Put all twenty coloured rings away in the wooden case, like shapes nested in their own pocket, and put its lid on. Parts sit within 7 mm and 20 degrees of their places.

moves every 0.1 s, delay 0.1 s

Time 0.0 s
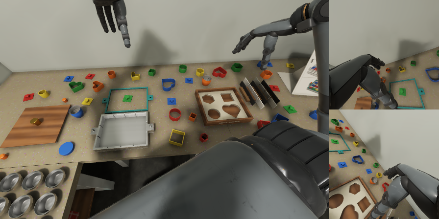C556 R577565354501600500453501588096t517487622i529606624m506607625r482607621e612579274 L464545354500600499547499412096t517513622i529394623m506393625r482393621e413507270

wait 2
Rr501490501
Rr504458495
Rr505437468
Rr504449449
Rr501477454
hold
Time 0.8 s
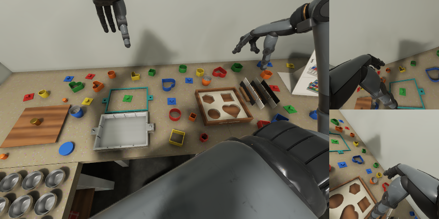C556 R577565354501600500453501588096t517487622i529606624m506607625r487543591e612579274 L464545354500600499547499412096t517513622i529394623m506393625r482393621e413507270

hold
R498501501500499500500r500500497
R488505507500496500500t500506502i499494501m500494500
R477511514500493500500t500511502i499489501m500488500
R468516520500491500500t500512502i499488501m500488500
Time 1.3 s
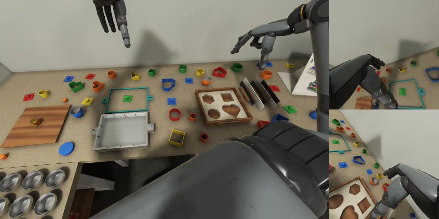C556 R575566356501600499451501587096t517488622i529604624m506606625r487540567e612579275 L464545354500600499547499412096t517513622i529394623m506393625r482393621e413507270

R462518524500490500500t500511500i499488500m500488500
R459520525501490500500t500509500i499490500m500489500
R457520525501491501500t500508500i500496500m500495500
R458520526501491501500t500504500i500497500m500496500
R458520526501491501500t500499500i500499500m500499500
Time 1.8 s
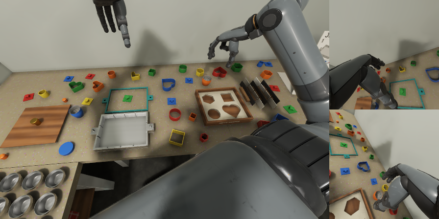C556 R554577368501600499436501577065t517505624i527587625m506587625r487540566e611574286 L464545354500600499547500412096t517513622i529394623m506393625r482393621e414507270

R458520525501491501500t500506500i500495500m500495500r500501499
R457520526501490501500t500500499i500499500m500499500r500501500
R458520526501490501500t500504500i500498500m500497500
R458519526501491501500t500499500i500502500m500501500r500500501
R458520526501491501500
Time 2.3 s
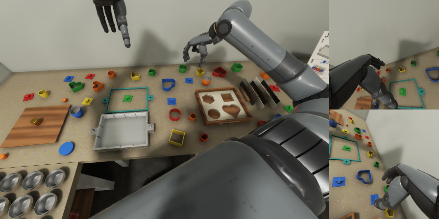C556 R531588382501600499423501564059t517509624i527584625m506584625r487541566e606566303 L464545354500600499547500412096t517513622i529394623m506393625r482393621e414507270

R458520526501491502500
R459519525501491501500
R461518523501490501500
R467515519500490501500
R475511514500491501500
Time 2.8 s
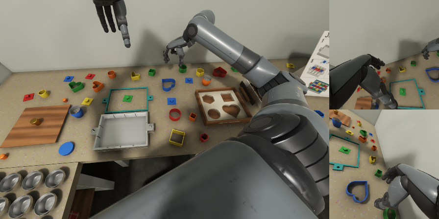C556 R509599395501600500413501549060t517509624i527585625m506585625r487541567e588570320 L464545354500600499547499412096t517513622i529394623m506393625r482393621e414507270

R486506507501495501500
hold
hold
hold
hold
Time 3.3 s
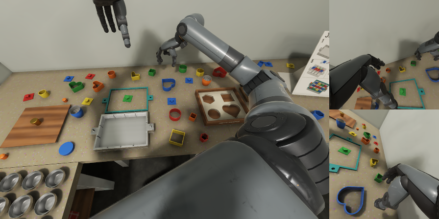C556 R502602399500600500409500542060t517509624i527585625m506585625r487541567e581572324 L464545354500600499547499412096t517513622i529394623m506393625r482393621e413507270

hold
R500498500 L500498500
R500493500e498496500 L500494499e500494500
R500487500e498489500 L500487499e500487500
R500482500e499482500 L500481499e500482500
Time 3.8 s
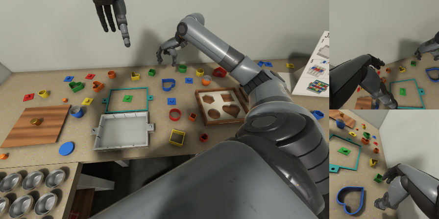C556 R502602399500600500409500542060t517509624i527585625m506585625r487541567e581571324 L464545354500600499547499412096t517513622i529394623m506393625r482393621e413506269

R500477499e500479501 L500477499e501479500
R500474499e500478501 L500474500e501478499
R500476500e499479501 L500477500e501479500
R500480500e499480500 L500481500e500480500
R500481500e500479500 L500481500e500480500
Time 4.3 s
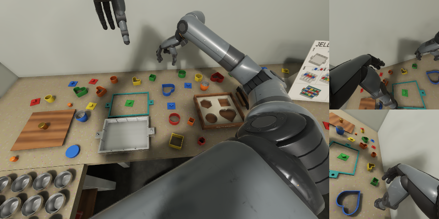C556 R502600399500600500409500542060t517509624i527585625m506585625r487541567e581572325 L464543354500600499547499412096t517513622i529394623m506393625r482393621e414506269

R500480500e500479500 L500480500e500480500
R500480500e500480500 L500480499e500480500
R500480500e500480500 L500480499e500480500
R500480499e500480500 L500480500e500480500
R500480499e500480500 L500480500e500480500
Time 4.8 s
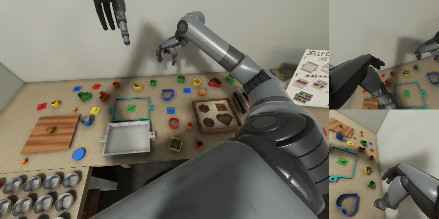C556 R502600400500600500409500542060t517509624i527585625m506585625r487541567e581572325 L464543354500600499547499412096t517513622i529394623m506393625r482393621e414506269

R500480500e499480500 L500480500e500480500
R500479500e499479500 L500479500e500480500
R499480500e500479500 L500480500e500480500
R499484500e500481500 L500484499e499481500
R500489500e500485499 L500489499e498485500
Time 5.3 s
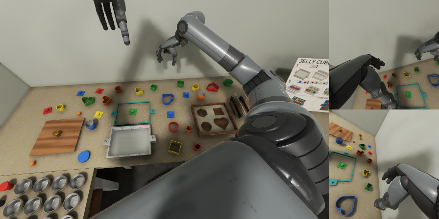C556 R502601399500600500409500542060t517509624i527585625m506585625r487541567e581572325 L464543354500600499547499412096t517513622i529394623m506393625r482393621e414507270

Le499492500
hold
hold
hold
hold
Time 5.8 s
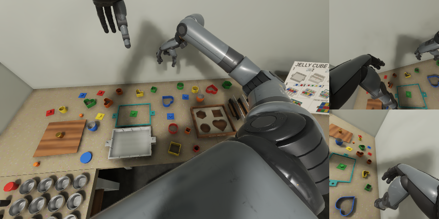C556 R502603399500600500409500542060t517509624i527585625m506585625r487541567e581572324 L464545354500600499547499412096t517513622i529394623m506393625r482393621e413507269

B500500501
B500500511
B500500527
R498499500 L498500500 B500500540
R496499499 B500500539
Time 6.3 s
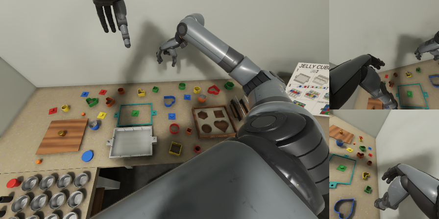C556 R502602399499600500409499542060t517509624i527585625m506585625r487541567e580572324 L464545354500600499547500412096t517513622i529394623m506393625r482393621e413507269

B500500524
hold
R505500500 L506499500
R506500501
hold
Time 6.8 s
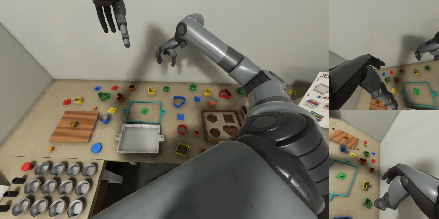C556 R502602399500600500409500542060t517509624i527585625m506585625r487541567e581572325 L464545354500600499547499412096t517513622i529394623m506393625r482393621e414507270

hold
hold
hold
L501499500
hold
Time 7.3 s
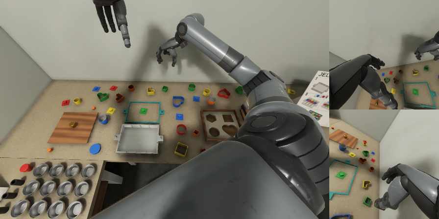C556 R502602399500600500409500542060t517509624i527585625m506585625r487541567e581572324 L465545354500600499547499412096t517513622i529394623m506393625r482393621e414507270

L501500500
R494507501500507500500
R486518503500519500500
R478530504499526500500
R473538505499528500500
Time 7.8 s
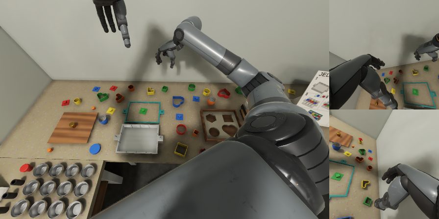C556 R500606400500600500415500553060t517509624i527585625m506585625r487541567e580574324 L464545354500600499547499412096t517513622i529394623m506393625r482393621e414507270

R470542506500528500500
R469542507501528500500
R469541506501527499500
R469540505500527499500
R474536504500528500500
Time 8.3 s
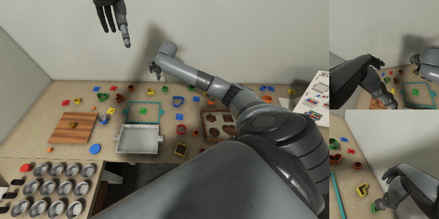C556 R484627403500600500453500588060t517509624i527585625m506585625r487541567e564587324 L464545354500600499547499412096t517513622i529394623m506393625r482393621e414507269

R479529503500528500500
R488518502501521500500
R495507500
hold
R501499500500500500500
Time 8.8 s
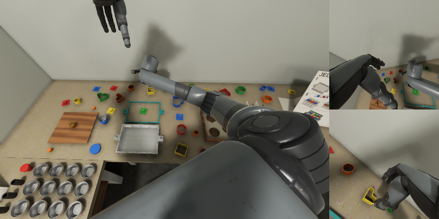C556 R474640404500600500490500600060t517509624i527585625m506585625r487541567e548593322 L465545354500600499547499412096t517513622i529394623m506393625r482393621e414507269

hold
R499500500
hold
hold
hold
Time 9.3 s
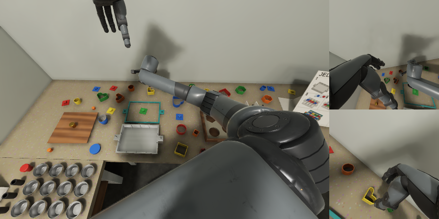C556 R474640404500600500490500600060t517509624i527585625m506585625r487541567e548593322 L464545354500600499547499412096t517513622i529394623m506393625r482393621e414507269

hold
hold
R499510500
R497521500
R496526500
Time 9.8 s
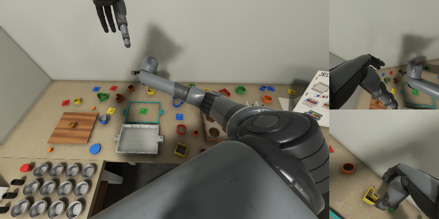C556 R474643404500600500490500600060t517509624i527585625m506585625r487541567e547594322 L464545354500600499547499412096t517513622i529394623m506393625r482393621e414507270

R496526500500499500500
R495526499
R495525499500499500500
R496522499
R496517500
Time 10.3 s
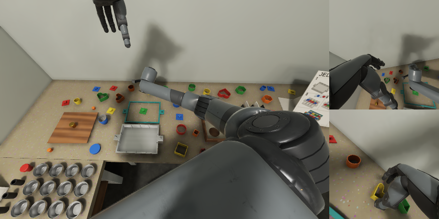C556 R471657404500600500489500599060t517509624i527585625m506585625r487541567e542596320 L464545354500600499547499412096t517513622i529394623m506393625r482393621e414507270

R498510500
hold
R500500499
hold
Rt500502500i500498500m500497500
Rt500504500i500496500m500495500
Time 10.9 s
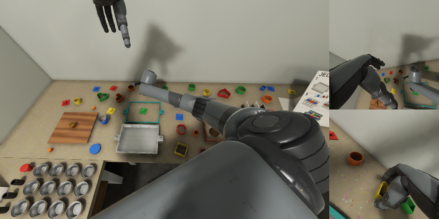C556 R470661404500600500489500599060t517509624i527585625m506585625r487541567e539597319 L464545354500600499547499412096t517513622i529394623m506393625r482393621e414507270

Ri500496500m500495500
Rt500504500i500495500m500495500
Rt500503500i500495500m500495500
Rt500504500i500495500m500495500
Ri499495500m500495500
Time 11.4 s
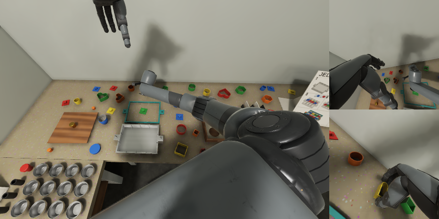C556 R470661404500600500489500599049t517513624i526579625m506578625r487541567e539597319 L464545354500600499547499412096t517513622i529394623m506393625r482393621e414507270

Rt500499500i500495500m500499500
Ri499494500
Ri499494500
Rt500507499i500498499m500497499
Rt501514499i500498499m500494499r500500497
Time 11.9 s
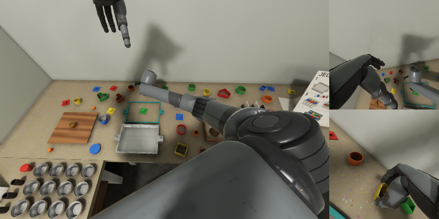C556 R470661404500600500489500599045t517512624i526572625m506576625r487541567e539597319 L464545354500600499547499412096t517513622i529394623m506393625r482393621e414507270

Rt501518497i500496498m500493498
Rt501515498i500494499m500493498r500500497
Rt501515498i499492499m500491498r500500497
Rr500500497
Rr500500497
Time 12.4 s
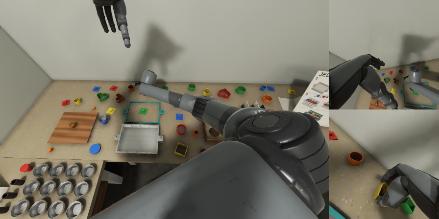C556 R470661404500600500489500599042t517516624i526573625m506575625r487541562e539597319 L464545354500600499547499412096t517513622i529394623m506393625r482393621e414507270

R500497500
R500486500r500500497
R501472499500499500500
R507462496500497500500e522494506
R516456493500496500500r500501498
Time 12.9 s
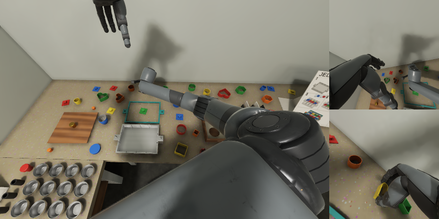C556 R470655404500600500488500599042t517516624i526572625m506575625r487541558e542596320 L464545354500600499547499412096t517513622i529394623m506393625r482393621e414507269

R525459487500495500500
R533465483500494499500
R538471481499494499500r500501499
R541475479499494500500
R541478478500494500500e548491486
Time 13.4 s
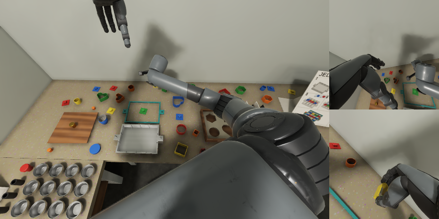C556 R485634397500600500479500598042t517516624i526572625m506575625r487542556e563594319 L464545354500600499547499412096t517513622i529394623m506393625r482393621e413507270

R541478478500495499500
R542478478499495499500
R543478478499494500500
R543479478499494500500
R542480478499494499500
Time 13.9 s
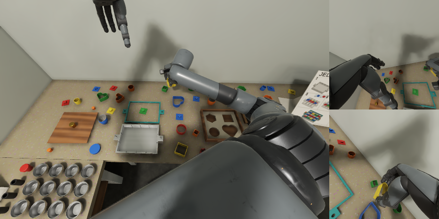C556 R508622385500600500469499595042t517516624i526572625m506575625r486542556e589588309 L464545354500600499547499412096t517513622i529394623m506393625r482393621e414507269

R542481477500494499500
R543483476500495500500
R543486475500495500500
R544488475499494499500
R544492474499494499500
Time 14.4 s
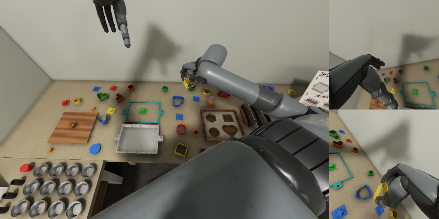C556 R531612372499600501459499591042t517516624i526572625m506575625r486542556e608577290 L464545354500600499547499412096t517513622i529394623m506393625r482393621e414507269

R544497473500495500500e514496449
R545502473500495500500
R545506472499495499500
R543512472499495499500
R540517473499495500500
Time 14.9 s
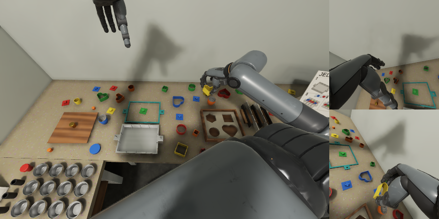C556 R555611358500600500450500586042t517516624i526572625m506575625r486542556e615576262 L464545354500600499547499412096t517513622i529394623m506393625r482393621e413507270

R538523473500495500500
R536527474500495499500e487509459
R534530474499495499500e480520465
R531532474499494500500e477521469
R530534475500494500500e475521473
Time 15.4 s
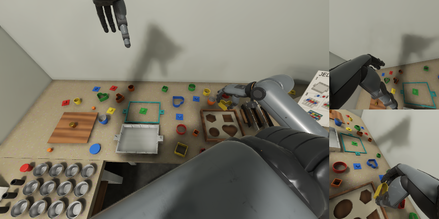C556 R576624343500600500441500581042t517516624i526572625m506575625r486542556e609580238 L464545354500600499547499412096t517513622i529394623m506393625r482393621e413507270

R529535476500495499500e480513479
R526536478500495499500
R522535482500494500500
R515531488500495500500
R508525494499495500500
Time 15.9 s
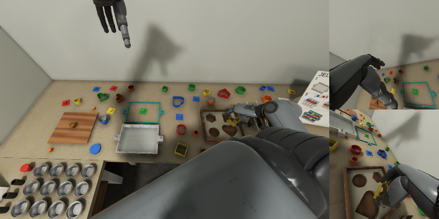C556 R590643331500600501433499574042t517516624i526572625m506575625r486542556e600586227 L464545354500600499547499412096t517513622i529394623m506393625r482393621e414507270

R503514498
R500504500500499499500
hold
hold
hold
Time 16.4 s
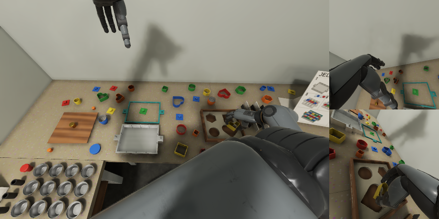C556 R593650329500600500429500571042t517516624i526572625m506575625r486542556e600587228 L464545354500600499547499412096t517513622i529394623m506393625r482393621e413507269

hold
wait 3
R500501499
R500503499
R500505498
R499506498
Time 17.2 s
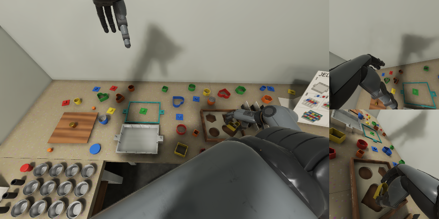C556 R593651329500600500429500571042t517516624i526572625m506575625r486542556e600587228 L464545354500600499547499412096t517513622i529394623m506393625r482393621e414507270

R499505498
R499505498499500500500
R500505498
R500505499
R500505498500500499500
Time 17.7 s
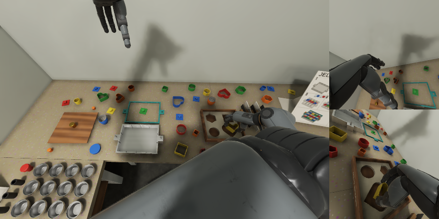C556 R592654328500600499429501571042t517516624i526572625m506575625r486542556e599588228 L464545354500600499547499412096t517513622i529394623m506393625r482393621e414507270

R500505498
R500505499
R500506500
R500506500
R500505500
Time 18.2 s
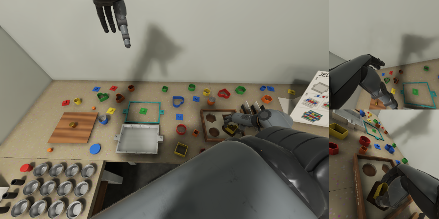C556 R592657327501600499429502571042t517516624i526572625m506575625r486542556e599588228 L464545354500600499547499412096t517513622i529394623m506393625r482393621e414507270

R500505500
R500505500
R500503500
hold
hold
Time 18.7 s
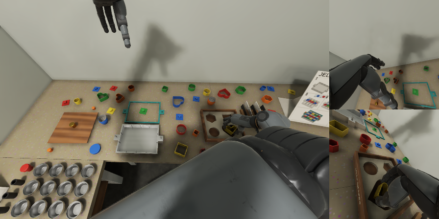C556 R592660327501600499429502571042t517516624i526572625m506575625r486542556e598589228 L464545354500600499547499412096t517513622i529394623m506393625r482393621e413507270

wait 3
Rt500508499i500496499m500495499
Rt500499500i500499500m500499500
Ri500501500m500501500
Rt500499500i500502500m500502500
Rt500499500i500503500m500503500
Rt500498500i500503500m500503500
Rt500496500i501507500m500505500r500499504
Rt500498500r500499505
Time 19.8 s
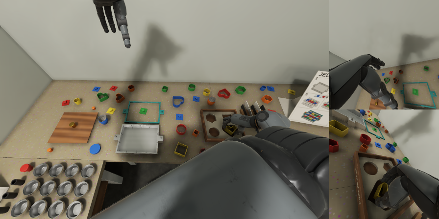C556 R592660327501600499429502571048t517512624i526576625m506578625r486542556e598589228 L464545354500600499547499412096t517513622i529394623m506393625r482393621e414507270

Rt500501500r500500506
Rt500501500r500499506
R499493500500499500500t500501500r500499505
R498480500500498500500r500499504
R498478499500498500500
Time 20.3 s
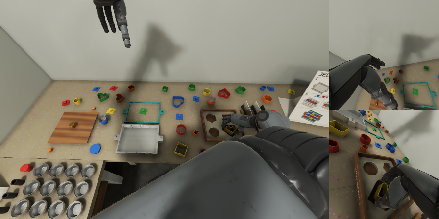C556 R592659327501600499429502570054t517511624i527581625m506582625r487541565e599589228 L464545354500600499547499412096t517513622i529394623m506393625r482393621e413507270

R499488499
R500497500500499500500
hold
hold
R489490500500488500500t500505500i500495500m500495500
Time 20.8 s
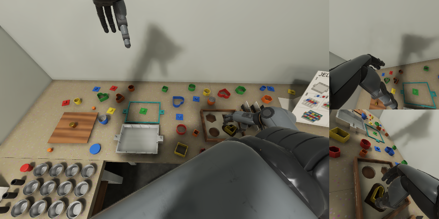C556 R592653327501600499427502569054t517512624i527581625m506582625r487540567e600587227 L464545354500600499547499412096t517513622i529394623m506393625r482393621e414507270

R477481499500476500500
R471484499500472500500i500495500m500494500
R467490500500472500500t500501500i500499500m500499500
R465495499500472500500t500506499i500497500m500497499r500500499
R465498499500472501500t500500499i500499500m500499500r500499500
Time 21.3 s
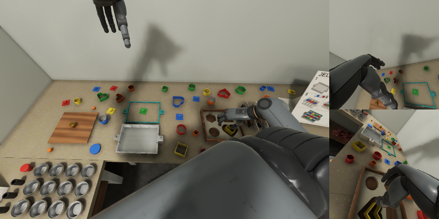C556 R580646327502600500406502535044t517516624i526576625m506576625r487540567e606584235 L464545354500600499547499412096t517513622i529394623m506393625r482393621e414507270

R465499499499472501500t500505499i500496499m500496499r500500499
R465499499499473500500t500499500i500501500m500501500r500500501
R464500500500472500500i500501500m500501500
R464500500500472501500
R465501499500473501500
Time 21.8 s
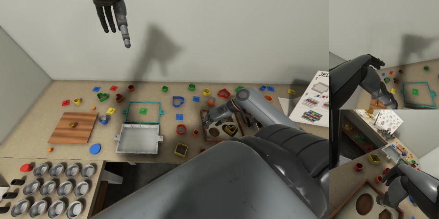C556 R560646326501600500402501482040t517519623i526575625m506575624r487540567e610584252 L464545354500600499547500412096t517513622i529394623m506393625r482393621e413507270

R466503499500473500500
R470505499500472500500
R475506500500472501500
R482509500499473501500
R490510500499475500500
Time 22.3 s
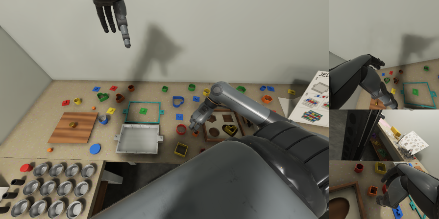C556 R543648326500600501425501434041t517518623i526575625m506575624r487540567e608586274 L464545354500600499547500412096t517513622i529394623m506393625r482393621e414507270

R495506500500484500500
hold
hold
hold
hold
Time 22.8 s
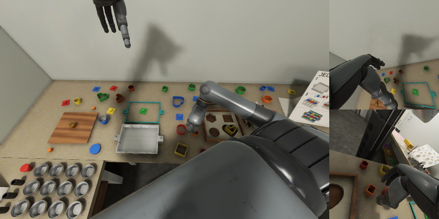C556 R540651326500600500444500417041t517518623i526575625m506575624r487540567e606587282 L464545354500600499547499412096t517513622i529394623m506393625r482393621e414507270

hold
hold
hold
hold
R507511495
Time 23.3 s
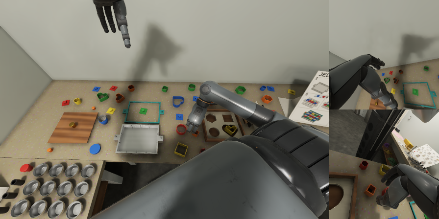C556 R540651326500600500444500417041t517518623i526575625m506575624r487540567e606587282 L464545354500600499547499412096t517513622i529394623m506393625r482393621e414507270

R513521491500499500500
R512524492
R508521495
R503513497
hold
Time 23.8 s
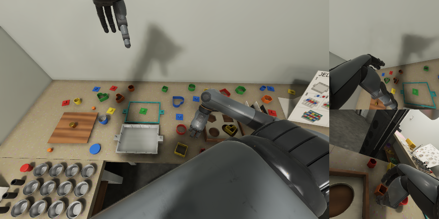C556 R545661322500600500444500417041t517518623i526575625m506575624r487540567e606588278 L464545354500600499547499412096t517513622i529394623m506393625r482393621e413507270

hold
R500499500
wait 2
Rt500504500i500495500m500495500
hold
Rt500504500i500495500m500495500
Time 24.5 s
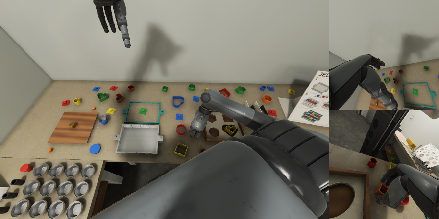C556 R545661322500600500444500417037t517520623i526573625m506573625r487540567e606588278 L464545354500600499547499412096t517513622i529394623m506393625r482393621e413507270

Rt500503500i500495500m500495500
Rt500503500i500495500m500495500
Rt500503500i500495500m500495500
Rt500503500i500495500m500495500
Rt500499500i500499500m500499500
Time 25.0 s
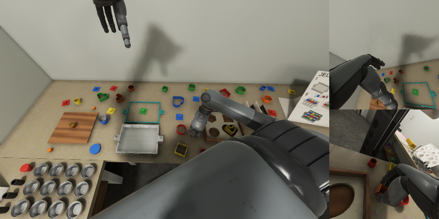C556 R545661322500600500444500417026t517523623i525566625m506566625r487540567e606588278 L464545354500600499547499412096t517513622i529394623m506393625r482393621e413507270

Rt500505499i500498499m500498499r500500499
Rt501512498i500496499m500496498r500500497
Rt501515496i500494498m500495497
Rt501514497r500500497
Rt501514497i499492498m500493498r500500497
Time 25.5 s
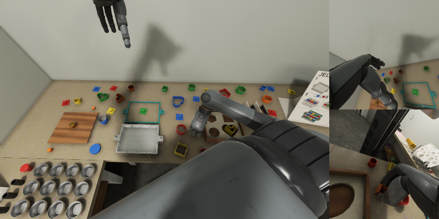C556 R545661322500600500444500417023t517525623i525565625m506565624r487540564e606588278 L464545354500600499547499412096t517513622i529394623m506393625r482393621e413507270

Rm500492498r500500497
Rr500500497
Rr500500497
hold
R500492500500501500500r500501497
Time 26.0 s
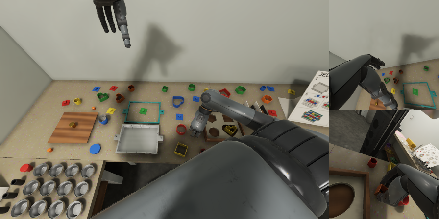C556 R545661322500600500444500417023t517525623i525565625m506564624r487540560e606588278 L464545354500600499547499412096t517513622i529394623m506393625r482393621e414507270

R501478500500502500500
R508467502500506500500e509490491
R519463508500514500500r500501499
R531469514500519500500
R542481519500521500500
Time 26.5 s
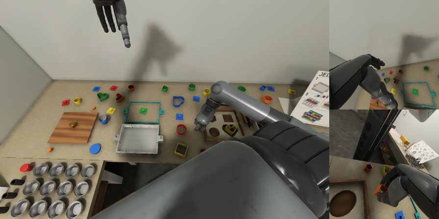C556 R551646325500600500432500426023t517525623i525565625m506564624r487542557e610584274 L464545354500600499547499412096t517513622i529394623m506393625r482393621e414507270

R547492522500521501500
R548497523500520501500
R549499523499520500500
R548501523500521499500
R546504522500521499500
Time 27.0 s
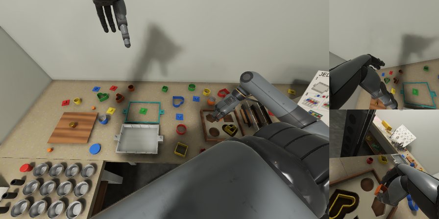C556 R577643337499600500409499458023t517525623i525565625m506564624r487542557e613581266 L464545354500600499547499412096t517513622i529394623m506393625r482393621e413507269

R545508521500521500500
R536513517500520500500
R523519511500520499500
R511517505501516499500
R503508501
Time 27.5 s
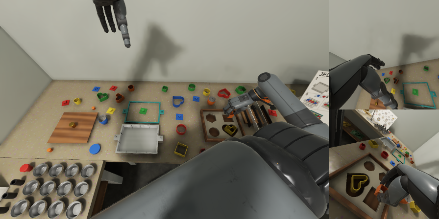C556 R595650346500600499400500496023t517525623i525565625m506564624r487542557e611584266 L464545354500600499547499412096t517513622i529394623m506393625r482393621e413507269

hold
R499500500500500500500
R500500500
hold
hold
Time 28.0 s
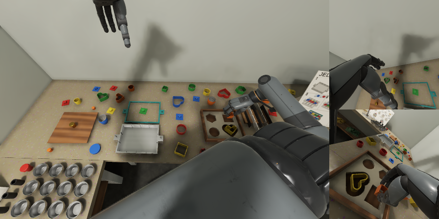C556 R596651346500600500400500500023t517525623i525565625m506564624r487542557e610585265 L464545354500600499547499412096t517513622i529394623m506393625r482393621e414507269

hold
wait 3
R500502500500500499500
R499504501
R499505501500499499500
R499506500
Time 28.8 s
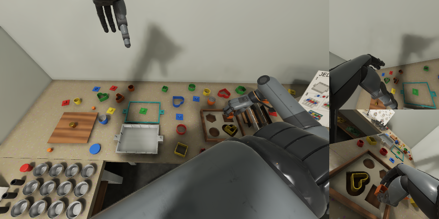C556 R596652347501600500400501499023t517525623i525565625m506564624r487542557e610585266 L464545354500600499547499412096t517513622i529394623m506393625r482393621e414507270

R499506500500500499500
R500505501
R500505501499500499500
R499505500499499498500
R499505500
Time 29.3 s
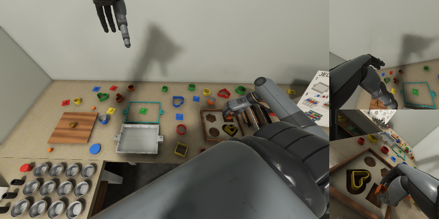C556 R596655347502600499400502499023t517525623i525565625m506564624r487542557e610586267 L464545354500600499547499412096t517513622i529394623m506393625r482393621e414507270

R500505500
R500506500
R500506500
R500505500
R500505500
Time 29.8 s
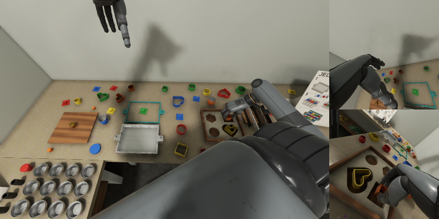C556 R596659347504600499400504498023t517525623i525565625m506564624r487542557e609587268 L464545354500600499547499412096t517513622i529394623m506393625r482393621e414507270

R500505500
hold
R500502499
R500500500
hold
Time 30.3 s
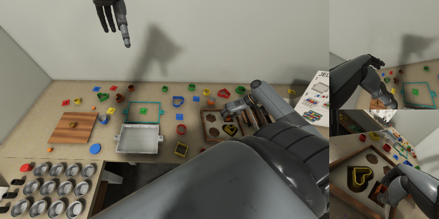C556 R596660347504600499400504498023t517525623i525564625m506564624r487542557e609587268 L464545354500600499547499412096t517513622i529394623m506393625r482393621e414507270

hold
hold
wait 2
Rt501508499i500497499m500497499
R500500499t500501500i500499500m500499500
Rt500499500i500501500m500501500
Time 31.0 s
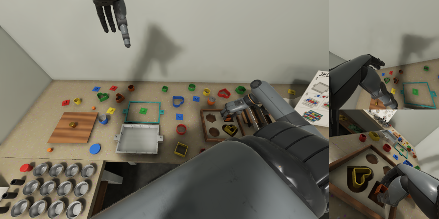C556 R596660347504600499400504498024t517524623i525564625m506564624r487542557e609587268 L464545354500600499547499412096t517513622i529394623m506393625r482393621e414507270

Rt500499500i500502500m500502500
Rt500498500i500503500m500503500
Rt500498500i500503500m500503500
Rt500497500i500503500m500503500
R500500500t500499500i500504500m500504500r500499504
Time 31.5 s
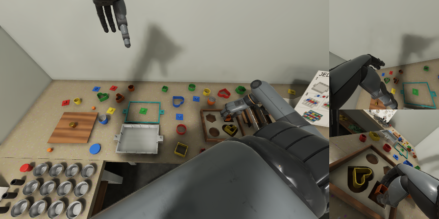C556 R596660347504600499400504498030t517522624i525568625m506568625r487542557e609587268 L464545354500600499547499412096t517513622i529394623m506393625r482393621e414507270

Rt500501500r500498506
Rr500499508
R499492500500502500500
R498478501500503500500r500500504
R498475501500503500500
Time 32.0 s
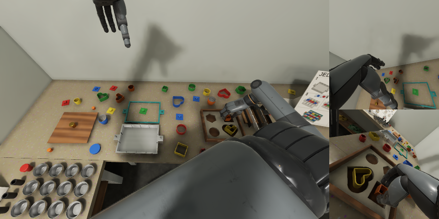C556 R596659347504600499400504499034t517522624i526572625m506571625r487540565e609587267 L464545354500600499547499412096t517513622i529394623m506393625r482393621e414507269

R499487500
hold
hold
hold
hold
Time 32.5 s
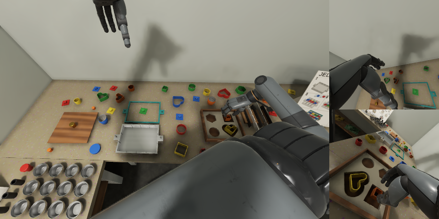C556 R595652347504600499400504502033t517522624i526572625m506571625r487540566e610585266 L464545354500600499547499412096t517513622i529394623m506393625r482393621e414507270

R484488510500511500500t500495500i500505500m500506500
R468479521500522501500t500493500i501507500m500507500
R459483526500526501500m500506500
R456492529500526500500
R455498531501526500500
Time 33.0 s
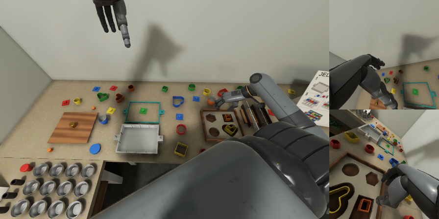C556 R584647355503600498404503528045t517516624i526578625m506578625r487540566e609587265 L464545354500600499547499412096t517513622i529394623m506393625r482393621e414507270

R456500531501526501500
R455501530501527501500
R455501530501527501500
R455500530501526500500e474525519
R455500530501526500500e467529522
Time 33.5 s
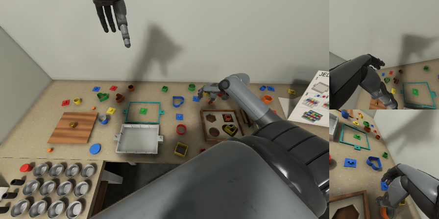C556 R559646372501600498429502571047t517515624i526579625m506579625r487540567e602595272 L464545354500600499547499412096t517513622i529394623m506393625r482393621e413507270

R455501530501526500500e462528524
R455502530501527500500
R455501530500527500500
R454501530500526500500
R454502530501526499500
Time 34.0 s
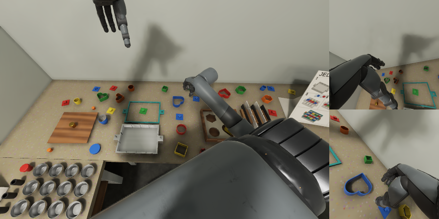C556 R534646388500600498472502596047t517515624i526579625m506579625r487540567e581609286 L464545354500600499547499412096t517513622i529394623m506393625r482393621e414507270

R454503530500526499500
R455504529500527499500
R459507526500526499500
R468512520500526499500
R479514512500524499500
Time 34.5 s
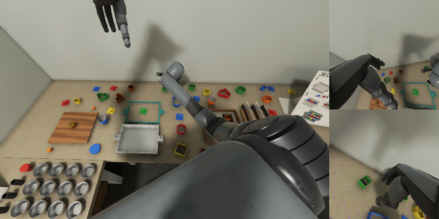C556 R510647404499600499521501598047t517515624i526579625m506579625r487540567e551610303 L464545354500600499547499412096t517513622i529394623m506393625r482393621e414507269

R490510505501515499500
R497504501
hold
hold
hold
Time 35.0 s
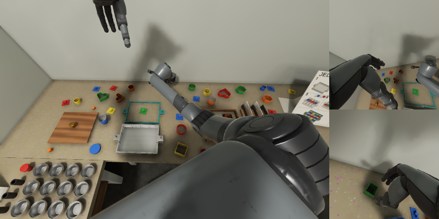C556 R504651408500600500543500590047t517515624i526579625m506579625r487540567e540607308 L464545354500600499547499412096t517513622i529394623m506393625r482393621e414507270

hold
hold
hold
hold
R493510504
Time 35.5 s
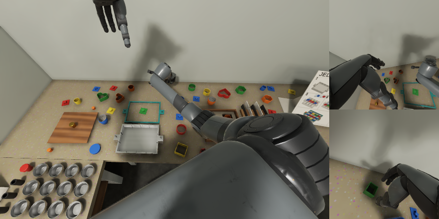C556 R504651408500600500543500590047t517515624i526579625m506579625r487540567e540607308 L464545354500600499547499412096t517513622i529394623m506393625r482393621e414507270

R486520507
R486523507
R491520505
R496512502
hold
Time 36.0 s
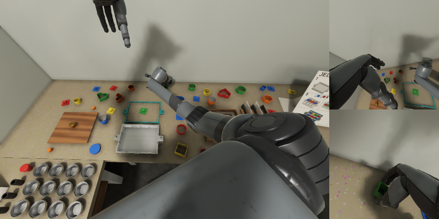C556 R499661410501600500543500590047t517515624i526579625m506579625r487540567e535604310 L464545354500600499547499412096t517513622i529394623m506393625r482393621e414507269

hold
hold
Rt500504500i500497500m500497500
Rt500506500i500495500m500495500
R500500500t500506500m500495500
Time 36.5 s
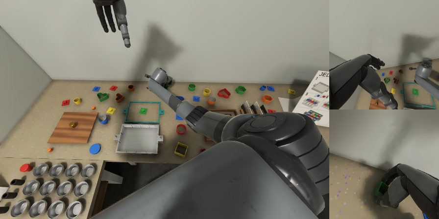C556 R499661411500600500543500590044t517517624i526577625m506577625r487540567e534604311 L464545354500600499547499412096t517513622i529394623m506393625r482393621e414507270

Rt500505500i500495500m500495500
Rt500504500i500495500m500495500
Rt500504500i500495500m500495500
Rt500499500i499495500m500499500
Rt500505499i500498499m500498499
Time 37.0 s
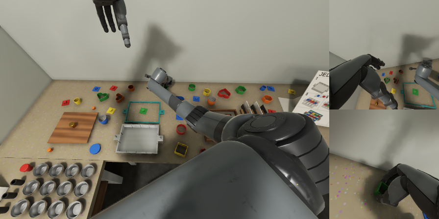C556 R499661411500600500543500590032t517522624i526571625m506570625r487540567e534604311 L464545354500600499547499412096t517513622i529394623m506393625r482393621e414507270

Rt501511498i500497499m500496498r500500497
Rt502517496i500495498m500494497
Rt502515497r500500497
Ri499493499m500492498r500500497
Rt501514497r500500497
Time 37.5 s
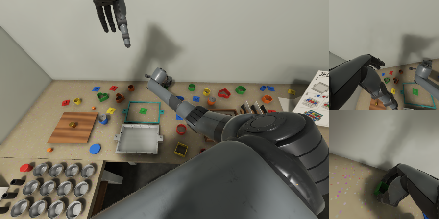C556 R499661411500600500543500590030t517524623i526571624m506570624r487540563e534604311 L464545354500600499547499412096t517513622i529394623m506393625r482393621e414507270

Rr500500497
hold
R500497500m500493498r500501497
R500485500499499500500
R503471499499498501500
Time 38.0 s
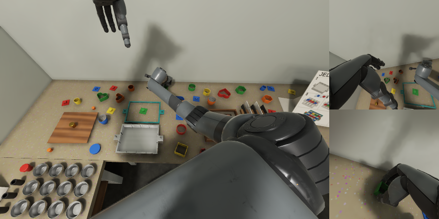C556 R499660411500600500543500590030t517523623i526570625m506570625r487541559e534604311 L464545354500600499547499412096t517513622i529394623m506393625r482393621e414507269

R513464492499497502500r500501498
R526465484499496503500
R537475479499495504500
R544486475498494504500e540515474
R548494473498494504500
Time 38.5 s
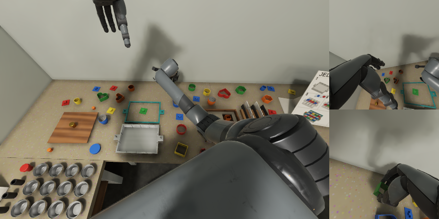C556 R511644403495600498536504593030t517523623i526570625m506570625r487542556e545609305 L464545354500600499547499412096t517513622i529394623m506393625r482393621e414507270

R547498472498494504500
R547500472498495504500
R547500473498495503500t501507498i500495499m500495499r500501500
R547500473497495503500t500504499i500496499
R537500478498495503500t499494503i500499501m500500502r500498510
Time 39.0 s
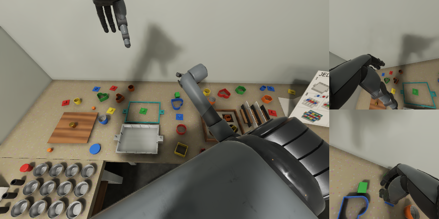C556 R537643388488599494526509596007t518538620i525562623m506562622r486543556e565615287 L464545354500600499547499412096t517513622i529394623m506393625r482393621e414507270

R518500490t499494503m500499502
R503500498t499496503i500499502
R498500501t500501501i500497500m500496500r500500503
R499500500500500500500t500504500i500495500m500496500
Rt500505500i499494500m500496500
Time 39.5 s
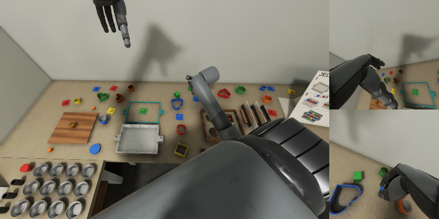C556 R544643384486599492522511597009t517534624i525560625m506559624r487540566e571615280 L464545354500600499547499412096t517513622i529394623m506393625r482393621e414507269

Rt500504500m500496500
Rt500504500i499494499m500496500
R499497501500498499500t500496500i500504499m500504500
R494484506502493497500t500489500i501512500m500511500
R489470510504487495500t500484500i502517500m500516500
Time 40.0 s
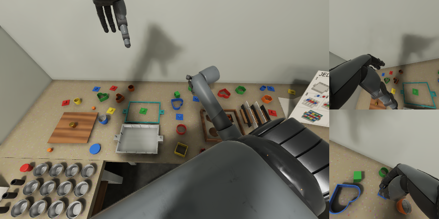C556 R544642384487599492520511597003t517537624i524556624m506557624r487540567e572615281 L464545354500600499547499412096t517513622i529394623m506393625r482393621e414507270

R487460513504485494500t500482500i502518500m500518500
R486457514504484494500t500485500i501515500m500515500
R487462512505484495500
R490473508505486496500
R495486503503492498500
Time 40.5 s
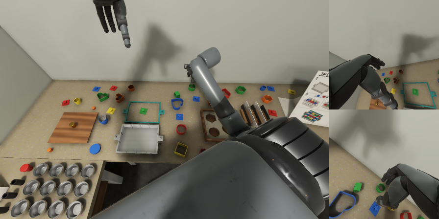C556 R537622391499600499492501600047t517515624i526579624m506579624r487540567e574609292 L464545354500600499547499412096t517513622i529394623m506393625r482393621e414507269

Rt500499500
hold
hold
R500501500 L500501500
R500505500e501504501 L500505500e500505500
R500512500e501512501 L500512500e500513500
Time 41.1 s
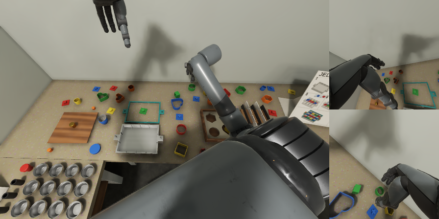C556 R537620392500600500488500599049t517514624i527579624m506580624r487540567e575609294 L465545354500600499547499412096t517513622i529394623m506393625r482393621e414508270

R500520500e500519501 L500520500e500519500
R500525501e500521499 L500525500e499522500
R500525500e500521499 L500525500e499522500
R500522500e500521500 L499521500e499521500
R500521499e499521500 L500520499e500521500
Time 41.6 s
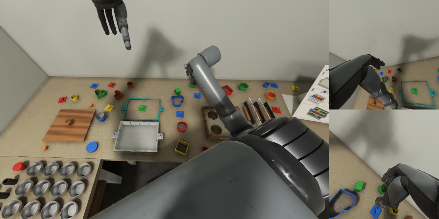C556 R537622392500600500488500599049t517514624i527579624m506580624r487540567e576610293 L464547354500600499547499412096t517513622i529394623m506393625r482393621e413509269

R500520499e499520501 L500520499e500521500
R500518500e500520501 L500520500e500520500
R500514500e500519503 L500515500e501518500
R500508500e500513504 L500508500e501512499
hold
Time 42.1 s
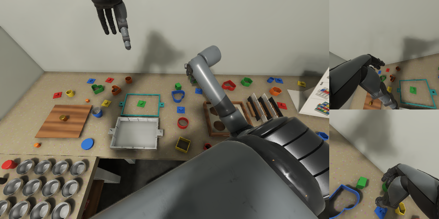C556 R537620392500600500488500599049t517514624i527579624m506580624r487540567e575609294 L464545354500600499547499412096t517513622i529394623m506393625r482393621e414507269

hold
hold
hold
R497501504498496509500
R494502508497492518500
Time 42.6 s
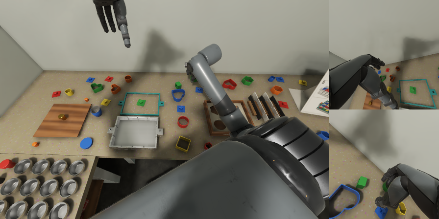C556 R537620392500600500488500599049t517514624i527579624m506580624r487540567e575608294 L464545354500600499547499412096t517513622i529394623m506393625r482393621e414507270

R493504511496490522500
R493507512495490522500
R492509512495491522500
R492512511494491522500
R494514509493491521500
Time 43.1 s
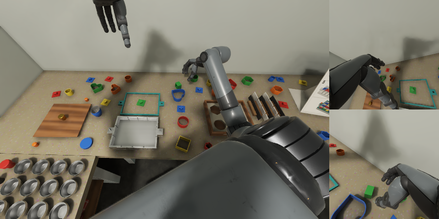C556 R531623398460590486469501595049t517514624i527579624m506580624r487540567e571608299 L464545354500600499547499412096t517513622i529394623m506393625r482393621e414507269

R497515507493491521500
R500513504492491521500
R501511502492491519500
R501506501495495511500
hold
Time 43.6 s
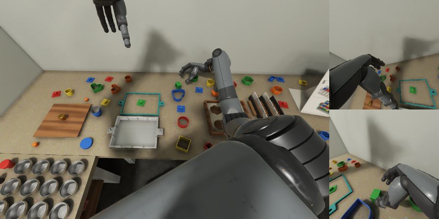C556 R529630400435568466454500589049t517514624i527579624m506580624r487540567e567604307 L464545354500600499547500412096t517513622i529394623m506393625r482393621e413507269

R500499499500500500500
hold
R500500500
hold
hold
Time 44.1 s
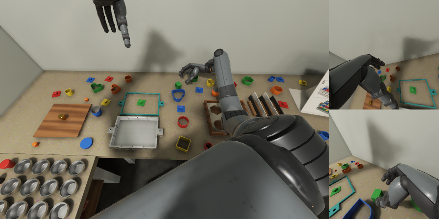C556 R529630400434566464453500588049t517514624i527579624m506580624r487540567e567603308 L464545354500600499547499412096t517513622i529394623m506393625r482393621e414507270

hold
hold
R497508497
R494516495
R492519493
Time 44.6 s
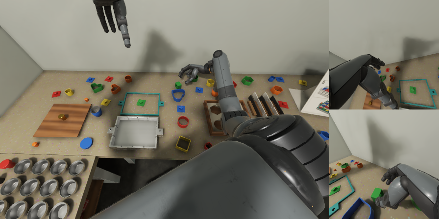C556 R528632399434566464453500588049t517514624i527579624m506580624r487540567e567603307 L464545354500600499547499412096t517513622i529394623m506393625r482393621e414507270

R490518493
R490515494
R491513495
R495508497
hold
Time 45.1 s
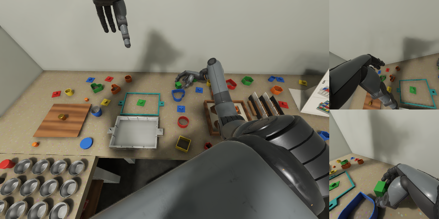C556 R523641396434566464453500588049t517514624i527579624m506580624r487540567e565607304 L464545354500600499547499412096t517513622i529394623m506393625r482393621e414507270

hold
hold
Rt500505500i500495500m500495500
hold
Rt500505500i500495500
Rt500504500i500496500m500496500
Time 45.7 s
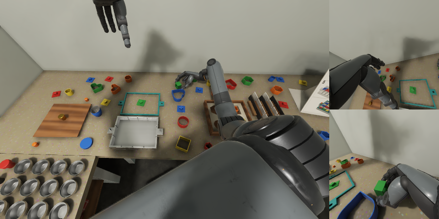C556 R523641396434566464453500588041t517518624i526575624m506575624r487540567e564607304 L464545354500600499547499412096t517513622i529394623m506393625r482393621e414507269

Rt500504500i500496500m500496500
Rt500504500i500496500m500496500
Rt500504500i500496500m500496500
Rt500499500i500501500m500496500
Rt500503500i500499500m500499500
Rt501509498i500496499m500498499r500500498
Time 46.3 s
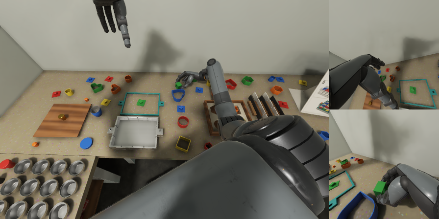C556 R523641396434566464453500588033t517521624i526571625m506570625r487540567e564607304 L464545354500600499547499412096t517513622i529394623m506393625r482393621e414507269

Rt501515497i499493499m500496498r500500497
Rt501515497m500494498
Rt501514497i499492499m500493498r500500497
Rt501514497i499492498r500500497
Rr500500497
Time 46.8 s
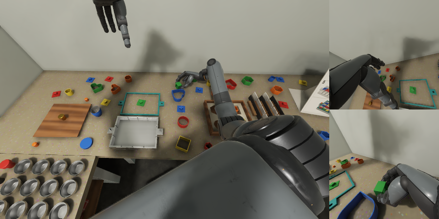C556 R523641396434566464453500588030t517524624i526570625m506570624r487540562e564607304 L464545354500600499547499412096t517513622i529394623m506393625r482393621e414507270

Rr500500497
hold
R499494500501500499500r500501497
R499484500502500497500
R499481500503500493500
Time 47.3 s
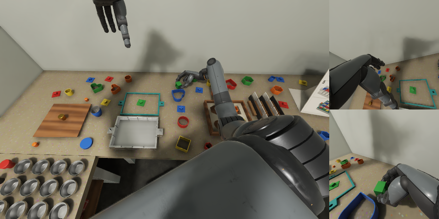C556 R523639396434567465453500588030t516523624i526570624m506570624r487541558e565607303 L464545354500600499547499412096t517513622i529394623m506393625r482393621e414507269

R498486500506500488500r500501499
R497491500508500486500
R497493500508500485500
R496493500508500484500
R496493500508500484500
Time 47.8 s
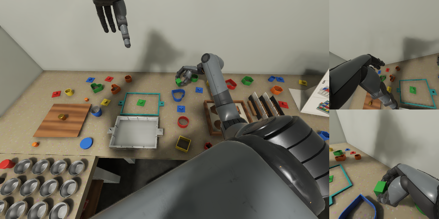C556 R523633396453585475453500588030t516523624i526570624m506570624r487542557e567608301 L464545354500600499547499412096t517513622i529394623m506393625r482393621e414507269

R496494501508500485500
R495494502508500485500
R494495502508500484500
R494496502508500484500
R493497503508500485500
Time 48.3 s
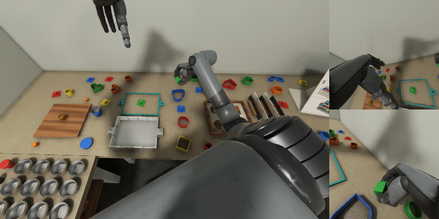C556 R521630398481598489453500588030t516523624i526570624m506570624r487542557e569607300 L464545354500600499547499412096t517513622i529394623m506393625r482393621e414507269

R493499503508500485500
R493501503508501485500
R494503503508501484500
R495504502508500484500
R495505502508500485500
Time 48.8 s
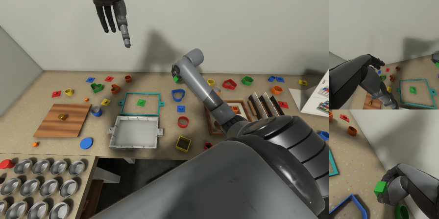C556 R518631400513599507453500588030t516523624i526570624m506570624r487542557e568606302 L464545354500600499547499412096t517513622i529394623m506393625r482393621e414507269

R495506501508500485500
R496506500508500484500
R497506500508500484500
R497506500508500484500
R497506500508500485500t503514497m500493498r500501499
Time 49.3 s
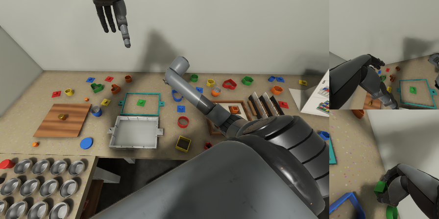C556 R517633401539590521453500588030t516523624i526570624m506570624r487542557e567606303 L464545354500600499547499412096t517513622i529394623m506393625r482393621e414507269

R497506500508500485500
R498509500506500487500
R498514500504500491500
R499514500503500495500
hold
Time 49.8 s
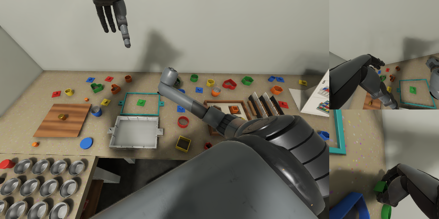C556 R516639401558575531453500588030t518523624i526570624m506569624r486543556e564607304 L464545354500600499547499412096t517513622i529394623m506393625r482393621e414507269

hold
hold
hold
R500500500t500515496
R500503500
R500505500
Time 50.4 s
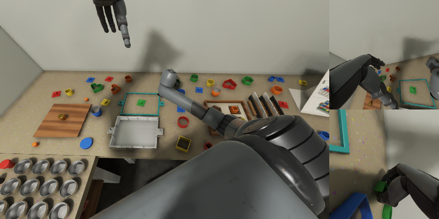C556 R517639401558575531453500588030t517523623i526570624m506570624r486543556e564607304 L464545354500600499547499412096t517513622i529394623m506393625r482393621e414507269

R500505499
R500505499
R500500500t503514497
hold
hold
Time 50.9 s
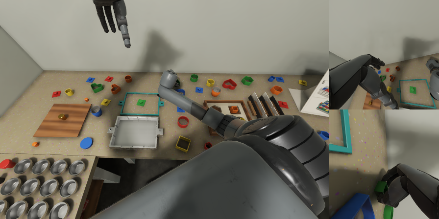C556 R516640401558575531453500588030t516524623i526570624m506570624r486543556e564607304 L464545354500600499547499412096t517513622i529394623m506393625r482393621e414507270

hold
hold
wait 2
Rt501506499i500497499m500497499
Rt500499500i500501500m500501500
hold
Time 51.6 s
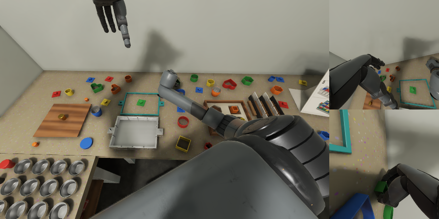C556 R516640401558575531453500588031t516523623i526570624m506570624r486543556e564607303 L464545354500600499547499412096t517513622i529394623m506393625r482393621e414507270

Rt500499500i500502500m500502500
Rt500498500i500502500m500502500
Rt500497500i500503500m500503500
Rt500493500i501506500m500506500r500498504
Rm500506500r500499505
Rt501496500r500499505
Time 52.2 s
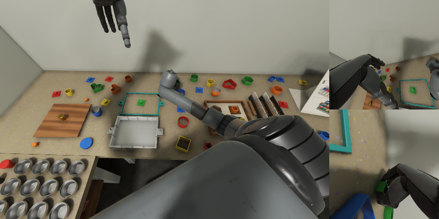C556 R516640401558575531453500588040t516518623i526575625m506575625r486543557e564607303 L464545354500600499547499412096t517513622i529394623m506393625r482393621e414507269

Rr500499506
hold
Rr500499504
hold
hold
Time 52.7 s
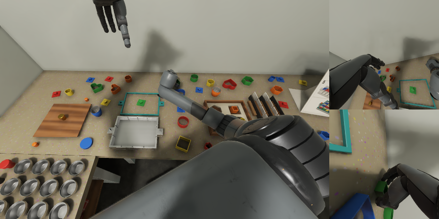C556 R516640401558575531453500588048t517515623i526579624m506579625r487540566e564607303 L464545354500600499547499412096t517513622i529394623m506393625r482393621e414507269

R496491497
R490479494
R487472493
R487472493
R491481495
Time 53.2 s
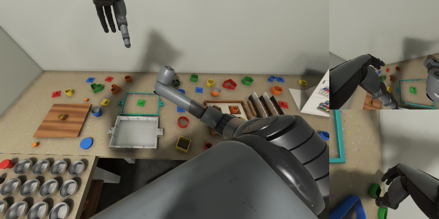C556 R512630399558575531453499588048t517515623i526579624m506579625r487540566e562607305 L464545354500600499547499412096t517513622i529394623m506393625r482393621e414507270

R496492498
hold
hold
R501499500499500501500m500499500
R504494502495500509500
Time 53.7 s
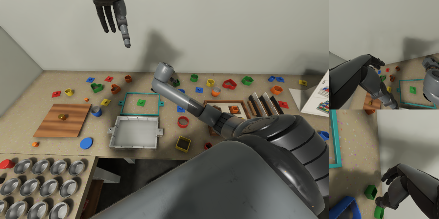C556 R511628398558576531453500588048t517515623i526579624m506579625r487540566e561607306 L464545354500600499547499412096t517513622i529394623m506393625r482393621e414507269

R510489505491500517500
R517490509489500520500
R521495512489500521500
R520499512490500521500
R518503511490500521500
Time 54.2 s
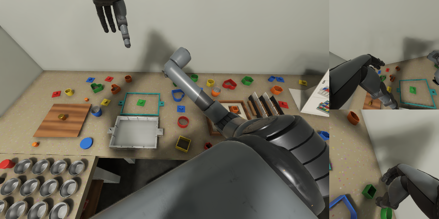C556 R517625402530594515453501588048t517515623i526579624m506578625r487540566e564606305 L464545354500600499547499412096t517513622i529394623m506393625r482393621e413507269

R513507508490500521500
R508510504490500519500
R504506501494500512500
R501501500
hold
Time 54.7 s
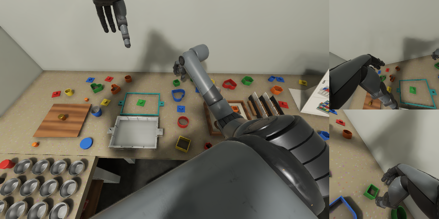C556 R522629405500600499453500588048t517514623i526579624m506578625r487540566e565606305 L464545354500600499547499412096t517513622i529394623m506393625r482393621e413507269

hold
hold
hold
hold
R495511497
R490521493500501500500
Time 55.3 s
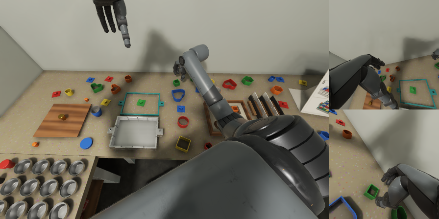C556 R521629405500600500453500588048t517514623i526579624m506578625r487540566e565606305 L464545354500600499547499412096t517513622i529394623m506393625r482393621e414507269

R490524493
R493520496
R497512498
R499504499
hold
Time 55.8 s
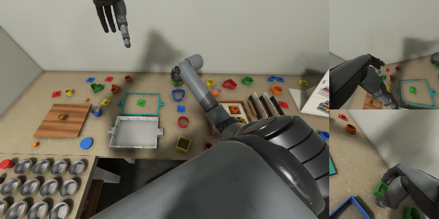C556 R518639402500600500454500589048t517514623i526579624m506578625r487540566e563609301 L464545354500600499547499412096t517513622i529394623m506393625r482393621e414507269

hold
Rt500505500i500495500m500495500
hold
Ri500495500m500495500
Rt500504500i500496500m500495500
Ri500496500m500495500
Rt500503500i500496500m500495500
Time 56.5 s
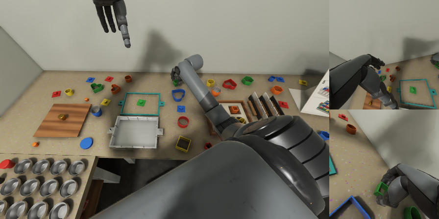C556 R518639402500600500454500589037t517520623i526573624m506572625r487540566e563609301 L464545354500600499547499412096t517513622i529394623m506393625r482393621e414507269

Rt499500500i500496500m500495500
Rt500499500i500496500m500501500
Rt500504500i500499500m500499499
Rt501511498i500498499m500496498r500500498
Rt501516497i500496499m500493498r500500497
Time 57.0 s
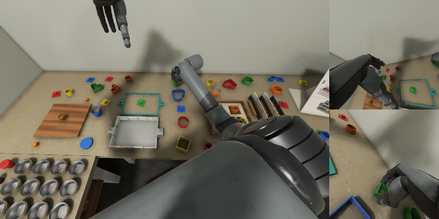C556 R518639402500600500454500589033t517519624i525569625m506569625r487540566e563609301 L464545354500600499547499412096t517513622i529394623m506393625r482393621e414507269

Ri500494499m500493498
Rt501514497i499493498m500492497r500500497
Rr500500497
hold
Rm500492498r500500497
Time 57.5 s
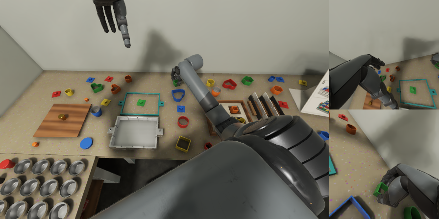C556 R518639402500600500454500589030t517522623i526569624m506568624r487540562e563609301 L464545354500600499547499412096t517513622i529394623m506393625r482393621e414507269

hold
R500493500
R500480500r500501498
R505468496499502500500
R515463490497504501500
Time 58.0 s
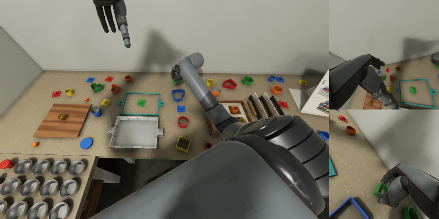C556 R518635402500600500454500589030t517522623i526569624m506568625r487541559e563608302 L464545354500600499547499412096t517513622i529394623m506393625r482393621e414507269

R526468484495505502500r500501499
R536479478495506502500
R541490475495506502500
R543496474495506502500
R543499474495506502500
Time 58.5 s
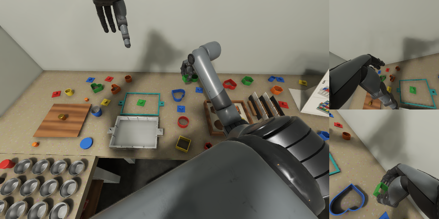C556 R533621393496600493463505593030t517522623i526569624m506568625r487542557e571608298 L464545354500600499547499412096t517513622i529394623m506393625r482393621e414507269

R543501473495506502500
R543501473495506502500
R543500473495506502500
R543500474496505502500
R543500474496505502500
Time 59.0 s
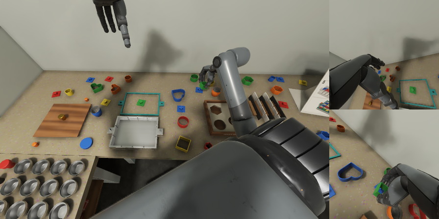C556 R556621378491598485474512596030t517522623i526569624m506568625r487542557e580610284 L464545354500600499547499412096t517513622i529394623m506393625r482393621e414507269

R543500473495506502500
R542500474495506502500
R542501474496506503500
R543501474496506503500
R542502474496505503500
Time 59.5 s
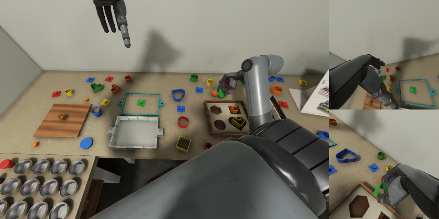C556 R580621363484596479484518597030t517522623i526569624m506568625r487542557e585610271 L464545354500600499547499412096t517513622i529394623m506393625r482393621e414507269

R540505475496506503500
R532509480496506503500
R522514487496506503500
R513513493497504502500
hold
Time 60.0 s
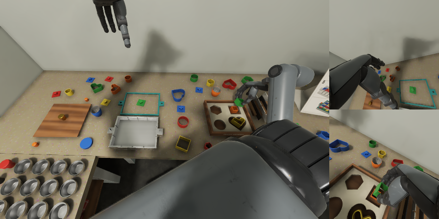C556 R599625352475593474494525597030t517522623i526569624m506568625r487542557e588609263 L464545354500600499547499412096t517513622i529394623m506393625r482393621e413507270

hold
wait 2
R500500500
hold
hold
R499500501500500499500
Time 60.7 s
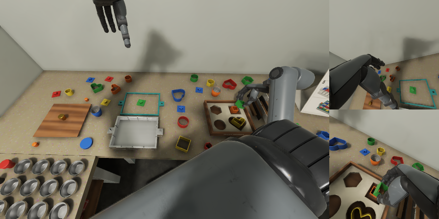C556 R600627351474593474495526596030t517522623i526569624m506568625r487542557e588609263 L464545354500600499547499412096t517513622i529394623m506393625r482393621e414507269

R498501502500500498500
R497502504500499498500
R498504503
R500505501
R500506499
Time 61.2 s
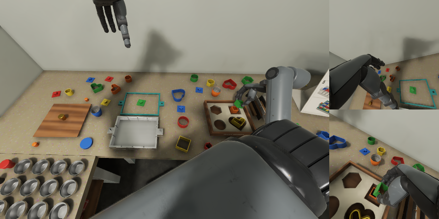C556 R600628352477593473494526596030t517522623i526569624m506568625r487542557e588609263 L464545354500600499547499412096t517513622i529394623m506393625r482393621e414507269

R499504499
R498503498
R497502497
R496501496
R496500496501500498500
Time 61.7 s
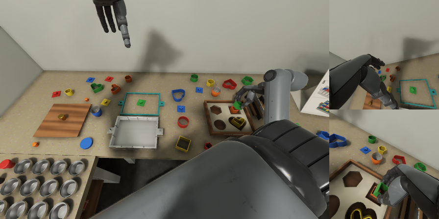C556 R599630351477593473495526596030t517522623i526569624m506568625r487542557e587609262 L464545354500600499547499412096t517513622i529394623m506393625r482393621e414507269

R496501496505500494500
R496502495509500491500
R496502495509500491500t502515497i500494499r500501499
R497502496508500492500
R497504497507500493500
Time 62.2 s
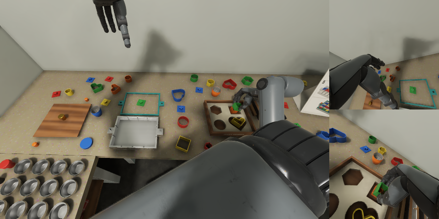C556 R597631349489598485497515599030t517522623i526569624m506568625r486543556e583611254 L464545354500600499547499412096t517513622i529394623m506393625r482393621e414507270

R497505497507500493500
R500500500500500500500
R502499501
R501500502498500502500
hold
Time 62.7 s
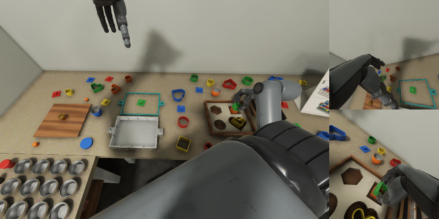C556 R597631349493599489498510599030t517522623i526569624m506568625r486543556e581612250 L464545354500600499547499412096t517513622i529394623m506393625r482393621e414507269

hold
hold
R500491500
R500485500
R500489500
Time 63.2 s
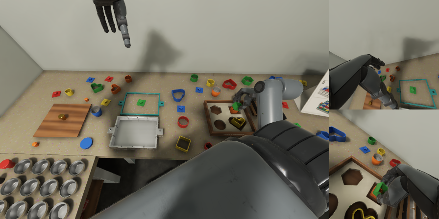C556 R597629349492599489498511599030t517522623i526569624m506568625r486543556e582612251 L464545354500600499547499412096t517513622i529394623m506393625r482393621e414507269

R500496500
hold
hold
R498497502497499493500
R495494504494499486500
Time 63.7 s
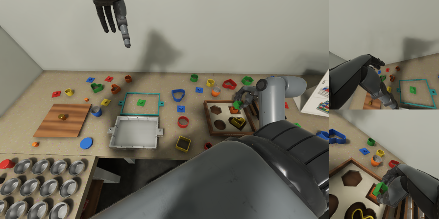C556 R597627349494599488498511599030t517522623i526569624m506568625r486543556e583611251 L464545354500600499547499412096t517513622i529394623m506393625r482393621e414507270

R492495506493499484500
R490499507493499484500
R492503506493498485500
R495506504494498486500
R498504502496499491500
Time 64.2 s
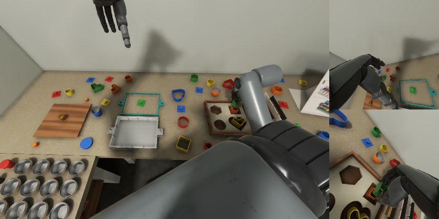C556 R594626352523594476500524597030t517522623i526569624m506568625r486543556e589608258 L464545354500600499547499412096t517513622i529394623m506393625r482393621e414507269

R499501500
hold
hold
hold
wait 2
R499501500500499498500
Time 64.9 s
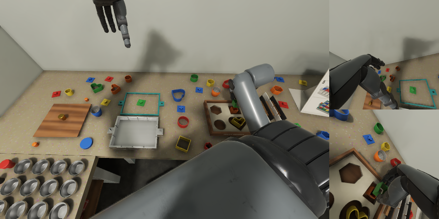C556 R594627352528592474501527596030t517522623i526569624m506568625r486543556e590607259 L464545354500600499547499412096t517513622i529394623m506393625r482393621e414507269

R498503500498498494500
R498503500497497492500
R498504500498496492500
R498504500498497493500
R499505500
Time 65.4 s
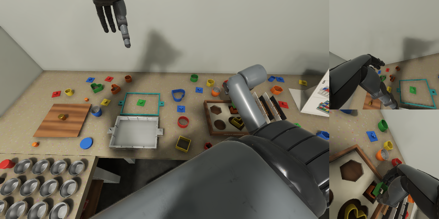C556 R593628352540587473499530596030t517522623i526569624m506568625r486543556e593605260 L464545354500600499547499412096t517513622i529394623m506393625r482393621e414507269

R500505500t500514497
R500504500
R501503499
R502502497
R503502496
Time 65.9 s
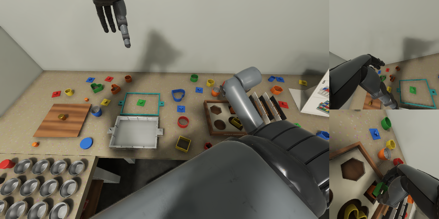C556 R593630352542587473499530595030t517522623i526569624m506568625r486543556e593606259 L464545354500600499547499412096t517513622i529394623m506393625r482393621e414507269

R504502496
R505503495504500504500
R505503495508500508500
R499500501498500499500
hold
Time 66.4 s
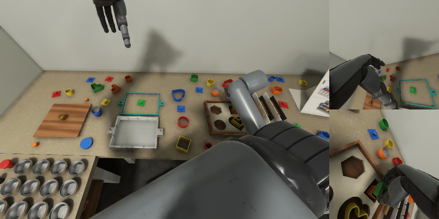C556 R595631350537590478498524597030t516522623i526569624m506568625r486543556e591606254 L464545354500600499547499412096t517513622i529394623m506393625r482393621e414507270

hold
hold
hold
Rt503515497
hold
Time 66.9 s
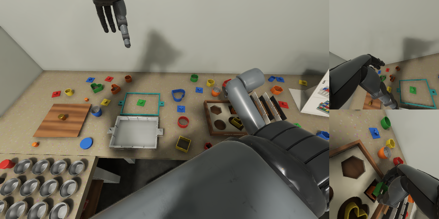C556 R594630351541587474499529596030t516522623i526569624m506568625r486543556e593606258 L464545354500600499547499412096t517513622i529394623m506393625r482393621e414507270

R500497500
R500492500
R500492500
hold
hold
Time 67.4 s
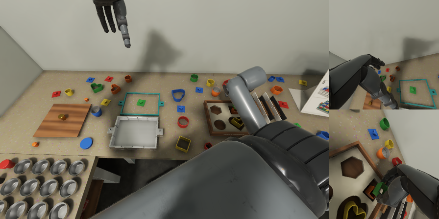C556 R594628351541587474499529596030t518522623i526569624m506568625r486543556e593605258 L464545354500600499547499412096t517513622i529394623m506393625r482393621e414507269

hold
R502495498508500507500
R504490495515500514500
R507490491517500517500t500514497
R510494489518500517500
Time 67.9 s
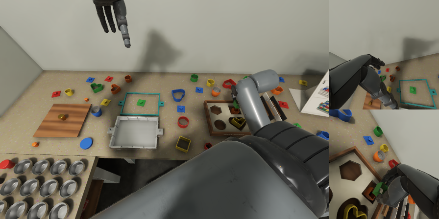C556 R595626350528595487496515599030t518522623i526569624m506568625r486543556e590607252 L464545354500600499547499412096t517513622i529394623m506393625r482393621e414507269

R511498489518500517500
R511501490518500517500e484495463
R508504492517500517500e495486462
R506505494516500515500e500483467
R504504496510500509500e500489480
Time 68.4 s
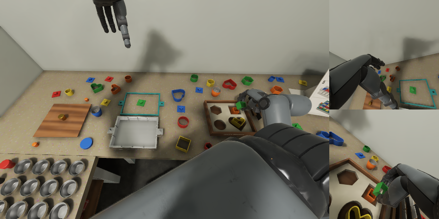C556 R599626346493597522497478597030t517522623i526569624m506568625r486543556e582604228 L464545354500600499547499412096t517513622i529394623m506393625r482393621e414507270

Re500496493
R499501501501500501500
hold
R500500500
hold
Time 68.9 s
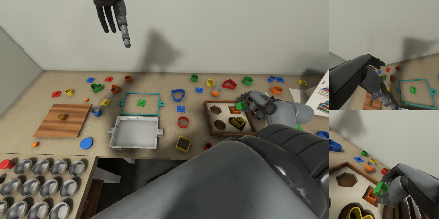C556 R599627346490596526498474597030t517522623i526569624m506568625r486543556e582603226 L464545354500600499547499412096t517513622i529394623m506393625r482393621e414507269

hold
hold
hold
R500501499499501498500
R499503499499502496500e500498497
R498504499499502496500e502497495
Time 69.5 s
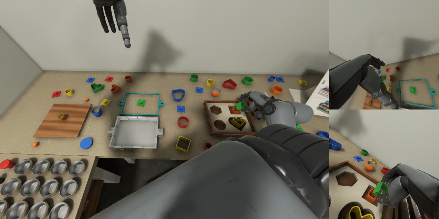C556 R600627345492597525498475597030t517522623i526569624m506568625r486543556e581603226 L464545354500600499547499412096t517513622i529394623m506393625r482393621e414507269

R499505499e503496496
R500505500e503496497
R500505501e504495497
R499504501e506495498
R497502502e504498499
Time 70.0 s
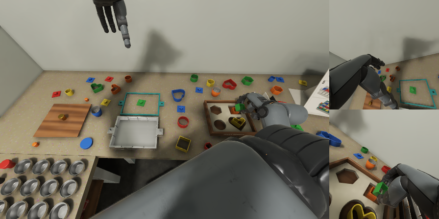C556 R599630346495597524499475597030t517522623i526569624m506568625r486543556e583601225 L464545354500600499547499412096t517513622i529394623m506393625r482393621e414507270

R500500500
hold
R501501500
hold
hold
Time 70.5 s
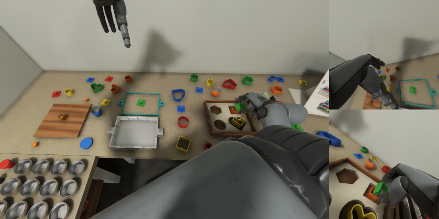C556 R599630346495597524499476597030t517522623i526569624m506568625r486543556e585599224 L464545354500600499547499412096t517513622i529394623m506393625r482393621e414507270

hold
hold
R500496500
R500492499
hold
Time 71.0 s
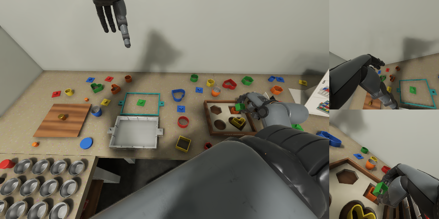C556 R599628345495597524499476597030t517522623i526569624m506568625r486543556e585599224 L464545354500600499547499412096t517513622i529394623m506393625r482393621e414507269

R499498500
hold
hold
R500497503491499500500
R499494507481498501500
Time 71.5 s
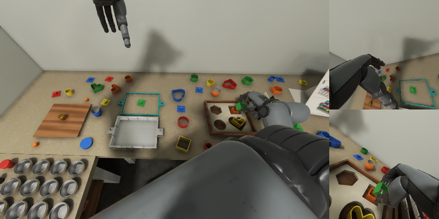C556 R599627346495598519498481598030t517522623i526569624m506568625r486543556e588598227 L464545354500600499547499412096t517513622i529394623m506393625r482393621e414507270

R498495510477498501500t502514497
R498499512477497501500
R498502510478497501500e527489545
R498503507479498500500e520489541
R499501503487499500500
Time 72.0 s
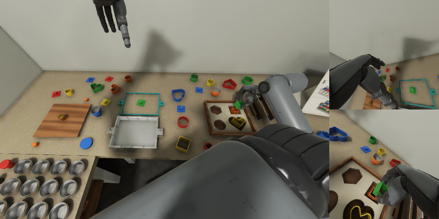C556 R598627349494597476494524597030t517522623i526569624m506568625r486543556e605592249 L464545354500600499547499412096t517513622i529394623m506393625r482393621e413507269

R499500501496499500500
hold
hold
hold
hold
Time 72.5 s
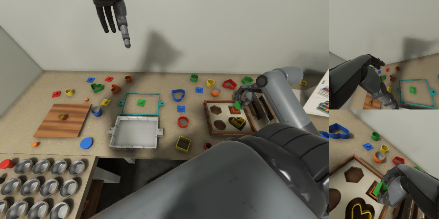C556 R598627349494596472493527596030t517522623i526569624m506568625r486543556e606591252 L464545354500600499547499412096t517513622i529394623m506393625r482393621e414507270

hold
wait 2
R501501500500501499500
R501503500
R501505500500500499500
R501505500
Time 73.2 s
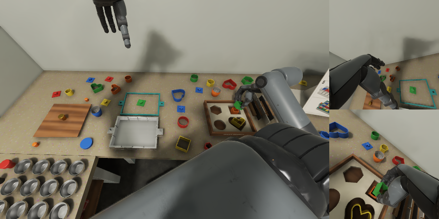C556 R598628349495596473494527596030t517522623i526569624m506568625r486543556e606591251 L464545354500600499547499412096t517513622i529394623m506393625r482393621e414507269

R500505500
R499504499
R498503498
R497501497
R496501497
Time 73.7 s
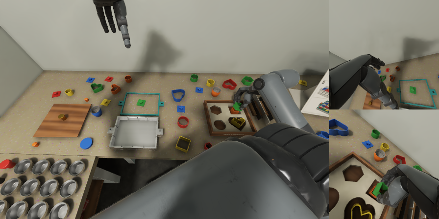C556 R598631349495596473494527596030t517522623i526569624m506568625r486543556e605592251 L464545354500600499547499412096t517513622i529394623m506393625r482393621e414507269

R496501496501500498500
R496502496505500494500
R496502496509500491500
R496502496509500491500
R497503496507500492500
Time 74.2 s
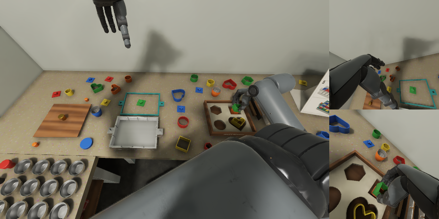C556 R596632347503598480496520598030t517522623i526569624m506568625r486543556e603593245 L464545354500600499547499412096t517513622i529394623m506393625r482393621e413507269

R498504497507500492500
R498503499507500493500
R499503501505500495500
R501502502504499496500
R502503503504498496500
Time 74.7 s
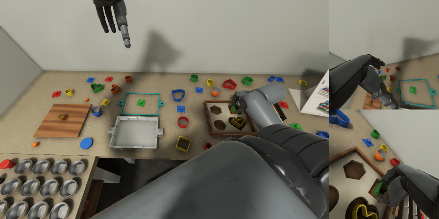C556 R595633347516598493498508600030t517522623i526569624m506568625r486543556e600594238 L464545354500600499547499412096t517513622i529394623m506393625r482393621e414507270

R502503504504498496500
R501503503503499497500
R500504502
R500505501
R500506500
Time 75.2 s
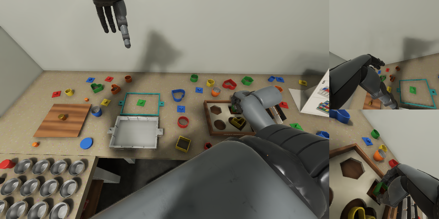C556 R596635349522598499496502600030t517522623i526569624m506568625r486543556e598595237 L464545354500600499547499412096t517513622i529394623m506393625r482393621e414507270

R500506499
R500505499
R500504500
hold
R500500500
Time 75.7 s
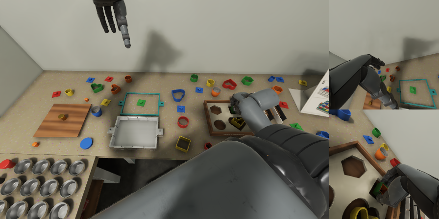C556 R596638349522598499496503600030t517522623i526569624m506568625r486543556e597596237 L464545354500600499547499412096t517513622i529394623m506393625r482393621e414507270

hold
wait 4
Rt500507499i500497500m500496499
Rt499500500i500499500m500499500
Rt500499500i500501500m500501500
Rt500499500i500502500m500502500
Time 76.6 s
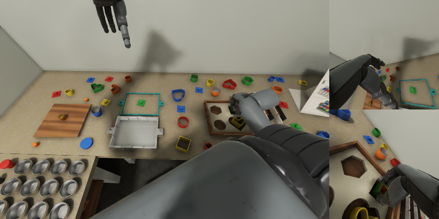C556 R596638349522598499496502600032t517520624i526570625m506569625r486543556e597596237 L464545354500600499547499412096t517513622i529394623m506393625r482393621e414507270

Rt500498500i500503500m500502500
Rt500498500i500503500m500503500
Rt500497500
Rt500499500m500503500
Rm500504500
hold
R500492501
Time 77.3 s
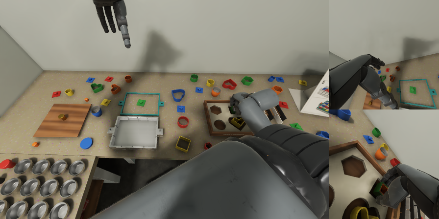C556 R596638349522598499496502600038t517518623i526573625m506571624r486543556e597596237 L464545354500600499547499412096t517513622i529394623m506393625r482393621e414507270

R500479501500499500500m500504500
R492471504500495501500t500501500i500501500m500503500r500499502
R478469511500490502500m500501500r500498506
R466476518500487502500i500501500r500498507
R459487523499486503500r500498506
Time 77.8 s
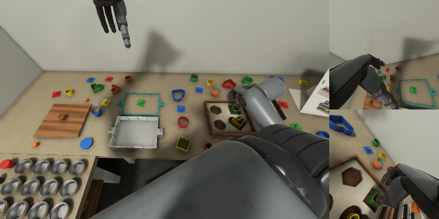C556 R590625352520598501485502599040t517518623i526574625m506576625r487541560e601593241 L464545354500600499547500412096t517513622i529394623m506393625r482393621e413507270

R456494525499486503500r500499505
R456497525500486503500
R455499525500486503500
R455499525500486503500r500500501
R456499525499486503500
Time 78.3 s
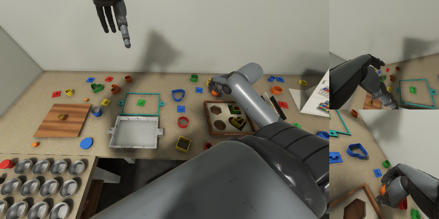C556 R565623366515599504459502591040t517519623i526575625m506576625r487540566e604594260 L464545354500600499547500412096t517513622i529394623m506393625r482393621e413507270

R455499526499486503500
R455498526499486503500
R455498525499486503500
R455499525499486504500
R455499526499486504500
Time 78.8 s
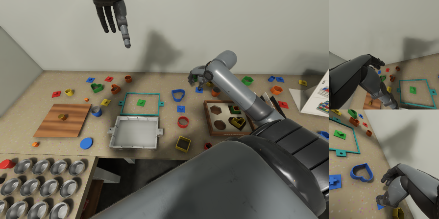C556 R540623380509600504436502577040t517519623i526575625m506576625r487540567e600594284 L464545354500600499547500412096t517513622i529394623m506393625r482393621e414507269

R455499526499486503500
R455499525499486503500
R455499525499486503500
R456499524498486503500
R462499521498486503500
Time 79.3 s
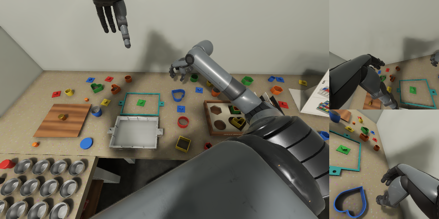C556 R513622395503600502416501555040t517519623i526575625m506576625r487540567e583591311 L464545354500600499547500412096t517513622i529394623m506393625r482393621e414507269

R470499516498487502500
R481500510499490502500
R492499504
R498500500
R500500500500500500500
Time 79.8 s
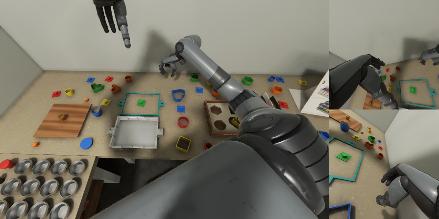C556 R504622400500600500409500542040t517519623i526575625m506576625r487540567e574589318 L464545354500600499547499412096t517513622i529394623m506393625r482393621e414507269

hold
R500500500
B500500505
B500500518
R499499499 B500500537
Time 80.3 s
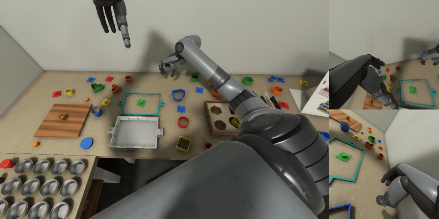C556 R504622400500600500409500542040t517519623i526575625m506576625r487540567e574589318 L464545354500600499547499412096t517513622i529394623m506393625r482393621e414507270

L497500499 B500500553
R496500499 B500500561
L496500499 B500500561
B500500554
R502499500 B500500539
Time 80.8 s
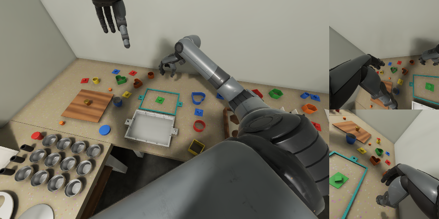C556 R504622400500600500409500542040t517519623i526575625m506576625r487540567e574589319 L464545354500600499547499412096t517513622i529394623m506393625r482393621e414507269

B500500521
R503500500 L503500500
R503500501 L504500501
hold
hold
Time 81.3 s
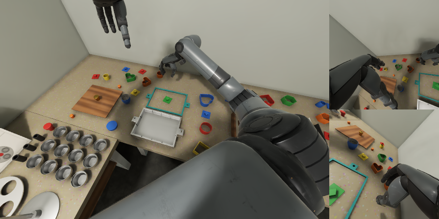C556 R504622400500600500409500542040t517519623i526575625m506576625r487540567e573589319 L465545354500600499547499412096t517513622i529394623m506393625r482393621e413507269

hold
hold
R500500499
hold
hold
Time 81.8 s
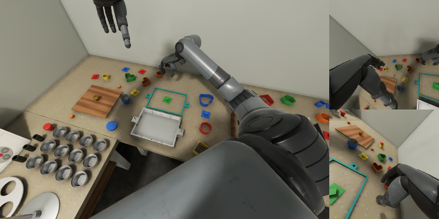C556 R504622400500600500409500542040t517519623i526575625m506576625r487540567e574589319 L465545354500600499547499412096t517513622i529394623m506393625r482393621e414507270

hold
R485500504500506500500t500494500i501506500m500505500
R470501510500511500500t500489500i501511500m500511500
R458501514500513500500t500487500i501513500m500512500
R452503515500513500500
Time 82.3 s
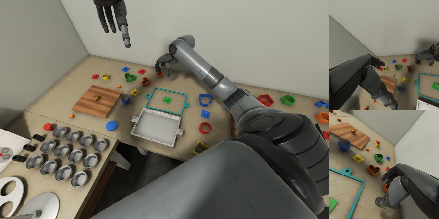C556 R495622403500600500414500552055t517511624i527583625m506583625r487540567e569589320 L465545354500600499547500412096t517513622i529394623m506393625r482393621e413507270

R450505516500513500500m500504500
R453507515500514500500
R464511511501514500500
R476514507501512500500
R489510503501508501500
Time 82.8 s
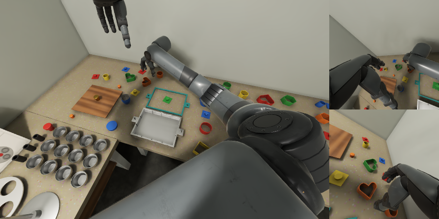C556 R472627410501600500430501571068t517505624i527589625m506589625r487540567e548588326 L465545354500600499547499412096t517513622i529394623m506393625r482393621e414507270

L502500500
hold
hold
hold
R499500500 L498500499
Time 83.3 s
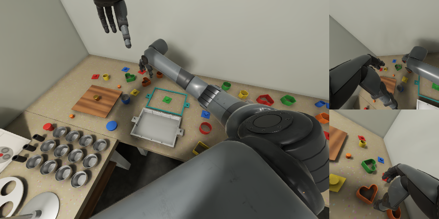C556 R471628411500600500433499575068t517505624i527589625m506589625r487540567e545589325 L465545354500600499547499412096t517513622i529394623m506393625r482393621e414507270

hold
L500499500
hold
hold
hold
hold
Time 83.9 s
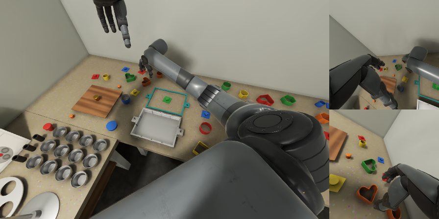C556 R470628411500600500433499574068t517505624i527589625m506589625r487540567e545589325 L465545354500600499547499412096t517513622i529394623m506393625r482393621e414507270

R497511494
R494522489499500499500
R493525490
R494521494
R498513497
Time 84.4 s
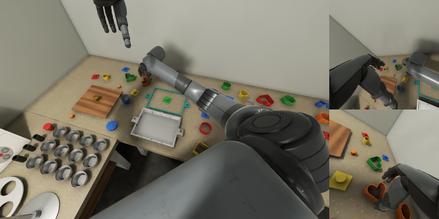C556 R468637407501600500433501574068t517505624i527589625m506589625r487540567e544592323 L465545354500600499547499412096t517513622i529394623m506393625r482393621e414507270

hold
hold
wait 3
Rt500506500i500496500m500495500
hold
Ri500496500m500495500
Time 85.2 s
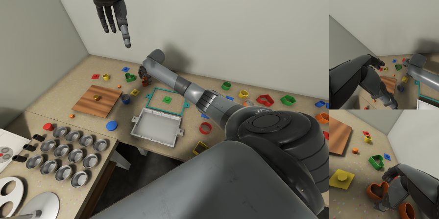C556 R468639407501600500433501574063t517507624i527587625m506586625r487540567e544593323 L465545354500600499547499412096t517513622i529394623m506393625r482393621e414507270

Rt500505500i500496500m500495500
Rt500504500i500496500m500495500
Rt500504500i500495500m500495500
Rt500499500i500495500m500500499
Ri500495500
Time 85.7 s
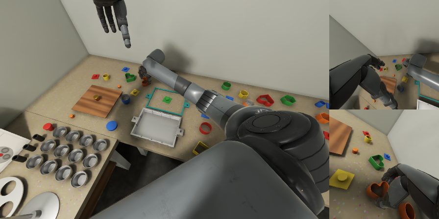C556 R468639407501600500433501574052t517512624i527580625m506581625r487540567e544593323 L465545354500600499547499412096t517513622i529394623m506393625r482393621e414507270

Ri500495500m500501500
Rt500506500i500499500m500497500
Rt501513499i500497499m500494499r500500497
Rt501517498i500495499m500492499
Ri500494499m500493499r500500497
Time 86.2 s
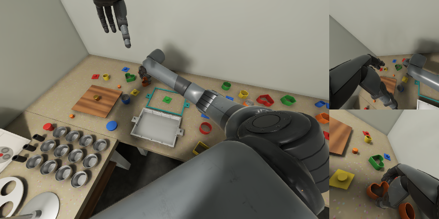C556 R468639407501600500433501574050t517513624i526578625m506580624r487540565e544593323 L465545354500600499547499412096t517513622i529394623m506393625r482393621e414507270

Rt501515498i499492499m500492499r500500497
Rr500500497
Rr500500497
hold
R500492500500501500500r500501497
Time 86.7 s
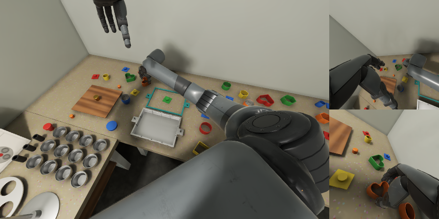C556 R468639407501600500433501574049t517514623i526578625m506580624r487540560e544593323 L465545354500600499547499412096t517513622i529394623m506393625r482393621e414507270

R500477500
R506465497500502500500
R519462491500505500500r500501499 L500500499
R532468485500507500500
R543479480500507500500
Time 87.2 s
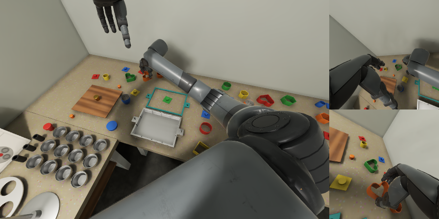C556 R476623403500600500439500579049t517514623i526578625m506580624r487542557e553593322 L465545354500600499547499412096t517513622i529394623m506393625r482393621e414507270

R549491478500507500500m500491498r500501499
R551497478500507500500
R550499477499507499500
R548499477499507499500
R542499480499507500500
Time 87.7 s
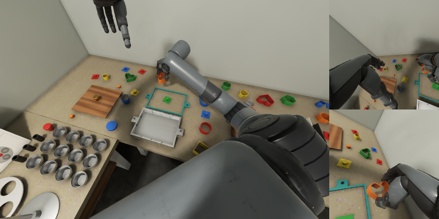C556 R500620392500600500449500586049t517514623i526578625m506580624r486543557e571598312 L465545354500600499547499412096t517513622i529394623m506393625r482393621e414507270

R534500485499507500500
R522500490500505499500
R509500496500502499500
R502500500
hold
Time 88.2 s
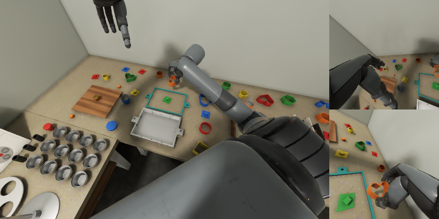C556 R512619387500600500457500590049t517514623i526578625m506580624r486543557e582599302 L465545354500600499547499412096t517513622i529394623m506393625r482393621e414507270

hold
R500498499 L500498500
R500492499e501491501 L500492500e500492500
R500484500e501482501 L500484499e500483500
R500478500e500478501 L500477499e500479500
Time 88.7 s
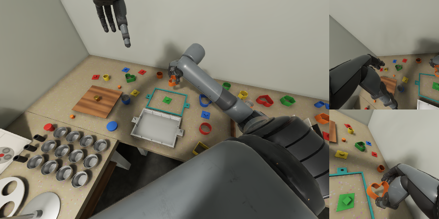C556 R512619387500600500457500590049t517514623i526578625m506580624r486543557e582600302 L465545354500600499547499412096t517513622i529394623m506393625r482393621e414508269

R500474499e500478502 L500473499e501478500
R500476500e500479501 L500477500e501479500
R500480500e499480500 L500480500e500480500
R499481500e500480500 L500482500e500480500
R499480500e500480500 L500480500e500480500
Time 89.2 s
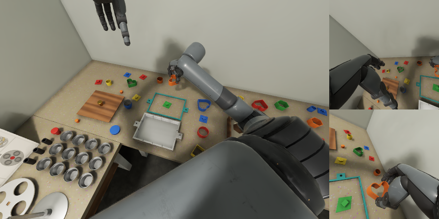C556 R512618387500600500457500590049t517514623i526578625m506580624r486543557e582600303 L465543354500600499547499412096t517513622i529394623m506393625r482393621e414508269

R500481499e500480499 L500481499e500480500
R500486499e500482498 L500487499e498482501
L500494500
hold
hold
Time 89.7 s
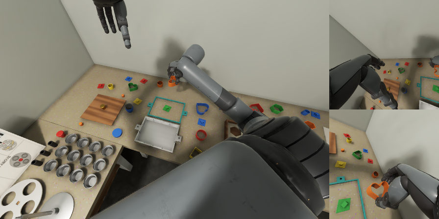C556 R512620387500600500456500590049t517514623i526578625m506580624r486543557e582599303 L465545354500600499547499412096t517513622i529394623m506393625r482393621e414507270

hold
hold
B500500499
B500500494
B500500484
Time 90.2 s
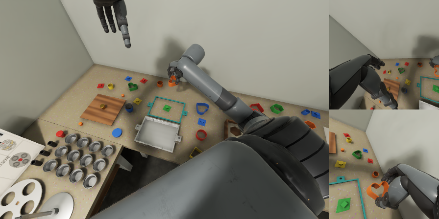C556 R512619387500600500457500590049t517514623i526578625m506580624r486543557e582599303 L465545354500600499547499412096t517513622i529394623m506393625r482393621e414507270

B500500471
R503500500 L502500500 B500500459
B500500450
L503499500 B500500442
B500500436
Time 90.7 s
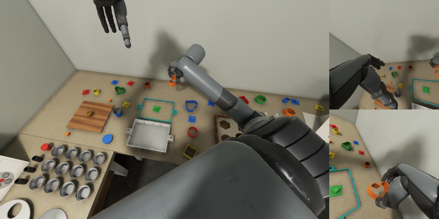C556 R513619387500600500457500590049t517514623i526578625m506580624r486543557e581599304 L465545354500600499547499412096t517513622i529394623m506393625r482393621e413507267

R500499500 B500500430
B500500426
R501500500 L501500500 B500500422
B500500422
R501500499500501500500 B500500423
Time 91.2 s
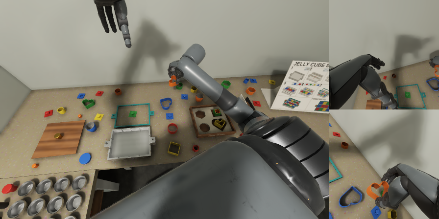C556 R513620387500600500457500590049t517514623i526578625m506580624r486543557e580599304 L465545354500600499547499412096t517513622i529394623m506393625r482393621e413507267

B500500426
R499499499500500500500 B500500431
B500500438
B500500445
B500500453
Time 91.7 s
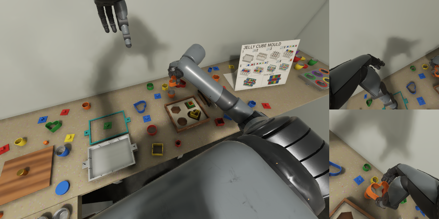C556 R513619387500600500457500590049t517514623i526578625m506580624r486543557e580599304 L465545354500600499547499412096t517513622i529394623m506393625r482393621e413507268

L499500499 B500500464
R498499499 B500500475
B500500486
R497500500 L497499499
R498500500
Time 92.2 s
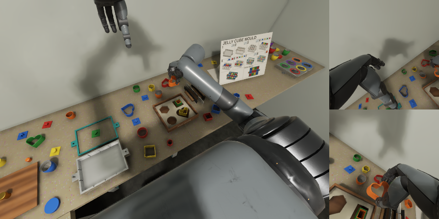C556 R512619387500600500457500590049t517514623i526578625m506580624r486543557e582599302 L465545354500600499547500412096t517513622i529394623m506393625r482393621e414507270

hold
hold
hold
R508508489502508504500
R516517477503516507500
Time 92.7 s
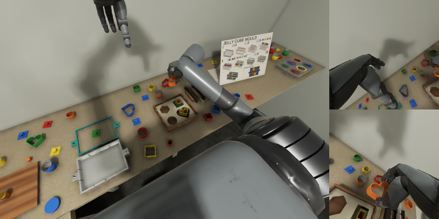C556 R514621385498600501462498592049t517514623i526578625m506580624r486543557e583601299 L465545354500600499547499412096t517513622i529394623m506393625r482393621e414507269

R522522468504518508500
R526525463505518508500
R527529460505518507500
R526530460505518507500
R525530462506518506500
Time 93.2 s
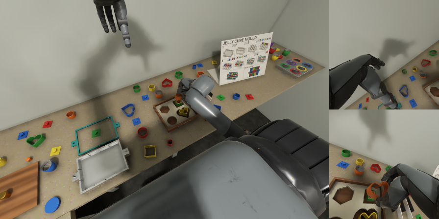C556 R525633368486598512492487599049t517514623i526578625m506580624r486543557e588608272 L465545354500600499547499412096t517513622i529394623m506393625r482393621e414507270

R523530466507519506500
R517529474507519505500
R511525483507517504500
R504515492504510502500
R501506498
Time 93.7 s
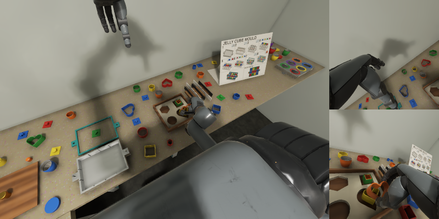C556 R534647354482594529526476593049t517514623i526578625m506580624r486543557e577611238 L465545354500600499547499412096t517513622i529394623m506393625r482393621e414507270

R501501501500500500500
hold
hold
hold
hold
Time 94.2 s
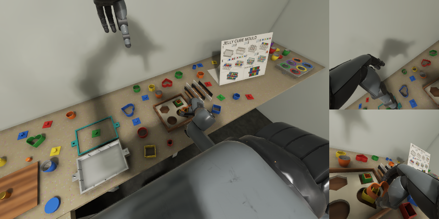C556 R534648354482594530527475593049t517514623i526578625m506580624r486543557e575611236 L465545354500600499547499412096t517513622i529394623m506393625r482393621e414507270

R499500500
hold
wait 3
R499501501501499500500
R497502502
R497503503501499500500e502500503
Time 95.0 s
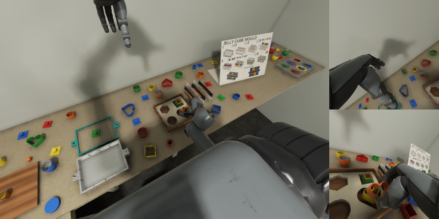C556 R534648354482594530527475593049t517514623i526578625m506580624r486543557e575611236 L465545354500600499547499412096t517513622i529394623m506393625r482393621e414507270

R497504502501498499500
R498505501
R500505500501500500500
R500505500
R500504501
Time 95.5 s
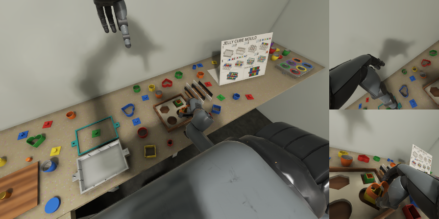C556 R533650355482593532525473593049t517514623i526578625m506580624r486543557e575611236 L465545354500600499547499412096t517513622i529394623m506393625r482393621e414507270

R499503503
R498502504
R497501504
R497501505497500499500
R497502505492500496500
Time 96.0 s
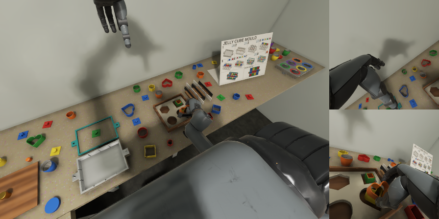C556 R532652357482593532525473593049t517514623i526578625m506580624r486543557e573612238 L465545354500600499547499412096t517513622i529394623m506393625r482393621e414507270

R496502505490500494500
R497502504490500494500
R497502503491500495500
R497502503491500495500
R498502502491500495500
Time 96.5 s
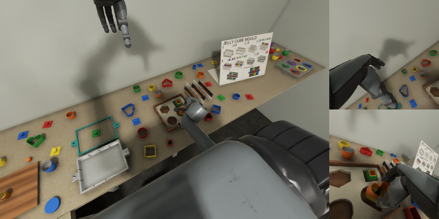C556 R531653358491598516523486596049t517514623i526578625m506580624r486543557e574615248 L465545354500600499547499412096t517513622i529394623m506393625r482393621e414507269

R498503501492501495500
R498505500492501495500
R498505499495501497500
R499505500498501499500
R500506500
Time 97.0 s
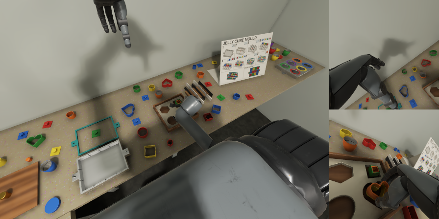C556 R530656358500600502524498597049t517514623i526578625m506580624r486543557e571617256 L465545354500600499547499412096t517513622i529394623m506393625r482393621e414507269

R501505500
R501505499
R500504500
R500502500
hold
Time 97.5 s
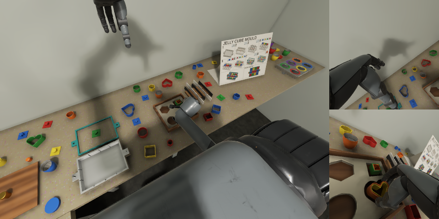C556 R530659359500600502524498597049t517514623i526578625m506580624r486543557e570617256 L465545354500600499547499412096t517513622i529394623m506393625r482393621e414507270

hold
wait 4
Rt500507500i500496500m500496500
Rt499500500i500499500m500499500
Rt500499500i500501500m500501500
Rt500499500i500502500m500502500
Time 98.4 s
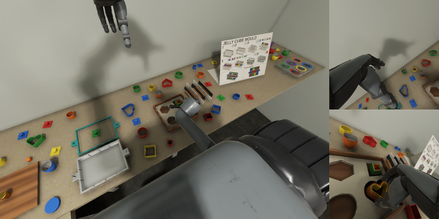C556 R530659359500600502524498597051t516512624i526578625m506580625r486543557e570617256 L465545354500600499547499412096t517513622i529394623m506393625r482393621e414507270

Rt501499500i500503500m500503500
Rt500498500i500503500m500503500
Rt500497500i500504500m500504500
Ri500504500m500502500r500499504
Rr500498506
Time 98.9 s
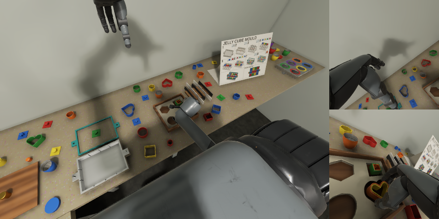C556 R530659359500600502524498597059t517509624i527583625m506585625r486543557e570617256 L465545354500600499547499412096t517513622i529394623m506393625r482393621e414507270

Rr500498507
R500493500500499500500r500499505
R499480499500497500500r500500504
R499478499500497500500e507499505
R500488499500498500500e505499504
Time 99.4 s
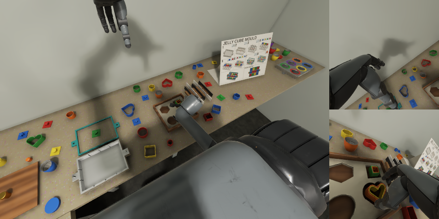C556 R530652358500600502521498598061t516508624i527585625m506585625r487541566e572617257 L465545354500600499547499412096t517513622i529394623m506393625r482393621e414507270

R500497500
hold
hold
R497493495500487500500t500505500i500495500m500495500
R494486489500474500500
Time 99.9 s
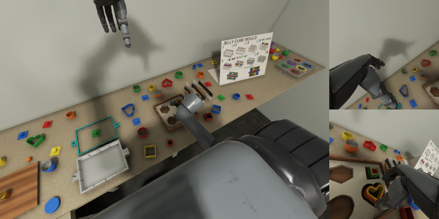C556 R530651358500600502518498598060t516508624i527585625m506585625r487541566e572617257 L465545354500600499547499412096t517513622i529394623m506393625r482393621e414507270

R492486485500470500500t500505500i500495500m500495500
R490490482500470500500t500504500i500495500m500495500
R488493480500470500500t500504500e534478500
R488495479500469500500t500499500i500499500m500499500
R488497479500469500500t501504500i500498500m500498500
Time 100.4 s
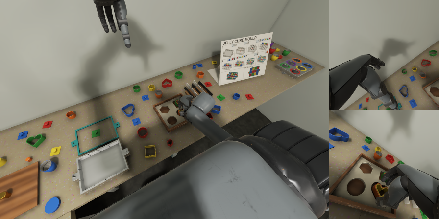C556 R525646349500600502462498593046t517515624i526577625m506577625r487541566e589608256 L465545354500600499547499412096t517513622i529394623m506393625r482393621e414507270

R488498480499469500500t500501500i500499500m500499500
R488499480499470500500t500503500i500498500m500498500
R488500479500470501500t500501500i500500499m500499500
R488500479500470501500i500501500m500501500
R488499479499470500500i500501500m500501500
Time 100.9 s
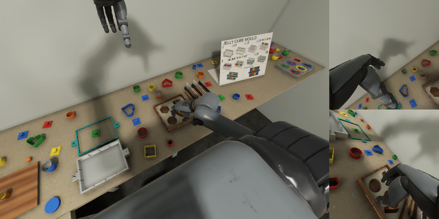C556 R519645337499600501418499557042t517517624i526576624m506576625r487541566e604594263 L465545354500600499547499412096t517513622i529394623m506393625r482393621e414507270

R488499479499469500500
R488500480499469500500
R488500480500470500500
R488500479500470500500
R488500479499470500500e495494527
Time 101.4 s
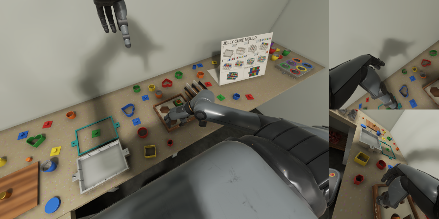C556 R513645326500600501400500503043t517517624i526577625m506577625r487541566e610581278 L465545354500600499547499412096t517513622i529394623m506393625r482393621e414507269

R489500480499470500500e491500525
R489501480499470500500
R489502481500470500500
R490503482500470500500
R491504484500470500500
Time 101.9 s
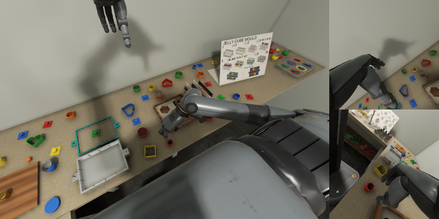C556 R507646315500600500415500447043t517517624i526577625m506577625r487541566e606580292 L465545354500600499547499412096t517513622i529394623m506393625r482393621e414507270

R492505487500470500500
R494506489499470500500
R496507493499470500500
R498507497500473500500
R499504499500483500500
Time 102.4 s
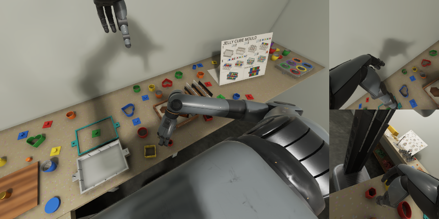C556 R504650309499600500458499409043t517517624i526577625m506577625r487541566e594586304 L465545354500600499547499412096t517513622i529394623m506393625r482393621e414507270

hold
R500500499
hold
hold
R500500500
hold
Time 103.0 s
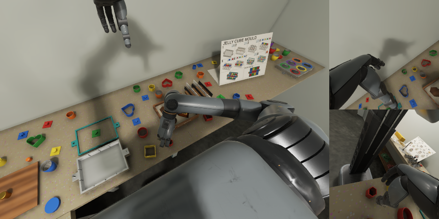C556 R504650309499600499467499406043t517517624i526577625m506577625r487541566e591587307 L465545354500600499547499412096t517513622i529394623m506393625r482393621e414507270

hold
hold
R506511499501501499500
R510522498501502499500
R510524498500502500500
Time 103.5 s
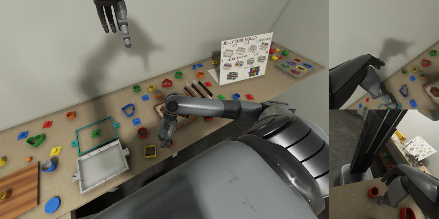C556 R505654308501600500466500406043t517517624i526577625m506577625r487541566e592587306 L465545354500600499547499412096t517513622i529394623m506393625r482393621e414507270

R507521499
R503512499
hold
R500500500
hold
Rt500503500i500498500m500497500
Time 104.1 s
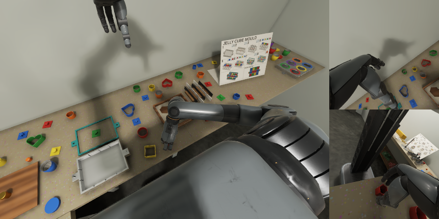C556 R508661308500600500465500406043t517517624i526577625m506577625r487541566e593589303 L465545354500600499547499412096t517513622i529394623m506393625r482393621e414507270

Rt500505500i500495500m500495500
Rt500505500m500495500
Rt500504500i500495500m500495500
Rt500504500i500495500m500495500
Rt500504500i500496500m500495500
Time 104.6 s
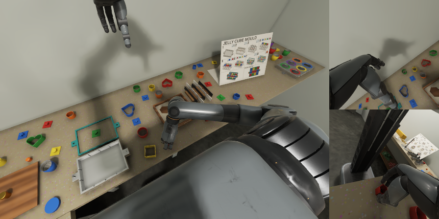C556 R508661308500600500465500406030t517523624i526570625m506569625r487541566e593589303 L465545354500600499547499412096t517513622i529394623m506393625r482393621e414507270

Rt500504500i500496500m500495500
Rt500499500i500495500m500500499
Rt500501500i500499500m500499500
Rt500507499i500499500m500497499
Rt501514497i500497499m500494498r500500497
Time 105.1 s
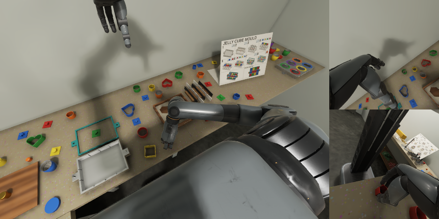C556 R508661308500600500465500406028t517523624i525567625m506567625r487541566e593589303 L465545354500600499547499412096t517513622i529394623m506393625r482393621e414507270

Rt501512497
Rt501511497i500495498m500493498r500500497
Ri500494499r500500497
hold
Ri500495499r500500497
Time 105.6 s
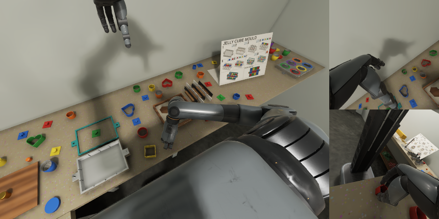C556 R508661308500600500465500406024t517526623i525567625m506567625r487541562e593589303 L465545354500600499547499412096t517513622i529394623m506393625r482393621e414507270

hold
R500498500500501500500r500501497
R500485499
R500472501500502500500
R498465512500507500500t500511498r500501498
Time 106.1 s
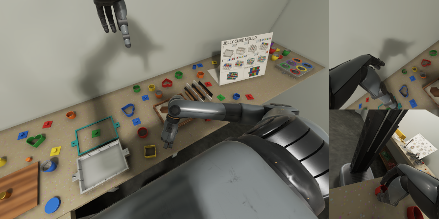C556 R508656308500600500463500407024t517526623i525566625m506567625r487542558e593588303 L465545354500600499547499412096t517513622i529394623m506393625r482393621e414507269

R495464524500512500500t500512498m500493498
R492474538500514500500t500514497i500494498m500492497
R490486548500514500500t501515496
R489494552500514500500t501513497i500495499
R489498552500514501500t500510498i500496500m500494498
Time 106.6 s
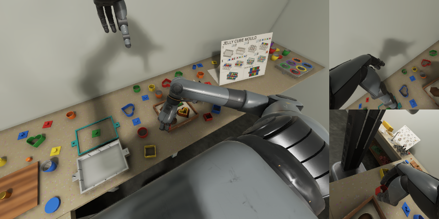C556 R504643327500600500443501418024t517526624i525566624m506567625r486543556e593583308 L465545354500600499547499412096t517513622i529394623m506393625r482393621e414507270

R489500552500514501500t500511497i500496499
R489501550500514500500t500513497i500495499m500492498
R490505548500514500500t501514496i500494498m500492497
R491511545501514500500t501515496
R494517532501514500500m500491496
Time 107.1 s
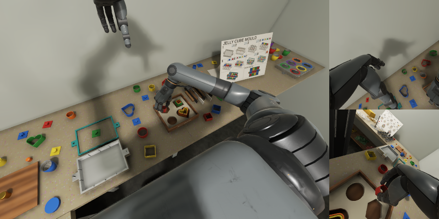C556 R498644355500600499423500436024t517526623i525566624m506567625r486543556e582586316 L465545354500600499547500412096t517513622i529394623m506393625r482393621e414507270

R497520518501513500500m500491497
R499513507501508500500
hold
R500500499t500512497i500495499m500492497
Rt500510498i500496499m500493498
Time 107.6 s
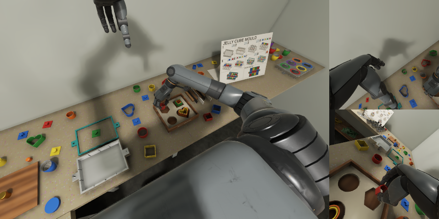C556 R497651362500600500414500449024t517526623i525566624m506567625r486543556e577588317 L465545354500600499547499412096t517513622i529394623m506393625r482393621e414507270

hold
hold
hold
hold
R508501502501496502500
R514502504502492503500
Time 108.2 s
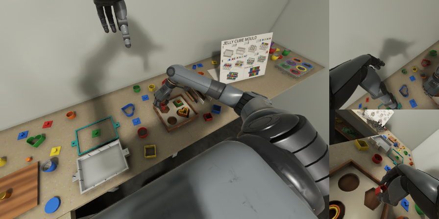C556 R497651362500600500415500448024t517526624i525566624m506567625r486543556e578588316 L465545354500600499547499412096t517513622i529394623m506393625r482393621e414507270

R510502503502493502500
hold
hold
hold
hold
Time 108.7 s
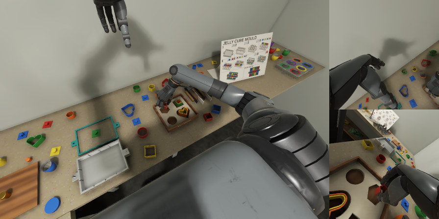C556 R500652363497600502419499441024t517526624i525566624m506567625r486543556e579588316 L465545354500600499547499412096t517513622i529394623m506393625r482393621e414507270

hold
hold
R500501500
R500503500
R500505500500499500500
R500505499500499499500
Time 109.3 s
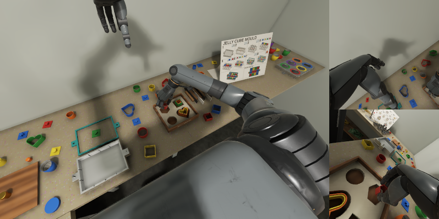C556 R500652363497600502419499441024t517526624i525566624m506567625r486543556e578588316 L465545354500600499547499412096t517513622i529394623m506393625r482393621e414507270

R499505499500499499500
R499506500
R500506500500499500500
R500505500
R500505500
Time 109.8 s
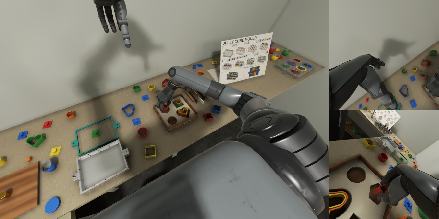C556 R500655363498600502420500440024t517526624i525566624m506567625r486543556e577589316 L465545354500600499547499412096t517513622i529394623m506393625r482393621e414507270

R500505500
R500506499
R500506499
R500505500
R500505500
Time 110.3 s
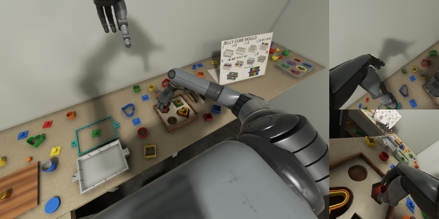C556 R500659363498600502421500439024t517526624i525566624m506567625r486543556e576590316 L465545354500600499547499412096t517513622i529394623m506393625r482393621e414507270

R500504500
hold
Rm500492497
Ri500497499
hold
R500500500m500493497
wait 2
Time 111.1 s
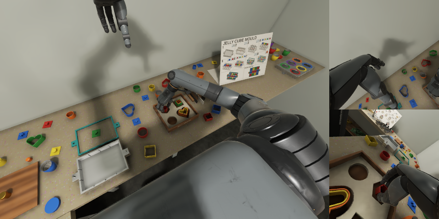C556 R500660363498600502420500439024t517526624i525566624m506566625r486543556e575591316 L465545354500600499547499412096t517513622i529394623m506393625r482393621e414507270

Rt500507499i500498500m500495499
Rt500502500i500499500m500499500
Rt500499500i500501500m500501500
Rt500499500i500501500m500501500
Rt500498500i500502500m500502500
Rt500498500i500503500m500502500
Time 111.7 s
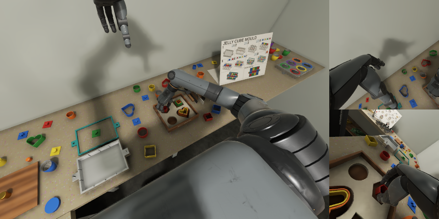C556 R500660363498600502421500439027t517524624i525567624m506568625r486543556e575591316 L465545354500600499547499412096t517513622i529394623m506393625r482393621e414507270

Rt500496500i500504500m500504500
Rt500497500r500499503
Rt500499500r500499505
Ri500501500r500499505
R500495500r500499506
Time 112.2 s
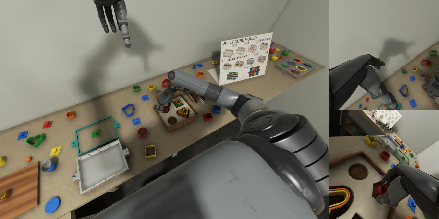C556 R500660363498600502420500439035t517521624i526572624m506572625r487542559e575591316 L465545354500600499547499412096t517513622i529394623m506393625r482393621e414507270

R500482500500501500500r500499505
R500475500500502500500r500499504
R500484499
R501495499500501499500r500500501
hold
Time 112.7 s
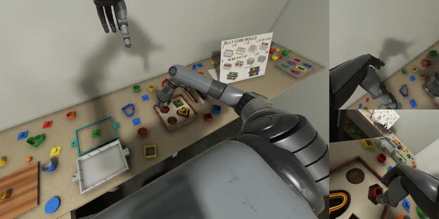C556 R500653363498600503419500441035t517521624i526572625m506572625r487540566e578588316 L465545354500600499547499412096t517513622i529394623m506393625r482393621e414507270

R500500500500500500500
R505496501500503500500t500497499i500503500m500503499
R520486505500512500500t500493499i501508500m500507499
R535479508500520500500t500493500m500507500
R546484509500523500500
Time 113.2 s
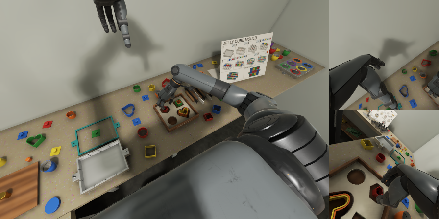C556 R505650364499600503414501448041t517518623i526575625m506575624r487540566e583587314 L465545354500600499547499412096t517513622i529394623m506393625r482393621e414507269

R551493510499523500500i500501500
R552498512499523500500
R550500512500523500500
R551500512500523500500e525483477
R551500511500523500500e521483479
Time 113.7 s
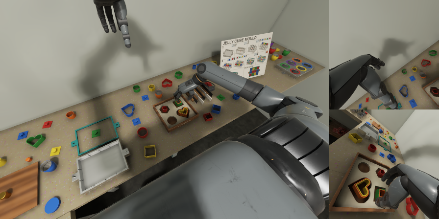C556 R531645370500600502400500491050t517513624i527580625m506580625r487540566e601578301 L465545354500600499547499412096t517513622i529394623m506393625r482393621e414507270

R552500511499523500500e518485479
R552500512499523500500e515487480
R551500512500523500500
R551501512500523500500
R551501512500523500500
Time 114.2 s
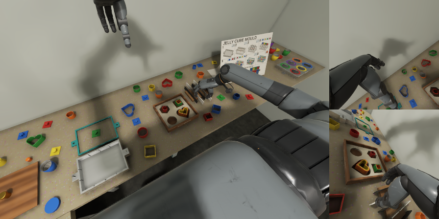C556 R560645377501600501406500535050t517513624i527580625m506580625r487540566e611571290 L465545354500600499547499412096t517513622i529394623m506393625r482393621e414507270

R552500512500524500500
R551500511499523500500e506491490
R551500511499523500500
R551499513500523500500
R552500512500523500500
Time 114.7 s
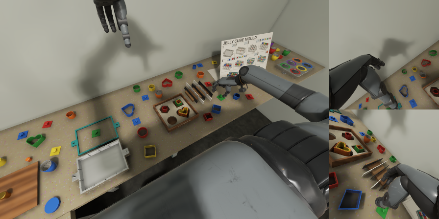C556 R589645383500600500431500572050t517513624i527580625m506580625r487540566e614567284 L465545354500600499547499412096t517513622i529394623m506393625r482393621e414507270

R552500512500523500500
R551502511500524500500
R550504511500524500500e498498506
R544507510500523500500e497499508
R532511508500523499500
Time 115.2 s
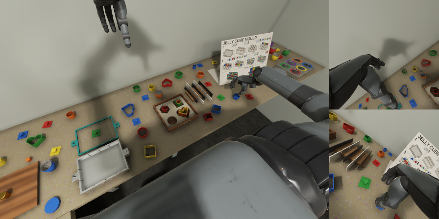C556 R620647390499600500474500596050t517513624i527580625m506580625r487540566e613567286 L465545354500600499547499412096t517513622i529394623m506393625r482393621e414507270

R520513505500520499500
R508508502500511500500
hold
hold
R500500500500500499500
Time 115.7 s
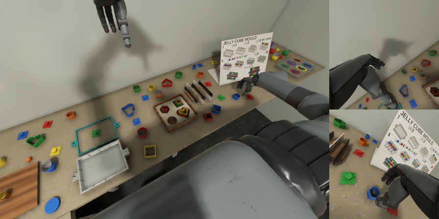C556 R628650392499600500496500600050t517513624i527580625m506580625r487540566e613568287 L465545354500600499547499412096t517513622i529394623m506393625r482393621e414507270

R500500500
hold
hold
hold
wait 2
R499503500500495500500
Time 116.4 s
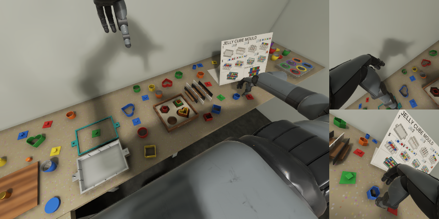C556 R628651392500600500496500600050t517513624i527580625m506580625r487540566e613568287 L465545354500600499547499412096t517513622i529394623m506393625r482393621e414507270

R498507500500490500500
R497510500500488500500
R497510500500488500500
R497510500501488500500
R497510500501489500500
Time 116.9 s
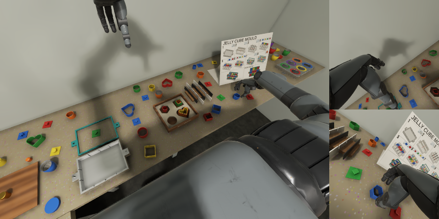C556 R626656392500600500475500597050t517513624i527580625m506580625r487540566e609574290 L465545354500600499547499412096t517513622i529394623m506393625r482393621e414507270

R496513499500493500500
R496515498500497500500
R498510499
hold
hold
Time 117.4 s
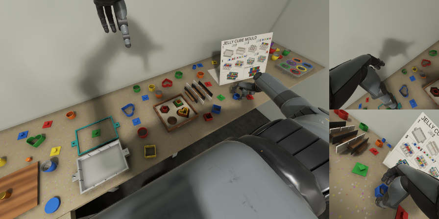C556 R625661392500600500469500595050t517513624i527580625m506580625r487540566e606579293 L465545354500600499547499412096t517513622i529394623m506393625r482393621e414507269

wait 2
Rt500504500i500497500m500497500
Rt500506500i500495500m500495500
Rm500495500
Rt500505500i500495500m500495500
Rt500504500i500495500m500495500
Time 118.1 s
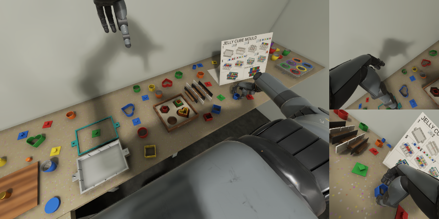C556 R625661392500600500469500595040t517519624i526575625m506575625r487540566e606579293 L465545354500600499547499412096t517513622i529394623m506393625r482393621e414507270

Rt500504500i500495500m500495500
Rt500501500i500495500m500494500
Ri500499500m500499500
Rt501508499i500498500m500498499r500500499
Rt501514497i500497499m500496498r500500497
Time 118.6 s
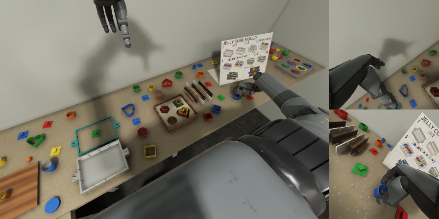C556 R625661392500600500469500595035t517519624i526570625m506570625r487540566e606579293 L465545354500600499547499412096t517513622i529394623m506393625r482393621e414507270

Rt501516496i500494498m500493497
Rt501514497r500500497
Rt501514497i499492498m500491497r500500497
Rr500500497
Rr500500497
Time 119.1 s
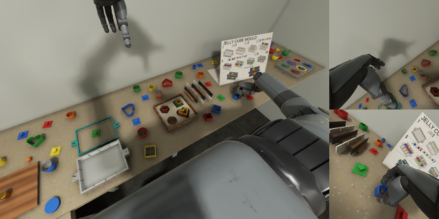C556 R625661392500600500469500595031t517523623i526570624m506571624r487540562e606579293 L465545354500600499547499412096t517513622i529394623m506393625r482393621e414507270

R500498500
R500486500500499500500r500501497
R498472499499497500500
R489464496498491499500e514476494
R477463495497485498500t500515497m500492498r500501499
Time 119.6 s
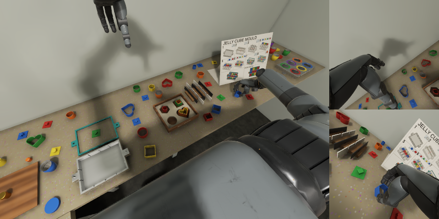C556 R624653391500600499465501594031t517523623i526570624m506570624r487541558e608575291 L465545354500600499547499412096t517513622i529394623m506393625r482393621e414507269

R464473492497482498500
R455485490497482499500
R451494488496482498500
R450498488496482498500e501492501
R450500488497482498500e500493504
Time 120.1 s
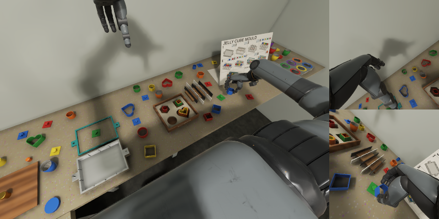C556 R602643386506600494437508577031t516523623i526570624m506571625r487542557e613566288 L465545354500600499547499412096t517513622i529394623m506393625r482393621e414507270

R450500489498482498500
R449500488498482497500
R450500488497482497500
R450500488497482497500
R450499488498482497500
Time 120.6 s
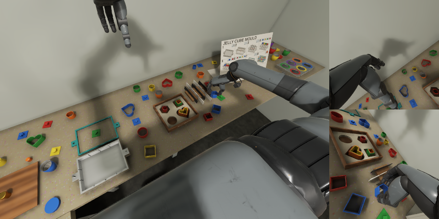C556 R575643380513599492415516550031t516523623i526570624m506571625r487542557e612564292 L465545354500600499547499412096t517513622i529394623m506393625r482393621e414507270

R450499488499483497500
R450500488499483497500
R451500488499482497500
R451500488499482497500
R450500487499482497500
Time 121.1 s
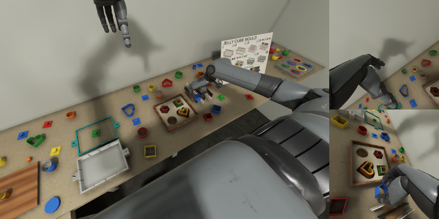C556 R544643372523597497404523515031t516523623i526570624m506571625r487542557e605569302 L465545354500600499547499412096t517513622i529394623m506393625r482393621e414507270

R451500487500483496500
R451500488500483496500
R451500488500482497500
R450500487500482497500
R451501487501483497500
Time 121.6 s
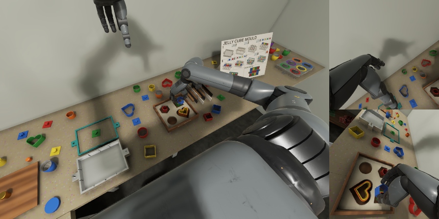C556 R520643366529596504406529485031t516523623i526570624m506571625r487542557e595576311 L465545354500600499547499412096t517513622i529394623m506393625r482393621e414507270

R453504488501482497500
R457508489501482497500
R468513491502483497500t502515497m500491497r500501499
R481515494502484497500
R491510497501490498500
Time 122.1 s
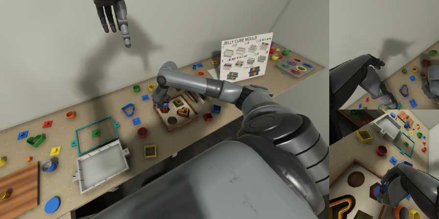C556 R498647361532593517418536456031t517522623i526570624m506571625r486543556e578583320 L465545354500600499547499412096t517513622i529394623m506393625r482393621e414507270

hold
R501500500
R501500500500500501500
hold
hold
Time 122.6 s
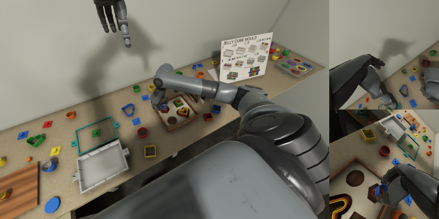C556 R497649361531593520421537451031t517522623i526570624m506570624r486543556e574584321 L465545354500600499547499412096t517513622i529394623m506393625r482393621e414507270

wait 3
R500501500499499499500
R499503500498497498500
R498505500497496497500
R498506500
R499505500
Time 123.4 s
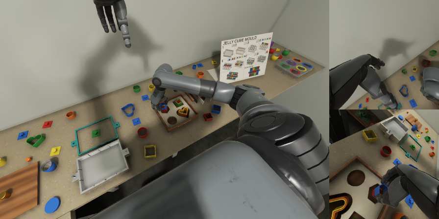C556 R496650361533593518424538447031t517522623i526570624m506570624r486543556e572585322 L465545354500600499547499412096t517513622i529394623m506393625r482393621e414507270

R501504500
R501503500
R502502501
R504501502
R505500503499500501500
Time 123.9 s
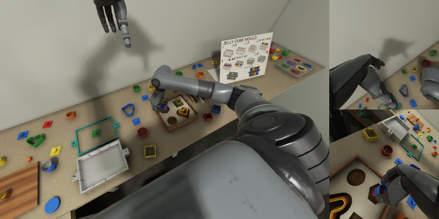C556 R497653361534592518424538447031t517522623i526570624m506570624r486543556e571585322 L465545354500600499547499412096t517513622i529394623m506393625r482393621e414507270

R505500504497500506500
R505500504494500511500
R505502503493500512500
R504504502494500511500
R504504502494500511500
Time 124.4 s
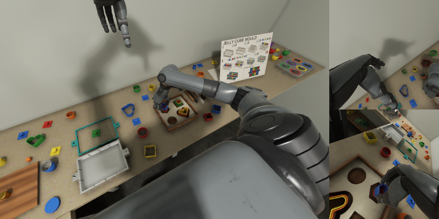C556 R499654363519598509420521444031t517522623i526570624m506570624r486543556e575586320 L465545354500600499547499412096t517513622i529394623m506393625r482393621e414507270

R503505502492501513500
R502505502493501512500
R501505501496501507500
R500505500
R500506499
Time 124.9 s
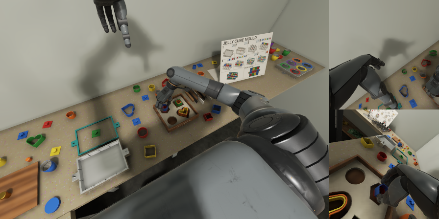C556 R500656363502600499417501444031t517522623i526570624m506570624r486543556e576588318 L465545354500600499547499412096t517513622i529394623m506393625r482393621e414507270

R500506499
R500506500
R500505500t500515497i500493499
hold
hold
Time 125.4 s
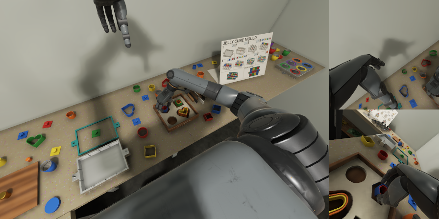C556 R500660363502600499417501444031t517522623i526570624m506570624r486543556e575589317 L465545354500600499547499412096t517513622i529394623m506393625r482393621e414507270

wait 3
Rt500508499i500497500m500496499
Rt501500500i500499500m500499500
Rt500499500i500501500m500501500
Rt500499500i500502500m500502500
Rt500499500i500503500m500503500
Rt500498500i500503500m500503500
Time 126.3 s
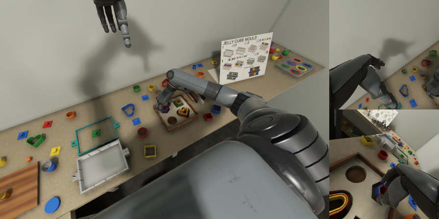C556 R500659363502600499417501444036t516520624i526572625m506572625r486543556e575589318 L465545354500600499547499412096t517513622i529394623m506393625r482393621e414507270

Rt500497500i500503500m500503500
Rr500498504
Ri500502500r500497506
Rm500501500r500498506
R500492500r500500504
R500479500500502500500m500501500
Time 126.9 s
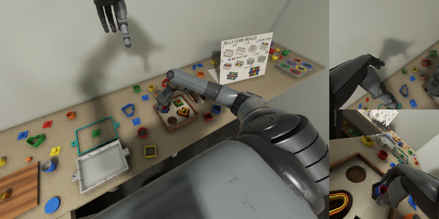C556 R500659363502600499417501444042t516517624i526576625m506575625r487540562e575589318 L465545354500600499547499412096t517513622i529394623m506393625r482393621e414507270

R501478500r500500502
R501489499r500499503
hold
Rr500500502
hold
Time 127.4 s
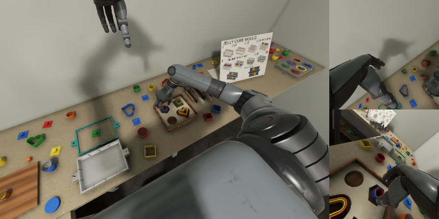C556 R500652363502600499416501446043t516517624i526576625m506576625r487540566e577587318 L465545354500600499547499412096t517513622i529394623m506393625r482393621e414507270

R506493499500507500500t500495500i501505500m500505500
R518483497500518500500t500494500i501506500m500506500e532487487
R530481495500525500500
R537486493500528500500
R540493492500528500500
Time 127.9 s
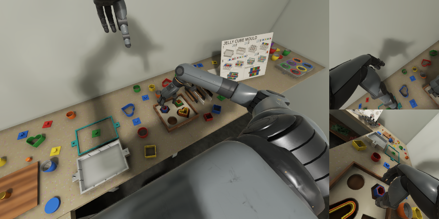C556 R507647362502600499406501467053t516512624i527581625m506581625r487540567e589582312 L465545354500600499547499412096t517513622i529394623m506393625r482393621e414507269

R540498493500527500500
R541501494500527500500
R541501494500528500500
R541501493500528500500
R541501492500527500500
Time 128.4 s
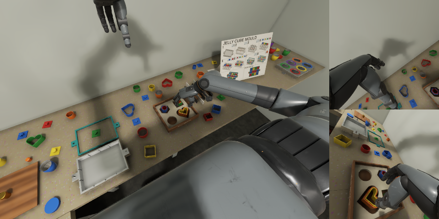C556 R530645358501600499402501520054t516511624i527582625m506582625r487540567e610569294 L465545354500600499547499412096t517513622i529394623m506393625r482393621e414507269

R541501492500527500500e517484462
R542501492500528500500e512499457
R542502493500528499500e508510453
R543503493500528499500
R542505493500528499500
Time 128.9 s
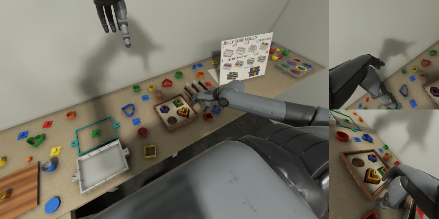C556 R552645355499600499426500567054t516511624i527582625m506582625r487540567e618563272 L465545354500600499547499412096t517513622i529394623m506393625r482393621e414507270

R538507493500528499500
R530510494500528499500
R521513496500528499500
R511512498500522499500
hold
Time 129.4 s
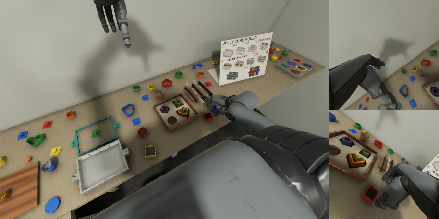C556 R571649352500600500474500597054t516511624i527582625m506582625r487540567e611582247 L465545354500600499547499412096t517513622i529394623m506393625r482393621e414507270

R499503499499502500500
hold
R500501500500500500500
hold
hold
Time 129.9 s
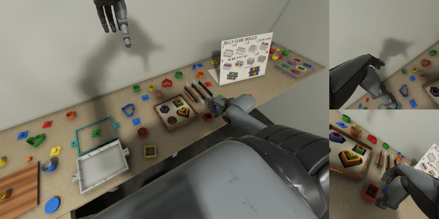C556 R571650351500600500479500598054t516511624i527582625m506582625r487540567e610583247 L465545354500600499547499412096t517513622i529394623m506393625r482393621e414507270

hold
hold
R493511497500497500500
R487521495500495500500
R488524496500496500500
R492521497
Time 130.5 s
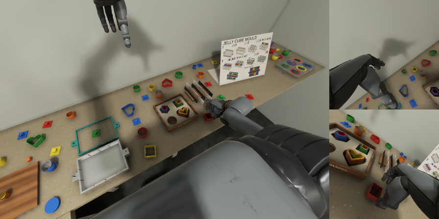C556 R568655350500600500475500597054t516511624i527582625m506582625r487540567e609585247 L465545354500600499547499412096t517513622i529394623m506393625r482393621e414507270

R496513498500499500500
hold
R500500500
hold
R500500500t501505500i500497500m500497500
Rt501507500i500495500m500495500
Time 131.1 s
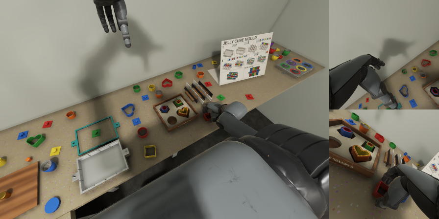C556 R566661350500600500473500596054t516511624i527582625m506582625r487540567e607588248 L465545354500600499547499412096t517513622i529394623m506393625r482393621e414507270

Rm500495500
Rt500505500i500495500m500495500
Rt500504500i500495500m500495500
Rt500504500i500495500m500495500
Rt500500499i500499500m500499500
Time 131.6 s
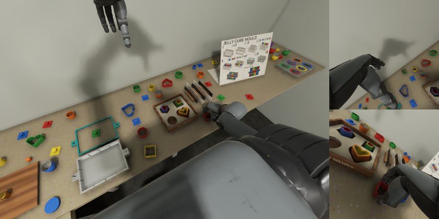C556 R566661350500600500473500596040t517519624i526575625m506575625r487540567e607588247 L465545354500600499547499412096t517513622i529394623m506393625r482393621e414507270

Rt500506499i500498500m500498499r500500499
Rt501512498i500496499m500496498r500500497
Rt501515498i500493499m500494498
Rr500500497
Rt501515497i499492498m500492498r500500497
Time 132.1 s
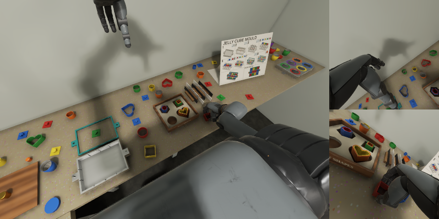C556 R566661349500600500473500596038t517520623i526574625m506574624r487540564e607588247 L465545354500600499547499412096t517513622i529394623m506393625r482393621e414507270

Rt501514497r500500497
Rr500500497
Rr500500497
R500497500
R500485500500502500500t501515497r500501498
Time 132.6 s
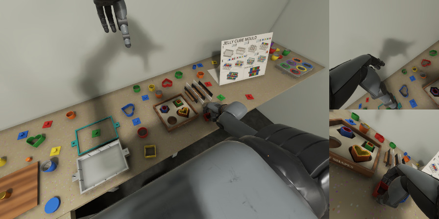C556 R566661349500600500473500596037t517520623i526573624m506573624r487540559e607588247 L465545354500600499547499412096t517513622i529394623m506393625r482393621e414507270

R499472500499505501500
R492466505497514502500
R484466511495523504500r500501499
R476475519495527505500
R469485524495528505500
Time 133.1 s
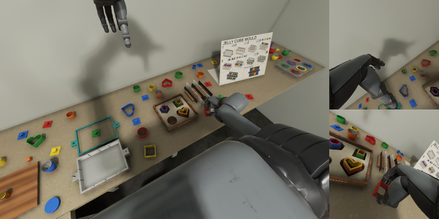C556 R562647352496600496493504600037t517520623i526573624m506573624r487542557e605591249 L465545354500600499547500412096t517513622i529394623m506393625r482393621e414507270

R465493527495528506500
R464498527496527506500
R464500526497527506500
R464502525498528507500
R467504523499528507500
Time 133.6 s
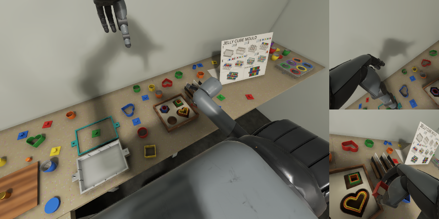C556 R543643366482598494544514589037t517520623i526573624m506573624r487542557e586610270 L465545354500600499547499412096t517513622i529394623m506393625r482393621e414507269

R470507520499527507500
R478511515500527507500
R487513509501525507500e473507507
R495509503501515504500
R499503500500505501500
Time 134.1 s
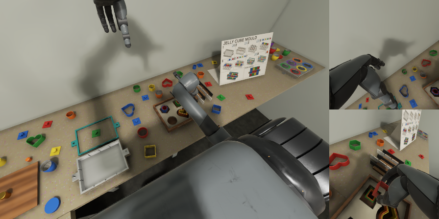C556 R529647376468595506580523556037t517520623i526573624m506573624r487542557e565617280 L465545354500600499547499412096t517513622i529394623m506393625r482393621e414507269

R501500499500501500500
hold
R500500500
hold
hold
hold
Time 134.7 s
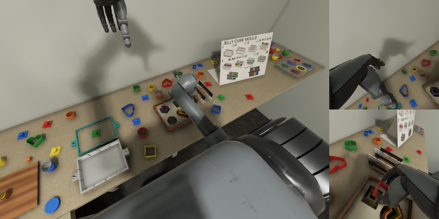C556 R528648376468594508582524552037t517520623i526573624m506573624r487542557e564617281 L465545354500600499547499412096t517513622i529394623m506393625r482393621e414507270

R499500500
R497501500501500501500
R495501501502500502500
R495501501502499502500
R496502500501499502500
R498504500
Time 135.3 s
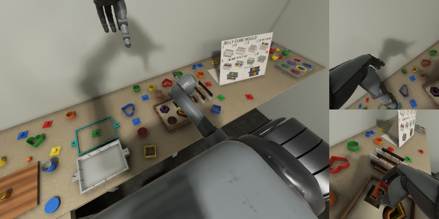C556 R526648377465593510581524553037t517520623i526573624m506573624r487542557e564617280 L465545354500600499547499412096t517513622i529394623m506393625r482393621e414507270

R499505500
R499505500
R499504500t502515497i499493499r500501499
R497502501
R495501501
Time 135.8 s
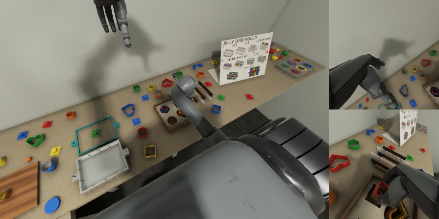C556 R525651377465593510581525553037t517520623i526574624m506574624r486543556e563618280 L465545354500600499547499412096t517513622i529394623m506393625r482393621e414507270

R495501501
R495502501500500497500
R494502501498500492500
R495502502497500489500
R495502502497500489500
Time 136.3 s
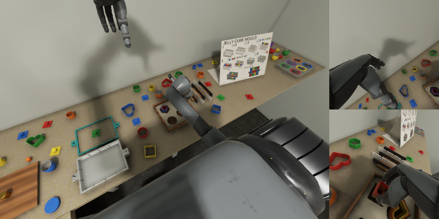C556 R523652377472596508583519553037t517520623i526574624m506574624r486543556e561618282 L465545354500600499547499412096t517513622i529394623m506393625r482393621e414507270

R495503501497500490500
R496503501498500490500
R496503500498500490500
R497504499498501491500
R497505499498501492500
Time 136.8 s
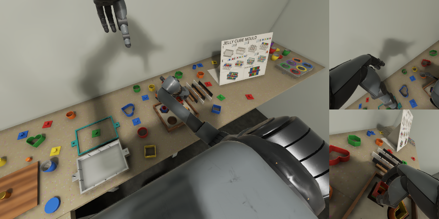C556 R521654378492600504585505552037t517520623i526574624m506574624r486543556e556616289 L465545354500600499547499412096t517513622i529394623m506393625r482393621e414507270

R498505499
R500505499
R500506499
R500506500
R500505500
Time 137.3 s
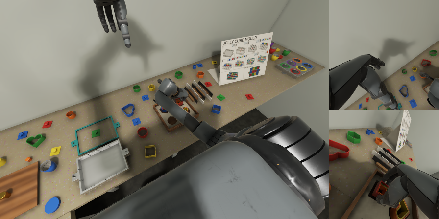C556 R521657377497600503586501552037t517520623i526574624m506574624r486543556e554616291 L465545354500600499547499412096t517513622i529394623m506393625r482393621e414507270

R500505500
hold
hold
hold
hold
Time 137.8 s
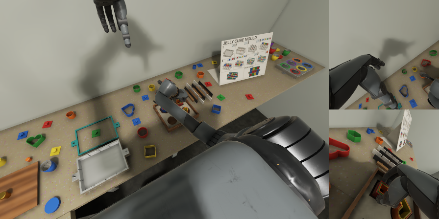C556 R521659377497600503586501552037t517520623i526574624m506574624r486543556e554616290 L465545354500600499547499412096t517513622i529394623m506393625r482393621e414507270

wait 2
Rt501507499i500496500m500496500
Rt501500500i500499500m500499500
Rt500499500i500501500m500501500
Rt500499500i500502500m500502500
Rt500499500i500503500m500503500
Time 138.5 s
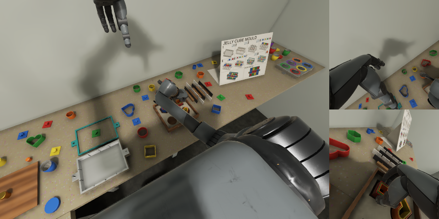C556 R521658377497600503586501552040t518518624i526575625m506574625r486543556e554616290 L465545354500600499547499412096t517513622i529394623m506393625r482393621e414507270

Rt500498500i500503500m500503500
Rt500497500i500502500m500504500
hold
Rt500499500m500504500
hold
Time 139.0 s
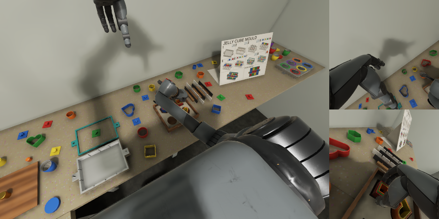C556 R521659377497600503586501552046t517515624i526578625m506576624r486543556e554616290 L465545354500600499547499412096t517513622i529394623m506393625r482393621e414507270

R501493500m500504500
R501479500499499500500e504497505
R500477500m500501500r500499502
R500488500500499500500m500499500r500498506
Rr500498507
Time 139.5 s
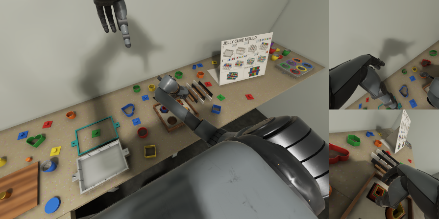C556 R521652377497600502585501552047t517515624i526578625m506580624r486542557e555615292 L465545354500600499547499412096t517513622i529394623m506393625r482393621e414507270

Rt499500500r500498506
Rm500499500r500499505
R509494498500497500500t500494500i501506500m500505500
R524483495500492499500t500493500i501508500m500507500
R538480492500489499500r500500501
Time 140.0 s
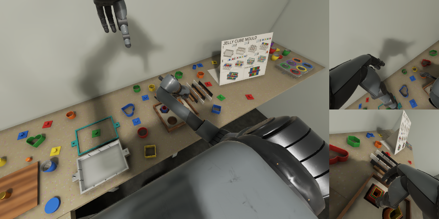C556 R524649377497600502583501556052t517513624i527581625m506581624r487540566e557615291 L465545354500600499547499412096t517513622i529394623m506393625r482393621e414507269

R546487490500488500500
R549494490500487500500
R550498491500487499500t500499500e544488472
R550499490500487499500e543485471
R549499490500488499500e538483469
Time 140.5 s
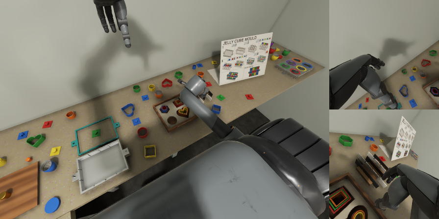C556 R550645372498600501567501574061t517508624i527586625m506586624r487540567e579612279 L465545354500600499547499412096t517513622i529394623m506393625r482393621e414507270

R549499490500488499500e534481469
R550500490500487499500
R549502490500487499500
R546503491500488499500
R538507492500488499500
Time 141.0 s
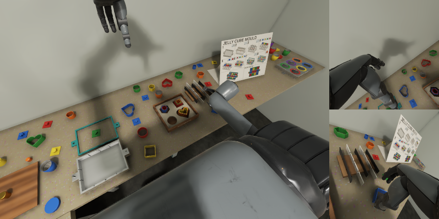C556 R577645367499600500547501588062t517508624i527586625m506586624r487540567e598601262 L465545354500600499547499412096t517513622i529394623m506393625r482393621e414507270

R527512495501488499500e514483484
R516512497501491499500
hold
hold
R499500500500500500500
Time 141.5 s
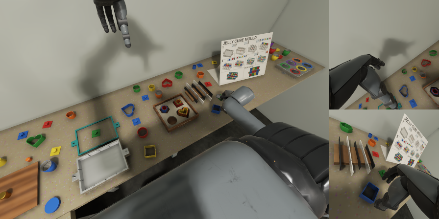C556 R588650364500600500533500594062t517508624i527586625m506586624r487540567e604594254 L465545354500600499547499412096t517513622i529394623m506393625r482393621e414507270

hold
hold
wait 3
R492511500
R486521501
R487524502
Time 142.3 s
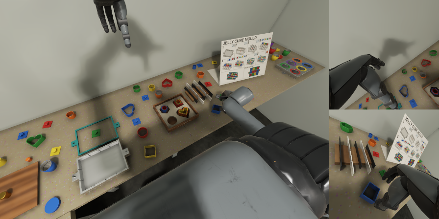C556 R585653365500600500533500594062t517508624i527586625m506586624r487540567e602597255 L465545354500600499547499412096t517513622i529394623m506393625r482393621e414507270

R491522501
R496513500
R499504500
hold
hold
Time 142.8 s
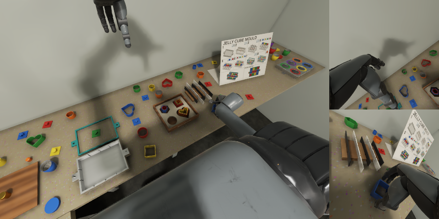C556 R582661365500600500533500594062t517508624i527586625m506586624r487540567e599599256 L465545354500600499547499412096t517513622i529394623m506393625r482393621e414507270

Rt500503500i500497500m500497500
Rt500505500i500495500m500495500
Rt500505500
Rt500504500i500495500m500495500
Rt500504500i500495500m500495500
Rt500504500i500495500m500495500
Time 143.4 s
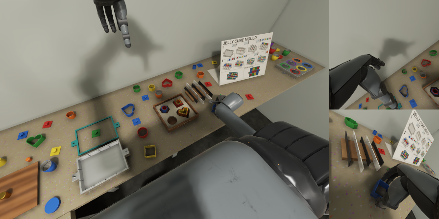C556 R582661365500600500533500594052t517513624i527581625m506581624r487540567e599599256 L465545354500600499547499412096t517513622i529394623m506393625r482393621e414507270

Rt500504500i500495500m500495500
Rt500501500i500499500m500499500
Rt501508499i500497499m500498499r500500499
Rt501514498i500495499m500496499r500500497
Rt501515498i500494499m500494499
Rt501515498i499492499m500492498r500500497
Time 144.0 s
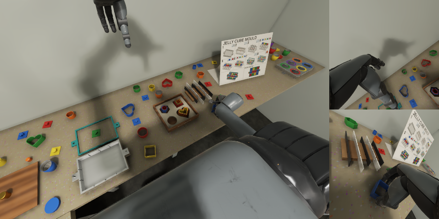C556 R582661365500600500533500594045t517516623i526577624m506577624r487540565e599599256 L465545354500600499547499412096t517513622i529394623m506393625r482393621e414507270

Ri499491499r500500497
Rr500500497
Rr500500497
R500498500
R500486500499498500500i499492499m500493499r500501497
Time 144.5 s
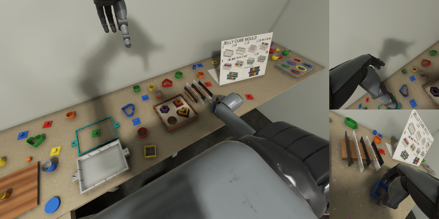C556 R582661365500600500533500594044t517516623i526576625m506576624r487540561e599599256 L465545354500600499547499412096t517513622i529394623m506393625r482393621e414507270

R499474500499495500500
R495470500499486499500
R490471501498477498500r500501499e526468507
R482475503497472498500
R475482503497471498500
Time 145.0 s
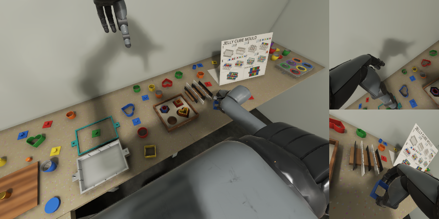C556 R580648365502600498513501599044t517516623i526576625m506576625r487541558e607590257 L465545354500600499547499412096t517513622i529394623m506393625r482393621e414507270

R470489504498472498500
R467493505498472498500
R467495504499471497500
R467498503499471497500
R467499504499472497500
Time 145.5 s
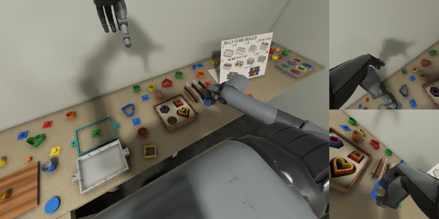C556 R565642367509600497459507591044t517516623i526576625m506576625r487542557e614576270 L465545354500600499547499412096t517513622i529394623m506393625r482393621e414507270

R467499504499472497500
R467500504500472497500
R467500503500472497500
R467499503501472498500
R468499503501472498500
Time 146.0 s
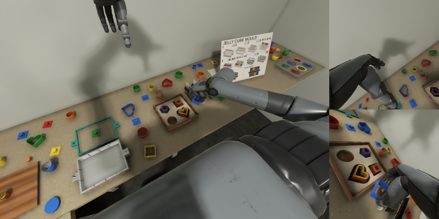C556 R545642369516599504415512552044t517516623i526576625m506576625r487542557e611567291 L465545354500600499547500412096t517513622i529394623m506393625r482393621e414507270

R468500503501472497500
R468500503502471497500
R469502502502471498500
R470503502502472498500
R474504502503472498500
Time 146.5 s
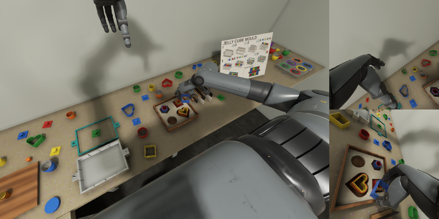C556 R529643371517598514401516506044t517516623i526576625m506576625r487542557e604571302 L465545354500600499547500412096t517513622i529394623m506393625r482393621e414507270

R479506501503472499500
R486509501503472499500
R492510500503473499500
R497506500502483499500
hold
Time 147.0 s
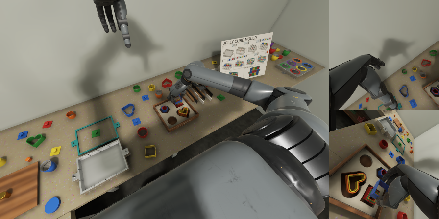C556 R519647372508596527414520453044t517516623i526576625m506576625r487542557e594577312 L465545354500600499547499412096t517513622i529394623m506393625r482393621e414507270

hold
hold
hold
hold
hold
hold
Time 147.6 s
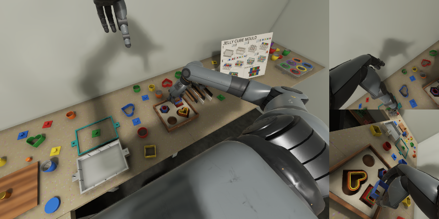C556 R519647372508596527415520452044t517516623i526576625m506576625r487542557e594577312 L465545354500600499547499412096t517513622i529394623m506393625r482393621e414507270

hold
R501502500501501501500
R503503500501502501500
R504504500501503500500
R504504500500503500500
R504504499500502501500
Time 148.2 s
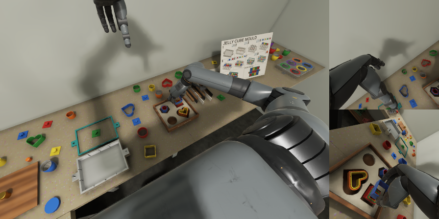C556 R520649373508596528413520455044t517516623i526576625m506576625r487542557e595577311 L465545354500600499547499412096t517513622i529394623m506393625r482393621e414507270

R503504500501502501500
R502505500
R501505500
R500505500
R500504501
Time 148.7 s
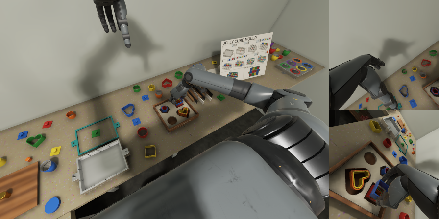C556 R521651373507596528412520457044t517516623i526576625m506576625r487542557e595578309 L465545354500600499547499412096t517513622i529394623m506393625r482393621e414507270

R501502503
R501501504
R501500505
R502501505496500501500
R502502505492500502500
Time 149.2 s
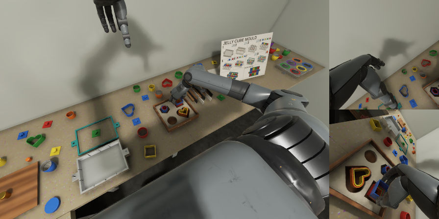C556 R521653374507596528412520457044t517516623i526576625m506576625r487542557e594579310 L465545354500600499547499412096t517513622i529394623m506393625r482393621e414507270

R501503505490500503500
R501504505489500504500
R501504505490500504500
R501504502491498503500
R501504500492496502500
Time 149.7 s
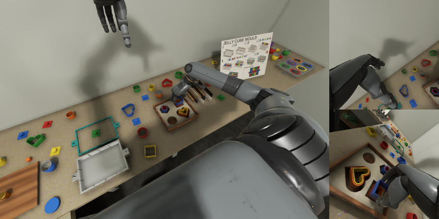C556 R522655376502599511411507455044t517516623i526576625m506576625r487542557e588582314 L465545354500600499547499412096t517513622i529394623m506393625r482393621e414507269

R501505499494496502500
R500505499
R500505500499499500500
R500505500
R500505500
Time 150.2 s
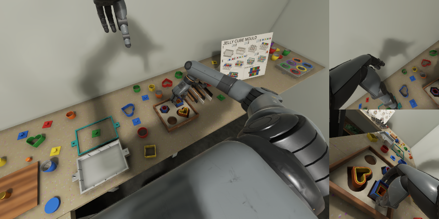C556 R523658376499600501413500450044t517516623i526576625m506576625r487542557e582584317 L465545354500600499547499412096t517513622i529394623m506393625r482393621e414507270

R500505500
R500505500
hold
R500500500
hold
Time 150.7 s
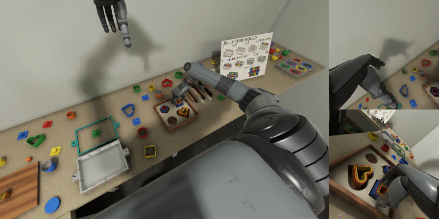C556 R523660376499600501413500450044t517516623i526576625m506576625r487542557e581585317 L465545354500600499547499412096t517513622i529394623m506393625r482393621e414507270

R500500500
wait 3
Rt501514498i500493499m500492498r500501499
Rt500507499i500497500m500496499
R500500499t500499500i500501500m500501500r500499500
Rr500499501
Rt500499500i500502500m500502500
Rt500498500i500502500m500502500
Rt500497500i500503500m500503500
Rt500497500i500503500m500503500
R500500500t500499500r500499504
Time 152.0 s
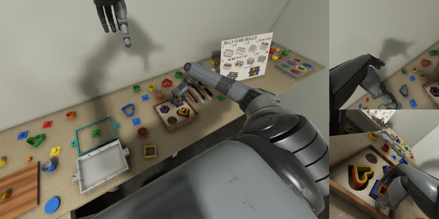C556 R523660376499600501413500450053t516511623i527580625m506581625r487542557e581584317 L465545354500600499547499412096t517513622i529394623m506393625r482393621e414507270

Rr500499505
Rr500498506
R500490500500501500500r500499505
R500475499500503500500r500500504
R502464492500509500500
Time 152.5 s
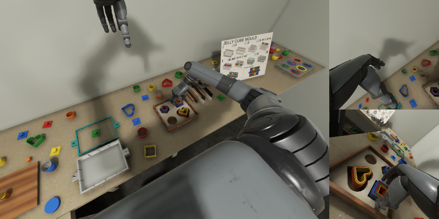C556 R523657376499600501413500451054t516511623i527581625m506582625r487540565e582584317 L465545354500600499547499412096t517513622i529394623m506393625r482393621e414507269

R504458480500518500500
R505459469499523500500r500500501
R504464462499524500500
R503473463499524500500
R502481470498524500500e528458474
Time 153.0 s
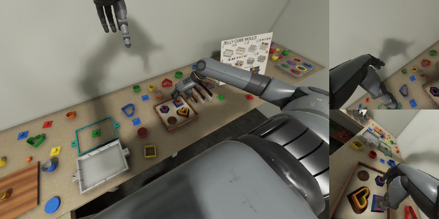C556 R525635360500600502400500491054t516511623i527581625m506582625r487540567e606566301 L465545354500600499547499412096t517513622i529394623m506393625r482393621e414507270

R501489482498518500500
R499496492
hold
hold
R501500501
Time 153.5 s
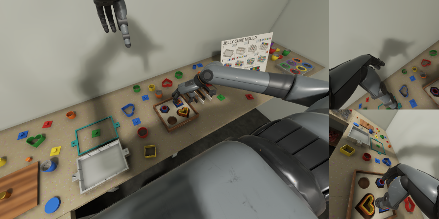C556 R525632355500600500400500507054t516511623i527581625m506582625r487540567e611558297 L465545354500600499547499412096t517513622i529394623m506393625r482393621e414507270

B500500502
B500500507
B500500514
B500500521
R498500500 L498500500 B500500528
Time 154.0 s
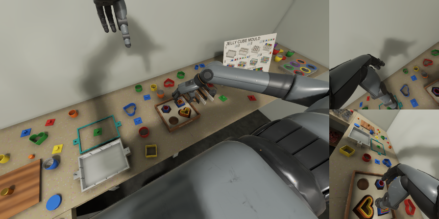C556 R525632355500600500400500507054t516511623i527581625m506582625r487540567e611558296 L465545354500600499547499412096t517513622i529394623m506393625r482393621e414507270

B500500534
B500500540
L499500499 B500500545
B500500550
B500500556
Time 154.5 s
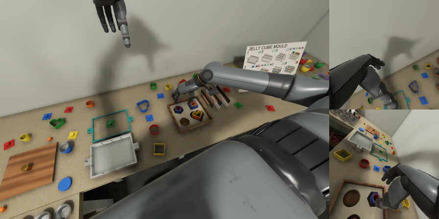C556 R525632355500600500400500507054t516511623i527581625m506582625r487540567e612558295 L464545354500600499547499412096t517513622i529394623m506393625r482393621e414507271

B500500561
B500500566
B500500569
R499499500 L499499499 B500500573
L499499499 B500500576
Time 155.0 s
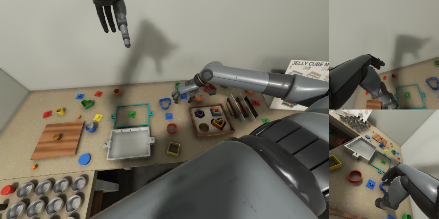C556 R525632355500600500400500507054t516511623i527581625m506582625r487540567e612558294 L464545354500600499547499412096t517513622i529394623m506393625r482393621e415507272

R499500499 B500500579
L499500499 B500500581
B500500583
B500500584
B500500584
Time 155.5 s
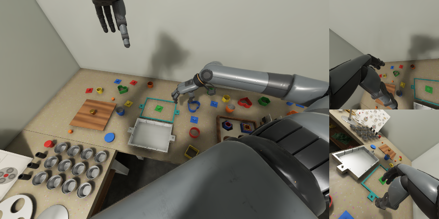C556 R525632355500600500400500507054t516511623i527581625m506582625r487540567e613558294 L464545354500600499547499412096t517513622i529394623m506393625r482393621e415507272

B500500583
B500500583
B500500582
B500500581
B500500578
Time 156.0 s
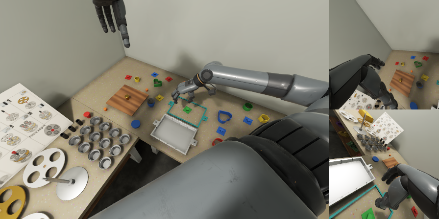C556 R525632355500600500400500507054t516511623i527581625m506582625r487540567e612558294 L464545354500600499547499412096t517513622i529394623m506393625r482393621e415507272

B500500575
B500500572
B500500567
B500500563
R501500500 L501500500 B500500558
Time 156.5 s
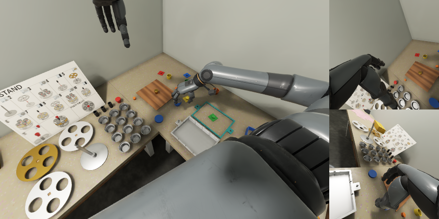C556 R525632355500600500400500507054t516511623i527581625m506582625r487540567e612558295 L464545354500600499547499412096t517513622i529394623m506393625r482393621e415507271

B500500554
B500500549
B500500542
B500500536
B500500530
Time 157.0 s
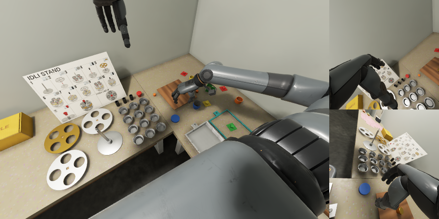C556 R525632355500600500400500507054t516511623i527581625m506582625r487540567e611558296 L464545354500600499547499412096t517513622i529394623m506393625r482393621e414507271

L502499500 B500500524
R501500500 B500500517
R502500499 B500500510
L501500500
hold
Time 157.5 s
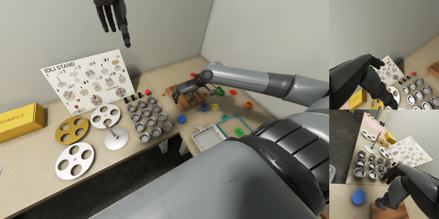C556 R525632355500600500400500507054t516511623i527581625m506582625r487540567e611558297 L465545354500600499547499412096t517513622i529394623m506393625r482393621e414507270

hold
hold
hold
hold
R512502508500512500500t501495500i501506500m500506500
R525504517500524500500t501490500i501511500m500511500
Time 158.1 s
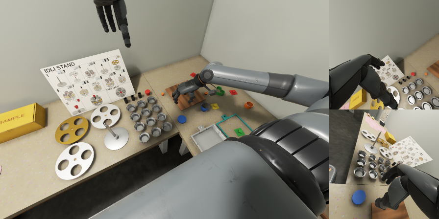C556 R525632355500600500400500507054t516511623i527581625m506582625r487540567e611558297 L465545354500600499547499412096t517513622i529394623m506393625r482393621e414507270

R535506522500528500500t500491500
R541507526500528500500
R544508529500528500500
R545508530500528500500t500499500
R545508530500528500500
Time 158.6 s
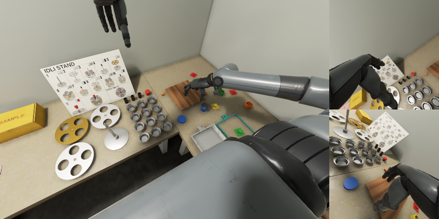C556 R544635368500600499416500554074t517502624i528592625m506592625r487540567e614552291 L465545354500600499547499412096t517513622i529394623m506393625r482393621e414507270

R545508529500528500500
R545507529501528500500
R545507529501528499500
R545508529500528499500
R545508529500528500500
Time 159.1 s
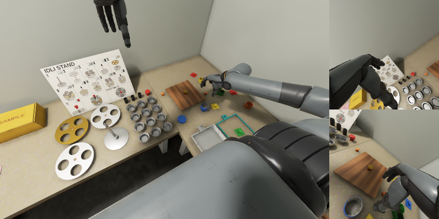C556 R572640386500600500460500592075t517501624i528592625m506592625r487540567e615562287 L465545354500600499547499412096t517513622i529394623m506393625r482393621e414507270

R544509529500528500500
R544509529500529500500
R543510528500529499500
R539513525500528499500
R529517519500528500500
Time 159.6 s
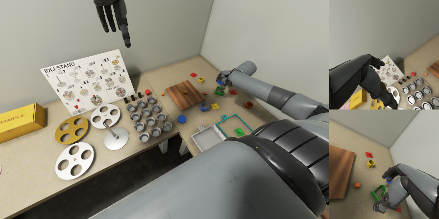C556 R594644400499600499507501600075t517501624i528592625m506592625r487540567e610573290 L465545354500600499547499412096t517513622i529394623m506393625r482393621e414507270

R518518512500526500500
R507512506500516499500
hold
R499500500501501499500
R499499499
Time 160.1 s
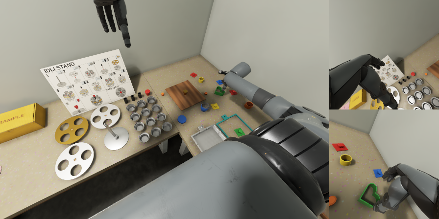C556 R603650406500600500542500591075t517501624i528592625m506592625r487540567e603582295 L465545354500600499547499412096t517513622i529394623m506393625r482393621e414507269

hold
hold
hold
hold
hold
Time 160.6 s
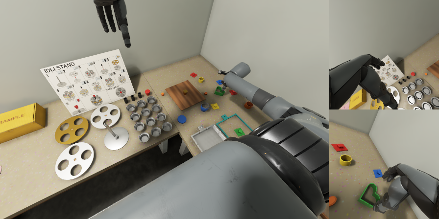C556 R603650406500600500542500591075t517501624i528592625m506592625r487540567e603582295 L465545354500600499547499412096t517513622i529394623m506393625r482393621e414507269

R494506500499499500500
R488513501499498500500
R486517502500498500500
R488519502500498500500
R492517501
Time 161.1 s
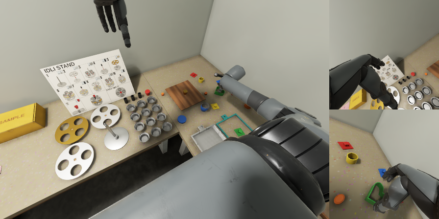C556 R598656406500600500540500592075t517501624i528592625m506592625r487540567e600585297 L465545354500600499547499412096t517513622i529394623m506393625r482393621e414507270

R496513501
R498508500
hold
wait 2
Rt500505500i500495500m500495500
hold
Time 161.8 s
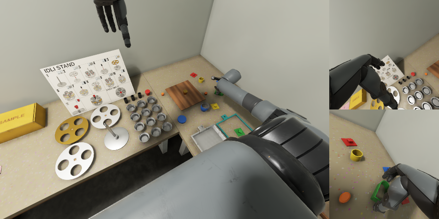C556 R596661407500600500539500592075t517501624i528592625m506592625r487540567e597588298 L465545354500600499547499412096t517513622i529394623m506393625r482393621e414507270

Rt500505500i500495500m500495500
Rt500505500i500495500m500495500
Rt500505500i500495500m500495500
Rt500505500i500495500m500495500
Rt500499500i500495500m500500499
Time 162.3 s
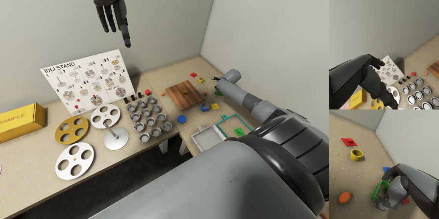C556 R596661407500600500539500592060t517508624i527584625m506585625r487540567e597588298 L465545354500600499547499412096t517513622i529394623m506393625r482393621e414507270

Rt500499500i500495500m500501500
Rt500504500i500499500m500498500
Rt501511500i500498500m500495500r500500498
Rt501517499i500496500m500493499r500500497
Rt501516499i500494500m500493499
Rt501516499i499492500m500491499r500500497
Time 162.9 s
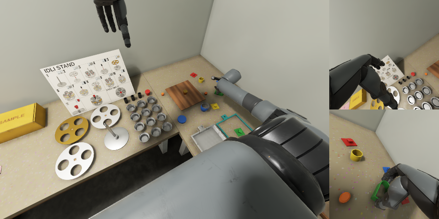C556 R596661407500600500539500592057t517510624i527582625m506584625r487540565e597588298 L465545354500600499547499412096t517513622i529394623m506393625r482393621e414507270

Ri499492499r500500497
Rr500500497
Rr500500497
hold
R500491500r500501497
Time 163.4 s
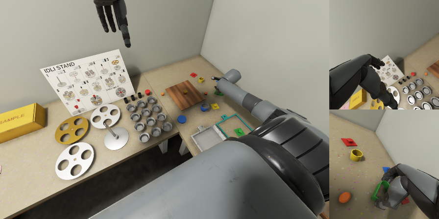C556 R596661407500600500539500592056t517510624i527581625m506584625r487540560e597588298 L465545354500600499547499412096t517513622i529394623m506393625r482393621e414507270

R500476500
R494465496500498500500
R482461488500495500500r500501499
R470466480500494500500e518483485
R461479474500495500500e513490486
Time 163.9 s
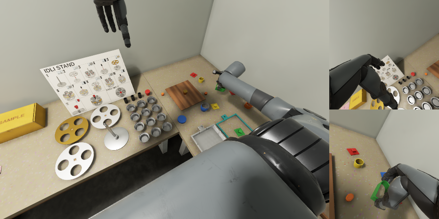C556 R591646404500600500535500594056t517510624i527581625m506584625r487542557e603583294 L465545354500600499547499412096t517513622i529394623m506393625r482393621e414507270

R456490472500495500500e508498486
R455497471500494500500e504503488
R460499474499494500500e502503491
R468500479499494500500e501502494
R479499487500496500500
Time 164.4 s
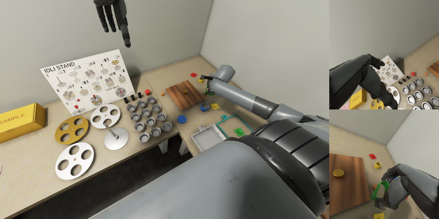C556 R568641389500600500525500597056t517510624i527581625m506584625r487542557e608581287 L465545354500600499547499412096t517513622i529394623m506393625r482393621e414507270

R492500495
R498500499
R500500500499499501500
R500500500
R500500500500500500500
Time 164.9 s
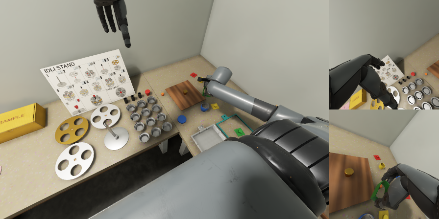C556 R565642386500600500522500598056t517510624i527581625m506584625r487542557e608581286 L465545354500600499547499412096t517513622i529394623m506393625r482393621e414507270

B500500497
B500500488
B500500481
B500500484
B498500494
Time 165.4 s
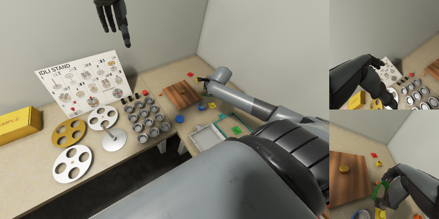C556 R565642386500600500522500598056t517510624i527581625m506584625r487542557e608582286 L465545354500600499547499412096t517513622i529394623m506393625r482393621e414507270

B493500501
B485500502
B477500502
B471500501
B464500500
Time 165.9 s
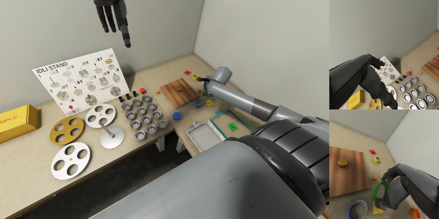C556 R565642386500600500522500598056t517510624i527581625m506584625r487542557e608581287 L465545354500600499547499412096t517513622i529394623m506393625r482393621e414507270

B457500500
B452500500
B447500500
B443500500
B439500500
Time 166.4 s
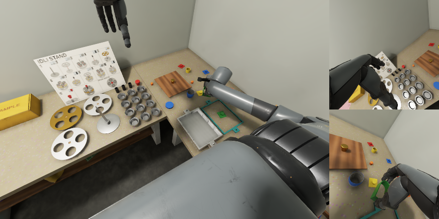C556 R565642386500600500522500598056t517510624i527581625m506584625r487542557e607581288 L465545354500600499547499412096t517513622i529394623m506393625r482393621e413507272

B435500499
Rt500516499r500501499 B432500499
B431500500
B430500500
B430500500
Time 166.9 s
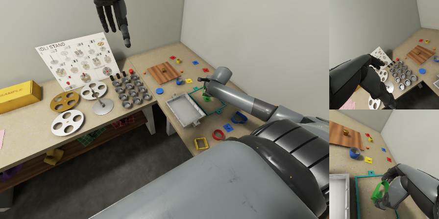C556 R565642386500600500522500598056t516510624i527581625m506584625r486543556e606582289 L465545354500600499547499412096t517513622i529394623m506393625r482393621e412507273

B430500500
B432500500
B433500500
B437500500
B441500500
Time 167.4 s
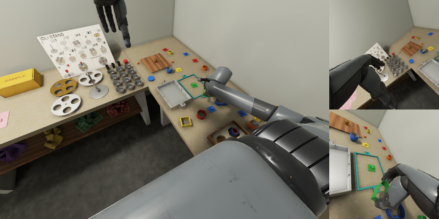C556 R565642386500600500522500598056t516510624i527581625m506584625r486543556e606582289 L465545354500600499547499412096t517513622i529394623m506393625r482393621e412507273

B445500500
B450500500
B456500500
B462500500
B468500500
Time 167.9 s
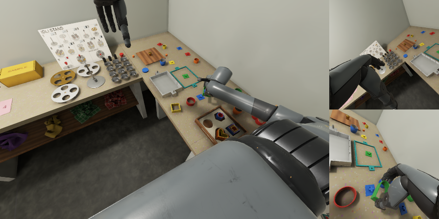C556 R564641387500600500522500598056t516510624i527581625m506584625r486543556e606582288 L465545354500600499547500412096t517513622i529394623m506393625r482393621e412507272

B474500500
B482500500
B489500500
B496500499
Rt502516499 B500500491
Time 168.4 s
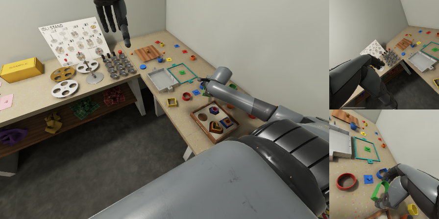C556 R564641387500600500522500598056t516510624i527581625m506584625r486543556e607582287 L465544354500600500547500412096t517513622i529394623m506393625r482393621e413507270

B501500477
R501500500 L501500501 B500500461
R504500498 L504499499 B500500448
B500500438
L503499499 B500500432
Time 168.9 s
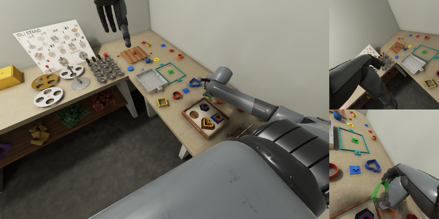C556 R565642386500600500522500598056t517510624i527581625m506584625r486543556e606581288 L465545354500600499547499412096t517513622i529394623m506393625r482393621e413507267

R500499500 B500500429
B500500429
B500500432
B500500438
R500500500 B500500447
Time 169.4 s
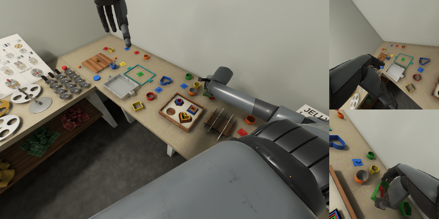C556 R565641386500600500522500598056t517510624i527581625m506584625r486543556e606581288 L465545354500600499547499412096t517513622i529394623m506393625r482393621e413507267

B500500460
R498499500 B500500474
R497499500 L497500499 B500500489
R497499500 L496500499
hold
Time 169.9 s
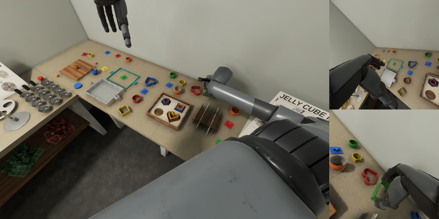C556 R565642386500600500522500598056t517510624i527581625m506584625r486543556e608581286 L465545354500600499547500412096t517513622i529394623m506393625r482393621e414507270

R499500500
L501500500
hold
hold
hold
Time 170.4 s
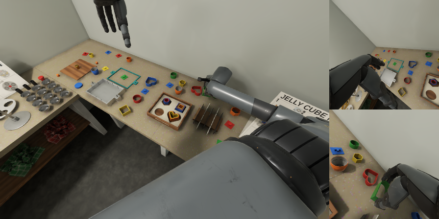C556 R565642386500600500522500598056t517510624i527581625m506584625r486543556e608582286 L465545354500600499547499412096t517513622i529394623m506393625r482393621e414507270

R488500491501496498500
R475500482503492496500
R466501475503491495500
R461501471503492495500
R458502469503492496500e497508496
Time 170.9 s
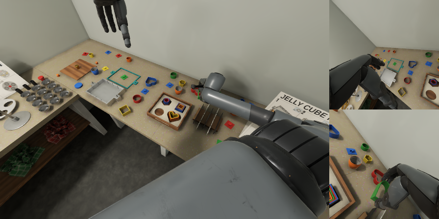C556 R551642376506600505509494599056t517510624i527581625m506584625r486543556e607584283 L465545354500600499547499412096t517513622i529394623m506393625r482393621e414507270

R457502469503491496500e496508499
R458502469503491496500e493511500
R458501469504491496500e491513501
R458501468504491497500
R458502469503491497500
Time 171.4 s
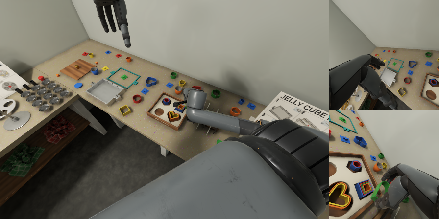C556 R530642361512598513493487599055t517510624i526579624m506584625r486543556e604589283 L465545354500600499547499412096t517513622i529394623m506393625r482393621e414507270

R459505470503491497500i500496500m500490498
R462507473504491497500
R471511479504491497500e489511503
R482514486504492497500
R492509493502495499500
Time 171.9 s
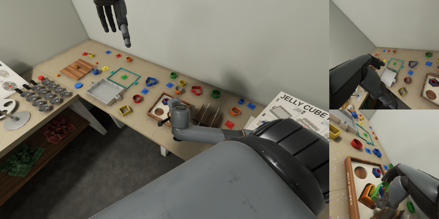C556 R511646347515596523476481595055t517510624i526579625m506584625r486543556e596598284 L465545354500600499547499412096t517513622i529394623m506393625r482393621e414507270

R498503498
hold
hold
hold
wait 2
R499501500500498499500
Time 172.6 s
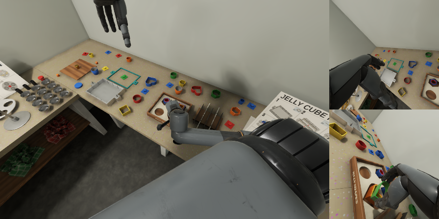C556 R509647346514596525473480594055t517510624i526579625m506584625r486543556e596599284 L465545354500600499547499412096t517513622i529394623m506393625r482393621e414507270

R497502500500495498500
R496502500501493498500
R495503501501492498500
R495503501500492498500
R496503500500494498500
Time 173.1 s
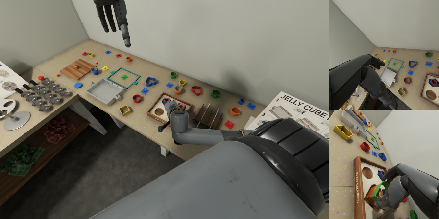C556 R508649346515595527463480591055t517510624i526579625m506584625r486543556e596597286 L465545354500600499547499412096t517513622i529394623m506393625r482393621e414507270

R499505499
R500506500
R500505500
R501504501
R502503502
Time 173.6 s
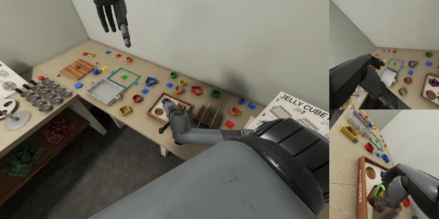C556 R507651346515595528458481589055t517510624i526579625m506584625r486543556e596597286 L465545354500600499547499412096t517513622i529394623m506393625r482393621e414507270

R502502504
R502501505
R502501505498500501500
R502501504494500504500
R502502504490500505500e506490506
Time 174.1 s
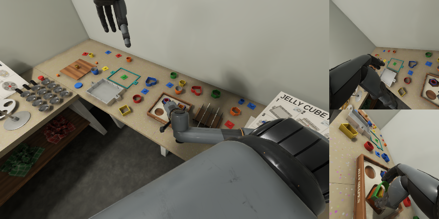C556 R508653348514596525459483589055t517510624i526579625m506584625r486543556e597596287 L465545354500600499547499412096t517513622i529394623m506393625r482393621e414507270

R503503505489500506500e506489508
R502504505489500506500t500515499i500496500
R501504503490502505500
R501503501492504504500
R501505500495504503500
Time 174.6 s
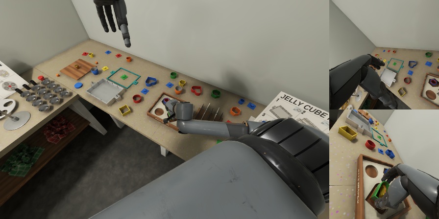C556 R509655350505600507461495592055t517510624i526579625m506584625r486543556e599592290 L465545354500600499547499412096t517513622i529394623m506393625r482393621e414507270

R501505500
R500505500
R500506500
R500506500
R500505499
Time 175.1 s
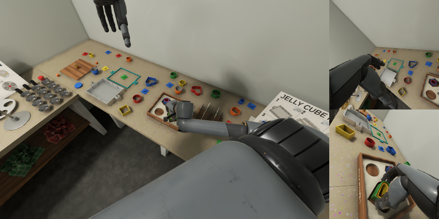C556 R509658350502600502464499593055t517510624i526579625m506584625r486543556e598593289 L465545354500600499547499412096t517513622i529394623m506393625r482393621e414507270

R500504499
hold
R500501500
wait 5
Rt500511499i500497500m500493499
Rt500503500i500499500m500498500
Rt500499500i500501500m500501500
Rt500499500i500502500m500501500
Rt500498500i500502500m500502500
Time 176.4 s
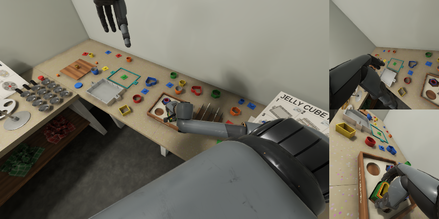C556 R509659350502600502464499593058t516509624i527580625m506585625r486543556e598594289 L465545354500600499547499412096t517513622i529394623m506393625r482393621e414507270

Rt500498500i500503500m500502500
Rt500496500i501507500m500505500r500499502
Rt500497500i501507500m500503500r500498506
Rt501499500m500501500r500497507
Rm500499500r500498506
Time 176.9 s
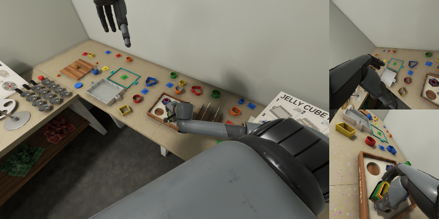C556 R509659349502600502464499593067t516505624i527587625m506590625r487542559e598594289 L465545354500600499547499412096t517513622i529394623m506393625r482393621e414507270

R500497500r500500505
R500484500
R500475500
R500483499500501500500r500500501
hold
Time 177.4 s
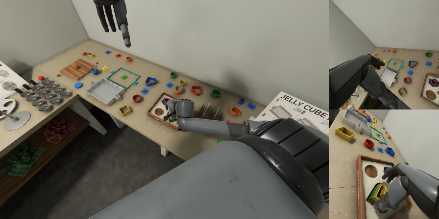C556 R509653350502600502464498593068t517505624i527589625m506589625r487541566e599592290 L465545354500600499547499412096t517513622i529394623m506393625r482393621e414507270

R500500500
hold
R501497504500501500500t500503500i500498500m500497500
R506487517500505500500t500505500i500496500m500495500
R512480531499508500500m500495500e500490514
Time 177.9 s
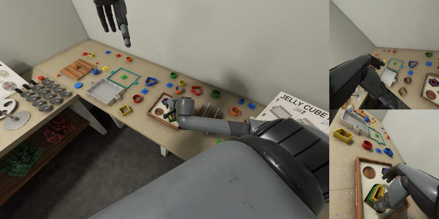C556 R510651351502600502467499594065t517506624i527588625m506588625r487540567e599592290 L465545354500600499547499412096t517513622i529394623m506393625r482393621e414507270

R515484540499510501500t499500500i500501500m500499500e497491517
R517492546500511501500t500505500i500498500m500497499r500500499
R518497547500511500500t500501500m500499500r500499500
R518498547500510500500t500504500i500498500m500498500r500500499
R518499548500510501500t500499500i500499500m500501500r500500501
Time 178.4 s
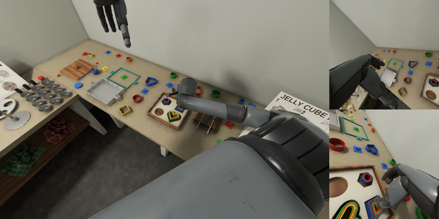C556 R518645375502600501486500599056t517511624i527584625m506583625r487540566e596589298 L465545354500600499547499412096t517513622i529394623m506393625r482393621e414507270

R518500547500511501500m500501500
R518499547500511500500
R517499547500510500500
R518500547501510501500e480498521
R517501546501511501500m500499500e478496522
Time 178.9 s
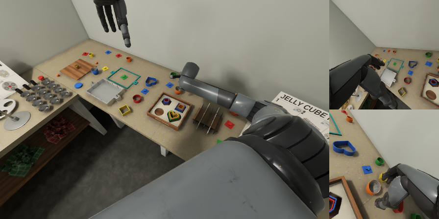C556 R528645402501600499506501600057t517511624i527584625m506584625r487540567e587590308 L465545354500600499547500412096t517513622i529394623m506393625r482393621e414507270

R517503545501511500500
R515506541500510500500
R511511530500510500500
R507513519501510500500
R503509508
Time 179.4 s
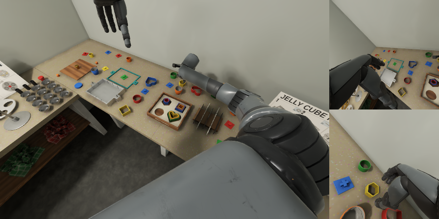C556 R536649423500600499526501597057t517510624i527584625m506583625r487540567e573589319 L465545354500600499547499412096t517513622i529394623m506393625r482393621e414507269

hold
hold
hold
hold
hold
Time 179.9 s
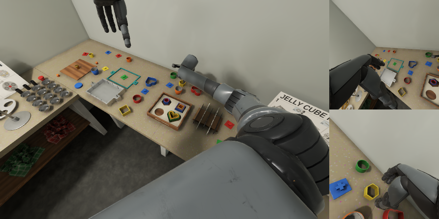C556 R536651424500600500528500596057t517510624i527584625m506583625r487540567e570589320 L465545354500600499547499412096t517513622i529394623m506393625r482393621e414507270

R500500500
hold
hold
R494510501
R488521503
R488524503
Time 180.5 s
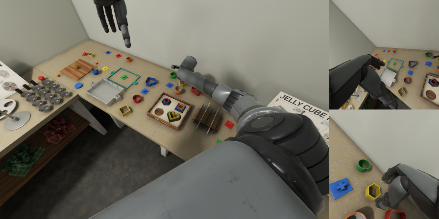C556 R534654424500600500528500596057t517510624i527584625m506583625r487540567e568590320 L465545354500600499547500412096t517513622i529394623m506393625r482393621e414507270

R491521502
R496512500
hold
R500500499
hold
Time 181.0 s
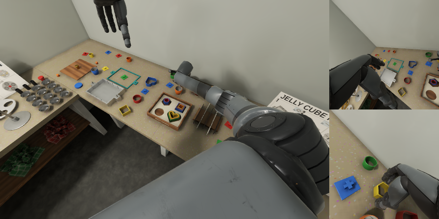C556 R532661425500600500528500596057t517510624i527584625m506583625r487540567e562592321 L465545354500600499547499412096t517513622i529394623m506393625r482393621e414507270

Rt500502500i500498500m500497500
Rt500505500i500496500m500495500
Ri500496500m500495500
Rt500504500i500495500m500495500
Rt500504500i500495500m500495500
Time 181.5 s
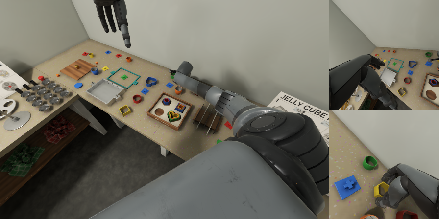C556 R532661425500600500528500596047t517515624i526579625m506578625r487540567e562592321 L465545354500600499547499412096t517513622i529394623m506393625r482393621e414507270

Rt500504500i499494500m500495500
Rt500504500i499494500m500495500
Rt500499500i499494500m500500499
Rt500505499i500498499m500498499r500500499
Rt501512498i500496499m500496499r500500497
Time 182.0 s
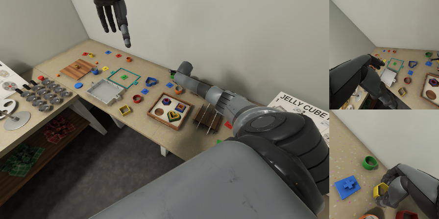C556 R532661425500600500528500596042t517515624i526573625m506574624r487540567e562592321 L465545354500600499547499412096t517513622i529394623m506393625r482393621e414507270

Rt501517497i500495498m500493498
Ri500493499r500500497
Ri499492499m500492498r500500497
Rr500500497
Rr500500497
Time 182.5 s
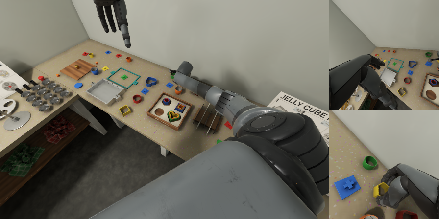C556 R532661425500600500528500596039t517518623i526574625m506573624r487540562e562592321 L465545354500600499547499412096t517513622i529394623m506393625r482393621e414507270

R500497500
R500486500500499500500r500500497
R500475499500496500500
R498470497499486499500
R496471493498476497500r500501498
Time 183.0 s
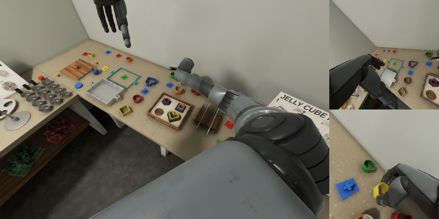C556 R531654425501600500523500597039t517518623i526574625m506573624r487540558e565591321 L465545354500600499547499412096t517513622i529394623m506393625r482393621e414507270

R492476487497472496500e526485499
R487481481498472496500e526485497
R484488476498472496500r500502499
R483493474499471496500
R483497474499471496500
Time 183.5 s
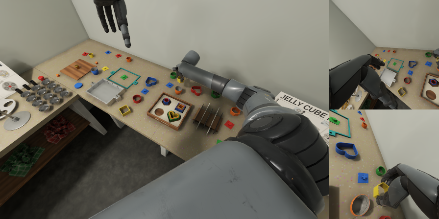C556 R526643415509600498471504596039t517518623i526574625m506573624r486542556e579584319 L465545354500600499547499412096t517513622i529394623m506393625r482393621e414507270

R483498474499472496500
R483499473500472496500
R483500473501472496500
R483501472501472496500
R483500472501472496500
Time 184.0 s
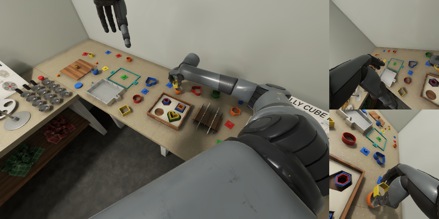C556 R517643401517598506426508567039t517518623i526574625m506573624r486543556e586579317 L465545354500600499547499412096t517513622i529394623m506393625r482393621e414507270

R483500472502472496500
R483500473502472496500
R484501473502472496500
R484501473503472497500
R485503473503472498500
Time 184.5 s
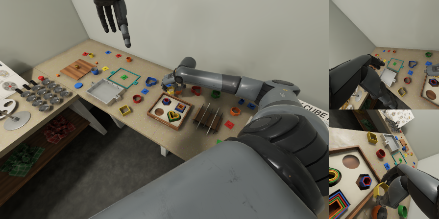C556 R508643386517596520403513520039t517518623i526574625m506573624r486543556e589575317 L465545354500600499547499412096t517513622i529394623m506393625r482393621e414507270

R487505475503472498500
R488506479504472498500e498495504
R490508482504472498500
R494510488504472499500
R497510493504474500500
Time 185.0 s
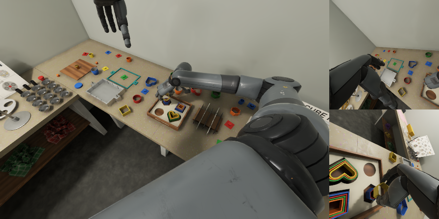C556 R501647374504594534409518463039t517518623i526574625m506573624r486543556e588573319 L465545354500600499547499412096t517513622i529394623m506393625r482393621e414507270

R499506498503483500500
hold
hold
hold
hold
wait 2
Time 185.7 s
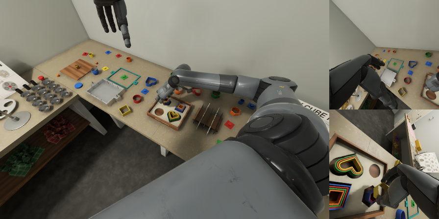C556 R500649373499593537415519451039t517518623i526574625m506573624r486543556e587573319 L465545354500600499547499412096t517513622i529394623m506393625r482393621e414507270

R501501500
R503502501
R504503501500500499500
R504503502t502515498m500492498
R504503502500500499500
R504503502
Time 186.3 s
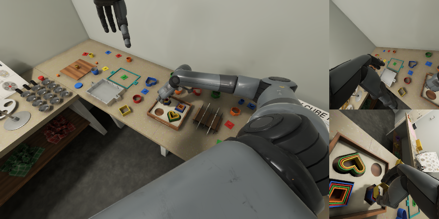C556 R502650374500593537415520451039t517518623i526573625m506573624r486543556e587573319 L465545354500600499547499412096t517513622i529394623m506393625r482393621e414507270

R503504501
R501505500
R500505500
R499504500
R499503501
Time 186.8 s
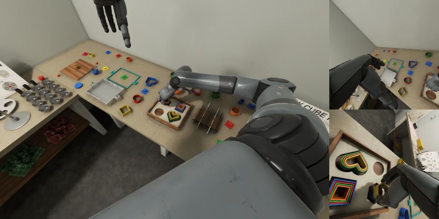C556 R503653375500593537415520451039t517518624i526573625m506573624r486543556e587574319 L465545354500600499547499412096t517513622i529394623m506393625r482393621e414507270

R500501504
R501500505
R500501506495500500500
R500501506488500500500
R499501506487500500500
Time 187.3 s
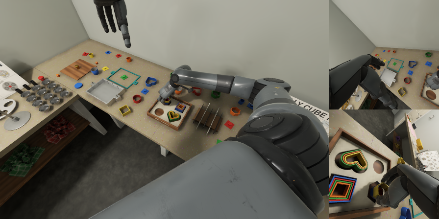C556 R503654377501595532415517450039t517518624i526573625m506573624r486543556e585575320 L465545354500600499547500412096t517513622i529394623m506393625r482393621e414507270

R499502505489500500500
R499502504490500500500
R500502503490500500500
R500503502489500500500
R501504500489500500500
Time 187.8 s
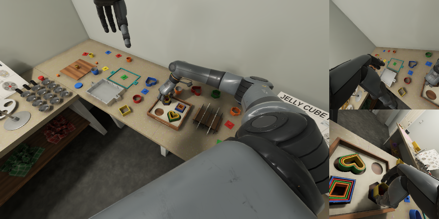C556 R503655379501599511415506447039t517518624i526573625m506573624r486543556e576578325 L465545354500600499547499412096t517513622i529394623m506393625r482393621e414507270

R501504500491500500500
R500505500495500500500
R500505499
R501506499
R501506500
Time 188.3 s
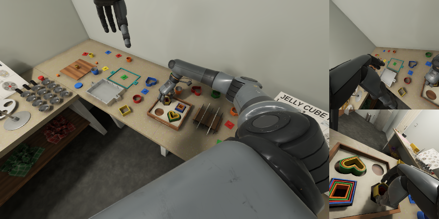C556 R503658378501600499415501447039t517518624i526573625m506573624r486543556e569580326 L465545354500600499547499412096t517513622i529394623m506393625r482393621e414507270

R500506500
R499504500
hold
R500500500
hold
hold
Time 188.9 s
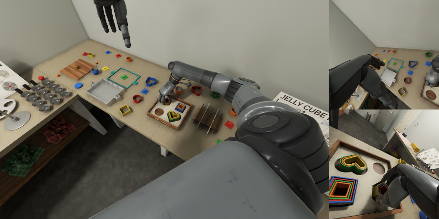C556 R503660378501600500415501447039t517518624i526573625m506573624r486543556e568581326 L465545354500600499547499412096t517513622i529394623m506393625r482393621e414507270

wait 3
Rt500508499i500496499m500496499
Rt500500499i500499500m500499500
Rt500499500i500501500m500501500
Rt500499500i500502500m500502500
Rt500499500i500503500m500503500
Rt500498500i500503500m500503500
Rt500497500i500504500m500503500
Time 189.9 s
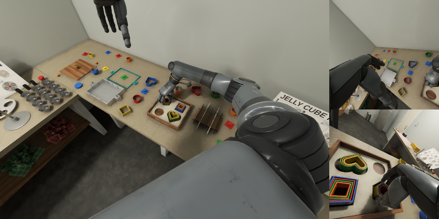C556 R503660378501600500415501447045t517515623i526576625m506576625r486543556e568581326 L465545354500600499547499412096t517513622i529394623m506393625r482393621e414507270

Rt500499500m500503500r500498504
Rr500497506
Rr500498507
R500493500m500501500r500499506
R500480500r500500504
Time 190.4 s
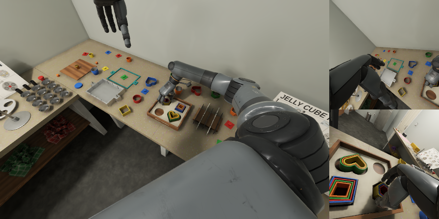C556 R503660378501600500415501447049t517514623i527579625m506579625r487540563e568581326 L465545354500600499547499412096t517513622i529394623m506393625r482393621e414507270

R501467499r500500503e514484503
R501460498500499500500
R500461499
R499468500
R500479500
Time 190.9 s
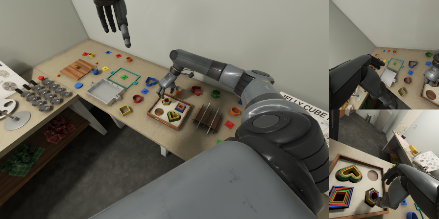C556 R503640378501600500415501447050t517514623i527579625m506580625r487540567e575572327 L465545354500600499547499412096t517513622i529394623m506393625r482393621e414507270

R500492500
hold
hold
hold
R500500499
R500501498500501500500
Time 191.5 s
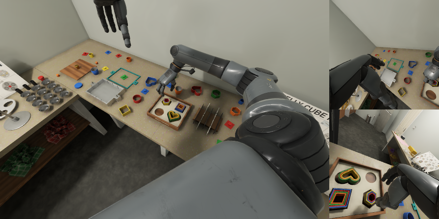C556 R503638378501600500415501447050t517514623i527579625m506580625r487540567e575572327 L465545354500600499547499412096t517513622i529394623m506393625r482393621e414507270

R499502497499504500500e503505497
R499503496498506500500e504511493
R499504495498509501500e505516490
R501505495497512501500e507519486
R504505495496515501500e509523482
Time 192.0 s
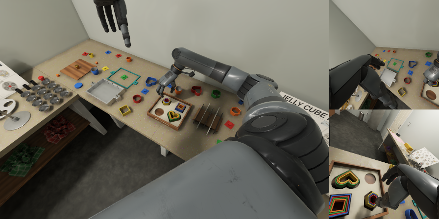C556 R503640376500600497410499457050t517514623i527579625m506580625r487540567e577576324 L465545354500600499547499412096t517513622i529394623m506393625r482393621e414507270

R510505497496518501500e511525478
R516504499496522502500e514526473
R525503501496526502500e516525468
R536502504496529501500e517525463
R547501505496532500500e517523459
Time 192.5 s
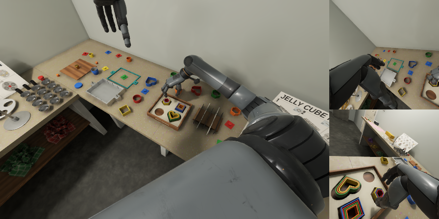C556 R512642375494599490400494498050t517514623i527580625m506580625r487540567e584589311 L465545354500600499547499412096t517513622i529394623m506393625r482393621e414507269

R559500505495534499500e518519456
R571499504496536499500e518515453
R580497500497538498500e518511450
R587493495498538496500e517506450
R590489490499537495500e515502452
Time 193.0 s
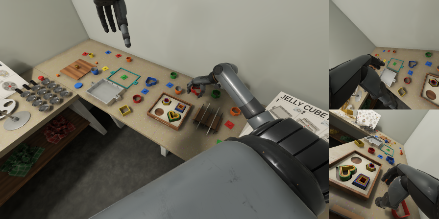C556 R549640377489599489422498563050t517514623i527580625m506580625r487540567e594599286 L465545354500600499547499412096t517513622i529394623m506393625r482393621e414507269

R589487485500535495500e513498454
R586484481501532494500e511495457
R578481478501528494500
R567480478502524494500
R554482480502519494500
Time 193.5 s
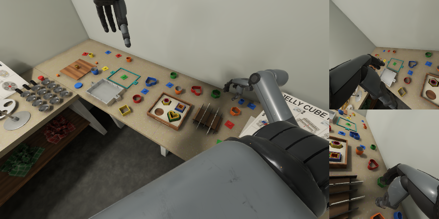C556 R596631368494600497473501596050t517514623i527580625m506580625r487540567e601598261 L465545354500600499547499412096t517513622i529394623m506393625r482393621e414507270

R539485483501514495500e504492481
R525489489501509497500e504493487
R512495495500505498500
hold
R499500500500500500500
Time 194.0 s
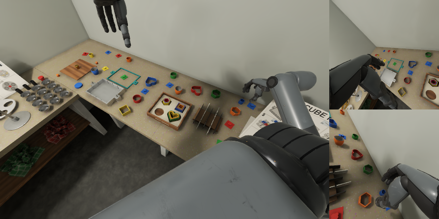C556 R613626361500600500494500600050t517514623i527580625m506580625r487540567e603595251 L465545354500600499547499412096t517513622i529394623m506393625r482393621e414507270

hold
hold
hold
R500515501t500498500i500502500m500502500
R500531501t500493500i501507500m500507500
R499541501m500507500
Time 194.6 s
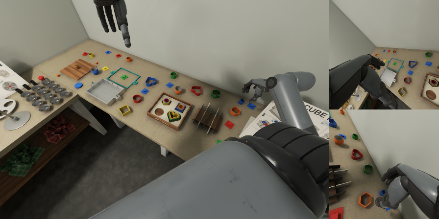C556 R613628362500600500493500600050t517513623i527580625m506580625r487540567e602595251 L465545354500600499547499412096t517513622i529394623m506393625r482393621e414507270

R500545501
R500540500
R500530500
R499516500
hold
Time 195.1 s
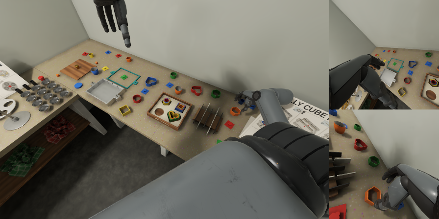C556 R613649362500600500493500600063t517507623i527586625m506587625r487540567e597600251 L465545354500600499547499412096t517513622i529394623m506393625r482393621e414507270

R500500499
hold
hold
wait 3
R500511499
R499523498
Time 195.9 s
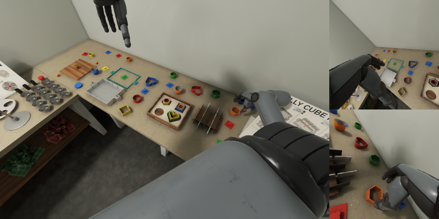C556 R613650362500600500493500600063t517507623i527586625m506587625r487540567e597601251 L465545354500600499547499412096t517513622i529394623m506393625r482393621e414507270

R498525498
R498522498
R499512500
hold
R500500500
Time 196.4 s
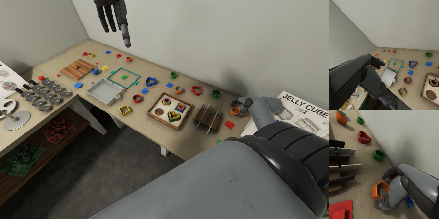C556 R612661361500600500493500600063t517507623i527586625m506587625r487540567e594603251 L465545354500600499547499412096t517513622i529394623m506393625r482393621e414507270

hold
Rt500505500i500498500m500497500
Rt500507500i500496500m500495500
Ri500496500m500495500
Rt500505500i500496500m500495500
Rt500504500i500495500m500495500
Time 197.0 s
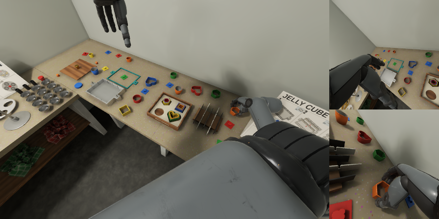C556 R612661361500600500493500600053t517513623i527583625m506582625r487540567e594603251 L465545354500600499547499412096t517513622i529394623m506393625r482393621e414507270

Rt500504500i500495500m500495500
Rt500499500i500495500m500500499
Rt500503500i500499500m500499500
Rt500509499i500497499m500496499r500500498
Rt501515498i500495499m500493499r500500497
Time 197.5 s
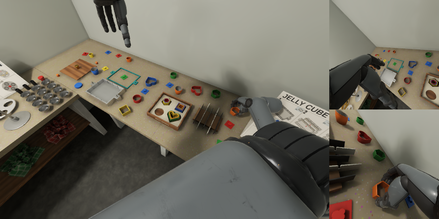C556 R612661361500600500493500600049t517514624i526579625m506579624r487540567e594603251 L465545354500600499547499412096t517513622i529394623m506393625r482393621e414507270

Rt501515498i500494499
Rt501515498i499492499m500492498r500500497
Rr500500497
Rr500500497
Rr500500497
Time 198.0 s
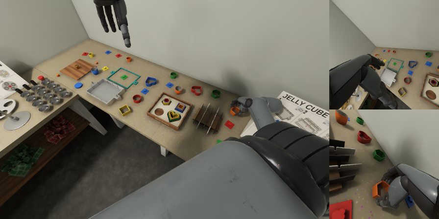C556 R612661361500600500493500600046t517516623i526578624m506578624r487540562e594603251 L465545354500600499547499412096t517513622i529394623m506393625r482393621e414507270

R500497500
R500486500m500492499r500501497
R498473500500497499500
R489465501499488497500
R477463503499480496500t502515498r500501499
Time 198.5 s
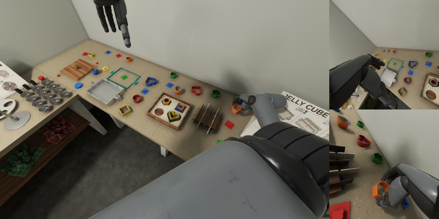C556 R610651361502600500485501599046t517516623i526578624m506578625r487541558e598600251 L465545354500600499547499412096t517513622i529394623m506393625r482393621e414507270

R464473504499477496500
R454485506499476496500
R451494507499476496500
R449498507500476496500
R448500506500477496500
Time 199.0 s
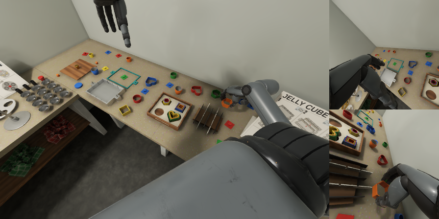C556 R589643364510600501447505585046t517516623i526578624m506578625r487542557e603595255 L465545354500600499547499412096t517513622i529394623m506393625r482393621e414507270

R449500506501477496500
R450500506501477496500
R450500506502477496500
R450500506502476497500
R449500506502476497500e494502530
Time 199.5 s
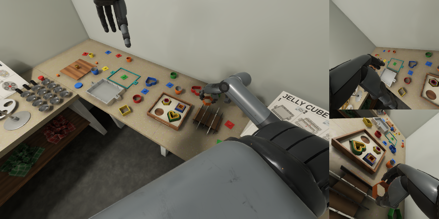C556 R561643367516598509416509554046t517516623i526578624m506578625r487542557e604594267 L465545354500600499547499412096t517513622i529394623m506393625r482393621e414507270

R450499506503477497500e491503531
R450499506503477497500e489501532
R450500505503477497500e487501533
R450500505504476498500e484502533
R451500506504477498500
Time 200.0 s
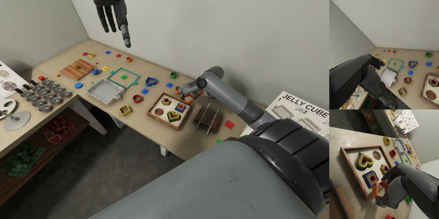C556 R533643371516596521402513512046t517516623i526578624m506578625r487542557e599595285 L465545354500600499547499412096t517513622i529394623m506393625r482393621e414507270

R451500506504477498500
R453503505504476499500
R457506505504476500500
R467510503504477500500
R480513502504479500500
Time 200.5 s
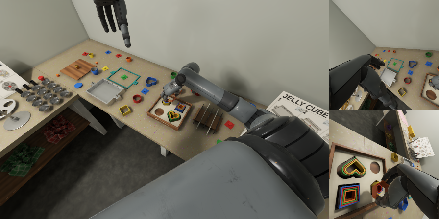C556 R506646374504594535408518464046t517516623i526578624m506578625r487542557e585596304 L465545354500600499547499412096t517513622i529394623m506393625r482393621e414507270

R491509500503487500500
hold
hold
R501499500
hold
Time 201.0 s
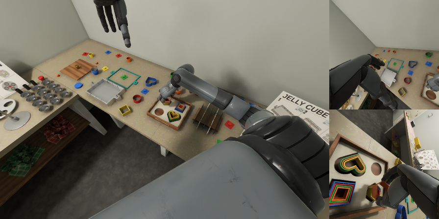C556 R503648374500593537413519454046t517516623i526578624m506578625r487542557e583596306 L465545354500600499547499412096t517513622i529394623m506393625r482393621e414507270

hold
hold
hold
R500501500500499500500
R499503499501499500500
R497505499502498500500
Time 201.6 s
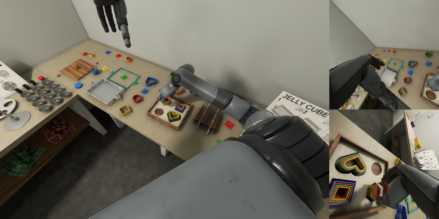C556 R503649374500593538413519454046t517516623i526578624m506578625r487542557e583596306 L465545354500600499547499412096t517513622i529394623m506393625r482393621e414507270

R497506499
R499505500501499500500
R500505500
R500505500
R500504501
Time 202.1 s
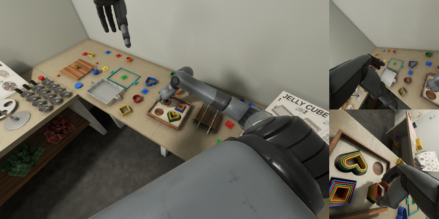C556 R503652374499592539414520452046t517516623i526578624m506578625r487542557e582597306 L465545354500600499547499412096t517513622i529394623m506393625r482393621e414507270

R500502502t500515498i500493500m500492498r500501499
R500501503
R500501505499500500500
R500501506493500500500
R500502506488500500500
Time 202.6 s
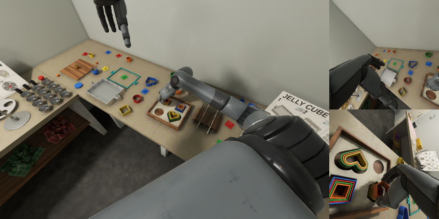C556 R503653376500594535414518451046t516516623i526578625m506578625r486543556e579596308 L465545354500600499547499412096t517513622i529394623m506393625r482393621e414507270

R500502506487500501500
R500502505488500501500
R500502505489500500500
R499503504489500500500
R500503503489499500500
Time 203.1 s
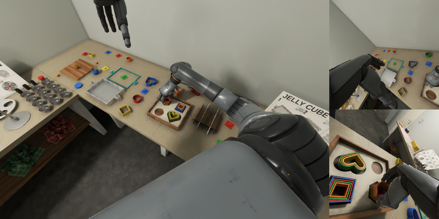C556 R503655379499599513414506449046t516516623i526578625m506578625r486543556e571594316 L465545354500600499547499412096t517513622i529394623m506393625r482393621e414507270

R501504502490498500500
R500505501493499500500
R500505500
R500505499
R500506499
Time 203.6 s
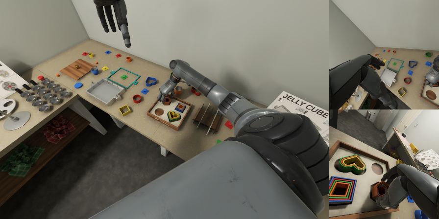C556 R503658379499600502415501447046t516516623i526578625m506578625r486543556e565593319 L465545354500600499547499412096t517513622i529394623m506393625r482393621e414507270

R500506500
R500505501t502515498
R500503500
hold
hold
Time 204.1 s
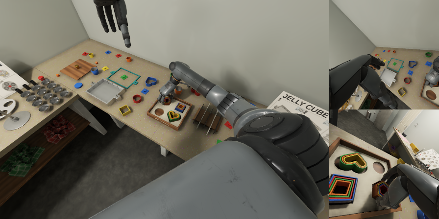C556 R503660379499600502415501447046t517515623i526578625m506578625r486543556e564594319 L465545354500600499547499412096t517513622i529394623m506393625r482393621e414507269

hold
hold
hold
Rt501508499i500497499m500496499
Rt499500500i500499500m500499500
Rt500499500i500501500m500501500
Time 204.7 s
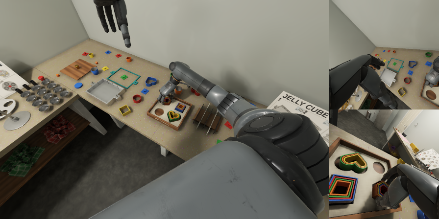C556 R503660379499600502415501447047t517515623i526579625m506578625r486543556e564594319 L465545354500600499547499412096t517513622i529394623m506393625r482393621e414507270

Rt500499500i500502500m500502500
R500500500t500499500i500503500m500502500
Rt500498500i500503500m500503500
Rt500497500i500503500m500503500
Rr500499503
Ri500501500r500499505
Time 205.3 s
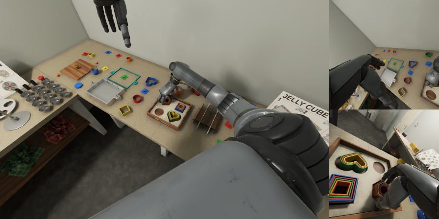C556 R503660379499600502415501447055t516511624i527583625m506582625r486543556e564594319 L465545354500600499547499412096t517513622i529394623m506393625r482393621e414507270

R500500500r500499505
R500492500r500499505
R500479500500502500500r500499505
R501477500r500499505
R501488499
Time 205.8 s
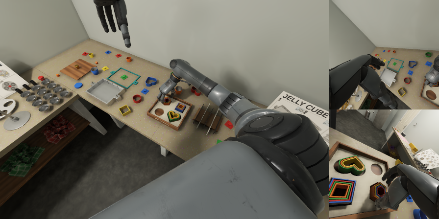C556 R503654379499600503414501449056t516510624i527583625m506583625r487541564e566593318 L465545354500600499547499412096t517513622i529394623m506393625r482393621e414507269

R500497499
hold
hold
hold
R516488503500512500500t500497500i500502500m500503500
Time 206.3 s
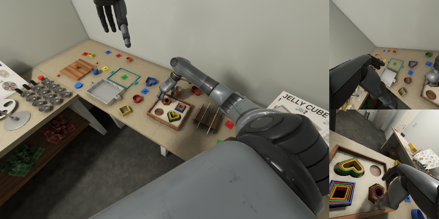C556 R503653379499600502414501449056t516510624i527583625m506583625r487540567e567592318 L465545354500600499547499412096t517513622i529394623m506393625r482393621e414507269

R533477507500524500500t500493500i501507500m500507500
R545481508500528500500
R549491509499528501500
R551497510499528501500
R550500510499528500500
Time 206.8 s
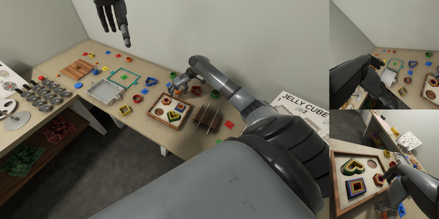C556 R523645383500600502400500492070t516504624i528590625m506590625r487540567e583592310 L465545354500600499547499412096t517513622i529394623m506393625r482393621e413507270

R550500510499528499500
R550500510500528500500
R549500510500527500500
R550500510500527500500
R551500510500528500500
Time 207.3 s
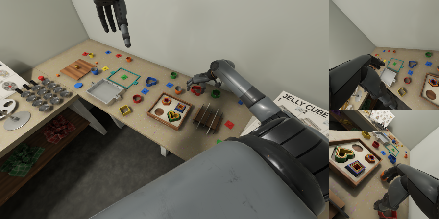C556 R551645389500600501410500544070t516504624i528590625m506590625r487540567e596590296 L465545354500600499547499412096t517513622i529394623m506393625r482393621e414507270

R550501510499528500500
R549501510499527500500
R549501510500527500500
R548503509500528500500
R544506509500528500500
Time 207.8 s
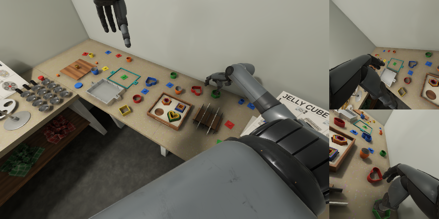C556 R579646394500600500445500584070t516504624i528590625m506590625r487540567e602589288 L465545354500600499547499412096t517513622i529394623m506393625r482393621e414507270

R533511507500528500500
R521514504500526500500
R510510501500516499500
hold
hold
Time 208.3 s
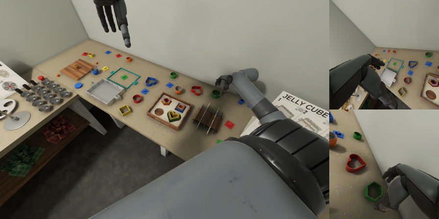C556 R593651397500600500484500599070t516504624i528590625m506590625r487540567e600594284 L465545354500600499547499412096t517513622i529394623m506393625r482393621e414507270

R498500500
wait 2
R499500500
R499500500
R499500500
hold
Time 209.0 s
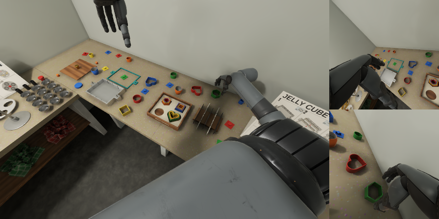C556 R592651397500600500483500599070t516504624i528590625m506590625r487540567e600594285 L465545354500600499547499412096t517513622i529394623m506393625r482393621e414507270

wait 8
R497511501500497500500
R493522502500495500500
R494525502500496500500
R496521501
R498511500
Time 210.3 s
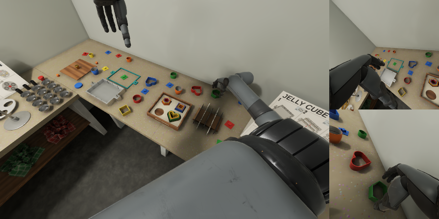C556 R590658398500600500478500598070t516504624i528590625m506590625r487540567e597595287 L465545354500600499547499412096t517513622i529394623m506393625r482393621e414507270

R499504499
hold
R500499500
hold
hold
Rt500505500i500496500m500495500
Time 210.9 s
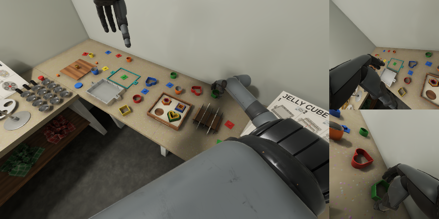C556 R590661398500600500478500598070t516504624i528590625m506590625r487540567e596596287 L465545354500600499547499412096t517513622i529394623m506393625r482393621e414507270

hold
Rt500505500i500496500m500495500
Rt500505500i500496500m500495500
Rt500504500i500496500m500495500
Rt500504500i500495500m500495500
Rt500499500i500495500m500500499
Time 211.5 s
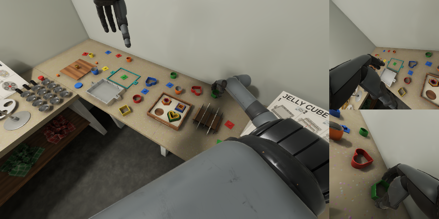C556 R590661398500600500478500598056t517510624i527583625m506582625r487540567e596596287 L465545354500600499547499412096t517513622i529394623m506393625r482393621e414507270

Ri500499500m500501500
Rt501506500i500499500m500497500r500500499
Rt501513499i500497499m500494499r500500497
Rt501517499i500494500m500492499
Rt501515499r500500497
Rt501515498i499492499m500491498r500500497
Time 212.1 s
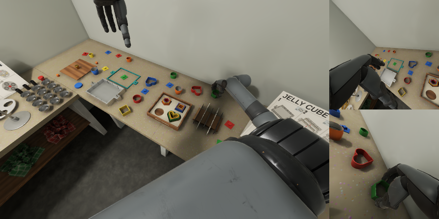C556 R590661398500600500478500598054t517512624i527582625m506581625r487541564e596596287 L465545354500600499547499412096t517513622i529394623m506393625r482393621e414507270

Rr500500497
Rr500500497
hold
Rm500492499r500501497
R499492500500499500500
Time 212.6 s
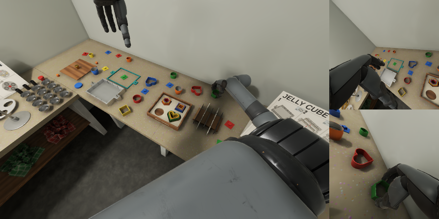C556 R590661398500600500478500598053t517511623i527581624m506581624r487541560e596596287 L465545354500600499547499412096t517513622i529394623m506393625r482393621e414507270

R499478500500498500500
R494467498499492499500t501516499r500501498
R483462495499481497500
R470467492500474495500
R458480489500473495500
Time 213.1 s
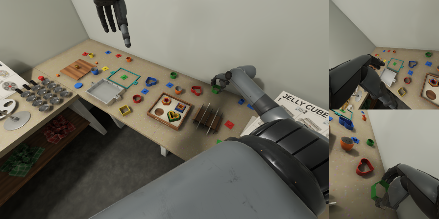C556 R582645396505600500454502589053t517511624i527581624m506581625r486542556e602589287 L465545354500600499547499412096t517513622i529394623m506393625r482393621e414507270

R451491487500473495500
R448496487501473495500
R448499486501473495500
R449500486501473496500
R450500486502473496500
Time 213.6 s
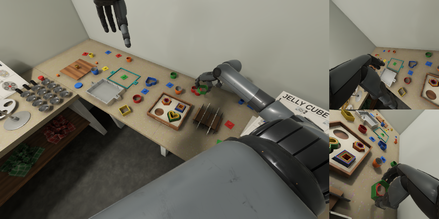C556 R558643389512599506420507559053t517511624i527581624m506581625r486542556e602587290 L465545354500600499547499412096t517513622i529394623m506393625r482393621e414507270

R449500486502473496500
R449500486503473497500
R450500487503473497500
R450500486503473497500
R450500486504474498500
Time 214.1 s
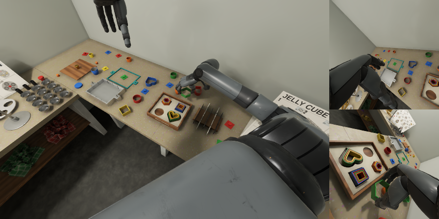C556 R530643382514597518401512511053t517511624i527581624m506581625r486542556e597588299 L465545354500600499547499412096t517513622i529394623m506393625r482393621e414507270

R451501486504474499500
R454504487504473499500
R462508489505473499500
R474512492505474500500
R485511495504480500500
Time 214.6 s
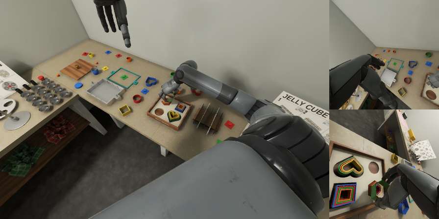C556 R506646376504595531409516462053t517511624i527581624m506581625r486542556e586590309 L465545354500600499547499412096t517513622i529394623m506393625r482393621e414507270

R494506498502490500500
hold
hold
hold
hold
hold
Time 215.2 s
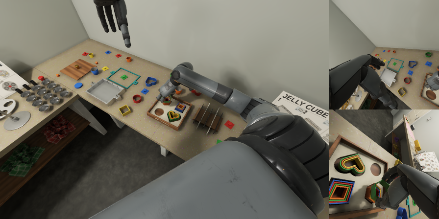C556 R503648375499594533415517450053t517511624i527581624m506581625r486542556e583591311 L465545354500600499547499412096t517513622i529394623m506393625r482393621e414507270

hold
R501501499
R501503499500501501500
R500505500
R499506500501500501500
R499505500
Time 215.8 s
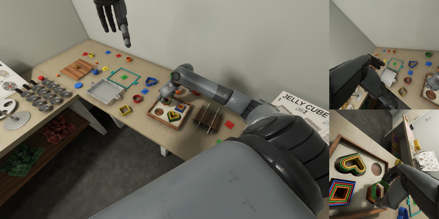C556 R503650375499594534414516451053t517511624i527581624m506581625r486542556e583591310 L465545354500600499547499412096t517513622i529394623m506393625r482393621e414507270

R500505499
R500505499
R500505500
R500503502
R500502504
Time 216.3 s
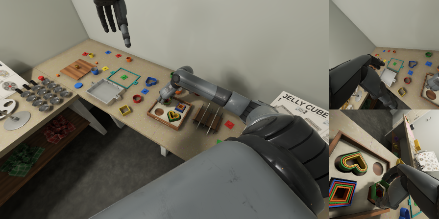C556 R503653375498594534414516451053t517511624i527581624m506581625r486542556e583592310 L465545354500600499547499412096t517513622i529394623m506393625r482393621e414507270

R500501505
R500501505496500500500
R500502506490500500500
R499502506488500500500t500516498i500493500
R499503505488500500500
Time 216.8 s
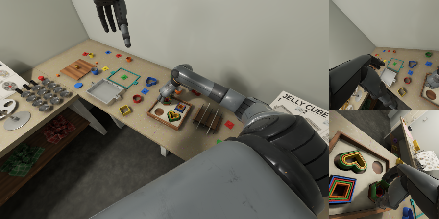C556 R503654378498597523414510450053t516511624i527581624m506581625r486542556e577592314 L465545354500600499547499412096t517513622i529394623m506393625r482393621e414507270

R500503504490500500500
R502503500494501500500
R504502498
R505501497
R505501497
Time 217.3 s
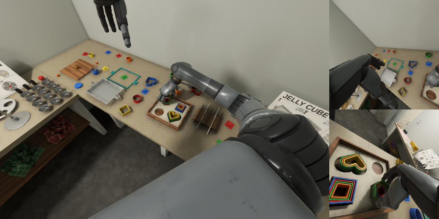C556 R504656378499599513414506450053t516512624i527581625m506581625r486542556e574591316 L465545354500600499547499412096t517513622i529394623m506393625r482393621e414507270

R504503498
R501503499
R501503498
R501503496
R501504497496500500500t504515499m500491498
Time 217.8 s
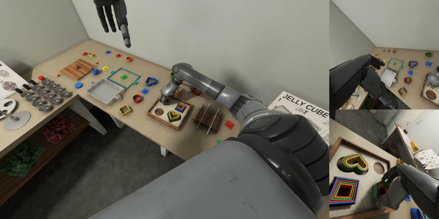C556 R505656377499599513414506450053t514512623i527581625m506581625r486542556e575592315 L465545354500600499547499412096t517513622i529394623m506393625r482393621e414507270

R501500500500500500500
hold
hold
hold
R500501500
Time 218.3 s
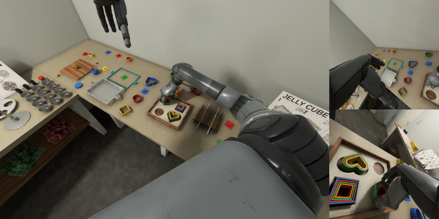C556 R505656377498599514414506450053t516511624i527581625m506581624r486542556e575592316 L465545354500600499547499412096t517513622i529394623m506393625r482393621e414507270

R500501500
R500499500
R501494499
R501489499
R500486500
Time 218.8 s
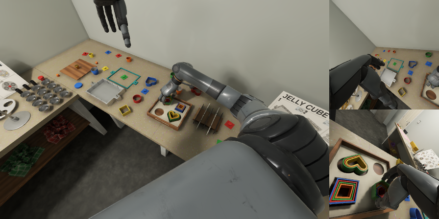C556 R505654377499599514414506450053t517511624i527581625m506580624r486542556e576591315 L465545354500600499547499412096t517513622i529394623m506393625r482393621e414507270

R499488500
R499493500
hold
hold
R495493500501500492500
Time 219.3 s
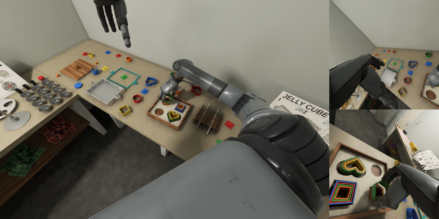C556 R505650377499599514414506450053t517511624i527581625m506580624r486542556e577590316 L465545354500600499547499412096t517513622i529394623m506393625r482393621e414507270

R489488499503500484500
R485494498504501481500
R485503497503501482500
R490504498502500489500
hold
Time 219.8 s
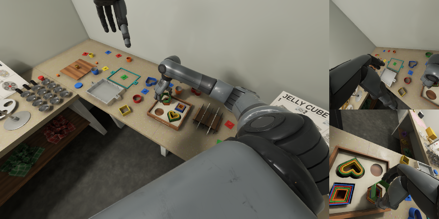C556 R500648377526595519419532451053t517511624i527581625m506580624r486542556e570587322 L465545354500600499547499412096t517513622i529394623m506393625r482393621e414507270

R501500500
R501500500500500500500
hold
Rt500516498
hold
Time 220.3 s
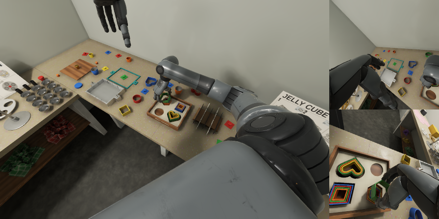C556 R500649377527594519419533451053t517511624i527581625m506580624r486542556e568587322 L465545354500600499547499412096t517513622i529394623m506393625r482393621e414507270

hold
hold
hold
hold
R499500500
R497502502499500499500
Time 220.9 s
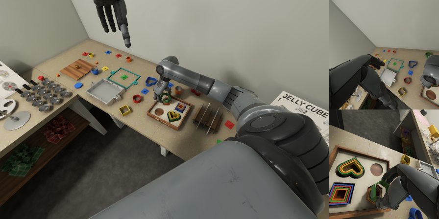C556 R500649377527594519419533451053t516511623i527581625m506581624r486542556e568587322 L465545354500600499547499412096t517513622i529394623m506393625r482393621e414507270

R496503503498500499500
R495503502498500499500
R495503502498500499500
R498504501
R499505500
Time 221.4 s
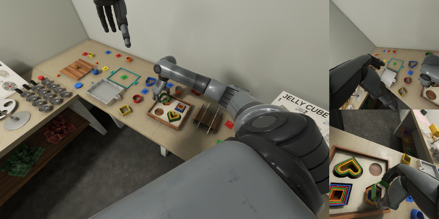C556 R498650378529594516420533450053t516511623i527581625m506581624r486542556e564587324 L465545354500600499547499412096t517513622i529394623m506393625r482393621e414507270

R500505500
R501503500
R502503501
R504502502
R505501502
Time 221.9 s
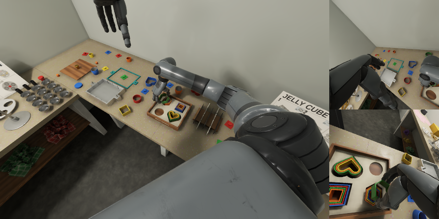C556 R498652378529594516420533450053t516511623i527581625m506581624r486542556e563588324 L465545354500600499547499412096t517513622i529394623m506393625r482393621e414507270

R506502503497500505500
R506503504495500510500
R506504503494500511500
R506505503494499511500
R506506501495499508500t502516499
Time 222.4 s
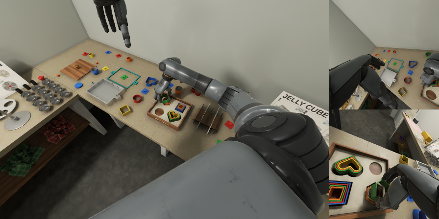C556 R500653379518598510417520449053t516512623i527581625m506581624r486542556e565588323 L465545354500600499547499412096t517513622i529394623m506393625r482393621e414507270

R506505499498500503500
R499500500502500498500
hold
R499501500500500499500
hold
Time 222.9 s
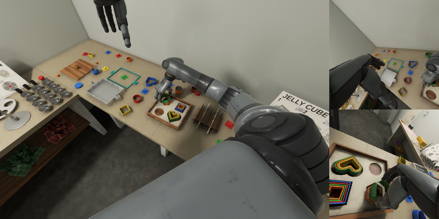C556 R500653380513599507416515448053t517511624i527581625m506581624r486542556e565589323 L465545354500600499547499412096t517513622i529394623m506393625r482393621e414507270

hold
hold
R500494500
R500488500
R500490500
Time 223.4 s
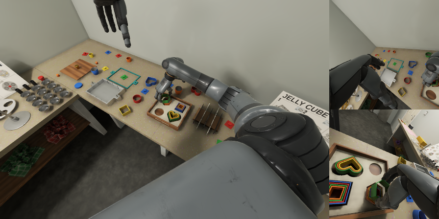C556 R500652380513599507416514448053t517511624i527581625m506581624r486542556e565588323 L465545354500600499547499412096t517513622i529394623m506393625r482393621e414507270

hold
hold
hold
R502495500502499508500
R505490499504499516500
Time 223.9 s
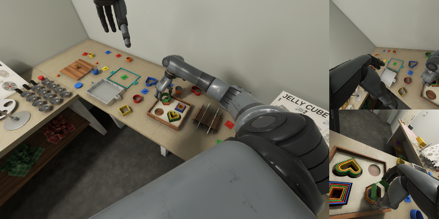C556 R500650380511599507416513448053t517512624i527581625m506581624r486542556e566588323 L465545354500600499547499412096t517513622i529394623m506393625r482393621e414507270

R510492497504499518500
R513496495504499518500
R511501496504499519500
R507505498504499517500
R504505500502499510500
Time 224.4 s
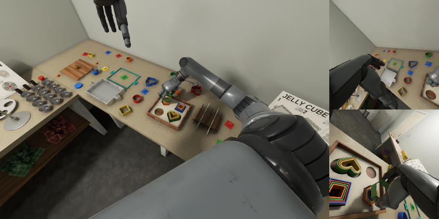C556 R504648378476596515417488446053t517512624i527581625m506581624r486542556e577592314 L465545354500600499547499412096t517513622i529394623m506393625r482393621e414507270

hold
hold
R499499499500500500500
hold
hold
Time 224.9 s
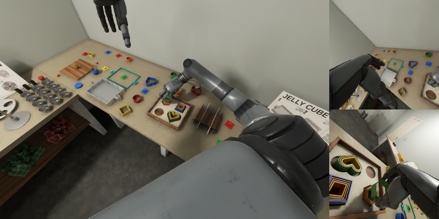C556 R504648378471594515418483445053t517512624i527581625m506581624r486542556e579593311 L465545354500600499547499412096t517513622i529394623m506393625r482393621e414507270

hold
hold
R500500500
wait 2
R500501499501501500500
R500504499504501501500
R500505499506501501500
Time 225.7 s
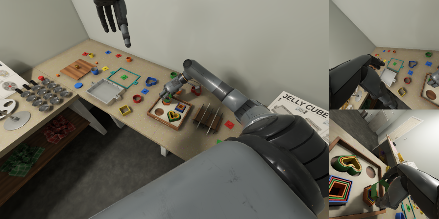C556 R504649378471594517418484446053t517512624i527581625m506581624r486542556e579594311 L465545354500600499547499412096t517513622i529394623m506393625r482393621e414507270

R500506498506501501500
R500505499505500501500
R500506500
R500506500t500516498i500493500
R500505500
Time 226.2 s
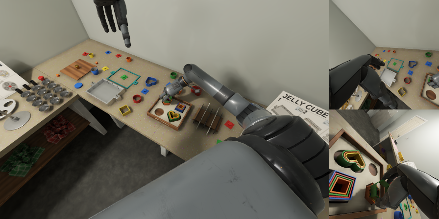C556 R504652378469592525418487445053t516512624i527581625m506581624r486542556e581595308 L465545354500600499547499412096t517513622i529394623m506393625r482393621e414507270

R499506500
R500500500500500500500
hold
Rt503515498
hold
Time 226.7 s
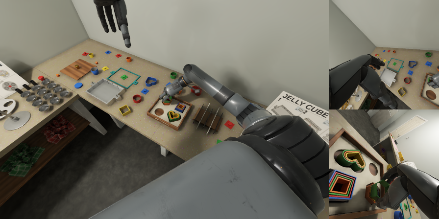C556 R504652378469592525418487445053t516512623i527582625m506581625r486542556e581596308 L465545354500600499547499412096t517513622i529394623m506393625r482393621e414507270

hold
hold
hold
R500496500
R500492500
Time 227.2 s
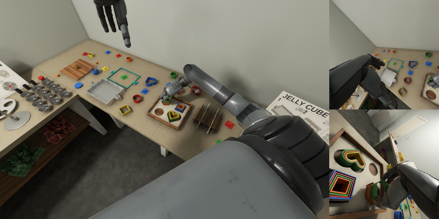C556 R504652378469592525418487445053t516512623i527582625m506581625r486542556e581596308 L465545354500600499547499412096t517513622i529394623m506393625r482393621e414507270

R500493500
hold
hold
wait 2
R500495496505501492500
R499492492509502484500
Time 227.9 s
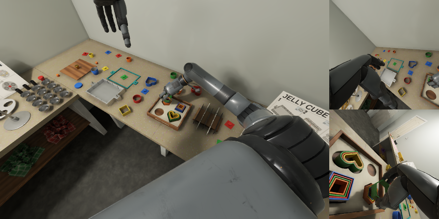C556 R504650378469592525418487445053t517512623i527582625m506581625r486542556e581595308 L465545354500600499547499412096t517513622i529394623m506393625r482393621e414507270

R498497490510503482500
R498503490510503484500
R499503494507501490500
hold
R500500501
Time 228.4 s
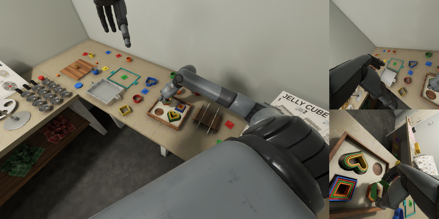C556 R505649375495591541416519448053t517512623i527582625m506581625r486542556e586592307 L465545354500600499547499412096t517513622i529394623m506393625r482393621e414507270

hold
hold
hold
hold
hold
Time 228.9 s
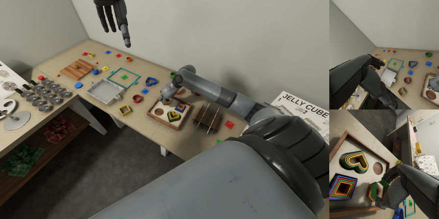C556 R505649375496591541417519448053t517512623i527582625m506581625r486542556e586592307 L465545354500600499547499412096t517513622i529394623m506393625r482393621e414507270

R500501500
R500502499500501501500
R499504498
R499505497500500502500
R500505498
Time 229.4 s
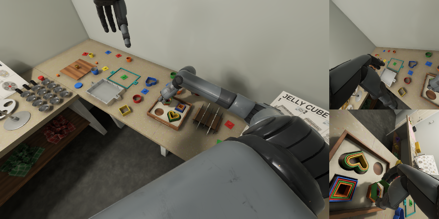C556 R504650374495591541416518449053t517512623i527582625m506581625r486542556e586592307 L465545354500600499547499412096t517513622i529394623m506393625r482393621e414507270

R500505499
R500506500
R500505501
R500503502
R500502503
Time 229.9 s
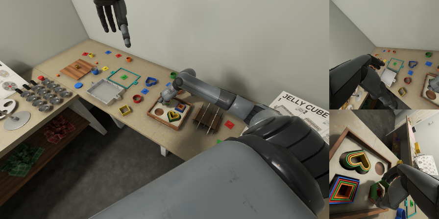C556 R504653374494591541416517449053t517512623i527582625m506581625r486542556e586593306 L465545354500600499547499412096t517513622i529394623m506393625r482393621e414507270

R500501504
R500501505496500500500
R500501506490500500500
R499502506488500500500t500515499i500492499
R499504505488501500500
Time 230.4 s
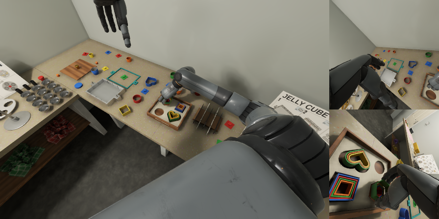C556 R504654377494594532416512447053t517512623i527582625m506581625r486542556e582593309 L465545354500600499547500412096t517513622i529394623m506393625r482393621e414507270

R499504504490501500500
R498502503495500500500
R496502502498501500500
R497503501
R499503500
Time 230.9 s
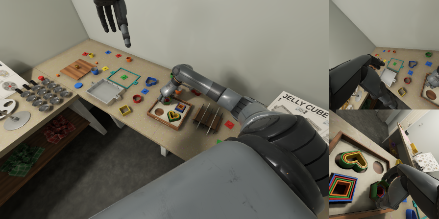C556 R503656378494598521415506448053t516511623i527581625m506581624r486542556e576593314 L465545354500600499547499412096t517513622i529394623m506393625r482393621e414507270

R499502499
R500502496
R500502497498500500500
R500503501493500500500
R499504503490500500500t502516498i500494499m499492499
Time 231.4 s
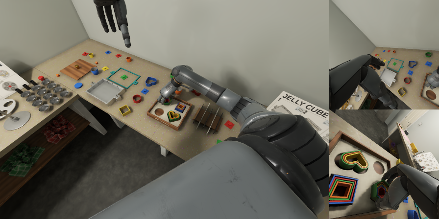C556 R503657377495598518415505448053t516511624i527581625m506580624r486542556e576593314 L465545354500600499547499412096t517513622i529394623m506393625r482393621e414507270

R499504503493500500500
R499503502497499500500
R500503501
R500504500
hold
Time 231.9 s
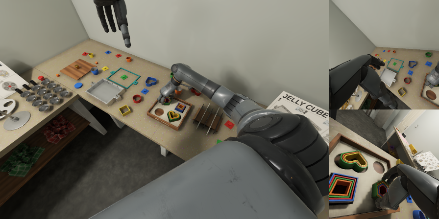C556 R503660378495599509415500447053t516511623i527581624m506581625r486542556e570593317 L465545354500600499547499412096t517513622i529394623m506393625r482393621e414507270

hold
R500500500
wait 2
Rt501508500i500497500m500496500
Rt501500500i500499500m500499500
Rt500499500i500501500m500501500
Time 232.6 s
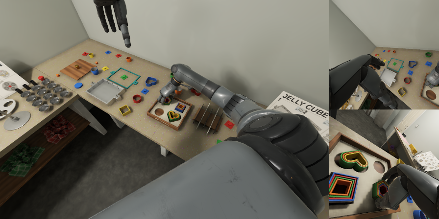C556 R503660378495599510415501447055t517510623i527582625m506581625r486542556e570593317 L465545354500600499547499412096t517513622i529394623m506393625r482393621e414507270

Rt500499500i500502500m500502500
Rt500499500i500503500m500502500
Rt500498500i500503500m500503500
Rt500497500i500503500m500503500
Rm500503500r500499503
Rt500499500r500499505
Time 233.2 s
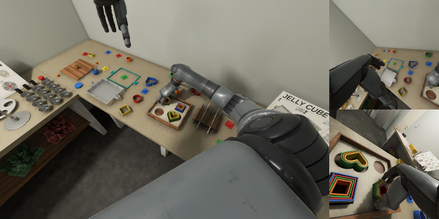C556 R503660378495599509415501447062t517507623i527586625m506585625r486542556e570593317 L465545354500600499547499412096t517513622i529394623m506393625r482393621e414507270

Rr500499505
R500492500499501500500r500499506
R500479499499502500500r500499505
R492470498499508500500r500499504
R477470495499518499500
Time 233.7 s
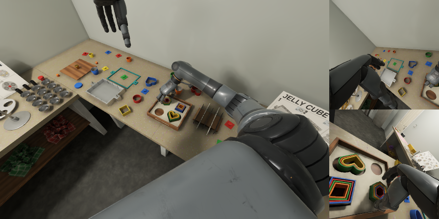C556 R501652378495600509412500452063t517506623i527586625m506586625r487540565e573592317 L465545354500600499547499412096t517513622i529394623m506393625r482393621e414507269

R464477492498525499500t500501500r500500501
R455488490498527499500
R452496490498528499500
R451499490498528500500
R450500490498527501500
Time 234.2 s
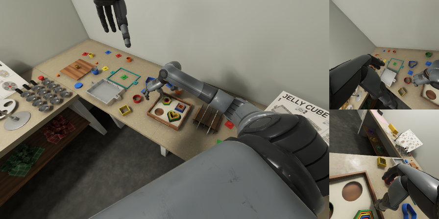C556 R481646374501600507400501496063t517507623i527586625m506586625r487540566e571595315 L465545354500600499547499412096t517513622i529394623m506393625r482393621e414507270

R450501490498527501500
R450501490498528501500
R450501490498528501500
R452503490498527501500e454516486
R454506491499527500500
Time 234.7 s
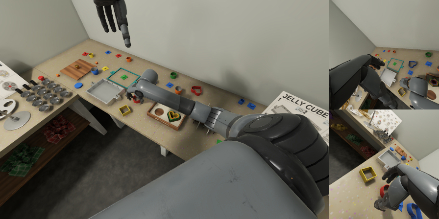C556 R453646368501600502411500546063t517507623i527586625m506586625r487540566e553604311 L465545354500600499547499412096t517513622i529394623m506393625r482393621e414507270

R462510492499528500500
R474514494499527501500
R485514496500521501500e480503491
R494507498500510500500e493500499
R500502500
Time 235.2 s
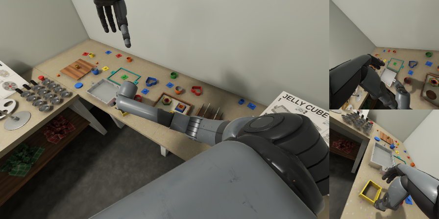C556 R438650364500600500440500580063t517507623i527586625m506586625r487540566e533609304 L465545354500600499547499412096t517513622i529394623m506393625r482393621e414507270

R501501500500500500500
hold
hold
hold
hold
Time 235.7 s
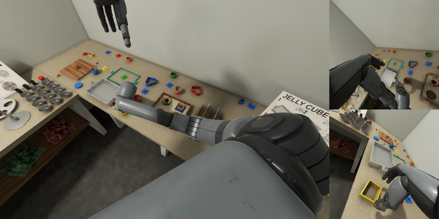C556 R438651364500600500440500580063t517507623i527586625m506586625r487540566e533608304 L465545354500600499547499412096t517513622i529394623m506393625r482393621e414507270

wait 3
R501500500
hold
hold
R500500500
hold
R499502499t500498500i500502500m500502500
R494510495500499500500t500497500i500503500m500503500e501496505
R490519492500498500500e499495506
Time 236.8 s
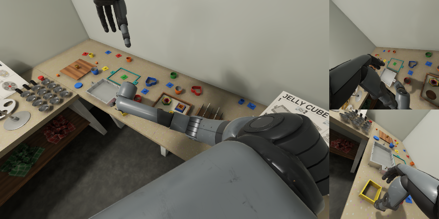C556 R437652364499600500440500580064t517506623i527587625m506587625r487540566e533608304 L465545354500600499547499412096t517513622i529394623m506393625r482393621e414507270

R491522493500498500500e496498502
R493520495e497499501
R497512497e499499502
hold
hold
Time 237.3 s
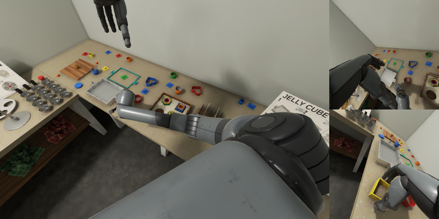C556 R434661361500600500438500579068t517504623i527589625m506589625r487540566e532607305 L465545354500600499547499412096t517513622i529394623m506393625r482393621e414507270

hold
R500500500t500504500i500497500m500497500
Rt500506500i499494500m500495500
Rt500506500m500495500
Rt500505500i499495500m500495500
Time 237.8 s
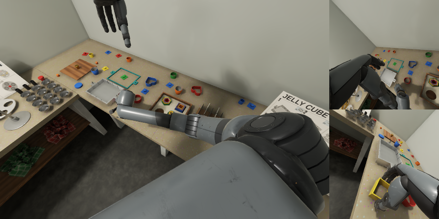C556 R434661361500600500438500579060t517509623i527585625m506585625r487540566e532607305 L465545354500600499547499412096t517513622i529394623m506393625r482393621e414507270

Rt500504500i499495500m500495500
Rt500504500i500495500m500495500
Rt500499500i500500501m500495500
Rt500505500i500498500m500498499
Rt501511500i500496500m500497499r500500498
Rt501517498i499493499m500495498r500500497
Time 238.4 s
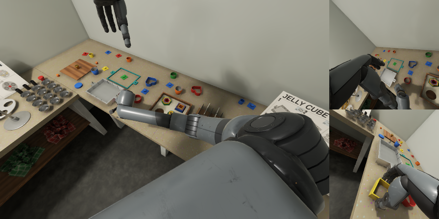C556 R434661361500600500438500579054t517510623i527581625m506580625r487540566e532607305 L465545354500600499547499412096t517513622i529394623m506393625r482393621e414507270

hold
Rt501515498i499492499m500492499r500500497
Rr500500497
hold
Rr500500497
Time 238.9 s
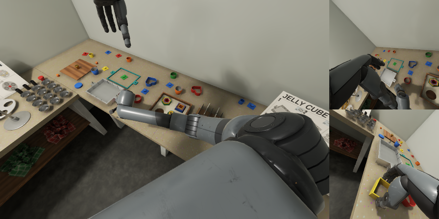C556 R434661361500600500438500579051t516513623i527581625m506581625r487540562e532607305 L465545354500600499547499412096t517513622i529394623m506393625r482393621e414507270

R500497500
R500485500
R502472500500499500500m500492498r500501498
R513465501498497500500
R526464502497495500500
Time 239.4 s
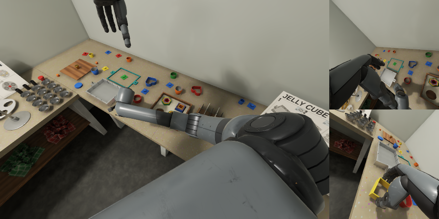C556 R434655361499600500438500578051t516513623i527580625m506580625r487540559e533607306 L465545354500600499547499412096t517513622i529394623m506393625r482393621e414507270

R539474504497494500500r500501499
R549486505496494500500
R553495505496494500500
R554499506496494500500e546495498
R553500505496494499500e545492498
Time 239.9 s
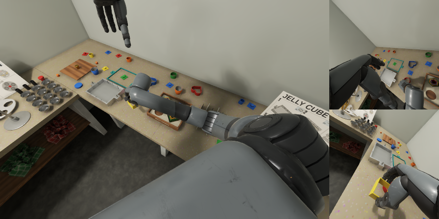C556 R456643363499600494430504572051t516513623i527580625m506580625r487542557e552607308 L465545354500600499547499412096t517513622i529394623m506393625r482393621e414507270

R552500505497495499500
R553500505497495500500
R553499505496494500500
R552499505496494499500
R552500506496495499500
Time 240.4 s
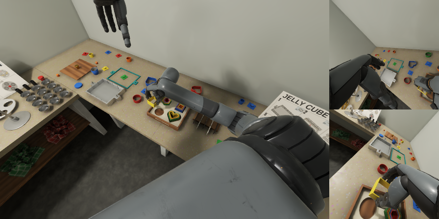C556 R485643366501599487423509563051t516513623i527580625m506580625r487542557e576601305 L465545354500600499547499412096t517513622i529394623m506393625r482393621e414507270

R551500505496495499500
R551501505496494499500
R550503505497494499500
R546505505497495499500
R534510504496495499500
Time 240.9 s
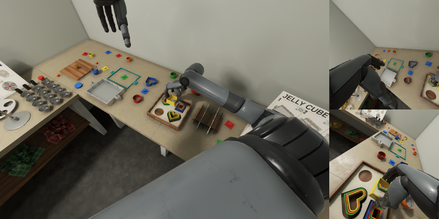C556 R514644369504598481417514554051t516513623i527580625m506580625r487542557e592592300 L465545354500600499547499412096t517513622i529394623m506393625r482393621e414507270

R522513503496495499500
R510509502
R502503501
hold
hold
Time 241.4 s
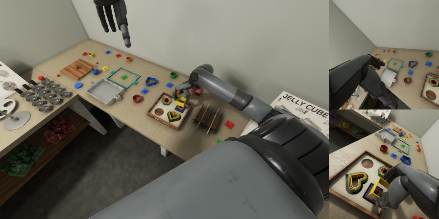C556 R525648370506597476414517548051t516513623i527580625m506580625r487542557e595590299 L465545354500600499547499412096t517513622i529394623m506393625r482393621e414507269

hold
hold
hold
hold
hold
R499500497500499499500
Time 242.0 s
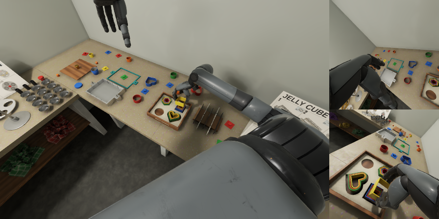C556 R525648370506597476414517548051t516513623i527580625m506580625r487542557e595590299 L465545354500600499547499412096t517513622i529394623m506393625r482393621e414507270

R499501496499499499500
R499501497499500499500
hold
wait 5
R500501500
R499503500
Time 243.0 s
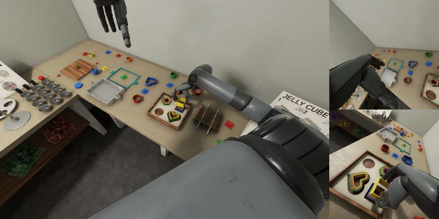C556 R525649369508597476414519547051t516513623i527580625m506580625r487542557e595590299 L465545354500600499547499412096t517513622i529394623m506393625r482393621e414507270

R498505500500499500500
R498505500
R499505500
R500505500
R500504500
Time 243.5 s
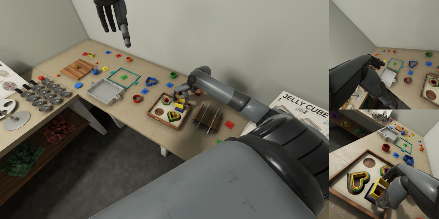C556 R524651369508597476414519547051t516513623i527580625m506580625r487542557e594591300 L465545354500600499547499412096t517513622i529394623m506393625r482393621e414507270

R501503499
R501502497
R501501495
R502501494501500500500
R502502495504500501500
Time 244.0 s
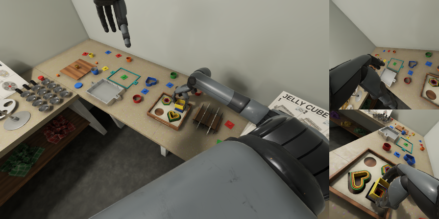C556 R524653368508597476414519547051t516513623i527580625m506580625r487542557e594591299 L465545354500600499547499412096t517513622i529394623m506393625r482393621e414507270

R501502496507500502500
R501504496508500502500
R501505496507500502500
R501505497505500502500
R500504499
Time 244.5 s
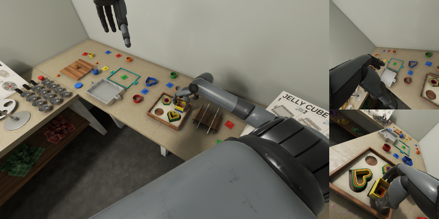C556 R525655366505599487413511548051t516513623i527580625m506580625r487542557e597592292 L465545354500600499547499412096t517513622i529394623m506393625r482393621e414507270

R499504500500500500500
R499504500
R500503502
R499502504
R499502502503500501500
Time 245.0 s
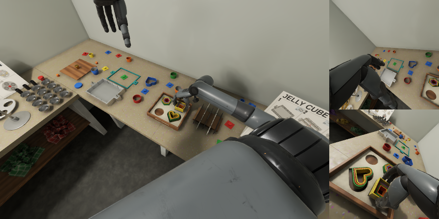C556 R525657366504599488413509548051t516513623i527580625m506580625r487542557e597593291 L465545354500600499547499412096t517513622i529394623m506393625r482393621e414507270

R501504498508500502500
R502504497509500502500
R502504497506500501500
R501504498
R500504499501500500500
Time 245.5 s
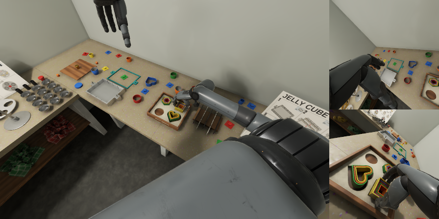C556 R525659366501600499413502549051t517513623i527580625m506580624r487542557e598594287 L465545354500600499547499412096t517513622i529394623m506393625r482393621e414507270

R500503500
hold
R500500500
hold
hold
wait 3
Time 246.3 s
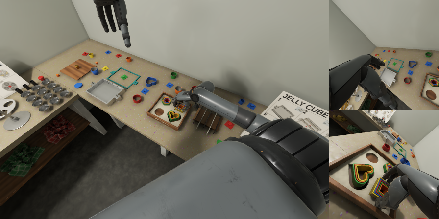C556 R525660366501600499413501549053t517512624i527581625m506581625r487542557e598595286 L465545354500600499547499412096t517513622i529394623m506393625r482393621e414507270

Rt501508500i500496500m500496500
Rt500499500i500499500m500499500
Ri500501500m500501500
Rt500499500i500502500m500502500
Rt500499500i500502500m500502500
Rt500498500i500503500m500503500
R500500499t500497500i500503500m500503500
Rr500499504
Rt500499500r500499505
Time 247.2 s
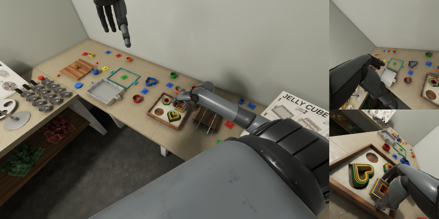C556 R525660366501600499413501549059t517509624i527584625m506584625r487542557e598595286 L465545354500600499547499412096t517513622i529394623m506393625r482393621e414507270

R500500500r500499505
R500492500500501500500r500499503
R500478500500503500500t500499500
R501477499r500500502
R501488499r500500503
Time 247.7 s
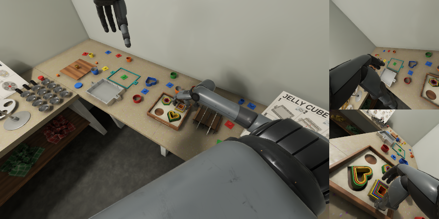C556 R525655366501600499414501551061t517508624i527585625m506585625r487540563e599594285 L465545354500600499547499412096t517513622i529394623m506393625r482393621e414507269

hold
Rr500500502
hold
R507494500500507500500t500506500i500495500m500495500r500500501
R521483501500519500500t500511500i499490500
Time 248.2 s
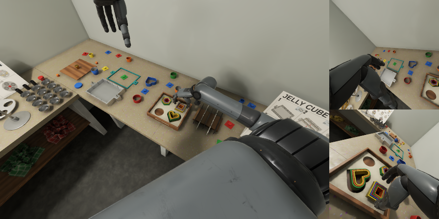C556 R525652366501600499414501551061t517508624i527585625m506585625r487540566e600593285 L465545354500600499547499412096t517513622i529394623m506393625r482393621e414507269

R534481500500527500500t500505500i500495500m500495500
R542487500500529500500t500504500i500495500m500495500
R545495501500530500500t500503500i500497500m500495500
R546499502500530500500
R546500503500529500500t500503500i500498500
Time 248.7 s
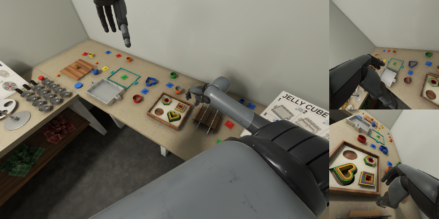C556 R546645367500600499452501588043t517517624i526576625m506576625r487540567e603595268 L465545354500600499547499412096t517513622i529394623m506393625r482393621e414507270

R546501502500529500500t500501500
R547501501500530499500
R546501501500529499500
R546501502500529500500i500501500
R546501502500530500500
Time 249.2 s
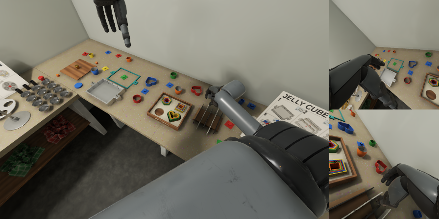C556 R569645368500600499500501600040t517518624i526574625m506576625r487540567e599600259 L465545354500600499547499412096t517513622i529394623m506393625r482393621e414507270

R546501502500529499500
R546501501500529499500
R545501502500530500500
R545501502499530500500
R545501502499529499500
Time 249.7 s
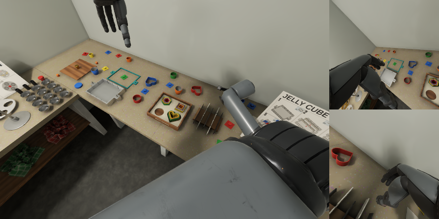C556 R594645369499600500554500584041t517518624i526575625m506575625r487540567e593606259 L465545354500600499547499412096t517513622i529394623m506393625r482393621e414507270

R545502502500529499500
R544503502500530500500
R541505502500529500500
R533508502499529500500e494500527
R522513501499530500500
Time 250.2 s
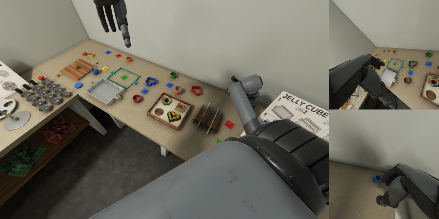C556 R619647370499600501591500542041t517518624i526575625m506575625r487540567e588609270 L465545354500600499547499412096t517513622i529394623m506393625r482393621e414507270

R512511501500523499500
R503506501500510499500
hold
hold
R500499500
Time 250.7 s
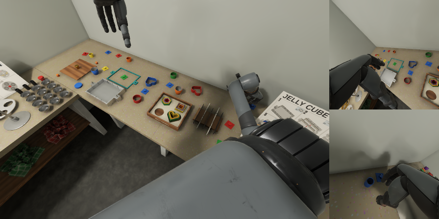C556 R626651370500600500599500512041t517518624i526575625m506575625r487540567e585609278 L465545354500600499547499412096t517513622i529394623m506393625r482393621e414507270

hold
hold
hold
hold
hold
R504505510
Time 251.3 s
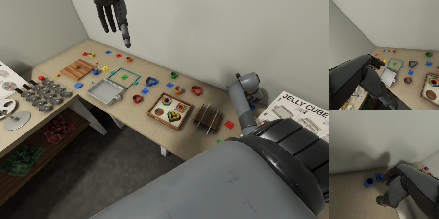C556 R626651371500600500599500512041t517518624i526575625m506575625r487540567e585609278 L465545354500600499547499412096t517513622i529394623m506393625r482393621e414507270

R507510520
R508514523
R507517521
R505517515
R502515509
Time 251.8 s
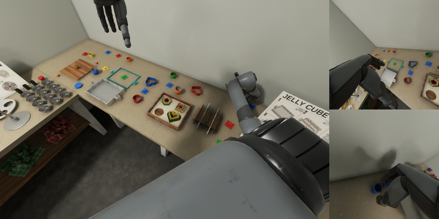C556 R629657380500600500599500512041t517518624i526575625m506575625r487540567e583606288 L465545354500600499547499412096t517513622i529394623m506393625r482393621e414507269

R501509505
hold
hold
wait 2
Rt500503500i500497500m500497500
Rt500505500i499494500m500495500
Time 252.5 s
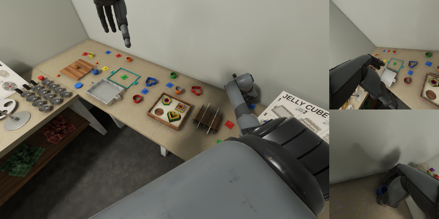C556 R630661382500600500599500512041t517518624i526575625m506575625r487540567e582606292 L465545354500600499547499412096t517513622i529394623m506393625r482393621e414507270

Rt500505500m500495500
Rt500504500i499494500m500494500
Rt500504500i499494500m500494500
Rt500504500i499494500m500494500
Rt500501500i499494500m500497500
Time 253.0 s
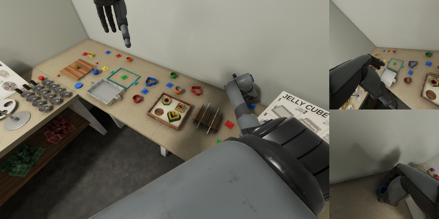C556 R630661382500600500599500512025t517525624i525565625m506567625r487540567e582606292 L465545354500600499547499412096t517513622i529394623m506393625r482393621e414507270

Rt500499500i499494500m500500499
Rt500502499i500498499m500498499
Rt501509499i500498499m500496499r500500499
Rt501514497i500496498m500494498r500500497
Rm500494498
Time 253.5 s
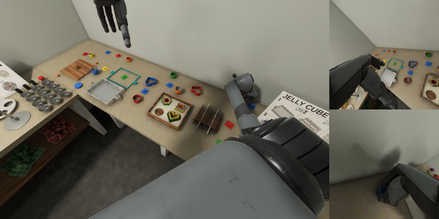C556 R630661382500600500599500512023t517525624i525562625m506566625r487540566e582606292 L465545354500600499547499412096t517513622i529394623m506393625r482393621e414507270

Ri500494499m500493498r500500497
Rr500500497
Rr500500497
Rt501512497i500494498r500500497
Rm500492497r500500497
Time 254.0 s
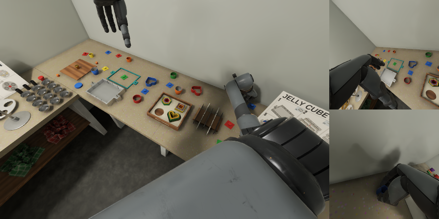C556 R630661382500600500599499512022t517526624i525562625m506566625r487540561e582606292 L465545354500600499547499412096t517513622i529394623m506393625r482393621e414507270

R500498500t501513497
R500485500r500501498
R498471498500498500500r500501498
R489464493500494500500t501514497
R478464485500490500500t501515497m500491497r500501499e509505475
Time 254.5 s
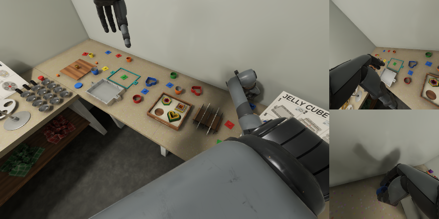C556 R629652382501600500599499515021t517526624i525561624m506565625r487541558e583605290 L465545354500600499547499412096t517513622i529394623m506393625r482393621e414507269

R468473478499488500500t501515496i500495498e506508467
R460485473499487500500r500502499e500510464
R456494472500488500500t501515496e496511463
R455498472499488500500e495509463
R454500471499488501500e494506465
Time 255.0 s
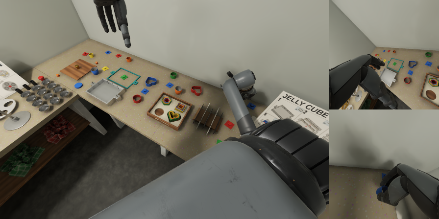C556 R609642369501600501593499536020t517526624i525561624m506566625r486543556e585610272 L465545354500600499547499412096t517513622i529394623m506393625r482393621e414507270

R455500471499488501500e494504466
R456500472499488500500e495502468
R459500474500488500500e497500470
R466501478500488501500e499497474
R474501484499488501500
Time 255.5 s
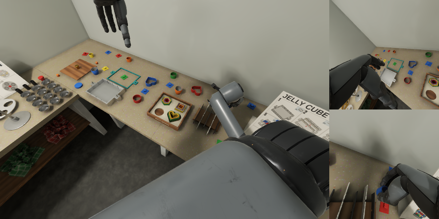C556 R584642353500600501581499558020t517526624i525561624m506566625r486543556e583611251 L465545354500600499547499412096t517513622i529394623m506393625r482393621e414507270

R486501491
R495501497m500490496
R499500500500499500500
hold
hold
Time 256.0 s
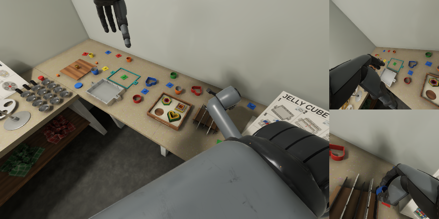C556 R580642350500600500577500563020t517526624i525561624m506566625r486543556e583611248 L465545354500600499547499412096t517513622i529394623m506393625r482393621e414507270

R500500500 B500500501
B500500508
B500500521
L499500500 B500500536
R498499500 L497500499 B500500550
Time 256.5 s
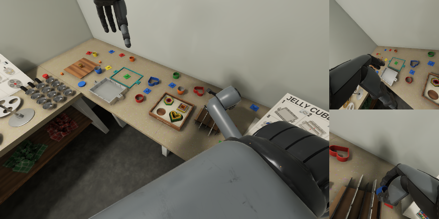C556 R580642350500600500577500563020t517526624i525561624m506566625r486543556e583611247 L465545354500600499547499412096t517513622i529394623m506393625r482393621e414507271

R497499500 B500500560
B500500567
B500500571
R500500500 L500499499 B500500572
B500500571
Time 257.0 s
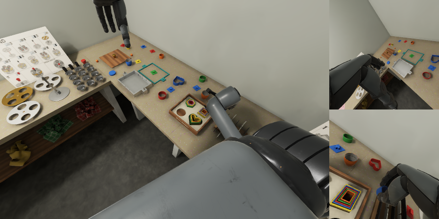C556 R580642350500600500577500563020t517526624i525561624m506566625r486543556e583611246 L464545354500600499547499412096t517513622i529394623m506393625r482393621e415507272

B500500566
L500500500 B500500559
B500500548
B500500535
R502500499t500515496i500496499m500489495 L502500500 B500500521
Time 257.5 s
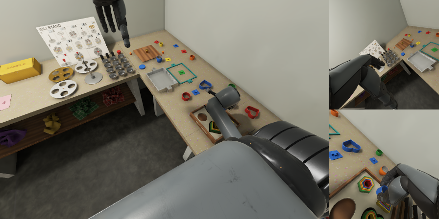C556 R580642351500600500577500563020t517526624i525561624m506566625r486543556e583611248 L464545354500600499547499412096t517513622i529394623m506393625r482393621e415507271

L503500500
R502500499500500501500
hold
hold
hold
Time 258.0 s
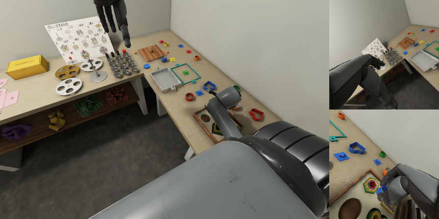C556 R580642350500600500577500563020t517526624i525561624m506565625r486543556e582611248 L465545354500600499547499412096t517513622i529394623m506393625r482393621e413507269

hold
R487501497500508500500
R475504493500516500500
R467510492500519500500
R466515492499519500500
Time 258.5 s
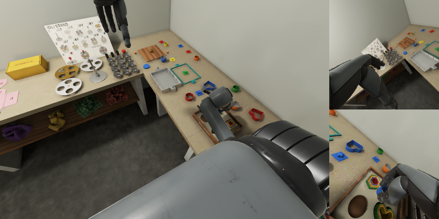C556 R573643348500600501586500551020t517526624i525561624m506565625r486543556e578614250 L465545354500600499547499412096t517513622i529394623m506393625r482393621e413507270

R474519494499518500500e479509512
R486519496499517500500e493504512
R495512498500510500500e500501508
R500504500500503500500
hold
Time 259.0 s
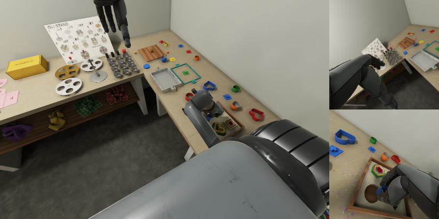C556 R564651346500600500597500526020t517526624i525561624m506565625r486543556e569618255 L465545354500600499547499412096t517513622i529394623m506393625r482393621e414507269

hold
hold
hold
R500500500
hold
hold
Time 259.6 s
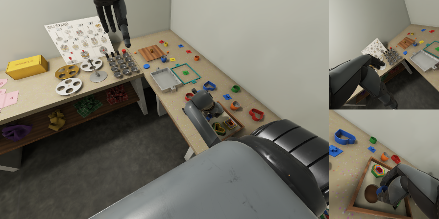C556 R564651346500600500597500526020t517526624i525561624m506565625r486543556e569618256 L465545354500600499547499412096t517513622i529394623m506393625r482393621e414507270

hold
R494499507500499496500
R489499514500499493500
R492499511500499495500
hold
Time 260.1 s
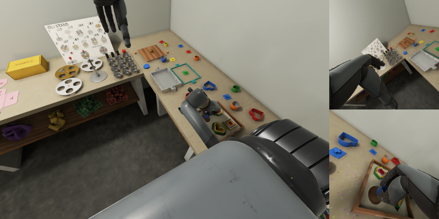C556 R561650350506600500596494527020t517526624i525561624m506565625r486543556e568618260 L465545354500600499547499412096t517513622i529394623m506393625r482393621e414507270

hold
hold
hold
hold
hold
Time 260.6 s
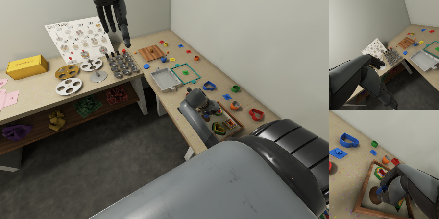C556 R561650350507600500596494527020t517526624i525561624m506565625r486543556e568618261 L465545354500600499547499412096t517513622i529394623m506393625r482393621e414507270

hold
hold
hold
hold
R500501500
R500504500
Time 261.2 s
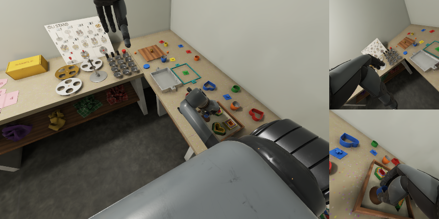C556 R561650350507600500596494527020t517526624i525561624m506565625r486543556e568618261 L465545354500600499547499412096t517513622i529394623m506393625r482393621e414507270

R501506500
R501506500
R501505500500501501500
R500505500
R500505500
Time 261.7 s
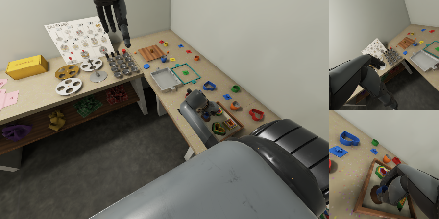C556 R561653350506600500596494527020t517526624i525561624m506565625r486543556e568618260 L465545354500600499547499412096t517513622i529394623m506393625r482393621e414507270

R500505500
R501505500
R501506500
R500506500
R500505500i500497500m500488495
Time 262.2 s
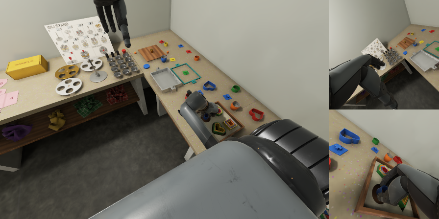C556 R561656350506600500596494527020t517526624i525561624m506565625r486543556e567618260 L465545354500600499547499412096t517513622i529394623m506393625r482393621e414507270

R500505500
R500505499
R500504499
hold
hold
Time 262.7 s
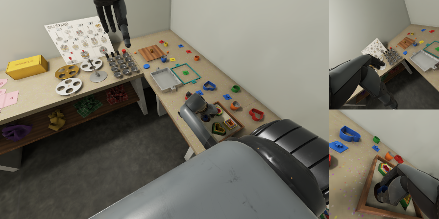C556 R561659350506600500596494527020t517526624i525561625m506565625r486543556e567619259 L465545354500600499547499412096t517513622i529394623m506393625r482393621e414507270

hold
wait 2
Rt500507499i500498500m500494498
Rt500501500i500499500m500499500
Rt500499500i500501500m500501500
Rt500499500i500502500m500502500
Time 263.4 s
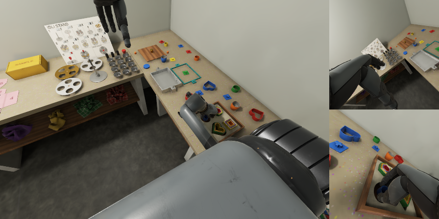C556 R561659350506600500596494527022t516525624i525561625m506566625r486543556e567619259 L465545354500600499547499412096t517513622i529394623m506393625r482393621e414507270

Rt500498500i500503500m500502500
Rt500498500i500503500m500502500
Rt500495500i501509500m500505500r500498504
Rt500498500m500503500r500499505
Rr500499505
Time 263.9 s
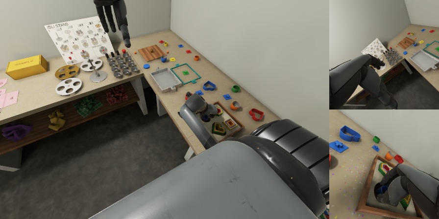C556 R561659350506600500596494527029t516522624i525566625m506570625r486543557e567618259 L465545354500600499547499412096t517513622i529394623m506393625r482393621e414507270

Rt501500500r500499505
R500492500r500499505
R500478500499501500500r500499504e503499506
R500477500i500499499
R500489500
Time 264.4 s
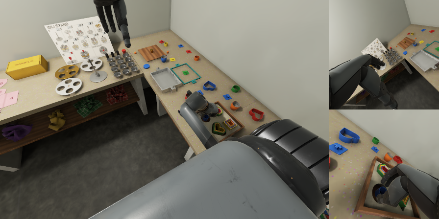C556 R561655350506600500596495526034t517522624i526572625m506572625r487541565e568618260 L465545354500600499547499412096t517513622i529394623m506393625r482393621e414507270

R500498500r500500501
hold
hold
R517488500500506501500t500495500i501506500m500505499
R534478500501512501500t500489500i501511500m500511499
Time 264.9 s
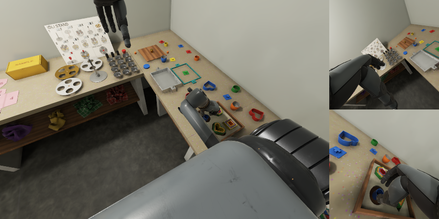C556 R562651350506600499597495525033t517522624i526571624m506572625r487541567e568618261 L465545354500600499547499412096t517513622i529394623m506393625r482393621e414507270

R544482500500514501500t500484500i501516500m500515500
R550492501500514501500t500482500i502517500m500517500
R552497502500514501500t500484500i501515500m500515500e511496506
R552499501501514500500e513496508
R552499501501514500500e511496509
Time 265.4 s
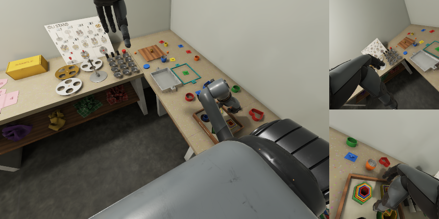C556 R588645351503600498600497498079t517499624i528594625m506594625r487541567e571617264 L465545354500600499547499412096t517513622i529394623m506393625r482393621e414507270

R552499501500514500500t500499500e510495512
R551499501500514500500e511494514
R551500501501514500500e512494515
R551500501501514501500e512492516
R551501501501514501500e513490518
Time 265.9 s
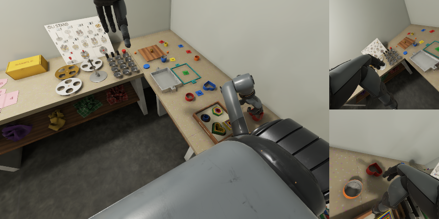C556 R620645352501600498595499468084t517496624i528596625m506597624r487541567e579613273 L465545354500600499547499412096t517513622i529394623m506393625r482393621e414507269

R549502501501514500500
R545505500501514500500
R534510501501514500500
R522514501500513500500
R510509500500508499500
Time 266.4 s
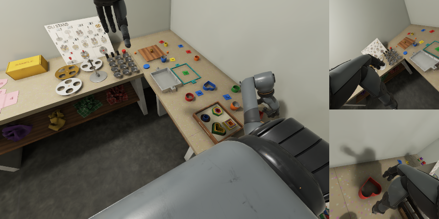C556 R641649352499600500584501446084t517496624i528596625m506597624r487541567e583609283 L465545354500600499547499412096t517513622i529394623m506393625r482393621e413507270

hold
hold
hold
R500500500
hold
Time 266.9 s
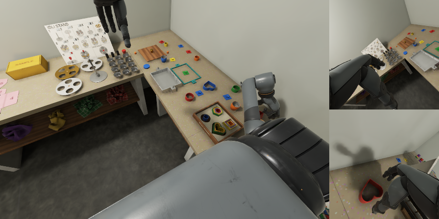C556 R642650352500600500582500443084t517496624i528596625m506597624r487541567e583608285 L465545354500600499547499412096t517513622i529394623m506393625r482393621e414507270

hold
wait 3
R500500500
R500501501
R503506507
R505511512500499500500
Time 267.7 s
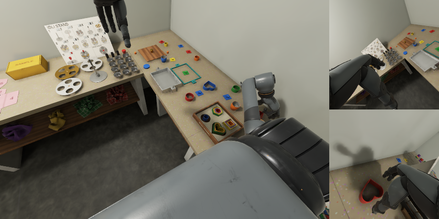C556 R643651353500600500582500443084t517496624i528596625m506597624r487541567e583607287 L465545354500600499547499412096t517513622i529394623m506393625r482393621e414507270

R505515513
R505517512501499500500
R504516508
R503513504
R501507501
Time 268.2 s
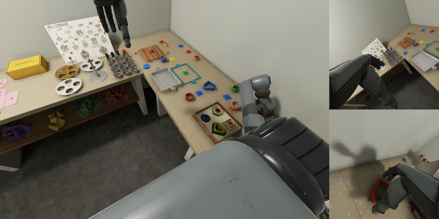C556 R645658358500600500583500444084t517496624i528596625m506597624r487541567e583605292 L465545354500600499547499412096t517513622i529394623m506393625r482393621e414507269

R500502500
hold
hold
Rt500502500i500497500m500497500
Rt500504500i499495500m500495500
Ri499495500m500495500
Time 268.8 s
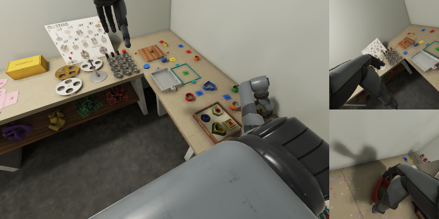C556 R645660359500600500583500444081t517498624i528595625m506595624r487541567e582605293 L465545354500600499547499412096t517513622i529394623m506393625r482393621e414507270

Rt500504500i499495500m500495500
Rt500503500i499495500m500495500
Rt500503500i499495500m500495500
Rt500503500i499495500m500495500
Rt500499500i499495500m500495500
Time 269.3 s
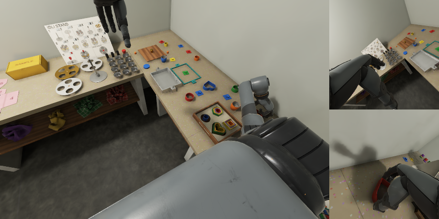C556 R645660359500600500583500444068t517502624i527587625m506587625r487541567e582605293 L465545354500600499547499412096t517513622i529394623m506393625r482393621e414507270

Rt500502500i500499500m500499500
Rt500510500i500498500m500498499r500500498
Rt500517500i500496500m500496499r500500497
Ri500494500m500494499
Rt501515500i499491500m500491499r500500497
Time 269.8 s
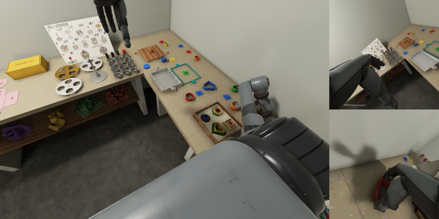C556 R645660359500600500583500444066t517504624i527586625m506587624r487541565e582605293 L465545354500600499547499412096t517513622i529394623m506393625r482393621e414507270

Rr500500497
Rr500500497
Rr500500497
hold
R500497500r500501497
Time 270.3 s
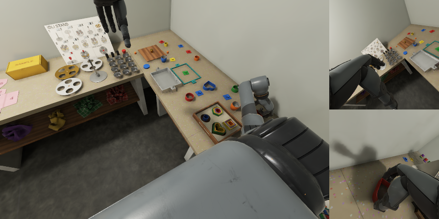C556 R645660359500600500583500444065t517504624i527585625m506586624r487541560e582605293 L465545354500600499547499412096t517513622i529394623m506393625r482393621e414507270

R500486500500498500500
R500474500500494500500
R499470499500484501500t502515500r500501498
R498470499499475502500e514503471
R494470498499470502500e515502468
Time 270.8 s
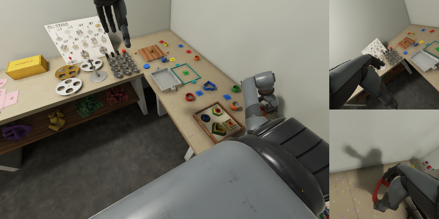C556 R645650359499600500591501459065t517504624i527585625m506586624r487542557e585606288 L465545354500600499547499412096t517513622i529394623m506393625r482393621e414507269

R489472498499470501500e512501468
R482478498499470501500
R476485498499470502500
R473492497499470502500
R471499496498470501500
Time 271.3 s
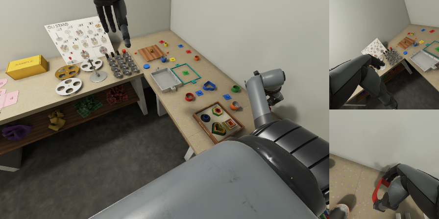C556 R636638358497600496599504516065t517504624i527585625m506586624r486542556e590607271 L465545354500600499547499412096t517513622i529394623m506393625r482393621e414507270

R470503495498470501500e505497470
R471505495498471501500e506495470
R471506494498470500500
R471505493498470500500
R471504491498471501500
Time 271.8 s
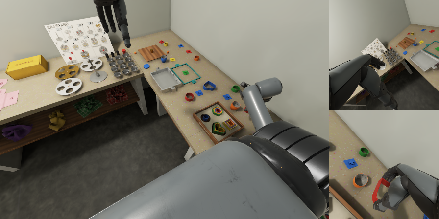C556 R619640354501600490574506567065t517504624i527585625m506586624r486542556e593605255 L465545354500600499547499412096t517513622i529394623m506393625r482393621e414507270

R472504489498470501500
R473503488499470500500e510484475
R473503487499470499500
R473502486498471499500
R473501485498470499500
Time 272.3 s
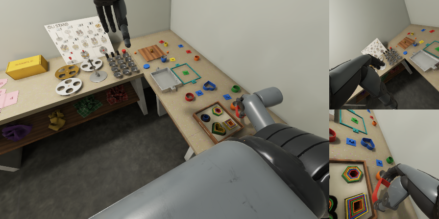C556 R604642348508599489525509596065t517504624i527585625m506586624r486542556e597598241 L465545354500600499547499412096t517513622i529394623m506393625r482393621e414507270

R473501484498470499500
R474501484498471499500
R475501483499470499500
R475501482499470499500
R475501481499471498500e505485492
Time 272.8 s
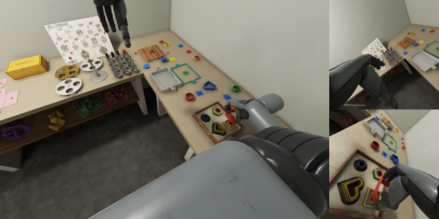C556 R590642338516598493469512594065t517504624i527585625m506586624r486542556e603586232 L465545354500600499547499412096t517513622i529394623m506393625r482393621e414507270

R475501482499471498500e498497492
R476502482499470498500e496501494
R478504483499470498500e496503496
R481505485500470498500e501498500
R484507488500470498500e509491506
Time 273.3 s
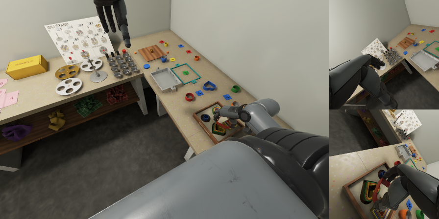C556 R577644329522598503424515563065t517504624i527585625m506586624r486542556e603583228 L465545354500600499547499412096t517513622i529394623m506393625r482393621e414507270

R489509491500470498500
R494509495500472499500t500515500
R498506498500483499500
hold
hold
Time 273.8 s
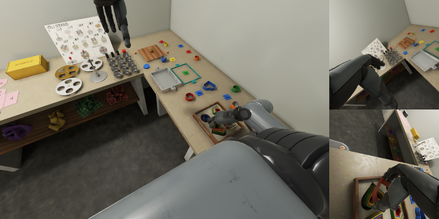C556 R573648325521597513405518524065t517504624i527585625m506586624r486542556e609578233 L465545354500600499547499412096t517513622i529394623m506393625r482393621e414507269

R500499500500500501500
hold
R500500500
hold
hold
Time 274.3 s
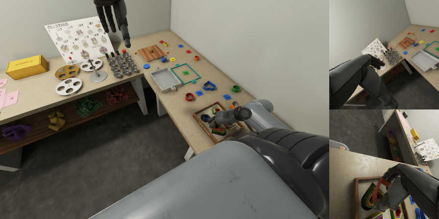C556 R573648326520597513404517524065t517504624i527585625m506586624r486542556e609578234 L465545354500600499547499412096t517513622i529394623m506393625r482393621e414507270

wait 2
R500501499501501499500
R501503498501502499500
R502503496500503499500
R502503496500503499500
R502503496501503500500e495503493
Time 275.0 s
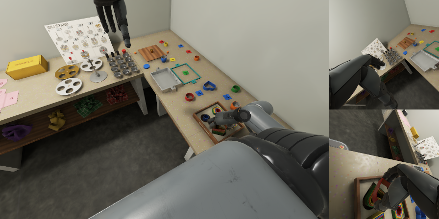C556 R573648325522597513405518526065t517504624i527585625m506586624r486542556e608578232 L465545354500600499547499412096t517513622i529394623m506393625r482393621e414507270

R502504496501503500500e492506491
R502504497501502499500e492507493
R501505498500501499500e493508496
R500505499e494508498
R500505500e495507499
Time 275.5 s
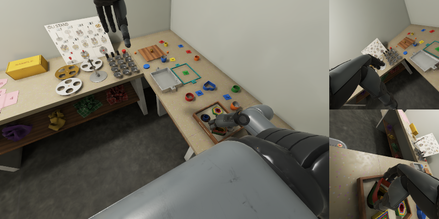C556 R574651323523596513407519531065t517504624i527585625m506586624r486542556e605581228 L465545354500600499547499412096t517513622i529394623m506393625r482393621e414507270

R501505501t502516500e498504500
R502504502
R503502502
R504501502
R505501503500500502500
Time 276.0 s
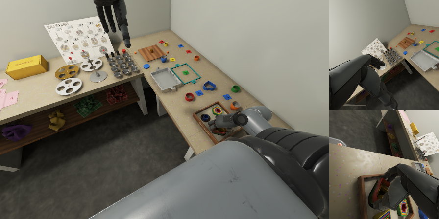C556 R575653324523596512407519531065t517504624i527585625m506586624r486542556e604583229 L465545354500600499547499412096t517513622i529394623m506393625r482393621e414507270

R505502503498500505500
R504502502495500508500
R504503503494500510500
R504504503494500510500
R502504501495501509500
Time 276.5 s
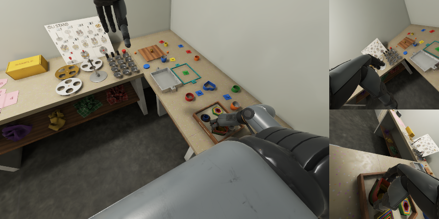C556 R577655325513599506405510530065t517504624i527585625m506586624r486542556e605584233 L465545354500600499547499412096t517513622i529394623m506393625r482393621e414507270

R501504499496502507500
R500505499
R500505499499500501500
R500505499
R500505500
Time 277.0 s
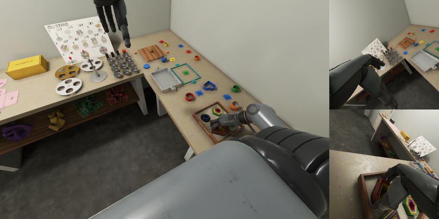C556 R577657325502600500405502531065t517504624i527585625m506586624r486542556e605586236 L465545354500600499547499412096t517513622i529394623m506393625r482393621e414507270

R500506500
R500505500
R500503500
hold
hold
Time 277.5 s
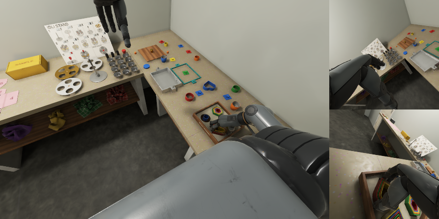C556 R577660325502600500405502531065t517504624i527585625m506586624r486542556e605586236 L465545354500600499547499412096t517513622i529394623m506393625r482393621e414507270

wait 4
Rt500508500i500496500m500496500
Rt501500500i500499500m500499500
Rt500499500i500501500m500501500
Rt500499500i500502500m500502500
Rt500499500i500503500m500503500
Rt500498500i500503500m500503500
Rt500497500i500504500m500504500r500500501
Rt500499500i500504500m500504500r500499505
Rt500501500i500503500
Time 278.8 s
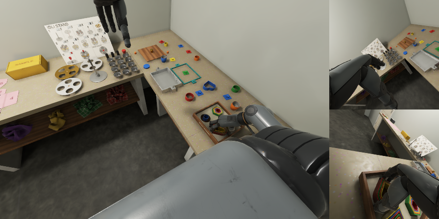C556 R577660325502600500405502531075t517499624i528590625m506591624r486542557e605586236 L465545354500600499547499412096t517513622i529394623m506393625r482393621e414507270

Ri500502500r500499505
R500492500500501500500r500499505
R500479500500502500500r500499505
R499471507500508500500
R499470520500518500500r500500502
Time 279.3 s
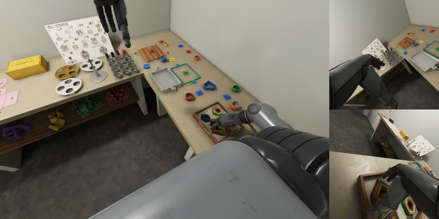C556 R577652326502600500407502537076t517500623i528593625m506593624r487540566e605585235 L465545354500600499547499412096t517513622i529394623m506393625r482393621e414507270

R499476533500525501500
R499486543500527501500
R500493549500527500500
R500498550500527500500
R499499550501528500500e487526530
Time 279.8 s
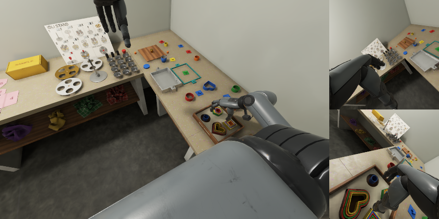C556 R577645346502600498432502573076t517500623i528593625m506593624r487540567e604590242 L465545354500600499547499412096t517513622i529394623m506393625r482393621e414507270

R499499549501528500500e483527532
R499500549501528500500e481525535
R499500549501528500500e478524539
R499500549501527500500e475521541
R499501549500527500500
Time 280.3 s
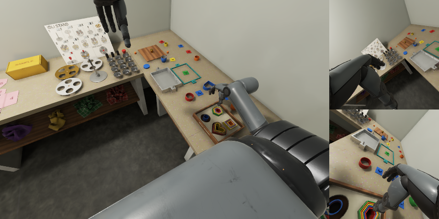C556 R576644377500600499483501599076t517500623i528593625m506593624r487540567e593605266 L465545354500600499547500412096t517513622i529394623m506393625r482393621e414507270

R498501549500528500500
R498500549500528499500
R499500548500527499500
R499501546501527499500
R498501539501527499500
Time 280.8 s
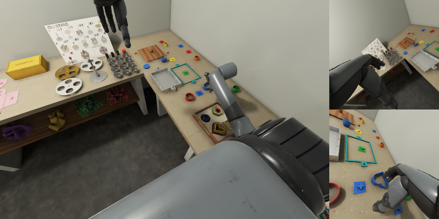C556 R576644401499600499530501595076t517500623i528593625m506593624r487540567e580609287 L465545354500600499547500412096t517513622i529394623m506393625r482393621e414507270

R498501531500527499500
R499500520500521499500
R499500508500510499500
hold
R500501499500500500500
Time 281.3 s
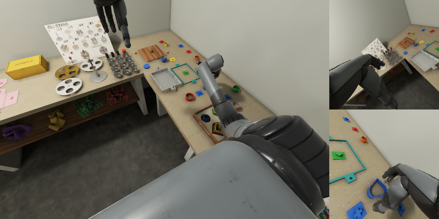C556 R575644413500600500561500579076t517500623i528593625m506593624r487540567e567606304 L465545354500600499547499412096t517513622i529394623m506393625r482393621e414507269

R500501499
hold
B500500499
B500500494
B500500487
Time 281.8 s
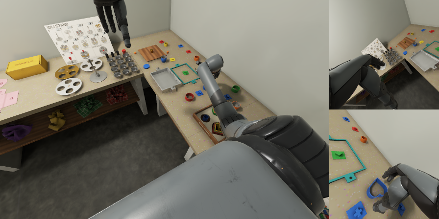C556 R575644413500600500561500579076t517500623i528593625m506593624r487540567e567606304 L465545354500600499547499412096t517513622i529394623m506393625r482393621e414507269

B500500486
B501500493
B505500500
B511500502
B517500502
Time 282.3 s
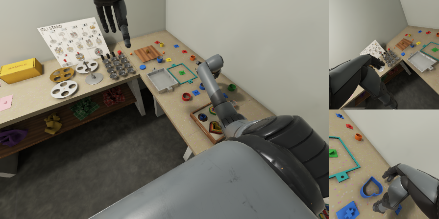C556 R574644413500600500561500579076t517500623i528593625m506593624r487540567e567606304 L465545354500600499547500412096t517513622i529394623m506393625r482393621e413507270

B523500501
B529500500
B535500500
B540500500
B545500500
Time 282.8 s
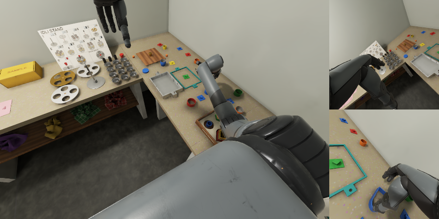C556 R575644413500600500561500579076t517500623i528593625m506593624r487540567e568606302 L465545354500600499547500412096t517513622i529394623m506393625r482393621e414507268

B549500500
B553500500
B557500500
B560500499
B563500499
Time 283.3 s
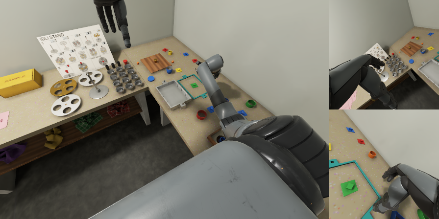C556 R575644413500600500561500579076t517500623i528593625m506593624r487540567e568606301 L465545354500600499547500412096t517513622i529394623m506393625r482393621e415507267

B565500500
B566500500
B568500500
B569500500
B569500500
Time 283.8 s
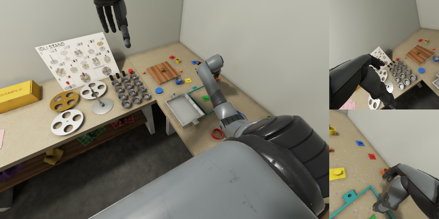C556 R575644413500600500561500579076t517500623i528593625m506593624r487540567e569606300 L465545354500600499547500412096t517513622i529394623m506393625r482393621e415507266

B568500500
B568500500
B565500500
B563500499
B561500499
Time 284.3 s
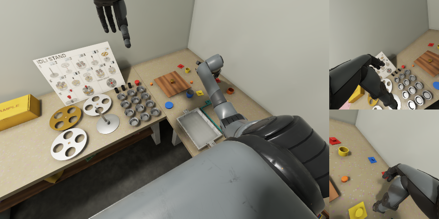C556 R575644413500600500561500579076t517500623i528593625m506593624r487540567e569606300 L465545354500600499547499412096t517513622i529394623m506393625r482393621e416507266

B558500500
B555500500
B551500500
B547500500
B541500500
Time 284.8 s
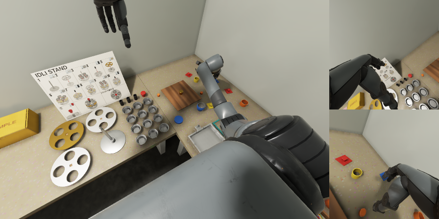C556 R575644413500600500561500579076t517500623i528593625m506593624r487540567e567606303 L465545354500600499547499412096t517513622i529394623m506393625r482393621e414507269

B537500500
B531500500
B526500500
B520500500
B514500500
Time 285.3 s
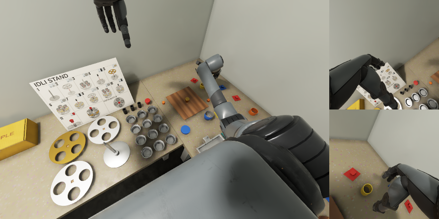C556 R575644413500600500561500579076t517500623i528593625m506593624r487540567e568606302 L465545354500600499547499412096t517513622i529394623m506393625r482393621e414507268

B507500500
hold
hold
hold
hold
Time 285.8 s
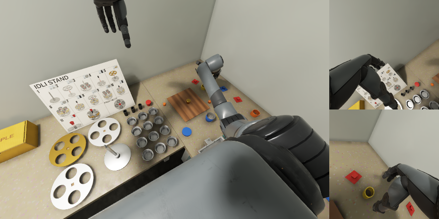C556 R575644413500600500561500579076t517500623i528593625m506593624r487540567e567606304 L465545354500600499547499412096t517513622i529394623m506393625r482393621e414507270

hold
hold
hold
hold
R500505496t499505500i500496500m500495500
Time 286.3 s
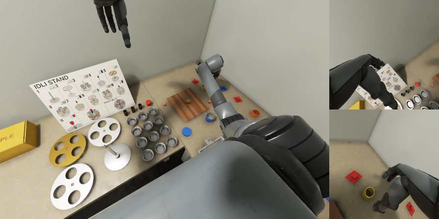C556 R575644413500600500561500579076t517500623i528593625m506593624r487540567e567606304 L465545354500600499547499412096t517513622i529394623m506393625r482393621e414507270

R499512494t499511500i499490500m500490500
R499515495t500512500i499488500m500488500
R499512498t500501500i500500499m500499500
R500507499t500505500i500499500m500498500r500500499
R500502500t500501500i500497500m500498500r500500501
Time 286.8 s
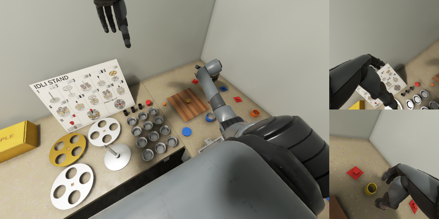C556 R574650411500600500561500579058t517510624i527585624m506584624r487540567e567608301 L465545354500600499547499412096t517513622i529394623m506393625r482393621e414507270

Rt500504500m500495500r500500501
Rt500501500i500499500m500499500
Rt500507500i500498500m500497500r500500499
Rt500502500i500498500m500498500
Rt500504500i500497500m500497500
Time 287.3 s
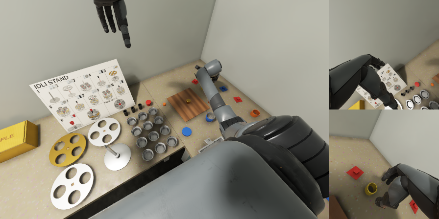C556 R575650411500600500561500580048t517516624i527580625m506580624r487540567e567608301 L465545354500600499547499412096t517513622i529394623m506393625r482393621e414507270

Rt500499500i500499500m500499500
Rr500500501
Rm500501500
Rt500499500
hold
R496507505
R490517512
R488523514
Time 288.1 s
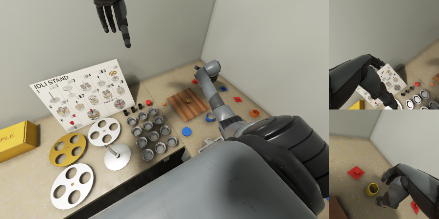C556 R573652413500600500561500580047t517515624i526579625m506579624r487540567e566607303 L465545354500600499547500412096t517513622i529394623m506393625r482393621e414507270

R491524510
R495517504
hold
hold
hold
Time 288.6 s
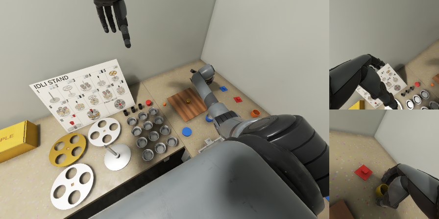C556 R570661416500600500560500580047t517515624i526579625m506579624r487540567e561606307 L465545354500600499547499412096t517513622i529394623m506393625r482393621e414507269

Rt500501500i500499500m500499500
Rt500505500i500495500m500495500
hold
R500500500t500505500i500495500m500495500
Rt500504500i500495500m500495500
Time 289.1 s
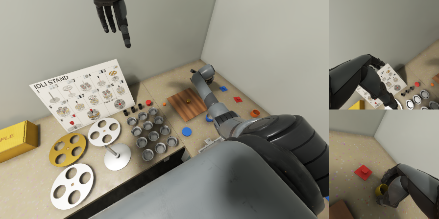C556 R570661416500600500560500580039t517519624i526574625m506574624r487540567e562606306 L465545354500600499547499412096t517513622i529394623m506393625r482393621e414507269

Rt500504500i500495500m500495500
Rt500504500i500495500m500495500
Rt500499500i500495500m500501500
Ri500495500m500501500
Rt500502500i500499500m500499500
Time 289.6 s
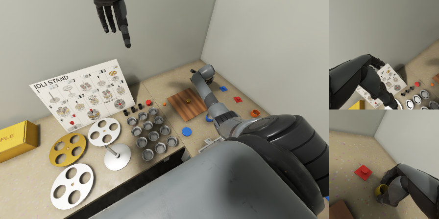C556 R570661416500600500560500580033t517520624i525567625m506571625r487540567e562606307 L465545354500600499547499412096t517513622i529394623m506393625r482393621e414507270

Rt501509498i500499499m500496499r500500499
Rt501511498i500498499m500495499r500500497
Rt501509498
Ri500496499m500495498r500500497
Rt500510498i500495499m500494498r500500497
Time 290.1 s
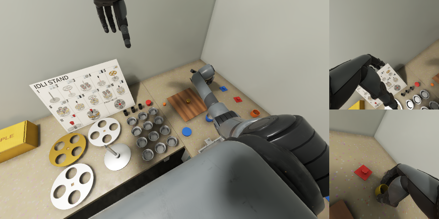C556 R570661416500600500560500580030t517523623i525568625m506571625r487540564e562606307 L465545354500600499547499412096t517513622i529394623m506393625r482393621e414507270

Rr500500497
Rr500500497
R500499500r500500497
R500489500
R500475500r500501497
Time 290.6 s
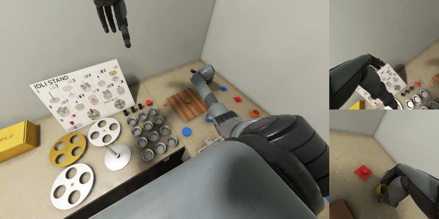C556 R570660416500600500560500580030t517523623i525567624m506570625r487540560e561606307 L465545354500600499547499412096t517513622i529394623m506393625r482393621e414507270

R503465491500501500500
R508462479500502500500
R513471466500503500500t501511498i500495499m500494498r500501499
R516483456500503500500t501513498i500494499m500493498
R519492451499503500500t501514497r500501499e518514458
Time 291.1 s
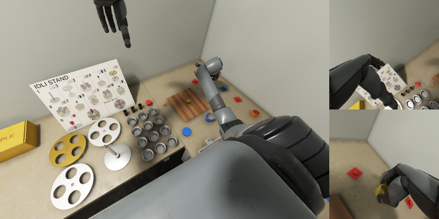C556 R574644405500600501563499577029t517523623i525567624m506570625r487542557e567609299 L465545354500600499547499412096t517513622i529394623m506393625r482393621e414507270

R519497449499503500500i500493498m500492498e517511455
R519499449499503500500t501514497
R519500449499503500500
R519500449499503500500
R519500449499503500500
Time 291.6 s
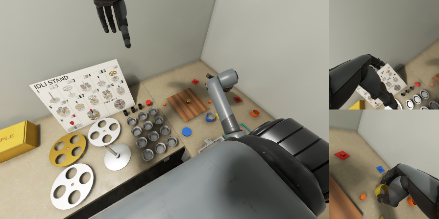C556 R585642378500600501567500574029t517523623i525566624m506570625r486543556e574615275 L465545354500600499547499412096t517513622i529394623m506393625r482393621e414507270

R519500449500503500500e507498451
R519500450500502500500
R519500450499503500500
R517500453499503500500i500494498e502488454
R514500460499503500500t501513497e511482459
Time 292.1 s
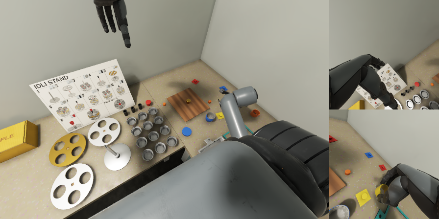C556 R595641350500600501571500570029t517523623i525566624m506570625r486543556e576614247 L465545354500600499547499412096t517513622i529394623m506393625r482393621e414507270

R511500469499503500500t501510498i500496499m500494498e509483467
R507500482e503491481
R503500493
hold
hold
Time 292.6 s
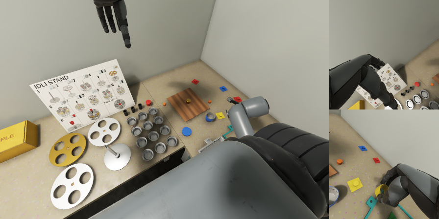C556 R599641339500600500574500568029t517523623i525567624m506570625r486543556e579607233 L465545354500600499547499412096t517513622i529394623m506393625r482393621e414507270

hold
B500500496
B500500487
B500500474
R501501500 B500500462
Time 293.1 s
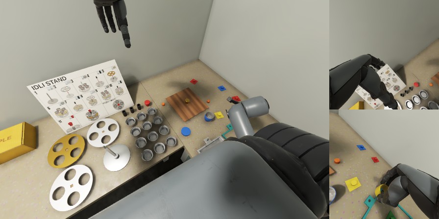C556 R600641339500600500574500568029t517523624i525567624m506570625r486543556e579608234 L465545354500600499547499412096t517513622i529394623m506393625r482393621e414507269

R502501499 L503500501 B500500452
B500500444
B500500437
B500500431
R501500499501501500500 B500500426
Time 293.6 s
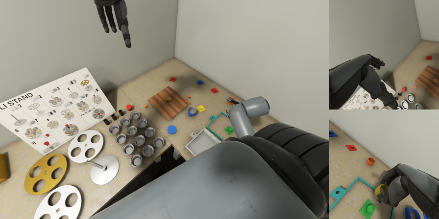C556 R600641339500600500574500568029t517523624i525567624m506570625r486543556e579607233 L465545354500600499547499412096t517513622i529394623m506393625r482393621e414507270

L501500499 B500500423
R501500500500500500500 B500500422
B500500424
B500500427
B500500431
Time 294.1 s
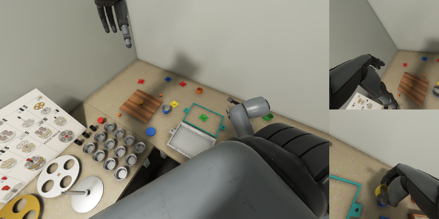C556 R600642339500600500574500567029t517523624i525567624m506570625r486543556e578607234 L465545354500600499547499412096t517513622i529394623m506393625r482393621e413507267

B500500438
R499499500 L499500500 B500500446
L499500500 B500500456
B500500466
R498500500 L498500499 B500500477
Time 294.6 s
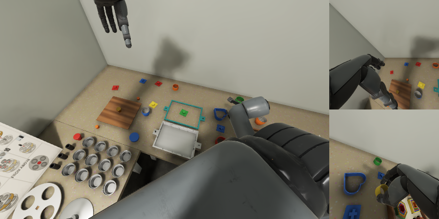C556 R600641339500600500574500567029t517523624i525567624m506570625r486543556e579607233 L465545354500600499547499412096t517513622i529394623m506393625r482393621e413507269

B500500489
R498499501 L498500499
hold
hold
hold
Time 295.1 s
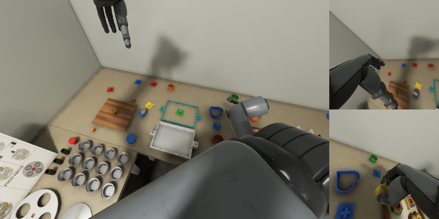C556 R599641339500600500574500567029t517523624i525567624m506570625r486543556e579608233 L465545354500600499547499412096t517513622i529394623m506393625r482393621e414507270

L500499500
hold
hold
R501500498500502500500
R506500489498511503500e507495498
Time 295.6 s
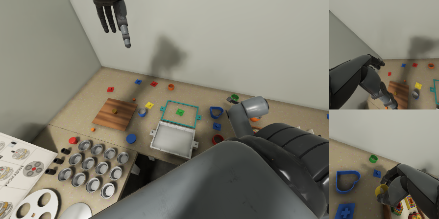C556 R600641339500600500574500567029t517523624i525567624m506570625r486543556e579608233 L465545354500600499547499412096t517513622i529394623m506393625r482393621e414507270

R513501478496522506500e507495497
R519501467496526507500e505493491
R521501461496527508500e506488484
R523501458497527508500e506485481
R523501457497526508500t501512497i500495499m500493497e505484479
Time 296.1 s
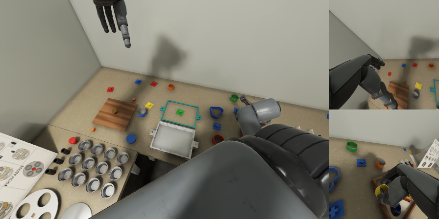C556 R608642323487599497595513530029t517523624i525567624m506570625r486543556e582604228 L465545354500600499547499412096t517513622i529394623m506393625r482393621e414507269

R523502456498526508500t500511498i500496499m500493498e496489480
R524502457499527508500t501512498i500495499e486496483
R523505458500527508500t500511498i500496499m500494498e482501487
R520509462501526508500e482503491
R514514472502526508500t501510498e484507499
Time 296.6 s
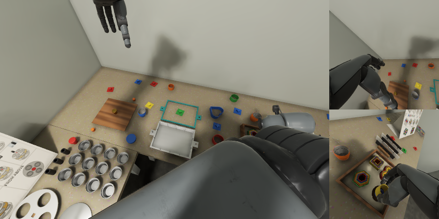C556 R621644300472596507594529480029t517523624i525567624m506570625r486543556e577599218 L465545354500600499547499412096t517513622i529394623m506393625r482393621e414507270

R509515483502525507500
R504510492501515504500
R501504498500505501500
Rt500510498
hold
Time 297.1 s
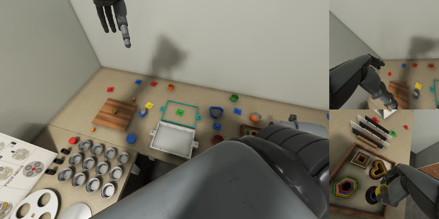C556 R624649294467593518581537455029t517523624i525567624m506570624r486543556e571603219 L465545354500600499547499412096t517513622i529394623m506393625r482393621e414507269

hold
hold
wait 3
R499500501
R498501503e504498500
R497502504e506496499
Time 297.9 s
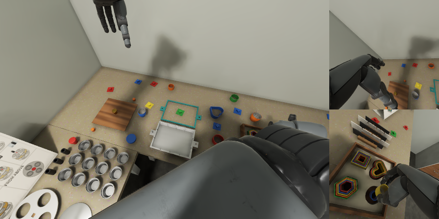C556 R624649294468593518581537455029t517523624i525567624m506570624r486543556e572603219 L465545354500600499547499412096t517513622i529394623m506393625r482393621e414507270

R497503504499500501500e507496499
R497503504e507497500
R498503503e505498500
R499504501
R499505500
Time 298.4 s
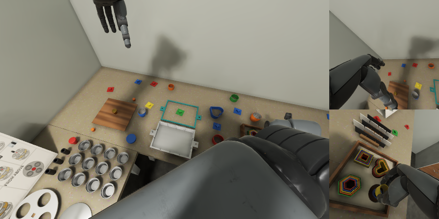C556 R622650296467593517581537454029t517523624i525567624m506570624r486543556e575601219 L465545354500600499547499412096t517513622i529394623m506393625r482393621e414507270

R499504500
R499502500
R498502501
R496501502
R495501503498500498500e502499500
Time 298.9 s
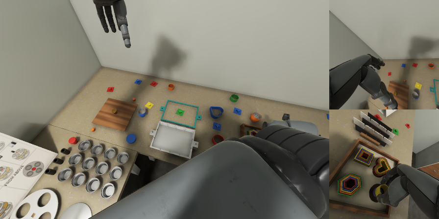C556 R622652296467593517581537455029t517523624i525567624m506570624r486543556e574601219 L465545354500600499547499412096t517513622i529394623m506393625r482393621e414507270

R495501503495500493500e509494498
R495501503494500489500e513492498
R495503503494500488500e510496501
R496504502494500489500e509497504
R497505502493500489500e513495505
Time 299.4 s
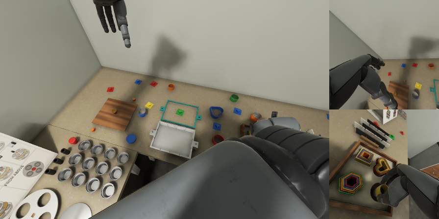C556 R619653298481598510585522452029t517523624i525567624m506570624r486543556e579599219 L465545354500600499547499412096t517513622i529394623m506393625r482393621e414507270

R498505503493500488500e516496508
R498505502494500489500e511500508
R499506501e503502505
R500506500499500499500e500501502
R500505499
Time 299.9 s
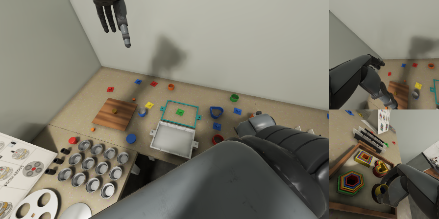C556 R619657298499600499587500451029t517523624i525567624m506570624r486543556e584598222 L465545354500600499547499412096t517513622i529394623m506393625r482393621e414507269

R500505500
R500506500
R500505500
hold
hold
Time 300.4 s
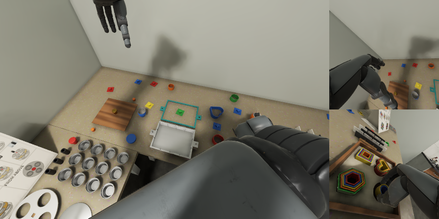C556 R619659298499600499587500451029t517523624i525567624m506570624r486543556e584599223 L465545354500600499547499412096t517513622i529394623m506393625r482393621e414507270

hold
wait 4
Rt501505499i500498500m500497499
Rt499500500i500499500m500499500
Rt500499500i500501500m500501500
Rt500499500i500502500m500502500
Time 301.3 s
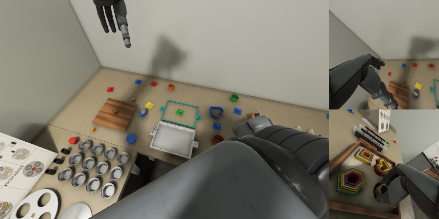C556 R619659298499600499587500451031t517522624i525567624m506571624r486543556e584599223 L465545354500600499547499412096t517513622i529394623m506393625r482393621e414507270

Rt500498500i500503500m500503500
Rt500498500i500503500m500503500
Rt500497500i500504500r500500501
Rt500499500i500504500r500499505
Ri500504500
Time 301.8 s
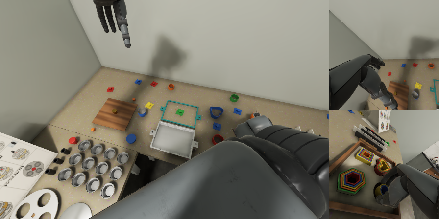C556 R619659298499600499587500451037t516519624i526571624m506574625r486543556e584599223 L465545354500600499547499412096t517513622i529394623m506393625r482393621e414507270

Rr500499505
R500492500r500499505
R499477500500498500500r500499505
R499475500
R500487500500499500500
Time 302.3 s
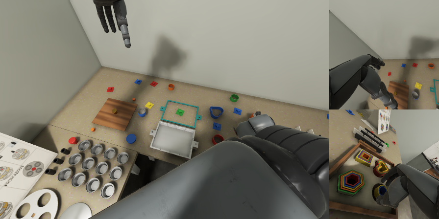C556 R619655298499600499588501452040t516518624i526575624m506575625r487541565e584598222 L465545354500600499547499412096t517513622i529394623m506393625r482393621e414507269

Rr500500501
R500500500
hold
R493494507500495500500t500495500i501505500m500506500e506497501
R481483520500487499500t500493500i501507500m500508500e512496506
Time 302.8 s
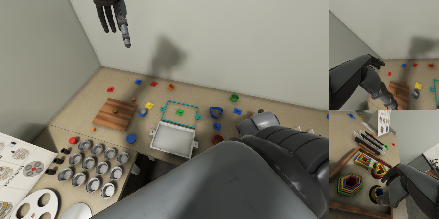C556 R619651298499600499588501453040t516518624i526575624m506575625r487540567e584598221 L465545354500600499547499412096t517513622i529394623m506393625r482393621e414507269

R472481531500481499500e513499513
R466488538500480500500e513503521
R464496540500480501500e513506526
R464499541500480501500e512507529
R464500540500480500500e510508531
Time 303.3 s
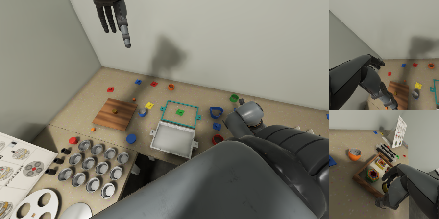C556 R603645315500600499599500484054t516512624i527582624m506583625r487540567e591598230 L465545354500600499547499412096t517513622i529394623m506393625r482393621e414507270

R464500540501479500500e508508533
R464500540501480501500e507507534
R463499540500480501500e505506536
R463499540500480500500e502505537
R464500540501480500500e501504536
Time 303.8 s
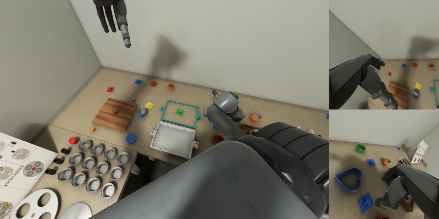C556 R583645337500600499597500523054t516512624i527582624m506583625r487540567e595602250 L465545354500600499547500412096t517513622i529394623m506393625r482393621e414507270

R464500540501480501500e499503537
R464500540501480501500e497503537
R464499540501480501500e495501537
R463499540500479501500
R463499540500479501500
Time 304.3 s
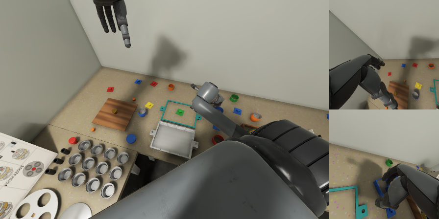C556 R563645359501600499582500558054t516512624i527582624m506583625r487540567e594604271 L465545354500600499547499412096t517513622i529394623m506393625r482393621e414507270

R464500540501480501500
R464500540501480501500e489496534
R464500539501480501500e488494534
R464499540501480501500
R463499540500480501500
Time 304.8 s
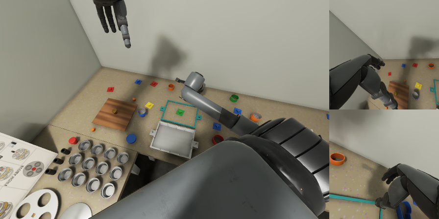C556 R542645382501600499553500585054t516512624i527582624m506583625r487540567e587602291 L465545354500600499547500412096t517513622i529394623m506393625r482393621e414507270

R463500540500480501500
R463500540501480502500
R464501539501479502500
R464504537501479501500
R470508531501480501500
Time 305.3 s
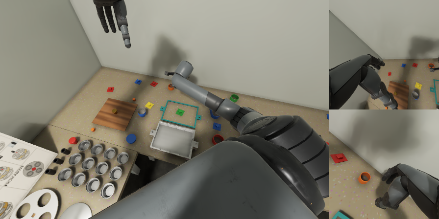C556 R522645404501600499516500599054t516512624i527582624m506583625r487540567e575599309 L465545354500600499547500412096t517513622i529394623m506393625r482393621e414507269

R479513522501480502500e487491516
R488512513501485502500
R496506505501493501500
hold
hold
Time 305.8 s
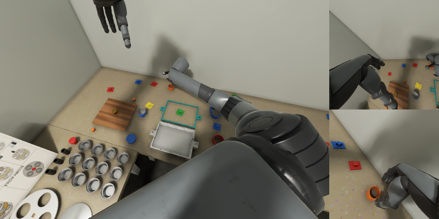C556 R512650415500600500487500599054t516512624i527582624m506583625r487540567e567595316 L465545354500600499547499412096t517513622i529394623m506393625r482393621e414507269

hold
hold
hold
R499501499
hold
hold
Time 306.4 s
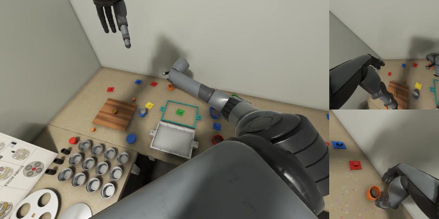C556 R512650414500600500487500599054t516512624i527582624m506583625r487540567e567595316 L465545354500600499547499412096t517513622i529394623m506393625r482393621e414507270

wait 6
R500499500
hold
hold
hold
R497511500
R494522500
R493525500
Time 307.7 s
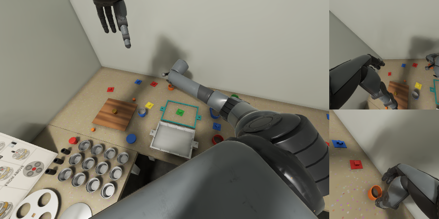C556 R511655414500600500487500599054t516512624i527582624m506583625r487540567e565596316 L465545354500600499547499412096t517513622i529394623m506393625r482393621e414507270

R494520500
R497511500
R500503500500500500500
R500500499
hold
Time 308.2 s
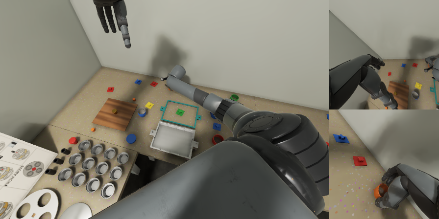C556 R509661415500600500487500599054t516512624i527582624m506583625r487540567e562598316 L465545354500600499547499412096t517513622i529394623m506393625r482393621e414507270

Rt501505500i500497500m500497500
Rt501507500i500495500m500495500
Rm500495500
Rt500504500i500495500m500495500
Rt500504500i500495500m500495500
Ri500495500m500495500
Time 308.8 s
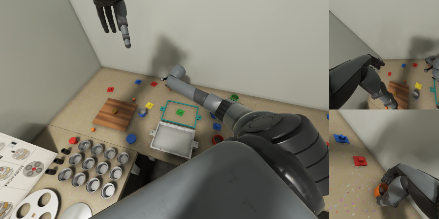C556 R509661414500600500487500599042t517518624i526577624m506577625r487540567e562598316 L465545354500600499547499412096t517513622i529394623m506393625r482393621e414507270

Rt500499500i500495500m500500499
Ri500496500m500501500
Ri500496500
Rt500504499i500499500m500498500
Rt500509499i500499500m500496499r500500498
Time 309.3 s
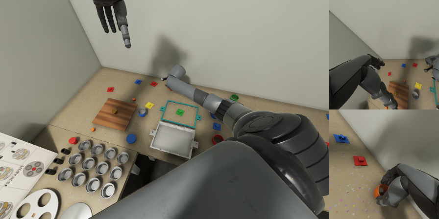C556 R509661414500600500487500599040t517517624i526570625m506576625r487540567e562598316 L465545354500600499547499412096t517513622i529394623m506393625r482393621e414507270

Rr500500497
Ri500498499
Rt501508499i500496499m500496499r500500497
Rt501509499i500495499m500495499r500500497
Rr500500497
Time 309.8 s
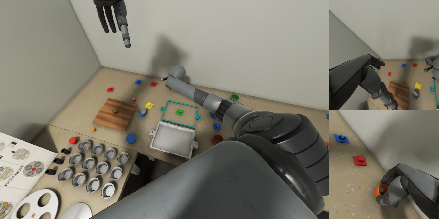C556 R509661414500600500487500599037t517520624i526571624m506575625r487541563e562598316 L465545354500600499547499412096t517513622i529394623m506393625r482393621e414507270

Rt501510498i500495499m500493498r500500497
R500498500
R500487500m500494499r500501497
R501474498
R505465492500499500500
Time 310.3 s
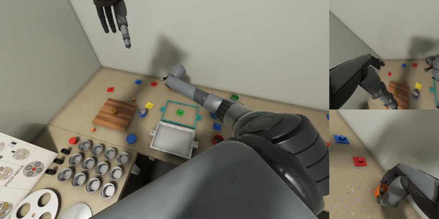C556 R509657414500600500487500599036t517520623i526570624m506575625r487541558e564597316 L465545354500600499547499412096t517513622i529394623m506393625r482393621e414507269

R510463483t501511498i500495499r500501499
R517472472500499500500t501512498i500494499m500493498r500501499e536495486
R522483463t501514498i499493499m500492498r500501499
R524491458499498499500
R525496457
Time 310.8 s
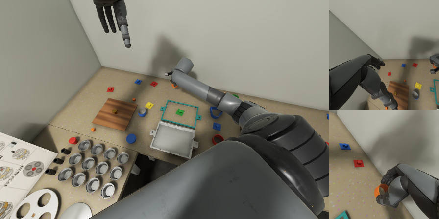C556 R516643403500600501486499599036t517520623i526570624m506575625r486543557e579595309 L465545354500600499547499412096t517513622i529394623m506393625r482393621e414507270

R524499459t501515497
R522499462500499500500
R518499469
R514500477499499500500
R507501488e511493492
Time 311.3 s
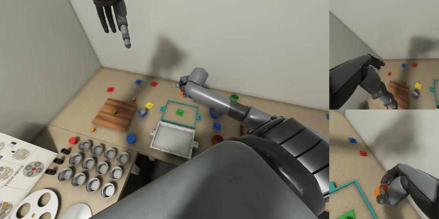C556 R529641382500600501483499599035t517520624i526570625m506574625r486543557e596593293 L465545354500600499547499412096t517513622i529394623m506393625r482393621e414507270

R502501496e504496499
hold
hold
hold
B500500492
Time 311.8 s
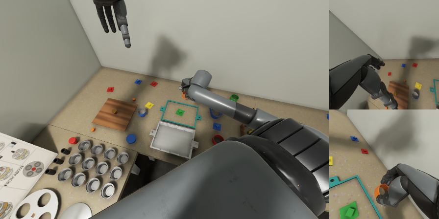C556 R531641379500600500483500599035t517520624i526570625m506574625r486543557e599591290 L465545354500600499547499412096t517513622i529394623m506393625r482393621e414507269

B500500479
R501500500 L501500500 B500500462
L503500501 B500500449
R503500500 B500500439
L503500500 B500500433
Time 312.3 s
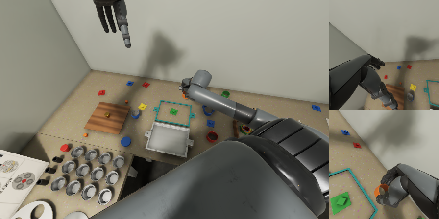C556 R531641379500600500483500599035t517520624i526570625m506574625r486543557e600591290 L465545354500600499547499412096t517513622i529394623m506393625r482393621e414507270

B500500430
R500499499 B500500428
B500500431
R500500500 B500500437
B500500446
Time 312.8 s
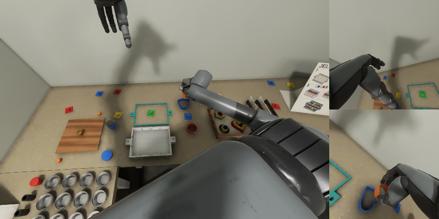C556 R531641378500600500483500599035t517520624i526570625m506574625r486543557e600591290 L465545354500600499547499412096t517513622i529394623m506393625r482393621e414507270

B500500458
L498499499 B500500471
R498499500 B500500486
R497499500 L497500499
L497500499
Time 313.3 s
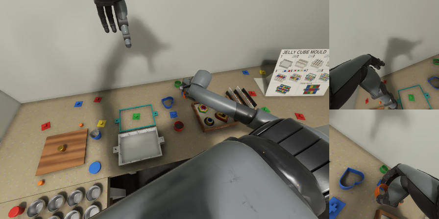C556 R531641379500600500483500599035t517520624i526570625m506574625r486543557e599591290 L465545354500600499547499412096t517513622i529394623m506393625r482393621e414507270

hold
hold
L501500500
hold
hold
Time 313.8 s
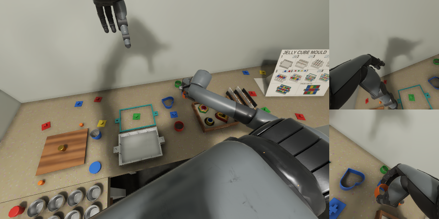C556 R531641379500600500483500599035t517520624i526570625m506574625r486543557e599591290 L465545354500600499547499412096t517513622i529394623m506393625r482393621e414507270

hold
R511500490497493502500
R524501479493486504500
R533501470492484505500
R537501465491484505500
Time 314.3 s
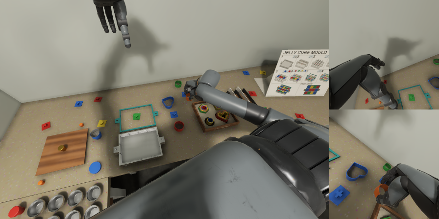C556 R538642372497600493470506595035t517520624i526570625m506574625r486543557e605586286 L465545354500600499547499412096t517513622i529394623m506393625r482393621e414507269

R538501463491484504500
R537502464491484503500
R536504465490483502500
R534507468490483501500t502514497
R526512476490484501500
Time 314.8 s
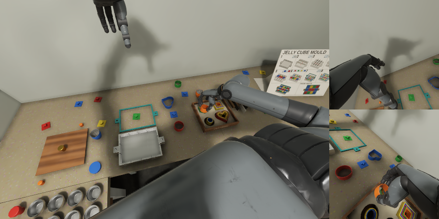C556 R559643352496597474442519579035t517520624i526570625m506574625r486543557e618565273 L465545354500600499547499412096t517513622i529394623m506393625r482393621e414507270

R517515485490485501500
R508510493493491500500
R502503499498497500500
hold
R500499499
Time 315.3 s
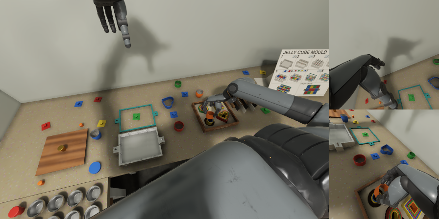C556 R565648346500593463429526566035t517520623i526570625m506574625r486543557e618563274 L465545354500600499547499412096t517513622i529394623m506393625r482393621e414507269

hold
hold
hold
hold
hold
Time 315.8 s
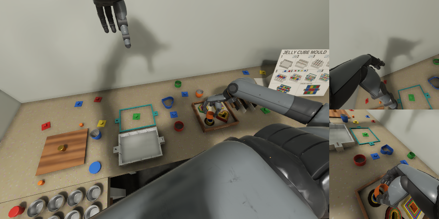C556 R565648346500593463429526566035t517520623i526570625m506574625r486543557e618563274 L465545354500600499547499412096t517513622i529394623m506393625r482393621e414507269

hold
R501501499
R502502499499500500500
R503504498499501500500
R504504498499501500500
R503504498
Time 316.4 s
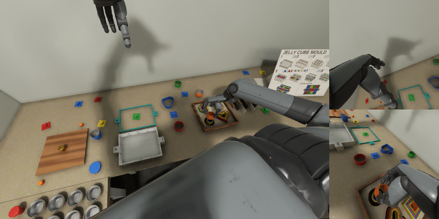C556 R566649346500593463430526566035t517520623i526570625m506574625r486543557e618563274 L465545354500600499547499412096t517513622i529394623m506393625r482393621e414507269

R501504499
R500505500
R500504500
R500503499
R500502497
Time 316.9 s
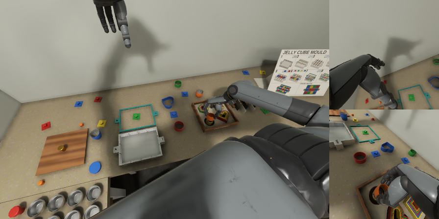C556 R567651345500592462430527566035t517520623i526570625m506574625r486543557e618564274 L465545354500600499547499412096t517513622i529394623m506393625r482393621e414507270

R500501495
R500501494504500500500
R500502493510500499500e504494482
R500502493512500499500
R500502494512500500500
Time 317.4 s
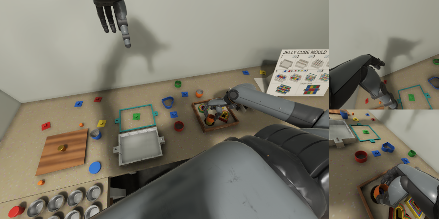C556 R567652343500595469430522568035t517520623i526570625m506574625r486543557e618563269 L465545354500600499547499412096t517513622i529394623m506393625r482393621e414507269

R500503495511500500500
R500503496510500500500
R501504496510500500500
R501506496511500500500
R500506496510500500500
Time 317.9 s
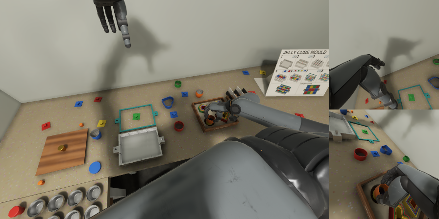C556 R567654341500600491430506571035t517520623i526570625m506574625r486543557e618566256 L465545354500600499547499412096t517513622i529394623m506393625r482393621e414507269

R499505498506500500500
R500505499
R500506500
R500506500
R500505500t500514497i500493498
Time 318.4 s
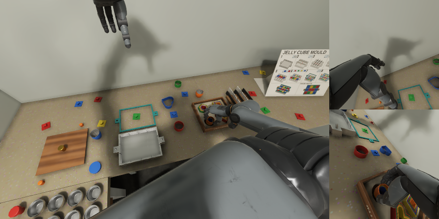C556 R567657340500600499430501571035t517520623i526570625m506574625r486543557e618568253 L465545354500600499547499412096t517513622i529394623m506393625r482393621e414507270

R500505500
hold
hold
hold
hold
hold
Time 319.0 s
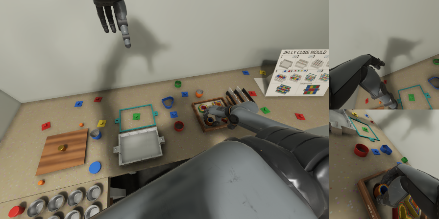C556 R567659340500600499430501571035t516520623i526569624m506574625r486543557e617569253 L465545354500600499547499412096t517513622i529394623m506393625r482393621e414507270

hold
Rt501507499i500497499m500496499
Rt501500500i500499500m500499500
Rt500499500i500501500m500501500
Rt500499500i500502500m500502500
Rt500499500i500503500m500503500
Rt500498500i500503500m500503500
Rt500496500i500503500m500504500
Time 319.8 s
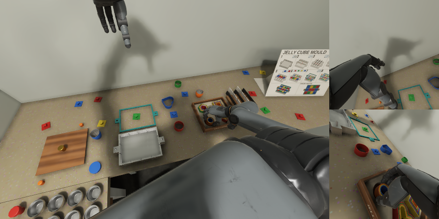C556 R567659340500600499430501571041t517518624i526572624m506577625r486543557e617569253 L465545354500600499547499412096t517513622i529394623m506393625r482393621e414507270

Rt500497500i500505500m500501500r500499504
Rt500499500r500498506
Ri500503500r500498507
R500492500r500499505
R500477500500502500500r500500504
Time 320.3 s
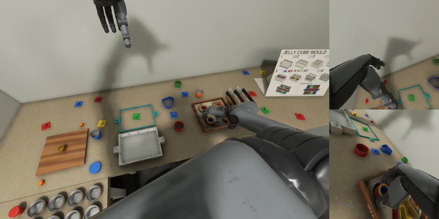C556 R567659340500600498430501571047t516515624i526578624m506579625r487540563e617569253 L465545354500600499547499412096t517513622i529394623m506393625r482393621e414507270

R499475500
Rr500500502
R500498500
R500500500
hold
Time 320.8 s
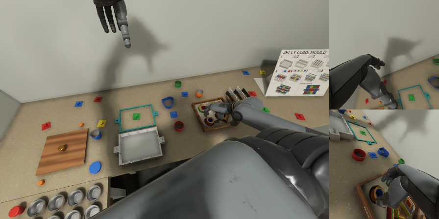C556 R567651340500600499431501572047t516515624i526578624m506579625r487540567e618565251 L465545354500600499547499412096t517513622i529394623m506393625r482393621e414507270

R495494509500505500500t500495500i501506500m500505500
R487484525500513500500t500492500i501508500m500507500
R481482538500518499500
R478488546501519499500
R476496549501519500500
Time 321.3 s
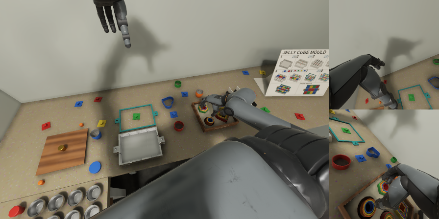C556 R559645356500600499450501587061t516508624i527585624m506585625r487540567e614579259 L465545354500600499547500412096t517513622i529394623m506393625r482393621e414507270

R476499549500519500500
R476499548500519500500
R476499548501520500500e465535541
R476500547501519500500
R476501548500519500500
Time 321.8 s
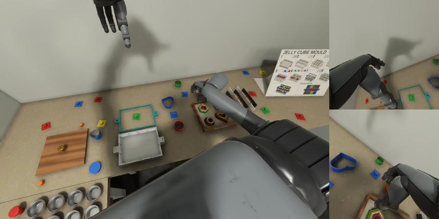C556 R547645380500600499481501598062t516507624i527586624m506586625r487540567e600596277 L465545354500600499547500412096t517513622i529394623m506393625r482393621e414507270

R476501549500519500500
R476501549500519500500
R477503547501519500500
R477505545501519500500
R480509537500519500500
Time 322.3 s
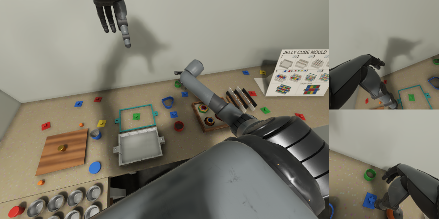C556 R533646407500600499517501598062t516507624i527586624m506586625r487540567e576603302 L465545354500600499547500412096t517513622i529394623m506393625r482393621e414507269

R486514526500519500500
R492514515500515499500
R498508505
R501503500
hold
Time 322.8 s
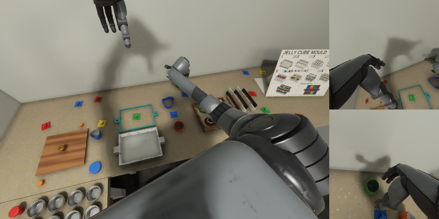C556 R528650417501600499541500591062t516507624i527586624m506586625r487540567e558601313 L465545354500600499547499412096t517513622i529394623m506393625r482393621e414507269

hold
hold
hold
R500501500
R500501500
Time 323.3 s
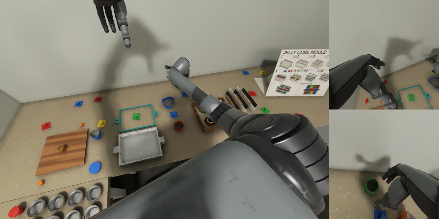C556 R528650417501600500540500591062t516507624i527586624m506586625r487540567e558601313 L465545354500600499547499412096t517513622i529394623m506393625r482393621e414507269

R500501500500501501500
R500500500
R500500500500500500500
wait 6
R500499499
hold
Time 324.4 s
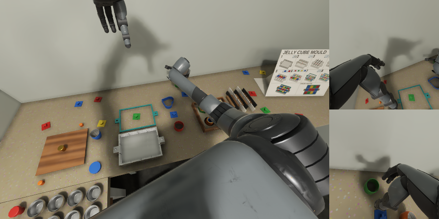C556 R528651417500600500541500591062t516507624i527586624m506586625r487540567e558601313 L465545354500600499547499412096t517513622i529394623m506393625r482393621e414507270

R500499500
hold
hold
R495505506
R490511511
R488516513
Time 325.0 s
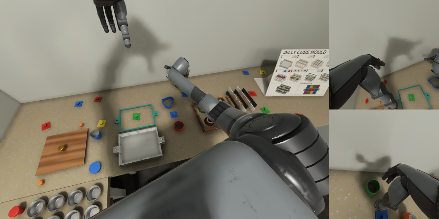C556 R527652419500600499541501591062t516507624i527586624m506586625r487540567e556601314 L465545354500600499547499412096t517513622i529394623m506393625r482393621e413507270

R490518512
R493516508
R495513505
R498508502
hold
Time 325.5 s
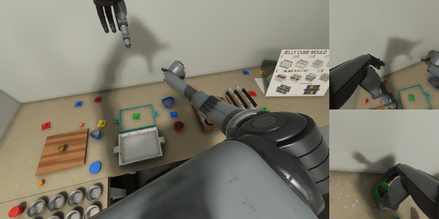C556 R522660424500600499541501591062t516507624i527586624m506586625r487540567e547597319 L465545354500600499547499412096t517513622i529394623m506393625r482393621e414507269

R500500500
hold
Rt500504500i500496500m500497500
Rt500507500i499494500m500495500
Rm500495500
Rt500505500i499495500m500495500
Rt500504500i500495500m500495500
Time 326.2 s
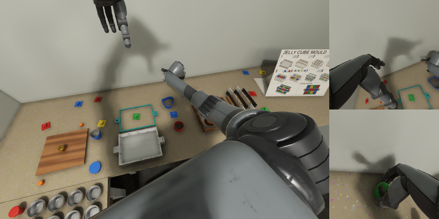C556 R522661424500600500541500591051t516513624i527580624m506581625r487540567e547597319 L465545354500600499547499412096t517513622i529394623m506393625r482393621e414507270

Rt500504500i500495500m500495500
Rt500499500i500496500m500500499
Ri500496500
Ri500496501
Ri500499500
Rt501507499m500498500r500500499
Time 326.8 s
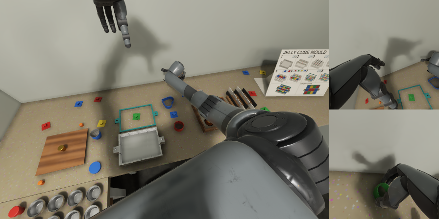C556 R522661424500600500541500591047t516513624i526573625m506579624r487540567e547597319 L465545354500600499547499412096t517513622i529394623m506393625r482393621e414507270

Rt501513499i500497499m500495500r500500497
Rt501516498i500494499m500493499
Rt501513499i499493499r500500497
Rt501514498i499491498m500491498r500500497
Rr500500497
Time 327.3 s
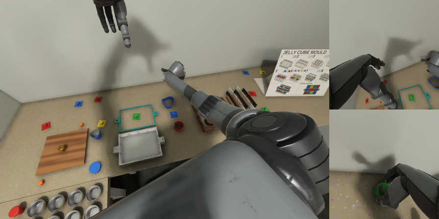C556 R523660424500600500541500591043t517517623i526573625m506578624r487540564e547597319 L465545354500600499547499412096t517513622i529394623m506393625r482393621e414507270

Rr500500497
R500497500r500500497
R500485500500499500500
R501472498501497501500r500501497
R507464489501491503500
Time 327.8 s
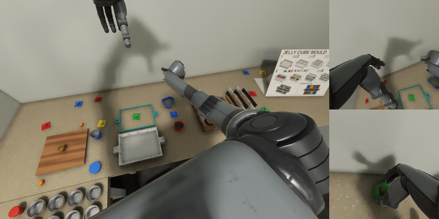C556 R522658424500600500540500592042t517516624i526572624m506577624r487541559e548597319 L465545354500600499547499412096t517513622i529394623m506393625r482393621e414507269

R515464477500486505500e547510480
R523473465500483505500i500493499r500501499e555510470
R526485457500482505500e554510462
R527494454500482505500e551506458
R527498454499482505500
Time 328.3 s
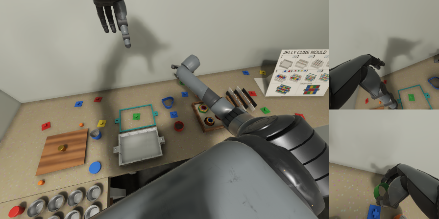C556 R531643410492600500516502599042t517516624i526572624m506577624r487542557e572603305 L465545354500600499547499412096t517513622i529394623m506393625r482393621e414507270

R526500454498483505500
R527500454498483506500
R527500454498482506500
R527500454497482505500
R527501454497483505500
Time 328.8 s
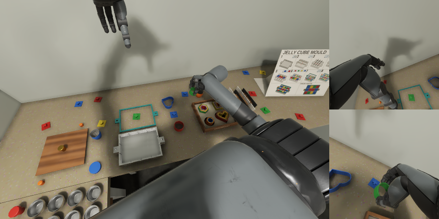C556 R546643384483598493483504598042t517516624i526572624m506577624r486542556e595600282 L465545354500600499547499412096t517513622i529394623m506393625r482393621e414507270

R527501454496483505500
R526501455496482504500
R526501455496482504500
R526503456496483504500
R524506460495483504500
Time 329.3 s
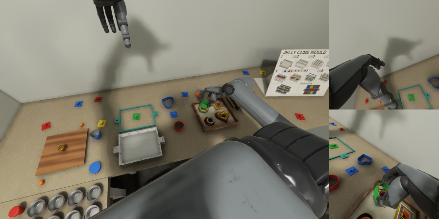C556 R560643359480596481452507587042t517516624i526572624m506577624r486542556e608588262 L465545354500600499547499412096t517513622i529394623m506393625r482393621e414507270

R519511469495483504500
R513514481495484504500
R506510491496490502500
hold
hold
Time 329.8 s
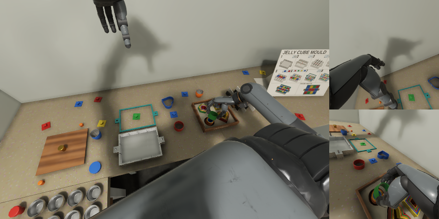C556 R569648344481593468429510570042t517516624i526572624m506577624r486542556e611585258 L465545354500600499547499412096t517513622i529394623m506393625r482393621e414507269

R500499499500500500500
hold
hold
Rt500515498r500501500
hold
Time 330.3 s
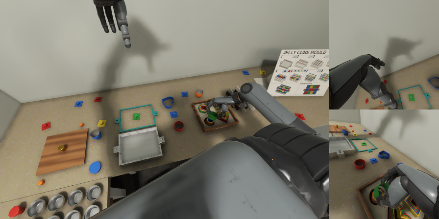C556 R569647344481593468429510570042t517516624i526572624m506577624r486542556e611585258 L465545354500600499547499412096t517513622i529394623m506393625r482393621e414507270

R500500500
hold
hold
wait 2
R499502500
R499505500500500499500
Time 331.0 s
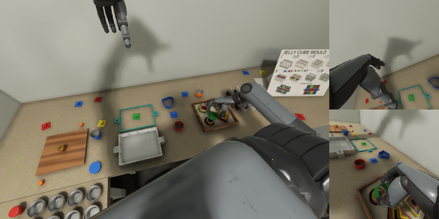C556 R569648344481593468429510570042t516516624i526572624m506577624r486543556e611585258 L465545354500600499547499412096t517513622i529394623m506393625r482393621e414507270

R499506500501500498500
R499505500
R500505500
R500505500
R500505499
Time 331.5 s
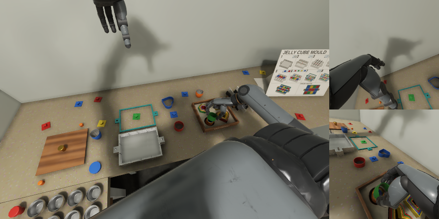C556 R569651344483593469429510570042t516516624i526572624m506577624r486543556e610586259 L465545354500600499547499412096t517513622i529394623m506393625r482393621e414507270

R499504499
R498502498
R498501496t502515498
R497501495502501498500
R497502494507501495500
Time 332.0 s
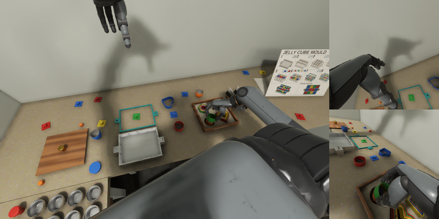C556 R568652343483594469429510570042t516516624i526572624m506577624r486543556e610586257 L465545354500600499547499412096t517513622i529394623m506393625r482393621e414507270

R497503494510500493500
R497503494511500494500
R497503495510500494500
R498504496509500494500
R498505497509500494500
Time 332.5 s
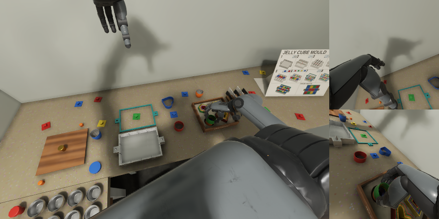C556 R567654341493599485430506572042t516516624i526572624m506577624r486543556e609585249 L465545354500600499547499412096t517513622i529394623m506393625r482393621e414507270

R498505497509500495500
R498505497508500495500
R499506498505500497500
R499505499502500499500
R500505500
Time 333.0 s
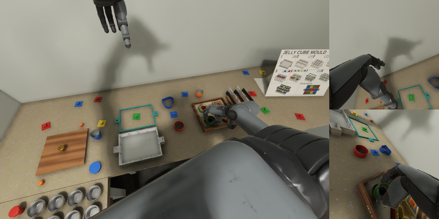C556 R566657340502600500431501572042t516516624i526572624m506577624r486543556e607586242 L465545354500600499547499412096t517513622i529394623m506393625r482393621e414507270

R500506501
R500506500
R500505499
R500503499
hold
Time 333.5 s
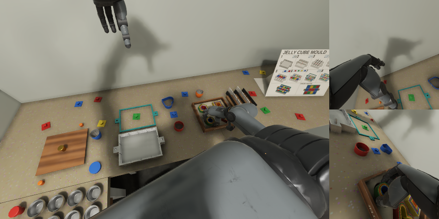C556 R566660340502600500431501572042t516516624i526572624m506577624r486543556e606588242 L465545354500600499547499412096t517513622i529394623m506393625r482393621e414507270

hold
hold
R500501500
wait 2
Rt501508499i500497499m500496499
Rt500499500i500499500m500499500
Ri500501500m500501500
Rt500499500i500502500m500502500
Rt500499500i500503500m500503500
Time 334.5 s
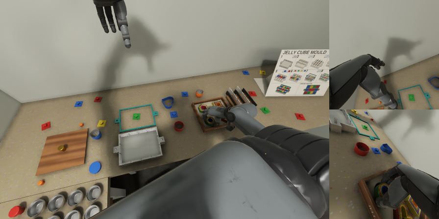C556 R566660340502600500431501572046t516514624i526574624m506579624r486543556e606588242 L465545354500600499547499412096t517513622i529394623m506393625r482393621e414507270

Rt500498500i500503500m500503500
R500500500t500496500i501507500m500504500r500498504
Rt501497500m500502500r500497506
Rt501499500r500498507
Ri500502500r500499506
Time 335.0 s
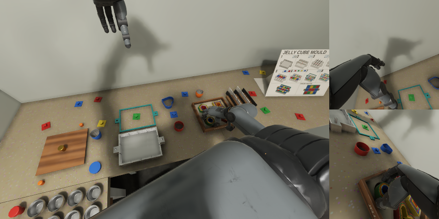C556 R566660340502600500431501572054t516511624i527581624m506583624r487540562e606588242 L465545354500600499547499412096t517513622i529394623m506393625r482393621e414507270

R500493500
R500480500500501500500
R500479499r500500501
R499489499r500500501
hold
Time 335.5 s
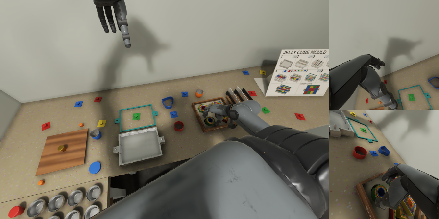C556 R566653340502600500431501573055t517511624i527582624m506583624r487540566e607586241 L465545354500600499547499412096t517513622i529394623m506393625r482393621e414507270

hold
hold
hold
R492489505500511500500t500497500i500503500m500502500
R482479511500523500500t500492500i501509500m500508500
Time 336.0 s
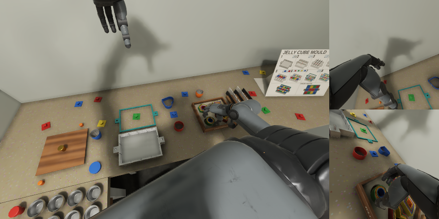C556 R566653340502600500433501574055t517511624i527582624m506583624r487540567e607585241 L465545354500600499547499412096t517513622i529394623m506393625r482393621e414507270

R474481517500527500500t500487500i501514500m500513500
R468489520500527500500t500486500i501514500m500514500
R466496522500527500500
R466499523500527500500
R466500523500527500500
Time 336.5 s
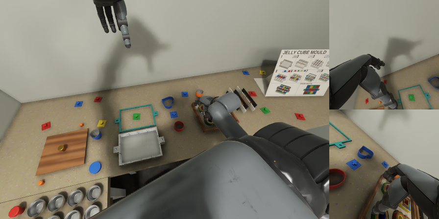C556 R550646350501600499478501597088t516495624i528599624m506599624r487540567e591604244 L465545354500600499547499412096t517513622i529394623m506393625r482393621e414507270

R466500522500526500500
R465500522501526500500
R465500522500526500500e458517534
R465500522500526500500e469510541
R466501523500527500500e474504545
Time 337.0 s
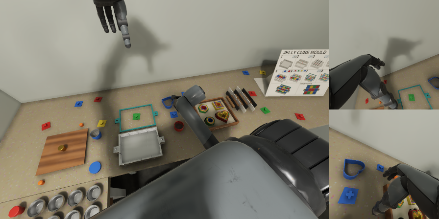C556 R530646363500600499527501596089t516494624i528599624m506599624r487540567e566619261 L465545354500600499547500412096t517513622i529394623m506393625r482393621e414507270

R467502522500527500500e470500545
R466502521500526500500e468497544
R468504520500526500500e470493543
R473506518500526500500e468490537
R481509512500526500500e466491525
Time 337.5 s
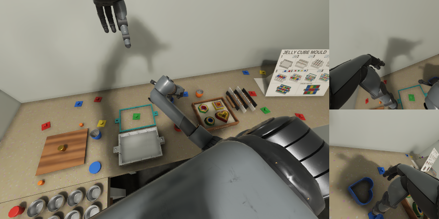C556 R512647374500600499571500570089t516494624i528599624m506599624r487540567e550618285 L465545354500600499547499412096t517513622i529394623m506393625r482393621e414507270

R488511506501524500500
R494508503501515500500
hold
hold
hold
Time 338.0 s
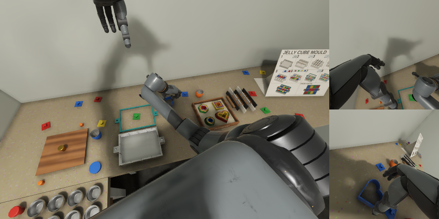C556 R507650377501600500588499547089t516494624i528599624m506599624r487540567e537615293 L465545354500600499547499412096t517513622i529394623m506393625r482393621e414507270

hold
hold
hold
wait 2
R496509508
R492519516
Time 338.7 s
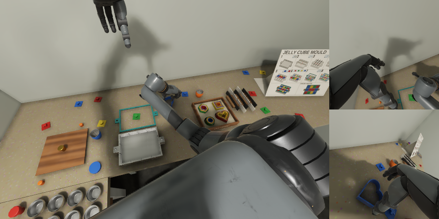C556 R507651378500600500588499548089t516494624i528599624m506599624r487540567e537615293 L465545354500600499547499412096t517513622i529394623m506393625r482393621e414507270

R492522514
R494520509500500501500
R497512504
hold
hold
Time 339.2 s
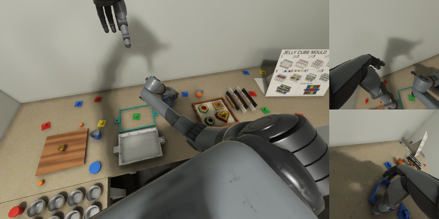C556 R504660383500600500588500548089t516494624i528599624m506599624r487540567e533612297 L465545354500600499547499412096t517513622i529394623m506393625r482393621e414507269

hold
Rt500503500i500496500m500497500
Rt500505500i499494500m500494500
Ri499494500
Rt500504500i499494500m500495500
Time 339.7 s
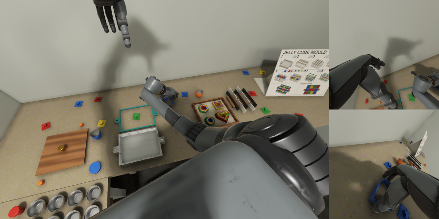C556 R504660383500600500588500548080t517498624i528594625m506595624r487540567e533612297 L465545354500600499547499412096t517513622i529394623m506393625r482393621e414507269

Rt500504500i499494500m500495500
Rt500504500i499494500m500495500
Rt500499500i499494500m500500501
R500500500i499494500m500501500
Rt500505500i500499500m500498500
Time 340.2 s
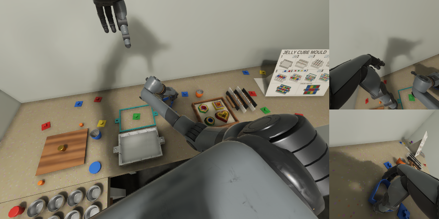C556 R504660383500600500588500548074t517499624i527586625m506592625r487540567e534612297 L465545354500600499547499412096t517513622i529394623m506393625r482393621e414507270

Rt501513501i500498501m500495500r500500498
Rt501518500i500495500m500492499r500500497
Ri499493500
Rt500515500i499492499m500491499r500500497
Rr500500497
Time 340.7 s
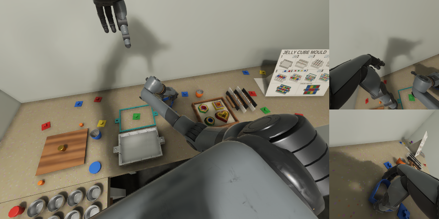C556 R504660383500600500588500548070t517502624i527586625m506591624r487540564e533612297 L465545354500600499547499412096t517513622i529394623m506393625r482393621e414507270

Rr500500497
Rr500500497
hold
R500498500r500501497
R500485500500498500500
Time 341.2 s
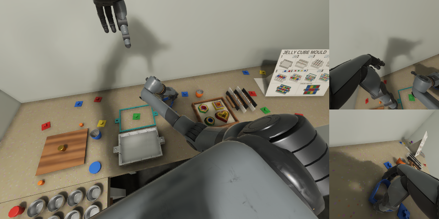C556 R504660383500600500588500548070t516502623i527586624m506591624r487540559e533612297 L465545354500600499547499412096t517513622i529394623m506393625r482393621e414507270

R502470500500495499500
R509460497500486498500t501515501r500501499
R517456494499478498500e533506493
R529459490500474497500
R538465487500473497500
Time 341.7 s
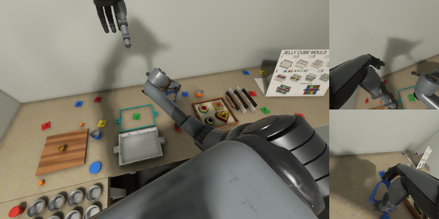C556 R510642382502600500573498568070t516502624i527586624m506591624r487542557e542614295 L465545354500600499547499412096t517513622i529394623m506393625r482393621e414507270

R543471485500473497500
R545475484501473498500
R546478483501473498500
R546479482501473497500e556488467
R547482481502473497500e554483462
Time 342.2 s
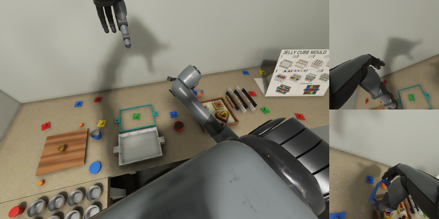C556 R537627372507600504524495597070t516502624i527586624m506591624r487542557e577613278 L465545354500600499547499412096t517513622i529394623m506393625r482393621e414507270

R548487480502473498500e549480455
R548494478502474498500e543476449
R547500476502474498500
R545509475503473498500
R544517475503473498500
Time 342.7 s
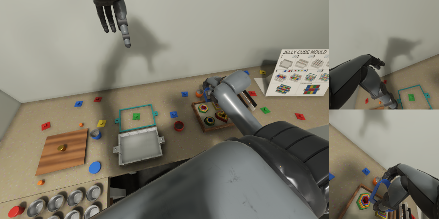C556 R561624362507599511478491597070t516502624i527586624m506591624r487542557e596602257 L465545354500600499547499412096t517513622i529394623m506393625r482393621e414507270

R541524475502473499500
R538529476502473499500
R535532478503474500500
R531532481503474500500e508482494
R522529486503473500500e501501505
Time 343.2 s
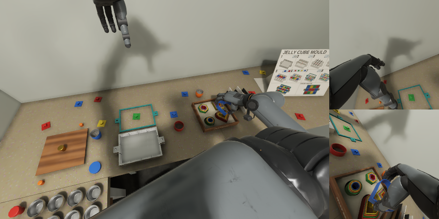C556 R584641348501598519430487570070t516502624i527586624m506591624r487542557e609579237 L465545354500600499547499412096t517513622i529394623m506393625r482393621e414507270

R511524492503474501500
R504514497502484501500
hold
hold
hold
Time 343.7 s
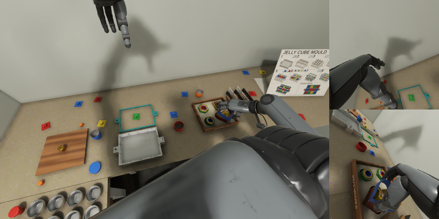C556 R587648346495598521415485550070t516502624i527586624m506591624r487542557e609582240 L465545354500600499547499412096t517513622i529394623m506393625r482393621e414507269

hold
hold
hold
hold
hold
Rt502515500i500493500r500501499
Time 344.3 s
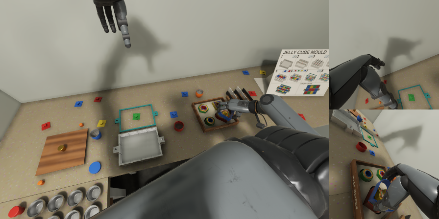C556 R587648346495598521415485551070t516502624i527586624m506591624r487542557e609582241 L465545354500600499547499412096t517513622i529394623m506393625r482393621e414507270

R501502499500500499500
R501504499500500498500
R501505499500500497500
R501505499501500497500
R501505499501500498500
R500506499
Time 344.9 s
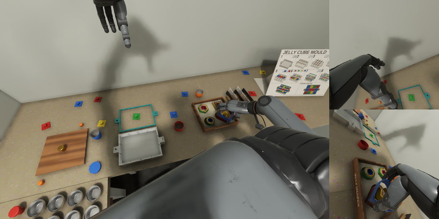C556 R588650345499598522414488550070t517502624i527586624m506591624r486543556e609582240 L465545354500600499547499412096t517513622i529394623m506393625r482393621e414507269

R500506500
R500505500
R500504501
R499503502
R499502503
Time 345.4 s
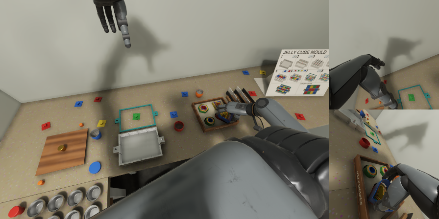C556 R588653345499598522414488550070t517502624i527586624m506591624r486543556e609583241 L465545354500600499547499412096t517513622i529394623m506393625r482393621e414507270

R499502504
R499501505499500499500
R499502505496500499500
R499503504494500499500
R499503503494500499500t500515500m500492500
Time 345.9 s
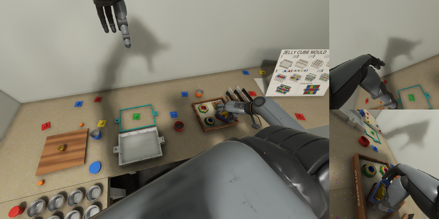C556 R587654347500598519414490551070t517502624i527586624m506591624r486543556e610583244 L465545354500600499547499412096t517513622i529394623m506393625r482393621e414507270

R499502502495500499500
R499502500497498499500
R499504499499497499500
R500504499
R500503499
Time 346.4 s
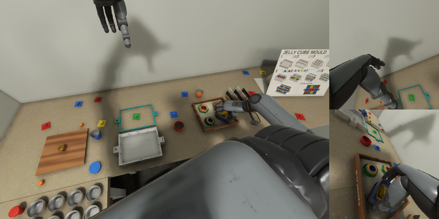C556 R587656348502599511413496549070t517502624i527586624m506591625r486543556e611583249 L465545354500600499547499412096t517513622i529394623m506393625r482393621e414507270

R501503497
R501502496
R500502498497500500500
R500504501493500499500
R500505503491500498500
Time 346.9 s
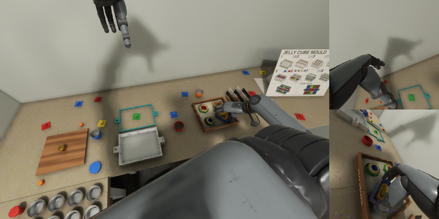C556 R587657347502599510413497549070t516502624i527586624m506591625r486543556e611583249 L465545354500600499547499412096t517513622i529394623m506393625r482393621e414507270

R500505503494500498500
R500504502497500499500
R500503501
R499504500
hold
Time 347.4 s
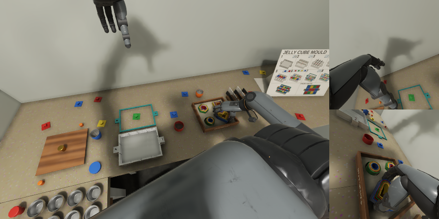C556 R587660348504600500413503549070t516502624i527586624m506591625r486543556e612582255 L465545354500600499547499412096t517513622i529394623m506393625r482393621e414507269

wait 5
Rt501507501i500497501m500496500
Rt499500500i500499500m500499500
Rt500499500i500501500m500501500
Rt500499500i500502500m500502500
Rt500499500i500503500m500503500
Rt500498500i500503500m500504500
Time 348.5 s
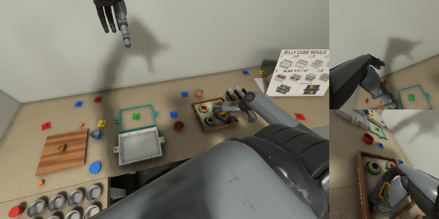C556 R587661348504600501413503549075t516499623i527589625m506593624r486543556e612583255 L465545354500600499547499412096t517513622i529394623m506393625r482393621e414507270

Rt500497500i500505499m500505500
R500501500t500498500m500505500
Rt501500500i500501500m500505500
Rt500501500
R500493500t500501500
R500480500m500503501
R500478500i500504500m500498500r500498504
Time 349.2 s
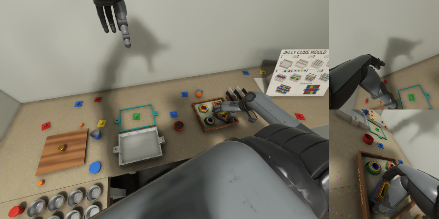C556 R587660348504600501413503549081t516498623i528592624m506599624r486543556e612582255 L465545354500600499547499412096t517513622i529394623m506393625r482393621e414507270

R499488500m500496500r500497506
Rr500498508
Rt501500500
Rr500500504
hold
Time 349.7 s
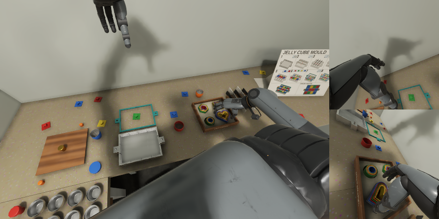C556 R587654348504600501413503549081t517498623i528595624m506596625r487540564e613580254 L465545354500600499547499412096t517513622i529394623m506393625r482393621e414507270

R497498499t500503500i500496500m500497500r500500502
R486487497500499500500t500506500i499494500m500495500
R473477495500498500500m500495500
R461481494500498501500m500499500
R454490493500498501500t500507501i500496501m500496500r500500498e501497502
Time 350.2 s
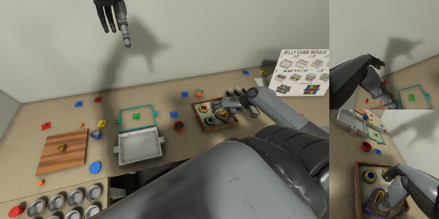C556 R579647347504600501412503547071t517503623i528590624m506591625r487540567e614578253 L465545354500600499547499412096t517513622i529394623m506393625r482393621e414507270

R451497493t500501500i500500501m500498500r500500501
R450500493500498501500t500499500m500499500r500500501
R451500493i500501500r500500501
R451500493499498501500
R450500493
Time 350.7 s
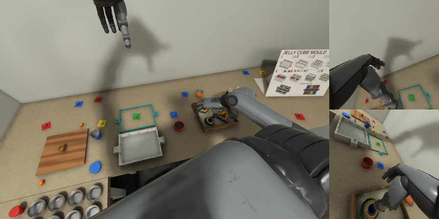C556 R554646343503600501411502545068t517505624i527589625m506589625r487540567e613580256 L465545354500600499547499412096t517513622i529394623m506393625r482393621e414507270

R451501493500498501500
R454503493
R458506494500498501500e486523512
R468510495500498502500e486520509
R479513497
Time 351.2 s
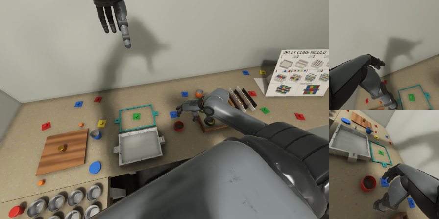C556 R528647339502600500409501541069t517504624i527589625m506590625r487540567e608589264 L465545354500600499547499412096t517513622i529394623m506393625r482393621e414507270

R490509498500499501500
hold
hold
hold
R500500500
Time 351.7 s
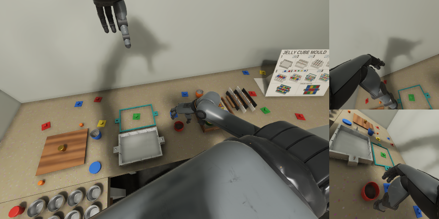C556 R522651338500600500408500540069t517504624i527589625m506590625r487540567e605593266 L465545354500600499547499412096t517513622i529394623m506393625r482393621e414507270

hold
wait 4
R497510492
R494520485
R494523486
R496521490
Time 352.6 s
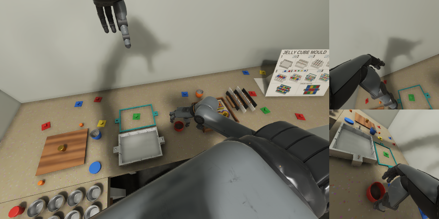C556 R520658334500600500408500540069t517504624i527589625m506590625r487540567e603595263 L465545354500600499547499412096t517513622i529394623m506393625r482393621e414507270

R498513495
hold
R500501500
hold
Rt500502500i500499500m500497500
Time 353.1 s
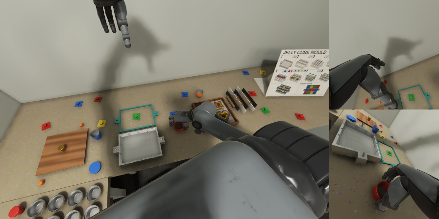C556 R520661332500600500408500540069t517504624i527589625m506590625r487540567e603596261 L465545354500600499547499412096t517513622i529394623m506393625r482393621e414507269

Rt500505500i500497500m500495500
Rm500495500
Rt500504500i500497500m500495500
Rt500504500i500497500m500495500
Rt500504500i500497500m500495500
Rt500504500i500496500m500495500
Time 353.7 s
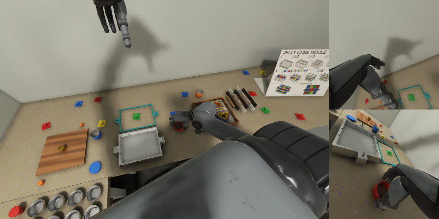C556 R520661332500600500408500540057t517510624i527585625m506582625r487540567e603596262 L465545354500600499547499412096t517513622i529394623m506393625r482393621e414507270

Rt500499500i500496500m500500499
Ri500496500m500501500
Ri500495500
Ri500495500
Ri499494500
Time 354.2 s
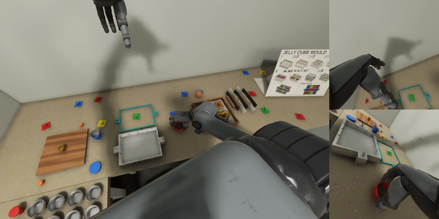C556 R520661332500600500408500540055t517509624i526578625m506582625r487540567e603596262 L465545354500600499547499412096t517513622i529394623m506393625r482393621e414507270

Rt500501500i500498500
Rt500507499i500497499m500497499r500500499
Rt500514499i500495499m500494499r500500497
Rt501516499i499493499m500493499
Rr500500497
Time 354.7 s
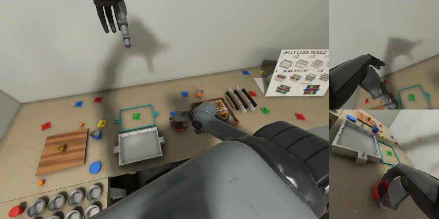C556 R520661332500600500408500540051t516511623i526576625m506581624r487540565e603596262 L465545354500600499547499412096t517513622i529394623m506393625r482393621e414507270

Rt502515499i499490499m500492499r500500497
Rr500500497
Rr500500497
Rt501516498r500500497
R500498500
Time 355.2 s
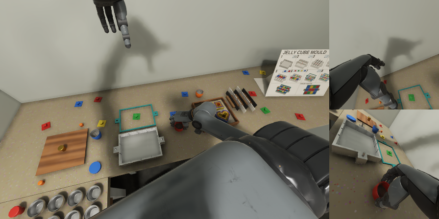C556 R520661332500600500408500540050t517511624i526576625m506580625r487540560e603596262 L465545354500600499547499412096t517513622i529394623m506393625r482393621e414507270

R500486500r500501497
R502474500499501500500
R509466501497504500500
R519465504494507501500r500501499
R532473507493508502500e512483493
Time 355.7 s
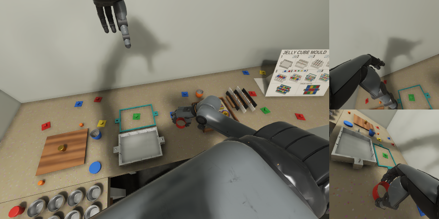C556 R523649333500600497410501544050t516511624i526576625m506580625r487541557e605593262 L465545354500600499547499412096t517513622i529394623m506393625r482393621e414507270

R542484509493508502500e511483489
R547493510493508502500e510484489
R549497511493508502500e507487491
R549499511493508502500
R548501510493508503500
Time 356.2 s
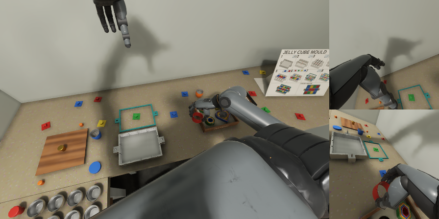C556 R547643338494599484418504557050t516511624i526576625m506580625r487542557e611584256 L465545354500600499547499412096t517513622i529394623m506393625r482393621e414507270

R545503510493508503500
R542506510493508503500
R532510508494508503500
R521512505494507502500
R509508502496504501500
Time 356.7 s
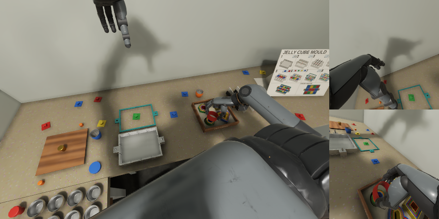C556 R568647342485595473427508568050t516511624i526576625m506580625r487542557e612582255 L465545354500600499547499412096t517513622i529394623m506393625r482393621e413507269

R502503500t503516498r500501500
hold
hold
hold
hold
hold
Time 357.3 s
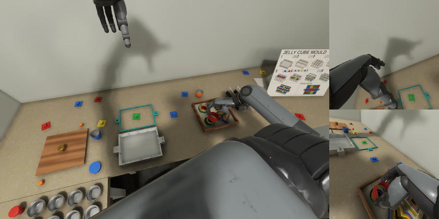C556 R570648343484594471429509570050t518511623i526576625m506580625r486543557e611583256 L465545354500600499547499412096t517513622i529394623m506393625r482393621e414507270

R499501501
R498502501501501501500
R498504502502501501500t500516498
R499505502
R499505501
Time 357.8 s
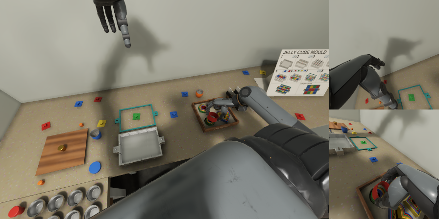C556 R569650343483595473429507570050t517511623i526576625m506580625r486543557e611584256 L465545354500600499547499412096t517513622i529394623m506393625r482393621e414507270

R500505500
R500505500
R499504499
R499503498
R498502497
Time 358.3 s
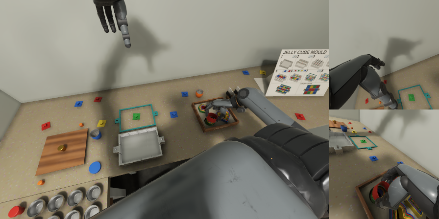C556 R568652343483595473429507570050t517512623i526576625m506580625r486543557e610585256 L465545354500600499547499412096t517513622i529394623m506393625r482393621e414507270

R497501496501500500500
R497502495505500498500
R498503494509500495500
R497503495510500493500
R497504496510501494500
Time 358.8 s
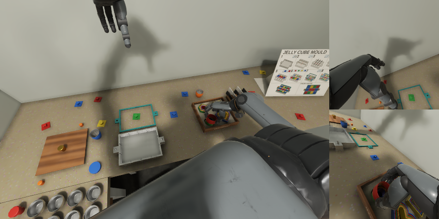C556 R567654341487597482429504571050t517511623i526576625m506580625r486543557e610585251 L465545354500600499547499412096t517513622i529394623m506393625r482393621e414507269

R498505496508500495500
R498504498505500497500t502516498
R498504500
R499504500
R500503501
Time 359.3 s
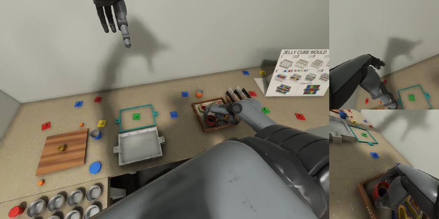C556 R566656340493599492430501571050t517511623i526576625m506580625r486543557e609585246 L465545354500600499547499412096t517513622i529394623m506393625r482393621e414507270

R501501502
R502501503501500499500
R501503500504500497500
R499505497508500495500
R499505496507500496500
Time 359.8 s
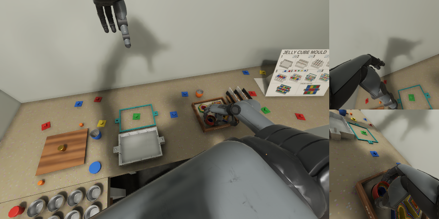C556 R567658341497600498430499571050t518512623i526576625m506580625r486543557e608586243 L465545354500600499547499412096t517513622i529394623m506393625r482393621e414507269

R499504497504500498500
R500504498502500499500
R500505499
R501504500
hold
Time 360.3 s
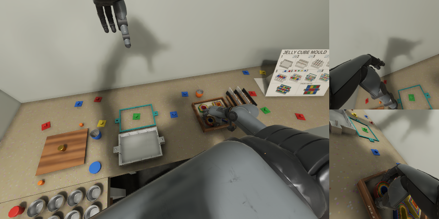C556 R566660340499600502430498571050t517512623i526576625m506580625r486543557e606587241 L465545354500600499547499412096t517513622i529394623m506393625r482393621e414507269

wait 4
Rt501508500i500495499m500496499
Rt499500500i500499500m500499500
Rt500499500i500501500m500501500
Rt500499500i500501500m500502500
Rt500498500i500502500m500502500
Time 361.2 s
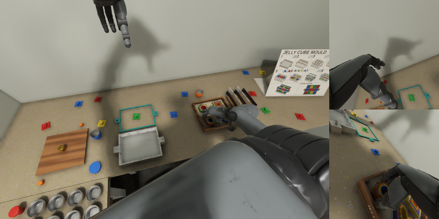C556 R566660340499600502430498571053t517510623i526578625m506582625r486543557e606587242 L465545354500600499547499412096t517513622i529394623m506393625r482393621e414507270

Rt500497500i500502500m500502500
Rt500495500i501509500m500505500r500499504
Ri501509499m500504500r500498506
Rt500495500i500505499m500501500r500498507
R500500499r500499505
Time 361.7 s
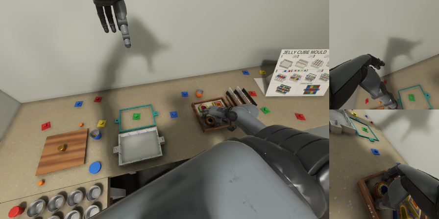C556 R566660340499600502430498571061t517508624i527586625m506586625r487542560e606587242 L465545354500600499547499412096t517513622i529394623m506393625r482393621e414507269

R500492499t500495500i500499500r500499504
R499478498
R491468499t500496500
R477464502t500500499r500500501
R464471503t500503500
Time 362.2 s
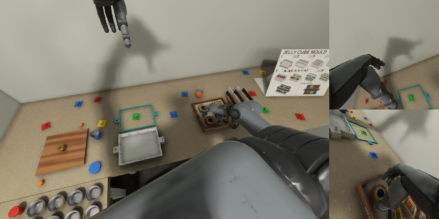C556 R565652340499600502430498571066t517504624i527586625m506586625r487540566e607585241 L465545354500600499547499412096t517513622i529394623m506393625r482393621e414507270

R453483505499500499500t500504500
R448493506
R446497506500501500500
R447499505e480529523
R447499505e477529525
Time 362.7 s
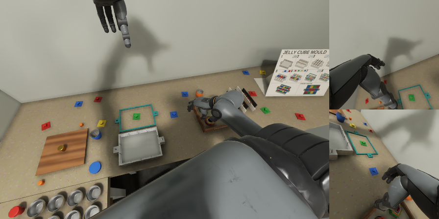C556 R537643343500600501430499572062t517507624i527586625m506586625r487540567e601597252 L465545354500600499547499412096t517513622i529394623m506393625r482393621e414507269

R446499505e475527528
R447500506e472525529
R447500506499501500500
R447500505
R447499505
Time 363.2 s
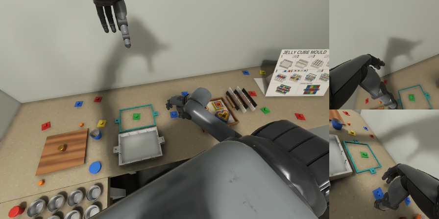C556 R510642346500600501431499572062t517507624i527586625m506586625r487540567e589608266 L465545354500600499547499412096t517513622i529394623m506393625r482393621e414507270

R447499505
R447499505
R447500505500501501500
R447500506
R447499506
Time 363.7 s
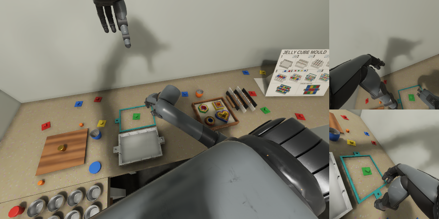C556 R477642349500600501432500573062t517507624i527586625m506586625r487540567e563617283 L465545354500600499547499412096t517513622i529394623m506393625r482393621e414507270

R447499505500500500500
R447499505
R447499505
R448499504499500501500e464488525
R455499504499501501500e473485527
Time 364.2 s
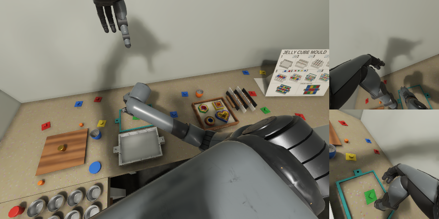C556 R451642351501600501431500573062t517507624i527586625m506586625r487540567e544616292 L465545354500600499547499412096t517513622i529394623m506393625r482393621e414507270

R466499504e480486522
R479500503e488490515
R492499501
hold
R501500500
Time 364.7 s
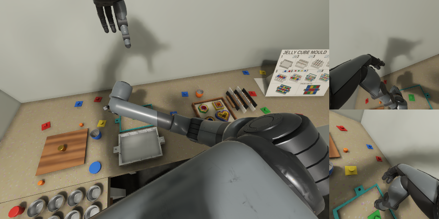C556 R435642353500600500432500573062t517507624i527586625m506586625r487540567e534609302 L465545354500600499547499412096t517513622i529394623m506393625r482393621e414507269

hold
B500500504
B500500514
B500500529
R498499499 B500500544
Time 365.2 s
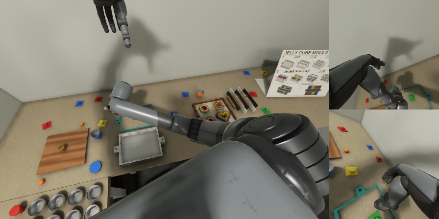C556 R435642353500600500432500573062t517507624i527586625m506586625r487540567e534610302 L465545354500600499547499412096t517513622i529394623m506393625r482393621e413507269

L497499498 B500500556
R498500498 L496500498 B500500564
R499500498 B500500569
B500500571
L501499499 B500500571
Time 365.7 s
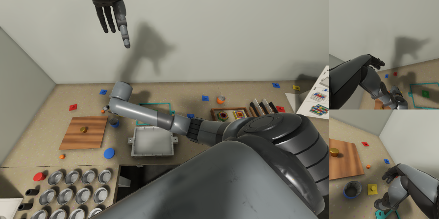C556 R434642352500600500432500573062t517507624i527586625m506586625r487540567e534610302 L464545354500600499547499412096t517513622i529394623m506393625r482393621e414507269

B500500567
B500500561
B500500551
B500500539
R502500501 L503500501 B500500524
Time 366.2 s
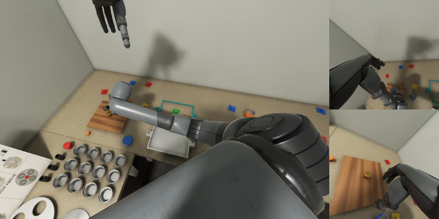C556 R434642352500600500432500573062t517507624i527586625m506586625r487540567e534610302 L464545354500600499547499412096t517513622i529394623m506393625r482393621e414507269

R502500501500500500500 B500500510
R503500502 L503500501
hold
hold
hold
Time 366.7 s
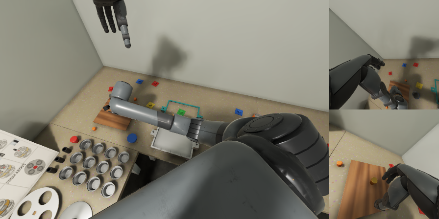C556 R435642353500600500432500573062t517507624i527586625m506586625r487540567e534610302 L465545354500600499547499412096t517513622i529394623m506393625r482393621e413507269

hold
R488501505500504500500t500505500i499495500m500495500e491492510
R476503510500509500500e481483520
R469507513500510500500t500505500i500495500m500495500e474477522
R467511514500510500500t500504500i500495500m500495500e470476517
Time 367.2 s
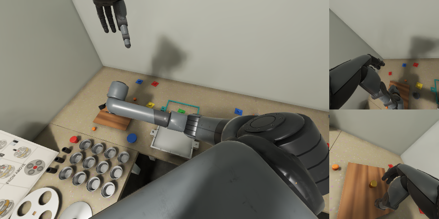C556 R429642355500600500437500578055t517511624i527582625m506582625r487540567e529606307 L465545354500600499547500412096t517513622i529394623m506393625r482393621e413507270

R475514510500510500500t500504500i500495500e474481511
R486516505500509501500t500504500e482488505
R495511502500506501500m500498499e492494501
R499503500t500501500m500499500
R500500500t500502500i500498500m500498500
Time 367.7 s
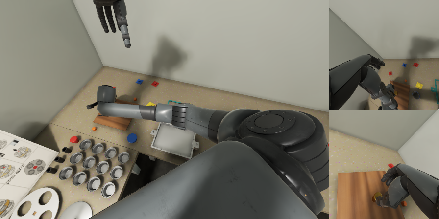C556 R419650360500600500451500587044t517516624i526577625m506577625r487540567e518597312 L465545354500600499547499412096t517513622i529394623m506393625r482393621e414507270

Rt500501500i500499500m500500501
Ri500501500m500501500
Ri500501500m500501500
hold
hold
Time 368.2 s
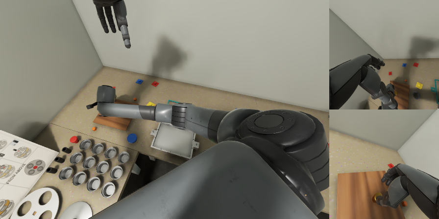C556 R419650360500600500451500587043t517517624i526576625m506577625r487540567e518597312 L465545354500600499547499412096t517513622i529394623m506393625r482393621e414507270

R504510495500498500500
R506520491500497500500
R505522493
R502519496
R501512498
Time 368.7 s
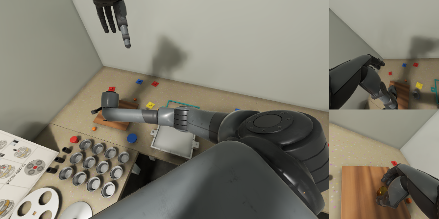C556 R421657357500600500448500586043t517517624i526576625m506577625r487540567e520600310 L465545354500600499547499412096t517513622i529394623m506393625r482393621e413507270

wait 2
R500500500
Rt500503500i500497500m500497500
Rt500505500i500495500m500494500
hold
Rt500504500i500495500m500494500
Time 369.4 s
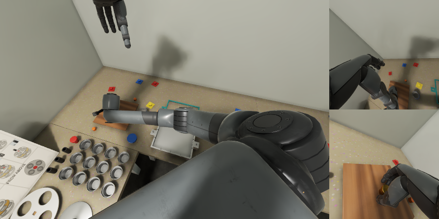C556 R421659357500600500448500586036t517521624i526573625m506573625r487540567e520600309 L465545354500600499547499412096t517513622i529394623m506393625r482393621e414507270

Rt500504500i500495500m500494500
Rt500504500i500495500m500494500
Rt500504500i500495500m500494500
Rt500504500i500495500m500499499
Rt500501500i500495500
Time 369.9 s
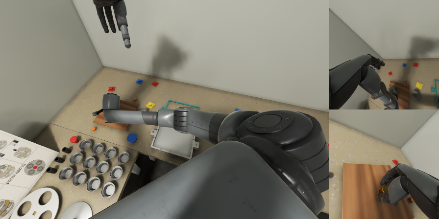C556 R421659357500600500448500586023t517526624i525566625m506565625r487540567e520600309 L465545354500600499547499412096t517513622i529394623m506393625r482393621e414507269

Rt499499500i500495500
Ri500495500
Ri500495500
Rt500507499i500498499m500498499
Rt501515496i500495498m500494498r500500497
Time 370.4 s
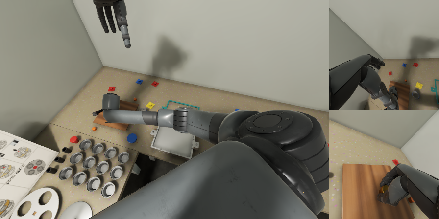C556 R421659357500600500448500586022t516525624i525559625m506566624r487540567e520600309 L465545354500600499547499412096t517513622i529394623m506393625r482393621e414507269

Rt502519495i500494497m500492497
Rt502518495i499492497m500491497r500500497
Rt501513496m500490496r500500497
Rt500510497m500489496r500500497
Rt500510497i500498500m500488496r500500497
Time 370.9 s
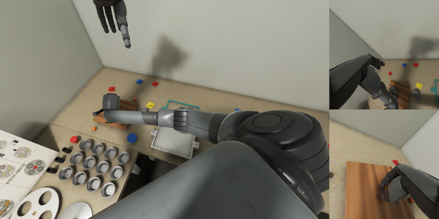C556 R421659357500600500448500586007t518536622i524552622m506565624r487540562e520600309 L465545354500600499547499412096t517513622i529394623m506393625r482393621e414507269

R500497500i500498500r500500497
R500485500500499500500t500512496m500488496
R501470500i500497499r500501497
R506458500500498500500
R512453500500496500500t502511496i500494498m500498500e517495514
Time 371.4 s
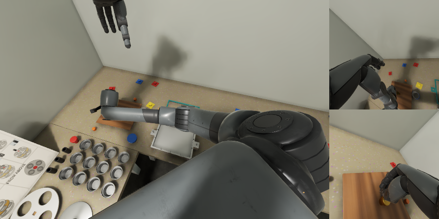C556 R421651357500600500447500585000t517541620i524552622m506554620r487541558e521600310 L465545354500600499547499412096t517513622i529394623m506393625r482393621e414507269

R523457500500496500500t502513495i499493498m500498500r500501499e526497514
R526468500500497499500t500495503i500501502m500503504r500499510
R515487500t500496504i500500502m500502504
R503498500t500498503i500499501m500501503r500499508
Rt500503501i500498500m500497501
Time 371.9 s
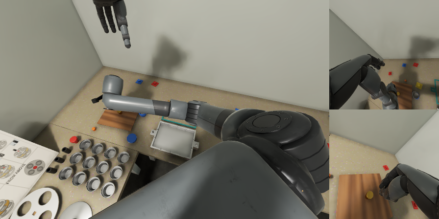C556 R430635357500600500443500582000t517539624i524553625m506555624r487540567e531599316 L464545354500600499547499412096t517513622i529394623m506393625r482393621e413507269

Rt500504499i500497499m500499499
R499511498t500500499i500501500m500503500
R499527497500501500500t500489500i501512501m500513501
R499534497t500479500i502518501m500520501
R499532498500501501500t500479500i502520500m500519500
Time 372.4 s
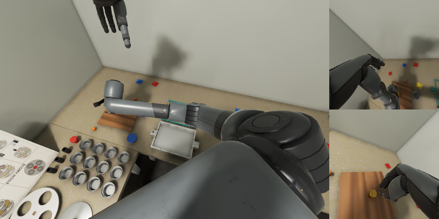C556 R429642356501600500444500583009t517535623i525559626m506561625r487540567e531600314 L465545354500600499547499412096t517513622i529394623m506393625r482393621e413507270

R499522499i501514499
R500509499
Rm500501500
hold
hold
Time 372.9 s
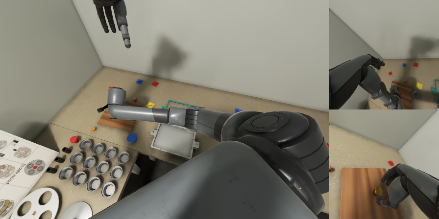C556 R429650356500600500444500583043t517517623i526576625m506577625r487540567e531602311 L465545354500600499547499412096t517513622i529394623m506393625r482393621e414507270

hold
hold
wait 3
R497511500
R494521499500501499500
R495523499
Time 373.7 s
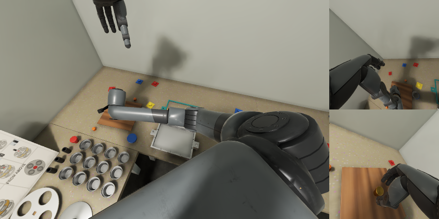C556 R428654356500600500445500583043t516517623i526576625m506576625r487540567e529603310 L465545354500600499547499412096t517513622i529394623m506393625r482393621e413507270

R497519500
R500512500
hold
hold
hold
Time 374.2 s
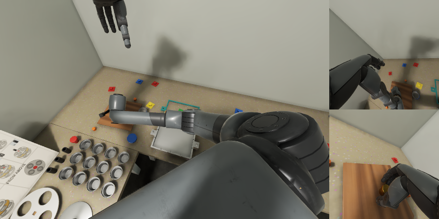C556 R428660356501600500445500583043t516517623i526576625m506576625r487540567e527603309 L465545354500600499547499412096t517513622i529394623m506393625r482393621e414507269

Rt500503500i500497500m500497500
Rt500505500i500495500m500495500
Rt500505500i500495500m500495500
Rt500504500i500495500m500495500
Rt500503500i500495500m500495500
Rt500503500i499495500m500495500
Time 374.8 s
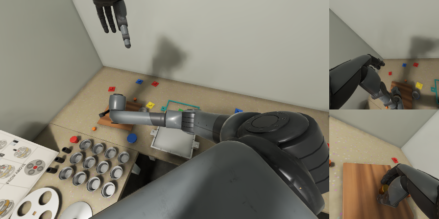C556 R428660356501600500445500583031t517522623i526570625m506570625r487540567e528603309 L465545354500600499547499412096t517513622i529394623m506393625r482393621e414507270

Rt500503500i499495500m500495500
Rt500504500i499495500m500498500
Ri499494500m500500499
Rt500504501i499494500m500501500
Rt500499500i499494500
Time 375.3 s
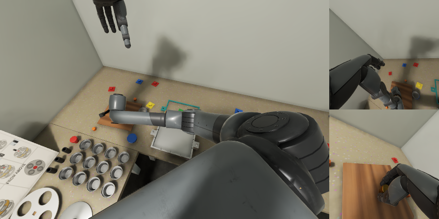C556 R428660356501600500445500583022t517526623i525562625m506567625r487540567e528603309 L465545354500600499547499412096t517513622i529394623m506393625r482393621e414507269

Rt500504499i500497499m500497499
Rt501513496i500494497m500493497r500500498
Rt502516495m500493497r500500497
Rt502516495i500494497m500492497r500500497
Rt501513496m500491497r500500497
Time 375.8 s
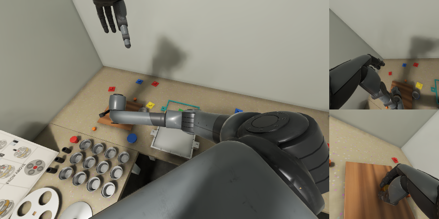C556 R428660356501600500445500583011t518533622i524556623m506565624r487540565e528603309 L465545354500600499547499412096t517513622i529394623m506393625r482393621e414507269

Ri500497499m500490497r500500497
Rt500511497i500498500m500489497r500500497
Rt500512496i500498500m500489496r500500497
R499498500t500514496i500497500m500488496r500500497
R493493502t500515495i500497499
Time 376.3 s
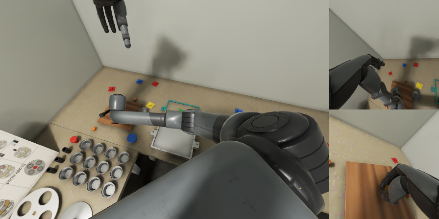C556 R428660356500600500445500583007t518535622i524553622m506564624r487540560e528603309 L465545354500600499547499412096t517513622i529394623m506393625r482393621e414507269

R487486504i500497499m500487495r500501498
R490478503t501509497i500495499m500494499e493491508
R495471501t502509497i499492498m500498500r500501499
R499469500t500492504i500503502m500506505r500499509
R500480500t500496504i500499502m500501504
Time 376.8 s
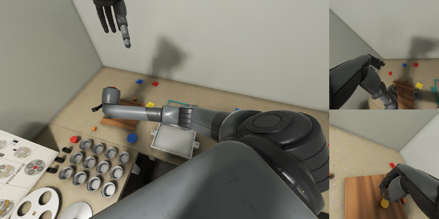C556 R423648357500600500445500584000t517542620i524552623m506553621r487541558e525600312 L465545354500600499547499412096t517513622i529394623m506393625r482393621e414507269

Rt500498503i500499501
Rt500503500m500495500
R500500500i500497499m500498499
R510498501t500499500i500502500m500503500
R523495501t500488501i501512501m500514501
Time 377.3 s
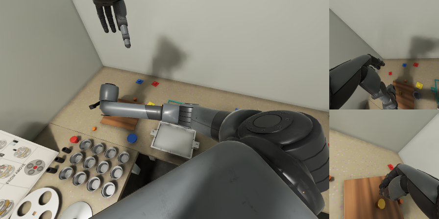C556 R424645357500600500445500584000t517539623i524552625m506552624r487540567e525599313 L465545354500600499547499412096t517513622i529394623m506393625r482393621e414507269

R525503501t500480500i502519500m500521500
R517517501t500481500i502521500m500519500
R508517501
R502508501500500500500
hold
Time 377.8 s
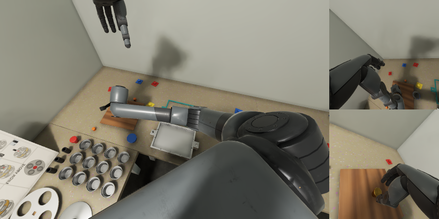C556 R432649358500600500445500583041t517518624i526576625m506576625r487540567e533603312 L465545354500600499547499412096t517513622i529394623m506393625r482393621e414507269

hold
hold
hold
hold
hold
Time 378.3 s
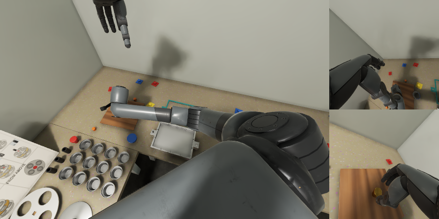C556 R432649358500600500445500584042t517518624i526576625m506576625r487540567e533603312 L465545354500600499547499412096t517513622i529394623m506393625r482393621e413507270

hold
hold
hold
R499511499
R499522498
R499524498
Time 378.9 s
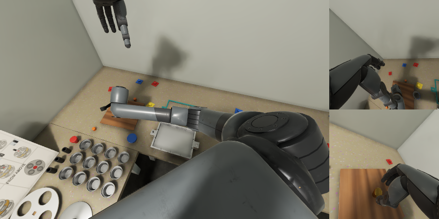C556 R432651358500600500445500584042t517518624i526576625m506576625r487540567e533603311 L465545354500600499547499412096t517513622i529394623m506393625r482393621e414507270

R499519499
R500511499
R500503500
hold
hold
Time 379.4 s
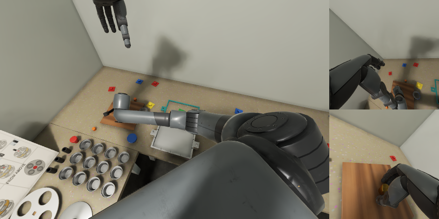C556 R432660357500600500445500583042t517518624i526576625m506576625r487540567e532604309 L465545354500600499547499412096t517513622i529394623m506393625r482393621e414507270

Rt500505500i500495500m500497500
Rt500508500i499493500m500494500
Ri499493500
Rt500505500i499493500m500494500
Rt500505500i499493500m500494500
Ri499493500m500494500
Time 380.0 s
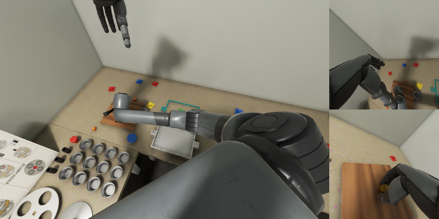C556 R432660357500600500445500583028t517525624i525568625m506570625r487540567e532604309 L465545354500600499547499412096t517513622i529394623m506393625r482393621e414507270

Rt500500499i499492500m500494500
Rt500502499i500497499m500499499
Rt501513497i500494498m500496498r500500499
Rt502524493i499491496m500492496r500500497
Rt503529490i499487495m500488495
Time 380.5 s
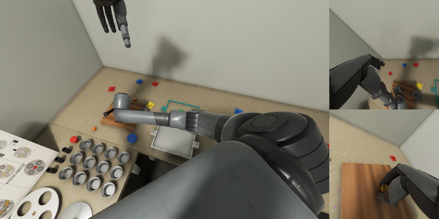C556 R432660357500600500445500583019t517527623i525561625m506565624r487540567e532604309 L465545354500600499547499412096t517513622i529394623m506393625r482393621e414507269

Rt503524491i499487495r500500497
Rm500487495r500500497
Rt502522492r500500497
Rr500500497
R500499500m500487495r500500497
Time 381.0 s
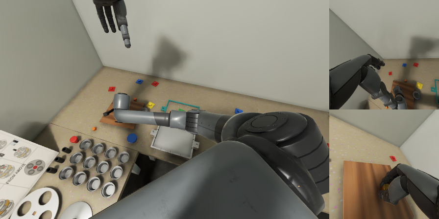C556 R432659357500600500445500583012t517533622i525558624m506564624r487540562e532604309 L465545354500600499547499412096t517513622i529394623m506393625r482393621e414507270

R498495501
R494490502r500501498
R491487502
R490486502
R493484501m500486494r500501499e496494506
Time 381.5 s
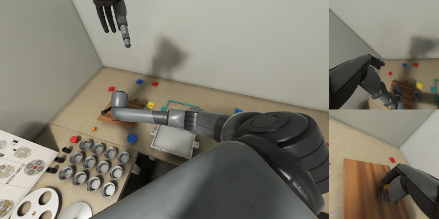C556 R430656358500600500445500583011t517534622i524558624m506564624r487541558e530603310 L465545354500600499547499412096t517513622i529394623m506393625r482393621e414507269

R497482501e499494507
R499483500
R500484500r500501499
R500489500
hold
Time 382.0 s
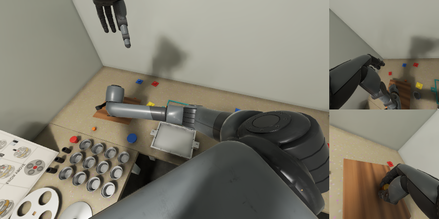C556 R428647358500600500445500584011t517533622i524558624m506564624r486542557e529601313 L465545354500600499547499412096t517513622i529394623m506393625r482393621e414507269

hold
hold
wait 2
R503485500500498500500
R509471500500496500500
R523467502500495500500
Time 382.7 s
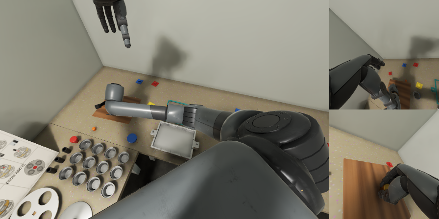C556 R428645358500600500444500583011t517533622i524558624m506564624r486543556e530600313 L465545354500600499547499412096t517513622i529394623m506393625r482393621e414507269

R538472504500496500500
R547481506500496500500e545500504
R552491507500496500500e550499501
R553496507500496500500
R553498506500496500500
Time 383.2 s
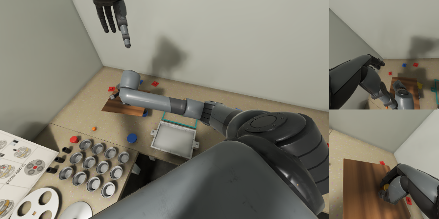C556 R448633361500600500438500578011t517533622i524558624m506564624r486543556e549600316 L465545354500600499547499412096t517513622i529394623m506393625r482393621e414507269

R553499506500495500500t501521492i499491497
R553499506500495499500
R553499506500496499500
R552499506500496500500e546482487
R552498506500496500500e545477486
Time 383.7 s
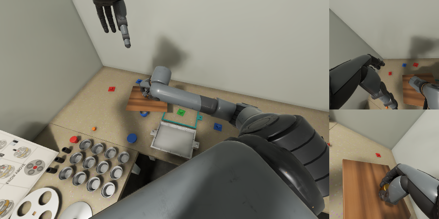C556 R481632365500600500431499572011t516533622i524557624m506564624r486543556e582594308 L465545354500600499547499412096t517513622i529394623m506393625r482393621e414507269

R552498506500496499500
R553499506500496499500
R552499506500496500500
R552498506500496500500
R551498506500496500500
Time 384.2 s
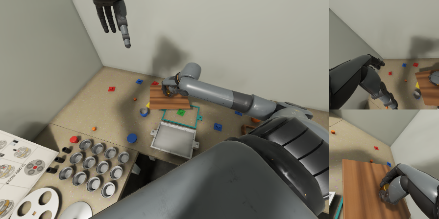C556 R507632369499600500426499567011t516533622i524557624m506564624r486543556e599583301 L465545354500600499547499412096t517513622i529394623m506393625r482393621e414507269

R551498506500496500500
R551498506500496499500
R550499506500496499500
R547499506500496499500
R539498505500496500500m500485493
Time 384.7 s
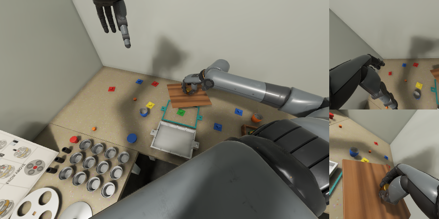C556 R539632373500600500420499560011t516533622i524557624m506564624r486543556e613563290 L465545354500600499547499412096t517513622i529394623m506393625r482393621e413507269

R528498503500496500500
R515499502e502496497
R505500501e500496502
hold
hold
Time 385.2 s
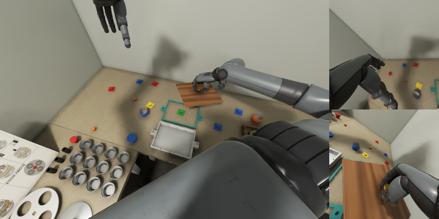C556 R549632374500600500418499557011t516533622i524557624m506564624r486543556e614561288 L465545354500600499547499412096t517513622i529394623m506393625r482393621e413507269

B500500499
B500500492
B500500479
R501499499 L501500500 B500500464
B500500450
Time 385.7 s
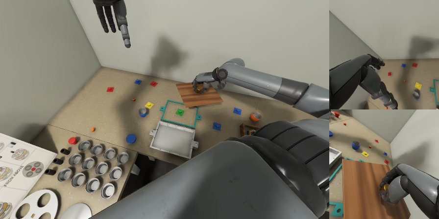C556 R549632374500600500418500557011t516533622i524557624m506564624r486543556e616561286 L465545354500600499547499412096t517513622i529394623m506393625r482393621e415507271

R503499499 B500500440
L503499499 B500500433
B500500429
R500499499 B500500428
B500500429
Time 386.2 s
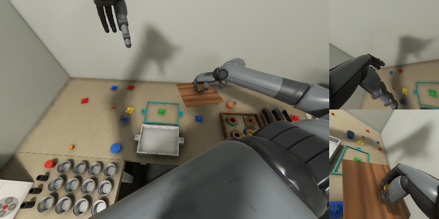C556 R550632374500600500418500557011t516533622i524557624m506564624r486543556e614561287 L465545354500600499547499412096t517513622i529394623m506393625r482393621e414507269

B500500434
B500500441
R499499499 B500500452
B500500465
R497498500 L497500499 B500500479
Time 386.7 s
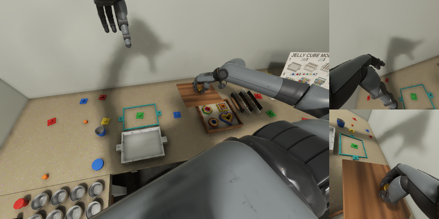C556 R550632374499600500418499557011t516533622i524557624m506564624r486543556e615561286 L465545354500600499547499412096t517513622i529394623m506393625r482393621e414507270

hold
R497499500
L498500499
hold
hold
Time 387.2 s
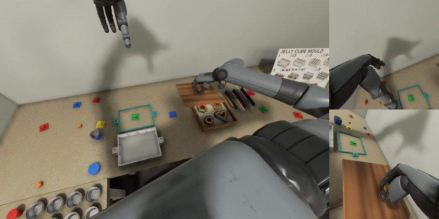C556 R549632374500600500418500557011t516533622i524557624m506564624r486543556e614561288 L465545354500600499547499412096t517513622i529394623m506393625r482393621e414507269

hold
hold
hold
R513501491503499499500t503521492i500492497m500484492
R528504482507497499500
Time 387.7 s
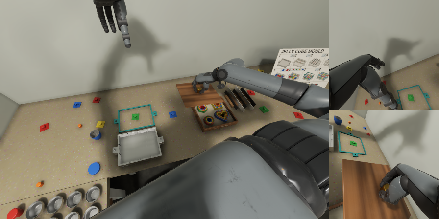C556 R549632374500600500418500557011t516533622i524557624m506564624r486543556e614561288 L465545354500600499547499412096t517513622i529394623m506393625r482393621e414507269

R537510476508496499500
R539516475508497498500
R528522483508497498500
R514524491507497498500e500507485
R504516497504498499500e500503495
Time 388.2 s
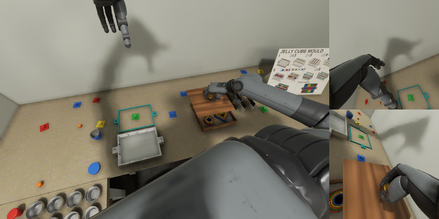C556 R566639364502599515415494552011t517533622i524557624m506564624r486543556e618564269 L465545354500600499547500412096t517513622i529394623m506393625r482393621e413507270

L498501501
R499499500
hold
hold
R501499499
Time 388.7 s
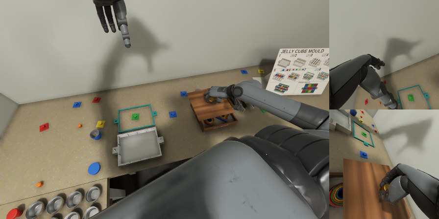C556 R567643363502598518414493550011t517533622i524557624m506564624r486543556e618565267 L465545354500600499547499412096t517513622i529394623m506393625r482393621e414507269

L500500500
R500499500
hold
hold
R507501494
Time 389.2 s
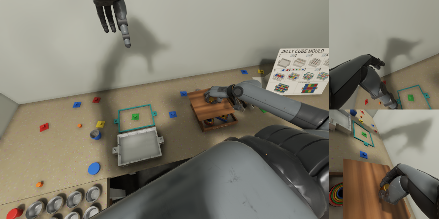C556 R568643363502598518414493550011t517533622i524557624m506564624r486543556e618565267 L465545354500600499547499412096t517513622i529394623m506393625r482393621e414507269

R515503488
R518504485
R517504486
R513507490
R507508494
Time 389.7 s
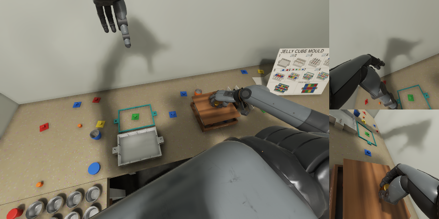C556 R575645357502598518414492550011t517533622i524557624m506564624r486543556e619565260 L465545354500600499547499412096t517513622i529394623m506393625r482393621e413507270

R502505497500501500500
hold
R500499500
R500499500t501521492
hold
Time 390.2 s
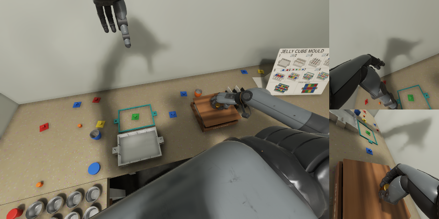C556 R577647356502598518414492551011t517533622i524557624m506564624r486543556e618566258 L465545354500600499547499412096t517513622i529394623m506393625r482393621e414507269

R500502500
R500504500
R500504500
R500504500
R500505499
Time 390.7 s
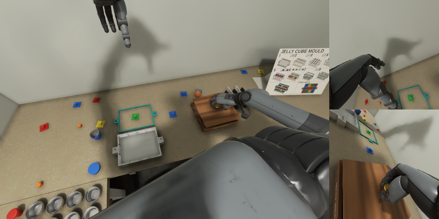C556 R577649356502598518414492551011t516533622i524557624m506564624r486543556e618567259 L465545354500600499547499412096t517513622i529394623m506393625r482393621e414507269

R499504499
R498502498e500499501
R498500497e501496500
R498499495
R497499495
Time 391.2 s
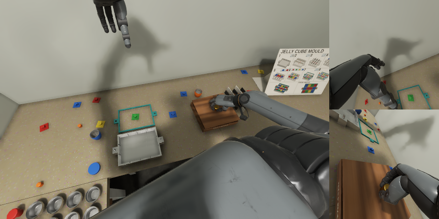C556 R576651355502598518414492551011t516533622i524557624m506564624r486543556e618567259 L465545354500600499547499412096t517513622i529394623m506393625r482393621e414507269

R498501497499500501500
R499503498497500502500
R500504500497499502500
R500505500497499501500
R500504500498500501500
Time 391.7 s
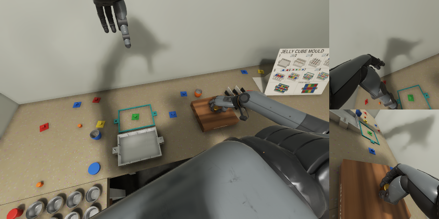C556 R575653354500599515414492550011t516533622i524557624m506564624r486543556e618568260 L465545354500600499547499412096t517513622i529394623m506393625r482393621e414507269

R501504499
R500503499
R500501499499500500500
Rt502520493i500493498m500483492
hold
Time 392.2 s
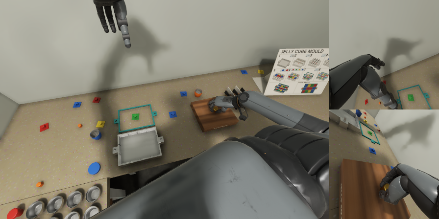C556 R576654354499599513414493551011t516534622i524557624m506564624r486543556e618569261 L465545354500600499547499412096t517513622i529394623m506393625r482393621e414507270

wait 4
R500499500
hold
hold
hold
R500500500t501516495i500495498m500487494
Rt500505498i500498499m500495498
Rt500499500i500501500m500501500
Rt500499500i500501500m500501500
R500500500t500499500i500502500m500502500
Rt500498500i500503500m500502500
Rt500494500i501508500m500505499r500499502
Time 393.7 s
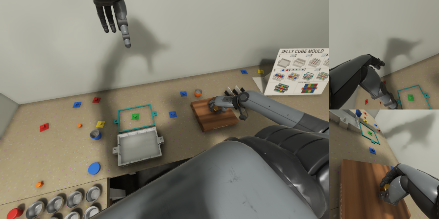C556 R576654354499599513414493551015t516531623i525559624m506566624r486543556e618569261 L465545354500600499547499412096t517513622i529394623m506393625r482393621e414507269

Rt501486501i501515501m500511500r500499505
Rt501481501i502516501m500512501r500499505
Rt501481500m500507500r500499506
Rt501485500m500502500r500499505
Rt501490500i500502500r500499504
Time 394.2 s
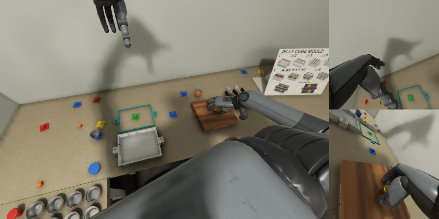C556 R576654354499599513414493551048t517513623i526577625m506579624r487541563e618569261 L465545354500600499547499412096t517513622i529394623m506393625r482393621e414507270

hold
Rt500497500r500500501
R501500499t500499500r500500501
R501490499t499500500
R500476499t500502500
R499463499t500506500
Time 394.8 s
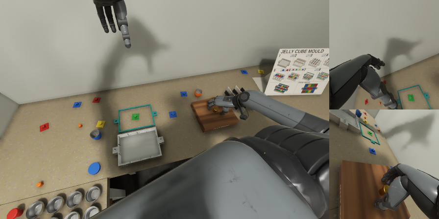C556 R576652354499599512414493551054t517508623i526578625m506579624r487540566e618568261 L465545354500600499547499412096t517513622i529394623m506393625r482393621e414507269

R498456499t500506500e502491488
R499454499e497507484
R500457499e493520484
R501465500e494518489
R501475500t500501500e497509496
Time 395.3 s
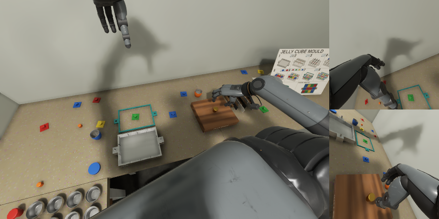C556 R575629354499599513414492551048t517514623i526578625m506579624r487540567e618568253 L465545354500600499547499412096t517513622i529394623m506393625r482393621e414507270

R500487500e500501499
R499496500
hold
R500500500
hold
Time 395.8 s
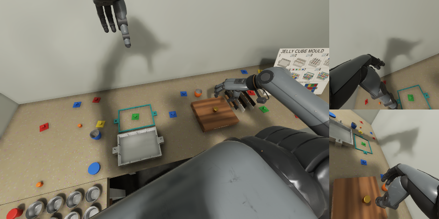C556 R575622354499599513414493551047t517515623i526578625m506579624r487540567e617570252 L465545354500600499547499412096t517513622i529394623m506393625r482393621e414507269

hold
hold
hold
hold
hold
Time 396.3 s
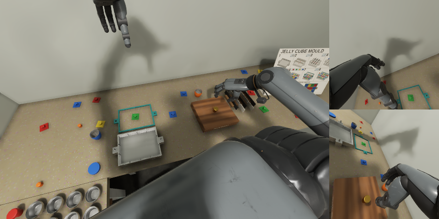C556 R576622354499599513414493551047t517515623i526578625m506579624r487540567e617570252 L465545354500600499547499412096t517513622i529394623m506393625r482393621e414507269

hold
hold
hold
hold
hold
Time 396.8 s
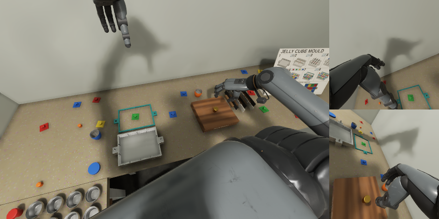C556 R576622354499599513414493551047t517515623i526578625m506579624r487540567e617570252 L465545354500600499547499412096t517513622i529394623m506393625r482393621e414507269

done
